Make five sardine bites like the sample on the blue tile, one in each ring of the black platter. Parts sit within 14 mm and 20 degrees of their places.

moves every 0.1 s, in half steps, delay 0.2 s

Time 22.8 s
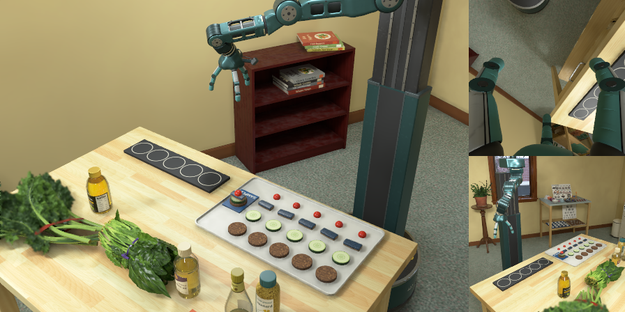C532 R493705702500600500429500430148t500416653i573542653m427542653e543627692

hold
B503500498
B511500493
B522500485
B533499478
R492504495 B543499471
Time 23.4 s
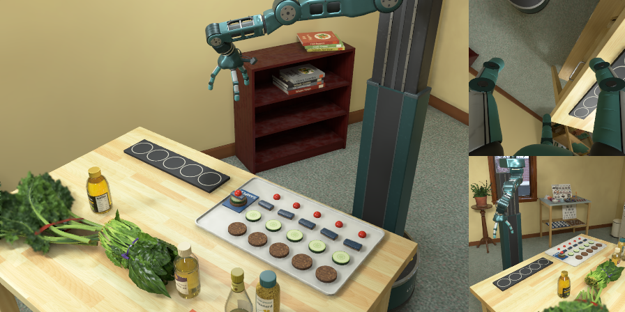C532 R491704702500600500428500431148t500416653i573542653m427542653e540627691

B551498467
B558498463
B563498459
B566497457
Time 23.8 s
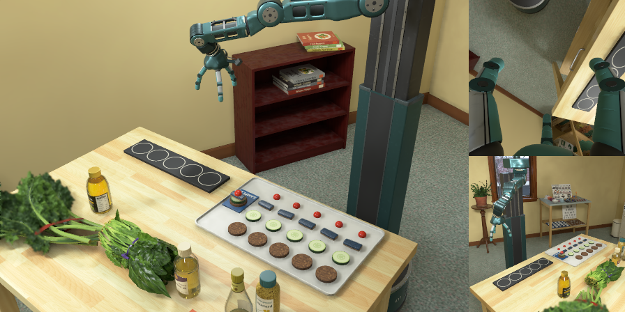C532 R476705703500600500422500437148t500416653i573542653m427542653e528627689

B567497456
B567497458
B564498460
B559498461
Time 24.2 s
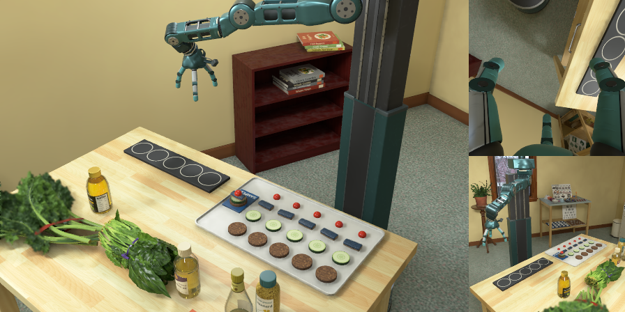C532 R452705706500600500414500449148t500416653i573542653m427542653e499627684

B553498465
B545498470
B536499477
B525499485
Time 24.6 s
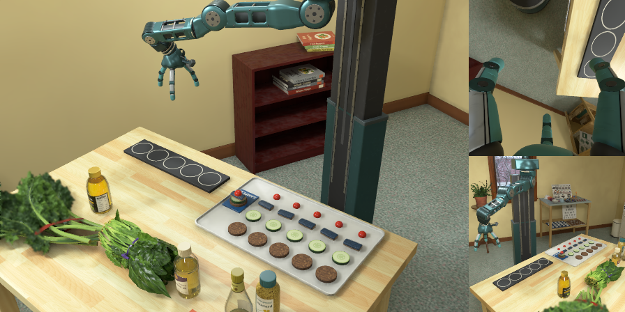C532 R437705710500600500409500458148t500416653i573542653m427542653e483627684

R504498500 B515499491
hold
hold
hold
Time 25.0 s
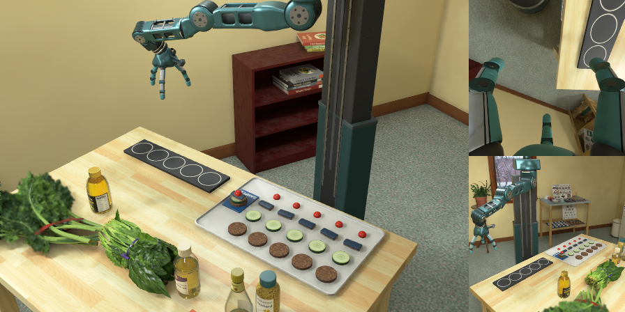C532 R429705712500600500408500462148t500416653i573542653m427542653e473628684

hold
hold
R496502498
hold
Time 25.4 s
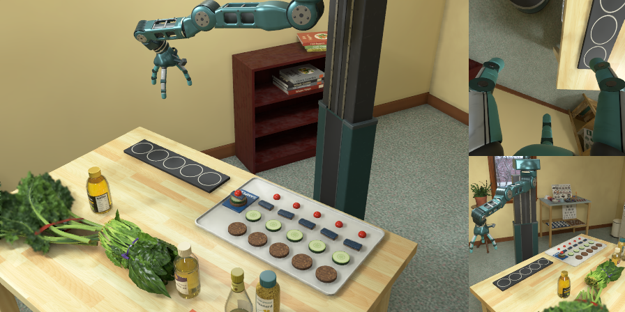C532 R431705713500600500408500462148t500416653i573542653m427542653e473628685

hold
hold
R490502477500492502500t500504500i496498500m504498500 B500500500
R474508452498482502500t500510500i492495500m508495500
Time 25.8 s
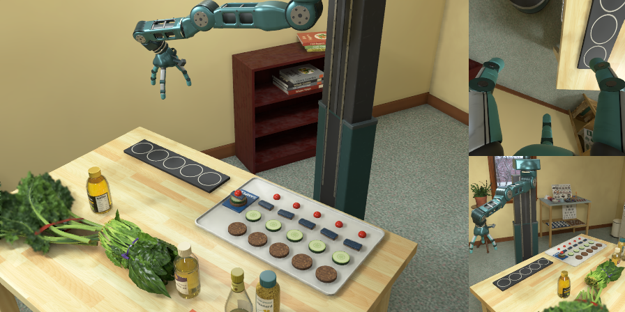C532 R430705712500600500408500462148t500416653i573542653m427542653e473627685

R460510424498472502500t500512500i490494500m510494500
R456514408498468502500t500510500i491495500m509495500
R460514402498468502500t500507500i491495500m509495500
R468514405498468502500t500505500i491495500m509495500
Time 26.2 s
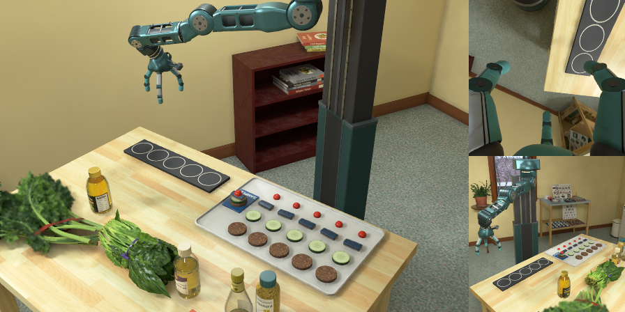C532 R424706701499600498414498448130t500427653i564537653m436537653e472629679

R472512403498466504500t500505500i491495500m509495500e499544438
R475514399498466504500t500506500i491495500m509495500e506546436
R481516394498466502500t500507500i490495500m510494500
R485514392498464502500t500508500i490494500m510494500
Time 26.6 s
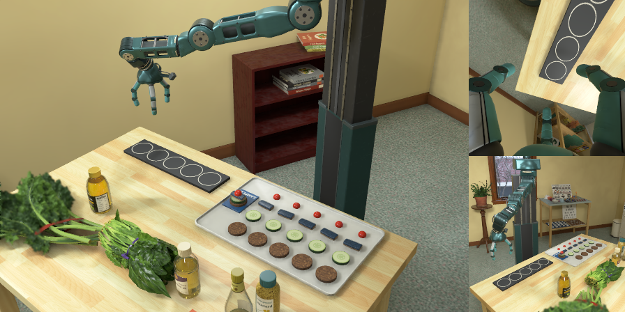C532 R417709679498600497430496429109t500434653i553531653m447531653e471638665

R493514391498464502500t500508500i490494500m510494500
R501516392498466502500t500508500i490494500m510494500
R507514392498466502500t500508500i496497500m504497500
R513514393498464502500t500508500i495497500m505497500
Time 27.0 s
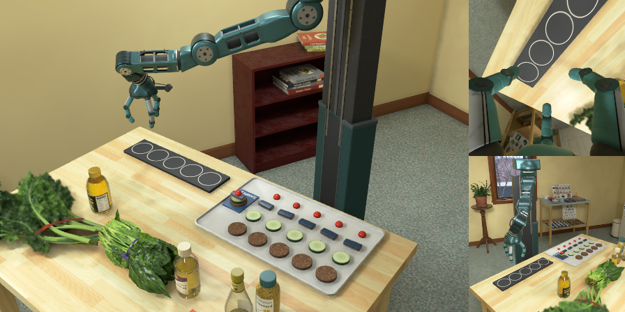C532 R415713656498600495451494413085t500443653i542524653m458524653e472645651

R519514393498464502500t500510500
R525514396498464502500t500502499i496498499m504498499
R533514396498464500500t500509498i486492496m514492496
R539512399498466500500t500504500i499500500m501500500
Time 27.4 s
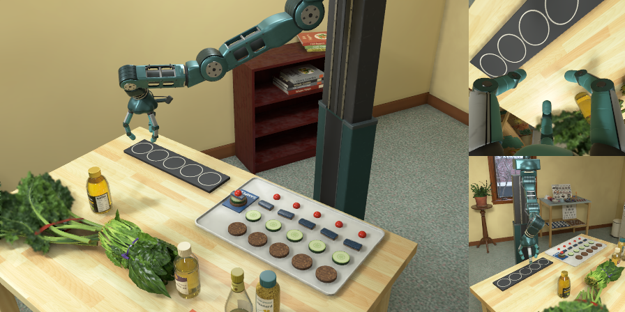C532 R418716633498600493476493403070t500454653i536521653m464521653e478654638

R545512401498464502500t500506499i495497499m505497499
R549512404498464502500t500501501i506504502m494504502
R554510408500464502500
R558510411500462502500
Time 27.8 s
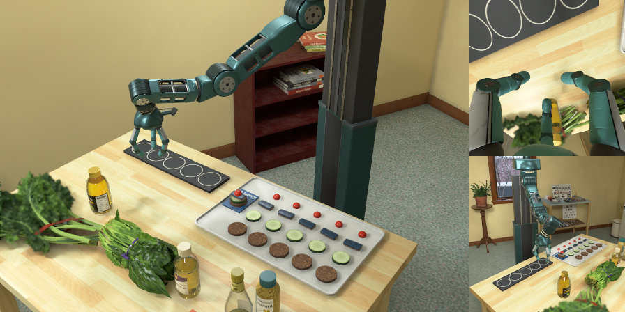C532 R428719608500600492506492401057t500460652i531518652m469518652e489664624

R564510413500462502500
R567508418500462502500
R571504424500464502500
R573504428500464502500
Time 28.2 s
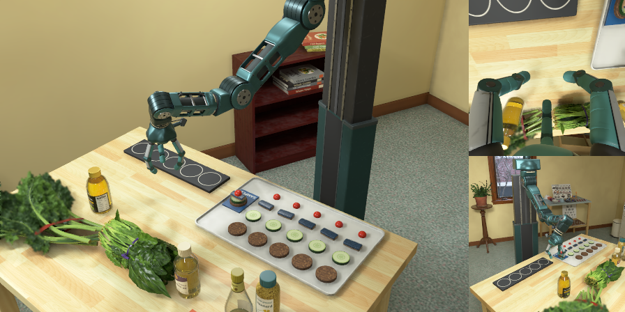C532 R442721589500600492534493406064t500459653i535520653m465520653e500672616

R576502430500462500500
R580502435502462500500
R581500441502462500500
R581498443502464500500
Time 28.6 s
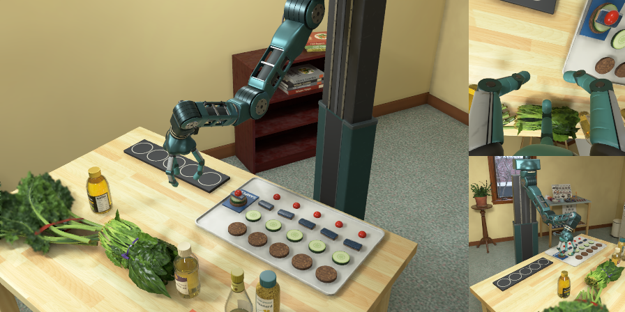C532 R456721576501600493556494417064t500459653i535520653m465520653e509676612

R581496447502464500500
R583494451504462500500
R580494453504462500500
R576492452504464502500
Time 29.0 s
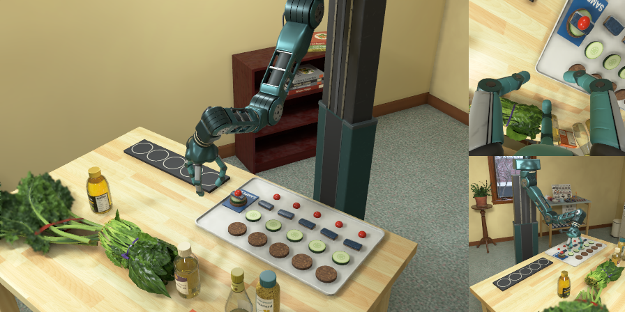C532 R476720563502600496579496439064t500459653i535520653m465520653e523681607

R568492458504466502500
R559492465502470502500
R544494474502478502500
R530496482502484500500
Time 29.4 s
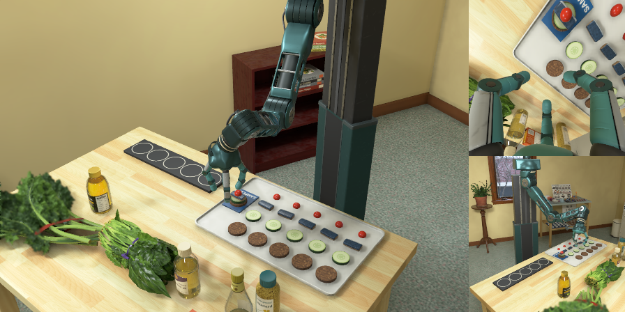C532 R490719554501600499591499459064t500459653i535520653m465520653e530682605

R515498491
hold
R500500500
hold
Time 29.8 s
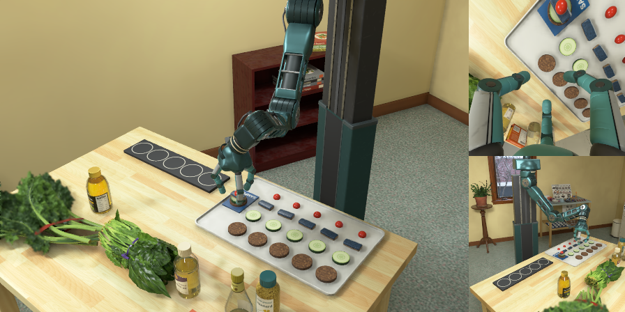C532 R496718551500600500595500468064t500459653i535520653m465520653e534683603

hold
R500506500e500508502
R500520500e500522500
R500536500e502538502
R500548500e502546502
R500556500e502548504
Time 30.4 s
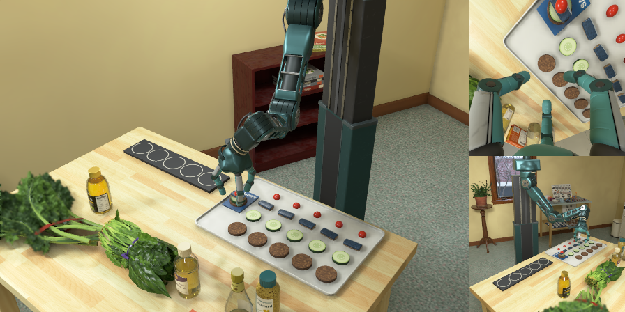C532 R496720551500600500595500467064t500459653i535520653m465520653e534685603

R500552500e502546504
R500544500e502544502
R500540500e500542500
R500538500e500542500
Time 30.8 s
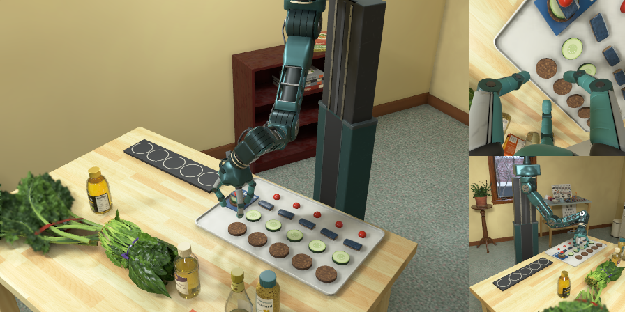C532 R496732551500600500595500467064t500459653i535520653m465520653e534694604

R500534500e500542500
R500522500e500534498
hold
hold
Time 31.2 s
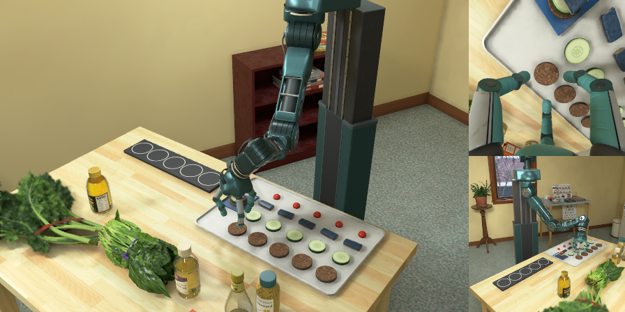C532 R496740551500600500595500467064t500459653i535520653m465520653e534704604

hold
hold
hold
R498534502
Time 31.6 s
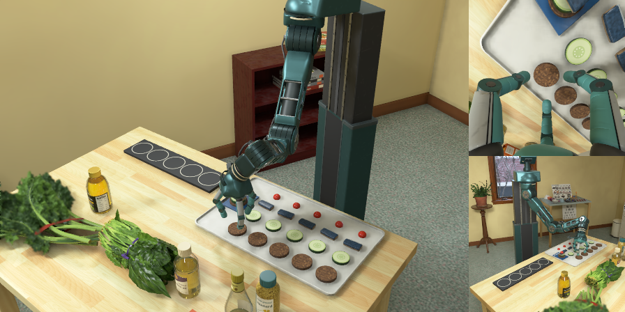C532 R496741551500600500595500467064t500459653i535520653m465520653e534705603

R496560502
R498550502
R498526500
R500514500
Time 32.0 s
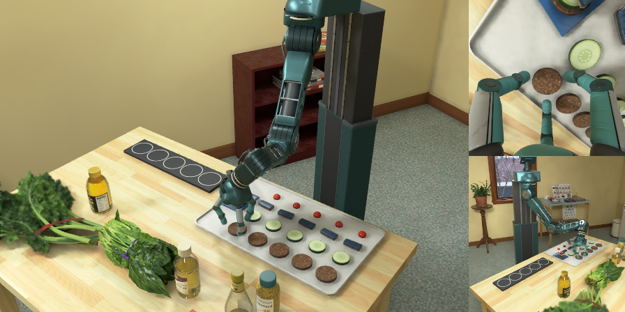C532 R495749551500600501595500467064t500459653i535520653m465520653e534707605

R500510500
hold
hold
hold
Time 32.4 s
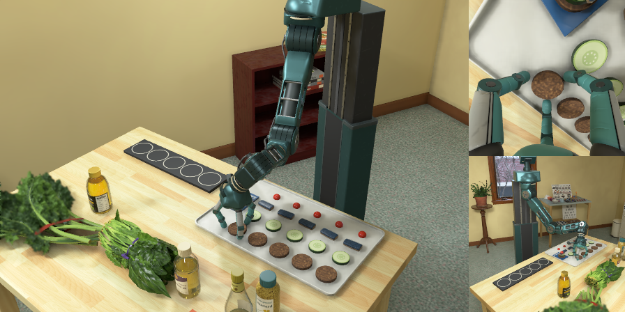C532 R495751551500600500594500467064t500459653i535520652m465520653e534707606

R500504500t500503500i498499500m502499500
Rt500505500i496497500m504497500
Rt500505500
Rt500505500i496497500m504497500
Rt500505500i496497500m504497500
Rt500505500i496497500m504497500
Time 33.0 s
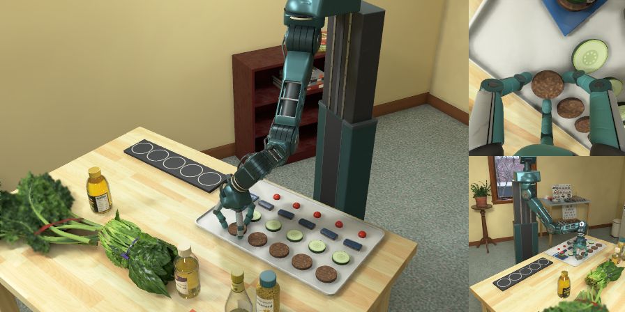C532 R495751551500600500595499467058t500464653i533519652m467519652e534707606

Rt500501500i499500500m504497500
Rt500503499i496498499m504498499
Rt500504499i495497499
R500494502
R500478502m504498499
R500456500t500503499
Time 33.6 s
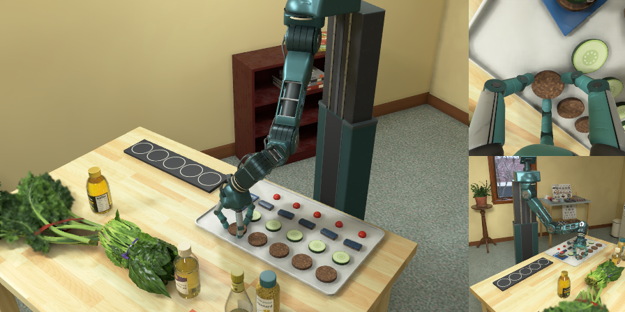C532 R495751551500600500595500467052t500467653i531518653m470517653e534707606

R502446500
R502464500
R500488500
hold
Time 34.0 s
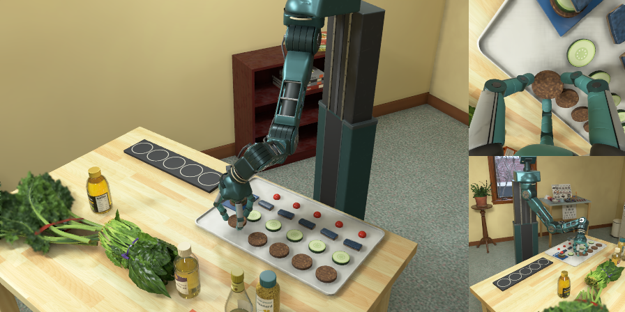C532 R495742551500600500595500467051t500467653i530518653m470517653e534706604

hold
R486496519
R470490540
R459488559
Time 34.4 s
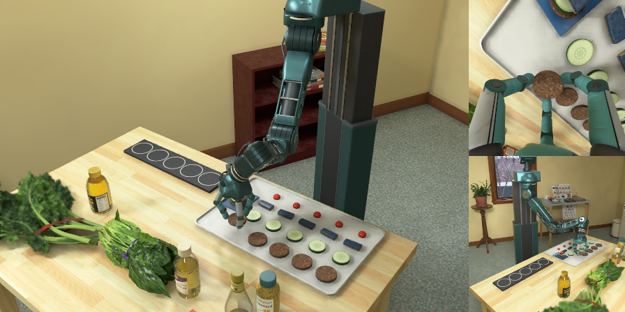C532 R495742551500600500595500467051t500467653i530517653m470517652e534706604

R450486570
R441486577
R439486581
R436492585
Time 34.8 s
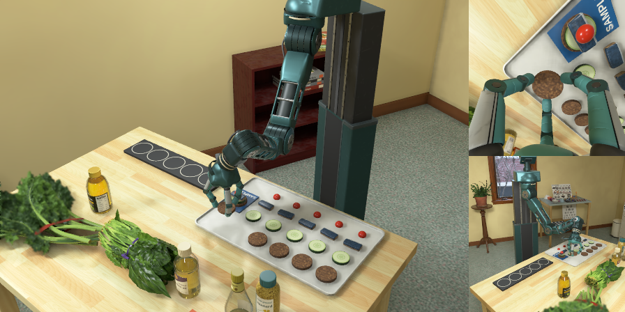C532 R486739565500600500595499467051t500467652i530517653m470517652e530709610

R436496585
R436496585
R438498585
R438500587500502502500
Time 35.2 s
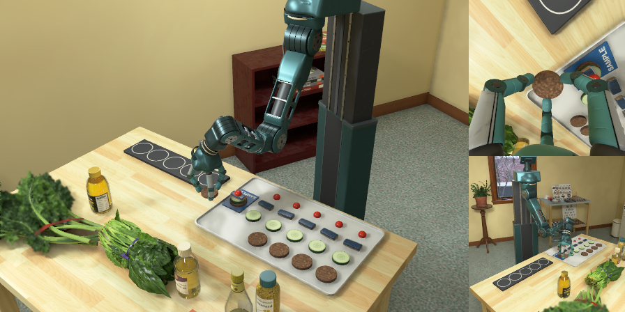C532 R472737583501600500595499467051t500468652i530517653m470517652e525713620

R436500585
R436500585
R436500585
R436500585
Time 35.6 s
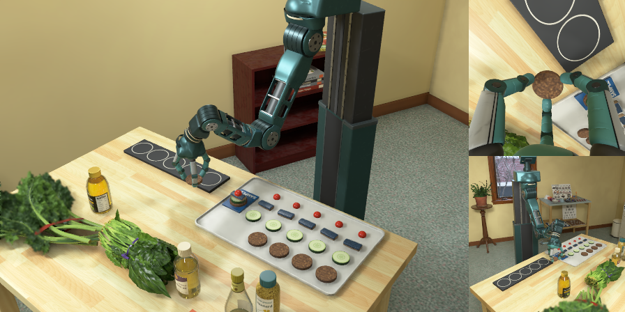C532 R456737604500600500594500467051t500468652i530517653m470517652e518715631

R436498585
R436498585
R438500585
R438500585502502500500
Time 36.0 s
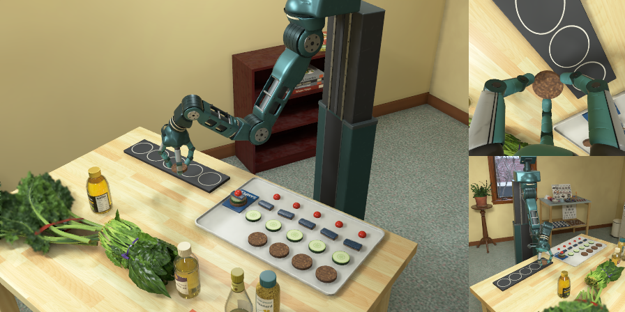C532 R443737622500600500594500467050t500468652i530517653m470517652e511713638

R438502585
R436504585
R436508585
R436510585
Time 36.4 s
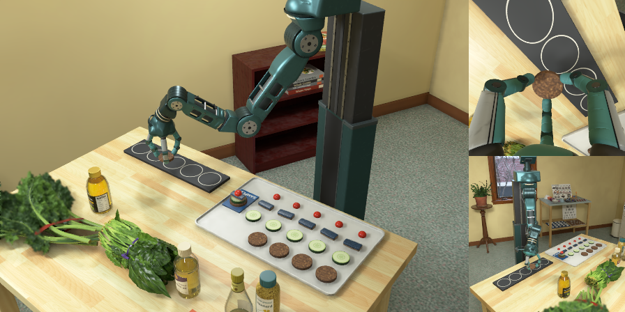C532 R431737638501600500594499466050t500468652i530517653m470517652e505710644

R439510583
R439510583
R439508583
R445508574
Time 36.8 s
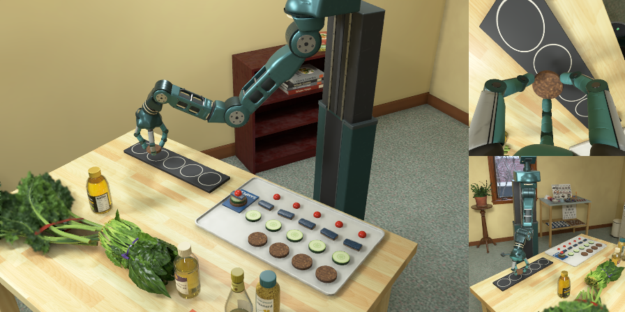C532 R417739657501600500594499466050t500468652i530517653m470517652e496705652

R452508564
R464506547
R475502530
R489500513
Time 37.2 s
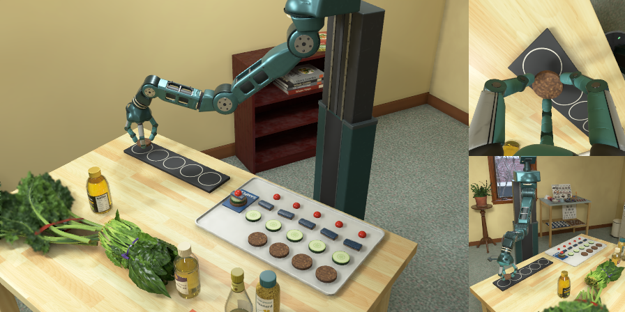C532 R405742673501600500594499466050t500468652i530517653m470517652e486693662

R498500504
hold
hold
R500514500
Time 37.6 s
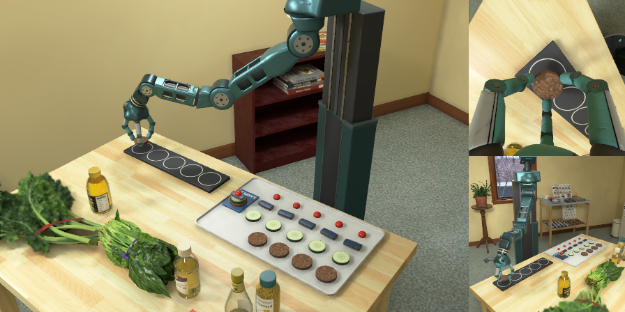C532 R403742675500600500594500466050t500468652i530517653m470517652e485692663

R500528500500502500500
R500530500
R500524498
R500518500
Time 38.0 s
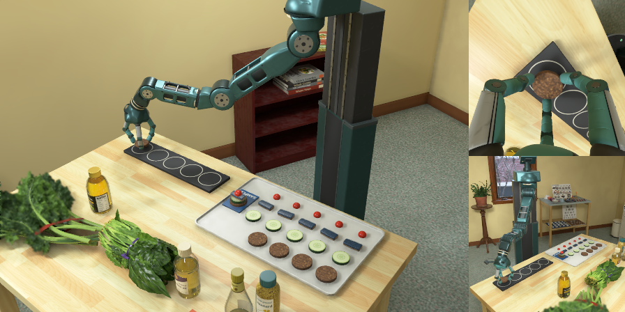C532 R403745675500600500594500465050t500468652i530517653m470517652e485692663

R500512500t500502499i498499499m502498499
R500504500t500501500i499500500m501499500
Rt500499500i501500500m499500500
Rt500498500i501501500m499501500
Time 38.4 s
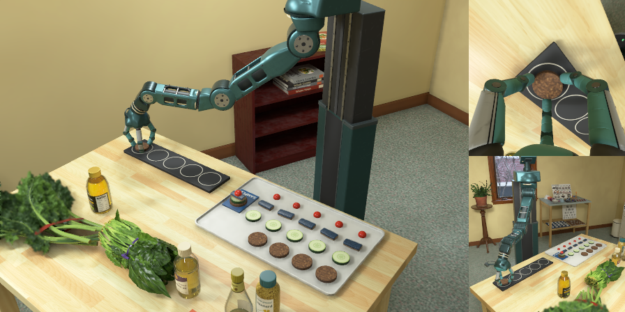C532 R403749675500600500594500465051t500467652i530517653m470517652e485692662

Rt500498500i502501500m498501500
Rt500497500i503501500m497502500
Rt500494500i505503500m494503500
hold
hold
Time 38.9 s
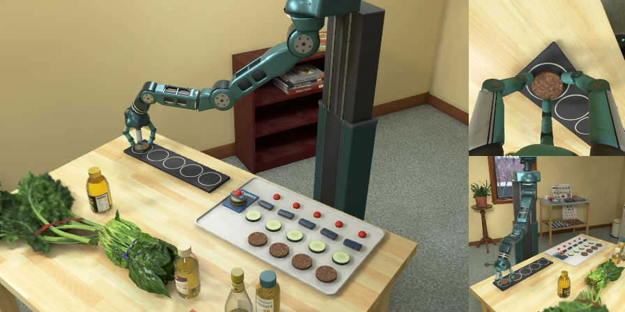C532 R403749675500600500594500465056t500464653i532518653m468518652e486693662

Rm499501500
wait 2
R500486500
R502472496
R514464481i499500500m501500500
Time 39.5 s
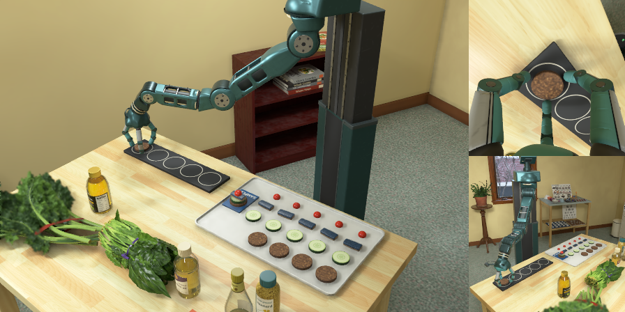C532 R403749675500600500594500465065t500460652i536521653m464520652e486693662

R531468463t500499500
R550476438
R561484421
R568488412
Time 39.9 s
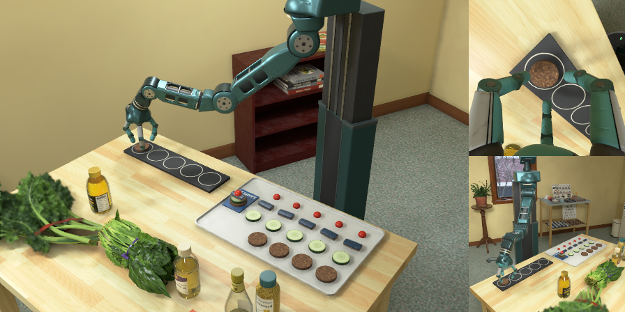C532 R407742671500600500594500465064t500460652i535520653m465520652e488696660

R568490412
R568490414498498498500
R568490414
R568490414
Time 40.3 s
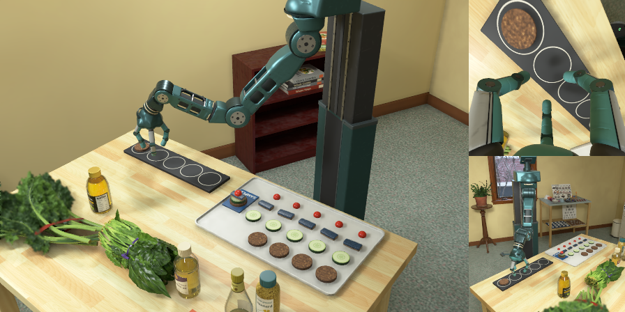C532 R421739653499600501594501465064t500459652i535520653m465520652e498706652

R568490412
R568492412
R568496412
R568496414
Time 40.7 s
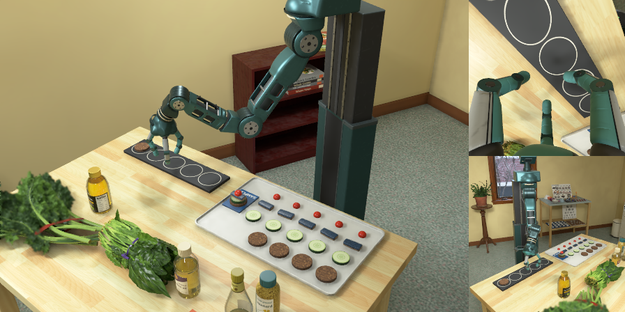C532 R437737632500600500594500466064t500459652i535520653m465520652e510713641

R568496414
R568496414
R568496412
R568496412500498500500
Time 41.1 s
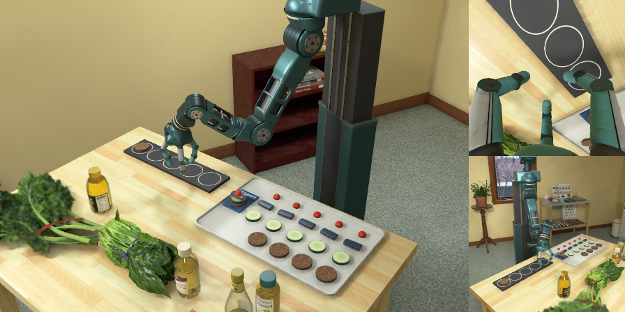C532 R450736616500600500594500466064t500459652i535520653m465520652e515715636

R568496414
R568496414
R566496413500496498500
R566496413500490498500
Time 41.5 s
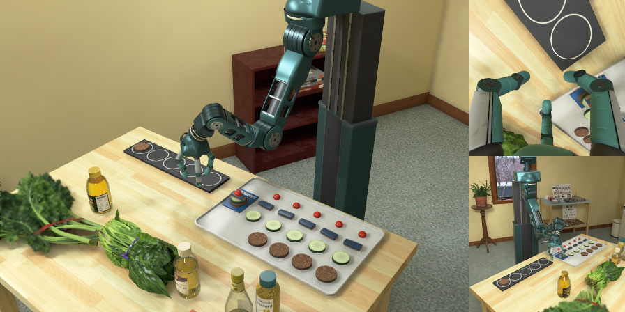C532 R465735597499600500594501467064t500459652i535520653m465520652e522715627

R568498414500486498500
R568500414498484500500
R570504414498486500500
R568512414
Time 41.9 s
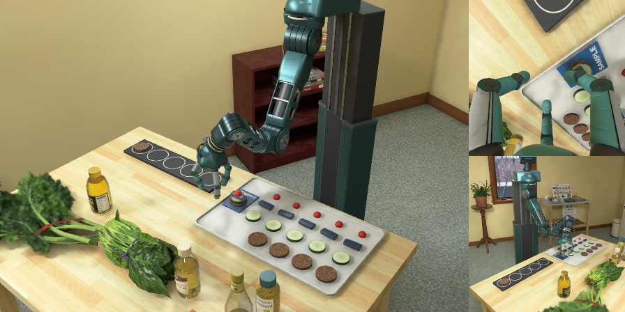C532 R480734578500600501596501472064t500459652i535520653m465520652e528713618

R566518413500500498500
R566522415498506498500
R565522417498508500500
R561520425498510500500
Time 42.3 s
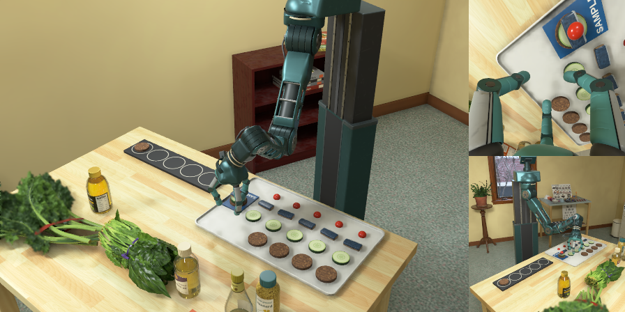C532 R496737557500600501597500477064t500459652i535520653m465520652e535708606

R552516436498512500500
R536512455500510500500
R521508472500508500500
R509502487
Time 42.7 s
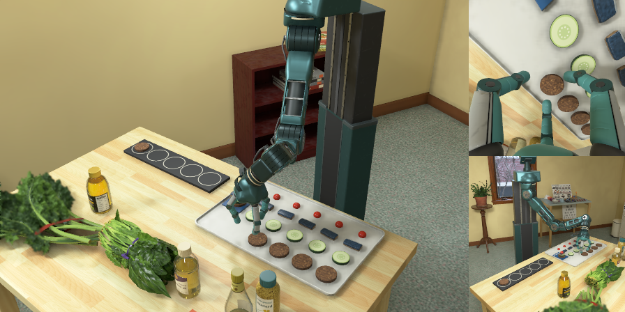C532 R507741543500600500596500471064t500459652i535520653m465520652e539703599

R502500496
hold
hold
R500526500
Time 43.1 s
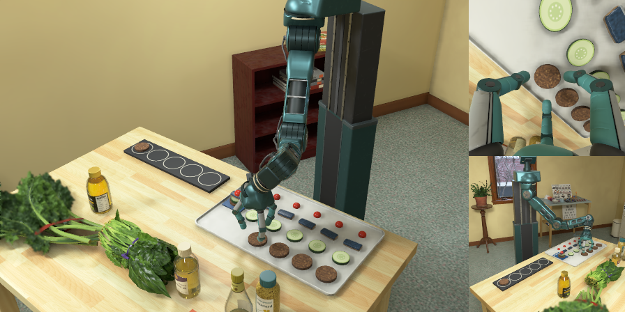C532 R510742539500600500594500467064t500459652i535520653m465520652e541700595

R502550500
R502546500
R500528500
hold
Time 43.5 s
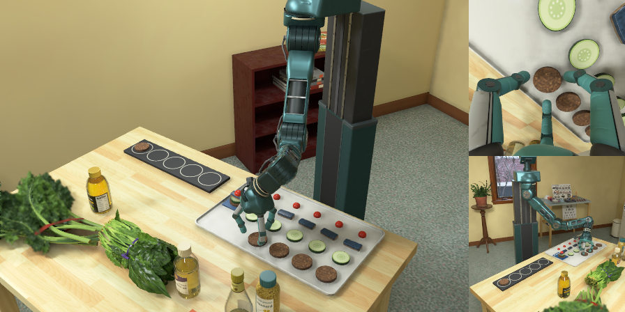C532 R510747539500600500594500467064t500459652i535520653m465520652e541701596

hold
Rt500503500i498499500m502499500
Rt500505500i496498500m504498500
Rt500505500
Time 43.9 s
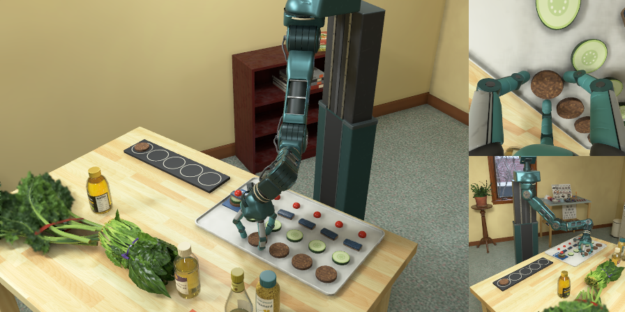C532 R511751539500600500595500467064t500459652i535520652m465520652e541701597

R500502500t500505500i496498500m504498500
Rt500505500i496498500m504498500
Rt500505500i496498500m504498500
Rt500500499i496498500m499500500
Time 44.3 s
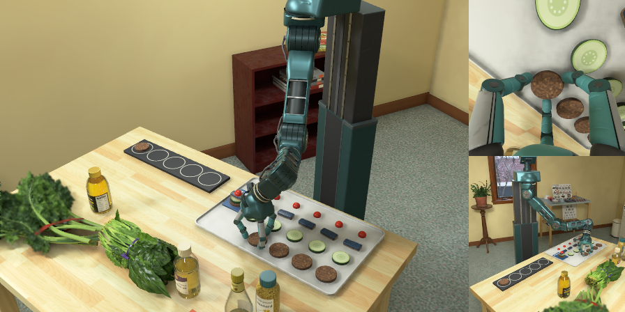C532 R511751539500600500595500467055t500465652i532518652m469518652e541701597

Rt500503499i497498499m503498499
R498500500i496498499m504497499
R498490500t500504499
R500476500
R500456500
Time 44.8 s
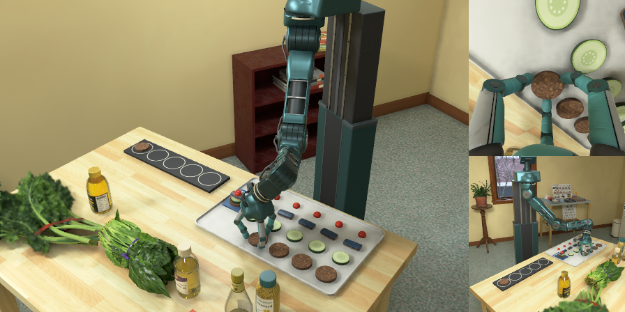C532 R511751539500600500595500467052t500466652i530517652m469518652e541701597

R500446500
R500464500500498500500
R500488500
hold
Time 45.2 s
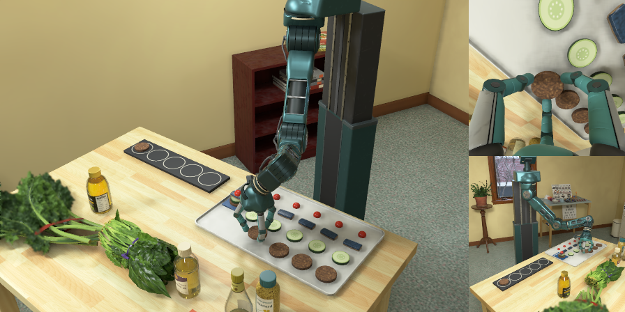C532 R510743539500600500594500467052t500467652i530517652m470517652e541700596

hold
R488496517500496500500
R475492536500490500500
R459488555500488500500
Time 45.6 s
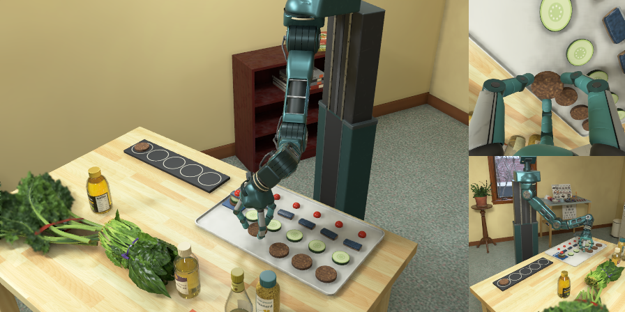C532 R510741539500600500595500469052t500467652i530517652m470517652e541700596

R450484568500488500500
R443482579500488500500
R439482583500490500500
R436482585
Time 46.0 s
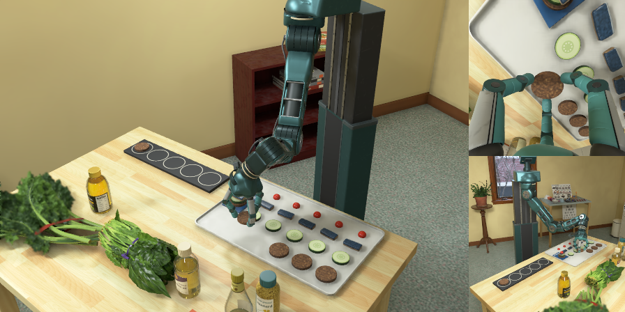C532 R499738554500600500598500478051t500467652i530517652m470517652e536708606

R438484585
R438488585502504500500
R436494585502510500500
R436500585502516500500
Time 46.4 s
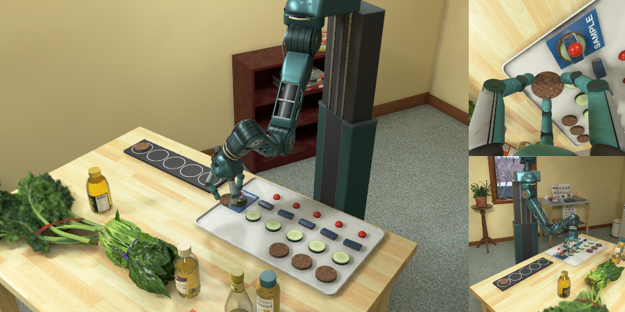C532 R488735570500600500598500480051t500467652i530517652m470517652e532712614

R436504585500516500500
R438506587500512500500
R438504587
R438504585
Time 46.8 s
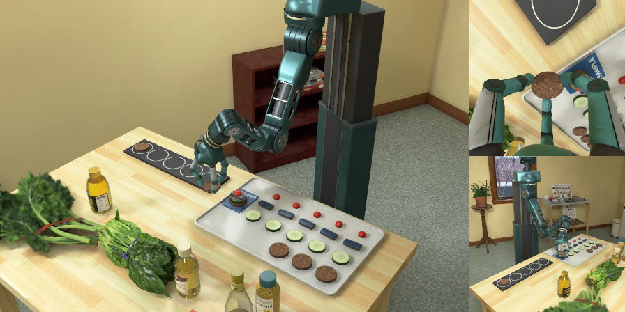C532 R472735591501600500595499469051t500467652i530517652m470517652e525715625

R436506585
R436506585
R436506585
R436504587
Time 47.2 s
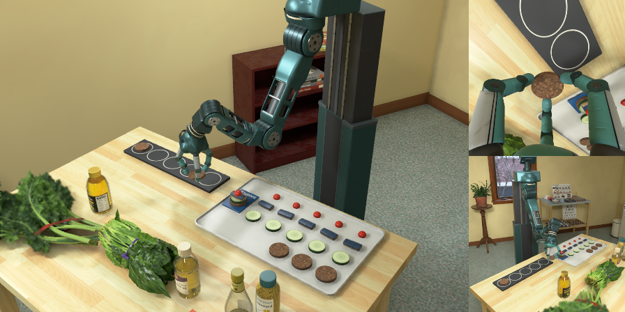C532 R460736607501600500595499469051t500467652i530517652m470517652e521716632

R438504587
R438508585
R439510583
R436510585
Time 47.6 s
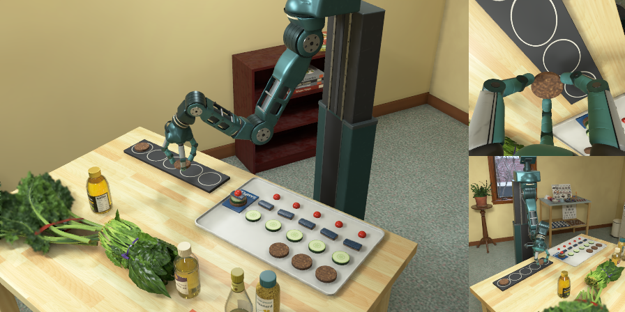C532 R447737626501600500595499469051t500467652i530517652m470517652e515716640

R436508585
R438510585
R438510585
R445510578
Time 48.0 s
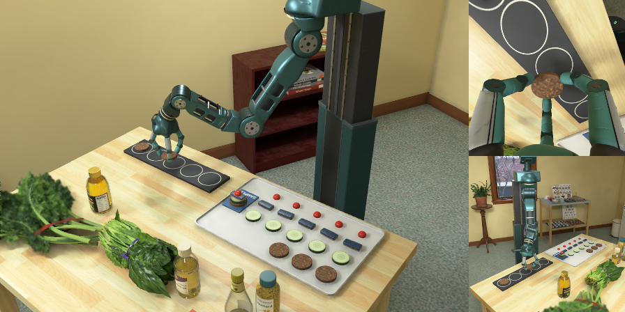C532 R433739644501600500595499469051t500467652i530517652m471517652e508713647

R454510564
R470520542
R484528523
R493530507
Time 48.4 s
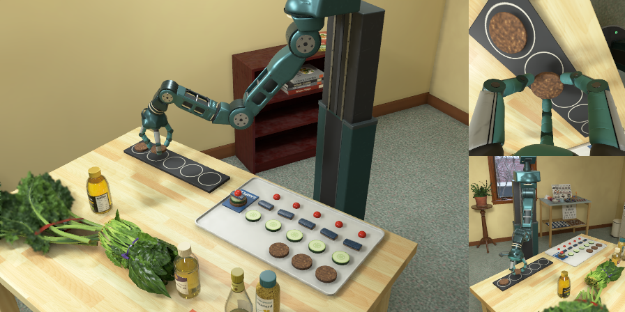C532 R421743660501600500595499469051t500467652i530517652m471517652e500708656

R498524502
R500518500
R500512500t500502500
Rt500501500i499499500m501499500
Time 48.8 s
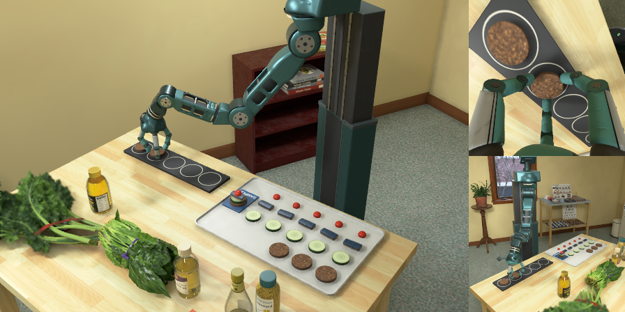C532 R420748661500600500595500469051t500467652i530517652m471517652e500708656

Rt500499500i501500500m499500500
Rt500499500i501501500m499501500
Rt500498500i502501500m498501500
Rt500497500i503502500m497502500
Rt500496500i505503500m496503500
hold
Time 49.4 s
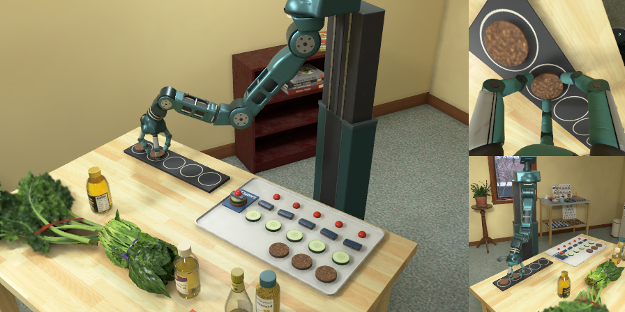C532 R420749661500600500595500469053t500466652i531518652m469518652e501708656

hold
Ri501501500
hold
hold
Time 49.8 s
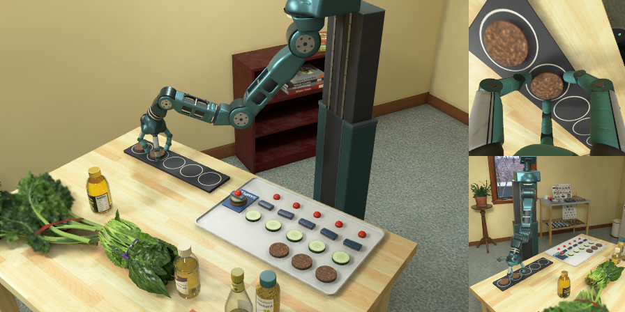C532 R420749661500600500595500469062t500462652i535520652m466520652e501708656

R502486500
R504472496
R514464481t500499500
R527468462t500498500
R547476440
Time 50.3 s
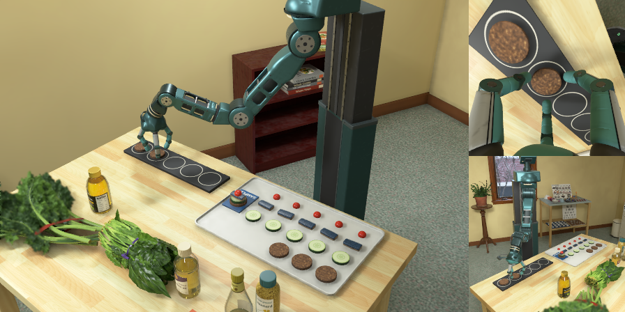C532 R421745661500600500595500469062t500462652i535520652m465520652e500708656

R561484421
R568490414t500499500
R568490414
R566490415500498498500
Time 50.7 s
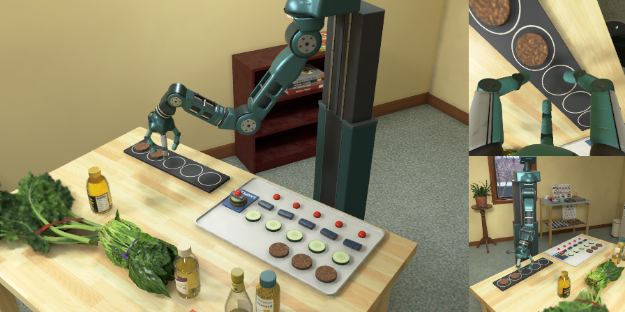C532 R432740647500600500595500469064t500460652i535520652m465520652e506712651

R566490415
R566490415
R566490413
R566490413
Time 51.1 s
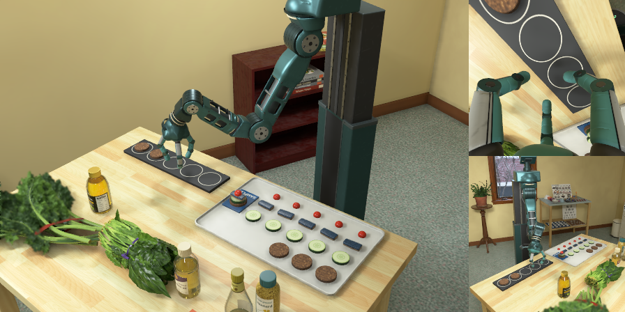C532 R446738628500600500595500469064t500459652i535520652m465520652e514716643

R568492414
R568494414500498500500
R566492415
R566492415
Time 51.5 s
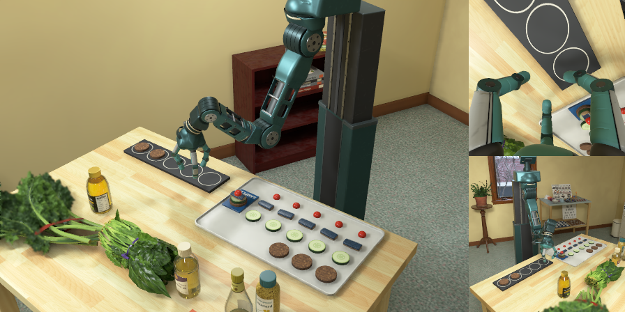C532 R463736607499600500595501470064t500459652i535520652m465520652e523717633

R566492413498496498500
R566496413498488498500
R566498415500482498500
R566498415500480500500
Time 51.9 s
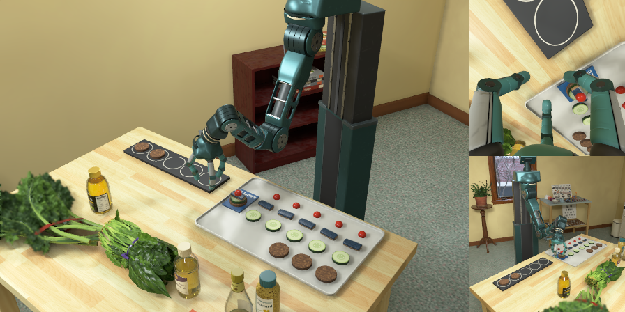C532 R475734591500600500596500472064t500459652i535520652m465520652e526717627

R566498413498482500500
R568502414498486498500
R568506414500490498500
R566510415
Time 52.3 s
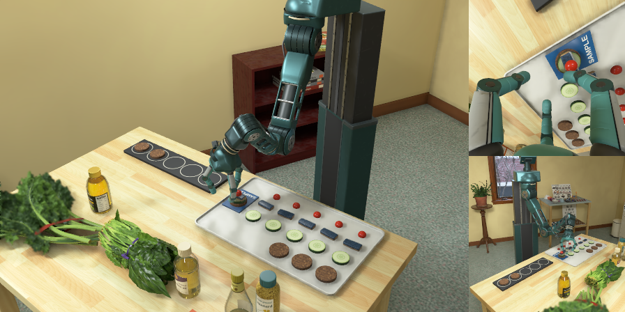C532 R490734572499600500599501486064t500459652i535520652m465520652e532715619

R566514415498502500500
R566516415498508500500
R566516415498510500500
R566516415498514500500
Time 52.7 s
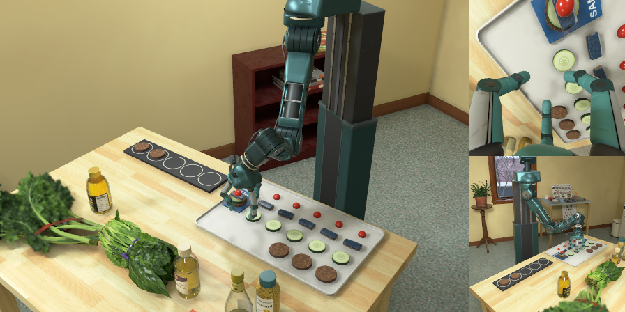C532 R506737551500600500599500486064t500459652i535520652m465520652e539709606

R563516417500518500500
R559514427500516500500
R550512436498512498500
R536510453
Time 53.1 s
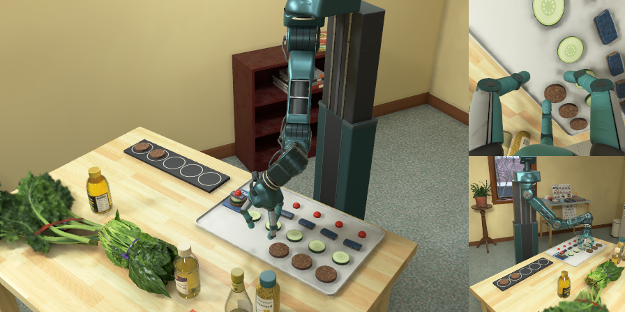C532 R518740536499600501597501476064t500459652i535520652m465520652e544701596

R525506470498502500500
R511502485
hold
R500500500
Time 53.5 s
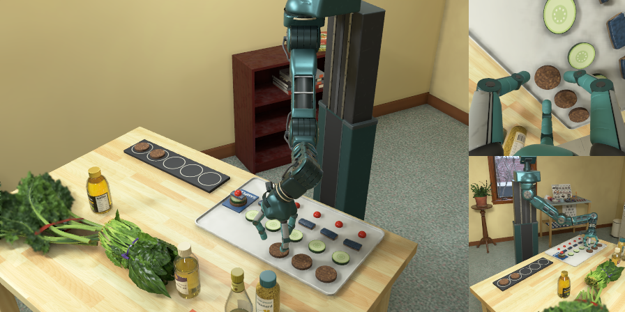C532 R525742527500600500596500472064t500459652i535520652m465520652e548692587

hold
R500504502
R500528502
R500550502
R500544502
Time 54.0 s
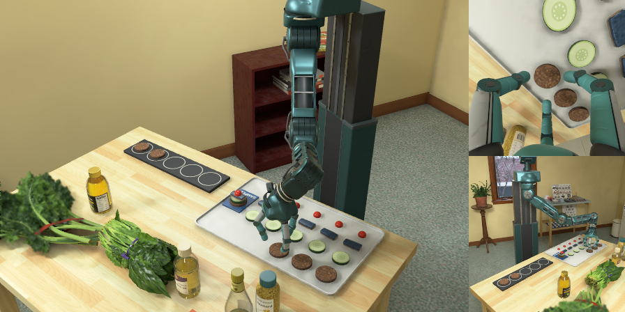C532 R525742526500600500596500472064t500459652i535520652m465520652e548691587

R498526500
R500512500
hold
Rm499501500
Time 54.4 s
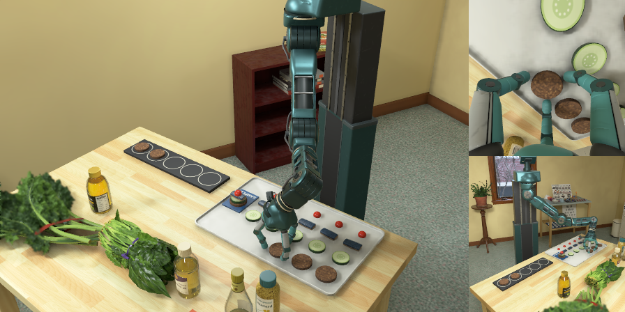C532 R525751527500600500596500472064t500459652i535520652m465520652e548692588

Rt500502500i498499500m502499500
Rt500505500i496498500m504498500
hold
Rt500505500m504498500
Rt500505500i496498500m504498500
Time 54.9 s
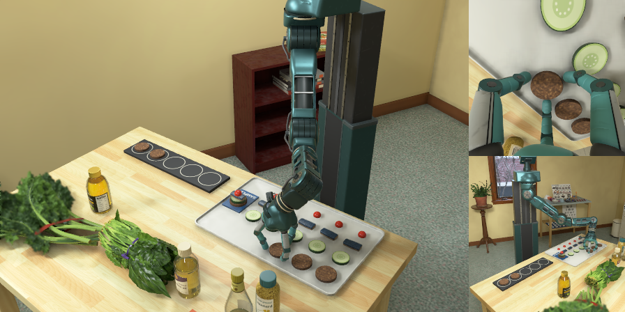C532 R526751527500600500596500472060t500462652i534520652m467519652e548692587

hold
Rt500499500i497498500m499500500
Rt500499500i500500501
Rt500504499i497498499m504498499
Ri496498499m505497499
R498502500
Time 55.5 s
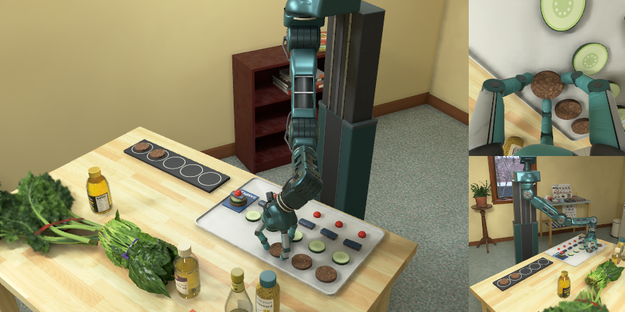C532 R526751527500600500596500472053t500466652i531518652m469518652e548692588

R498490500
R500476500
R500458500
R500448500
R500462500
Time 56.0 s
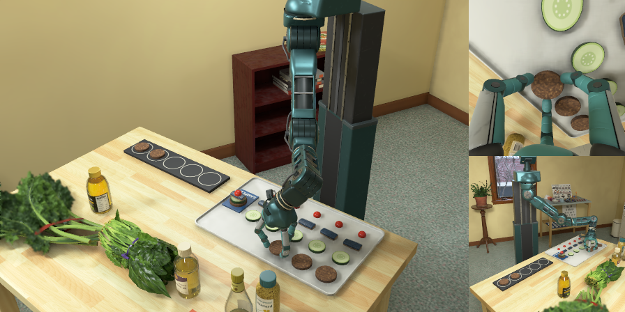C532 R525748526500600500596500472052t500467652i530517652m470518652e548692588

hold
hold
R500500500
hold
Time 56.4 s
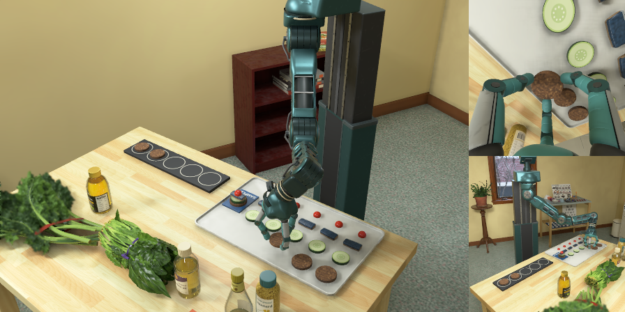C532 R525741527500600500596500472052t500467652i530517652m470518652e548691587

R498500504
R484496521500498500500
R470492542500494500500
R457490560500488500500
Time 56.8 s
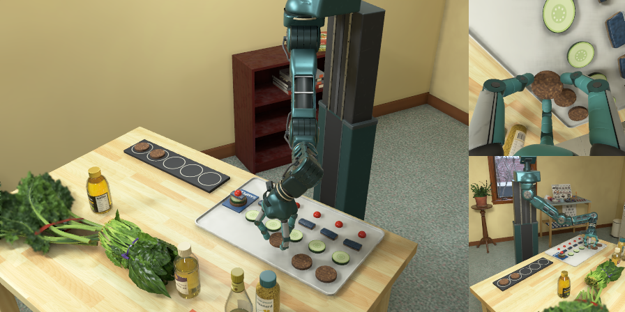C532 R525741527500600500596500472052t500467652i530517652m470518652e548692587

R448488572500484500500
R441486583502482500500
R436486589502482500500
R434484589500486500500
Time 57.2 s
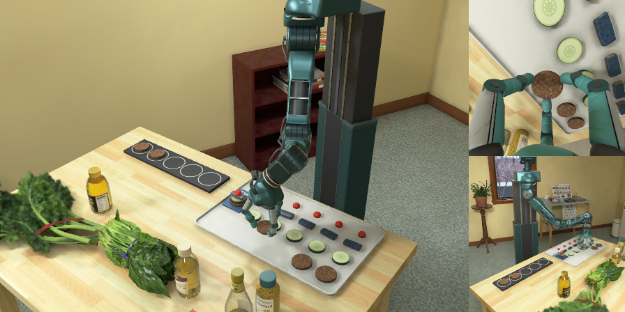C532 R513738543500600500599500483052t500467652i530517652m470518652e543705600

R434484591500490500500
R434484591502494500500
R434488591
R434492591502504500500
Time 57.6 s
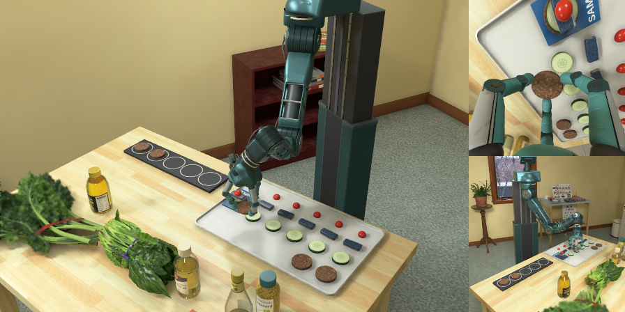C532 R501736560500600499600500491051t500467652i530517652m470518652e538712610

R434496591500512500500
R436500589500518500500
R436502591502522500500
R434504591502520502500
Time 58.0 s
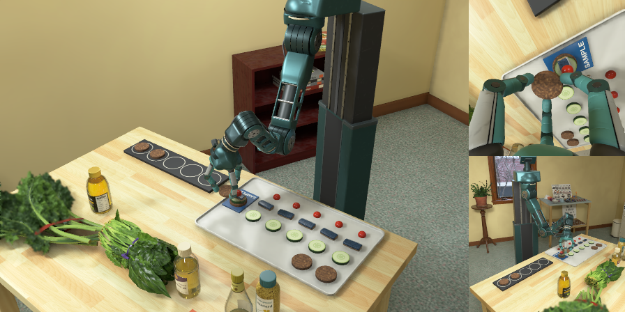C532 R487734580501600499599499486051t500467652i530517652m470518652e533716621

R434508589502518502500
R434510589
R434512591500504500500
R434512591
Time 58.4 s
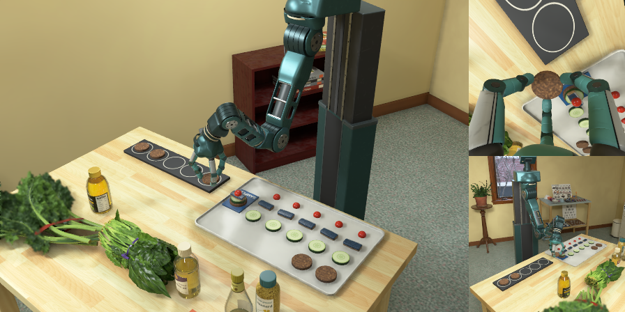C532 R472735599500600500596500472051t500467652i529517652m470518652e528718629

R434510591
R434510591
R434510589
R434510589
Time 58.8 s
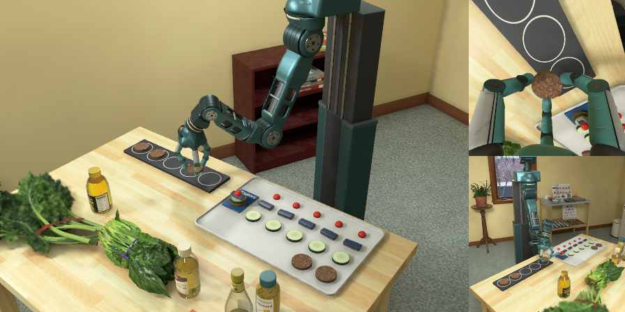C532 R458738619501600500596499472051t500467652i529517652m470518652e523719638

R436510589
R443510581
R452512568
R468522545
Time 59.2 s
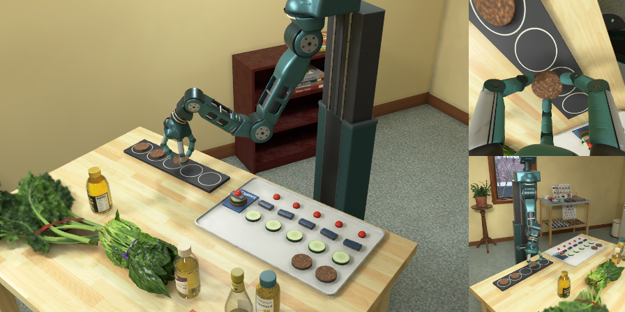C532 R444740638501600500596499472051t500467652i529517652m470518652e516717646

R482530525
R493530509
R498524502
R500518500
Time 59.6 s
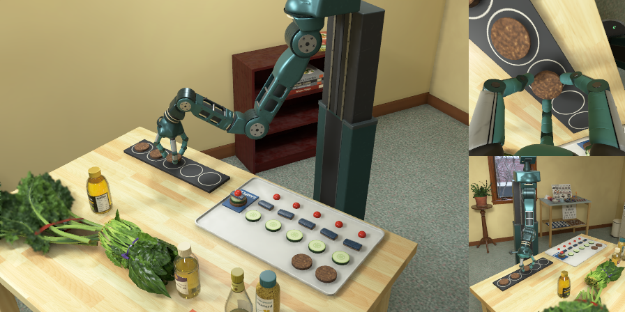C532 R438746647501600500596499472051t500467652i529517652m470518652e514716651

R500512500t500502499i498500500m503499499
Rt500501500i499500500m501500500
Rt500499500i501500500m499500500
Rt500499500i501501500m499501500
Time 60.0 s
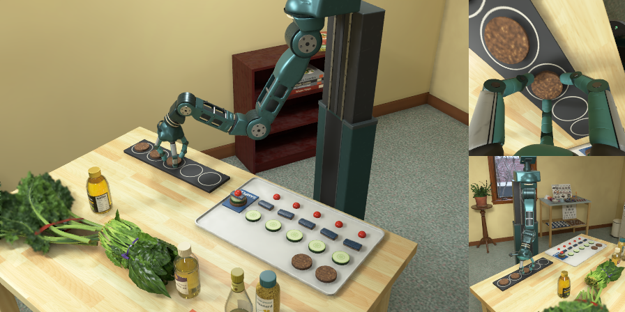C532 R437749647500600500596500472052t500467652i530517652m470518652e514717651

Rt500498500i502501500m498501500
Rt500497500i502501500m498501500
Rt500495500i503502500m497502500
Rm498501500
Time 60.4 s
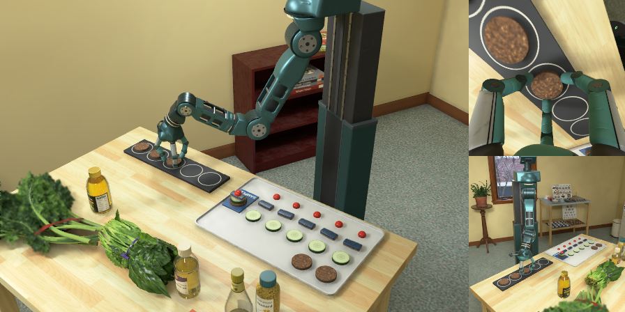C532 R438749647500600500596500472055t500465652i531518652m468519652e515717651

Rt500497500i502501500
Ri502501500
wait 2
R502486500
R504472496
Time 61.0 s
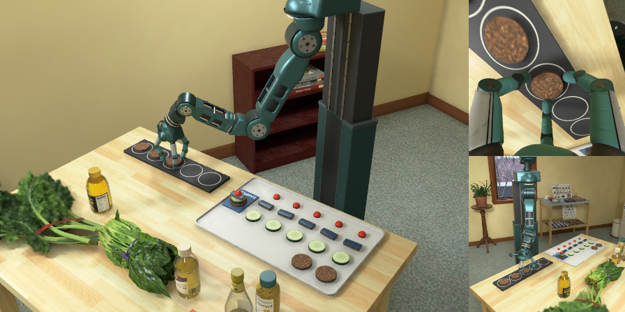C532 R438749647500600500596500472063t500460652i535520652m466520652e515717651

R514466481500496500500
R527468464500492500500t500499500m499501500
R545474442500488500500
R559482423500484500500
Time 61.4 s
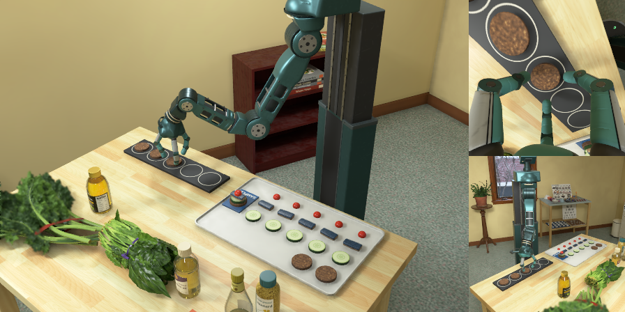C532 R441742643500600500597500474063t500460652i535520652m466520652e515717649

R566488415500482498500
R566488415500480498500
R564488415500480500500
R564488415500482500500
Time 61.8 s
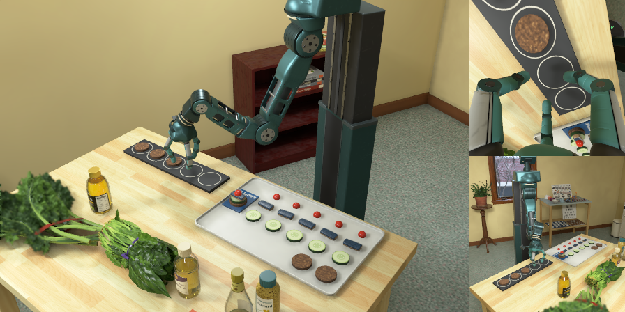C532 R452739628500600500599500485064t500459652i535520652m465520652e520719645

R566488415500482498500
R565488417498480498500
R566488415498480498500
R564488415500482498500
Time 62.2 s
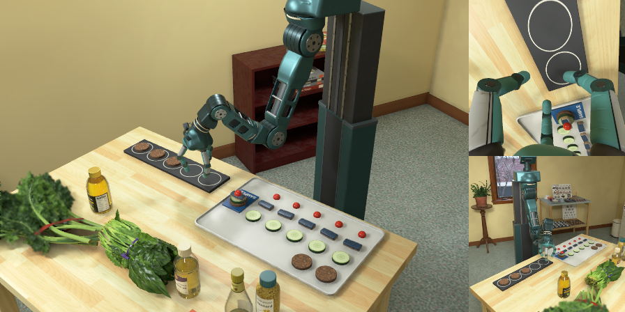C532 R466736610499600501600501500064t500459652i535520652m465520652e526720639

R564492415500482498500
R564496415498482500500
R566498415498480500500
R566498415500480500500
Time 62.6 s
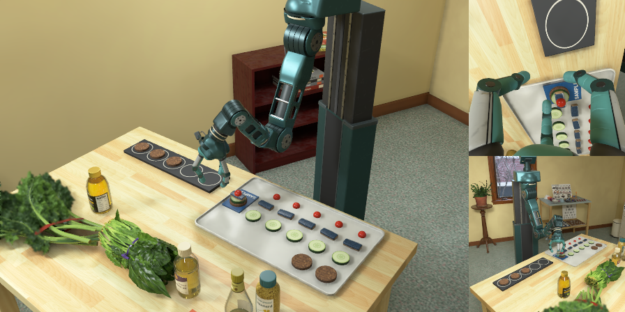C532 R480735592500600501599500514064t500459652i535520652m465520652e531720632

R566498415500482498500
R566500415498482498500
R564504415498480500500
R564508415498480500500
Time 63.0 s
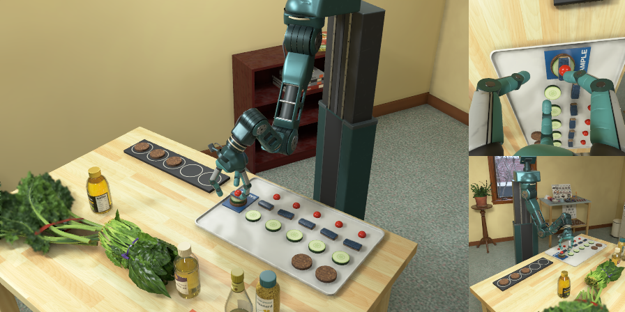C532 R495734573500600501596500528064t500459652i535520652m465520652e535718624

R565510417498482498500
R565512417500482498500
R563512417500482500500
R564512415498482500500
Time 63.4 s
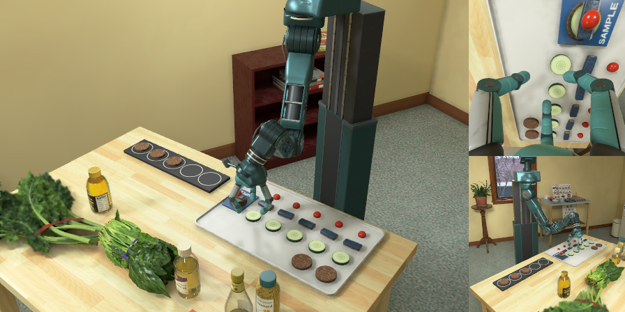C532 R511736553500600501590499543064t500459652i535520652m465520652e542714613

R564512415498480500500
R566512415498480500500
R565512417498482500500
R563512419498482500500
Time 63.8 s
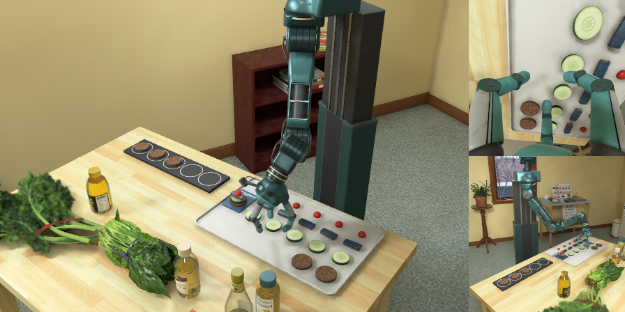C532 R523739537500600501584500554064t500459652i535520652m465520652e546710606

R557510425498484500500
R548508436498486500500
R536506453498488498500
R523504470498492498500
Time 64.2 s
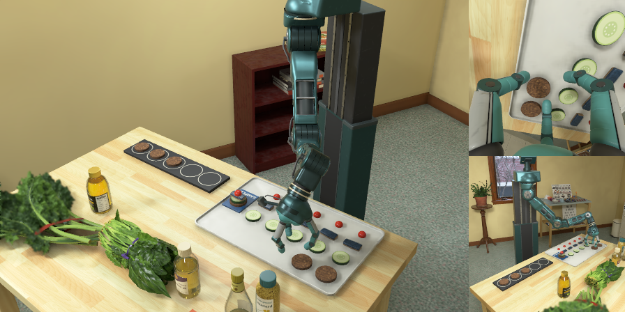C532 R536741520500600501577500564064t500459652i535520652m465520652e551702596

R511502485
hold
hold
hold
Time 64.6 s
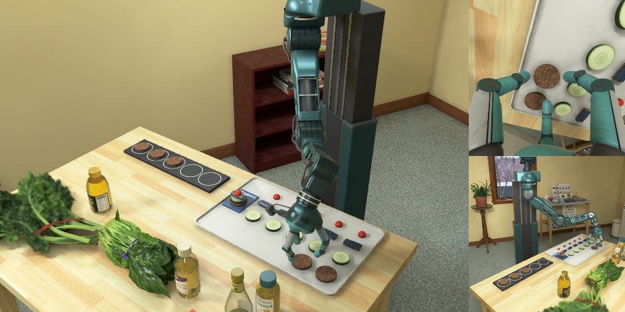C532 R540742514500600500574500568064t500459652i535520652m465520652e553696591

R498526502
R498550502
R498546504
R498528502
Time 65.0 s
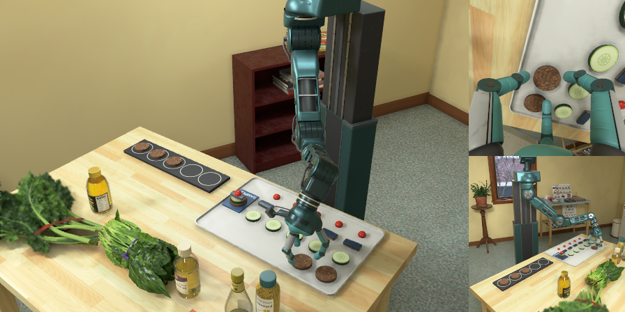C532 R540746514500600500574500568064t500459652i535520652m465520652e553697591

hold
R500502500
Rt500505500i496498500m504498500
hold
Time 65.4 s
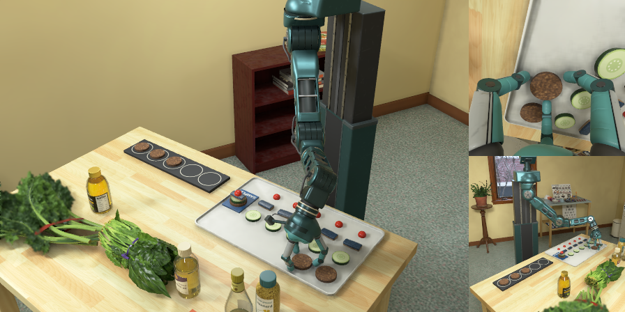C532 R540751514500600500574500568064t500459652i535520652m465520652e553698592

Rt500505500
Rt500505500i497498500m504498500
R500502500t500505500i497498500m504498500
Rt500505500i497498500
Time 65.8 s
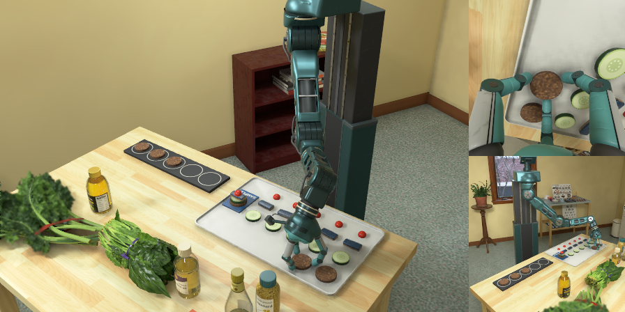C532 R540751514500600500574500568055t500464652i531518652m468518652e553698592

Rt500499500i497498501m499500500
Rt500503499i498499500m503498499
Rt500504499i497498499m505497499
hold
R500496500
R500484500i497498499
R500466498
R500448500
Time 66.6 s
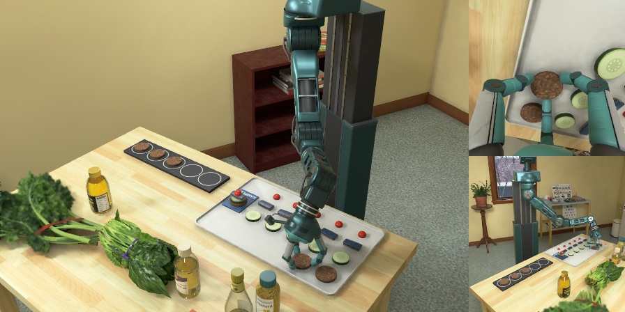C532 R540751514500600500574500568052t500466653i529517652m469518652e553698592

R500452500
R500476500
hold
R500500500
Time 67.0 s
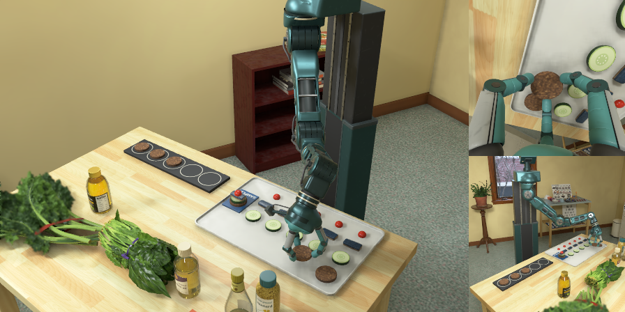C532 R540742514500600500574500568051t500467653i529517652m470518652e553697591

hold
R491498511500502500500
R477496530500506500500
R463494551500510500500
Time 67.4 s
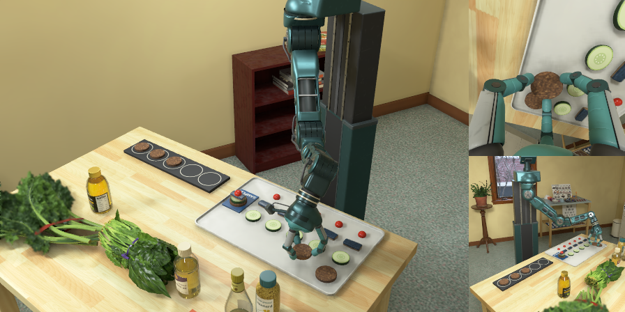C532 R539741515500600500574500567051t500467653i529517652m470517652e553697591

R452490566500514500500
R445490578500516500500
R440490585502516500500
R436490589502518500500
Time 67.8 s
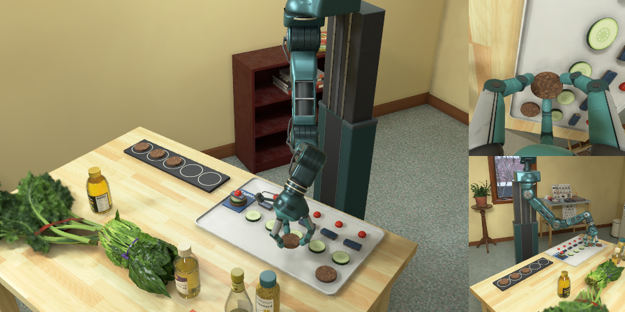C532 R531740526500600499579500561051t500467653i529517652m470517652e550703598

R434488589502518500500
R436488589502518500500
R436490589502518500500
R436490591502518500500
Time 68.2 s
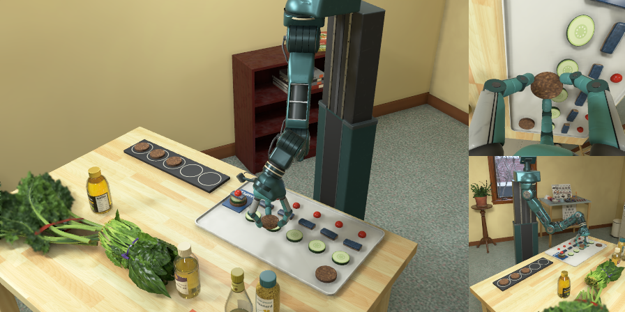C532 R518737545500600499586500550051t500467653i529517652m470517652e545712609

R436488589502518500500
R436490589502518502500
R436494589502518502500
R434498589502518500500
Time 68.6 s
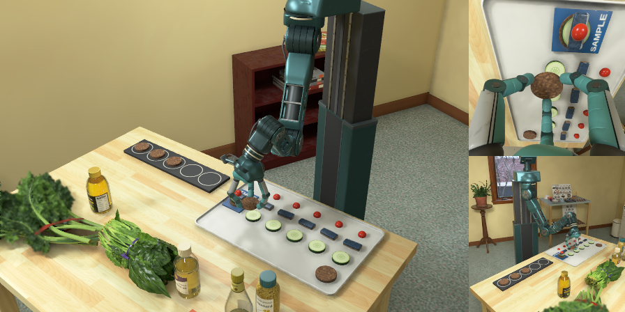C532 R502735567500600500593500536050t500467653i529517652m470517652e539718621

R434498589500518500500
R436500589500518500500
R436500589502518500500
R436504589502518500500
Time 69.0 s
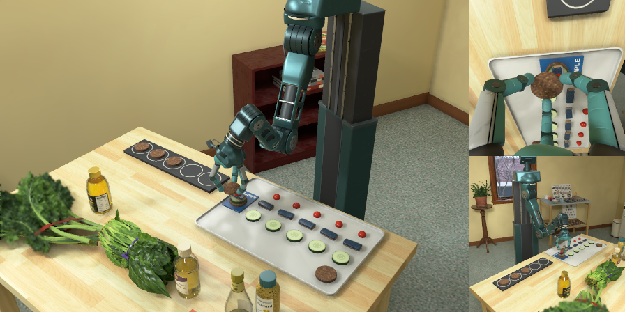C532 R490734584500600499597500525050t500467653i529517652m470517652e535720628

R436510589502518502500
R436514589502516502500
R436516589500516500500
R436516589500518500500
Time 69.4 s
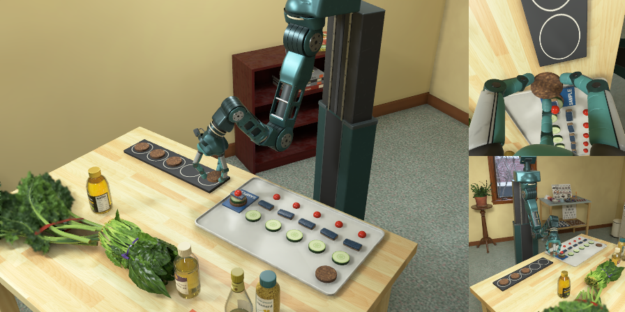C532 R474736606500600500599500511050t500467653i529517652m470517652e531722638

R436516587502518502500
R441516581502518502500
R447514574500516500500
R459518555500512500500
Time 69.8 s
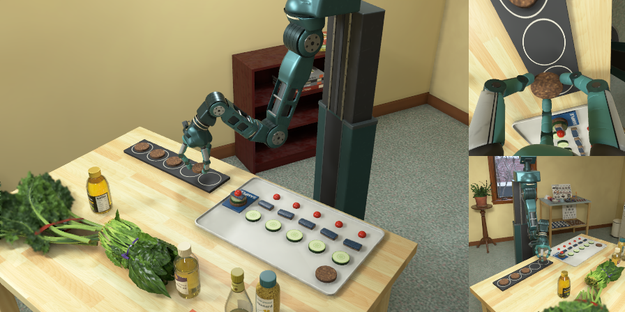C532 R462739622500600500600500499050t500467653i529517652m470517652e528722643

R475528534
R489532515502502502500
R497530506
R500522500
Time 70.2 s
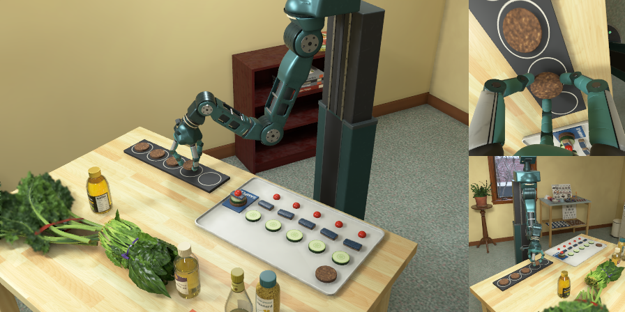C532 R455744633501600500600499492050t500467653i529517652m470517652e525721647

R500514500
R500508500t500501500i499499500m502499500
Rt500499500i499500500m500500501
Ri501501500m499501500
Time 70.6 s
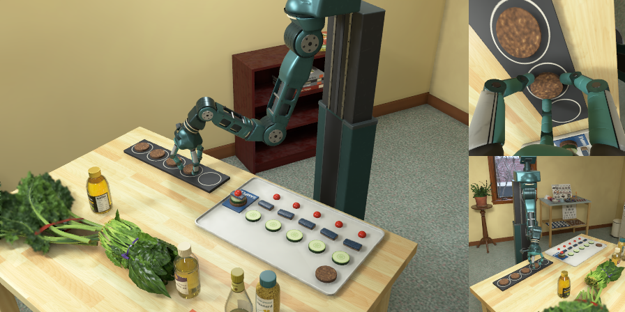C532 R454749633500600500600500491050t500467653i529517652m470517652e528722648

Rt500498500i502501500m498501500
Rt500498500i502501500m497501500
Rt500497500i503502500m497502500
Rt500495500i504502500m496502500
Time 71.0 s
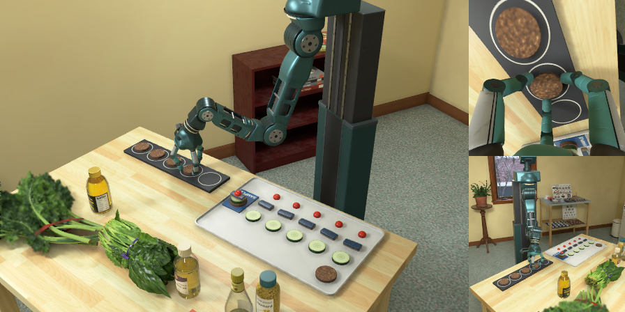C532 R454749633500600500600500491055t500464653i531518652m469518653e528722648

Rm496502500
hold
hold
hold
hold
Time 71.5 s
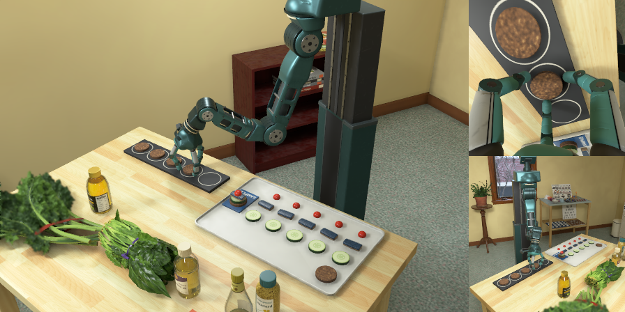C532 R454749633500600500600500491063t500460653i534520652m465520653e528722648

R500486500
R502470496
R514462483500496500500m501500500
R527464464500490500500t500499500i501501501
R543472442500482500500
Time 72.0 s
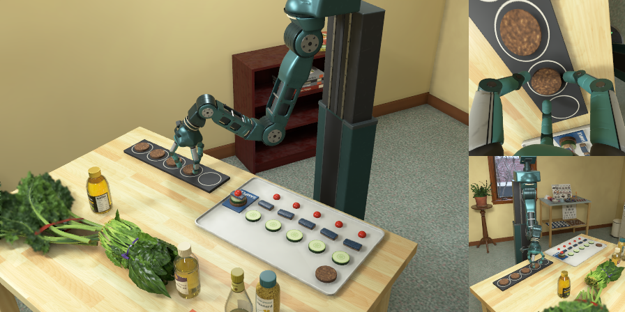C532 R456744632500600500600500492064t500460653i534520652m465520653e526722647

R557478425500478500500i501500500
R563482417500476498500
R563482417500476498500
R563484419500474498500m499500500
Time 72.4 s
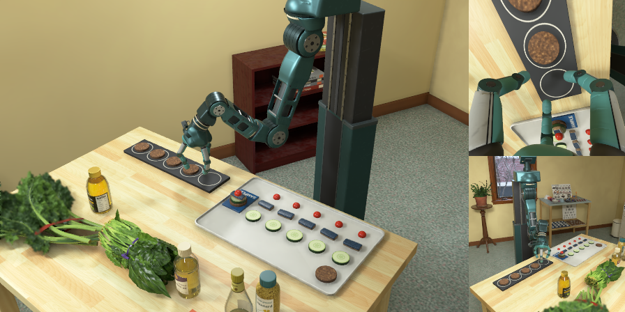C532 R465739619499600500600501505065t500459653i535520653m465520653e529722644

R563484419498476500500
R563486417498476500500
R564490415498476498500
R563494417500474498500
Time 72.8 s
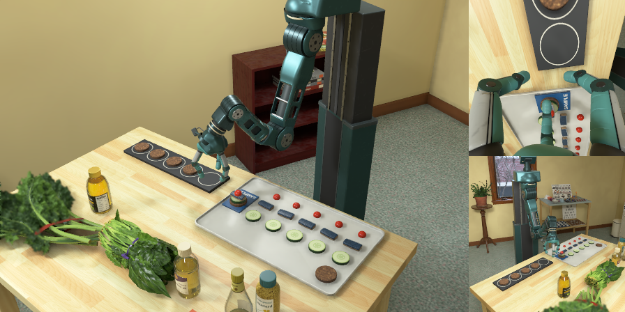C532 R479735601499600500597501523065t500459653i535520652m465520653e532722639

R563498417500474498500
R563500417498476500500
R563500417498476500500
R563500417498476500500
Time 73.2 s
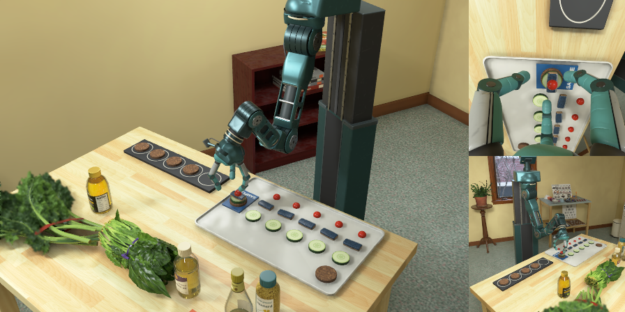C532 R493734583500600501591500542065t500459653i535520652m465520653e536721631

R564504415498476498500
R564506415500474498500
R563508417500474500500
R563510417498476500500
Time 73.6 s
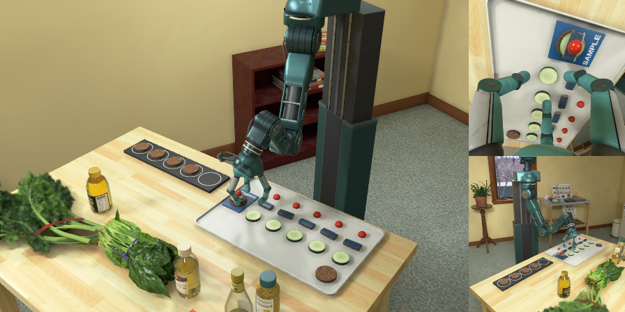C532 R507735565500600500582500557065t500459653i535520652m465520653e540719624

R563510417498476500500
R563510417498476500500
R563508417498476498500
R563508417498474498500
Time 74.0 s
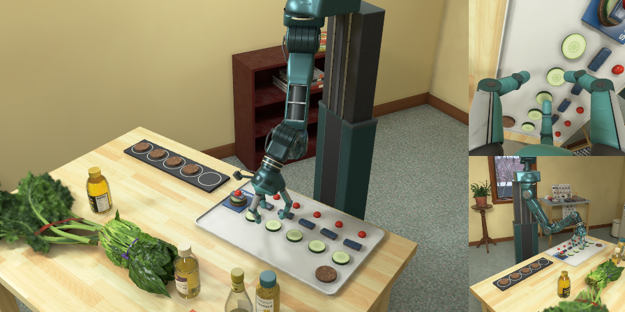C532 R521737547499600501570500572065t500459653i535520652m465520653e544715615

R563510417498474500500
R563510417498476500500
R563508417498476500500
R563508417498476500500
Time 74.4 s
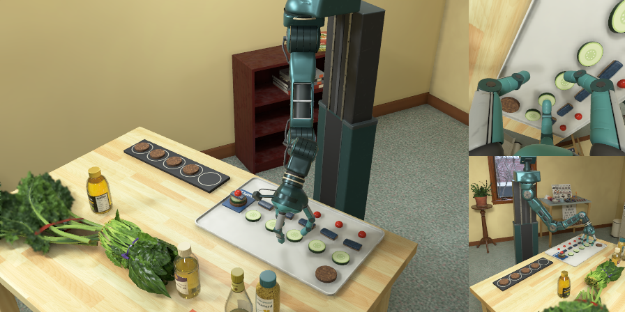C532 R534739529500600501555499584065t500459653i535520652m465520653e549709605

R561510419498476500500
R555508426498478500500
R548506438498480500500
R534504453498486500500
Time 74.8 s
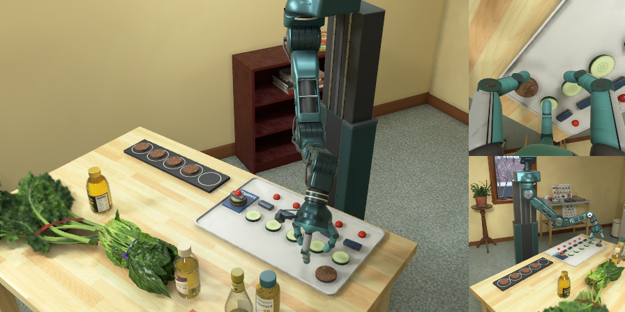C532 R548741511500600501539499592065t500459653i535520652m465520653e554699593

R523504468498490500500
R512502483
hold
hold
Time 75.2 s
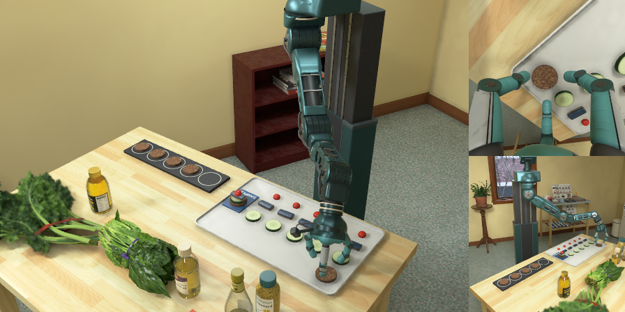C532 R555742502500600501530500595065t500459653i535520652m465520653e557688585

hold
hold
hold
R498526502
R498550502
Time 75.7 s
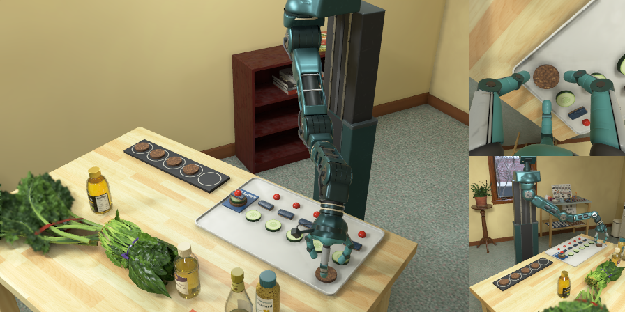C532 R555742502500600500530500595065t500459653i535520652m465520653e557688584

R498546502
R500526500
R500512500
hold
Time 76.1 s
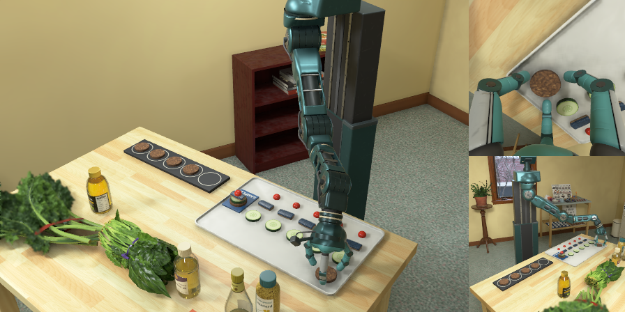C532 R555750502500600500530500595065t500459653i535520652m465520653e557688585

hold
Rt500504500i498499500m502499500
Rt500506500i496498500m504498500
hold
Rt500506500i496498500m504498500
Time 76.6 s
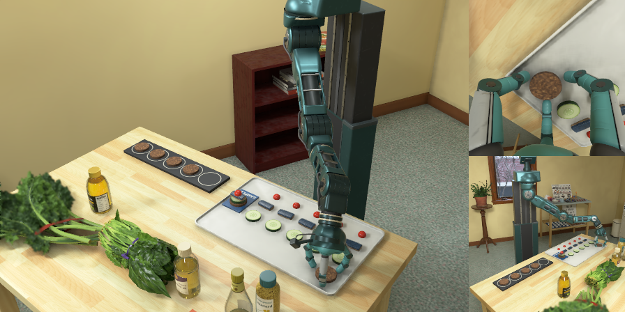C532 R555751502500600500530500595064t500460653i535520652m465520652e557688584

Rt500506500i496498500m504498500
Rt500501500i496498500m504498500
Ri496498500m499500500
Ri496498500
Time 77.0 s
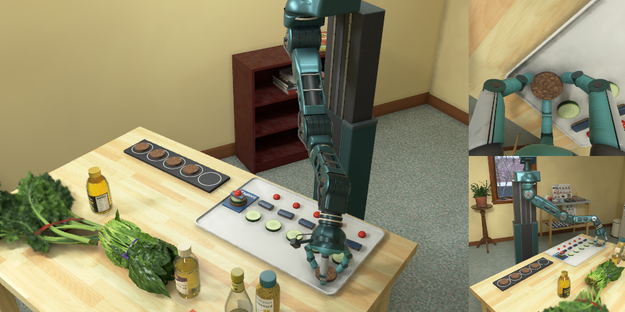C532 R555751502500600500530500595054t500467653i530517652m467519653e557688584

Rt500505498i498499499m503498499
Rt500506499i496498499m505497499
R500500500
R500490500i496498499
R500476500t500504499m505497499
R500458500
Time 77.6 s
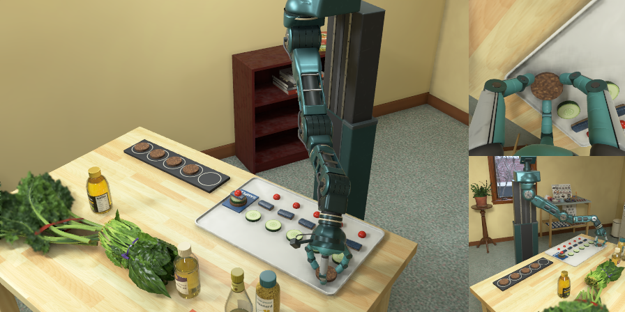C532 R555751502500600500530500595052t500468653i528516652m467519652e557688584

R500448502
R500462502
hold
hold
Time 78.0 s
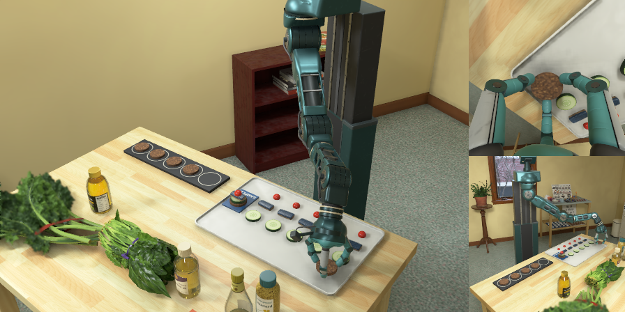C532 R555742502500600500530500595051t500468653i528516652m468519652e557688585

hold
R486496519500506500500
R470494542500512500500
R457494560500516498500i496498499m505499499
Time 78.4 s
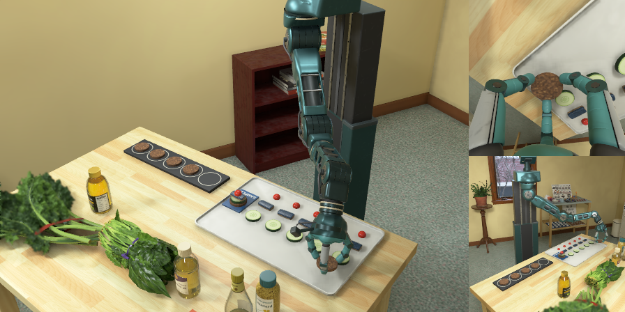C532 R555741502500600500530500595051t500468653i528516652m468518652e557688585

R448490572500520500500i496498499m505499499
R441490581502524500500i496498499m505499499
R438490585502524500500m505499499
R436490589502526500500m505499499
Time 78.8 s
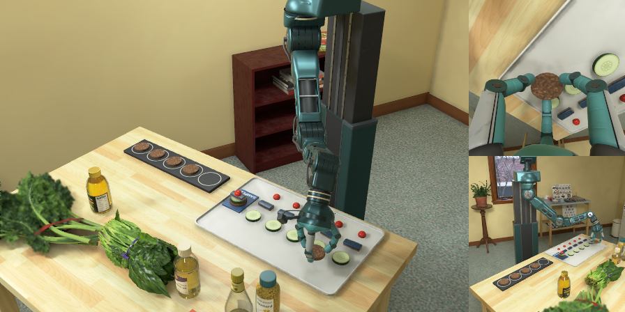C532 R546740514500600499541501591051t500468653i528516652m468518652e554700594

R436490591502526500500m505499499
R436490589502526500500i496498499m505499499
R436492589502524500500i496498499m505499499
R434494589502524500500m505499499
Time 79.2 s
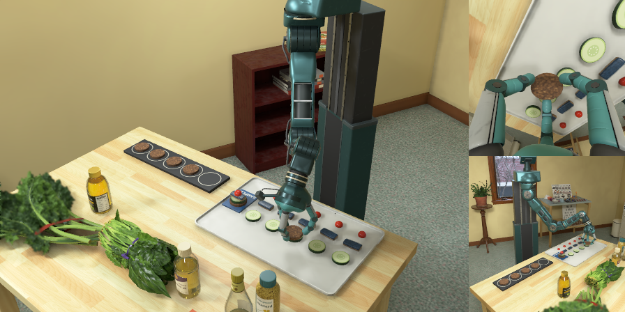C532 R533737532500600499557500582050t500468653i528516652m468518652e549710606

R434494589502526500500t500503499i496498499m505499499
R436492589502526500500i496498499m505499499
R436492589502526500500m505500499
R436494589502526500500i496498499m505500499
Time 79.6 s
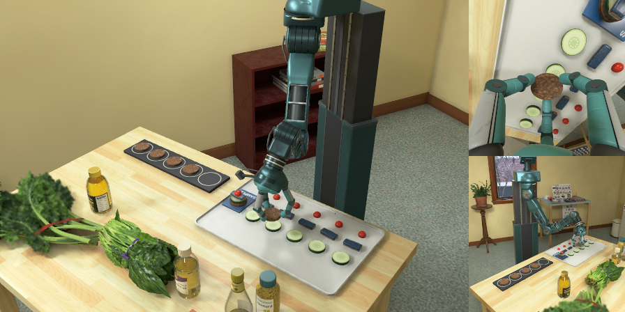C532 R519736552500600499571500570050t500468653i528516652m468518652e544716617

R436496589502524500500i496498499m505500499
R436496587502524502500i496499499m505500499
R436498587502526502500i496499499m505500499
R436500589502526500500i496499498m505500499
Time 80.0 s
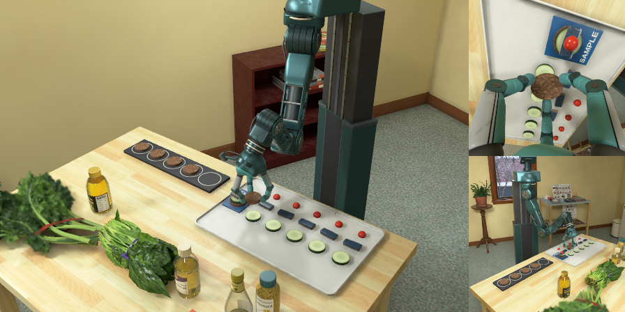C532 R506734571501600499583500555050t500468653i528516652m469518652e540720626

R436502589502524500500i495499498m505500499
R436504587502524500500i496499499m505500499
R436508589502526500500i496499499m505499499
R436516587500526502500i496499499m505499499
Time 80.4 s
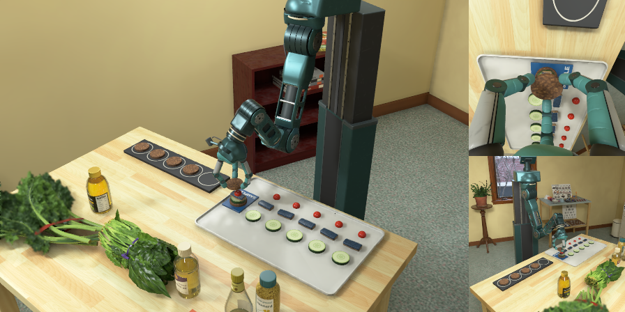C532 R492734590501600500592500539050t500468653i528516652m469518652e537722635

R439524583500524502500i496499499m505499499
R447528576502520500500i496499499m505499499
R456526564502518500500i496499499m505499499
R470530542502512502500i496499499m505499499
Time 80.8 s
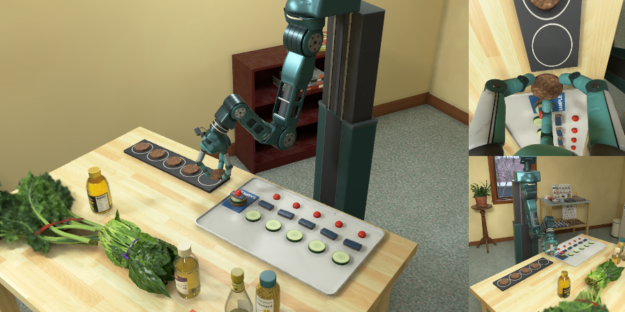C532 R478738609501600499598500520050t500468653i528516652m469518652e535723642

R484534523502506502500i496499499m504500499
R493532509i496499499m504500499
R498526502i496499499m504499499
R500518498i496499499m504499499
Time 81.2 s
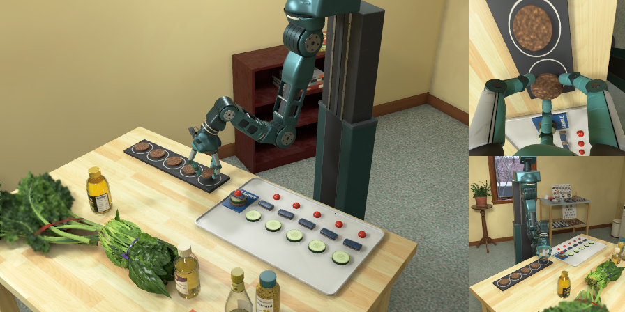C532 R471744619500600500599500511050t500468653i528516652m469518652e536724647

R500510500t500502499i497499499m503500499
R500504500t500501500i499500500m501500500
Rt500499500i501500500m499500500
Rt500499500i501501500m499501500
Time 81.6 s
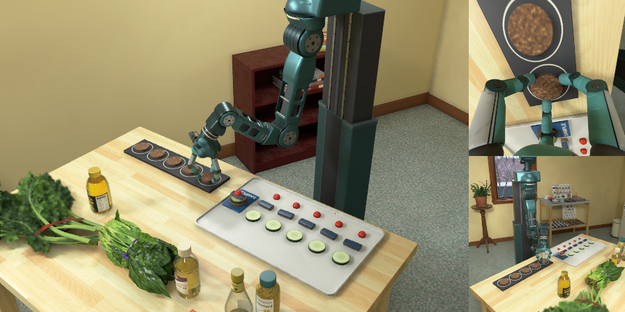C532 R471748619500600501599500511050t500468652i528516652m469518652e538725648

Rt500498500i502501500m498501500
Rt500497500i502501500m498501500
Rt500493500i505503500m496503500
hold
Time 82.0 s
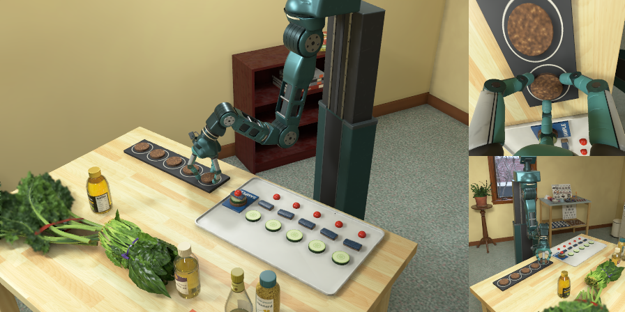C532 R471749619500600501599500511054t500466653i530517652m467519652e538725648

Ri504502500m499501500
hold
hold
hold
R500486500
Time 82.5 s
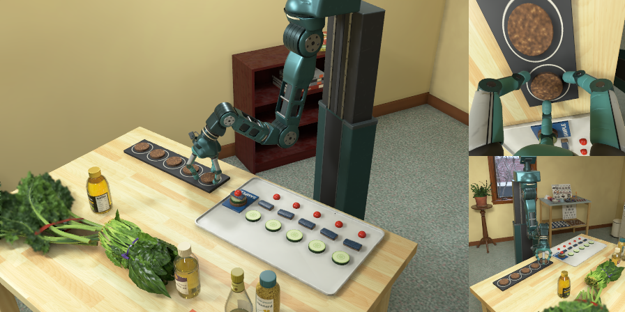C532 R471749619500600500599500511064t500460653i534520652m464521652e538725648

R502470498
R513462485
R529460470t500503500i498499501m502499501
R549462450500498500500t500503499i498499500m502499500
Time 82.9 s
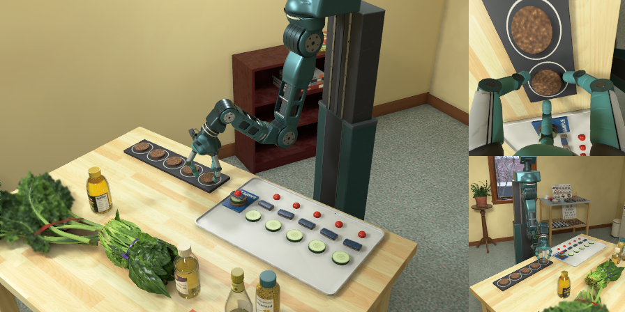C532 R471744619500600500599500511064t500460653i534520652m464521652e537724647

R562466433t500504499i496498499m504497499
R569470428500496498500t500501500i499500500m501499500
R571476428500496498500t500503499i496498499m504498499
R571486426498496498500t500500501i501500501m500500501
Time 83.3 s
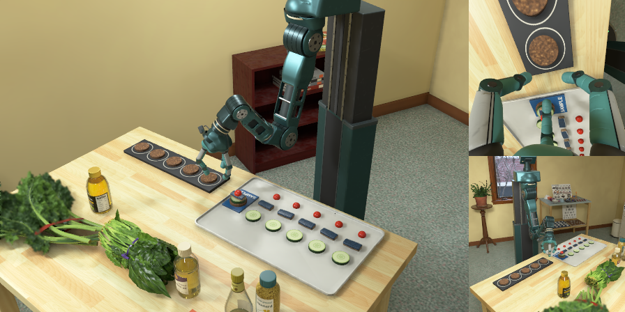C532 R484736605499600500599500513057t500463652i532518652m467519652e537723640

R571496424498494498500
R571500424500490500500
R571500424500486500500t500499500
R571500424500484498500
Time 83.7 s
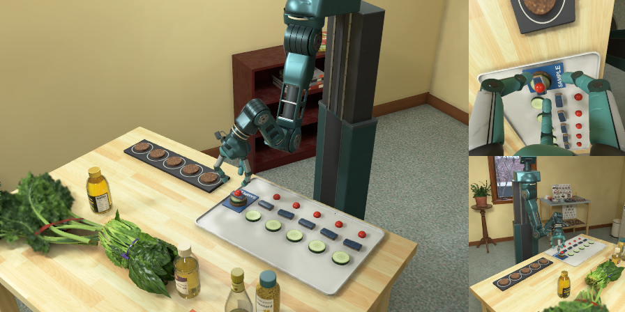C532 R498734591500600500599500516057t500463653i532518652m468519653e539723635

R573502424500484498500
R573504424498488500500
R571506426498492500500
R571506426
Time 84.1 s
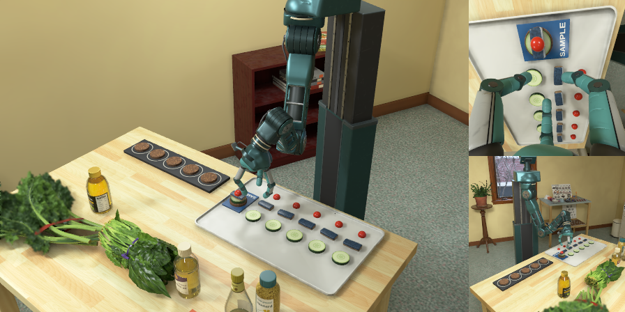C532 R513734574500600501596500528058t500463653i532518653m467519653e544721627

R571506424500500498500
R571508424500506498500
R571508424498508500500
R571508426498508500500
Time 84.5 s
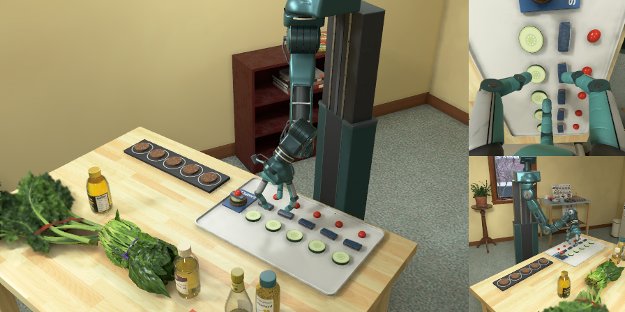C532 R529736558500600501596500529058t500462653i532519653m467519653e549717618

R573510426498506498500
R573512426
R571512426498498500500
R571512424
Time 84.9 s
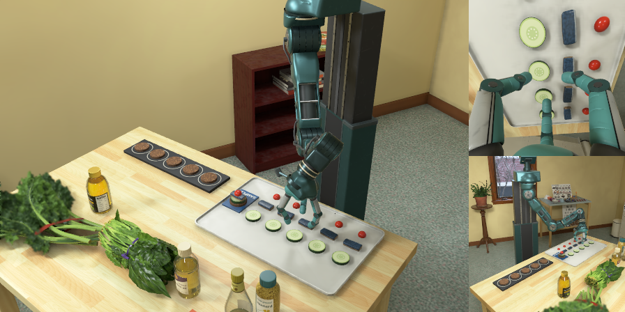C532 R544738542500600501597500524058t500462653i532519653m467519653e556710606

R571512426500496500500
R564510433
R553510444498496498500
R540508459
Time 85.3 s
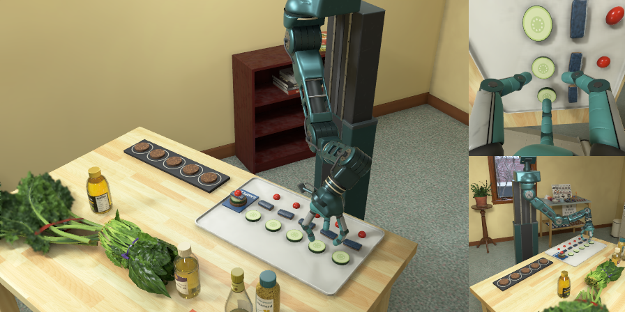C532 R560741526499600501597500526058t500462653i532519653m467519653e564699594

R527504472
R513500487
R504500496
hold
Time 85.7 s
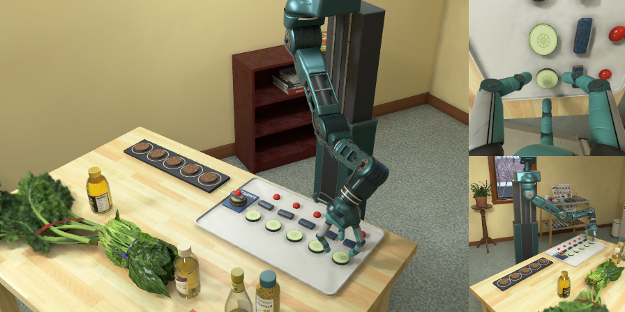C532 R568742517500600500596500527058t500462653i532519653m467519653e570688586

hold
R500526500
R500550500
R500548500
R500528500
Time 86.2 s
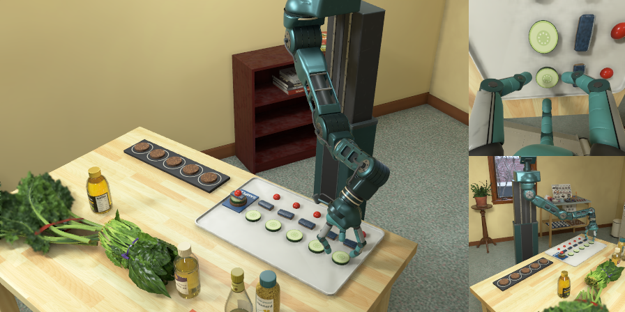C532 R568744517500600500596500527058t500462653i532519653m467519653e570688586

R500512500
hold
hold
R500504500t500503500i498499500m503498500
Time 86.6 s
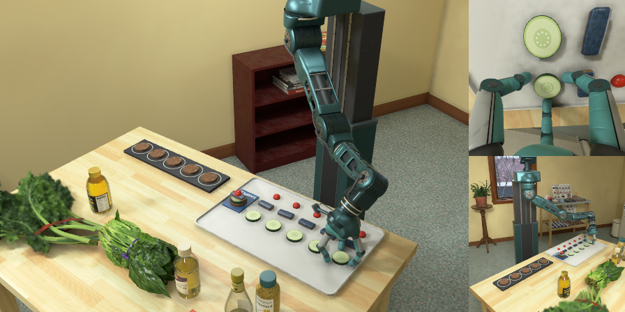C532 R568751517501600500596500527058t500462653i532518652m468519653e570688586

Rt500505500i496498500m505497500
Rt500505500
Rt500505500i496498500m505497500
Rt500505500i496498500m505497500
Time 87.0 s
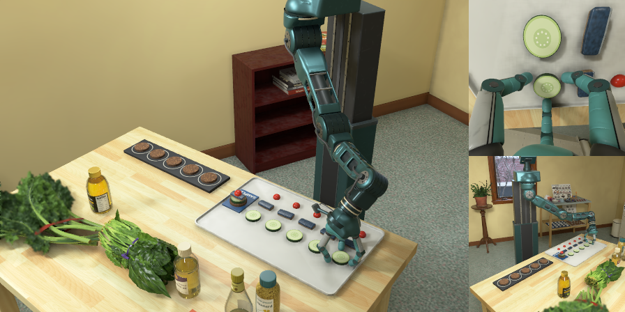C532 R568751517501600500596499527052t500466653i530518652m470517653e570688586

Rt500505500i496498500m505497500
Rt500501500i496498500m501500500
Rt500503499i496498499m504497499
R500502502t500504498m505497498
R500492500
R500478500
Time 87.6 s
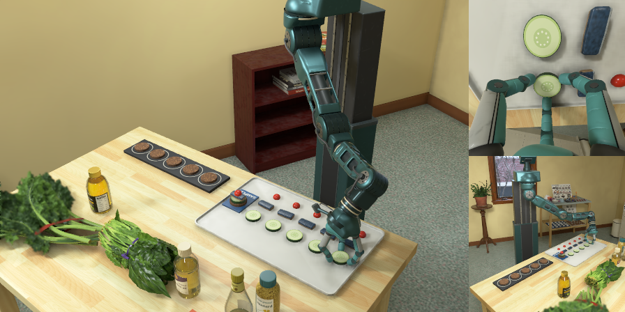C532 R568751517501600500596500527046t500469653i527516653m473516653e570688586

R500456500t500503499
R500446502
R500462502
hold
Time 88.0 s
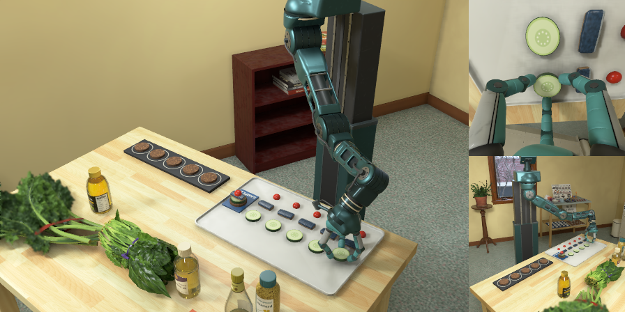C532 R568746517500600500596500527044t500470652i527516653m473515653e570688586

hold
hold
R483496515
R465494535
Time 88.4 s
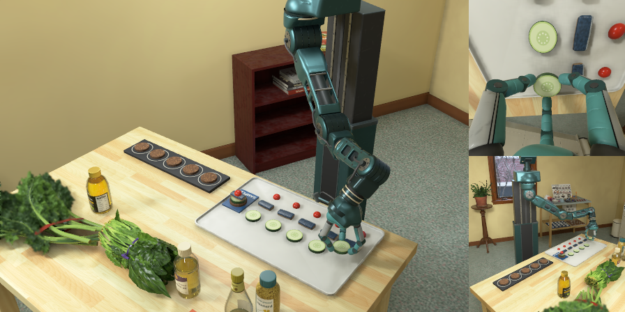C532 R568741517500600500596500527044t500470652i527516653m474515653e570688586

R449494554500502500500
R440490563500504500500
R434490571502504500500
R429490574
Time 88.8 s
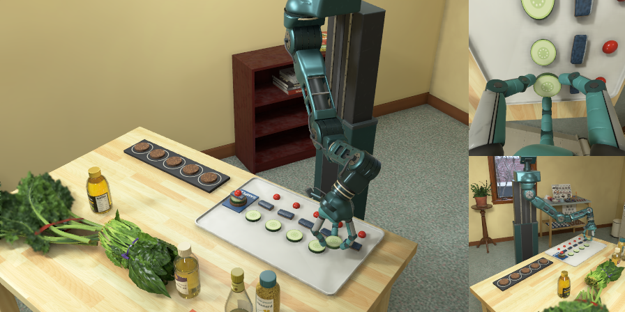C532 R562740524500600500596500527044t500470652i527516653m474515653e566696592

R427490576500502502500
R427488576
R427490576502496500500
R427490576502492500500
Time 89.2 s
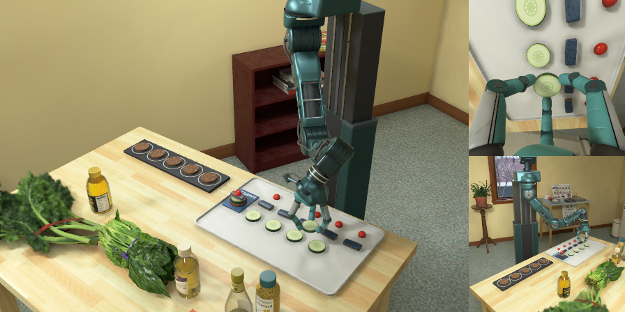C532 R545738541500600499597500524044t500470652i527516653m474515652e556711607

R427492576502492500500
R429494576
R429494576
R427492576
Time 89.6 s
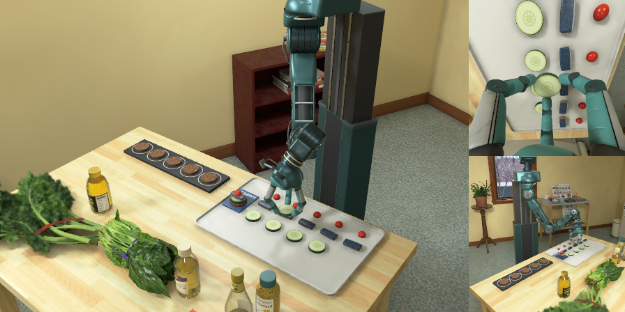C532 R531736556500600500596500529044t500470652i527516653m474515652e551716615

R427492576500504500500
R427494576500508502500i496498498
R427498576502514502500
R427500576502518500500
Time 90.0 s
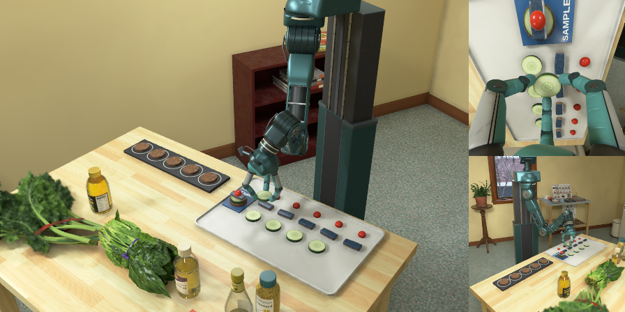C532 R513734575501600499596500527044t500470652i527516653m474515652e544721628

R427500576500516500500
R427500576500512500500
R427502576502508502500
R427506576502504502500
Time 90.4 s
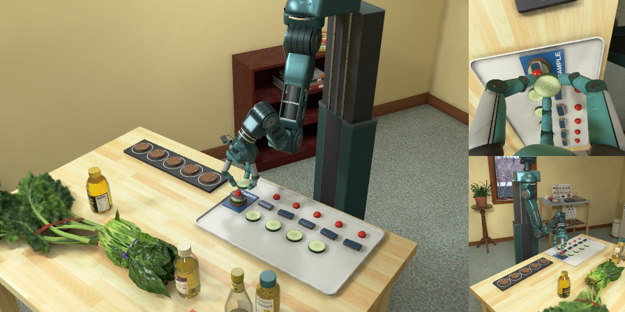C532 R499734589501600499598499517044t500470652i527516652m474515652e540722633

R429512576
R429516574500504500500
R436516567
R447516556502504502500
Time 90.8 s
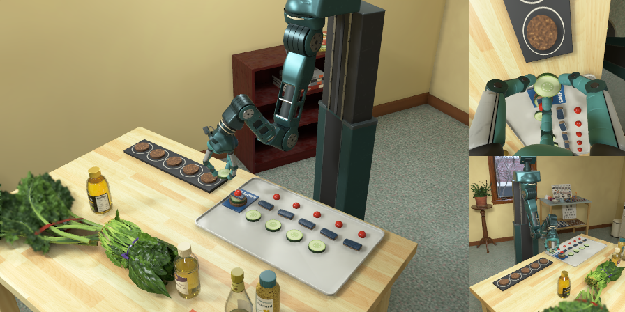C532 R484736606501600500599500514044t500470652i527516652m474515652e536723640

R465524537
R480532518
R493532507
R500526502
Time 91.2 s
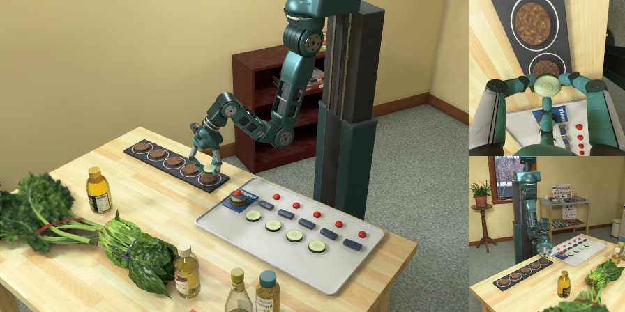C532 R472740618500600500599499511044t500470652i527516652m474515652e534723645

R500516500
R500510500t500502500i497498500m503498499
Rt500501500i499499500m501499500
R500502500t500499500i501500500m499500500
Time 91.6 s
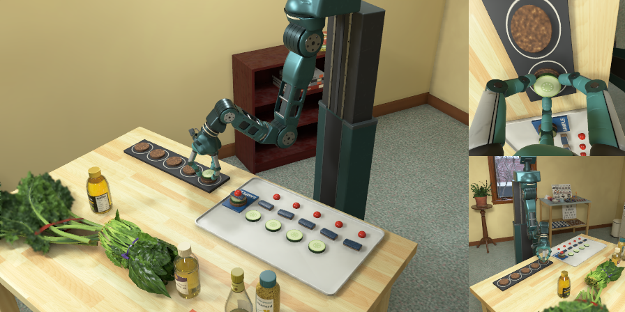C532 R471746619500600500599500511044t500470652i527516652m474515652e537724647

Rm499501500
Rt500498500i502501500m498501500
Rt500497500i502501500m498501500
Rt500496500i504502500m497502500
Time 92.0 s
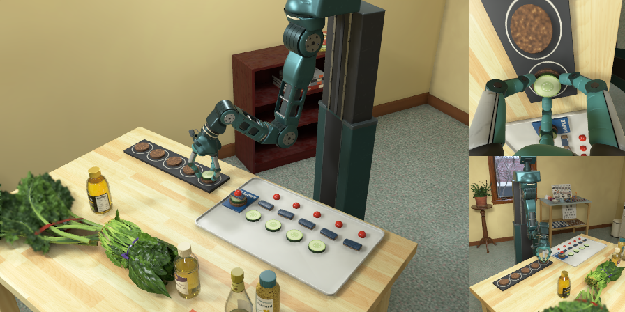C532 R471746619500600500599500511047t500469653i528516652m472516653e537724647

Rt500496500i502501500m497502500
Ri502501500
hold
hold
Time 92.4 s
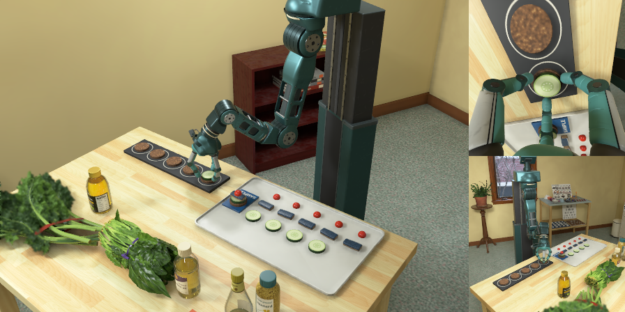C532 R471746619500600500599500511054t500465653i531518652m470518653e537724647

hold
R500486500
R504470496
R516464483
R531464467500502500500t500499500i501500500m499500500
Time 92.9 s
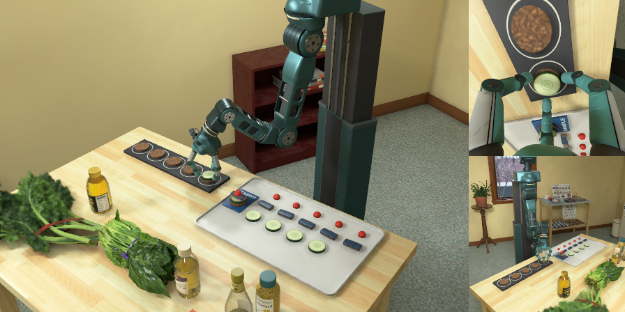C532 R471744619500600500599500511056t500464653i532518652m468518653e537724647

R549468444
R564474429500502500500
R571480422500504498500
R571484420
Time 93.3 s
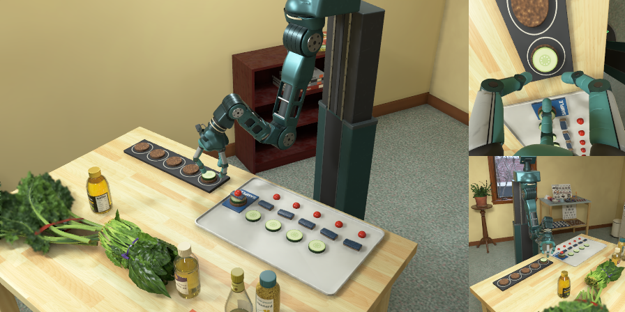C532 R479737610499600500600501510057t500463653i532518652m468518653e535723643

R571492420498496498500
R573498422498488500500
R573500422500482500500
R573500422500478498500
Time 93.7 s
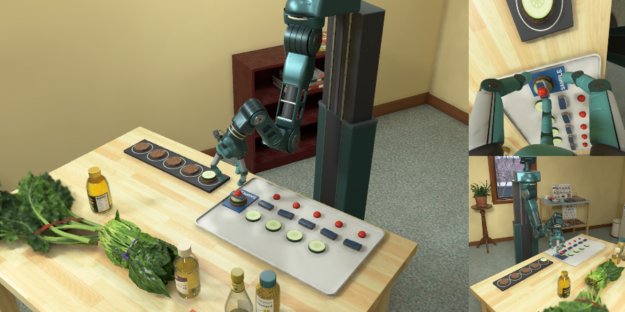C532 R495734592500600500599500511057t500463653i532519652m468519653e538722635

R573502420500482498500
R571506420498488498500
R571510422
R573512422498500500500
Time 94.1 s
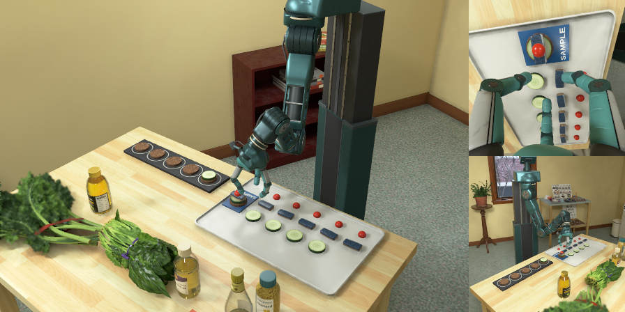C532 R511734575499600501597500524058t500463653i532519652m468519653e543721627

R573512422500504500500
R571514422500508500500
R571514422498510498500
R573514420498512498500
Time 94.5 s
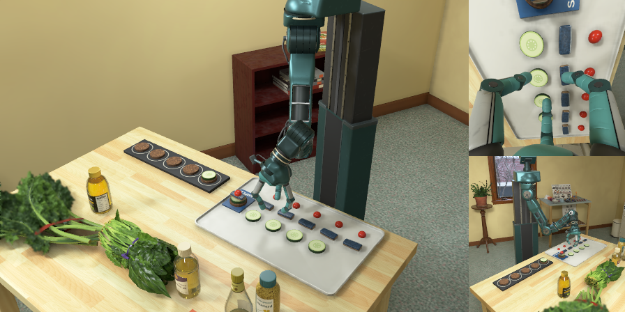C532 R528738556499600501598500522058t500463653i532519652m468519653e550716615

R571512422498516500500
R569512424498518500500
R562512431500520500500
R553510444500520500500
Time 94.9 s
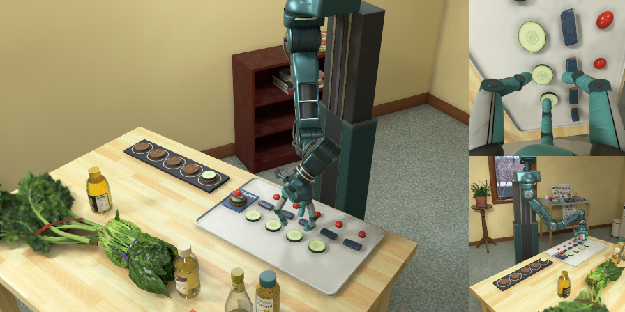C532 R544741539500600500599500511058t500463653i532519652m468519653e557707602

R536506461498516500500
R520504478498512498500
R509502491
hold
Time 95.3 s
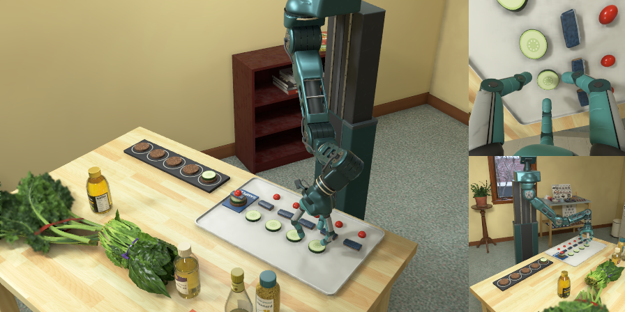C532 R553742530500600500600500499058t500463653i532519652m468519653e562699593

hold
R500526500
R502550500
R500546500
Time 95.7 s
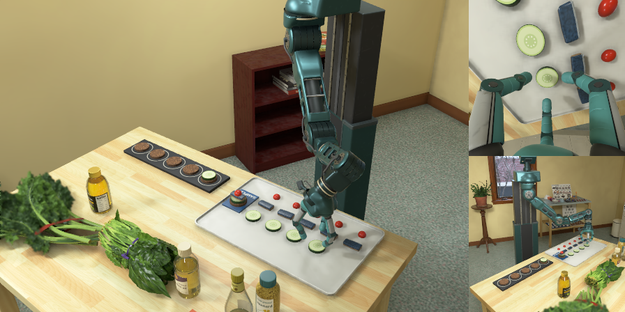C532 R553743529500600500600500498058t500463653i532519652m468519653e562698593

R500528500
R500512500
hold
hold
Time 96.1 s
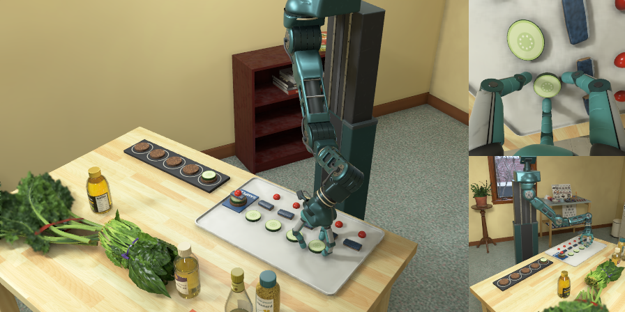C532 R553751529500600500600500498057t500463653i532519652m468518653e562700594

Rt500503500i498499500m503499500
Rt500505500i496498500m504497500
Rt500505500
Rt500505500i496498500m504497500
Rt500505500i496498500m504497500
Rt500505500i496498500m504497500
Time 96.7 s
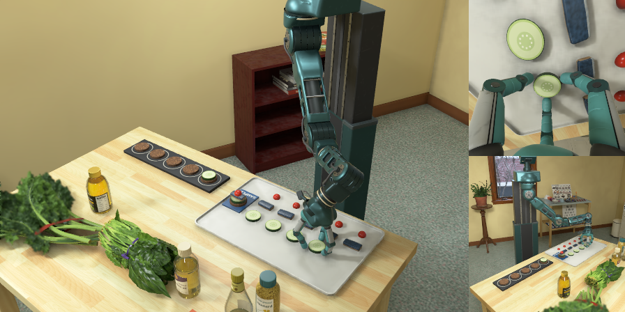C532 R553751529500600500600500498050t500466653i529517652m471517652e562700594

Rt500501500i500500501m501500500
Rt500503498i496498498m505497498
R500502502
R500490502i496498499
R500474500m504498499
R500456498
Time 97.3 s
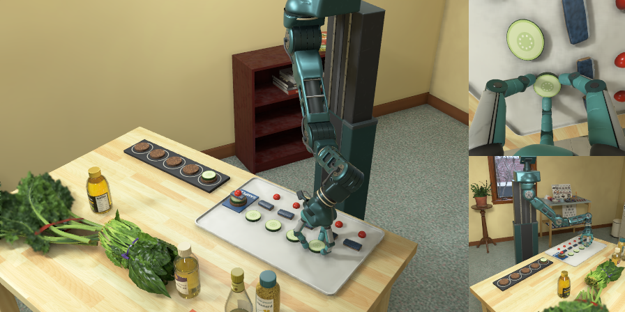C532 R553751529500600500600500498045t500470652i527516652m473515652e562700594

R500448500
R500464502
R500486500
R500498500
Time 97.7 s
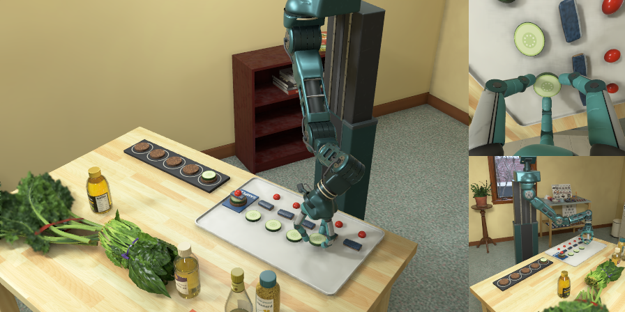C532 R553742529500600500600500498045t500470652i527516652m473515652e562698593

hold
R498500502500498500500
R487498515500492500500
R473496528500486500500
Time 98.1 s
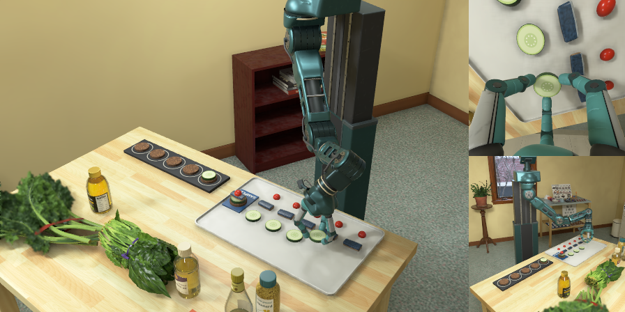C532 R553741529500600500600500498045t500470652i527516652m473515652e562698593

R456494546500482500500
R443490559500480500500
R432490570500482500500
R427488576500484500500
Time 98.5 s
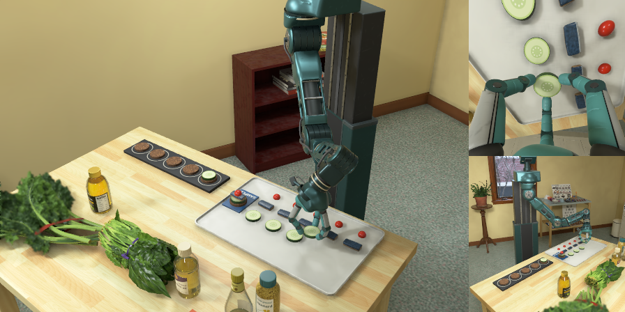C532 R548740535500600500600500507045t500470652i527516652m473515652e559704599

R425488580502486500500
R425488580502488502500
R425488578
R427488578500496500500
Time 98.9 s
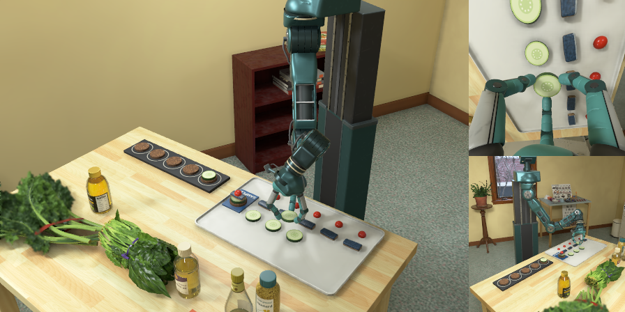C532 R530737553500600500598500521045t500470652i527516652m473515652e550716614

R427488578
R425490578502502500500
R425492578502510502500
R425496578500516502500
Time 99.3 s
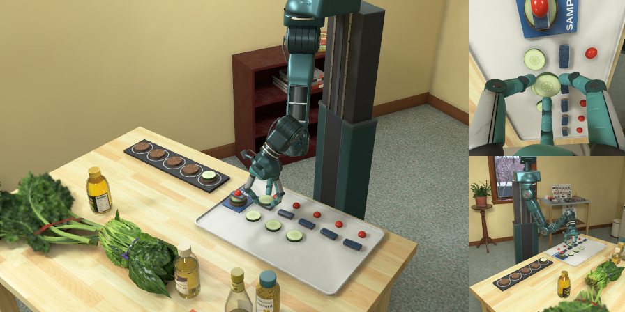C532 R514735570501600499597500524045t500470652i527516652m473515652e544720624

R425500578500522500500
R425500578502526500500
R425500578502528500500
R425500578502526500500
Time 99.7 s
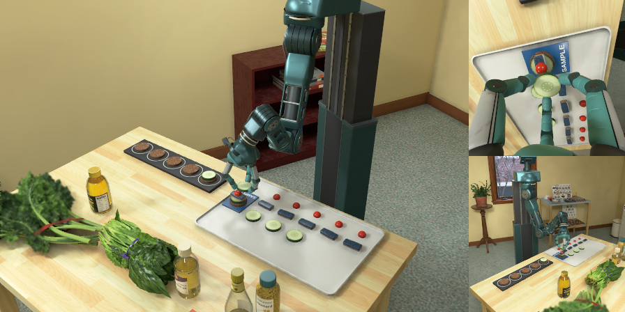C532 R500734585500600499599500513045t500470652i527516652m473515652e540721630

R425504578502518502500
R425508578500510502500
R425510578500506502500
R425510578
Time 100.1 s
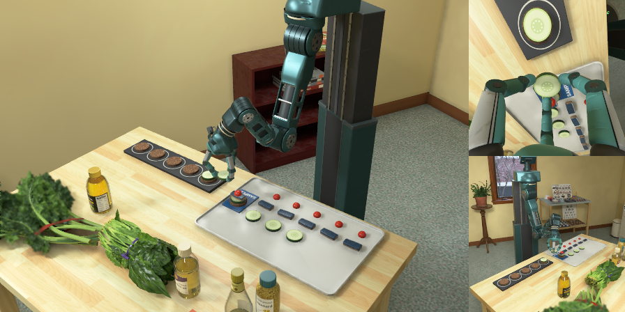C532 R484735602501600500600499495045t500470652i527516652m473515652e534722636

R425510578
R427510576502502500500
R434510569
R445510559
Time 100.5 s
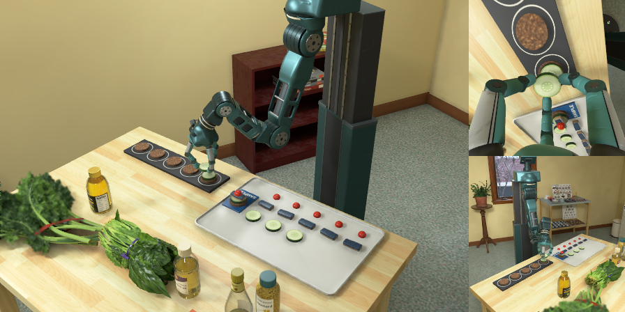C532 R467737619500600500600500493045t500470652i527516652m473515652e529722642

R462520541
R480530522500502502500
R493530507
R498524502
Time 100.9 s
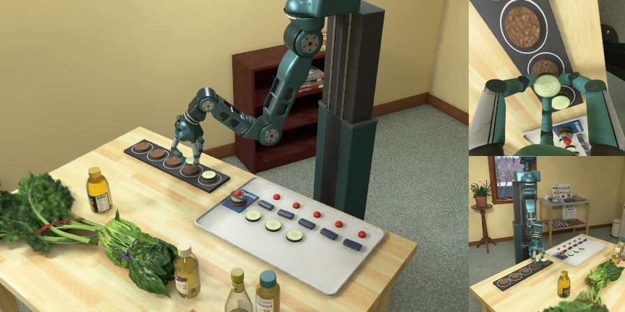C532 R455740632501600500600499492045t500470652i527516652m473515652e524720646

R500518500
R500512500t500502500m503499499
Rt500501500i499499500m501500500
Rt500499500i501500500m499500500
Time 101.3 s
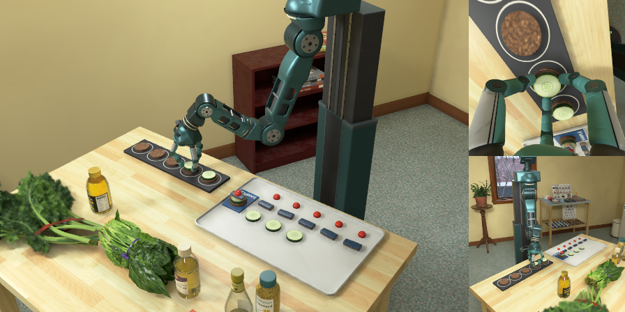C532 R454745633500600500600500491045t500470652i527516652m473515652e526721648

Rt500499500i501501500m499501500
Rt500498500i502501500m498501500
Rt500497500i502501500m498501500
Rt500496500i503502500m497502500
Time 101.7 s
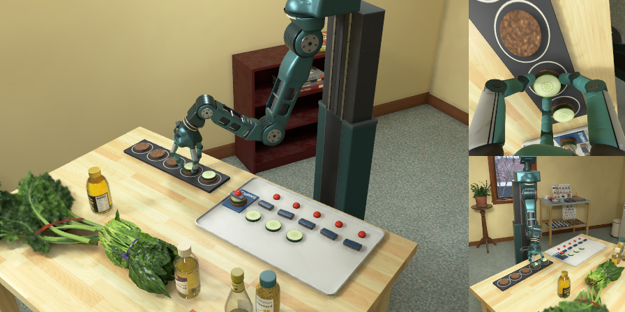C532 R454746633500600500600500491047t500468652i528516653m472516652e526722648

Rm497502500
Rt500498500
hold
Rt500499500
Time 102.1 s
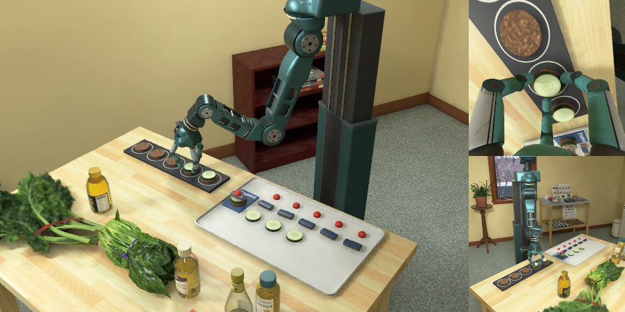C532 R454746633500600500600500491054t500465652i531518653m470518653e526722648

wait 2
R500486500
R504472496
R518466481500498500500
R533468465t500499500i501500500m499500500
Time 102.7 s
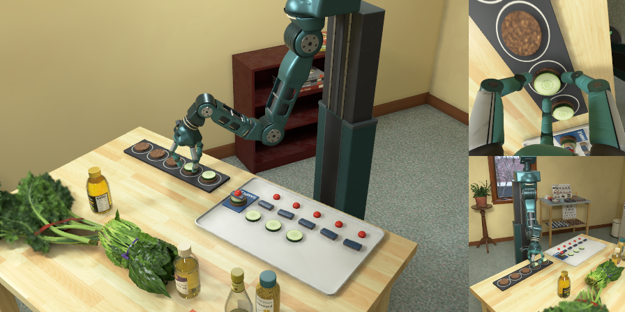C532 R454744633500600500600500491056t500463652i531518653m468518653e526721648

R551474442500498500500
R567484427500496500500
R573488420
R575486420500496498500
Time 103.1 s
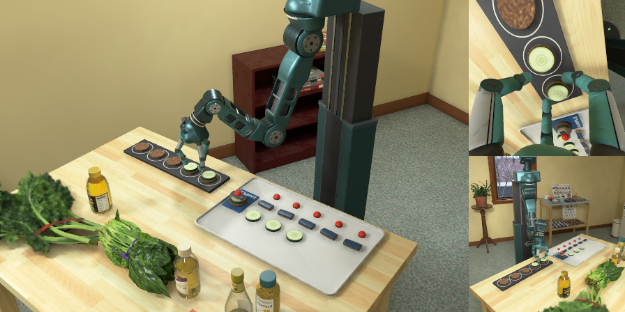C532 R463738623500600500600500493057t500463652i532518653m468519653e526721644

R573486420500496498500
R573488422500496498500
R573492420498494500500
R573496420498490500500
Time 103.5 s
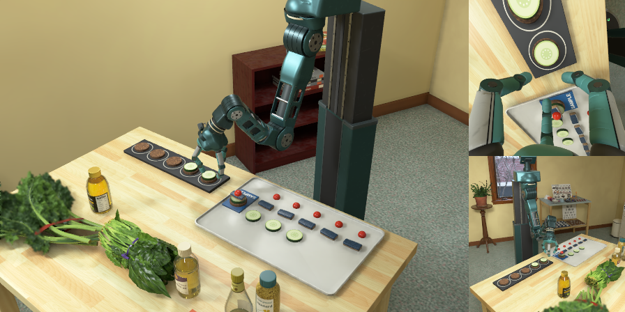C532 R481735604500600501600500496058t500463652i532519653m468519653e534722637

R573498420500482498500
R573498420500476498500
R573500420498476498500
R573502420498478498500
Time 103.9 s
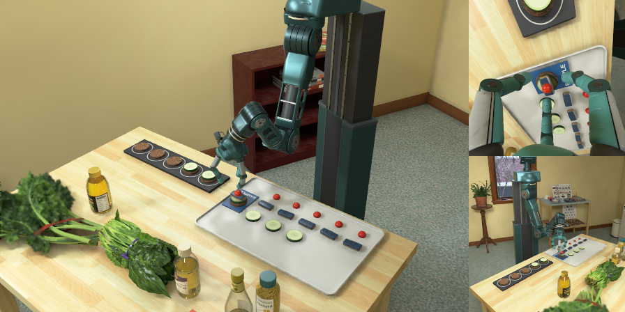C532 R495734589499600501600500506058t500463652i532519653m468519653e538721632

R571504420500486500500
R573510420500494500500
R573516420498500498500
R571518422498504498500
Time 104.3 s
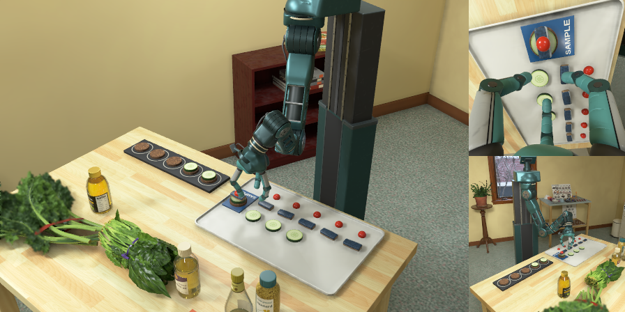C532 R511735571499600501598501519058t500463652i532519653m468519653e543720624

R571520422498508500500
R571520424500512500500
R564518429500512500500
R553514440498512500500
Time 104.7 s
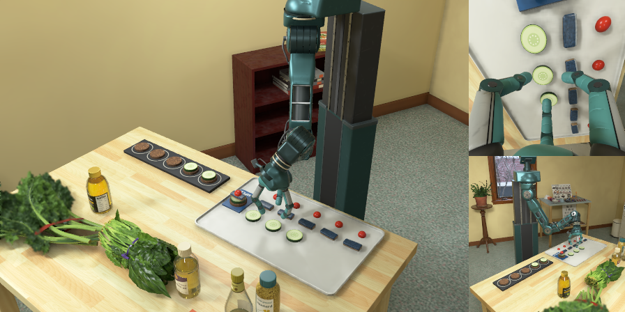C532 R527739554500600500599500515058t500463652i532519653m468519653e549716615

R540510457498510498500
R524506474498506498500
R511502489498504500500
hold
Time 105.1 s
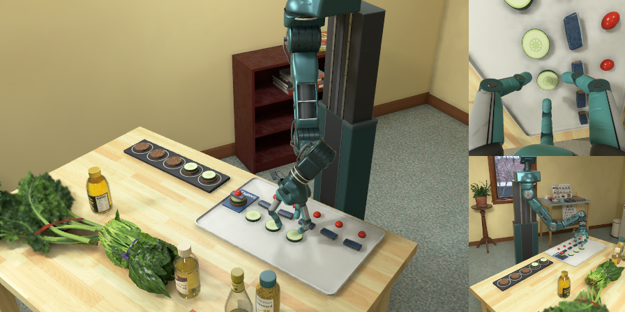C532 R537742543500600501600500507058t500463652i532519653m468519653e554710605

hold
hold
R500526500
R500550500
R500548500
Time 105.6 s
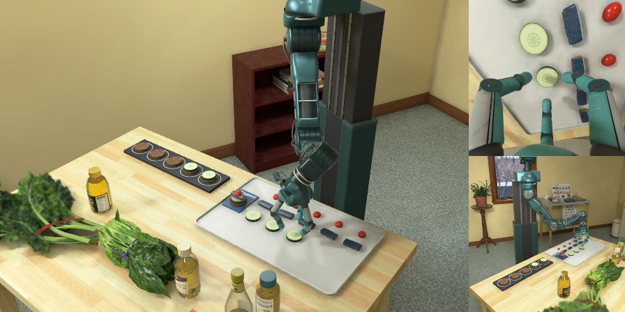C532 R538743542500600500600500505058t500463652i532519653m468519653e555709605

R500528500
R500512500
hold
hold
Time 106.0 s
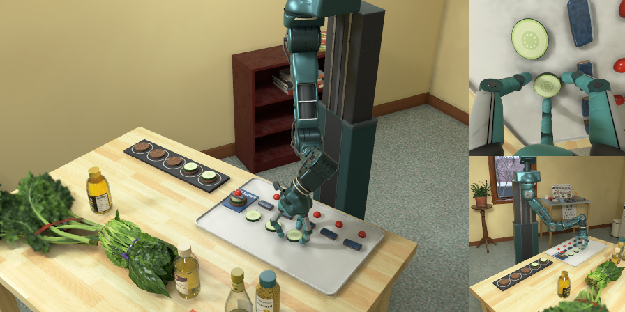C532 R538751542500600500600500506058t500463652i532519653m468519652e554711606

Rt500502500i498499500m502499500
Rt500504500i496498500m504498500
Rt500504500
Rt500504500i496498500m504498500
Rt500504500i496498500m504498500
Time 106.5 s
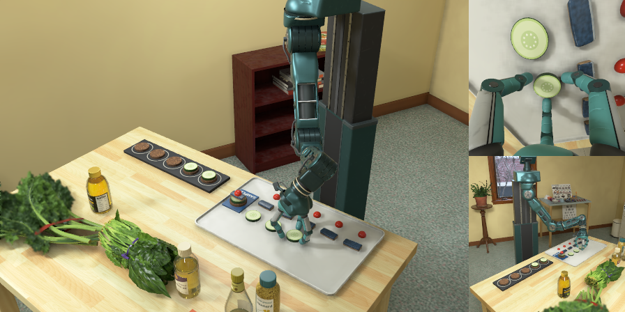C532 R538751542500600500600500506052t500466652i530517652m470517652e554711606

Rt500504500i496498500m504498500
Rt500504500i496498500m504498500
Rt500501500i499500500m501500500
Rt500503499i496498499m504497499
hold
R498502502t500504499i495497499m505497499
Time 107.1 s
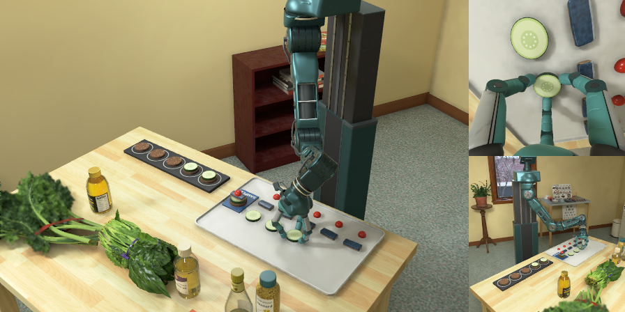C532 R538751542500600500600500506046t500470652i528516652m473516653e554711607

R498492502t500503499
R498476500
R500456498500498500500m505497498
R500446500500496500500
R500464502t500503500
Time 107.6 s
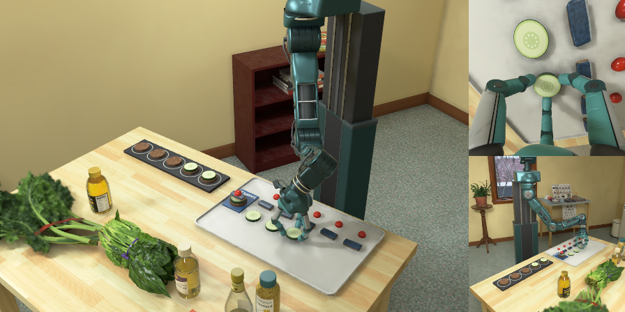C532 R538748542500600500600500506045t500470652i527516652m473516653e554710606

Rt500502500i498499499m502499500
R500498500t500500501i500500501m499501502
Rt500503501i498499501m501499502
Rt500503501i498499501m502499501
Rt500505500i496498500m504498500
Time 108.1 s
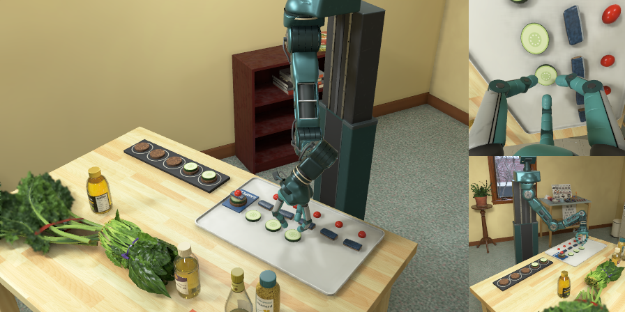C532 R538741542500600500600500507036t500473652i523513652m477513652e554709604

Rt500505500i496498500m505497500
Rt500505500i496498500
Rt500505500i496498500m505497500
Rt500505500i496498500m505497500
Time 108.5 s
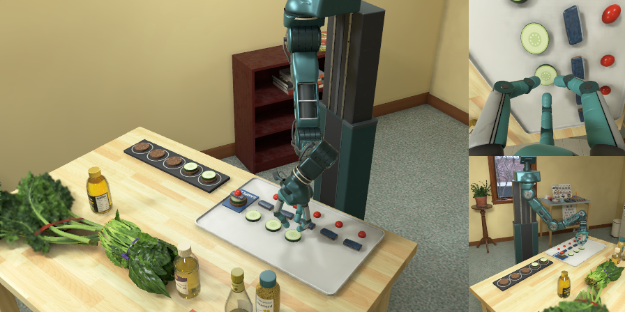C532 R538741542500600500600500507026t500479653i519511652m481511653e554709604

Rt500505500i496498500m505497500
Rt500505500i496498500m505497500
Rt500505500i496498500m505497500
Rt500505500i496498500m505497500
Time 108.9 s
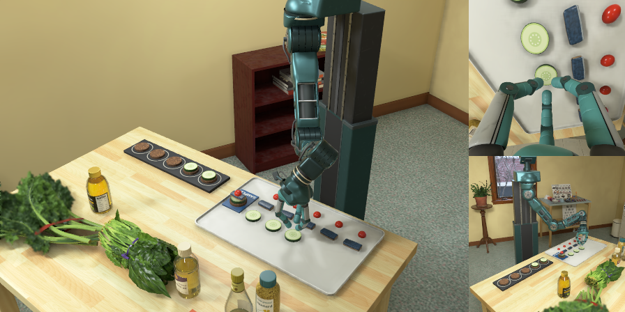C532 R538741542500600500600500507014t500486653i514508652m487507653e554709604

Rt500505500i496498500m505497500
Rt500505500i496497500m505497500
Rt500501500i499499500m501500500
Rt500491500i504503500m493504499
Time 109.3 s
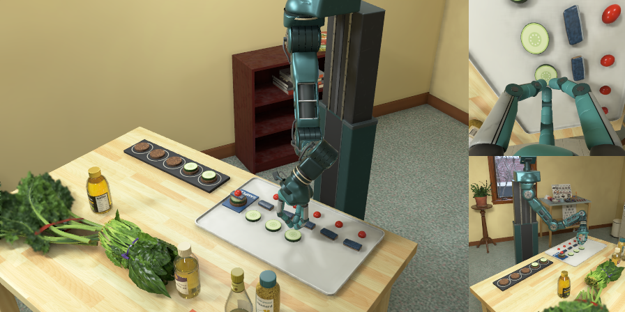C532 R538741542500600500600500507004t500491653i511506653m492505653e554709604

Rt500487499i510506500m488507499
Rt500482499i514508500m484509499
Rt500481500i516509500m483510500
Rt500483500i515509500m485509500
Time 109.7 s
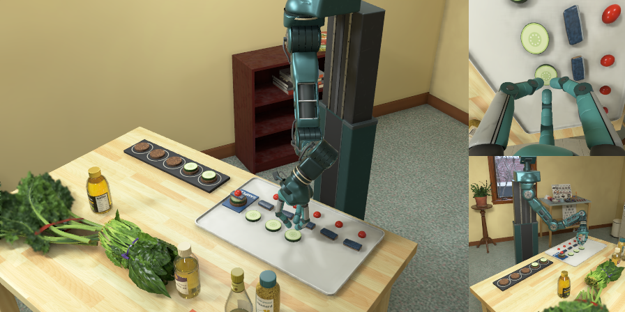C532 R538741542500600500600500507018t500482652i515509652m486508652e554709604

hold
hold
hold
hold
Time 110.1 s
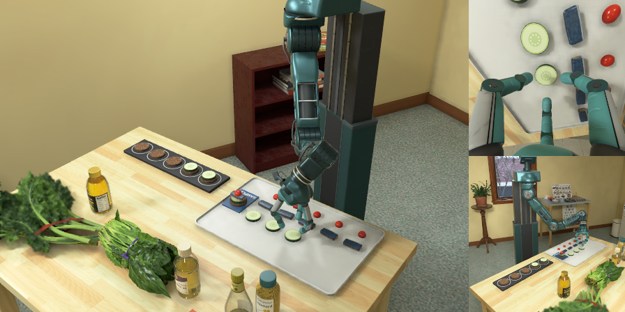C532 R538741542500600500600500507056t500463652i531518652m469518652e554709604

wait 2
R498520502
R494536501500498500500
R494540501
R498532502
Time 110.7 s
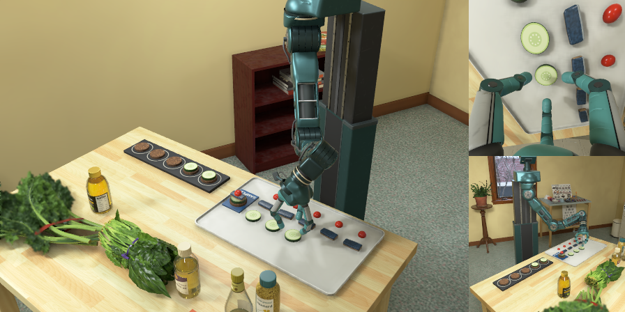C532 R538743542500600500600500507057t500463652i532519652m468518652e554709605

R500524500
R500518500
R500510500
R500504500
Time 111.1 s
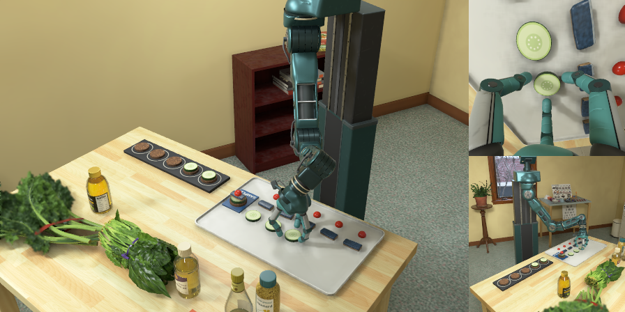C532 R537750542500600500600500508057t500463652i532519652m468518652e554711607

hold
Rt500502500i498499500m502499500
Rt500505500i496498500m504498500
hold
Rt500504500m504498500
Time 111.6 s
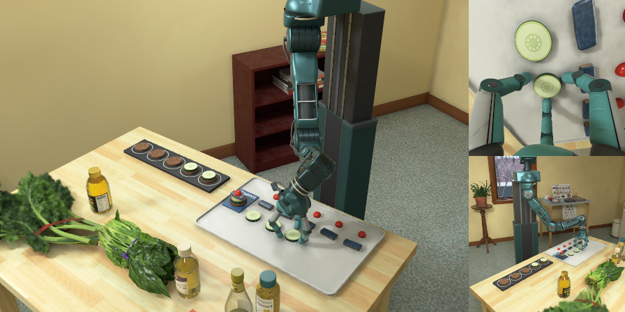C532 R537751542500600500600500508057t500463652i532519652m468518652e554711607

Rt500504500i496498500m504498500
Rt500504500m504498500
Rt500504500i497498500m504498500
Rt500501500i501500500m501500500
R500504502t500503499i496498499m504498499
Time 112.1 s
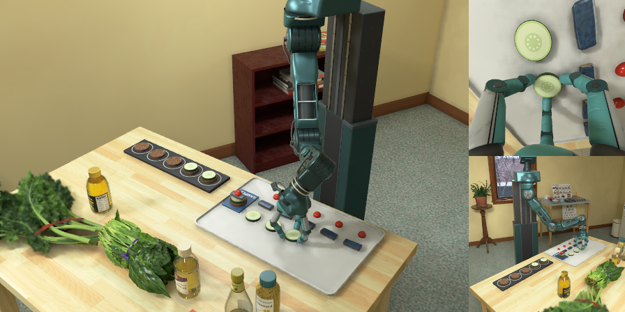C532 R537751542500600499600500508046t500470653i528516652m473516652e554711607

hold
R500502502t500504499i495497499m505497499
R500490502i496498499
R500476500
R500456500
R500448500
R500464500
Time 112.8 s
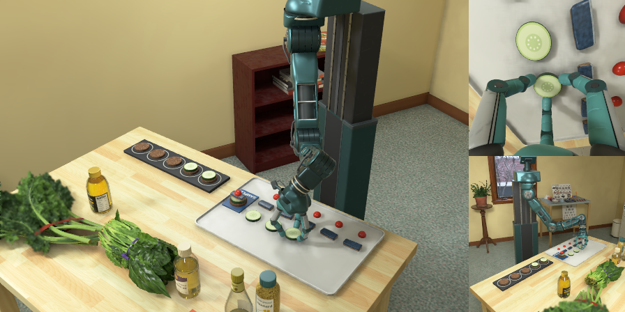C532 R537749542500600500600500508045t500470652i527516652m473516653e554711607

R500486500
hold
hold
R484496517500498500500
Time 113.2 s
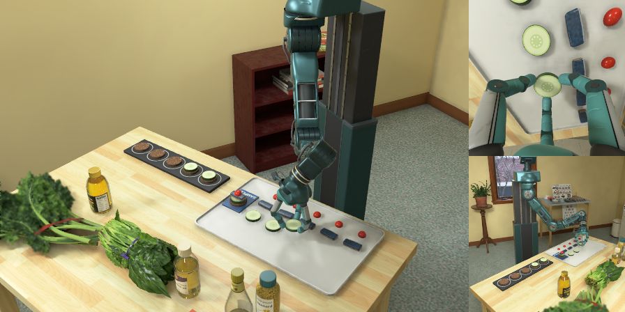C532 R537741542500600500600500508044t500470652i527516652m473516653e554709605

R465492537500494500500
R449488554500492500500
R440486563500492500500
R431484572502492500500
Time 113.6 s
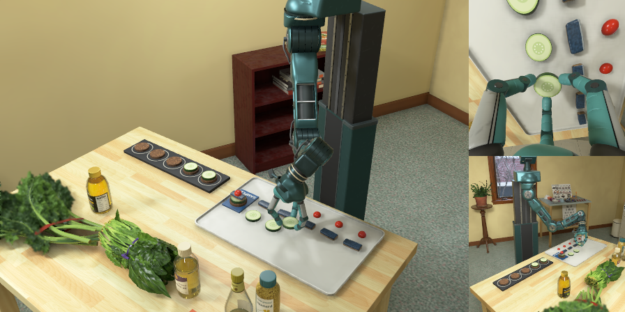C532 R534741546500600500599500510044t500470652i527516652m473516653e552711607

R427484578502492500500
R427482578
R425482578
R425486578500504500500
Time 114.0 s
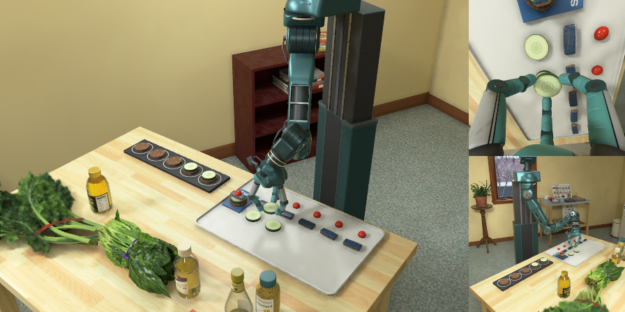C532 R517737563500600500599500517044t500470652i527516652m473516653e545718620

R425492578500508500500
R425498578502516500500
R427500578502524500500
R427500578502526502500
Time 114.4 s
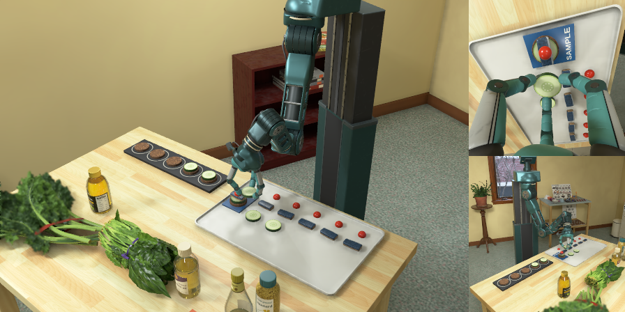C532 R501734580501600499599499513044t500470652i527516652m473516653e539720628

R425500578500526502500
R425502578500520500500
R425506580502512500500
R425508580502508502500
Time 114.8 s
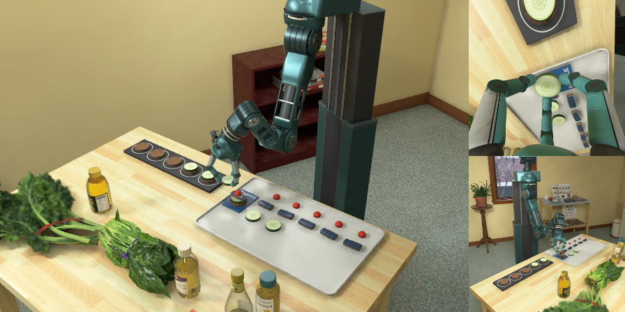C532 R487734595500600499600500496044t500470652i527516652m473516653e535721632

R425508578502508502500
R427506578500506502500
R425506578500506502500
R425506578502506500500
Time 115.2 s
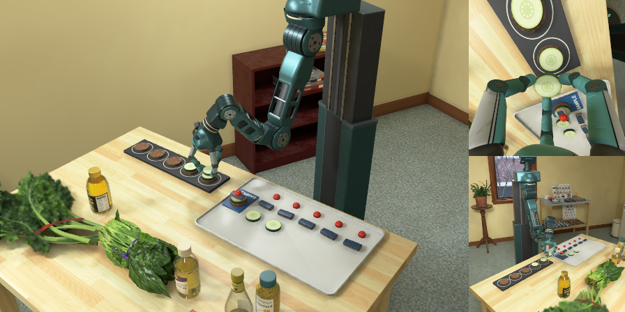C532 R471736612501600500599499488044t500470652i527516652m473516653e529721639

R425506578502506500500
R425506580500508502500
R427506578500508502500
R434506569500506502500
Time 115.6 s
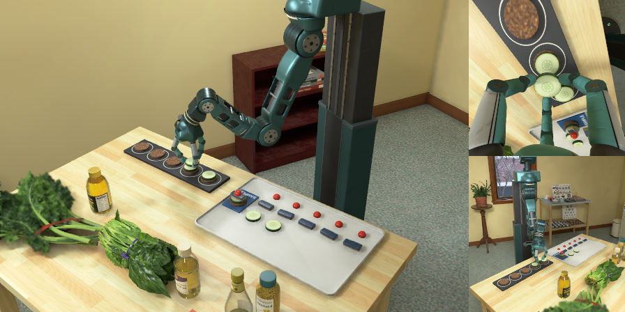C532 R454737629501600500599499484044t500470652i527516652m473516653e521719644

R445508557502504502500
R462520541
R480530522500502502500
R493530509
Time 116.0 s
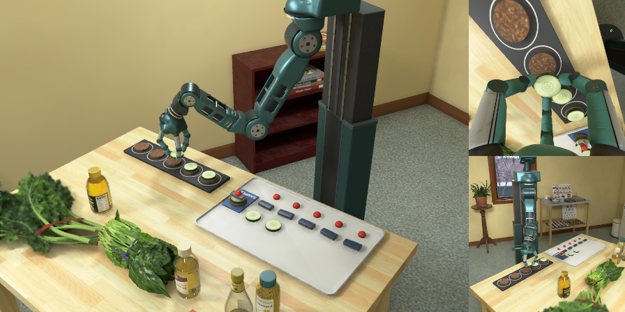C532 R439739645500600500598500479044t500470652i527516652m473516653e512715650

R498524502
R500516500
R500510498t500502499i498499499m503498498
R500506498t500501500i499500500m501499500
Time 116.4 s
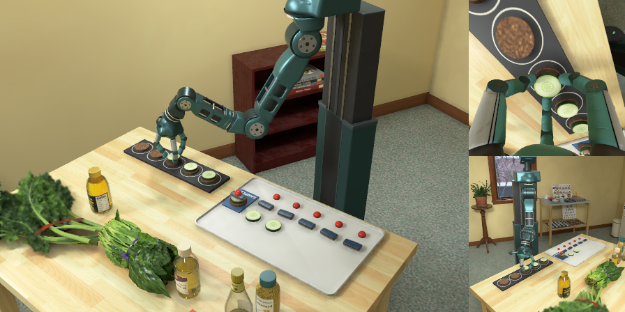C532 R437745647500600500598500478044t500470652i527516652m473516653e513716651

R500502500t500499500i501500500m499500500
Rt500499500i501501500m499501500
Rt500498500i502501500m498501500
Rt500497500i502501500m498501500
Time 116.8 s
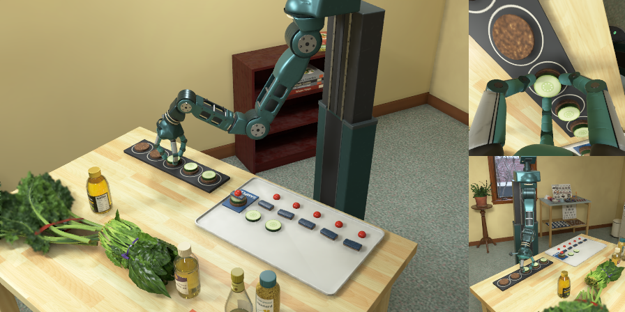C532 R437746647500600500598500478046t500470653i528516652m472516653e514717651

Rt500494500i504502500m496502500
Ri502501500
Rt500497500i502501500
hold
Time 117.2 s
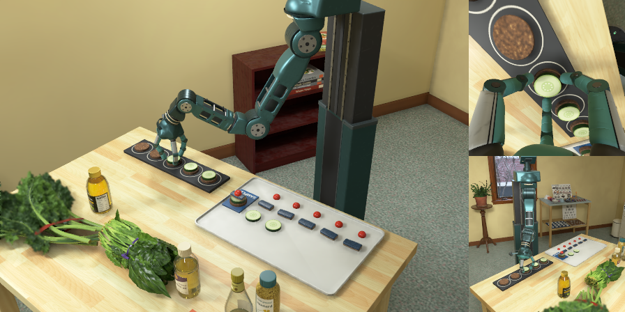C532 R437746647500600500598500478055t500464653i531518652m469518653e514717651

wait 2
R500486498
R504472496
R518466481500498500500
R533470463
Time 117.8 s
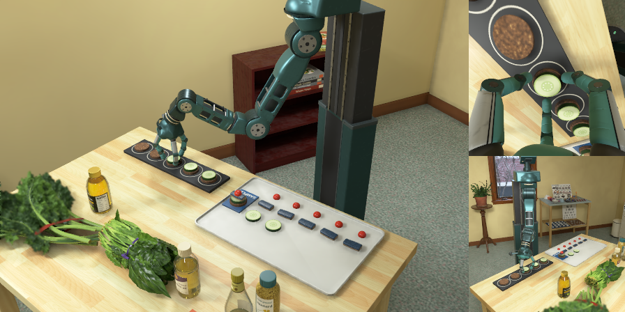C532 R437745647500600500598500478057t500463653i532518652m468519653e514716651

R553478440500496500500
R569486426500494498500
R577490418500492498500
R577492418500492500500
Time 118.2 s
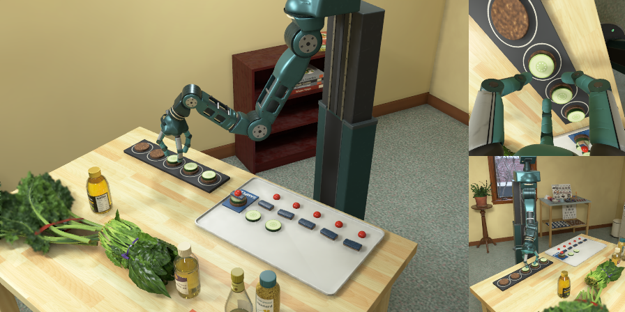C532 R444739640499600500598501480057t500463653i532518652m468519653e516717648

R575492418500494500500
R575492418500494498500
R575492418500494498500
R573490418500494498500
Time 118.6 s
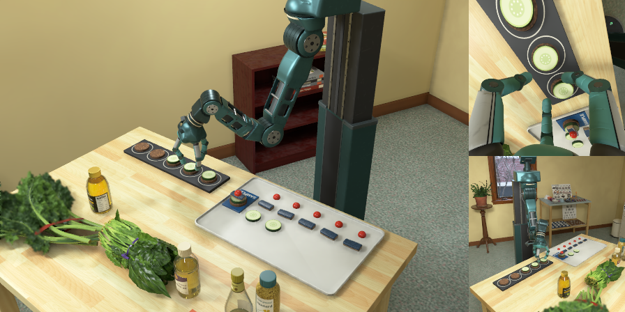C532 R463737620499600500599501486057t500463653i532518652m468519653e527721640

R573490418498492498500
R575492418498492498500
R575496418500488498500
R575498418500484498500
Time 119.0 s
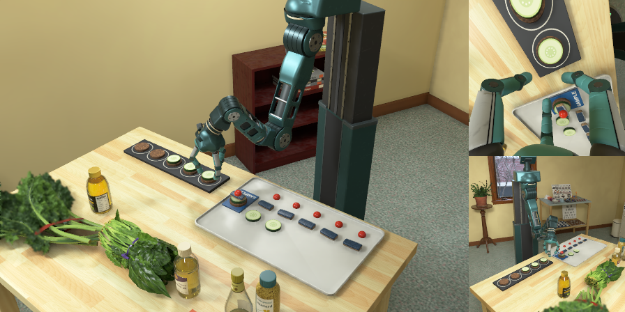C532 R477735604499600500600501490057t500463653i532518652m468519653e531721636

R575498418498478500500
R575500418498476500500
R575502418500478498500
R575504418500484498500
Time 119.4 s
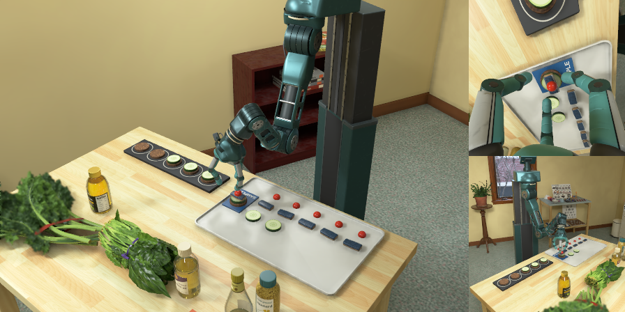C532 R493734586499600500600501502057t500463653i532518652m468519653e537720629

R573514420498496498500
R571526424498506500500
R562530431500510500500
R553528442500510500500
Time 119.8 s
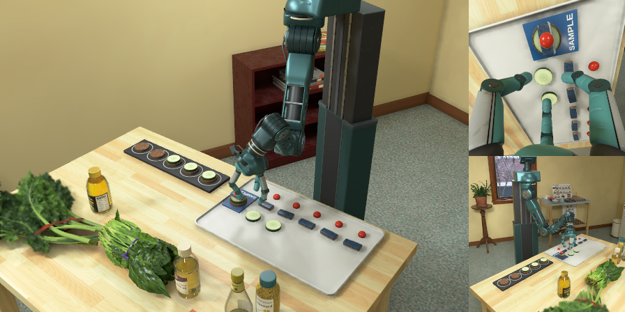C532 R510736569500600500599500513057t500463653i532518652m468519653e543718621

R538520459498510498500
R525512472
R511506487498502500500
hold
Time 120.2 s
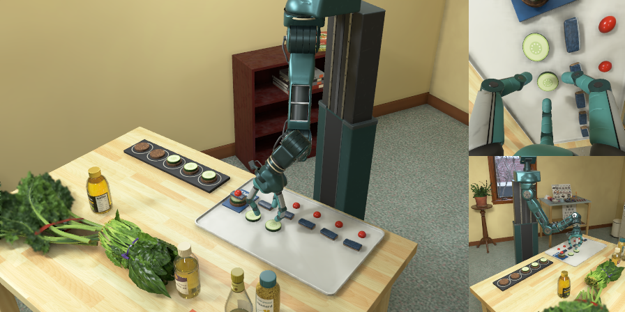C532 R521741556500600501600500505057t500463653i532518652m468519653e547715614

hold
hold
R500526500
R502550500
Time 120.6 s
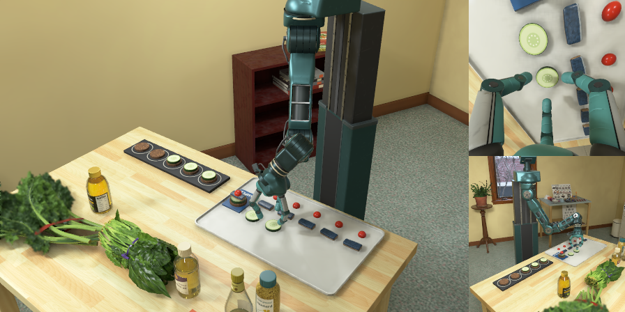C532 R523742554500600500600500504057t500463653i532518652m468519653e548715613

R502546500
R500528500
R500512500
hold
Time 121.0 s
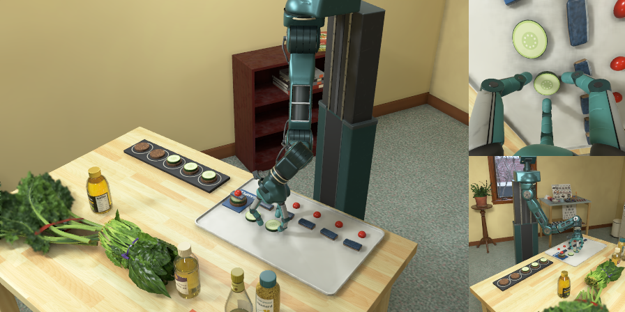C532 R523750554500600500600500504057t500463653i532518652m468519653e548717616

Rt500503500i498499500m502499500
Rt500506500i496498500m504498500
hold
Rt500506500i496498500m504498500
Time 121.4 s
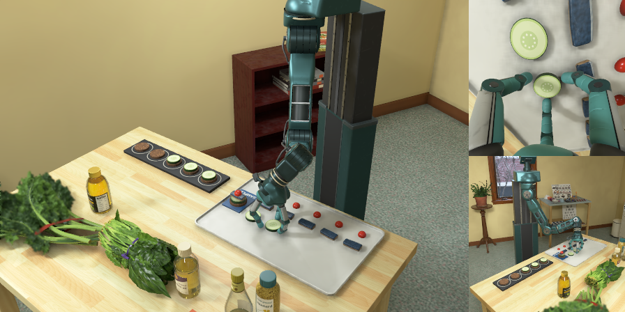C532 R523751554500600500600500504054t500466653i531518652m469518652e549717616

Rt500506500i496498500m504498500
Rm504498500
Rt500502499i499499500m502499500
Rt500504498i496498498m504497498
R500502500
R500490500i496498499
R500476500t500503499m504498499
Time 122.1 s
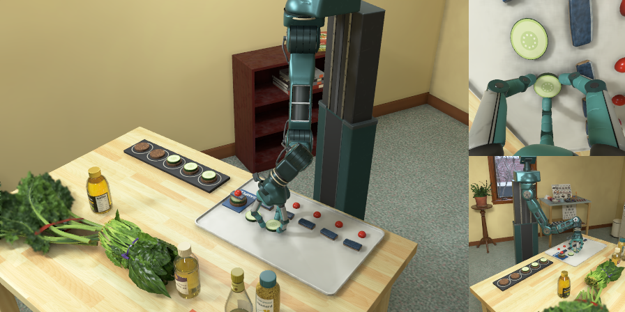C532 R523751554500600499600500504045t500470653i527516652m472516653e549717617

R500456500
R500446500
R500464500
R500488500
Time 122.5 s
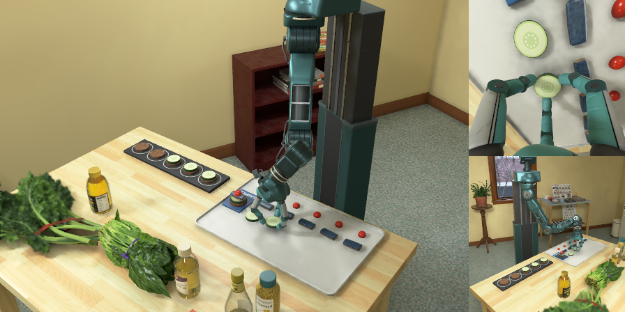C532 R523746554500600500600500504045t500471652i527516652m472516652e548716615

R500498500
hold
R498498504500498500500
R484494517500496500500
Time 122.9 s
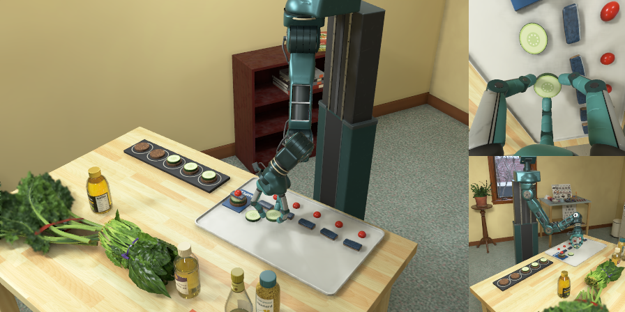C532 R523741554500600500600500504045t500471652i527516652m472516652e548715613

R467488533500494500500
R451480550500492500500
R440476563500492500500
R431476572502494500500
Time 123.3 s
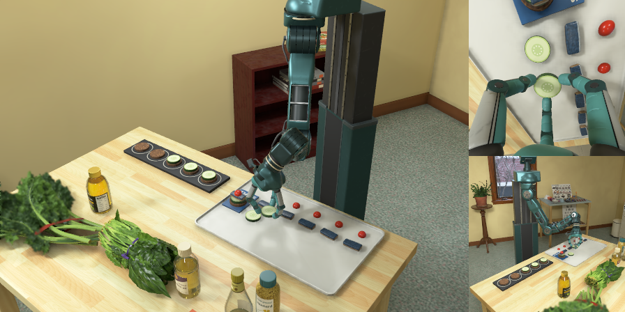C532 R518739559500600500600500508045t500471652i527516652m472516652e547716615

R425478578502496500500
R425486580500506500500
R423494580500518500500
R423500580502524500500
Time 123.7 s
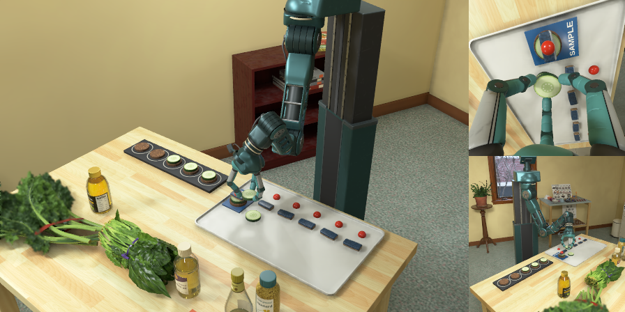C532 R503734575500600500599500511045t500471652i527516652m472516652e541719623

R423500580502526500500
R423500582500522502500
R423502582500516502500
R423504582502510500500
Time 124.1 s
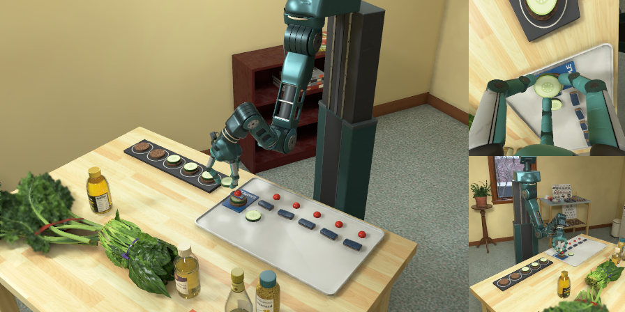C532 R486734592501600500600499494045t500471652i527516652m472516652e535720630

R423506580502508500500
R423506580500508502500
R423506580500508502500
R423504580502508502500
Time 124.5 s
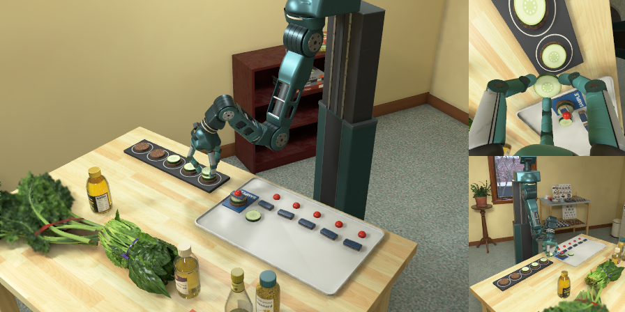C532 R470735610501600500599499486045t500471652i527516652m472516652e528720636

R423504580502508502500
R423506580500508500500
R423506580500508500500
R423504580500508502500
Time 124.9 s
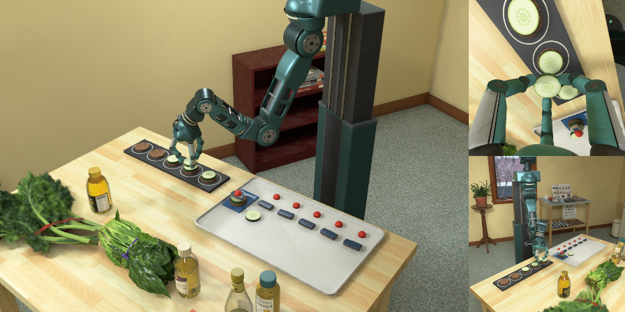C532 R453736627501600500598499480045t500471652i527516652m472516652e520719642

R423504580502508502500
R425504580502508502500
R425504580500508502500
R431504572500508502500
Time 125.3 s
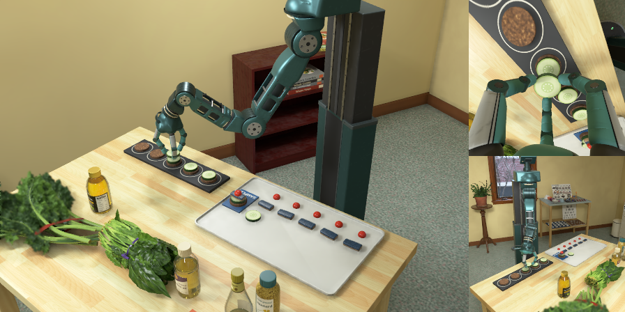C532 R436738645501600500597499474045t500471652i527516652m472516652e510714648

R443508559500506502500
R460518539502504502500
R478528522
R491530509
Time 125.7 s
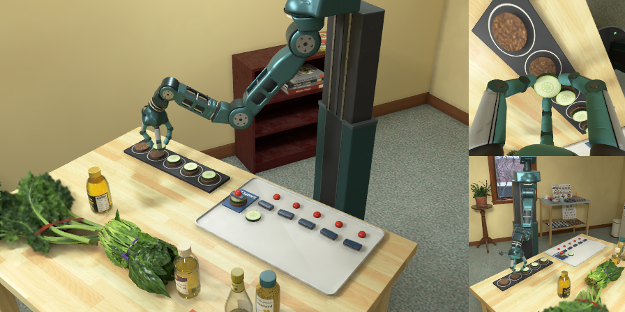C532 R422739659501600499595499469045t500471652i527516652m472516652e500708655

R498524502
R500516498
R500510498t500502499i497499499m503499499
R502506500t500501500i499500500m501500500
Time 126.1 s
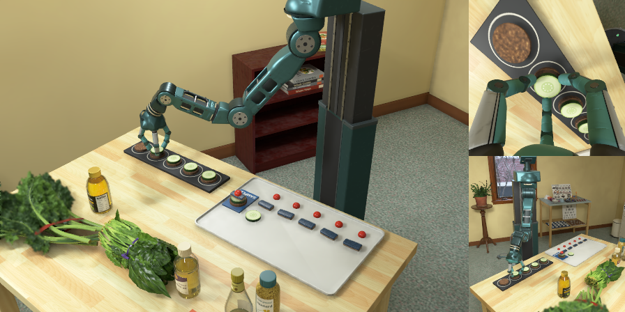C532 R420745661500600500595500469045t500471652i527516652m472516652e500708656

Rt500499500i501500500m499500500
R500500500t500499500i501501500m499501500
Rt500498500i502501500m498501500
Rt500497500i502501500m498501500
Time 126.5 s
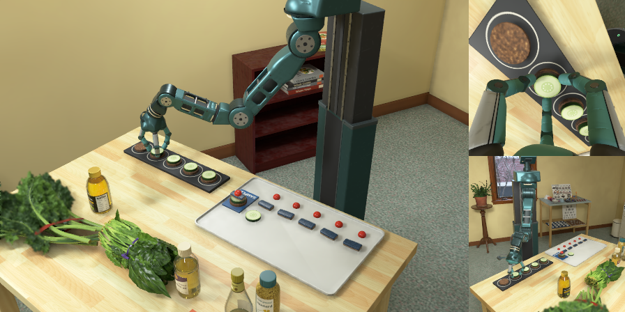C532 R420746661500600500595500469046t500470653i528516652m472516652e500708656

Rt500495500i504502500m497502500
Rt500495500m498501500
Ri502501500
hold
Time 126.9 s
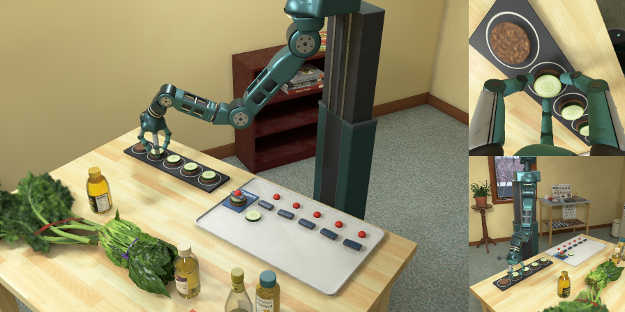C532 R420746661500600500595500469055t500465653i531518652m469518652e500708656

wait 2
R500486498
R504472496
R518466481
R533470465500498500500i501500500m499501500
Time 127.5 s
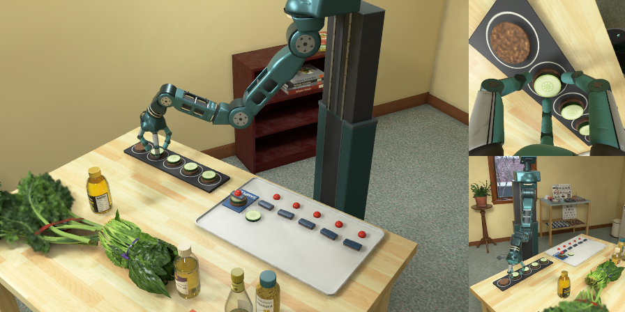C532 R420744661500600500595500469056t500463653i532518652m469518652e500708656

R553480442500494498500
R567488427500492498500
R573492422500492500500
R573492420498494500500
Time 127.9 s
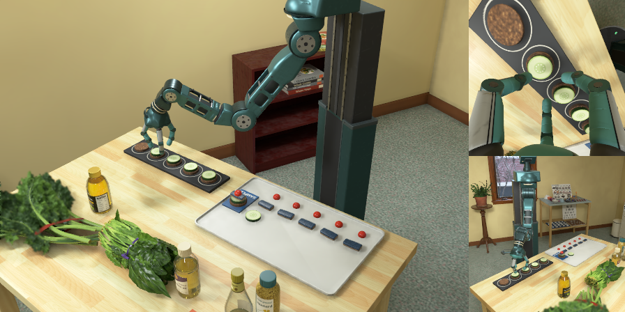C532 R427739654500600500596500471057t500463653i532518652m468519652e503710653

R573494422498494498500
R573494422500492498500
R573494420500492498500
R573494420500494498500
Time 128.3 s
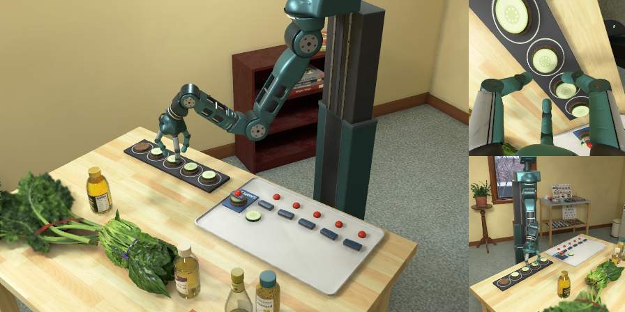C532 R443737637499600500597501476057t500463653i532519652m468519652e514716646

R573494420500494498500
R573494422498492498500
R573494422498492498500
R573496420500492498500
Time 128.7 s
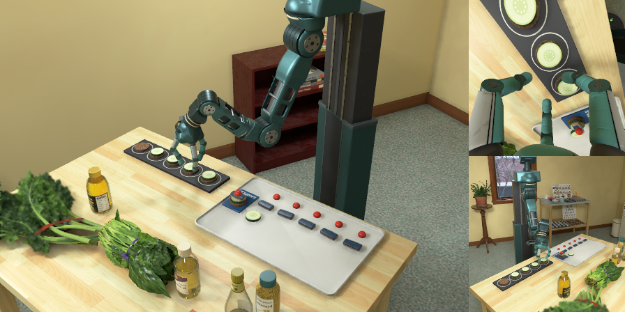C532 R459736620499600501598501481057t500463653i532519652m467519652e523719640

R571494420500492500500
R571494420500492500500
R573496422498490498500
R573498422498488498500
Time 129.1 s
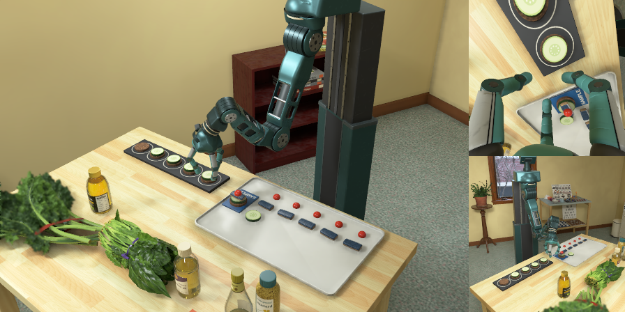C532 R475734603499600501599501487057t500463653i532519652m467519652e529720634

R573500420500482498500
R573500420500478500500
R573502422498480500500
R571506424498484498500
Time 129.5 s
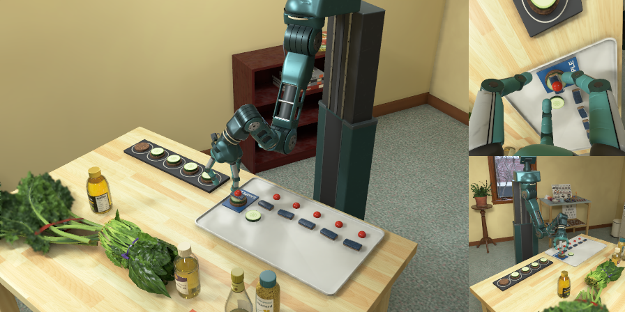C532 R491734585500600501600500497057t500463653i532519652m467519652e535719627

R556520439500498498500
R538534459500512500500
R518536479498514500500
R507528493498510500500
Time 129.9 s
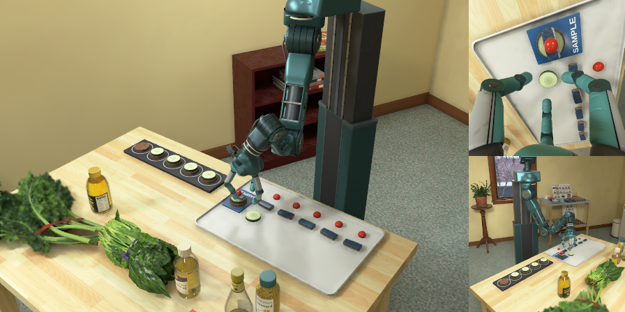C532 R505736570500600501600500507057t500463653i532519652m467519652e541718620

R500516500498506500500
hold
hold
hold
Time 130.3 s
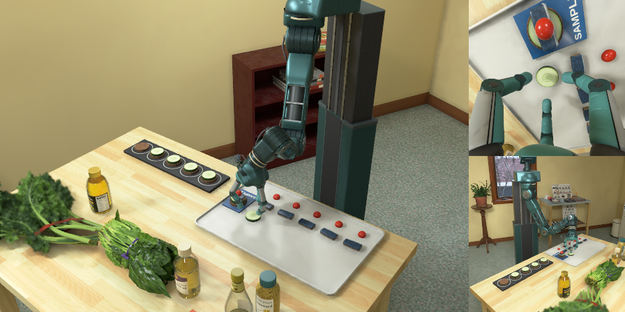C532 R508742567499600500600501498057t500463653i532519652m467519652e543718621

R502526498
R502550498
R502546500
R500526500500500500500
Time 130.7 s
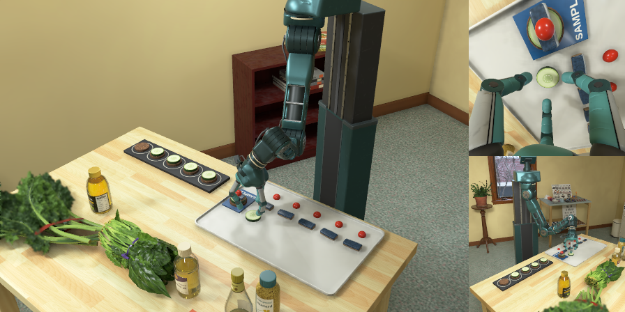C532 R508746567500600500600500498057t500463653i532519652m467519652e543719623

R500512500
hold
R500502500t500503500i498499500m502499500
Rt500505500i496498500m504498500
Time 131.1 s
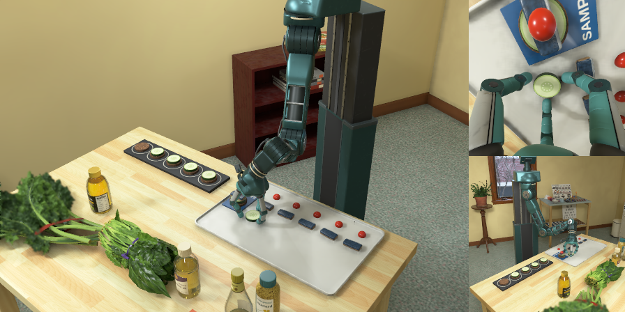C532 R508751567500600500600500498057t500463653i532519652m468519652e544720624

Rt500505500
Rt500505500i496498500m504498500
Rt500505500i496498500m504498500
Rt500505500i496498500m504498500
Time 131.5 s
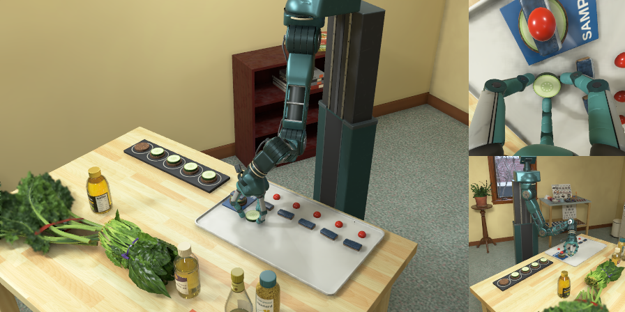C532 R508751567500600500600500498050t500468653i530517652m470517652e544720624

Rt500503500m504498500
Rt500503499i497498499m503498499
R500500500i496498499m504498499
R500490500
R500476500t500503499
R500456500
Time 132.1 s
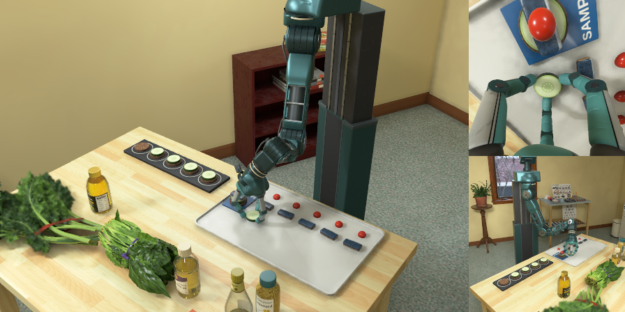C532 R508751567500600500600500498045t500471653i528516652m472516652e544720624

R500448500
R500464500
R500486500
hold
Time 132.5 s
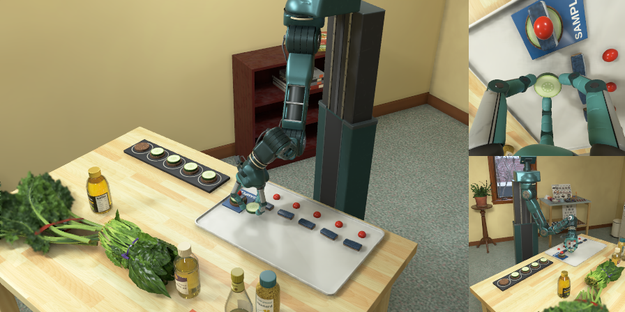C532 R508741566500600500600500498045t500471653i527516652m472516652e543718620

hold
R491484509500494500500
R478470522500488500500
R463466537500488500500
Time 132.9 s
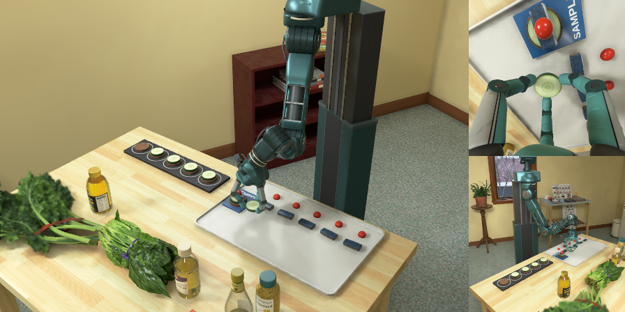C532 R507740567500600500600500500045t500471653i527516652m473516652e542718620

R449472552
R438484565500506498500
R429494574500516500500
R425500578502520500500
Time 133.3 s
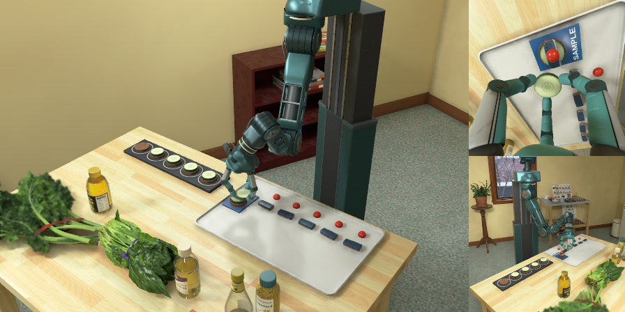C532 R499734576500600500600500505045t500471653i527516652m473516652e539718622

R425500578502520500500
R427502578500516500500
R425502578500512502500
R425504578500508502500
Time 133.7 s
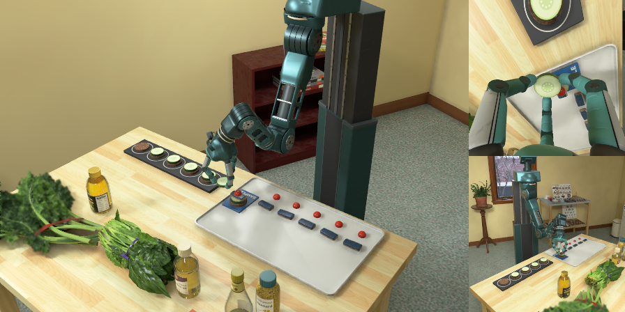C532 R483734592501600500600499491045t500471653i527516652m473516652e533719629

R425504576502506502500
R427504576502508500500
R427504576500508500500
R425504578500506502500
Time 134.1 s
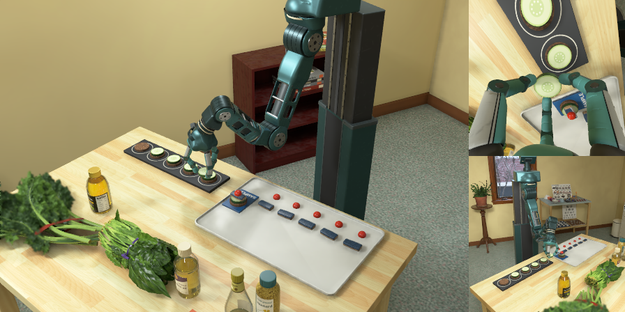C532 R467735609500600500599500485045t500471653i527516652m473516652e527719635

R425504578500506502500
R427504576502508502500
R427504576502508502500
R425502576500508500500
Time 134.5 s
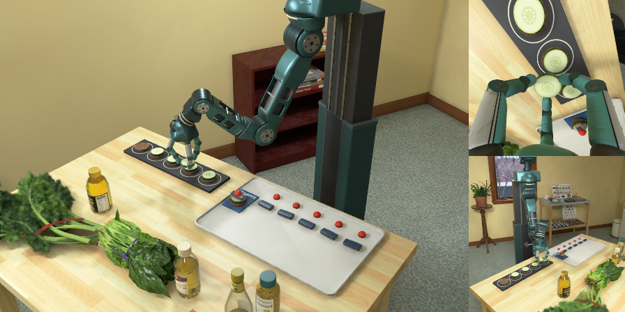C532 R451736626501600500598499479045t500471653i527516652m473516652e518718641

R425502576500508500500
R427504576500506502500
R427504578500506502500
R425504578502508502500
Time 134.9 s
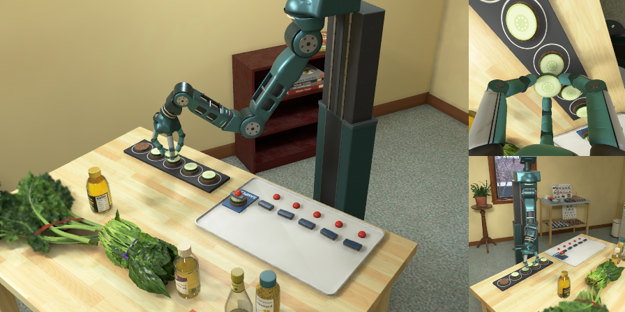C532 R435737643501600500596499474045t500471653i527516652m473516652e508713647

R425504576502508502500
R425504576500508502500
R427502574500506502500
R434502569502506502500
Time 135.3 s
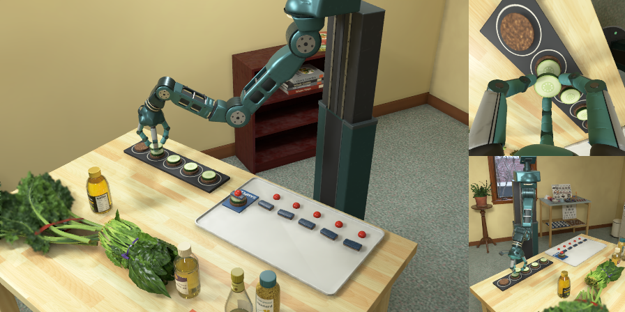C532 R418738659501600500595499468045t500471653i527516652m473516652e498706654

R445506557502506502500
R463518537
R478528520500502502500
R491530507
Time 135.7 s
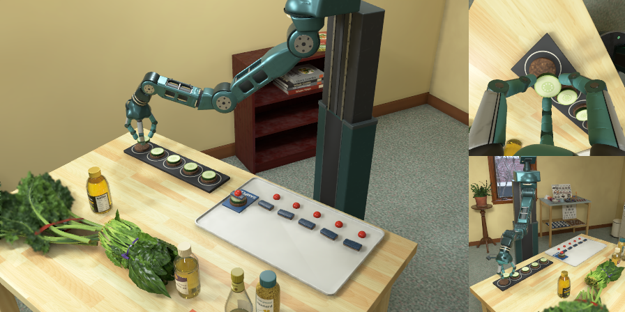C532 R405739674501600500593499464045t500471653i527516652m473516652e487694661

R498524500
R500516498
R500512498t500502499i498499499m503499499
R500506500t500501500i499500500m501500500
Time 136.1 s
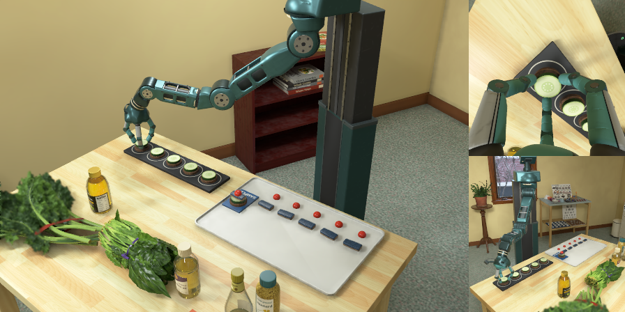C532 R403745675500600500593500464045t500471653i527516652m473516652e485692663

Rt500499500i501500500m499500500
Rt500498500i501501500m499501500
Rt500498500i502501500m498501500
Rt500497500i502501500m498501500
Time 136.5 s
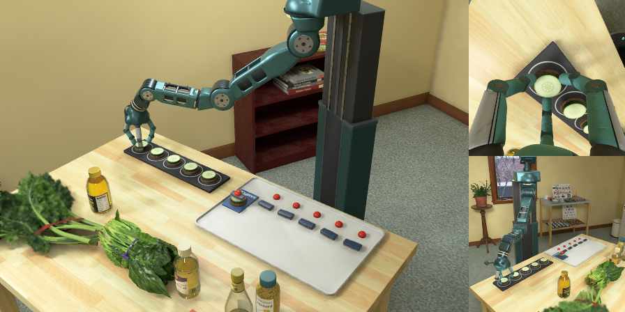C532 R403746675500600500593500464046t500470653i528516652m472516653e485693663

Rt500494500i504502500m496502500
Ri502501500m498501500
Rm498501500
hold
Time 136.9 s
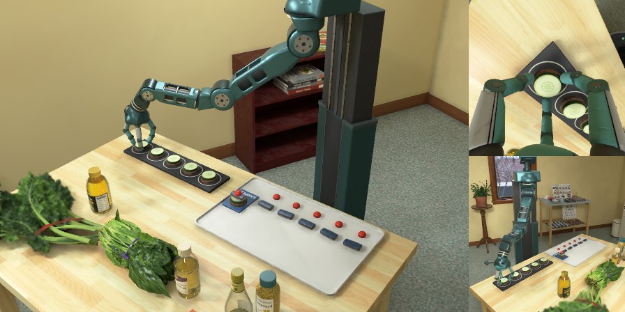C532 R403746675500600500593500464054t500465653i531518652m469518653e486693662

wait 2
R500496500
R500482500e500482500
R500464500e500464500
R500452500e500454500
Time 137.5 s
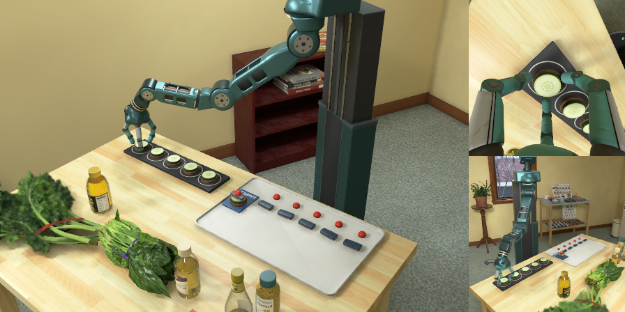C532 R403745675500600500593500464057t500463653i531518652m468518653e486691662

R502450500e500456500
R500452500e500456500
R500462500e500458500
R500478500e500466500
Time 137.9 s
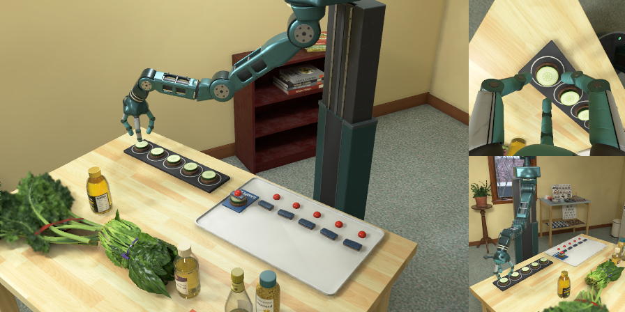C532 R403735675500600500593500464057t500463653i531518652m468518653e485684663

hold
hold
hold
hold
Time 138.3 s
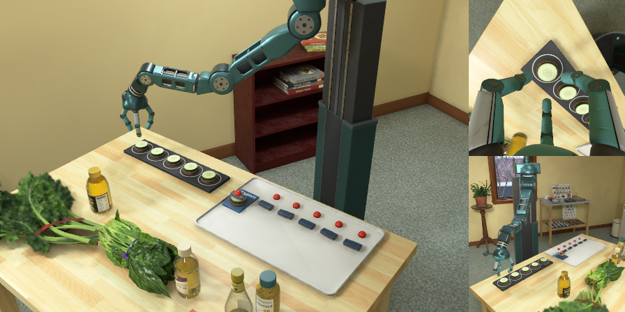C532 R403731675500600500593500464057t500463653i531518652m468518653e486677663

hold
R522498482500498500500t500502500i499499500m502499500
R543500462t500505499i495497499m505497499
R567502444500496500500t500503500i498499500m502499500
R580502433500494500500t500503499i497498499m503498499
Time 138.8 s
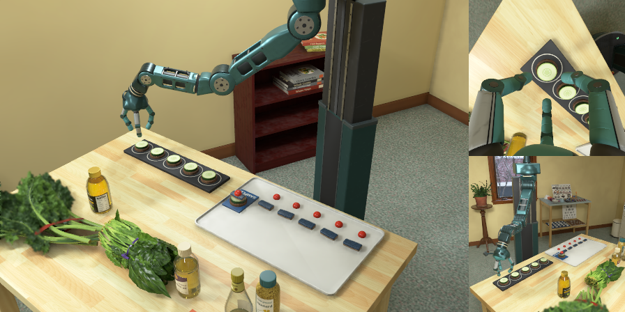C532 R405731674500600500593500464056t500463653i531518652m468518653e487679662

R589502425500494498500t500500501i500500501m500500501
R589502425500496498500t500499500m500500501
R587504427500494498500t500499500m500500501
R587504427500494498500
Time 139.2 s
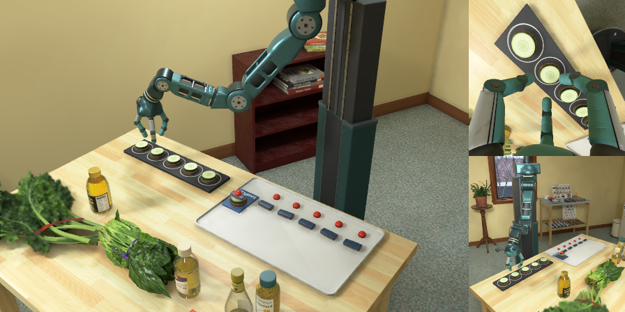C532 R421731660499600500595501467049t500467652i528516652m471516652e501693655

R587504427500494498500
R587504427m500500499
R587502427498496498500
R587502425498494498500
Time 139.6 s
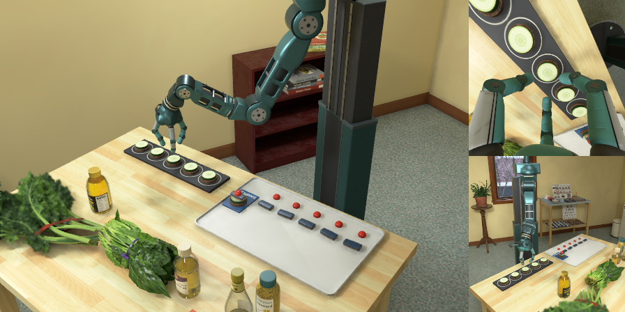C532 R440732645499600501596501471050t500466652i529517653m471517653e516702650

R587504425500494498500
R587504427500494498500
R586502429498494498500
R587502427498494498500
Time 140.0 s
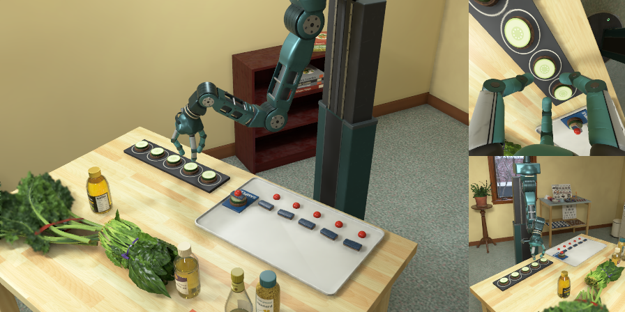C532 R459733629499600500597501475050t500466652i529517653m471517652e529707646

R585504427500494500500
R585504427500494500500
R587504427
R587502427498496498500
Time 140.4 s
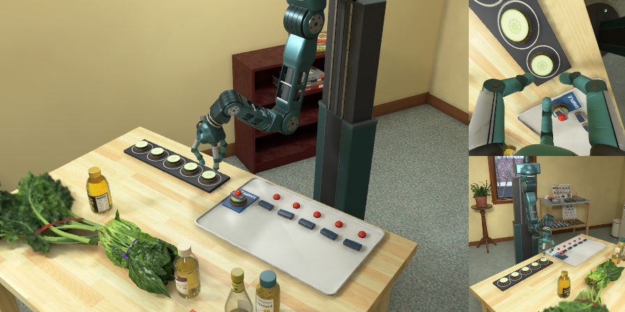C532 R478733613499600500598501479050t500466652i529517653m471517652e539709645

R587502427500494498500
R585502427500492498500
R585504427498490498500
R587504427498486498500
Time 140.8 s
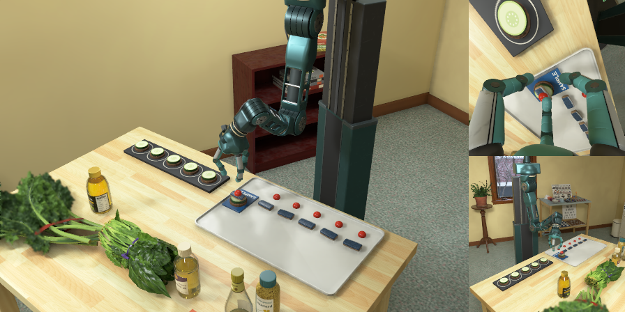C532 R496734597499600500598501483050t500466652i529517653m471517652e545710642

R587504427500480498500
R587508427500478498500
R587510427498478498500
R586510429498482498500
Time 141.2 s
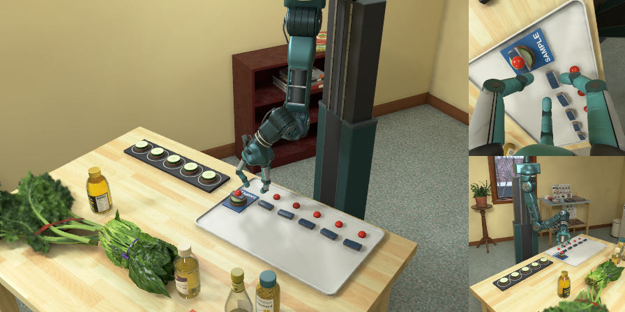C532 R515735582499600501600501493050t500466652i529517653m471517652e548709636

R584510429500486498500
R585510427500490498500
R585510427498494498500
R587510427
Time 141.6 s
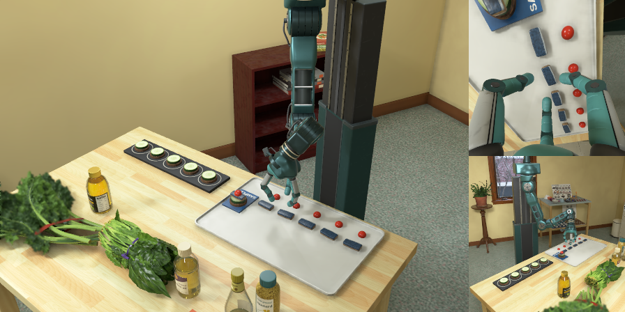C532 R536737564500600501600500508050t500466652i529517653m471517652e555705624

R587510427498504500500
R587510427500510500500
R584510429500514498500
R584510429498514498500
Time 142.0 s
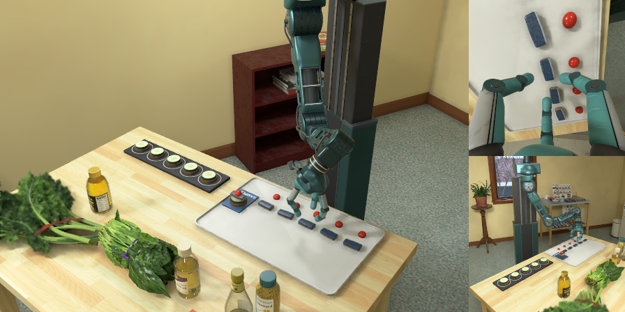C532 R553739550500600500600500508050t500466652i529517653m471517652e560700614

R576508436498508500500
R565508445
R545506462
R530504477
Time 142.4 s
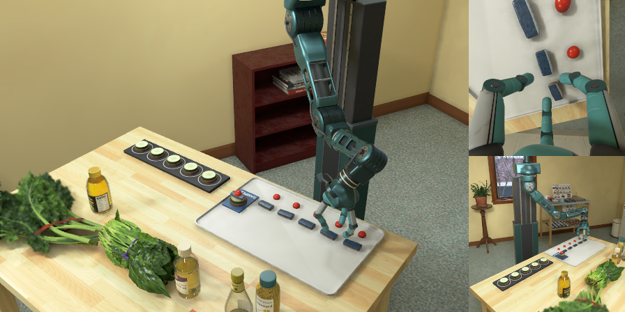C532 R571741535500600500600500500050t500466652i529517653m471517652e570687598

R515502489
hold
hold
R498500502500498500500
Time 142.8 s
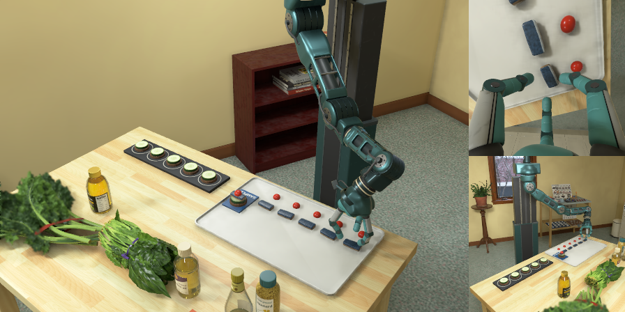C532 R578742529500600500600500500050t500466652i529517653m471517652e575677591

hold
hold
R498528498
R498550496
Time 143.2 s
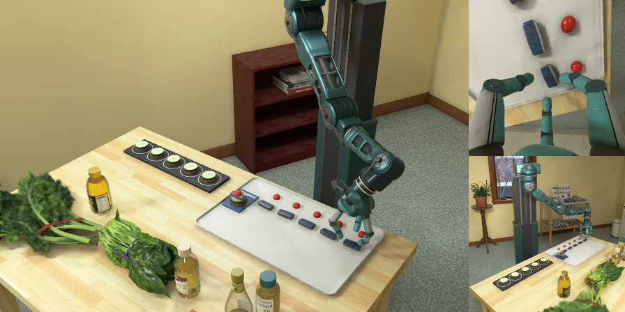C532 R578742529500600500600500500050t500466652i529517653m471517652e575677591

R498544498
R500526500
R500512500
hold
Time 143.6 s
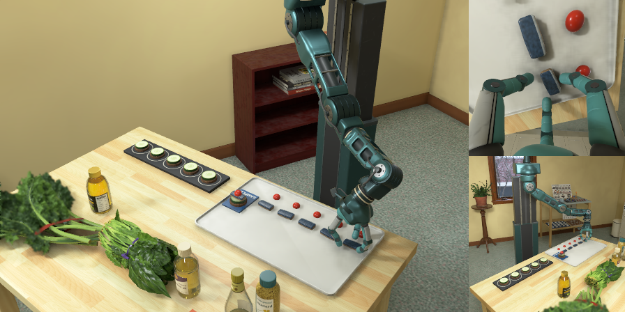C532 R578750529500600500600500500050t500466652i529517653m471517652e576674589

hold
Rt500502500i497498500m502499500
Rt500505500i495497500m504498500
hold
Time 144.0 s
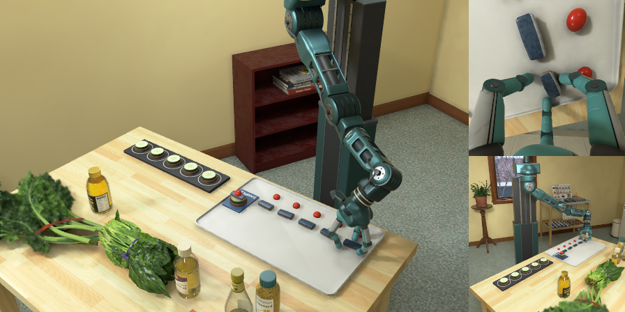C532 R578751529500600500600500500050t500466652i528516653m471517652e576673588

Rt500505500i495497500m504498500
Rt500505500i495497500m504498500
Rm504498500
Rt500504500i495497500m504498500
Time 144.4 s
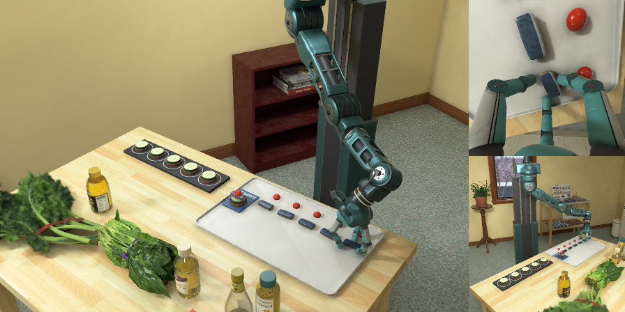C532 R578751529500600500600500500039t500472652i524514653m475514652e576673588

Rt500504500i499500500m499500500
Rt500505500
Rt500501500i498499499m502499499
Rt500502499i494497498m506497498
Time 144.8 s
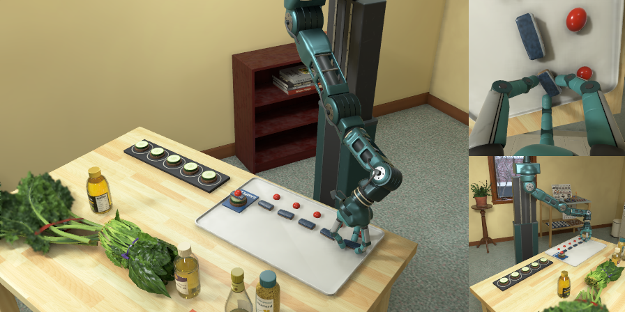C532 R578751528500600500600500500034t500477653i522513653m476514653e576673588

hold
R500500500i494497498
R500490500t500502499m503498499
R500476500
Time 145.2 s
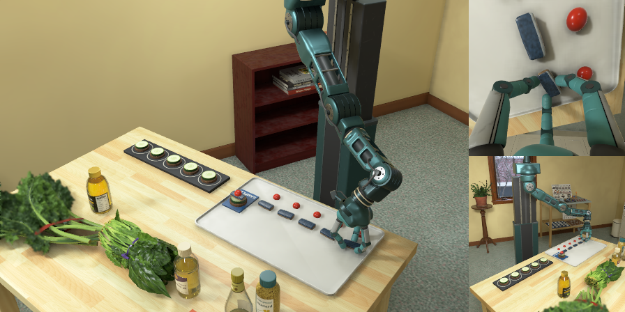C532 R578751528500600500600500500031t500478652i522513652m479512652e576673588

R500458500
R500448502
R500464502
hold
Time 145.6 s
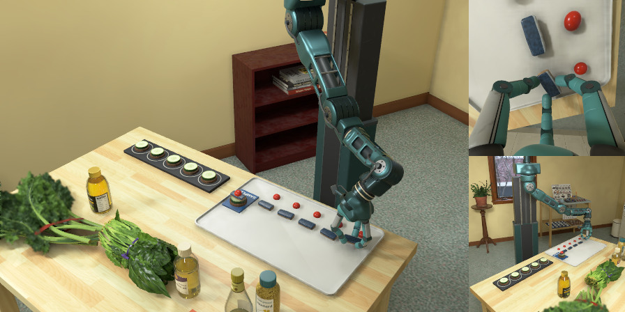C532 R578743528500600500600500500031t500478652i522512652m479512652e575677591

hold
hold
hold
R481496514500502500500
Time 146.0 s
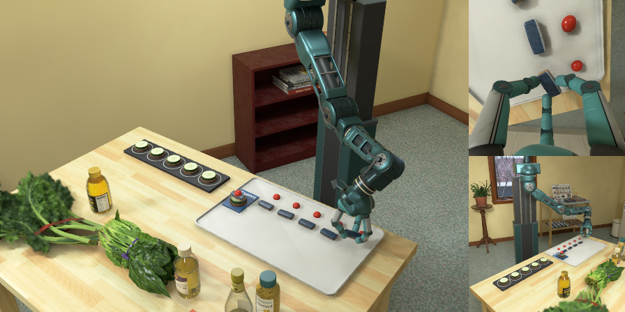C532 R578741528500600500600500500031t500478652i522512652m479512652e575677591

R461494533
R444494547
R435492555500496500500i495496498m503500499
R426490562500490500500i495496498m503500499
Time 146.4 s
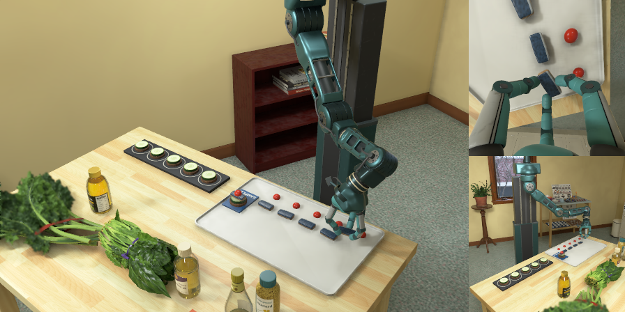C532 R573741533500600500600500500031t500478652i522512652m479512652e572682595

R422490565500486500500i495496498m503500499
R420488567500486500500i495496498m503500499
R420488567502490500500i495496498m503500499
R422490565i495496498m503500499
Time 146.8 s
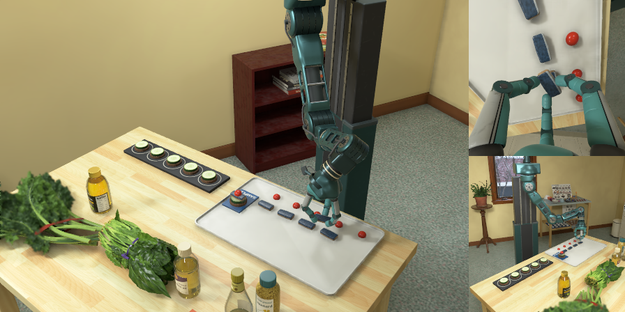C532 R556739546500600500600500507031t500478652i521512652m479512652e563696609

R420492565i495496498m503500499
R420494565500504500500i495496498m503500499
R420494565500508502500i495496498m503500499
R422494565500512502500i495496498m503500500
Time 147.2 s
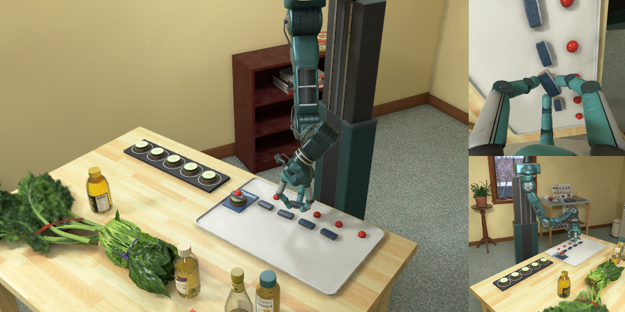C532 R537736562501600500600499509031t500478652i521512652m479512652e554705624

R422494567500516500500i495496498m503500500
R420494567502520500500i495496498m503500499
R420494565502520502500i495496498m503500499
R420496565502516502500i496495498m503500499
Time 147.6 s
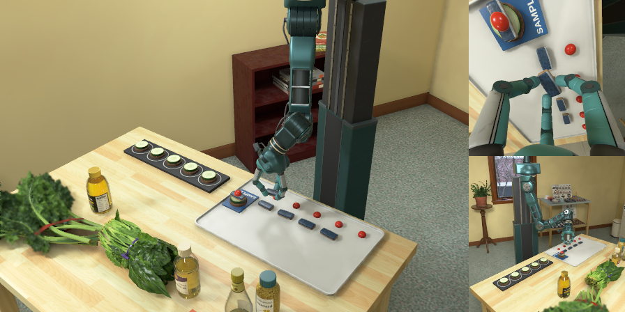C532 R520735577501600500600499498031t500478652i521512652m478512652e549708634

R420498567500510502500i496495498m503501499
R420498565500506500500i496495498m503501499
R420498567502504500500i496495498m503501499
R420500567502504502500i496495498m503501499
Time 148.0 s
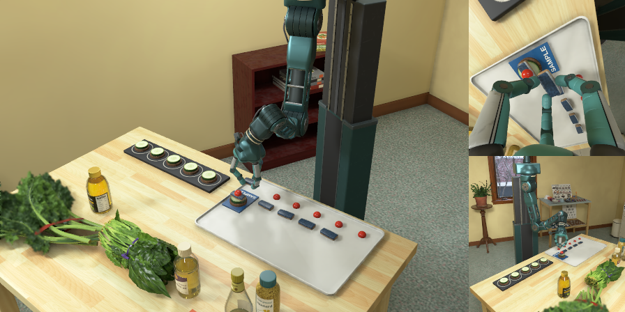C532 R505734590500600500599499490031t500478652i521512652m478512652e546709639

R420504567500504502500i496495498m503501499
R422506565500504502500i496495498m503501499
R422508565i496495498m503501500
R429508558502502502500i496495498m503501500
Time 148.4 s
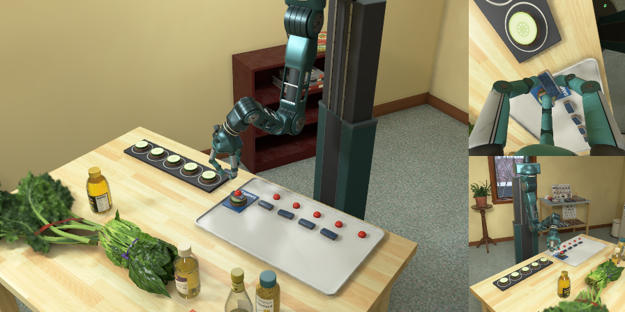C532 R487735604501600500599499487031t500478652i521512652m478512652e543710644

R442510549502504502500i496495498m503501500
R461520533i496495498m504500499
R478530518i496495498m504501499
R491530507500500500500i496495498m503501499
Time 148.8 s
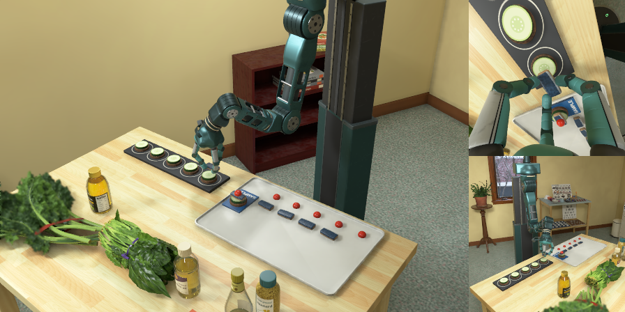C532 R473737616500600500599500484031t500478652i521512652m478513652e539709646

R498524502i496495498m503501499
R500518500i496495498m503501499
R500510500i497496499m503500500
R500504500t500501500i499499500m501500500
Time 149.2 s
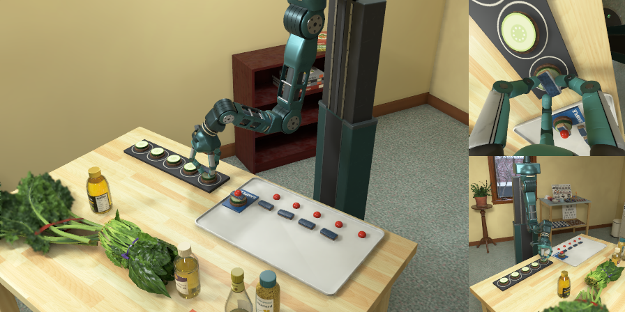C532 R471743618501600500599500484031t500478652i521512652m478512652e540710647

Rt500499500i501500500m499500500
Rt500498500i501501500m499501500
Rt500497500i501501500m498501500
Rt500497500i502501500m497502500
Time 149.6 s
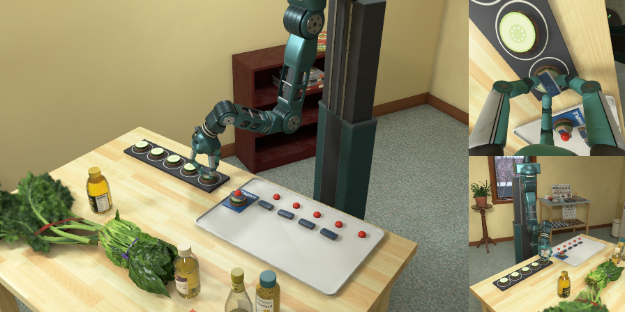C532 R471744618500600500599500484033t500477652i523513653m478513652e540710648

Rt500494500i504502499m495503500
Rt500494500m496502500
Rm498501500
Ri501501500
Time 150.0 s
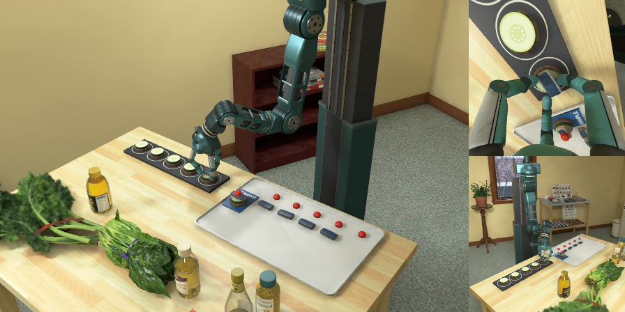C532 R471744618500600500599500484041t500472652i525515652m474515652e540710648

hold
hold
R500486500
R504472496
R517464485
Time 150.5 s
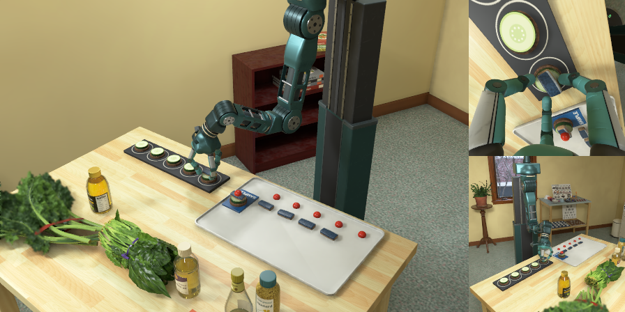C532 R471743618500600500599500484045t500469652i527516652m473515652e540710647

R534466473t500498500i502501500m498501500
R556474455
R574484438500498500500
R582490431
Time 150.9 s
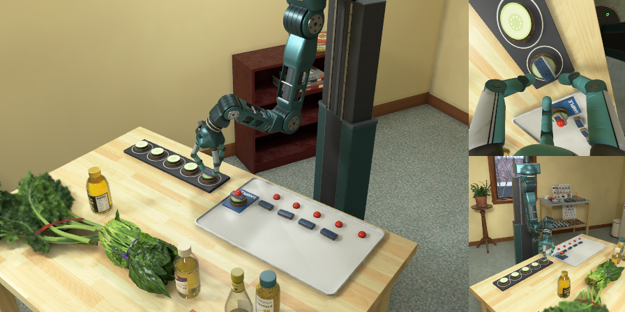C532 R476736613500600500599500484047t500468652i528516652m473516652e540710646

R584494431
R582496431500498498500
R580498431
R582500431498496498500
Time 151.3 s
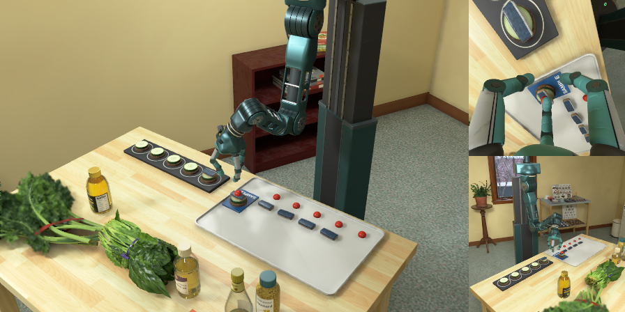C532 R494734599499600500599501485049t500467652i529517652m471517652e544710643

R582502431498492498500
R582504429500486498500
R582506431500480498500
R582508431500480500500
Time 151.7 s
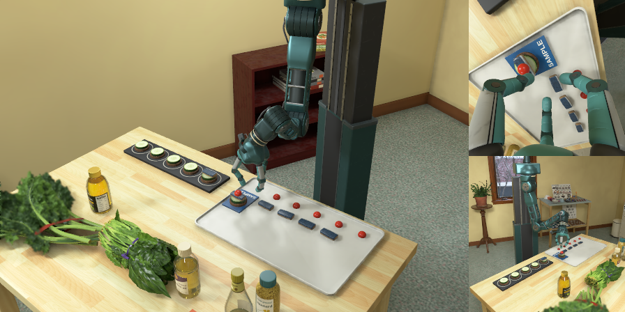C532 R514735582500600500600500492049t500467652i529517652m471517652e548709636

R582510433498482500500
R582512431498486498500
R580512431498490498500
R580512431
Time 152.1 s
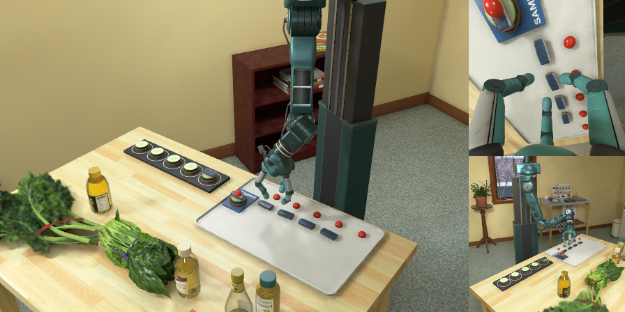C532 R530736569499600500600501504049t500467652i529517652m471517652e551707630

R582514433
R582514433500504498500
R580514433500508498500
R569512442498516500500
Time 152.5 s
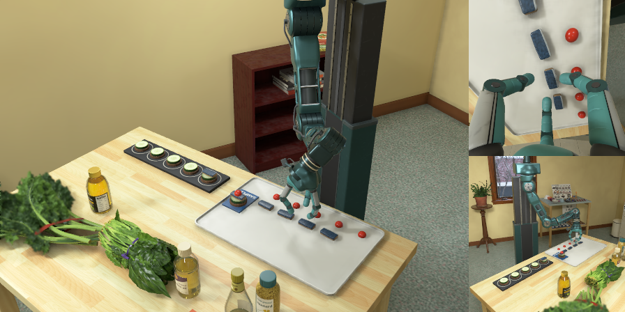C532 R547740554499600500600500507049t500467652i529517652m471517652e557703619

R554510455498522500500
R535506471500520498500
R517502485500514498500
R506500495
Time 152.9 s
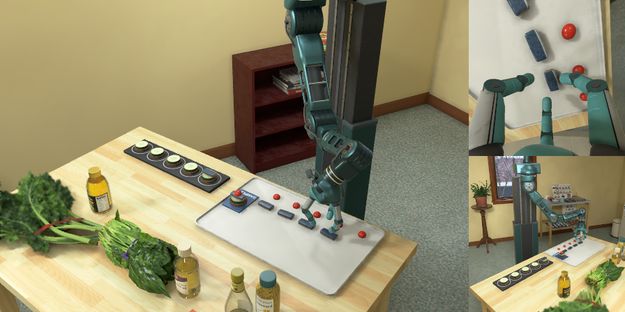C532 R562742542500600501600500493049t500467652i529517652m471517652e565693604

hold
hold
hold
R498528500500504500500
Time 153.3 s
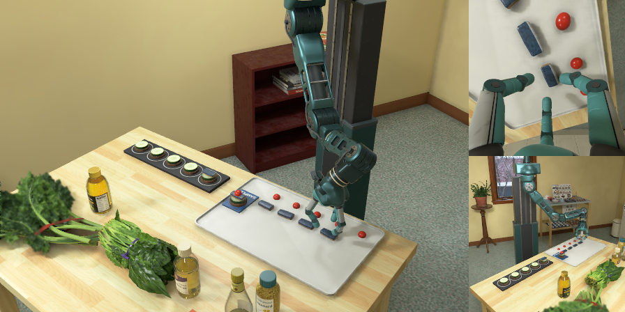C532 R563742541500600500599500490049t500467652i529517652m471517652e566692603

R498552502500506500500
R498546502
R500526500498502500500
R500512500
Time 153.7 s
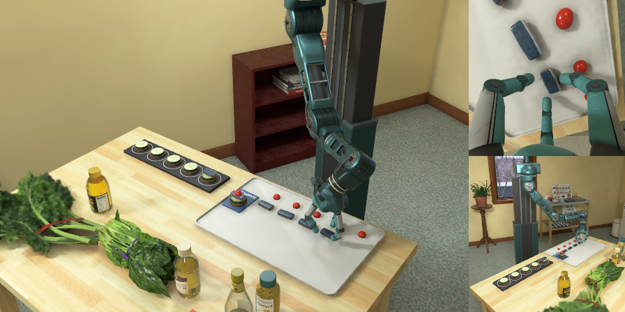C532 R563749541500600501599500487049t500467652i529517652m471517652e566692603

R500504500500500500500
hold
Rt500502500i499499500m502499500
Rt500504500i497498500m504498500
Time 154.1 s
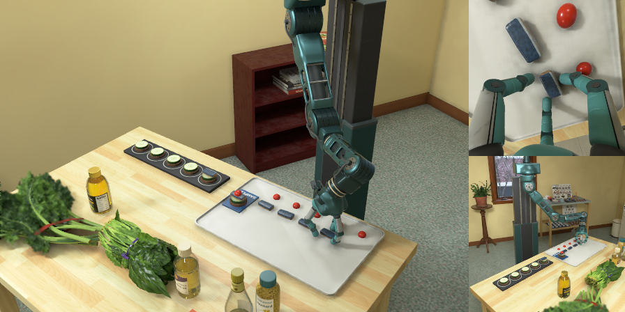C532 R563751541500600500599500487049t500467652i529517652m472516652e565692603

R500502502
Rt500504500
Rt500504500i497498500m503498500
Ri497498501m503498501
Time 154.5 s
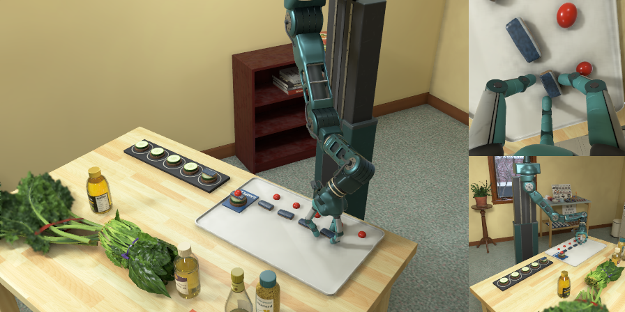C532 R563751541500600500599500487043t500471652i526515652m474515652e565692603

Rt500504501
Rt500504500i497498500m504498500
Rt500504500i496497500m505497500
Rt500505500i495497500
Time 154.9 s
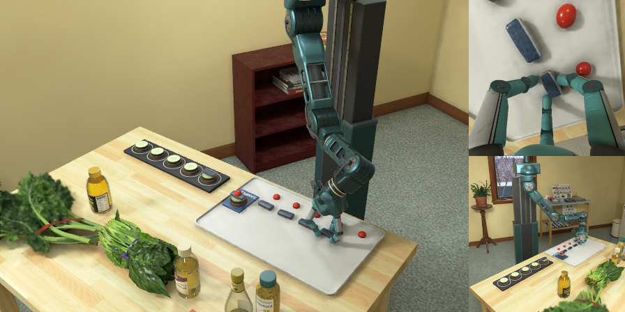C532 R563751541500600500599500487036t500475653i524514653m477513653e565692603

Rt500505500i499500500m501500500
Rt500501500i498499499m502499499
Rt500502499i495497498m505497498
hold
R500502500t500503498i494497498m505497498
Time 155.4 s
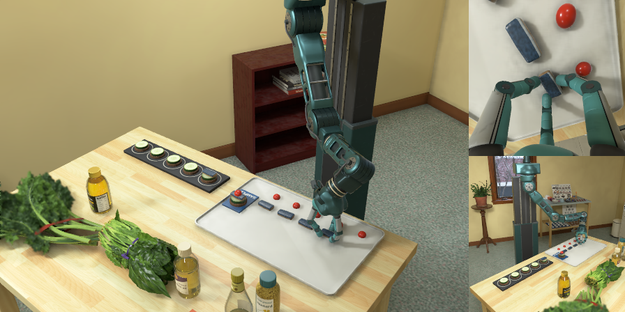C532 R563751541500600500599500487031t500479653i523513653m479512653e565692603

R500492500t500503499m504498499
R498478500500498500500
R498458500500486500500
R500448502500478500500
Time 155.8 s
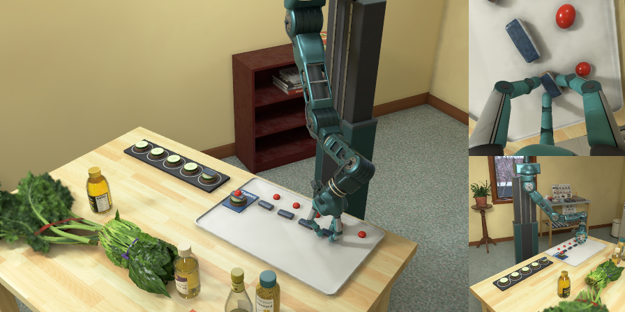C532 R563750541500600500599500487028t500480652i522513652m481511652e566692603

R500462502500484500500
R500486502500494500500
R500500500
Rm503500499
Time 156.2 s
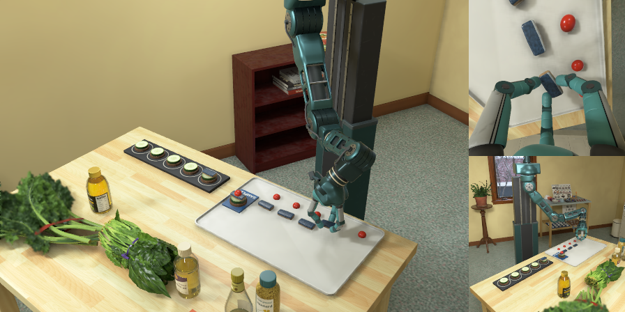C532 R562741541500600500600500498028t500480652i522513652m482511652e565693604

hold
Ri494496498m503500499
R491498507500498500500i494496498m503500499
R476496520500492500500m503500499
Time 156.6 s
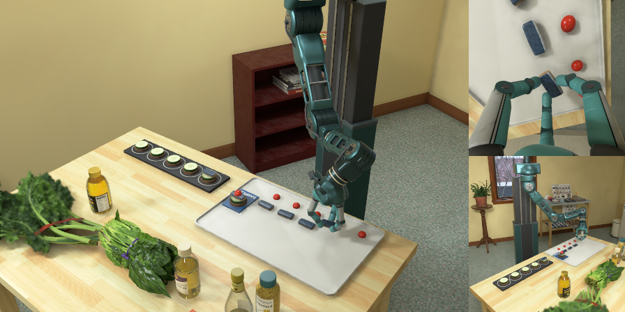C532 R563742541500600500600500498028t500480652i522513652m481511652e565693604

R457494536500490500500m503500499
R440492549500490500500m503500499
R429490560500492500500m503500499
R422490565500494500500m503500499
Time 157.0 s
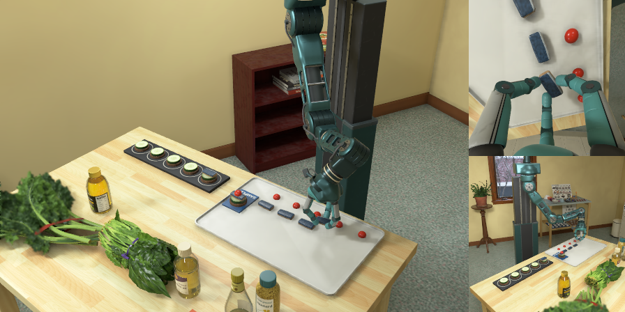C532 R558741545500600500600500503028t500480652i522513653m481511652e563697609

R420490567m503500499
R418488569502502502500m503500499
R418488569502508502500i495496498m503500499
R418490567500512500500i495496498m503501499
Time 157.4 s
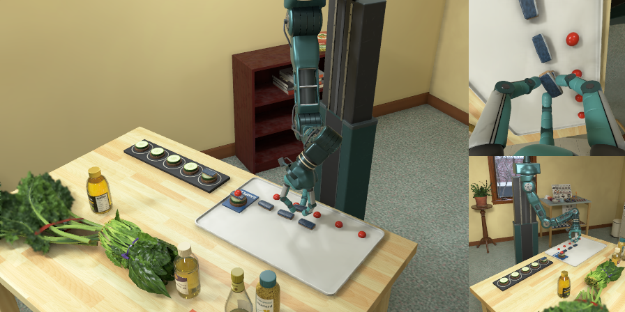C532 R541739559501600500600499507028t500480652i522513653m481511652e555704622

R420490567500514500500i495496498m503501499
R420490567502516502500i495496498m503501499
R418490569502518502500i495496498m503500499
R418492567502514502500i495496498m503500499
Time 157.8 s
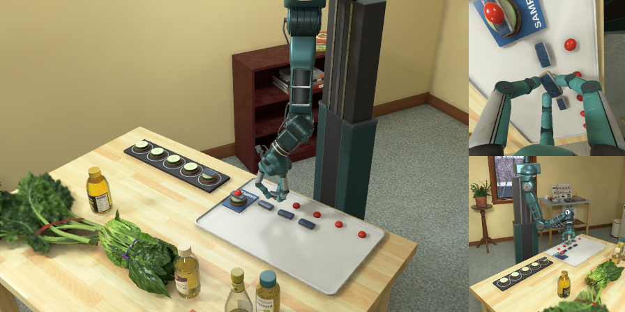C532 R524736573501600499600499499028t500480652i522513653m481511652e550708632

R418494567502510500500i495496498m503500499
R418498567500508500500i495496498m503500499
R418500569500506502500i495496498m503501499
R418502569500504502500i495496498m503501499
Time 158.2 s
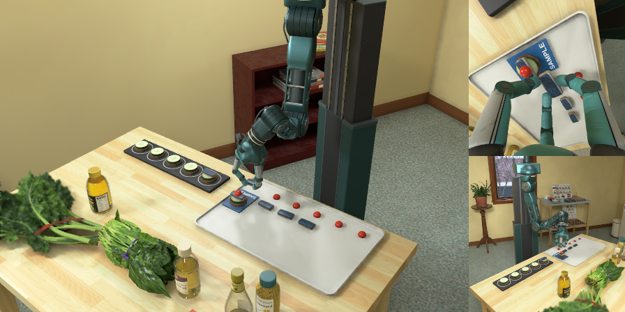C532 R506734588501600500599499489028t500480652i522513653m481511652e546709639

R418502569502504502500i495496498m503501499
R418504567502504502500i495495498m503500500
R418504567500504502500i495495498m503500500
R418504567500504500500i495495498m503500500
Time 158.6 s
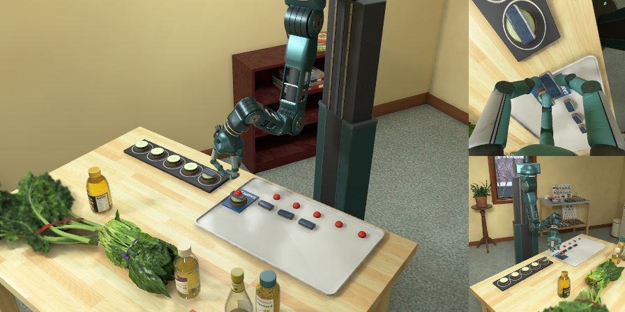C532 R486735605501600500599499485028t500480652i522513653m481511652e542710644

R418504569502504502500i495495498m503500499
R418504569502504502500i495495498m503500499
R424506564500504502500i495495498m503500499
R433504556500504502500i495495498m503501499
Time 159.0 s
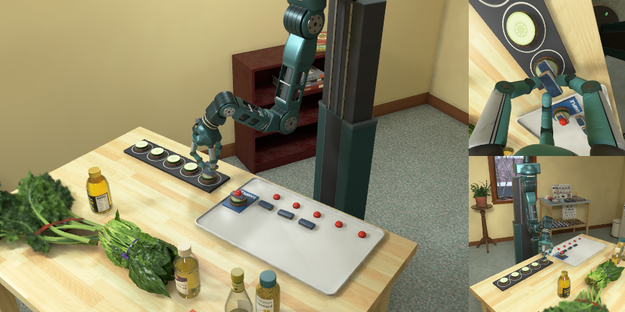C532 R470736618501600500598499482028t500480652i522513653m481511653e536709645

R448512544i495495498m503501499
R468524525i495495498m503501499
R485530511i495495498m503501499
R496528504i495495498m503501499
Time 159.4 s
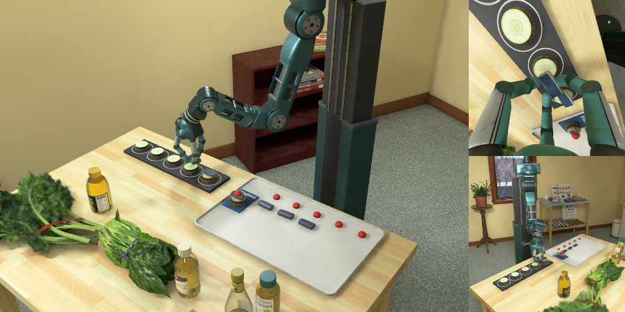C532 R455737630500600500598500480028t500480652i522513653m481511652e529707647

R500520500i495495498m503501499
R500512500i495495498m503501499
R502508500t500501499i497498499m502500499
Rt500499500i499500500m500500501
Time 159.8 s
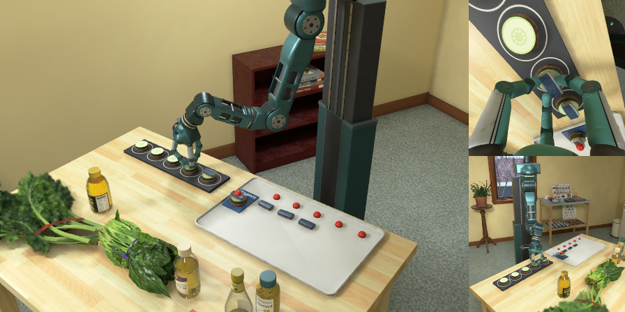C532 R453743632500600500598500480028t500480652i522513653m481511652e530707648

Ri501500500m499501500
R500500500t500498500i502501500m498501500
Rt500498500i502501500m498501500
Rt500497500i502501500m497502500
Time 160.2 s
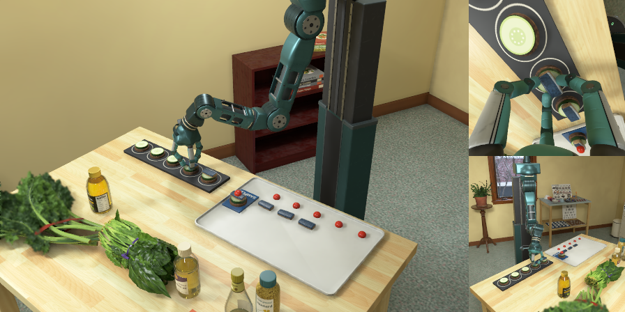C532 R453744632500600500598500480030t500479652i523513653m481511653e530708648

Rt500491500i507504500m493504500
Ri508504499
Ri508504499
Ri502501500
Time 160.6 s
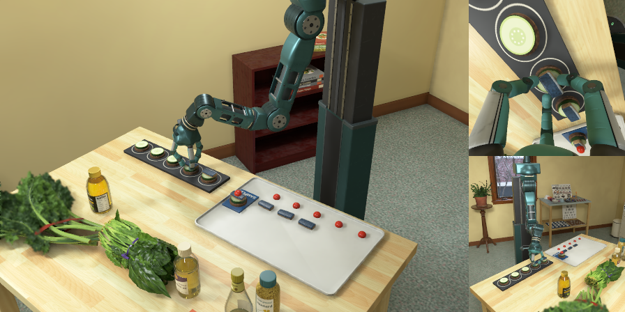C532 R453744632500600500598500480037t500475652i525515653m478513652e530708648

Ri498499500
Ri496497500
Ri496498500
hold
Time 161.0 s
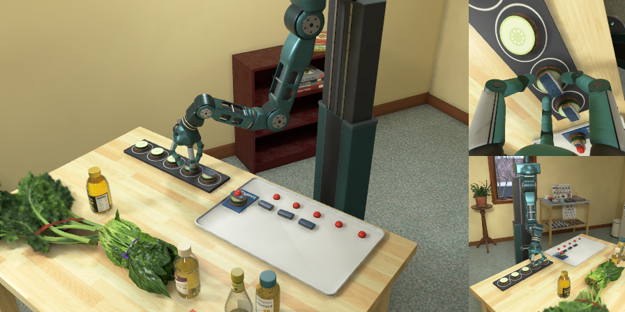C532 R453744632500600500598500480049t500469652i531518652m473516652e530708648

hold
R500486500
R502470496
R515464485
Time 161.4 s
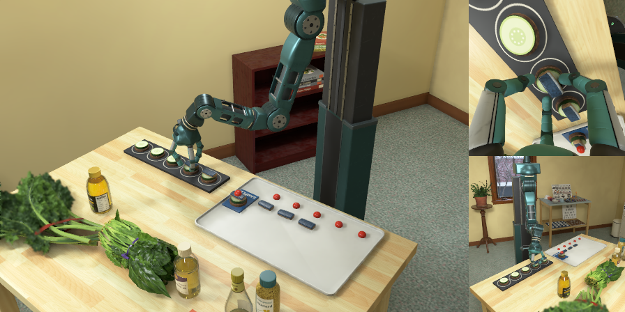C532 R453744632500600500598500480046t500469652i527516652m473516652e530708648

R534468473t500498500i502501500m498501500
R556478453500498500500
R576488438500496498500
R584494431500496498500
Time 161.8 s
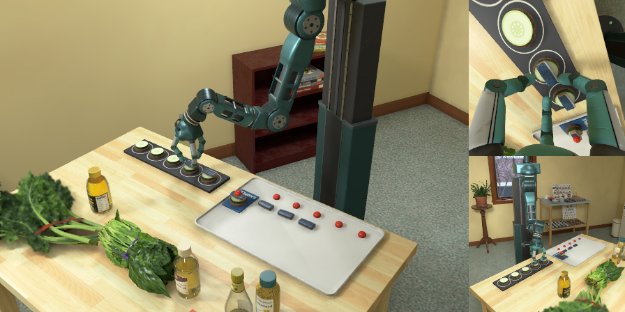C532 R457737629500600500598500480047t500468652i527516652m473516652e530708647

R584494431500496500500
R582494431500496500500
R582496431500496498500
R582496431498496498500
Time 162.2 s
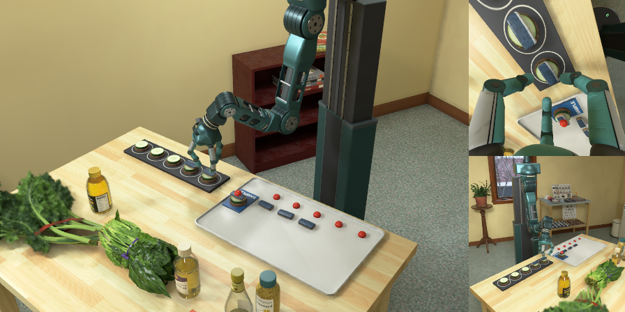C532 R474735615499600500598501483050t500467652i529517652m471517652e539709645

R582496431498496498500
R582498431500496498500
R582500429500494498500
R582500429498494498500
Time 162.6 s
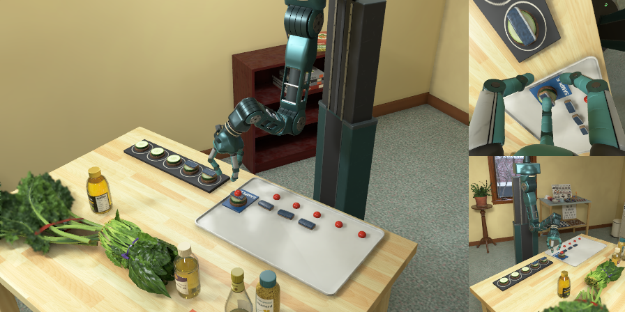C532 R492734600499600500599501485050t500467652i529517652m471517652e544710643

R582502431498492498500
R582508431500490498500
R582514433500486498500
R580516431500486498500
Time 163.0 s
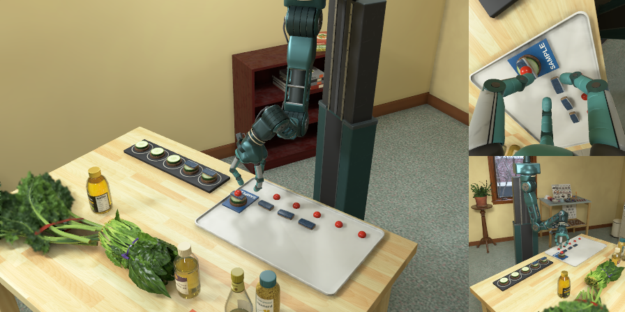C532 R510734585499600500600501490050t500467652i529517652m471517652e547709637

R580518433498488498500
R582518431498490500500
R580518433
R571516440500502498500
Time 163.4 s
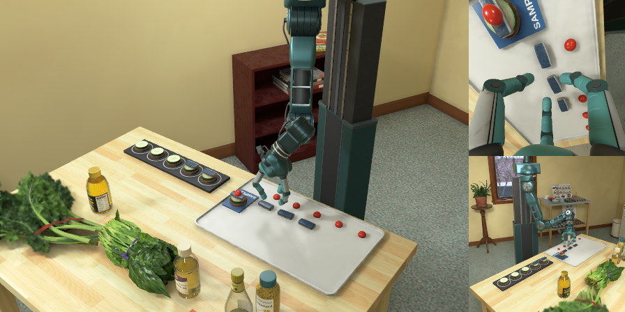C532 R530738568500600500600500501050t500467652i529517652m471517652e553706627

R558514451500508498500
R541510465498510498500
R526506478498508500500
R513502489
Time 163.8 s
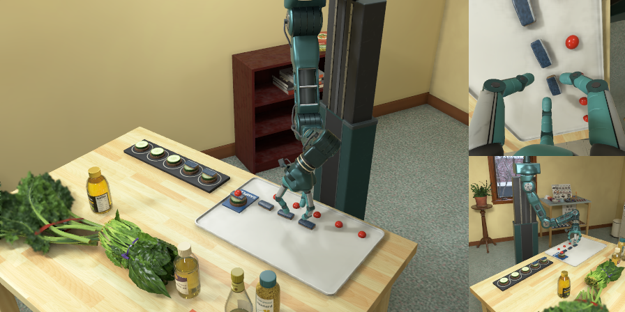C532 R544742557500600501600500499050t500467652i529517652m471517652e556703619

hold
hold
hold
R500526500500502498500
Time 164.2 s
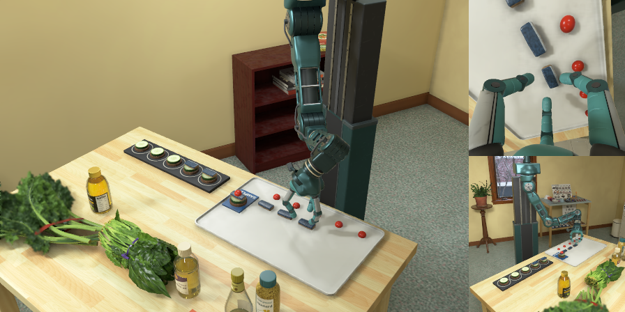C532 R547742554500600500600500496050t500467652i529517652m471517652e558701616

R502548498500504500500
R502544500500504500500
R502526500
R500512500
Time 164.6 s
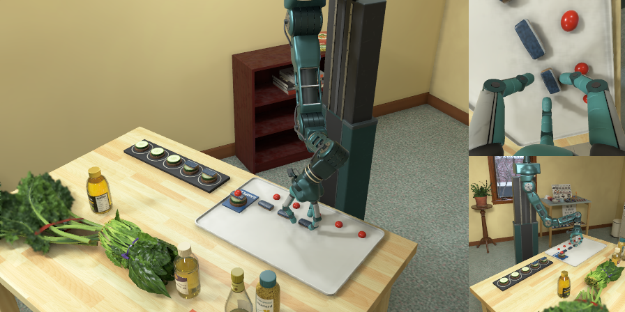C532 R548749553500600500600500494050t500467652i529517652m471517652e558702617

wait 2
Rt500502500i498499500m502499500
Rt500505500i496498500m504498500
hold
Rt500505500i496498500m504498500
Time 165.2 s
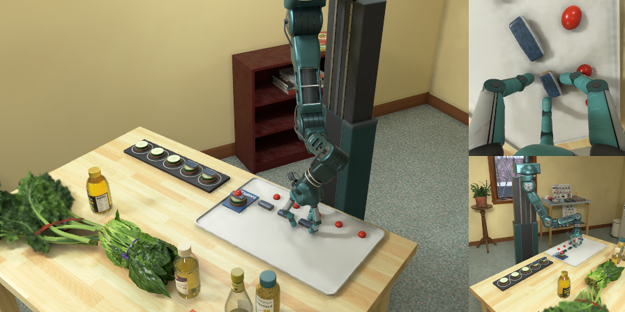C532 R548751553500600500600500493048t500468652i529516652m472516652e558702617

Rt500505500i496498500m504498500
Rt500505500i496498500m504498500
Rt500505500i496498500m504498500
Rt500505500i496498500m504498500
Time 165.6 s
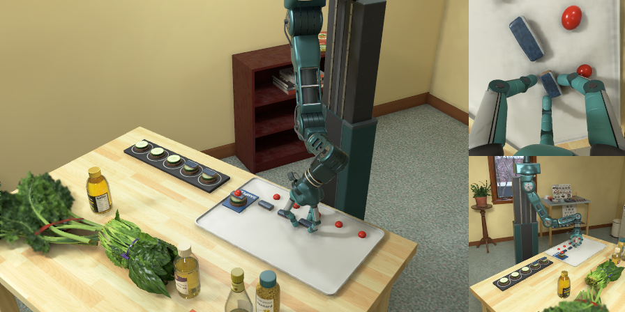C532 R548751553500600500600500493039t500473652i525514652m475514652e558702617

Rt500505500i501500500m504498500
Rt500501499i498499499m502499499
R500500500t500502498i495497498m503498498
R500490500t500501499
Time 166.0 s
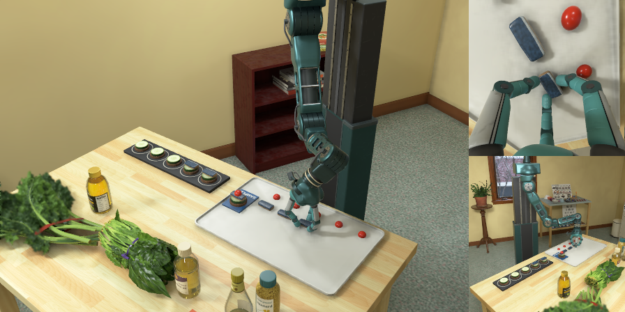C532 R548751553500600500600500493031t500478653i523513653m479512653e558702617

R500476500500498500500t500503499i493496498m503499499
R500456500500490500500
R500448500500482500500i495497499m502499500
R500464500500486500500
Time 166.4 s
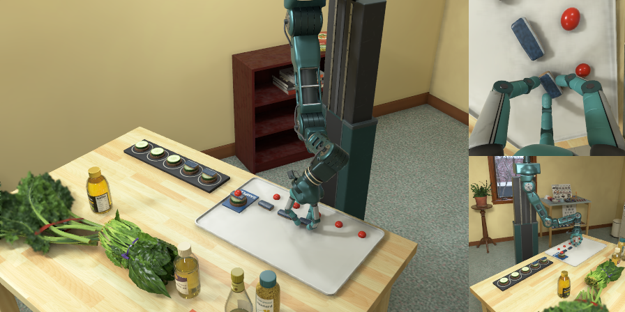C532 R548749553500600500600500494030t500479652i522513652m480511651e558702617

R500488502500494500500
R498498500
hold
R500500500
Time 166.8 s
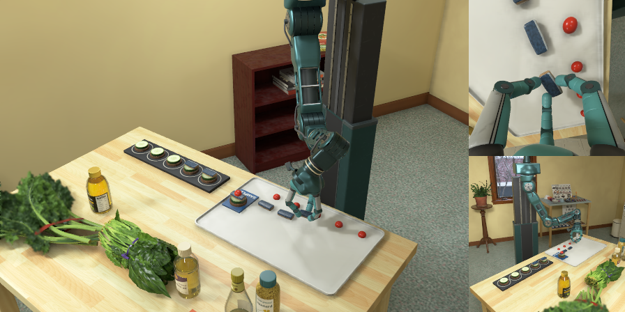C532 R548741554500600500600500503028t500480652i522513653m481511652e558702617

Ri495496498m502500500
R491498509m502500500
R474494524500498500500m502500500
R453492538t500501500m502500499
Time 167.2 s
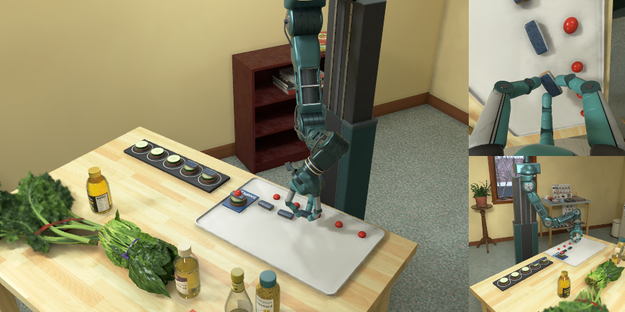C532 R547741553500600500600500503028t500480652i522513653m481511652e558702617

R437488551500500500500m502500499
R429486560500504500500m502500499
R422486565500506500500m502501500
R418486567500508500500i495496498m502501500
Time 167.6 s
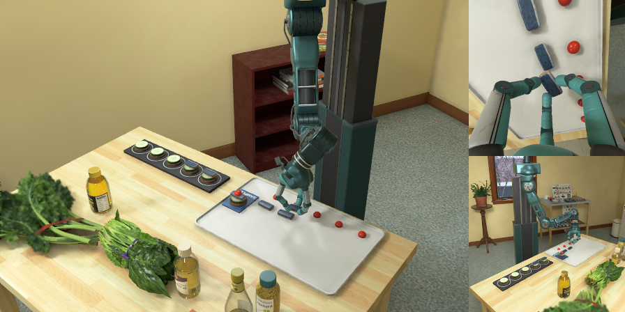C532 R538739561500600500600500504028t500480652i522513653m481511652e554705624

R418484567502508502500i495496498m502501500
R418484569502508502500m502501499
R418488569i495496498m502501499
R418492569500504500500m502501499
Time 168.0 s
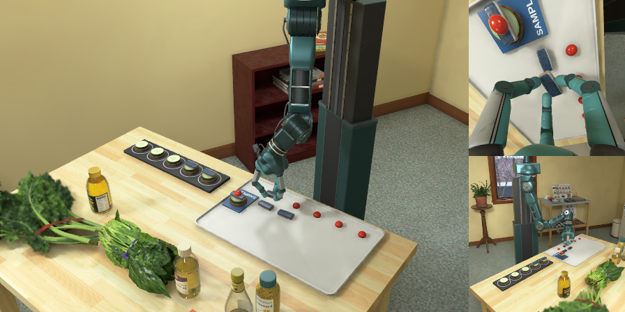C532 R521736575501600500600499498028t500480652i522513653m481511652e549708633

R418496569500506502500i495496498m502501500
R418498569502506502500i495496498m502501500
R418500569502504500500i495496498m502501500
R416502569500504500500m502501500
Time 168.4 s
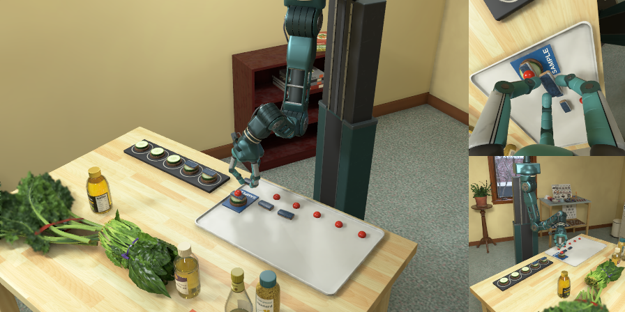C532 R503734590501600499600499494028t500480652i522512653m481511652e546710641

R416502569500506502500m502501500
R418502569m502501499
R418502567502504502500i495496498m502501499
R416504569502506502500m502501499
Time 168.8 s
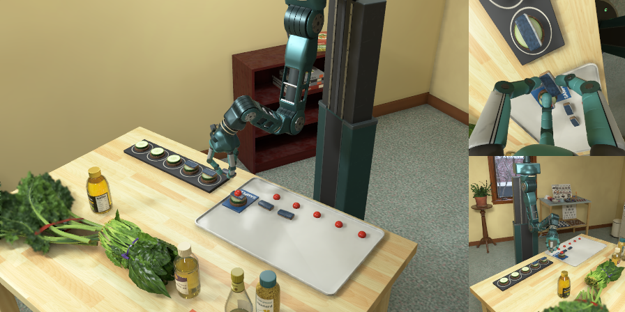C532 R485735606501600500600499491028t500480652i522512653m481511652e542710645

R416504569500506502500m502501500
R418502569500504502500m502501500
R418502569502504502500m502501500
R418504569502506502500m502501500
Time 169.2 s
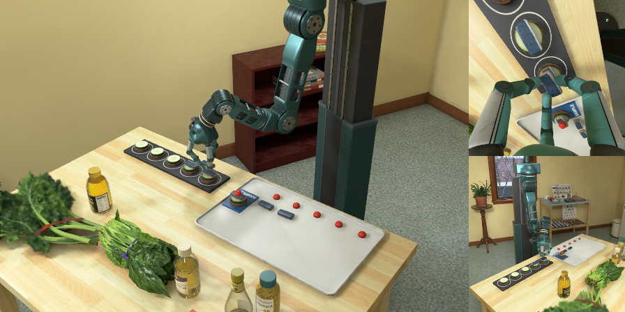C532 R467735620501600500599499487028t500480652i522512653m481511652e535709646

R416502569500506500500m502501499
R422502564500504500500m502501499
R431504556500504502500m502501499
R448512544m502501500
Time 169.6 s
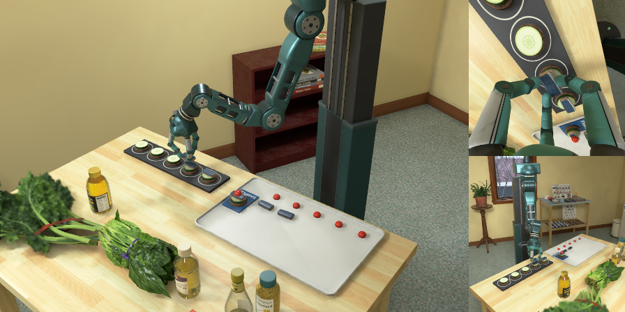C532 R449736636501600500599499483028t500480652i522512653m481511652e524706648

R470522527m502501500
R487528513m502501500
R496526504m502501500
R500522500m502501500
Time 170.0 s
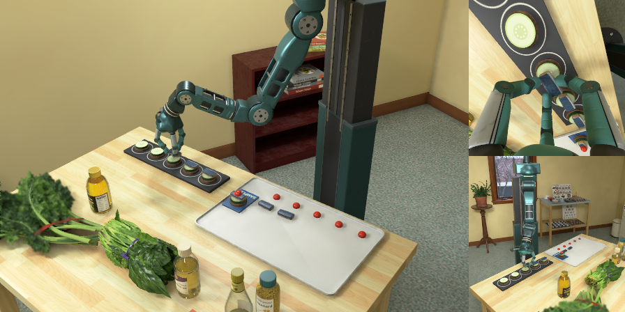C532 R437739645501600499598499482028t500480652i522512653m481511652e516703651

R500516500m502501499
R500508500i497498499m501500500
Rt500501500i499500500
Rt500499500i501501500m499501500
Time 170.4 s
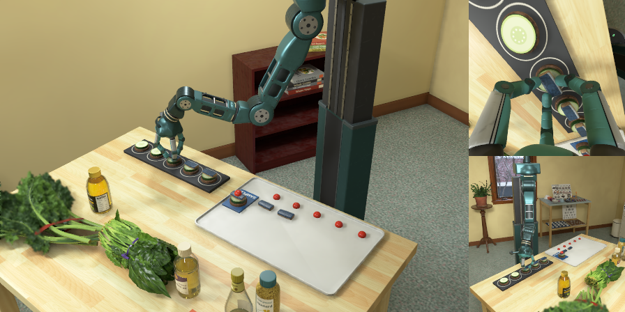C532 R437743646500600500598500482028t500480652i522512653m481511652e517703651

Rt500498500i502501500m498501500
Rt500497500i502501500m497502500
Rt500496500i502501500m496502500
Rt500491500i505503499m493504500
Ri504502499m495503500
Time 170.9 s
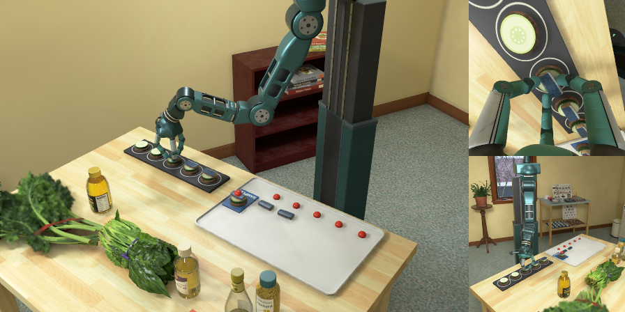C532 R437744646500600500598500482032t500478652i524514653m479512652e517703651

Ri502501500
hold
hold
hold
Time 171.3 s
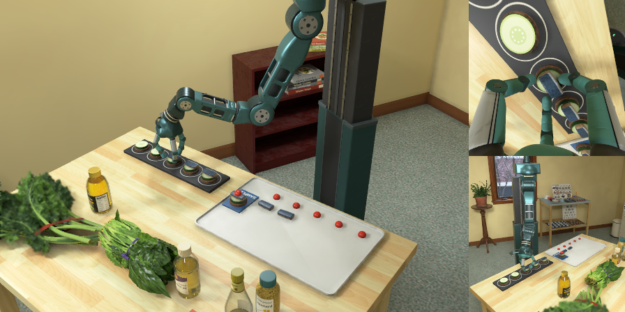C532 R437744646500600500598500482045t500469652i527516653m473515652e517703651

R500486500
R502470496
R515464485
R535468471t500498501i502501500m498501501
R560480451500498500500
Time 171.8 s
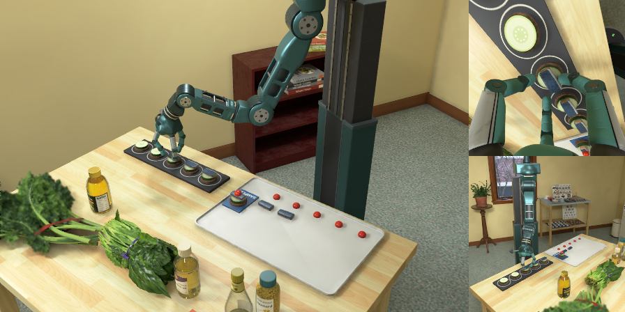C532 R437740645500600500598500482045t500469652i527516653m473515652e517703651

R578490436t500498500m498501500
R584496431500496498500
R584496429
R584496429500496498500
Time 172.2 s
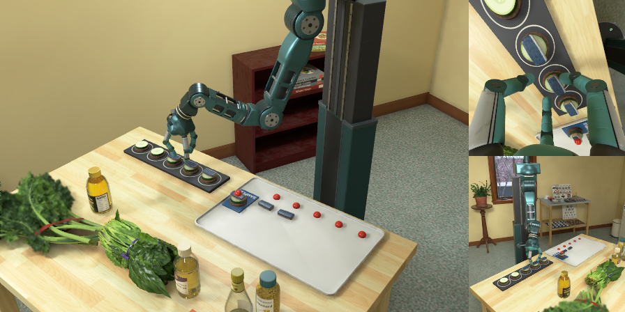C532 R453736632499600500599501484049t500467652i529517653m472516652e527707648

R582498431
R584498431500498498500
R584496429500496498500
R584496429
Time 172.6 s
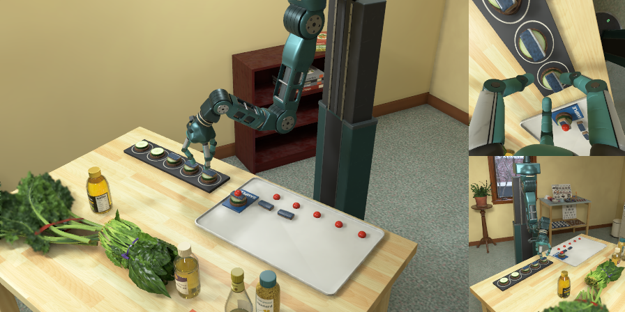C532 R469735619500600500599500485050t500467652i529517653m471517652e535709646

R584496429498496500500
R584498429
R582498429500496498500
R582500429
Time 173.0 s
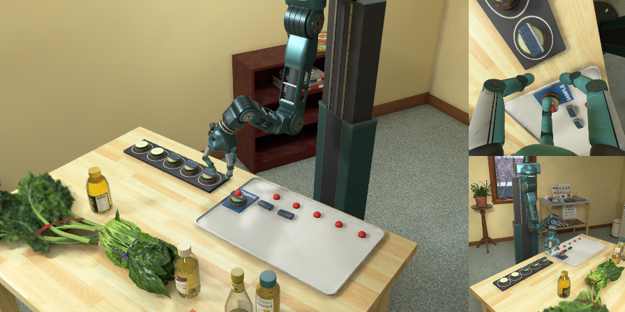C532 R488734603499600500599501488050t500467652i529517653m471517652e543710645

R584500429500496498500
R584504429498496498500
R582508429498496498500
R582518431500496498500
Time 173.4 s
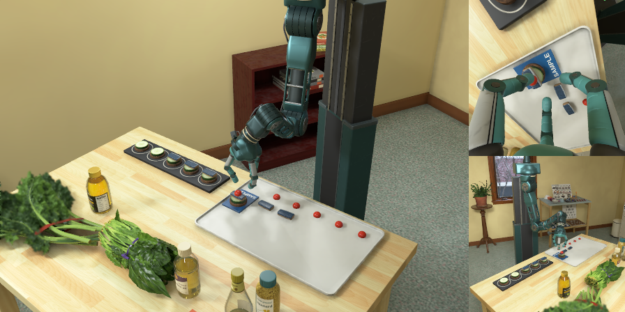C532 R508734586499600500600501491050t500467652i529517653m471517652e547709638

R580526435500496498500
R571528440498496498500
R561524449498496498500
R545518464
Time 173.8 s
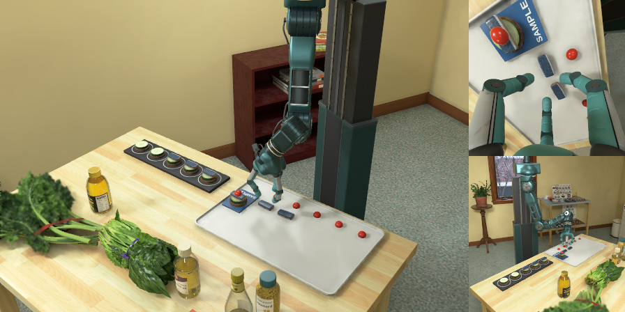C532 R523739574500600501600500493050t500467652i529517653m471517652e549708633

R528512476500500500500
R513506489
hold
hold
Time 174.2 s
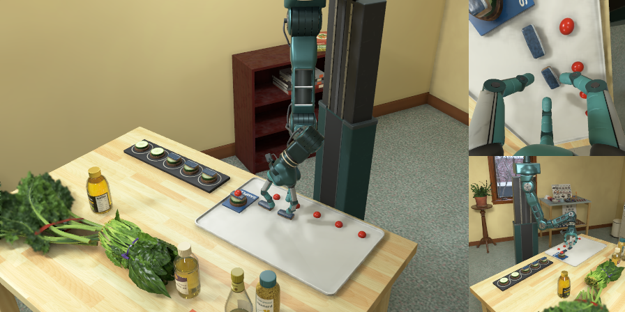C532 R532742566500600501600501495050t500467652i529517653m471517652e552706628

hold
R500500500
R500502498
R502514498500502500500
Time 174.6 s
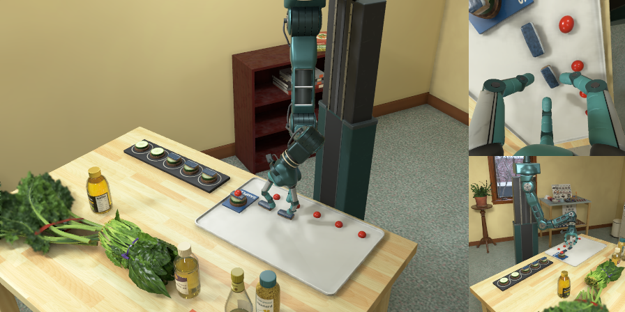C532 R532742566500600500600500494050t500467652i529517653m471517652e552706627

R502528496500504500500
R502534498
R500530498
R500524500
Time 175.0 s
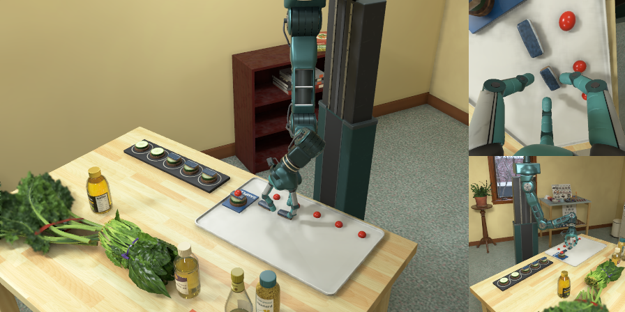C532 R533746566500600501600500493050t500467652i529517653m471517652e553706627

R500518500
hold
hold
R500502500t500502500i497498500m502499500
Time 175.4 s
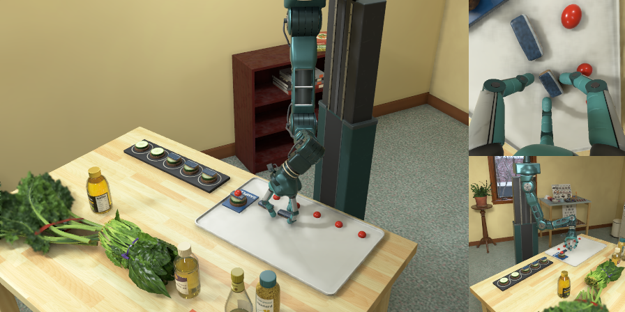C532 R533751566500600501600500493050t500467652i529517653m471517652e553707628

Rt500504500i495497500m504498500
Rt500504500
Rt500504500i496497500m504498500
Rt500504500i496497500m504498500
Rt500504500i496497500m504498500
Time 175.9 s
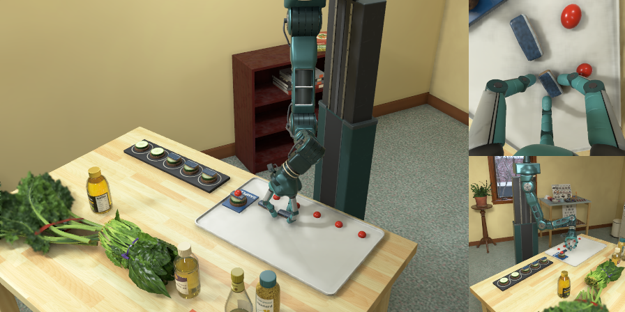C532 R533751566500600501600500493042t500471652i525515652m474515652e553707628

Rt500504500i496497500m504498500
Rt500504500i496497500m504498500
Rt500504500i500500499m499500500
Rt500502499i496498498m503498498
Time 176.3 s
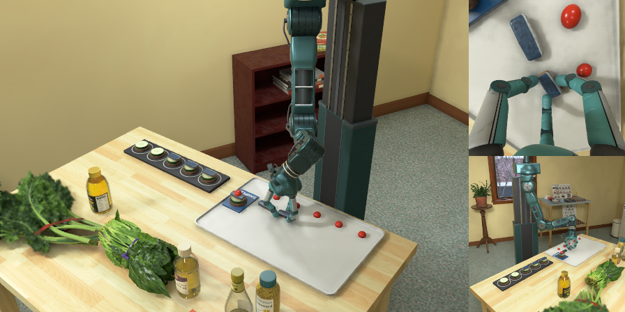C532 R533751566500600501600500493034t500475652i522513653m478513652e553707628

R498500500i495497498m504498498
R500490500t500502499i493496498m505497499
R500476500m504498499
R500456500498496500500
R500448500500492500500i495497498
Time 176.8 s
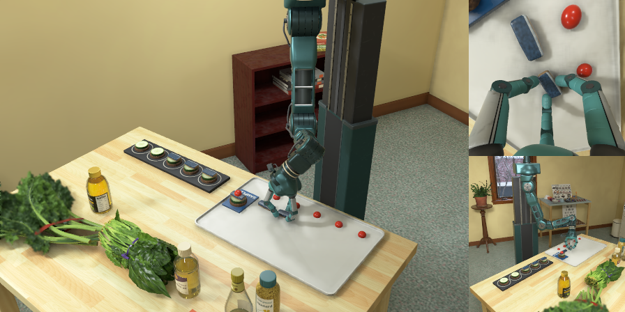C532 R533750566500600501600500493031t500476652i522512652m479512652e553707628

R500464500
hold
hold
hold
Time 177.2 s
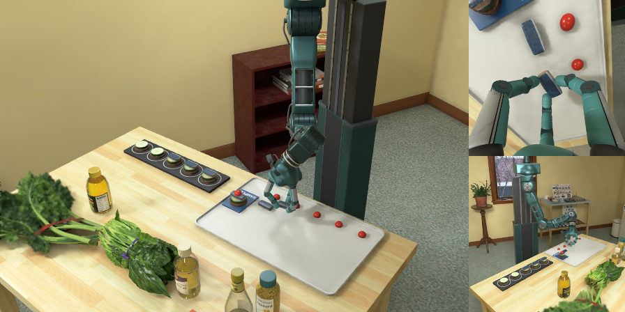C532 R533741566500600500600500496031t500477652i521512652m479512652e553706627

R483494517
R461486533
R444482547500502500500
R433480556500504500500
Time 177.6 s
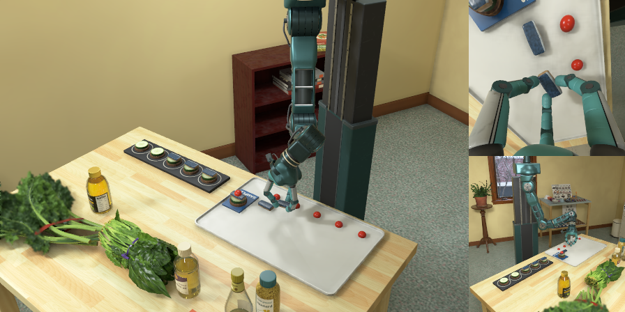C532 R530740568500600500600500496031t500477652i521512652m479512652e551707629

R424476564500504500500
R420476567
R418484569500502500500
R418494571500504500500
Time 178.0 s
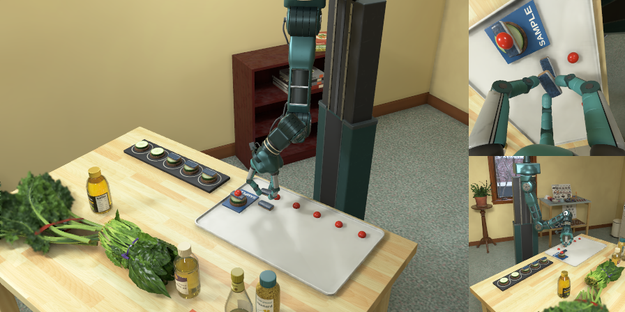C532 R517736578500600500600500494031t500477652i521512652m479512652e548708635

R416498571502504502500m504499499
R416500571502504502500m504499499
R416500571500504502500m504499499
R416502571500504502500m504499499
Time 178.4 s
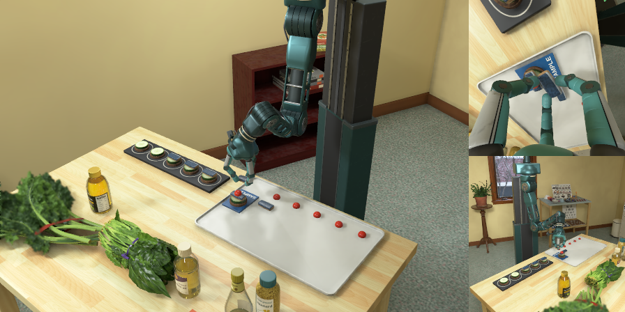C532 R499734594501600500600499492031t500477652i521512652m479512652e545710641

R416502571m504499499
R416502569502504502500m504499499
R416502569m504499499
R416502571500504500500m504500499
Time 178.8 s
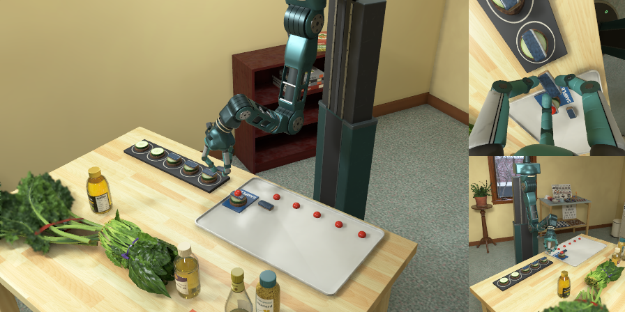C532 R481735609501600500599499489031t500477652i521512652m479512652e541710645

R416502571500504500500m504500499
R416502571500504502500m504500499
R418502571502504502500m504500499
R418502571m504500498
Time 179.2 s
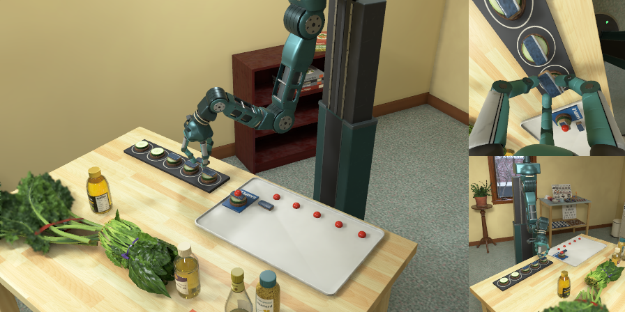C532 R463735624501600500599499486031t500477652i521512652m479512652e533708646

R416502569500504502500m504500498
R416502569500504502500m504500499
R416502571m503500499
R418502571502504502500m503500499
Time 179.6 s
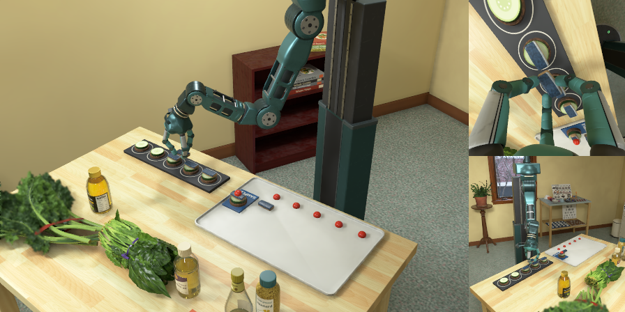C532 R442736642501600500599499483031t500477652i521512652m479512652e517703650

R426502562500506502500m504500499
R437504551500506500500m504500499
R457516534m504500499
R476528520m504500499
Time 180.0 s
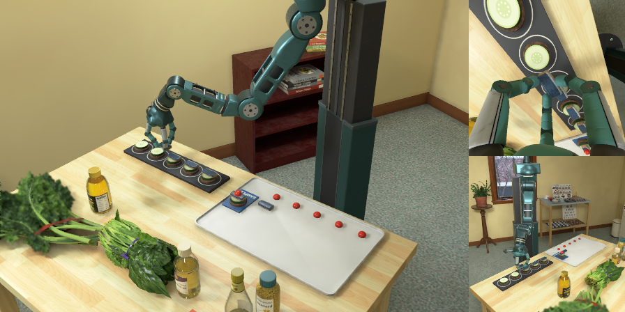C532 R425736656501600500598499480031t500477652i521512652m479512652e504696655

R491530507m504500499
R498524502m504500499
R502516500500498502500m504500499
R502510500i496498499m503500500
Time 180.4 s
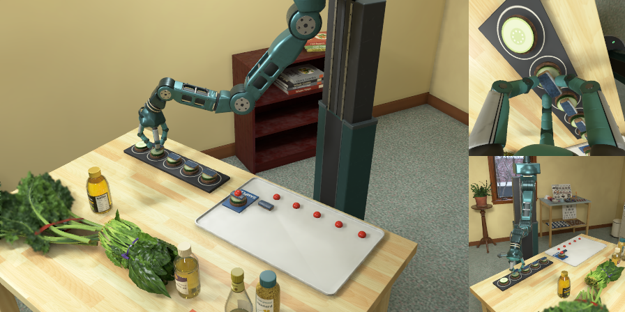C532 R420741660501600500598499480031t500477652i521512652m479512652e502694656

R500506500t500501500i499499500m501500500
Rt500499500i501500500m499500500
Rt500498500i501501500
Rt500497500i501501500m498501500
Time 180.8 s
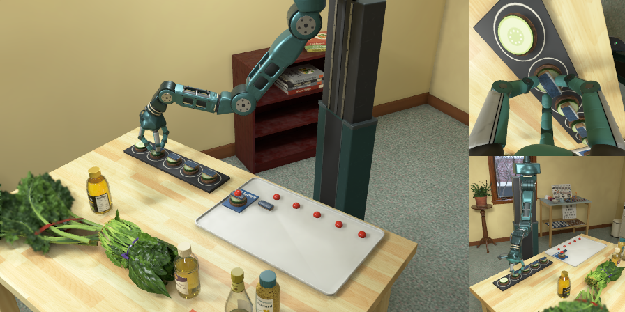C532 R420744660500600500598500480031t500477652i522513653m479512652e503695656

Rt500497500i502501500m497502500
Rt500495500i504502499m495503500
Rt500495500
hold
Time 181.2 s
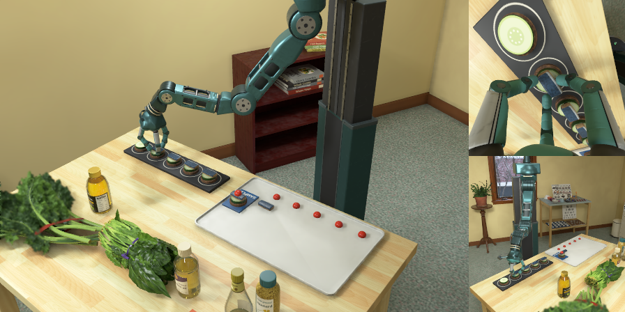C532 R420744660500600500598500480036t500474652i523514653m477513652e503695656

hold
hold
hold
R500486500500502500500
R502470498
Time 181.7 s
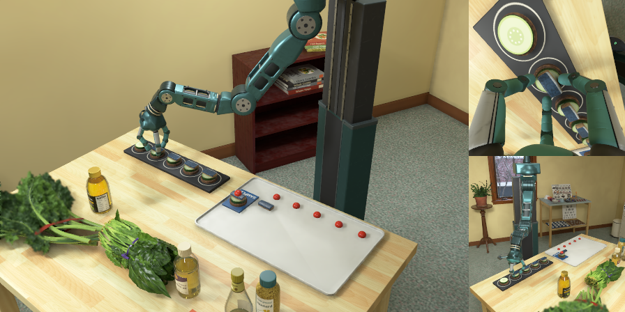C532 R420744660500600500598500480045t500469652i527516652m473515652e503695656

R515464485
R535468471t500498500i502501500m498501500
R556480453500498500500
R573490440
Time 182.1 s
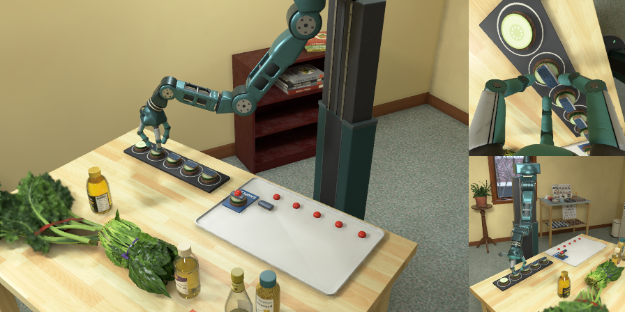C532 R423738658500600500598500479045t500469652i527516652m473515652e504695656

R580498433
R580498431
R580498433
R582498433
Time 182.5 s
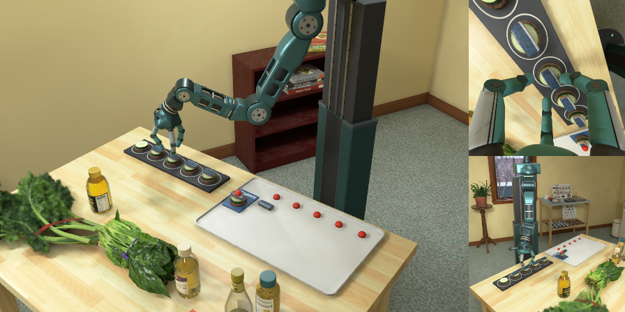C532 R438736645499600500598501480049t500467652i529517652m472516652e515702651

R582498433
R580498433
R580498431
R580498431
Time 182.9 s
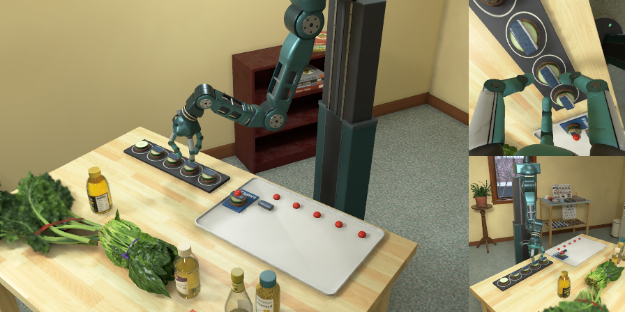C532 R458735629499600500598501480049t500467652i529517652m472516652e530708647

R580498433
R580498433
R580498433
R580498433
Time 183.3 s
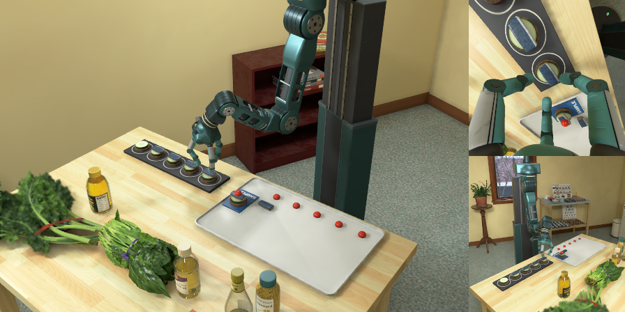C532 R473735616499600500598501480049t500467652i529517652m472516652e537709646

R580498433
R580498433
R580498431500498498500
R580500433500496498500
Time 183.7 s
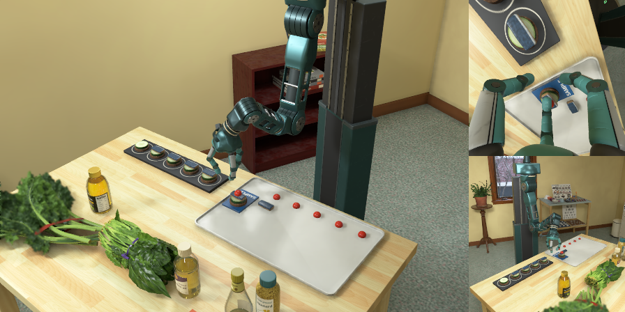C532 R491734601499600500598501480049t500467652i529517652m472516652e543710643

R580502433500490498500
R576506434498486498500
R563522447498494498500
R545538462500506498500
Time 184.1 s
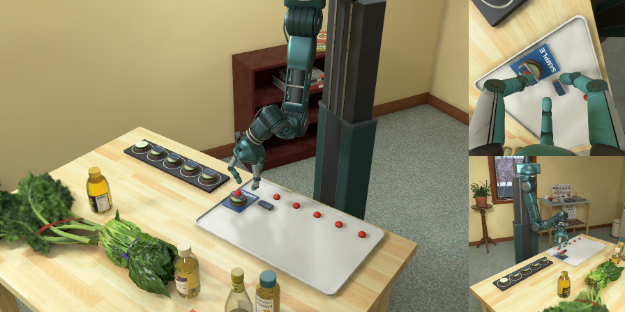C532 R508734586499600500599501485049t500467652i529517652m472516652e546709638

R528536476500510498500
R513526487498510500500
R504512496
hold
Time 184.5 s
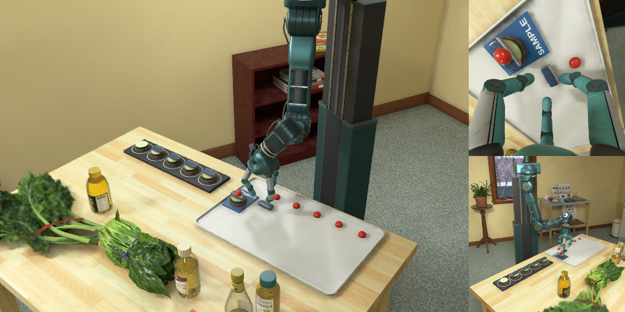C532 R517741579500600500598500482049t500467652i529517652m472516652e549709635

R500500500
R500500500
R500504500
R498526498500502500500
R498548496
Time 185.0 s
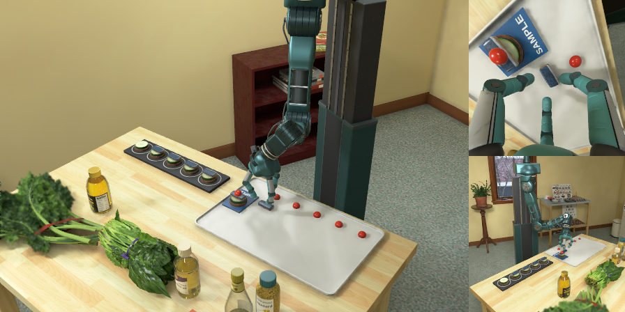C532 R518742579500600500598500481049t500467652i529517652m472516652e549709635

R500544498500502500500
R500526500
R500512500500500500500
hold
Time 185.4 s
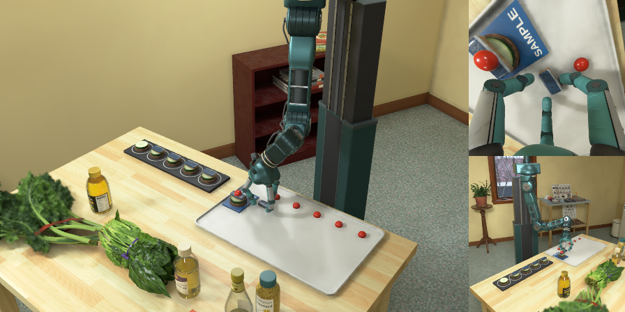C532 R518750578500600500598500479049t500467652i529517652m472516652e549709637

hold
Rt500502500i499499500m502499500
Rt500504500i497498500m504498500
Rt500504500
Rt500504500i497498500m504498500
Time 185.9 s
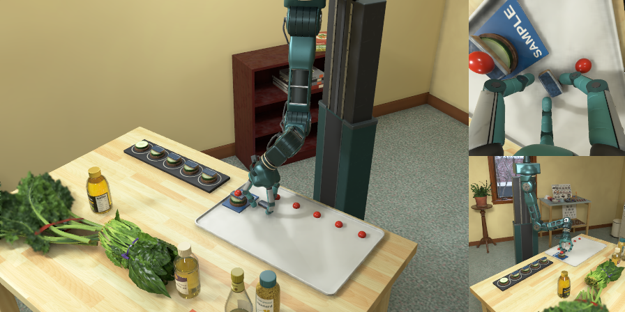C532 R518751578500600500598500479046t500469652i528516652m473516652e549709637

Rt500504500i497498500m503498500
Rt500504500m503498500
Rt500504500i497498500m503498500
Rt500504500m503498500
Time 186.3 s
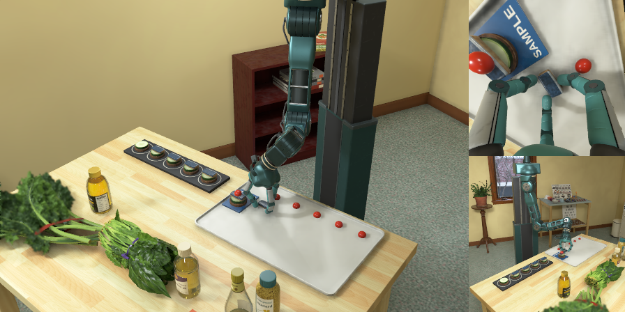C532 R518751578500600500598500479037t500474652i524514652m477513652e549709637

Rt500504500i497498500m503498500
Rt500504500i500500501m503498500
Rt500499500i501501500m504498500
Rt500502499i498499499m502499499
R500500500t500503499i496497499m503499499
R500490500
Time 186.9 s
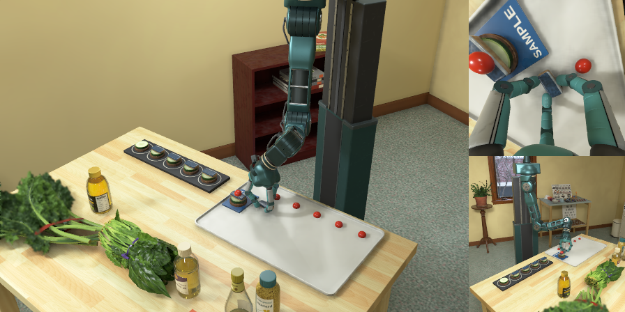C532 R518751578500600500598500479032t500477652i524514652m480511652e549709637

R500476500m503498499
R498458500500496500500
R500448500500494500500
R500462500i496498498m502499499
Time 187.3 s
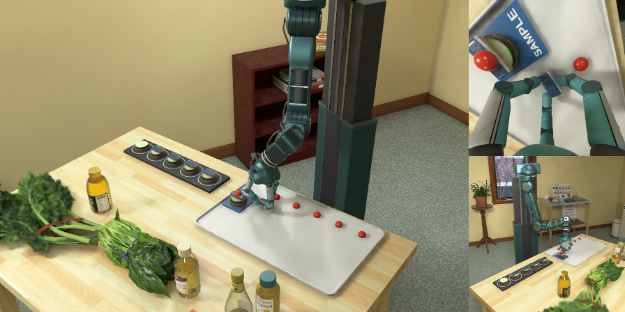C532 R518748578500600500598500480029t500479652i523513652m481511652e549709636

hold
hold
hold
R485484511500496500500
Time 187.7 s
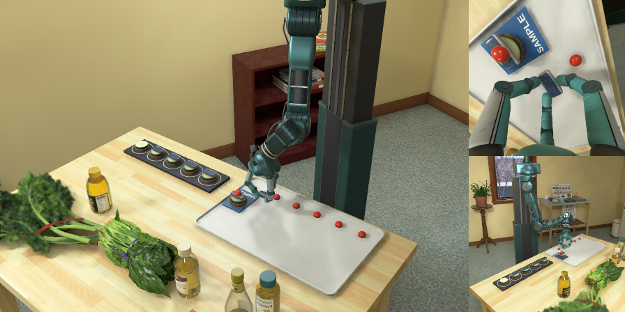C532 R518741578500600500598500482029t500479652i523513652m481511652e549708635

R468470525500494500500
R450466542
R435470555500502500500
R424482564500506500500
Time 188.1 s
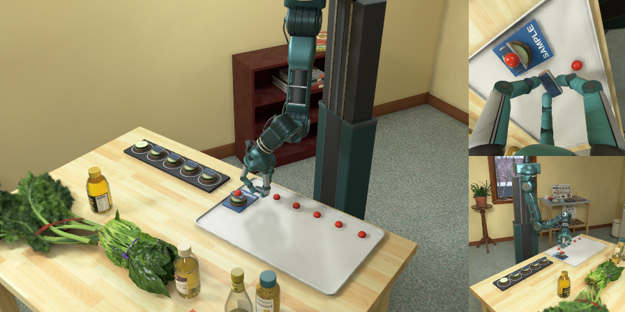C532 R513737582500600500599500484029t500479652i523513652m481511652e548709635

R416494569502506500500
R413502573502504500500i496498499
R413502573
R413502573500502502500
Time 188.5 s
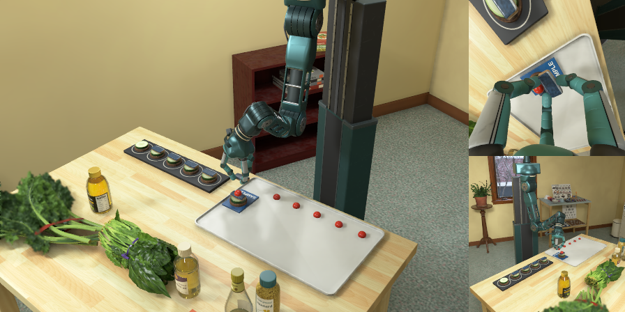C532 R494734598501600500598499481029t500479652i523513652m481511652e543709641

R413502573
R413502573500502502500
R411500573
R411502573502502502500i495498498m502500499
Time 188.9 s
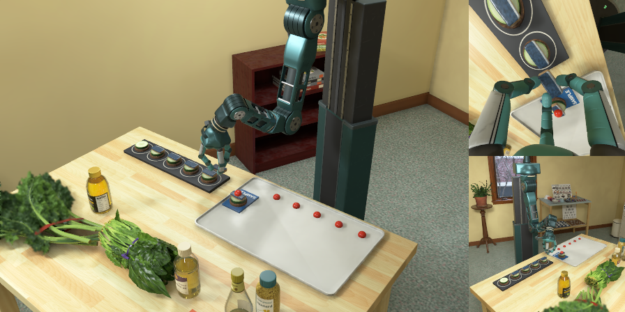C532 R477735612501600500598499480029t500479652i523513652m481511652e540709644

R414502571i495498498
R414502571i495498498
R413500573500502502500i496498499
R413500573m502500500
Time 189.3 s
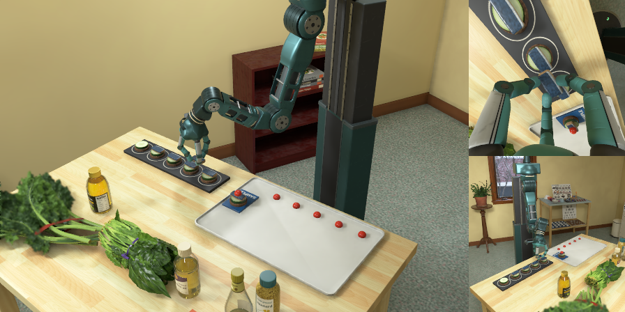C532 R458735627500600500598500479029t500479652i523513652m481511651e531708646

R413502573500502500500
R414502571i495498498m502500500
R413502573502502502500i495498498
R413502573i495498498
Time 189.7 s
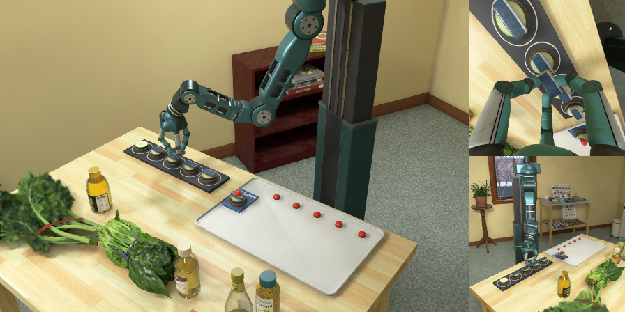C532 R440735643501600500597499477029t500479652i523513652m481511652e518703649

R414500571500502502500i496498498
R412500571500504502500i496499499
R414502569
R422502562500504502500
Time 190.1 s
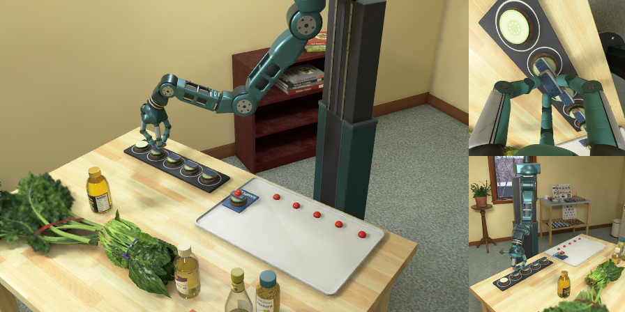C532 R421736659501600500597499476029t500479652i523513652m481511652e504695655

R435504553i495498498m502500499
R455516534502502502500i495498498m502500499
R474528518i495498498m502500499
R490530505i495499498m502500499
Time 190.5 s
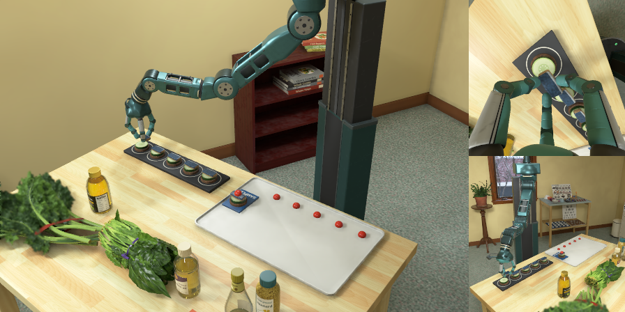C532 R405737672501600500596499474029t500479652i523513652m481511652e489682661

R498524500i495499499m502500500
R500518498500498500500i495499499m502500500
R500512498i497499499m501500500
R500504500500498502500t500501500i499500500
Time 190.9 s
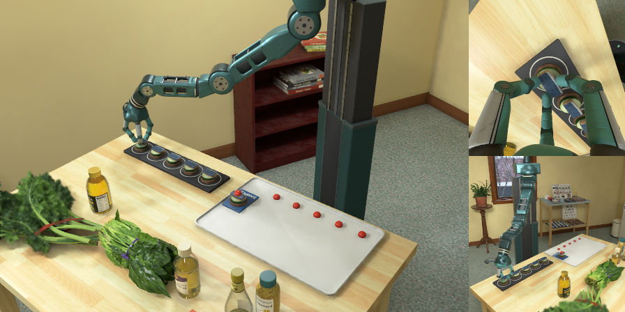C532 R403743674500600500596500474029t500479652i523513652m481511652e485677663

R500500500t500499500i500500499m500500499
Rt500498500i501501500m499501500
Rt500497500i501501500m498501500
Rt500497500i502501500m497502500
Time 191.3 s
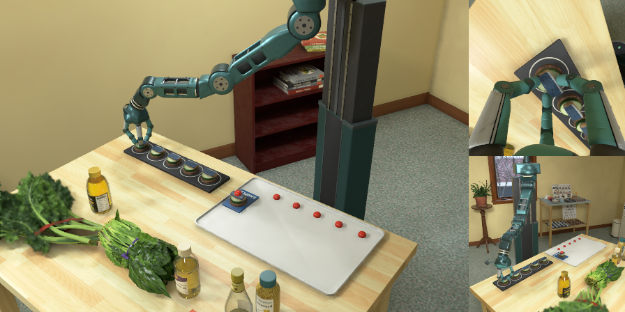C532 R403744674500600500597500475031t500478652i524514652m481511652e485677663

Rt500493500i505503500m494503500
Rt500493500m494503500
Ri502501500
Rt500497500i499500500m497502501
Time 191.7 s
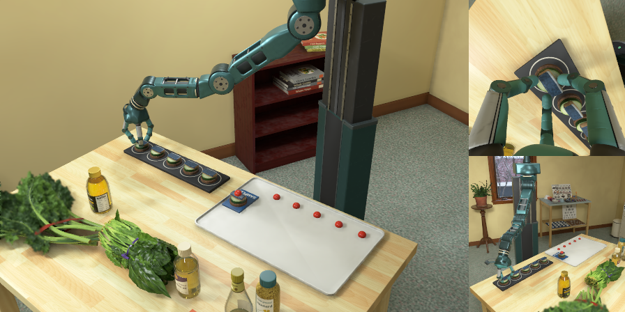C532 R403744674500600500597500475039t500473652i527515652m477513652e485677663

hold
hold
R500486500
R500472500
R500466500
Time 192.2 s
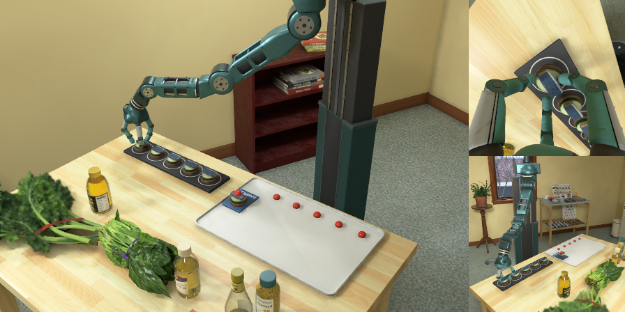C532 R403744674500600500597500475046t500469652i527516652m473516653e485677663

R502472500
R500482500
hold
hold
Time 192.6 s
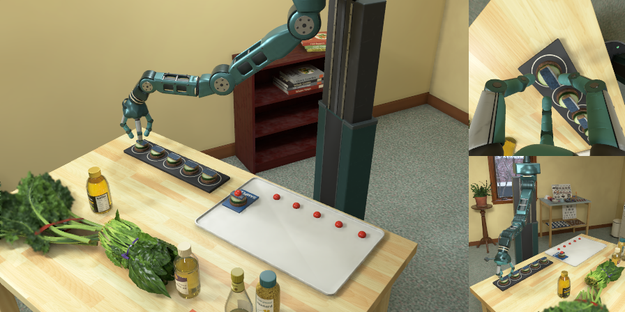C532 R403738674500600500597500475046t500469652i527516652m473516653e486678663

hold
Rt500497501i502501501m498501501
Rt500485504i513508504m487508503
Rt500469504i530517504m470517503
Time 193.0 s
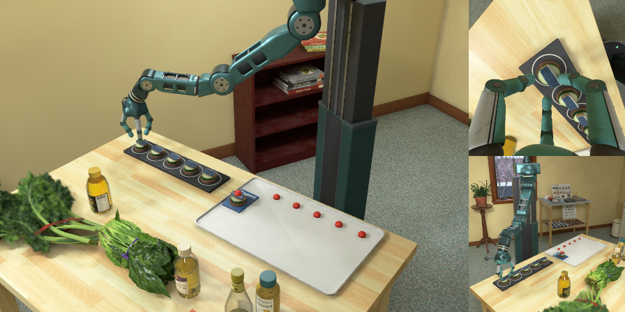C532 R403737674500600500597500475046t500469652i527516652m473516653e486678663

Rt500456501i536521501m461522500
Rt500464497i534520496m466520496
Rt500478496m479512496
Rt500489497
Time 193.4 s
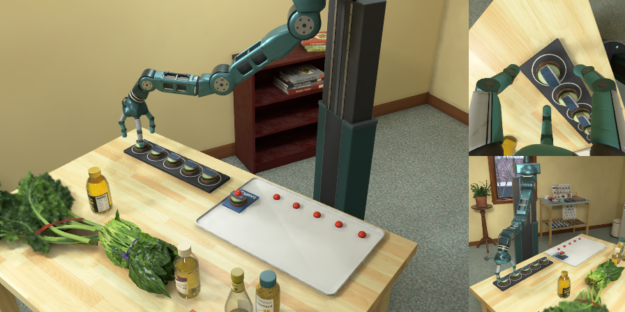C532 R403737674500600500597500475118t500431657i557533657m441534656e486678663

Rt500494498
hold
hold
R521500484500502500500t500512500i495497500m505497500
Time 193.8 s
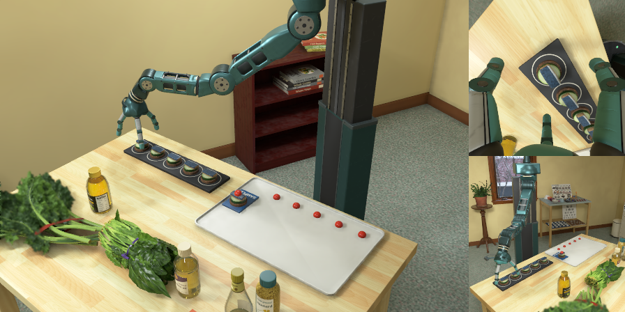C532 R403737674500600500597500475148t500415653i573542652m427542653e486678663

R545498468t500514500i490494500m510494500
R568498452500498500500t500512500i490494500
R583496441500494498500t500508500i490494500m509495500
R590498436500492498500t500506500i490494500m509495500
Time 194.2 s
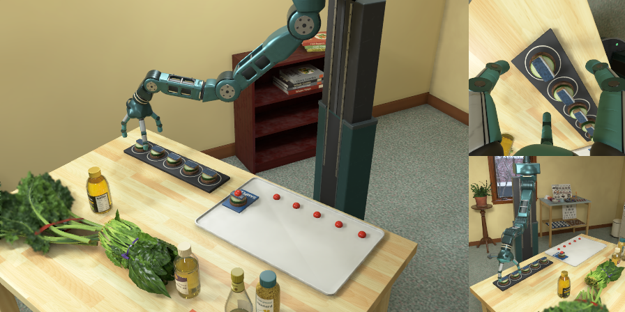C532 R411736668499600500597501475130t500427652i564537653m436537653e494687659

R590498436500494498500t500505500i490494500m509495500
R590498438500494498500t500505500i490494500m509495500
R588498437500494498500t500506500i490494500m509495500
R590498436t500507500i490494500m509495500
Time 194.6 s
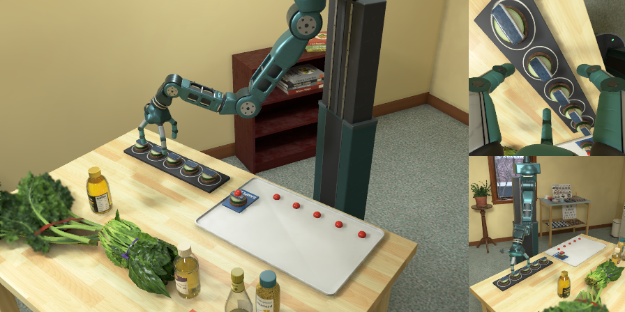C532 R428736656499600500598501479112t500434653i554531653m444532653e507697655

R590498436498496498500t500508500i490494500m509495500
R588498435498494498500t500508500i490494497m510494500
R588498435500494498500t500508500i490494492m510494497
R588498437500496498500t500508500i490494488m510494492
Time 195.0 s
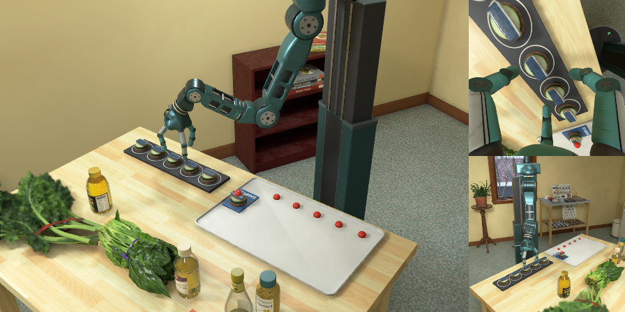C532 R448735642500600500598500482089t500442653i542524653m455526653e522705651

R588498437500496500500t500509500i489494487m510494488
R588498437500496500500t500512494i490494491m510494486
R588498437498496498500t500512490i497498495m510494490
R588498437498496498500t500511487i498499498m505497495
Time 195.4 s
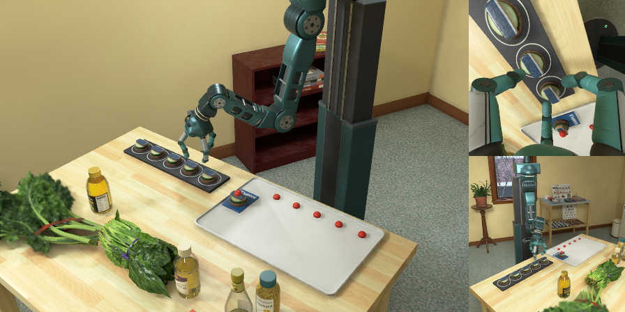C532 R467735628499600501599501486061t500453652i528516639m468518644e536709649

R588498437500494498500t500512489i498499500
R588500435500494498500t500510493m502499500
R588500435t500506499i499500500m501499500
R588500437498496498500t500496505i497498499m504498499
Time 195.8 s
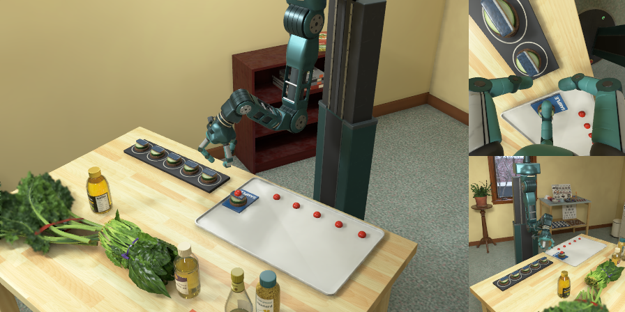C532 R486734615499600501599501489042t500469638i525514637m475514636e546711650

R588500437498494498500t500493503i499499500m501499500
R588500435500494498500t500500497
R588500435500490498500
R588500435500482498500t500505497
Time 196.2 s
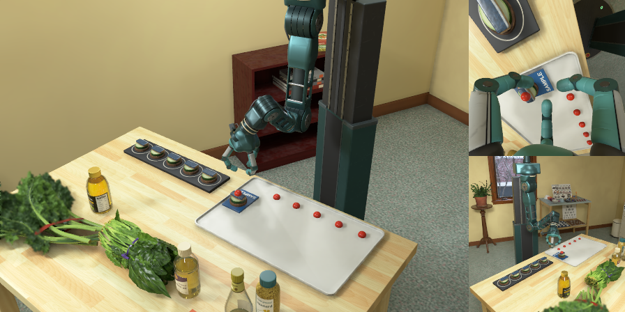C532 R508734600499600500600501493040t500467640i523513636m477513636e550711649

R586502437500474498500t500504499
R586506437498472498500t500503499i498499498m502499499
R586510437498474498500t500502500i500500499m500500501
R588512437500476498500i501500500m500500501
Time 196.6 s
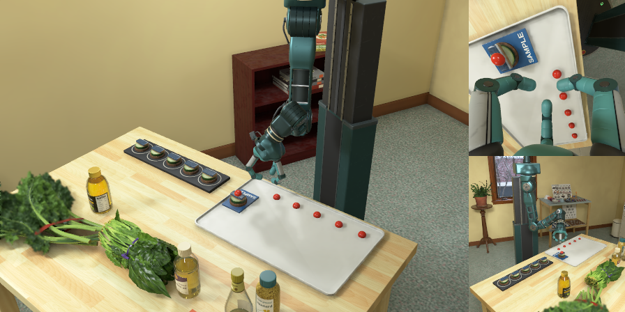C532 R524734588499600500600501507036t500473636i523513637m477513636e551711645

R588512435500480498500m499500501
R588512435500484498500
R588512435498488498500
R588514437498492498500
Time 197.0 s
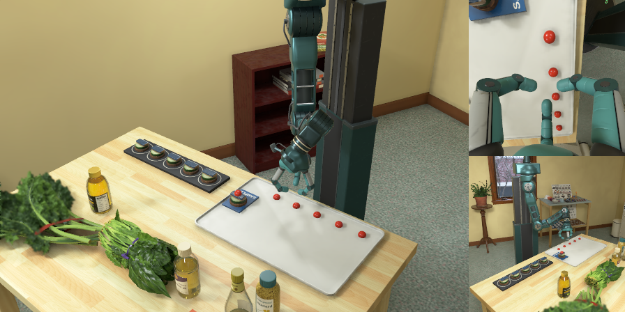C532 R546737573499600501597501525036t500474636i523513636m477513637e556709635

R588514437
R586512437500502498500
R586512437500506498500
R588512437498512500500
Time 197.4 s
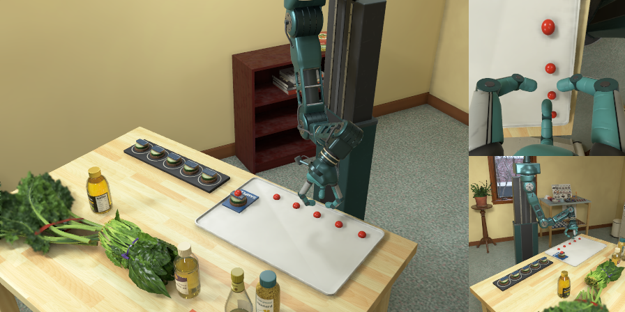C532 R562740561500600500596500528036t500474636i523513636m477513637e561706627

R586512439498516500500
R575512448498520498500
R562512457500520498500
R539516471500516500500
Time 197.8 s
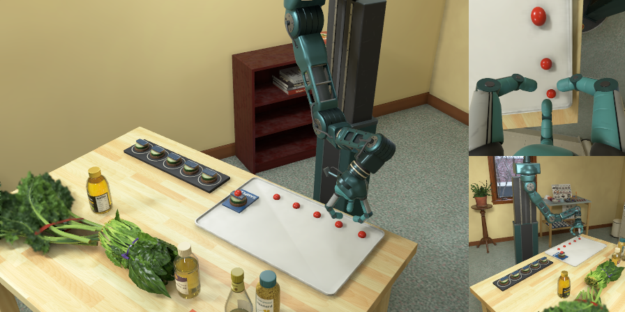C532 R581743547499600500598500518036t500474636i523513636m477513637e572697612

R519520486498512500500
R506514497
R502504500500502498500
hold
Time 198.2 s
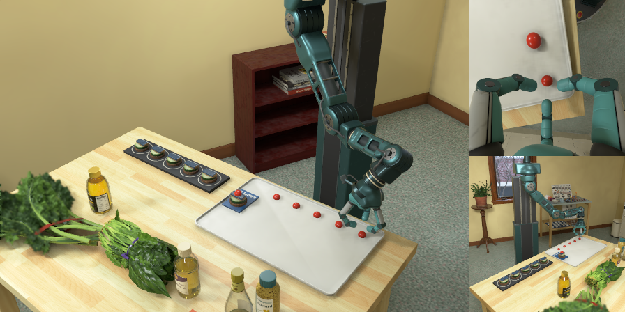C532 R588746542499600500600501507036t500474636i523513636m477513637e578688603

hold
R498528498
R498552496
R500546498
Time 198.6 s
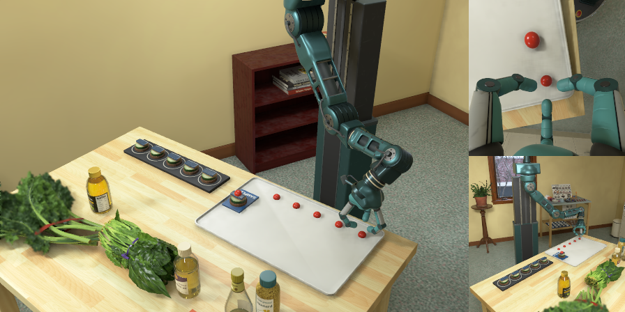C532 R589747542500600500600500507036t500474636i523513636m477513637e578688603

R500526500
R500510500
hold
hold
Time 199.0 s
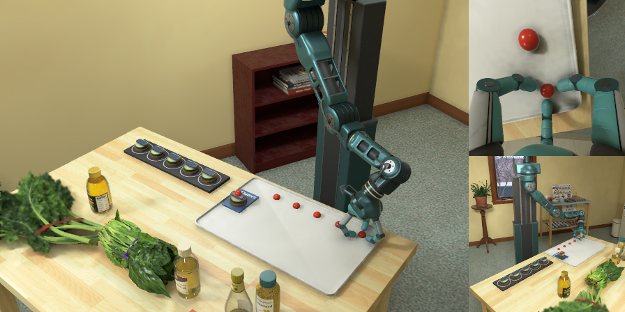C532 R588755541500600501600500507036t500474636i523513636m477513637e579687602

Rt500503500i498499500m503498499
Rt500505500i496498500m505497499
hold
Rt500504500i496498501m504497500
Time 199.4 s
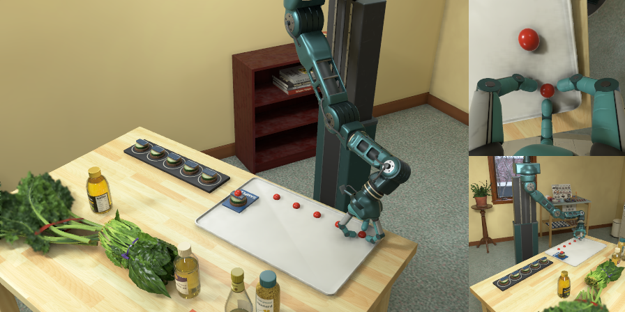C532 R589755541501600501600499507034t500475636i523513636m478512637e579687601

Rt500503500i496498501m504498500
Ri496498500m504498500
Rt500503500i496498500m504498500
Rt500503500i496498500m504498500
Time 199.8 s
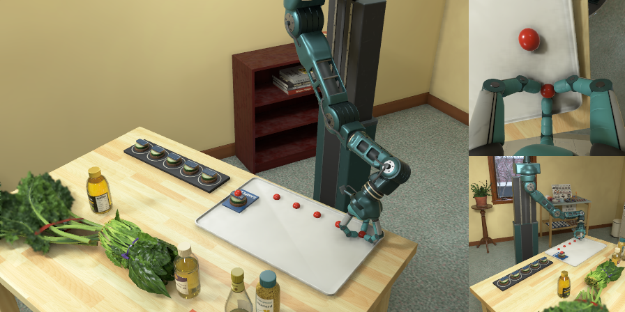C532 R588755541500600500600500507023t500480636i518510636m484509636e579687601

R500502500t500504500i501500500m499500500
Rt500500499i499499499m501499499
R500500500t500500499i497498498m503498498
R500490500
R500476500
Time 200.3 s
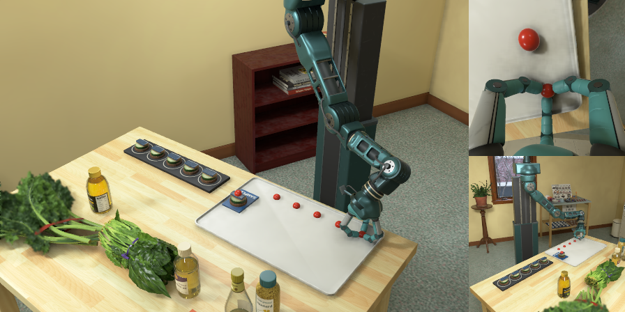C532 R588755541500600500600500507019t500483636i517510636m485509636e579687602

R500458500
R500448502
R500464502
hold
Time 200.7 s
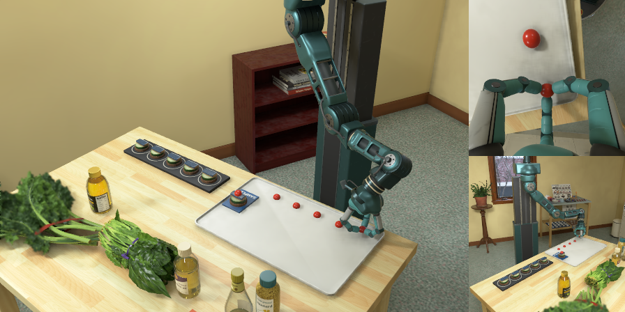C532 R589747541500600500600500507018t500482636i516509636m486508636e578688603

R500498500
hold
R496500502
R481498512500496500500
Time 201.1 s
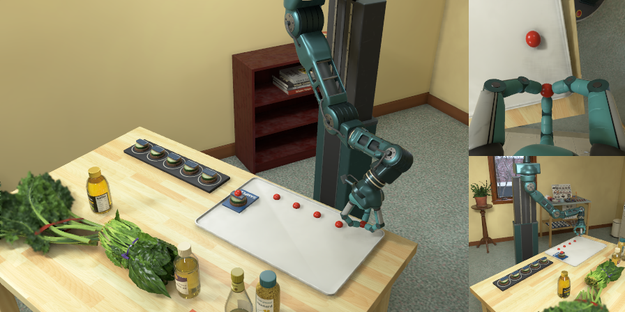C532 R589746542500600500600500507018t500482636i516509636m486508636e578688603

R460496527500492500500
R442492539500488500500
R430490548500486500500
R419490553500486500500
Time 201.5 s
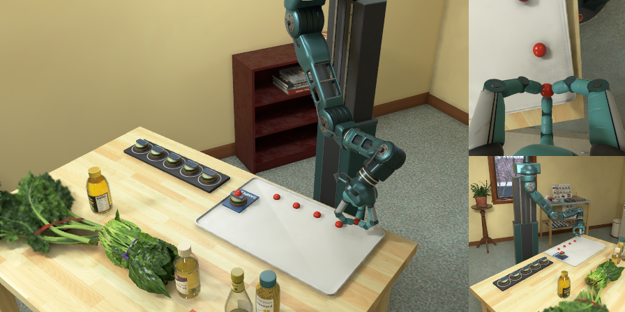C532 R583745545500600500599500511018t500482636i516509636m486508636e575692606

R415490557500488500500
R413490557500492502500
R413490557500498502500
R413490559500504500500
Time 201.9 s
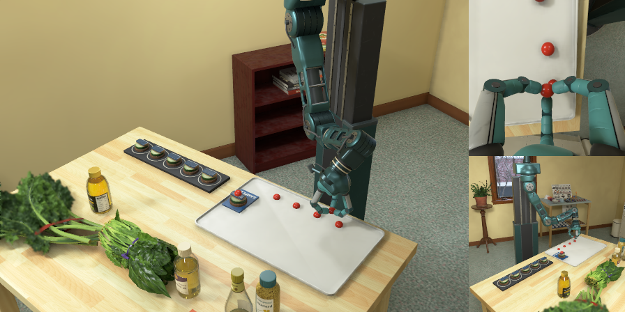C532 R563742558500600500598500521018t500482636i516509636m486508636e563704623

R413492559502510500500
R413496557502514502500
R413498557500516502500
R413496559500514500500
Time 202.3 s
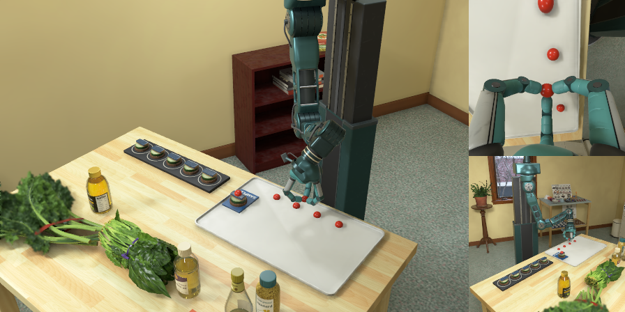C532 R546741569501600500599499516018t500482636i516509636m486508636e557708632

R413496559500510500500
R413496557
R413496557502502502500
R413496559
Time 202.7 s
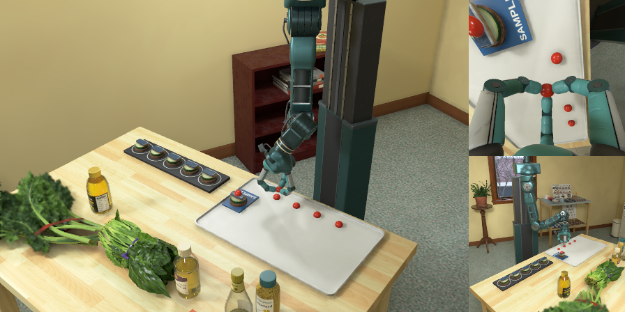C532 R527740582501600500600499507018t500482636i516509636m486508636e552710642

R413498559
R413498559
R413496559
R413496557
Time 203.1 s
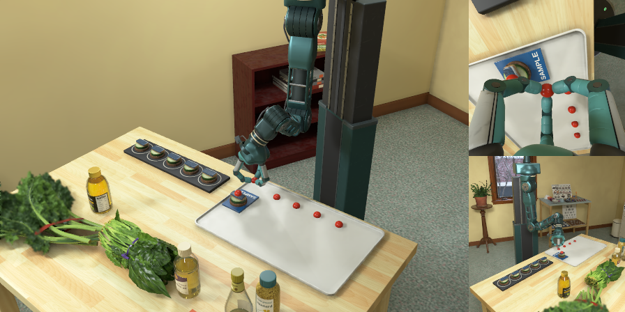C532 R508739595501600500600499507018t500482636i516509636m486508636e550711649

R413496557
R413496557
R415496557
R421498551
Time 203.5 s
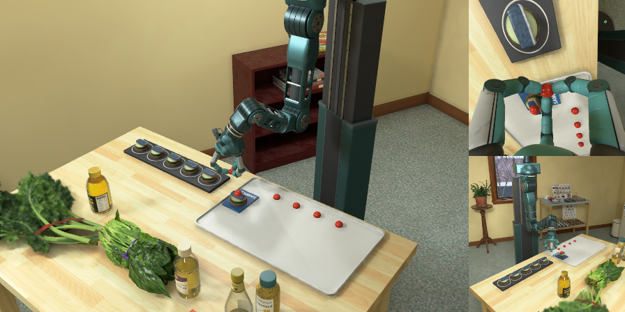C532 R487738609501600500600499507018t500482636i516509636m486508636e547711650

R434500542
R455514530
R475526516
R491528507
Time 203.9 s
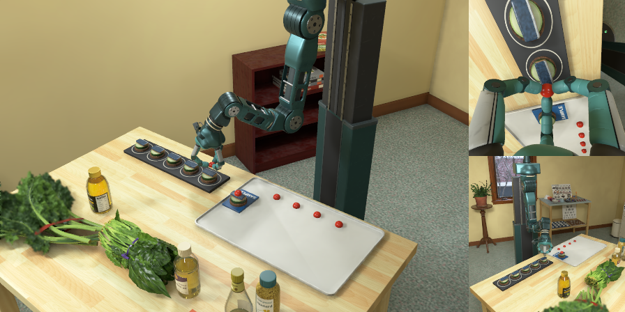C532 R473739618501600500600499507018t500482636i516509636m486508636e542710649

R500524502
R502518500
R500510500i498498499m502498499
R500506500i499499500m501499500
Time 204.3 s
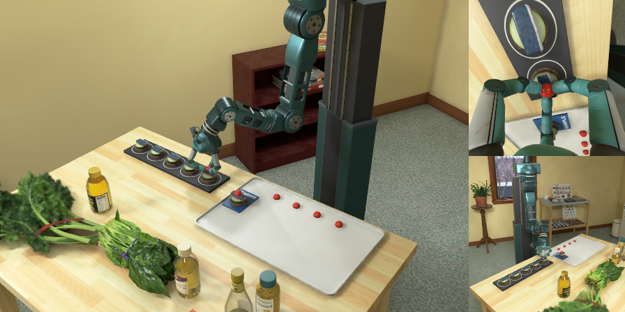C532 R472744619500600500600500507018t500482636i516509636m486508636e543710650

Rt500499500i501500500m499500500
Rt500498500i501501500m499501500
Rt500497500i502501500m498501500
Rt500497500i503502500m497502500
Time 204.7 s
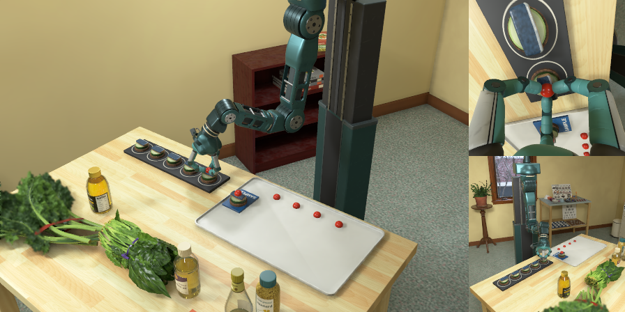C532 R472745619500600500600500507020t500481636i517510637m485509637e543710650

Rt500494500i505503500m494504500
Rt500496500
Rt500497500
Rm498501500
hold
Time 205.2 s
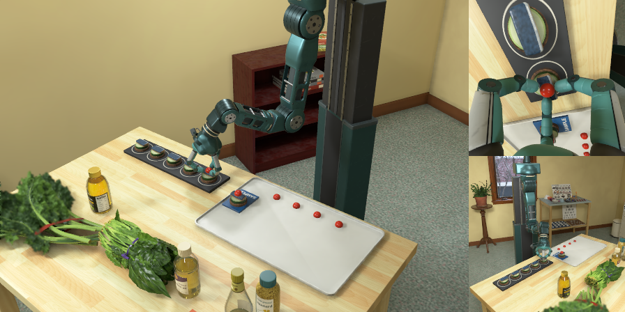C532 R472745619500600500600500507032t500475636i521512637m480512637e543710650

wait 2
R500484500
R502470498
R517466489
R534468477500498500500t500499500i501501500m499501500
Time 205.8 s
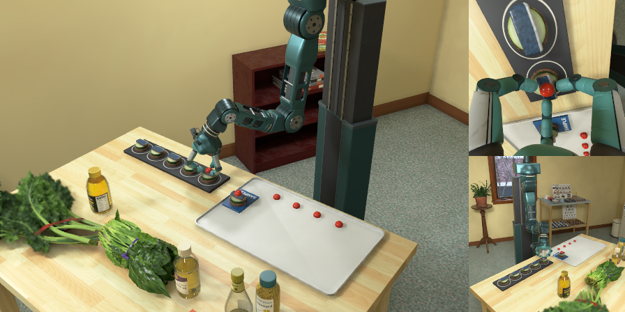C532 R472744619500600500600500507033t500475636i522513637m478512637e543710650

R560480461
R581494449500498500500
R591502444
R591502442500496498500
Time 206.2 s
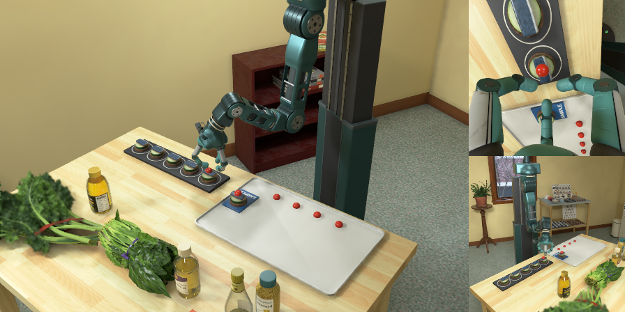C532 R479738614500600500600500508035t500474636i523513637m478513637e544711650

R589502444
R587502443498498498500
R589506444498498498500
R589506444
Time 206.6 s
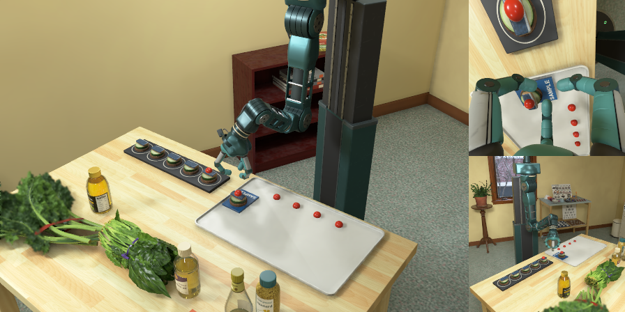C532 R498738602499600501600500510036t500474636i523513637m477513637e550711651

R589506442500496498500
R589506442
R589508442
R589508444500498500500
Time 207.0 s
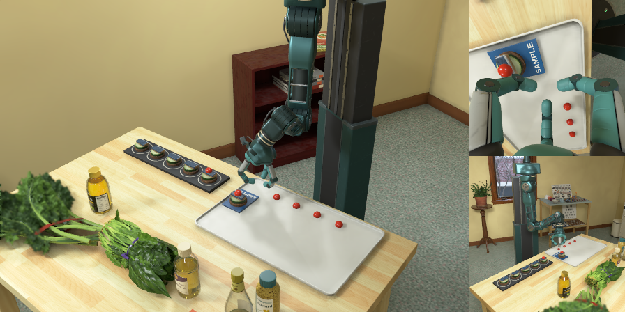C532 R518739590500600500599500512036t500474636i523513637m477513637e551711649

R589508444500496500500
R587508443498494498500
R587510443498492498500
R589514442500492498500
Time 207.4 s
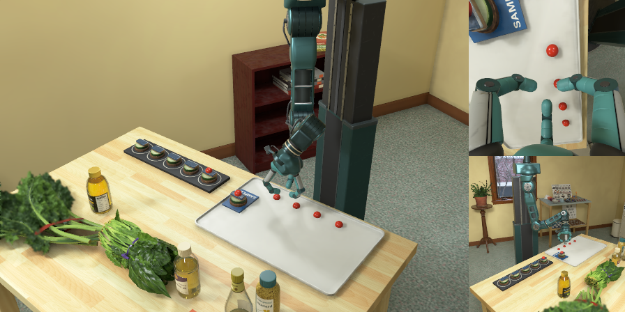C532 R537741577499600501599501514036t500474636i523513637m477513637e554710640

R589514444500494498500
R585514445
R579512451
R568510458
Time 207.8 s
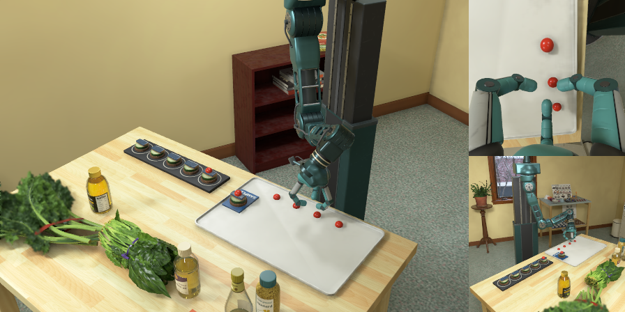C532 R556744565499600500598501519036t500474636i523513637m477513637e560707629

R549508468498502498500
R534506479
R517502489500502500500
hold
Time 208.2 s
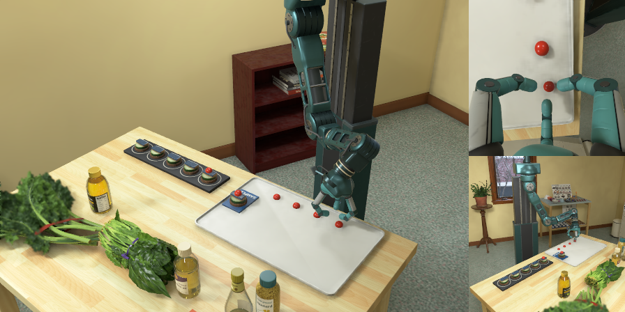C532 R571746556500600500598500518036t500474636i523513637m477513637e567702620

hold
hold
R500526500
R500550498
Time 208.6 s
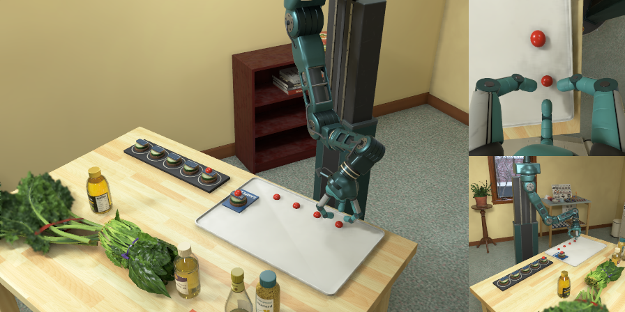C532 R573747554499600500598501517036t500474636i523513637m477513637e568701618

R500546498
R500526498
R500512500
hold
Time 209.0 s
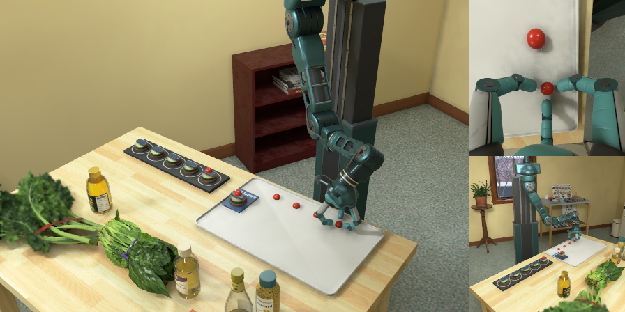C532 R573754554499600500598500517036t500474636i523513637m477513637e568701618

hold
Rt500503501i498499501m503498500
Rt500505501i496498501m505497500
Rt500505500
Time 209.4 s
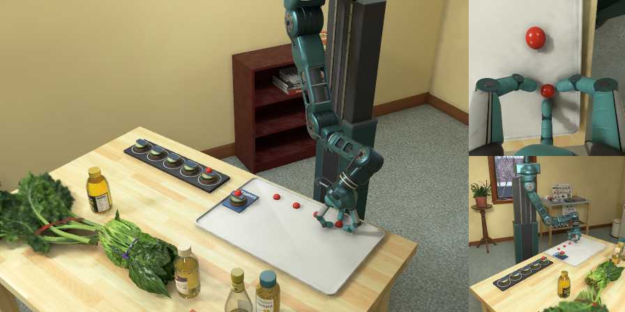C532 R573755554500600500598500517035t500474636i522513636m477513637e568701618

Rt500504500i496497500m504497500
Rt500503500i495497500m504498500
Rt500503500m504498500
Rt500503500i496498500m504498500
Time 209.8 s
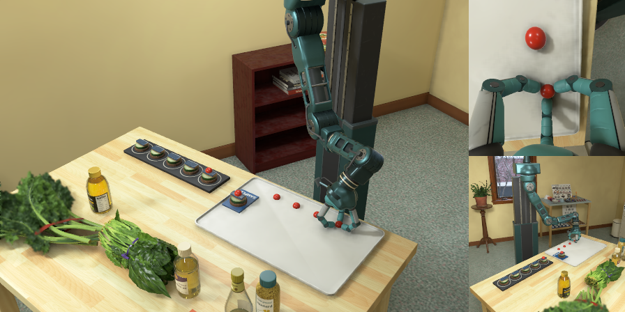C532 R573755554500600500598500517024t500480636i518510636m483510636e568701618

Rt500504500i501500500m499500500
Rt500501500m499500500
Rt500500499i497498498m503498498
R500500502
R500490502t500500499
R500476500t500501499
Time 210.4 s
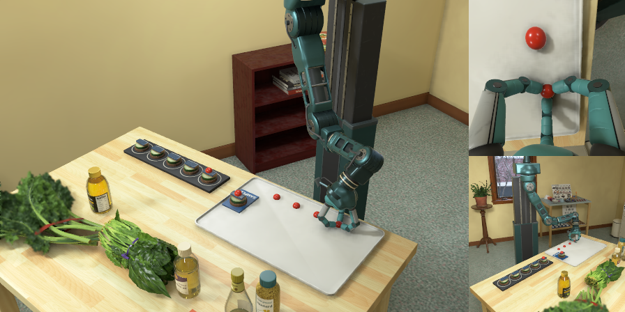C532 R573755554500600500598500517019t500483636i516509636m484509636e568701619

R500456500
R500448500500498498500
R500464500
hold
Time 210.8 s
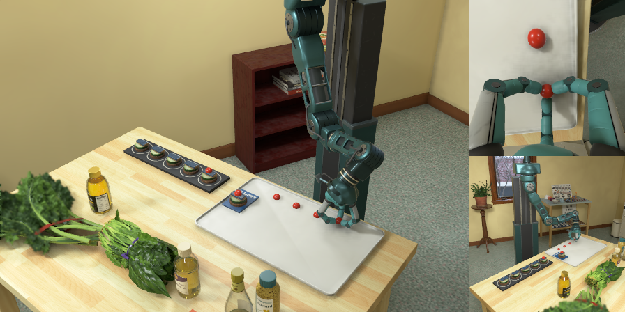C532 R573750554500600500598500517018t500482636i515509636m485509636e568701618

hold
hold
R481496512500498502500
R459494529500496502500t500501500
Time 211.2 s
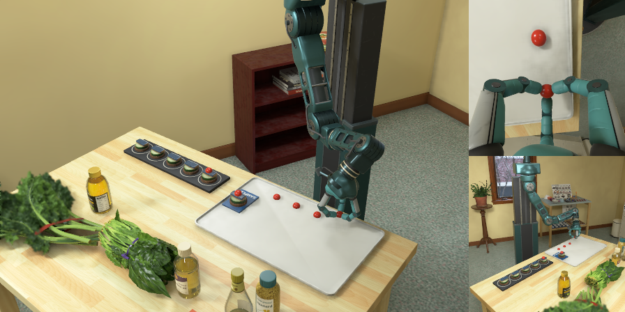C532 R573746554500600500598499518018t500482636i515509636m485509636e568701618

R440494541
R427492550
R419490555500502500500
R413490559500506500500
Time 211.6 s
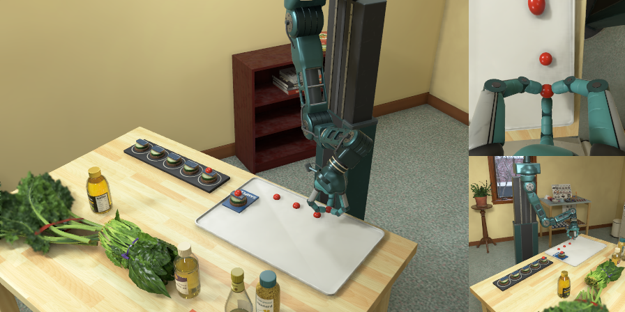C532 R564744560500600500598500520018t500482636i515509636m485509636e564704623

R411490558500510500500
R413490559502512500500
R412492561502510500500
R410494560500508502500
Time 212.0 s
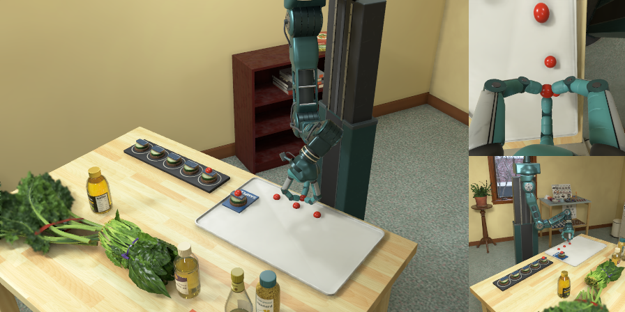C532 R545742573501600500599500515018t500482636i515509636m485509636e556709635

R411494558500506502500
R411494558502506502500
R413494559502506502500
R412496561500506502500
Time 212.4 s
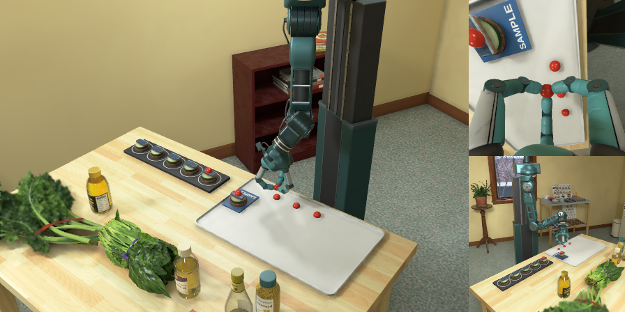C532 R526741586501600500600499509018t500482636i515509636m485509636e552711646

R411496558500504502500
R411496558500504502500
R411494558500506502500
R410494560502506502500
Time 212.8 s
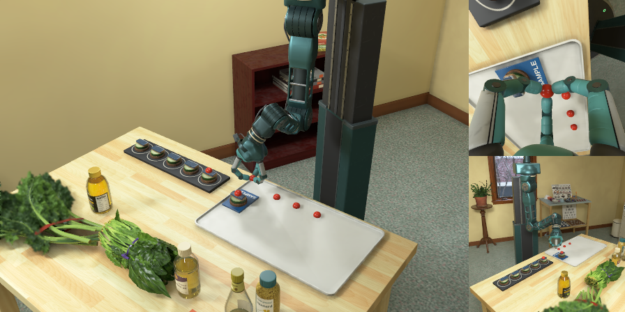C532 R507740599501600500600499505018t500482636i515509636m485509636e552711652

R411494558502506502500
R411496558
R411496558500504500500
R411496558500506500500
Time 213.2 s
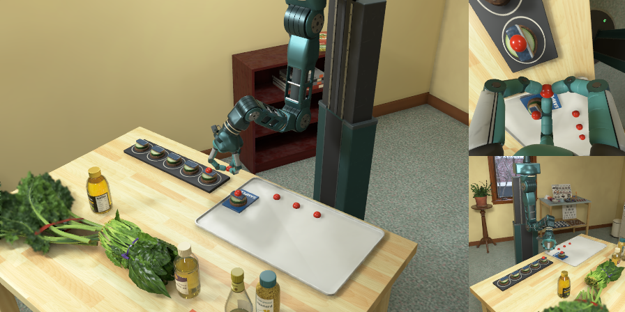C532 R485738613500600500600500501018t500482636i515509636m485509636e547711651

R413498559502506502500
R413500559502506502500
R421500553
R434502544500504502500
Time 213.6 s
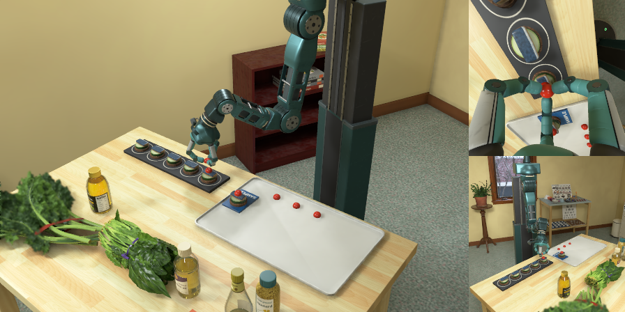C532 R468738625501600500600499497018t500482636i515509636m485509636e540710649

R455514530
R475526516
R492528505
R498524502
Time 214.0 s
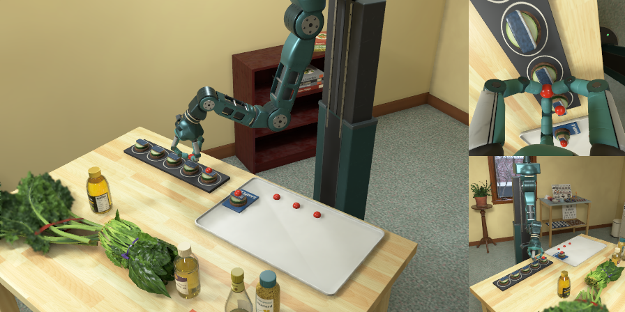C532 R455741633500600500600500495018t500482636i515509636m485509636e531708650

R500518500
R500512500i497499499m503499499
Rt500501500i499500500m501500500
Rt500499500i501500500m499500500
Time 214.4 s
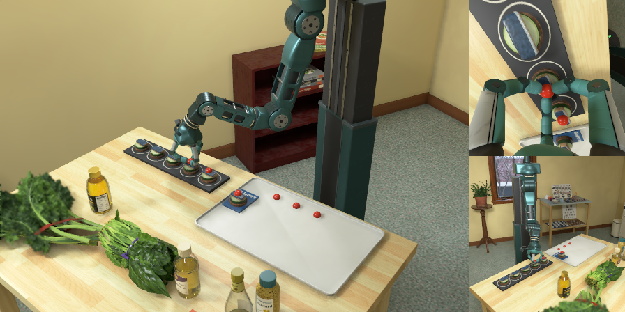C532 R454745634500600500600500495018t500482636i515509636m485509636e532708650

Rt500498500i501501500m499501500
Rt500497500i502501500m498501500
Rt500497500i503502500m497502500
Rt500494500i505503500m494503500
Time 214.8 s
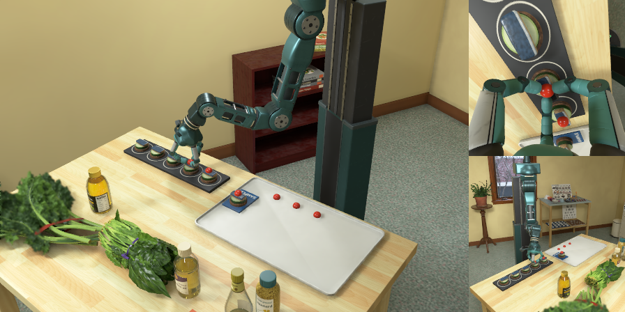C532 R455745634500600500600500495020t500481636i516509637m484509637e532708650

hold
hold
Ri502501500
hold
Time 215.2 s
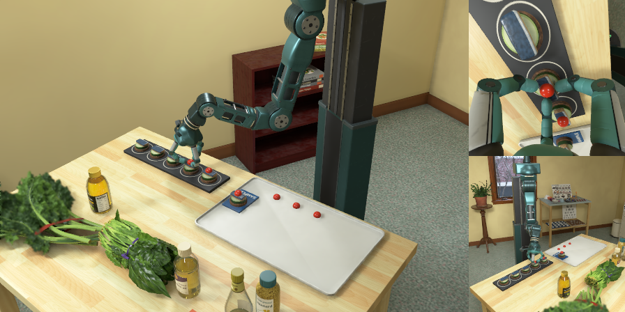C532 R455745634500600500600500495033t500475636i521512637m478512637e533708650

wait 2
R500486500
R504470498
R517464489
R536468477500498500500t500499500i501500500m499501500
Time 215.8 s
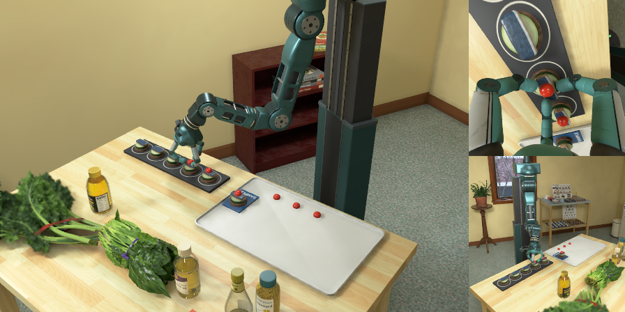C532 R455743634500600500600500495034t500474636i522513637m478513637e532708650

R562482459500496498500
R583494447500494498500
R591500442500494500500
R594502440500494500500
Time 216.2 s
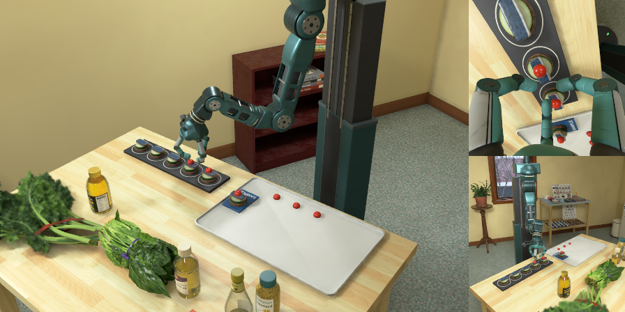C532 R462738629500600500600500496035t500474636i522513637m478513637e536709649

R591504442500494498500
R589504442500494498500
R589506442498494498500
R591506442498494498500
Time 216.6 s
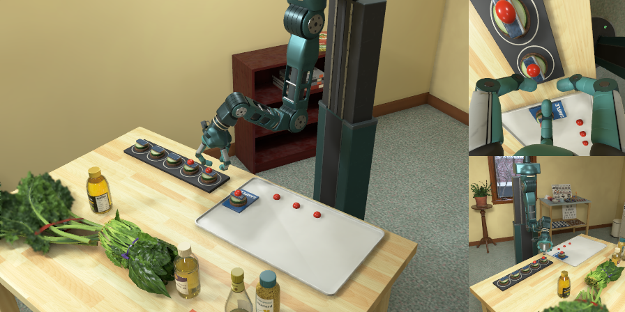C532 R482738616499600501600501501036t500474636i523513637m477513637e547711651

R591508442500494498500
R591506442
R589508442500496498500
R590508440498494498500
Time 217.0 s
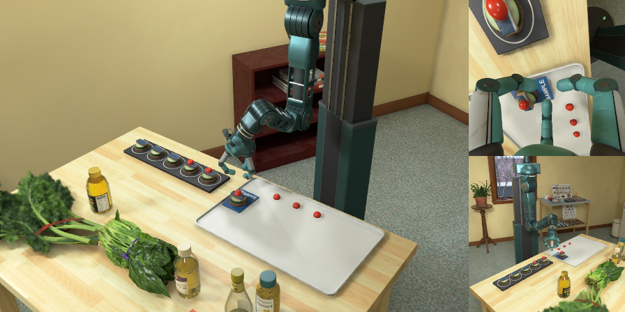C532 R502739603499600500600501505036t500474636i523513637m477513637e552711654

R592508440498492498500
R592508440500494498500
R589510442500494498500
R589514442500494498500
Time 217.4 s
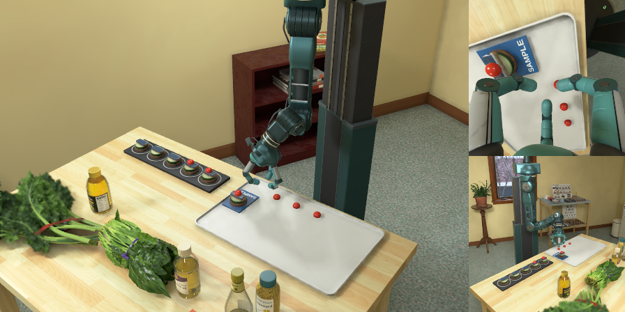C532 R524741589499600500599501510036t500474636i523513637m477513637e553711649

R591516442500494498500
R589514442498494498500
R579512447498494498500
R566510456
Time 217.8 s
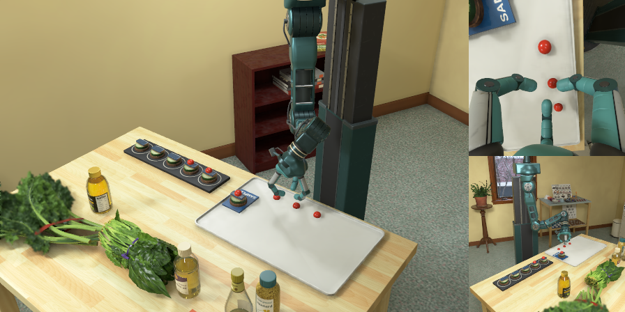C532 R541744578499600501599501514036t500474636i523513637m477513637e555710641

R551508468500496498500
R534506479
R517502489
hold
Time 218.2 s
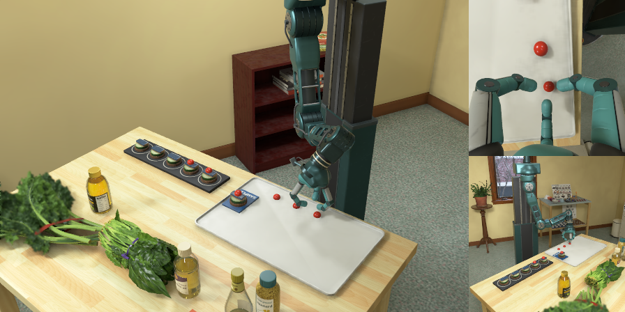C532 R556746568500600500599500517036t500474636i523513637m477513637e559708633

hold
hold
R500526498
R500550496
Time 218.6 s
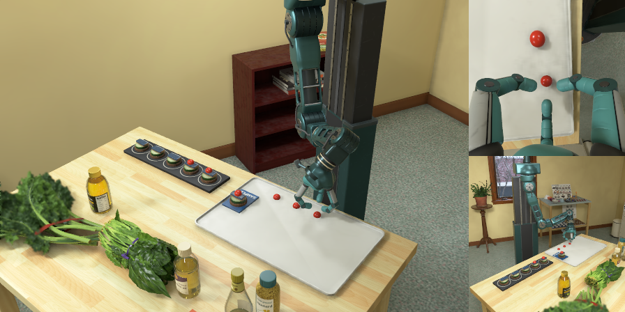C532 R558746567500600500598500518036t500474636i523513637m477513637e560707631

R500546498
R498528500
R500512500
hold
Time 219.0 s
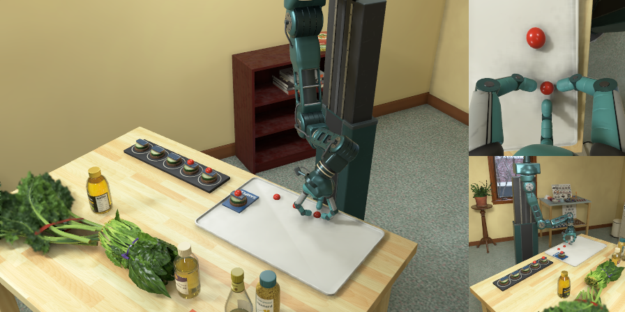C532 R559754566500600500598500518036t500474636i523513637m477513637e560708632

hold
Rt500503500i498499500m503498500
Rt500505500i496498500m505497500
Rt500505500
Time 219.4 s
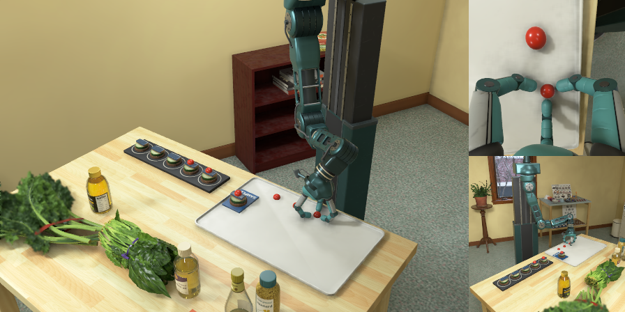C532 R558755566500600500598500518035t500474636i522513636m478513637e560708632

R500502502t500504500i496498500m504498500
Rt500503500i496498500m504498500
Rt500503500i496498500m504498500
Rt500503500i496498500m504498500
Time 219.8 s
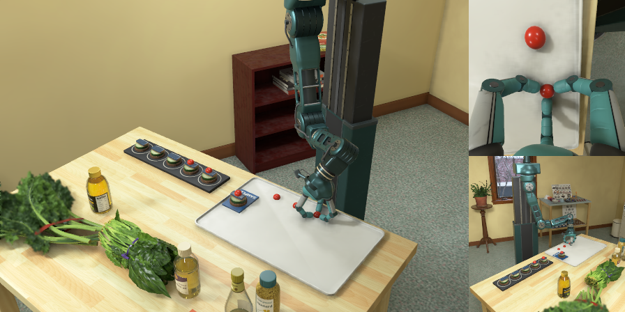C532 R559755566500600500598500518024t500479636i518510636m482510636e560708632

Rt500503500i499499500m501499500
Rt500499500
Rt500500499i497499498m503499498
R500500500
R500490500
R500476500i498499499m502499499
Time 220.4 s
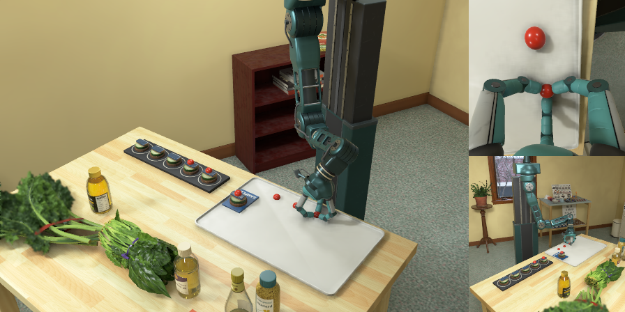C532 R559755566500600500598500518019t500481636i516509636m485509636e560708633

R500456500
R500446500500498500500
R500464500
hold
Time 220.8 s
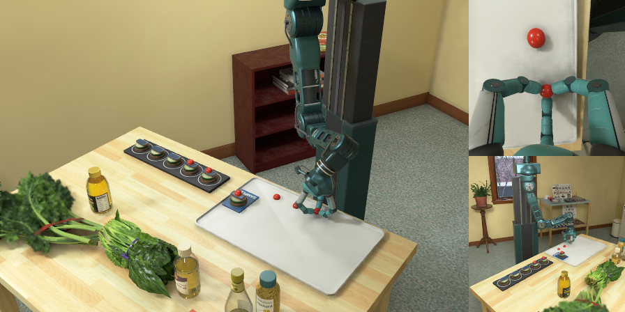C532 R559749566500600500598500518019t500481636i515509636m485509636e560707631

hold
hold
R479496512
R457494528500502500500
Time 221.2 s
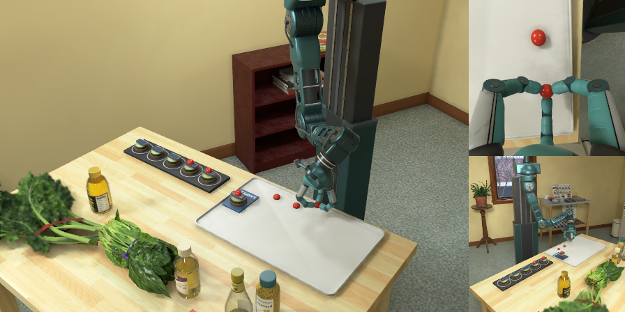C532 R559746566500600500598500518019t500481636i515509636m485509636e560707631

R438494541500506500500
R427492550500508500500
R417490557500508500500
R413490559500508502500
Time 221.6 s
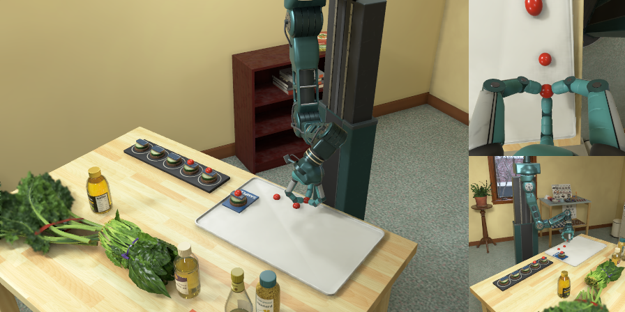C532 R549744573500600500599500516019t500481636i515509636m485509636e557709636

R410490560500508502500
R410490560502508502500
R410490560502508502500
R410490560500508502500
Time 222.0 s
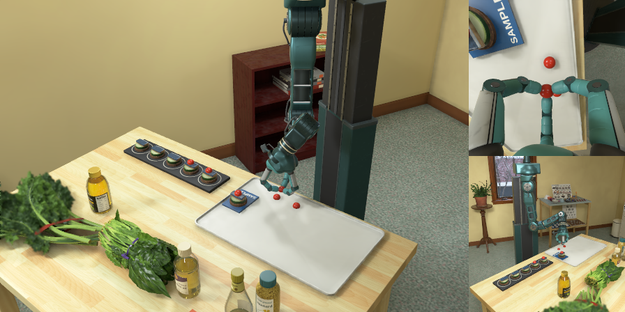C532 R530742586501600500600499510019t500481636i515509636m485509636e553711647

R410492560500508500500
R408492560502508502500
R408494560502508502500
R410494560500508502500
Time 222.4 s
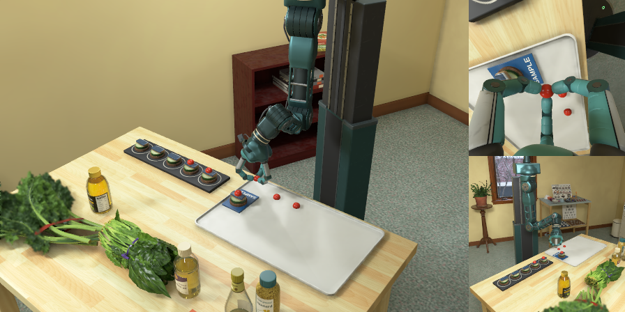C532 R510740599501600500600499504019t500481636i515509636m485509636e552711653

R411492558500508502500
R409492558502508502500
R408494560502508502500
R408496560500508502500
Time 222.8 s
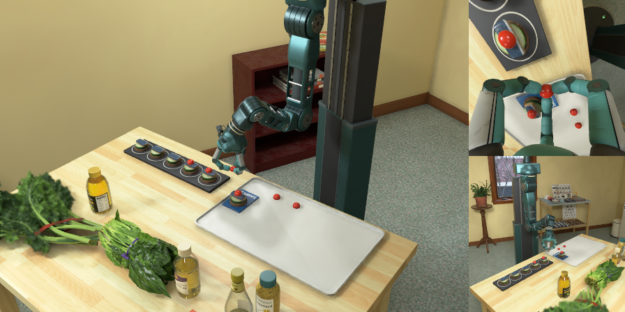C532 R488738614501600500600499497019t500481636i515509636m485509636e549711652

R408498560500508500500
R408500560502508500500
R410500560502508502500
R410498560500508502500
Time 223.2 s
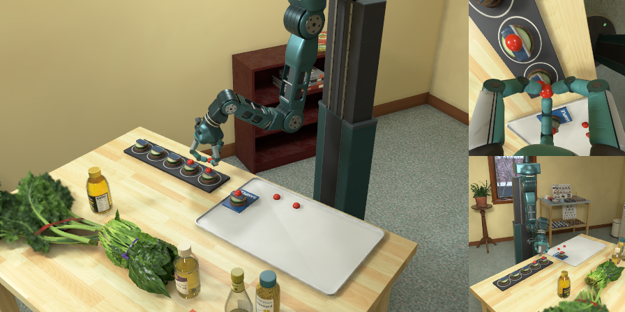C532 R471738625501600500600499492019t500481636i515509636m485509636e542710650

R410498560500508502500
R411498558500508502500
R421500551502508502500
R434502544502506502500
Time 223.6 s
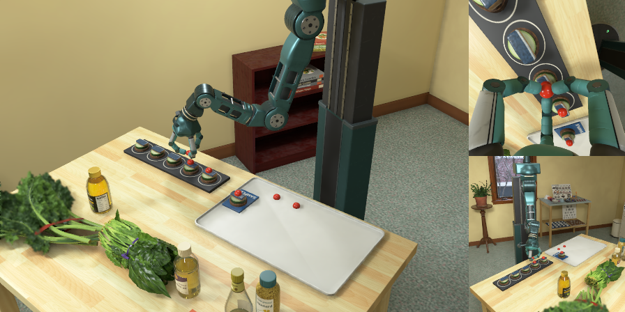C532 R451738638501600500599499486019t500481636i515509636m485509636e529707650

R455514530500504502500
R474526518
R489528507
R496524502
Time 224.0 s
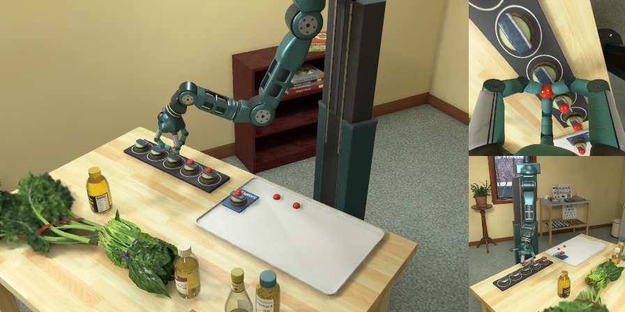C532 R439740647500600500598500482019t500481636i515509636m485509636e518704651

R500518500
R502512498
Ri499500500m501500500
Rt500499500i501500500m499500500
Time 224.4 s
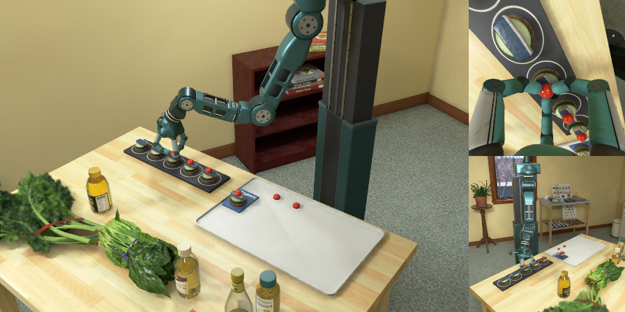C532 R438745647500600500598500482019t500481636i515509636m485509636e519704652

R500500500t500498500i501501500m499501500
Rt500497500i502501500m498501500
Rt500494500i506503500m494503500
hold
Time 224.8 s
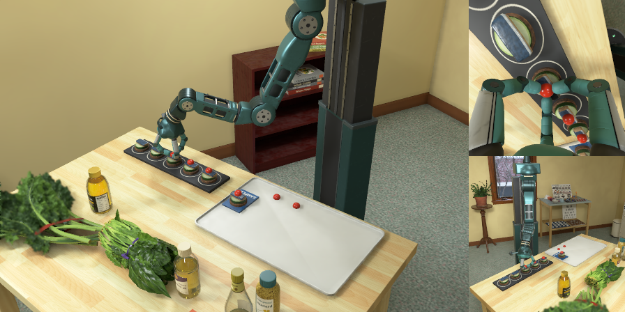C532 R438745647500600500598500482021t500480636i516509636m484509636e519704652

hold
Rt500499501
hold
Rm499501500
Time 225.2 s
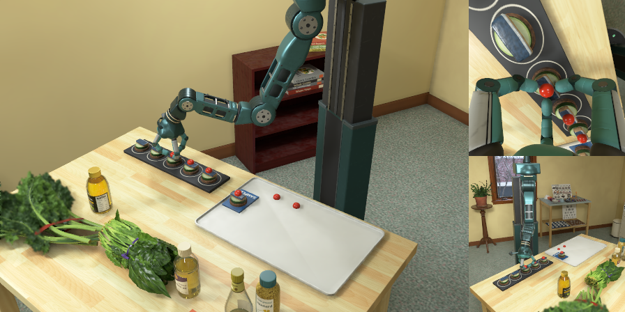C532 R438745647500600500598500482033t500475636i521512636m479512636e519704652

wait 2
R500486500
R504470498
R517464489
R536468475500498498500t500499500i501501501
R564480459500496498500
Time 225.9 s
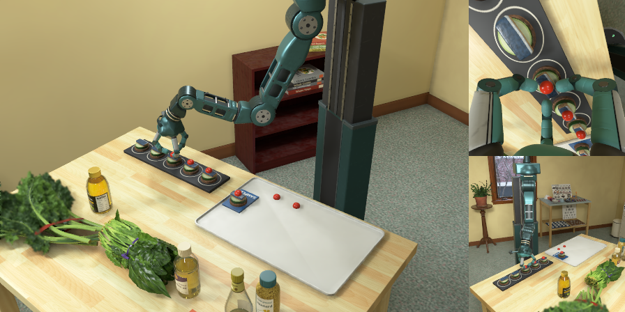C532 R438742647500600500598500482033t500475637i521512636m478513636e519704652

R585494445500494500500i501501500m499500500
R594502440500494500500
R594502440500494500500
R594502440500492498500
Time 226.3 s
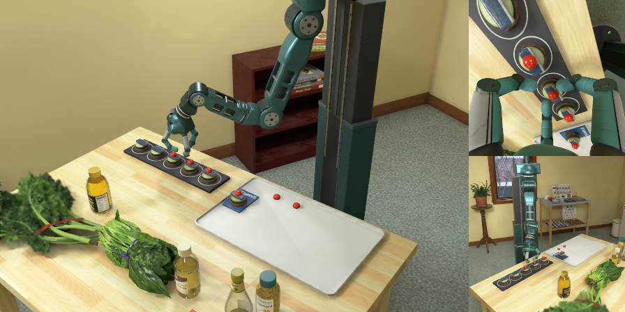C532 R451738639500600500599500485035t500474637i522513637m478513636e527707650

R592502440500492498500
R591502442500494498500
R594502440500494498500
R594504440498492498500
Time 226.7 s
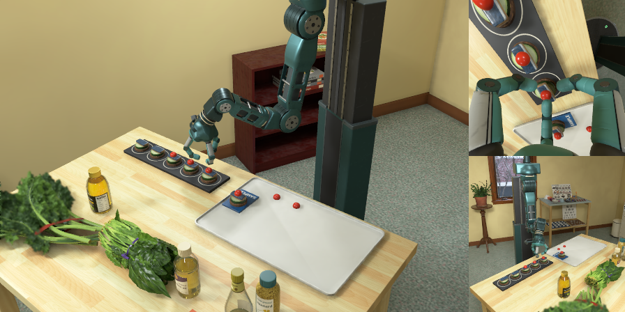C532 R471738626499600500599501490035t500474637i523513636m477513636e542710650

R592506440498492498500
R592510440500494498500
R592512440500494498500
R592512440498494498500
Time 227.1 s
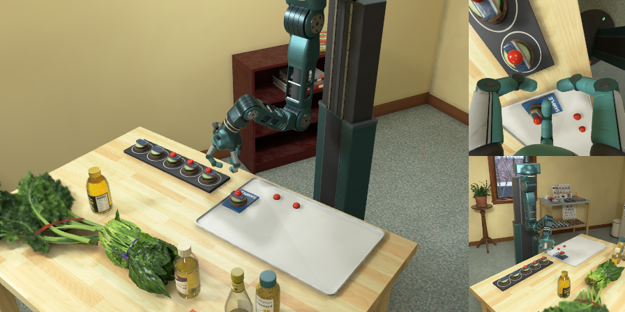C532 R491739613499600500600501495035t500474637i523513636m477513636e551711653

R590512440498494498500
R592514440500492498500
R592516440500492498500
R592516440498494498500
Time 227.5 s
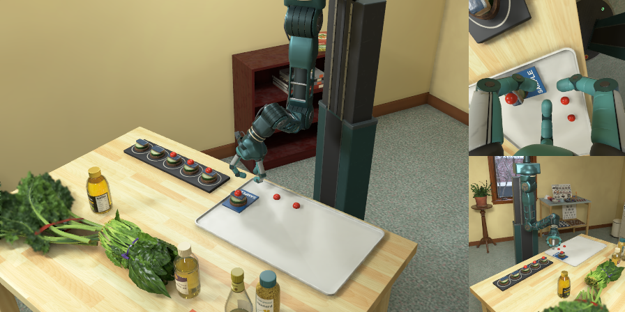C532 R511741600499600500600501499035t500474637i523513636m477513636e553711655

R590514440498494498500
R583514445500494498500
R570512454500494498500
R551508464
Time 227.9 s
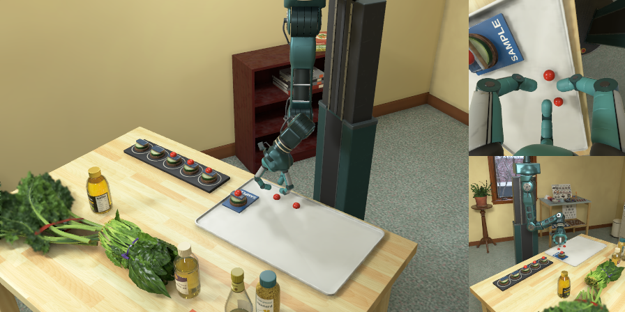C532 R531744588499600500600501505035t500474637i523513636m477513636e553711650

R532504477
R517502489
hold
hold
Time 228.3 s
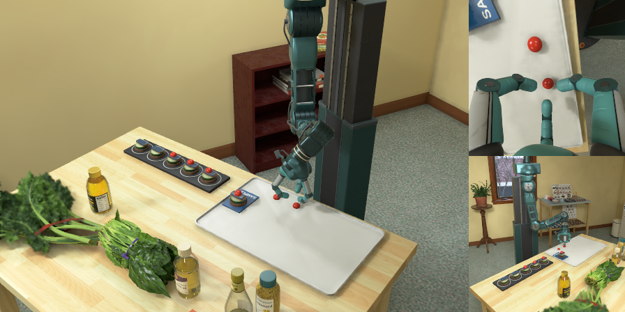C532 R543746579500600500600500507035t500474637i523513636m477513636e555710643

R498500500500498500500
hold
hold
R502528498
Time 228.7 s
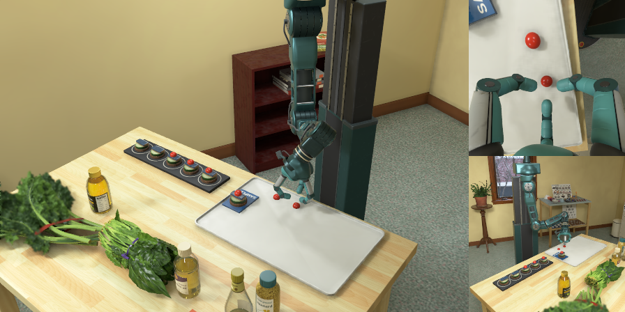C532 R543746579500600500600500508035t500474637i523513636m477513636e555710643

R502550496
R502546498
R500526500
R500512500
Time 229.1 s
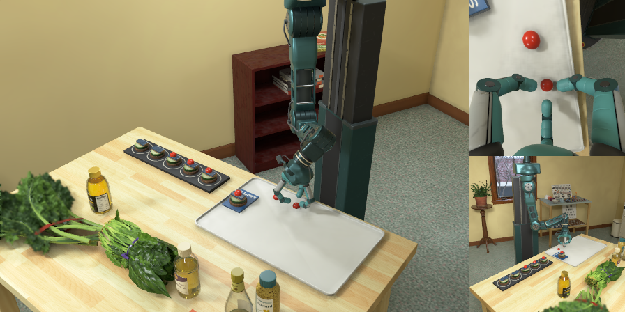C532 R544752579500600501600500508035t500474637i523513636m477513636e555710644

hold
Ri500500501
Rt500506500i497498501m504498500
hold
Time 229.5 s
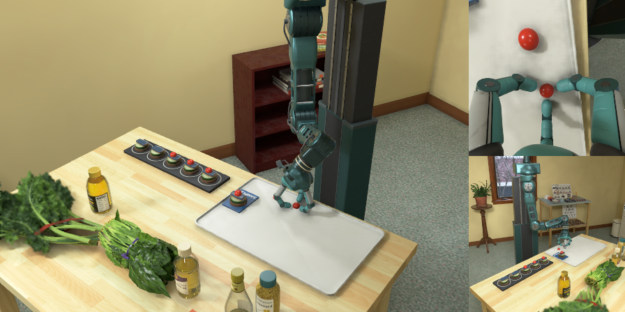C532 R544755579500600501600500508035t500474637i523513636m477513636e555710644

hold
Rt500503500i496498500m504498500
Rt500503500i496498500m504498500
Rt500503500i496498501m504498500
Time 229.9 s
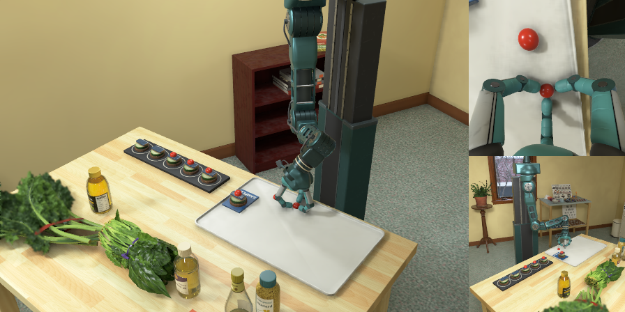C532 R544755579500600501600500508026t500480637i519511636m481511636e555710644

Rt500503500i496498500m504498500
Rt500503500i496498500m504498500
Rt500499500i499499500m501500500
Rt500500499i498499498m502499498
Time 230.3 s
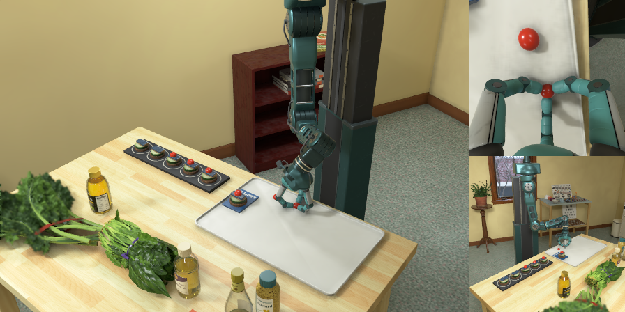C532 R544755579500600500600500508019t500483636i516509636m485509636e555710644

R500496500
R500484500
R500466500i498499499
R500450500500498500500
R500454500
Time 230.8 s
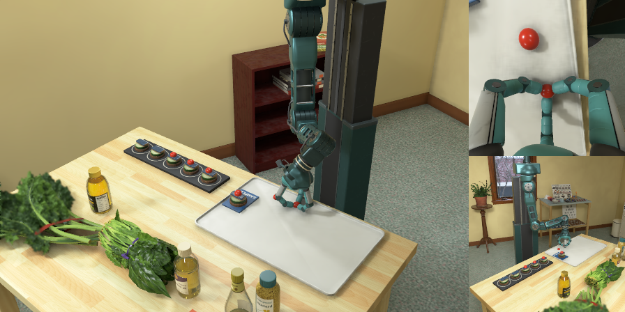C532 R544754579500600500600500508019t500482636i516509636m485509636e555710644

R500476500
hold
hold
R479498514500502500500
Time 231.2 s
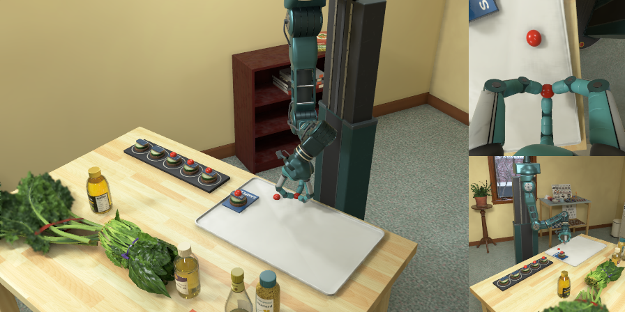C532 R544746579500600500600500509019t500482636i516509636m485509636e555710642

R457494530500504500500
R438492543500506500500m501499499
R425492550500506500500m501499499
R415490557500506500500m501499499
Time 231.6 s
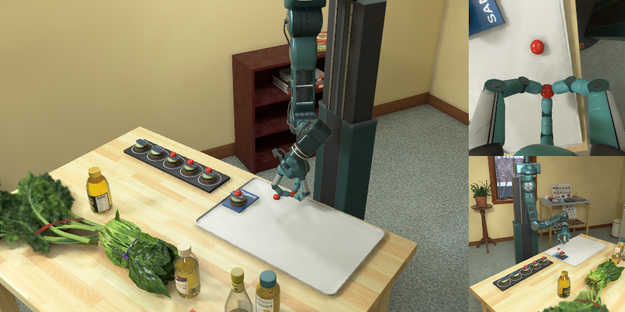C532 R539745582500600500600500507019t500482636i516509636m485509636e554711645

R410488560500508502500
R410488560500508502500
R408488560500508502500m501499499
R408488560502508502500m501499499
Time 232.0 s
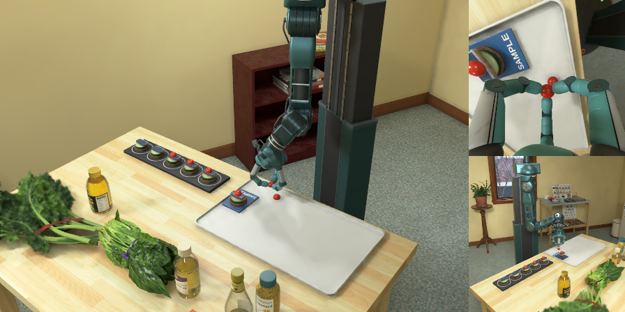C532 R519742595500600500600500501019t500482636i516509636m485509636e553711654

R408490562502508502500m501498499
R408488562500508502500
R406488562500508500500m501498499
R406490560502508500500m501498499
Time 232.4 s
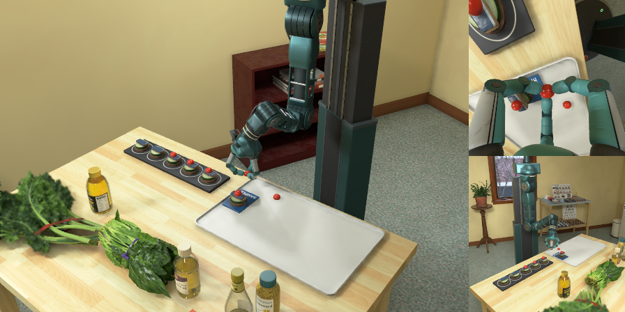C532 R502740607500600500600500497019t500482636i516509636m485509636e553711655

R406494560502508502500m501498499
R406496560500508502500m501498499
R408498562500508502500m501498499
R408498562502508502500m501498499
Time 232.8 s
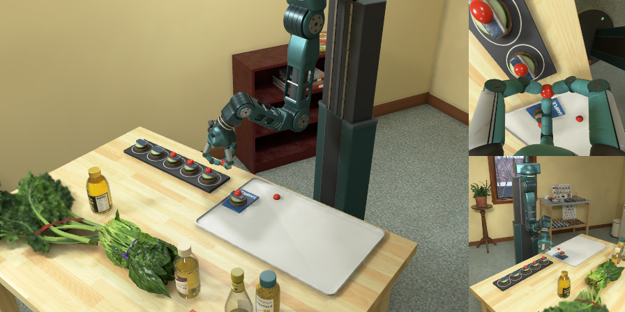C532 R482738620501600500600499491019t500482636i516509636m485509636e547711652

R406498562502508502500m501498499
R406498560502508502500i499498499m501498499
R408500560500508502500m501498499
R408500560500508502500i499498499m501498499
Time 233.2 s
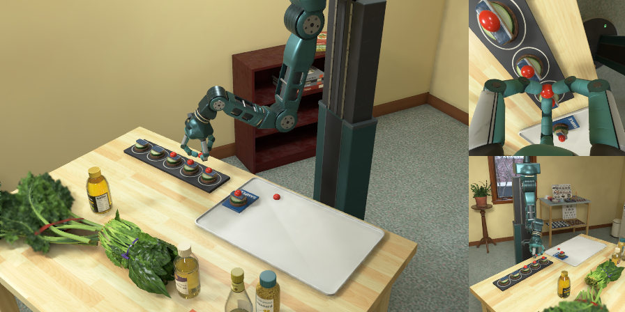C532 R462738634501600500599499485019t500482636i516509636m485509636e535709650

R408498562500510502500i499498499m501498499
R408498562502510502500i499498499m501498499
R410498560502508500500i499498499m501498499
R419498553500506500500i499498499m501498499
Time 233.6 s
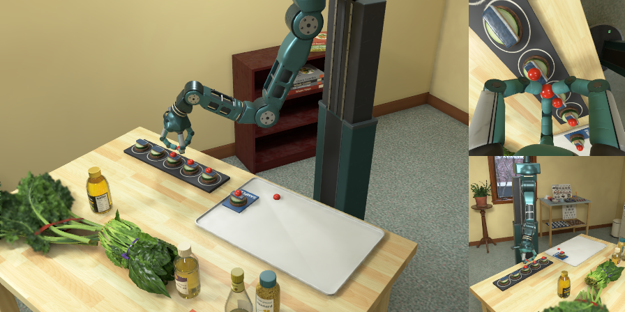C532 R442738647500600499598499478019t500482636i516509636m485509636e520704652

R432502544500506502500i499498499m501498499
R453516530i499498499m501498499
R472526518i499498499m501498499
R490528505i499498499m501498499
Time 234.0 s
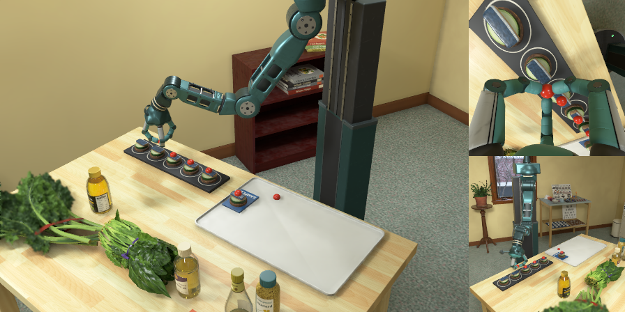C532 R424738659501600500596499473019t500482636i516509636m485509636e505696655

R498524500i499498499m501498499
R500520498i499498499m501498499
R500512500i499499500m501499500
R500506500500502500500i500499500m500499500
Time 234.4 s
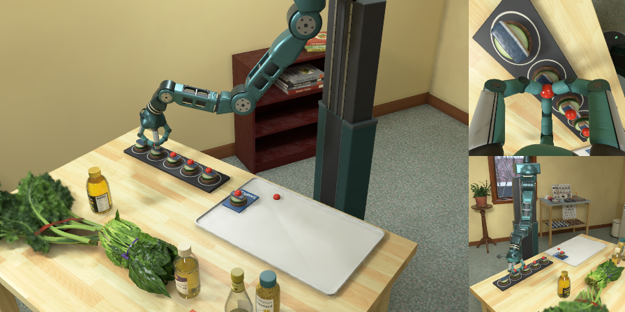C532 R421744661500600500596500473019t500482636i516509636m485509636e503695656

Rt500499500i501500500m499500500
Rt500498500i501501500m499501500
Rt500497500i502501500m498501500
Rt500495500i504502500m496502500
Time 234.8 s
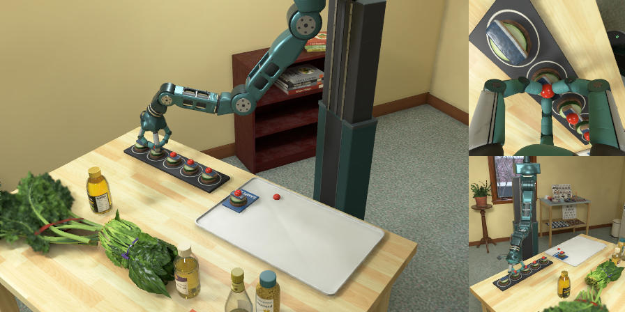C532 R421745661500600500596500472019t500482636i516509636m484509636e503695656

Rt500494500i505503500m495503500
hold
hold
hold
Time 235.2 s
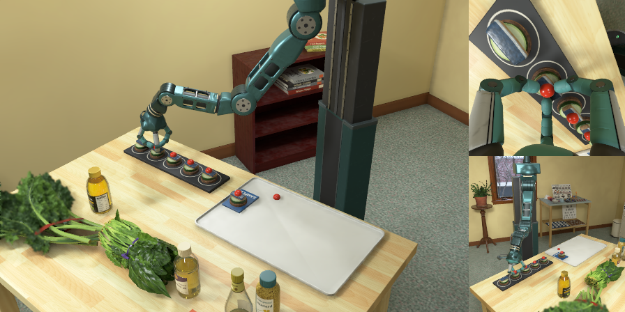C532 R421745661500600500596500472028t500477636i520511636m481511636e503695656

hold
hold
R502484500
R504470498
R517466487500498500500
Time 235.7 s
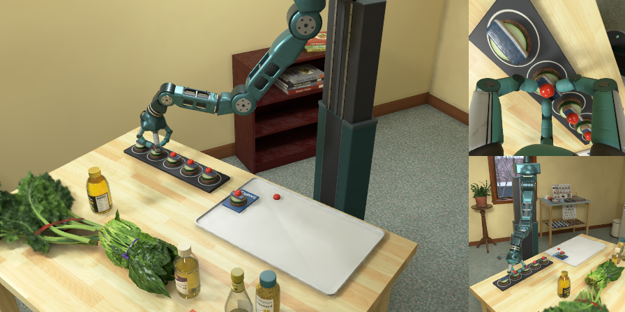C532 R421744661500600500596500472033t500475636i522513636m479512636e503695656

R538468473500496500500t500499500i501500500m499501500
R566480458500494500500
R587494445500494500500
R596502438500494498500
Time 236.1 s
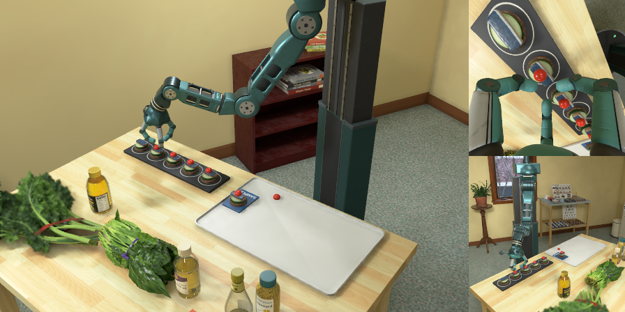C532 R426738657500600500596500474034t500474636i522513636m478513636e506697655

R596502438500492498500
R594502438500492498500
R594502438500494498500
R596502438500494498500
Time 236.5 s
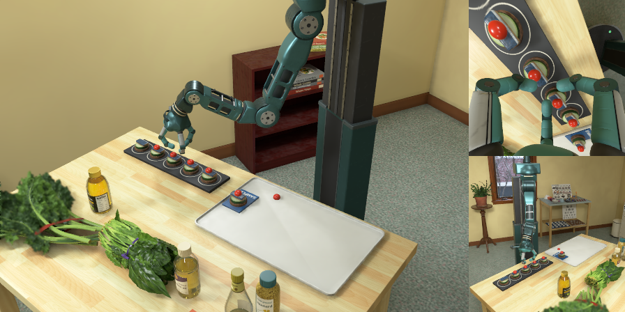C532 R449738643500600500598501479035t500474636i523513636m478513636e526707651

R596502438500492500500
R596502438498492500500
R596502438498494498500
R594502438500494498500
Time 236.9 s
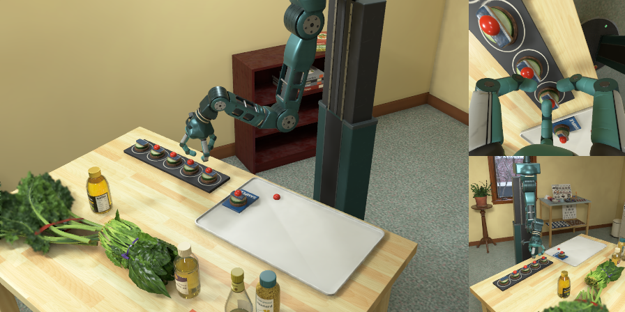C532 R470738629499600500599501485035t500474636i523513636m478513636e542710651

R594504438500492498500
R594510440498492498500
R594516440498492498500
R594520438500494498500
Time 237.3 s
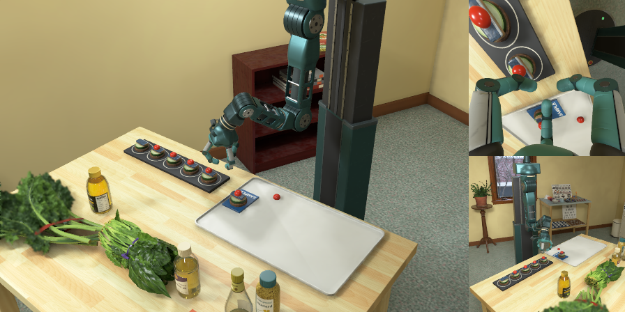C532 R488739618499600501599501489035t500474636i523513636m478513636e550711653

R594520438500494498500
R592520438498492498500
R590520440498492498500
R583518445500494498500
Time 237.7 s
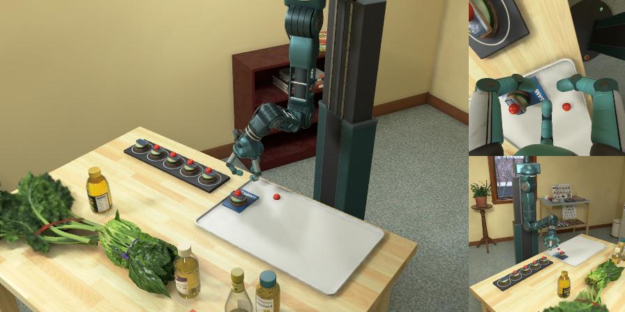C532 R508742605499600501600501494035t500474636i523513636m478513636e554711657

R572514452500496498500
R553510464498496498500
R534508477
R515504487
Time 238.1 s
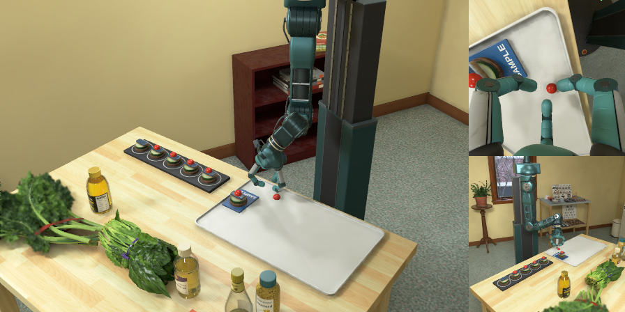C532 R525746594499600500600501499035t500474636i523513636m478513636e553711655

hold
R500500500
hold
R500504500
R500526498
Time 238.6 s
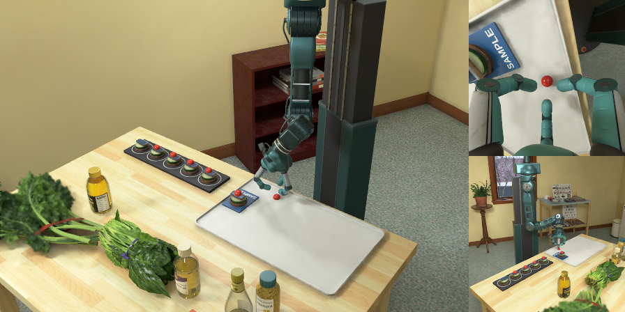C532 R528747592500600500600500499035t500474636i523513636m478513636e553711653

R502548498
R502544498
R502526500500498500500
R500512500
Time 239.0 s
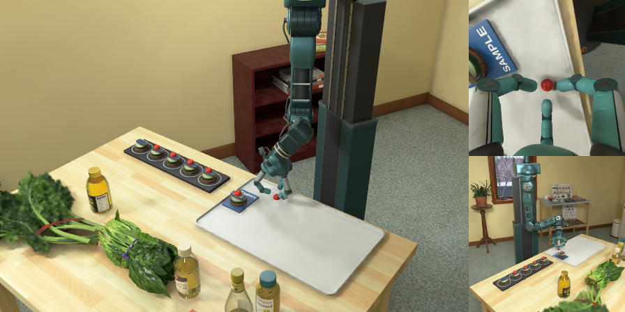C532 R528752591500600500600500499035t500474636i523513636m478513636e553711655

hold
Rt500500501
Rt500505501i497498501m504498501
hold
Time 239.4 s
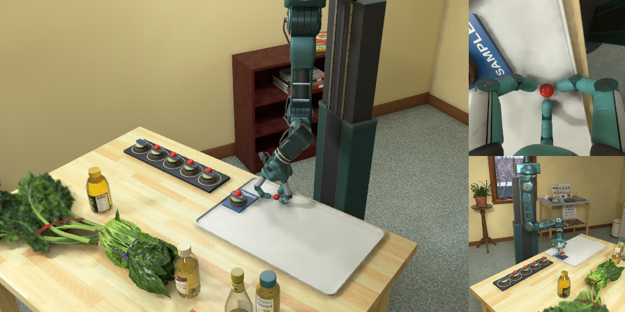C532 R529755591500600500600500500035t500474636i522513636m478513636e553711655

Rt500505500m504498500
Rt500504499i496498500m505497499
Rt500503500i496498500m505497500
Rt500503500i496498500
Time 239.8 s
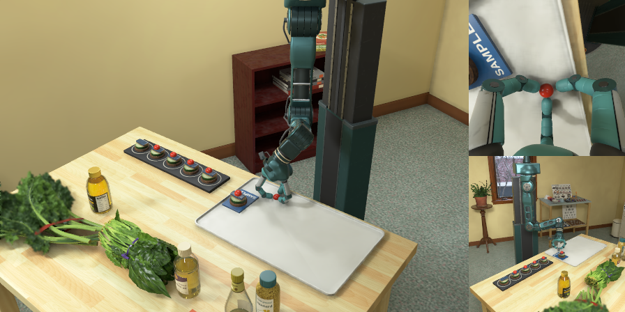C532 R529755591500600501600500500027t500480637i521512636m482511637e553711655

Rt500503500i496498500m504498500
Rt500501500i496498500m501500500
R500502502500500500500t500498500i496498500
Rt500500499i499499499m502499499
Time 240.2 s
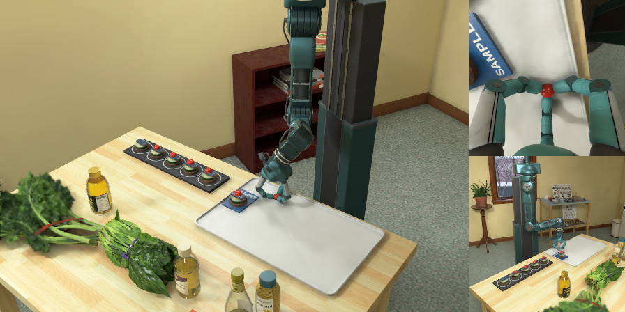C532 R528755591500600500600500500019t500482636i517510636m486508636e553711655

Rt500501499i499499499m503498498
Ri499499498
R500494500
R500484502
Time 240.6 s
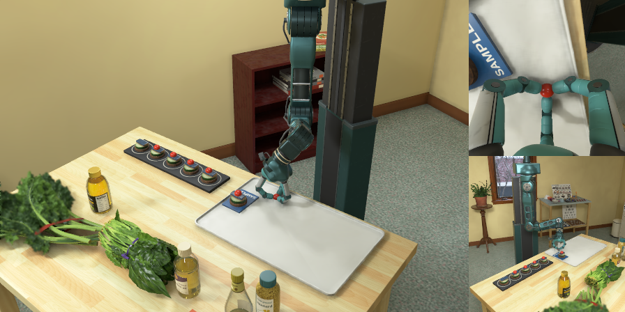C532 R529755591500600500600500500019t500482636i516509636m486508636e553711655

R500466500i498499499
R500448500
R500454500
R500478500
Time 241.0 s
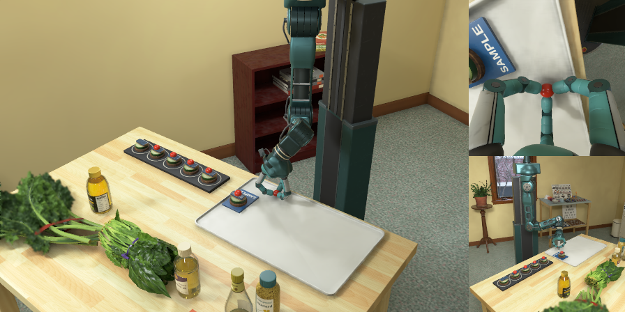C532 R529750591500600500600500500019t500482636i516509636m486508636e553711655

hold
R500500500
hold
R489498507
R468494519500502500500
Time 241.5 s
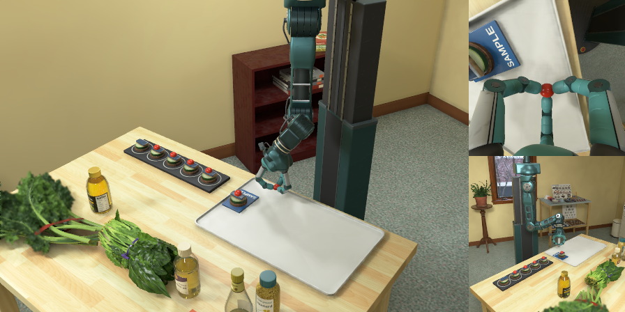C532 R529746591500600500600500500019t500482636i516509636m486508636e553711653

R449490536500504500500
R432488546500506500500m503499499
R419488555500506500500m503499499
R412486561500506502500m503499499
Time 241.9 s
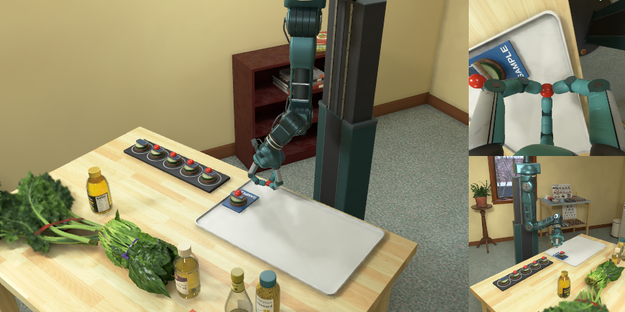C532 R521744597501600500600499498019t500482636i516509636m486508636e553711655

R408484560500506502500
R408484560500506502500m503499498
R406484562502506502500m503499498
R406484562502506502500m503499498
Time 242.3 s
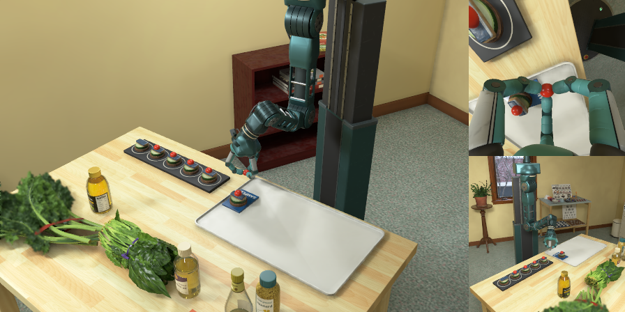C532 R502741609501600500600499493018t500482636i516509636m486508636e554711657

R406488562502506502500
R404494562500506502500
R406498562500508502500
R406498562500508500500
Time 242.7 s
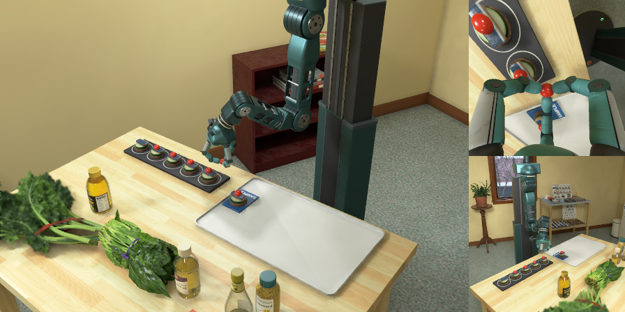C532 R482738623500600500599500489018t500482636i516509636m486508636e549711653

R404498562502506500500
R404500562502506502500
R406500562502506502500
R408498562500506502500
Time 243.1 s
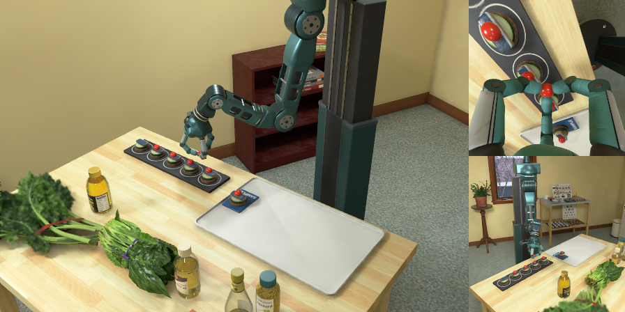C532 R461738637501600500599499484018t500482636i516509636m486508636e537709651

R406498562500506502500
R406500562500508502500
R406500562502508502500
R406498562502506502500
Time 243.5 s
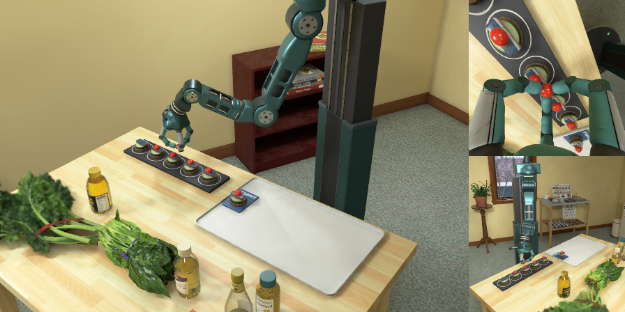C532 R441738650501600500598499479018t500482636i516509636m486508636e521705652

R406498562500506502500
R406498562500506502500
R413500557500506502500
R423500550502506502500t500502499i498499500m503500499
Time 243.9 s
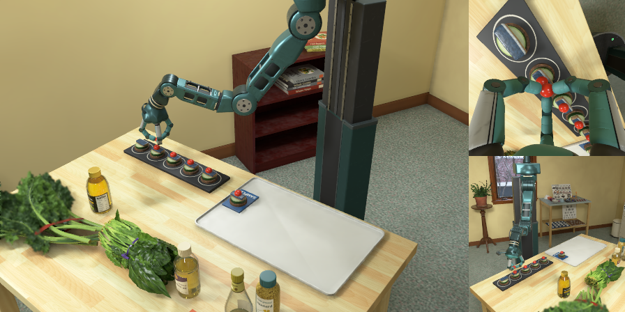C532 R418738666501600500596499474018t500482636i516509636m486508636e499692658

R441508537502504502500
R462522523
R481530508500502502500m503500498
R494526501
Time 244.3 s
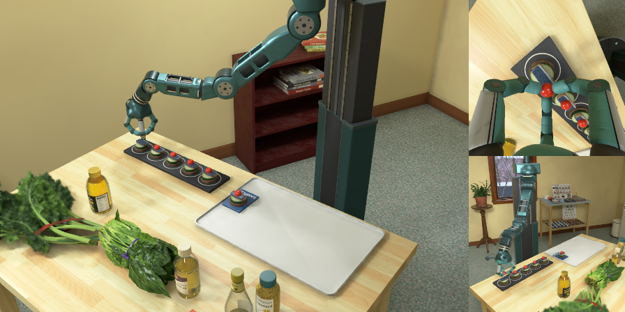C532 R405740675501600500596499471018t500482636i516509637m486508636e487679663

R498520500m503500498
R500514498m503500499
R500508498t500501499i499499499m502500499
Rt500499500i499500500m500500501
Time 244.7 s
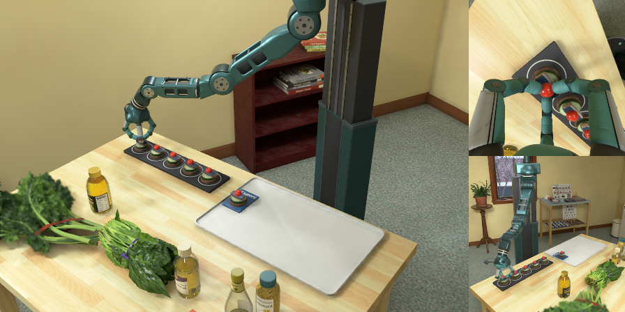C532 R404745675500600500595500470018t500482636i516509637m486508636e486678663

Ri501501500m499501500
Rt500498500i502501500m498501500
Rt500497500i503502500m498501499
Rt500494500i505503500m493504500
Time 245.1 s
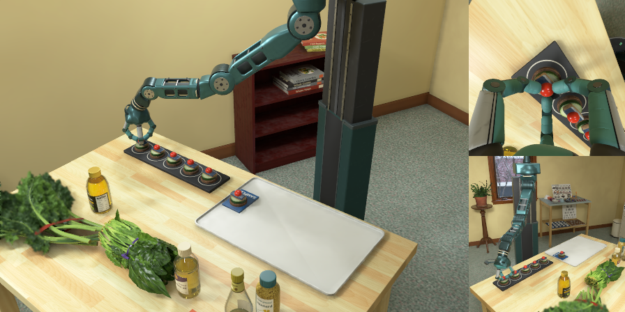C532 R404745675500600500595500470020t500481636i516509637m485508637e486678663

hold
hold
hold
hold
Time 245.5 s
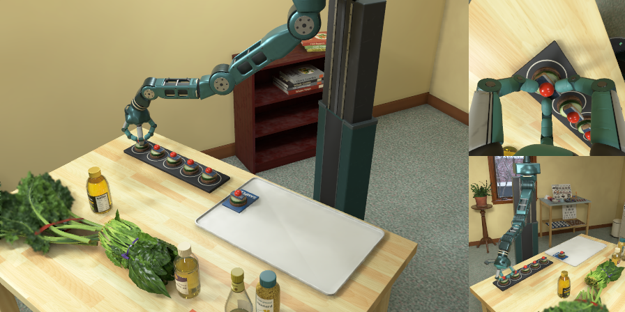C532 R404745675500600500595500470031t500475636i521512637m480512636e486678663

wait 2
R500486500
R502470500
R504452500
R510440499t500498501i502501500m498501500
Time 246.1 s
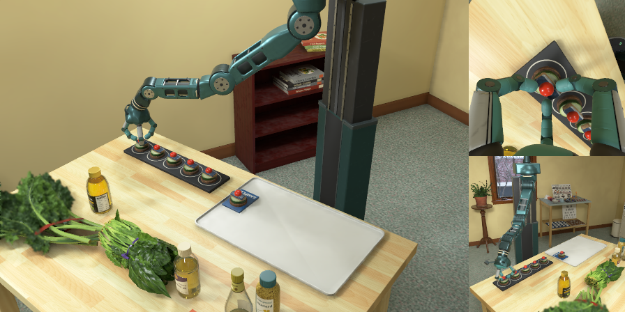C532 R404744675500600500595500470033t500475636i522513637m478513637e486678663

R535434495500504500500t500492501i507504501m493504501
R563436491500506498500t500489506i512507508m488507508
R579438491500508498500t500485514i514508514m486508514
R581440489500508498500
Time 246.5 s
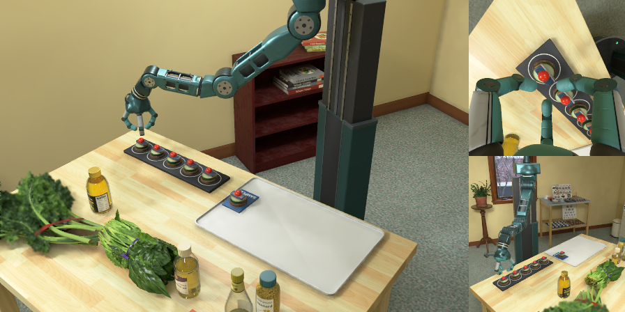C532 R407732675499600500595501469038t500472637i524514637m476514637e490682662

R573446490500506498500t500494508i505503507m495503507
R561454491500506498500
R545466494
R533476495500504498500
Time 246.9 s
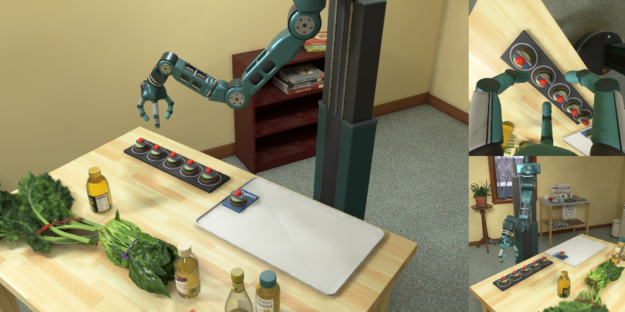C532 R424719673499600500593501464069t500458651i538522650m462522650e499692661

R516488497t500499500
hold
R500500500
hold
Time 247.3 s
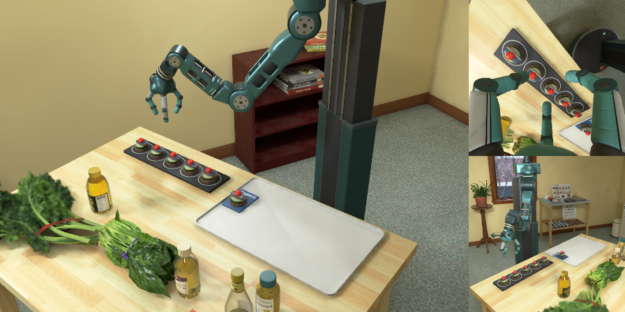C532 R431714671499600500592501461070t500457651i538522651m462522651e502694660

hold
hold
hold
hold
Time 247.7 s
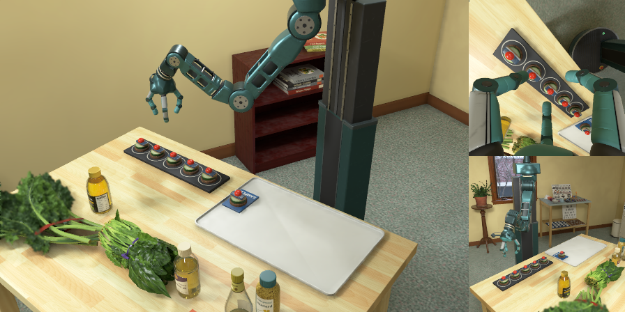C532 R431714672500600500592500461070t500457651i538522651m462522651e502694660

hold
hold
hold
hold
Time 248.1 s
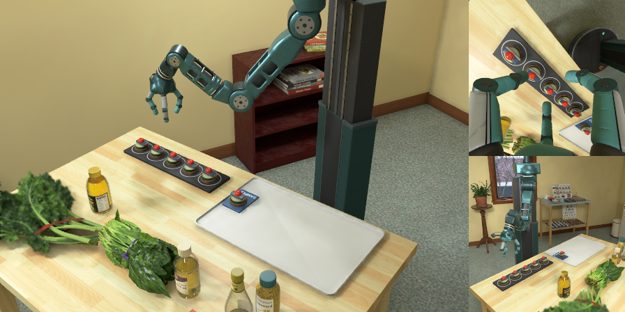C532 R431714671500600500592500461070t500457651i538522651m462522651e502694660

done
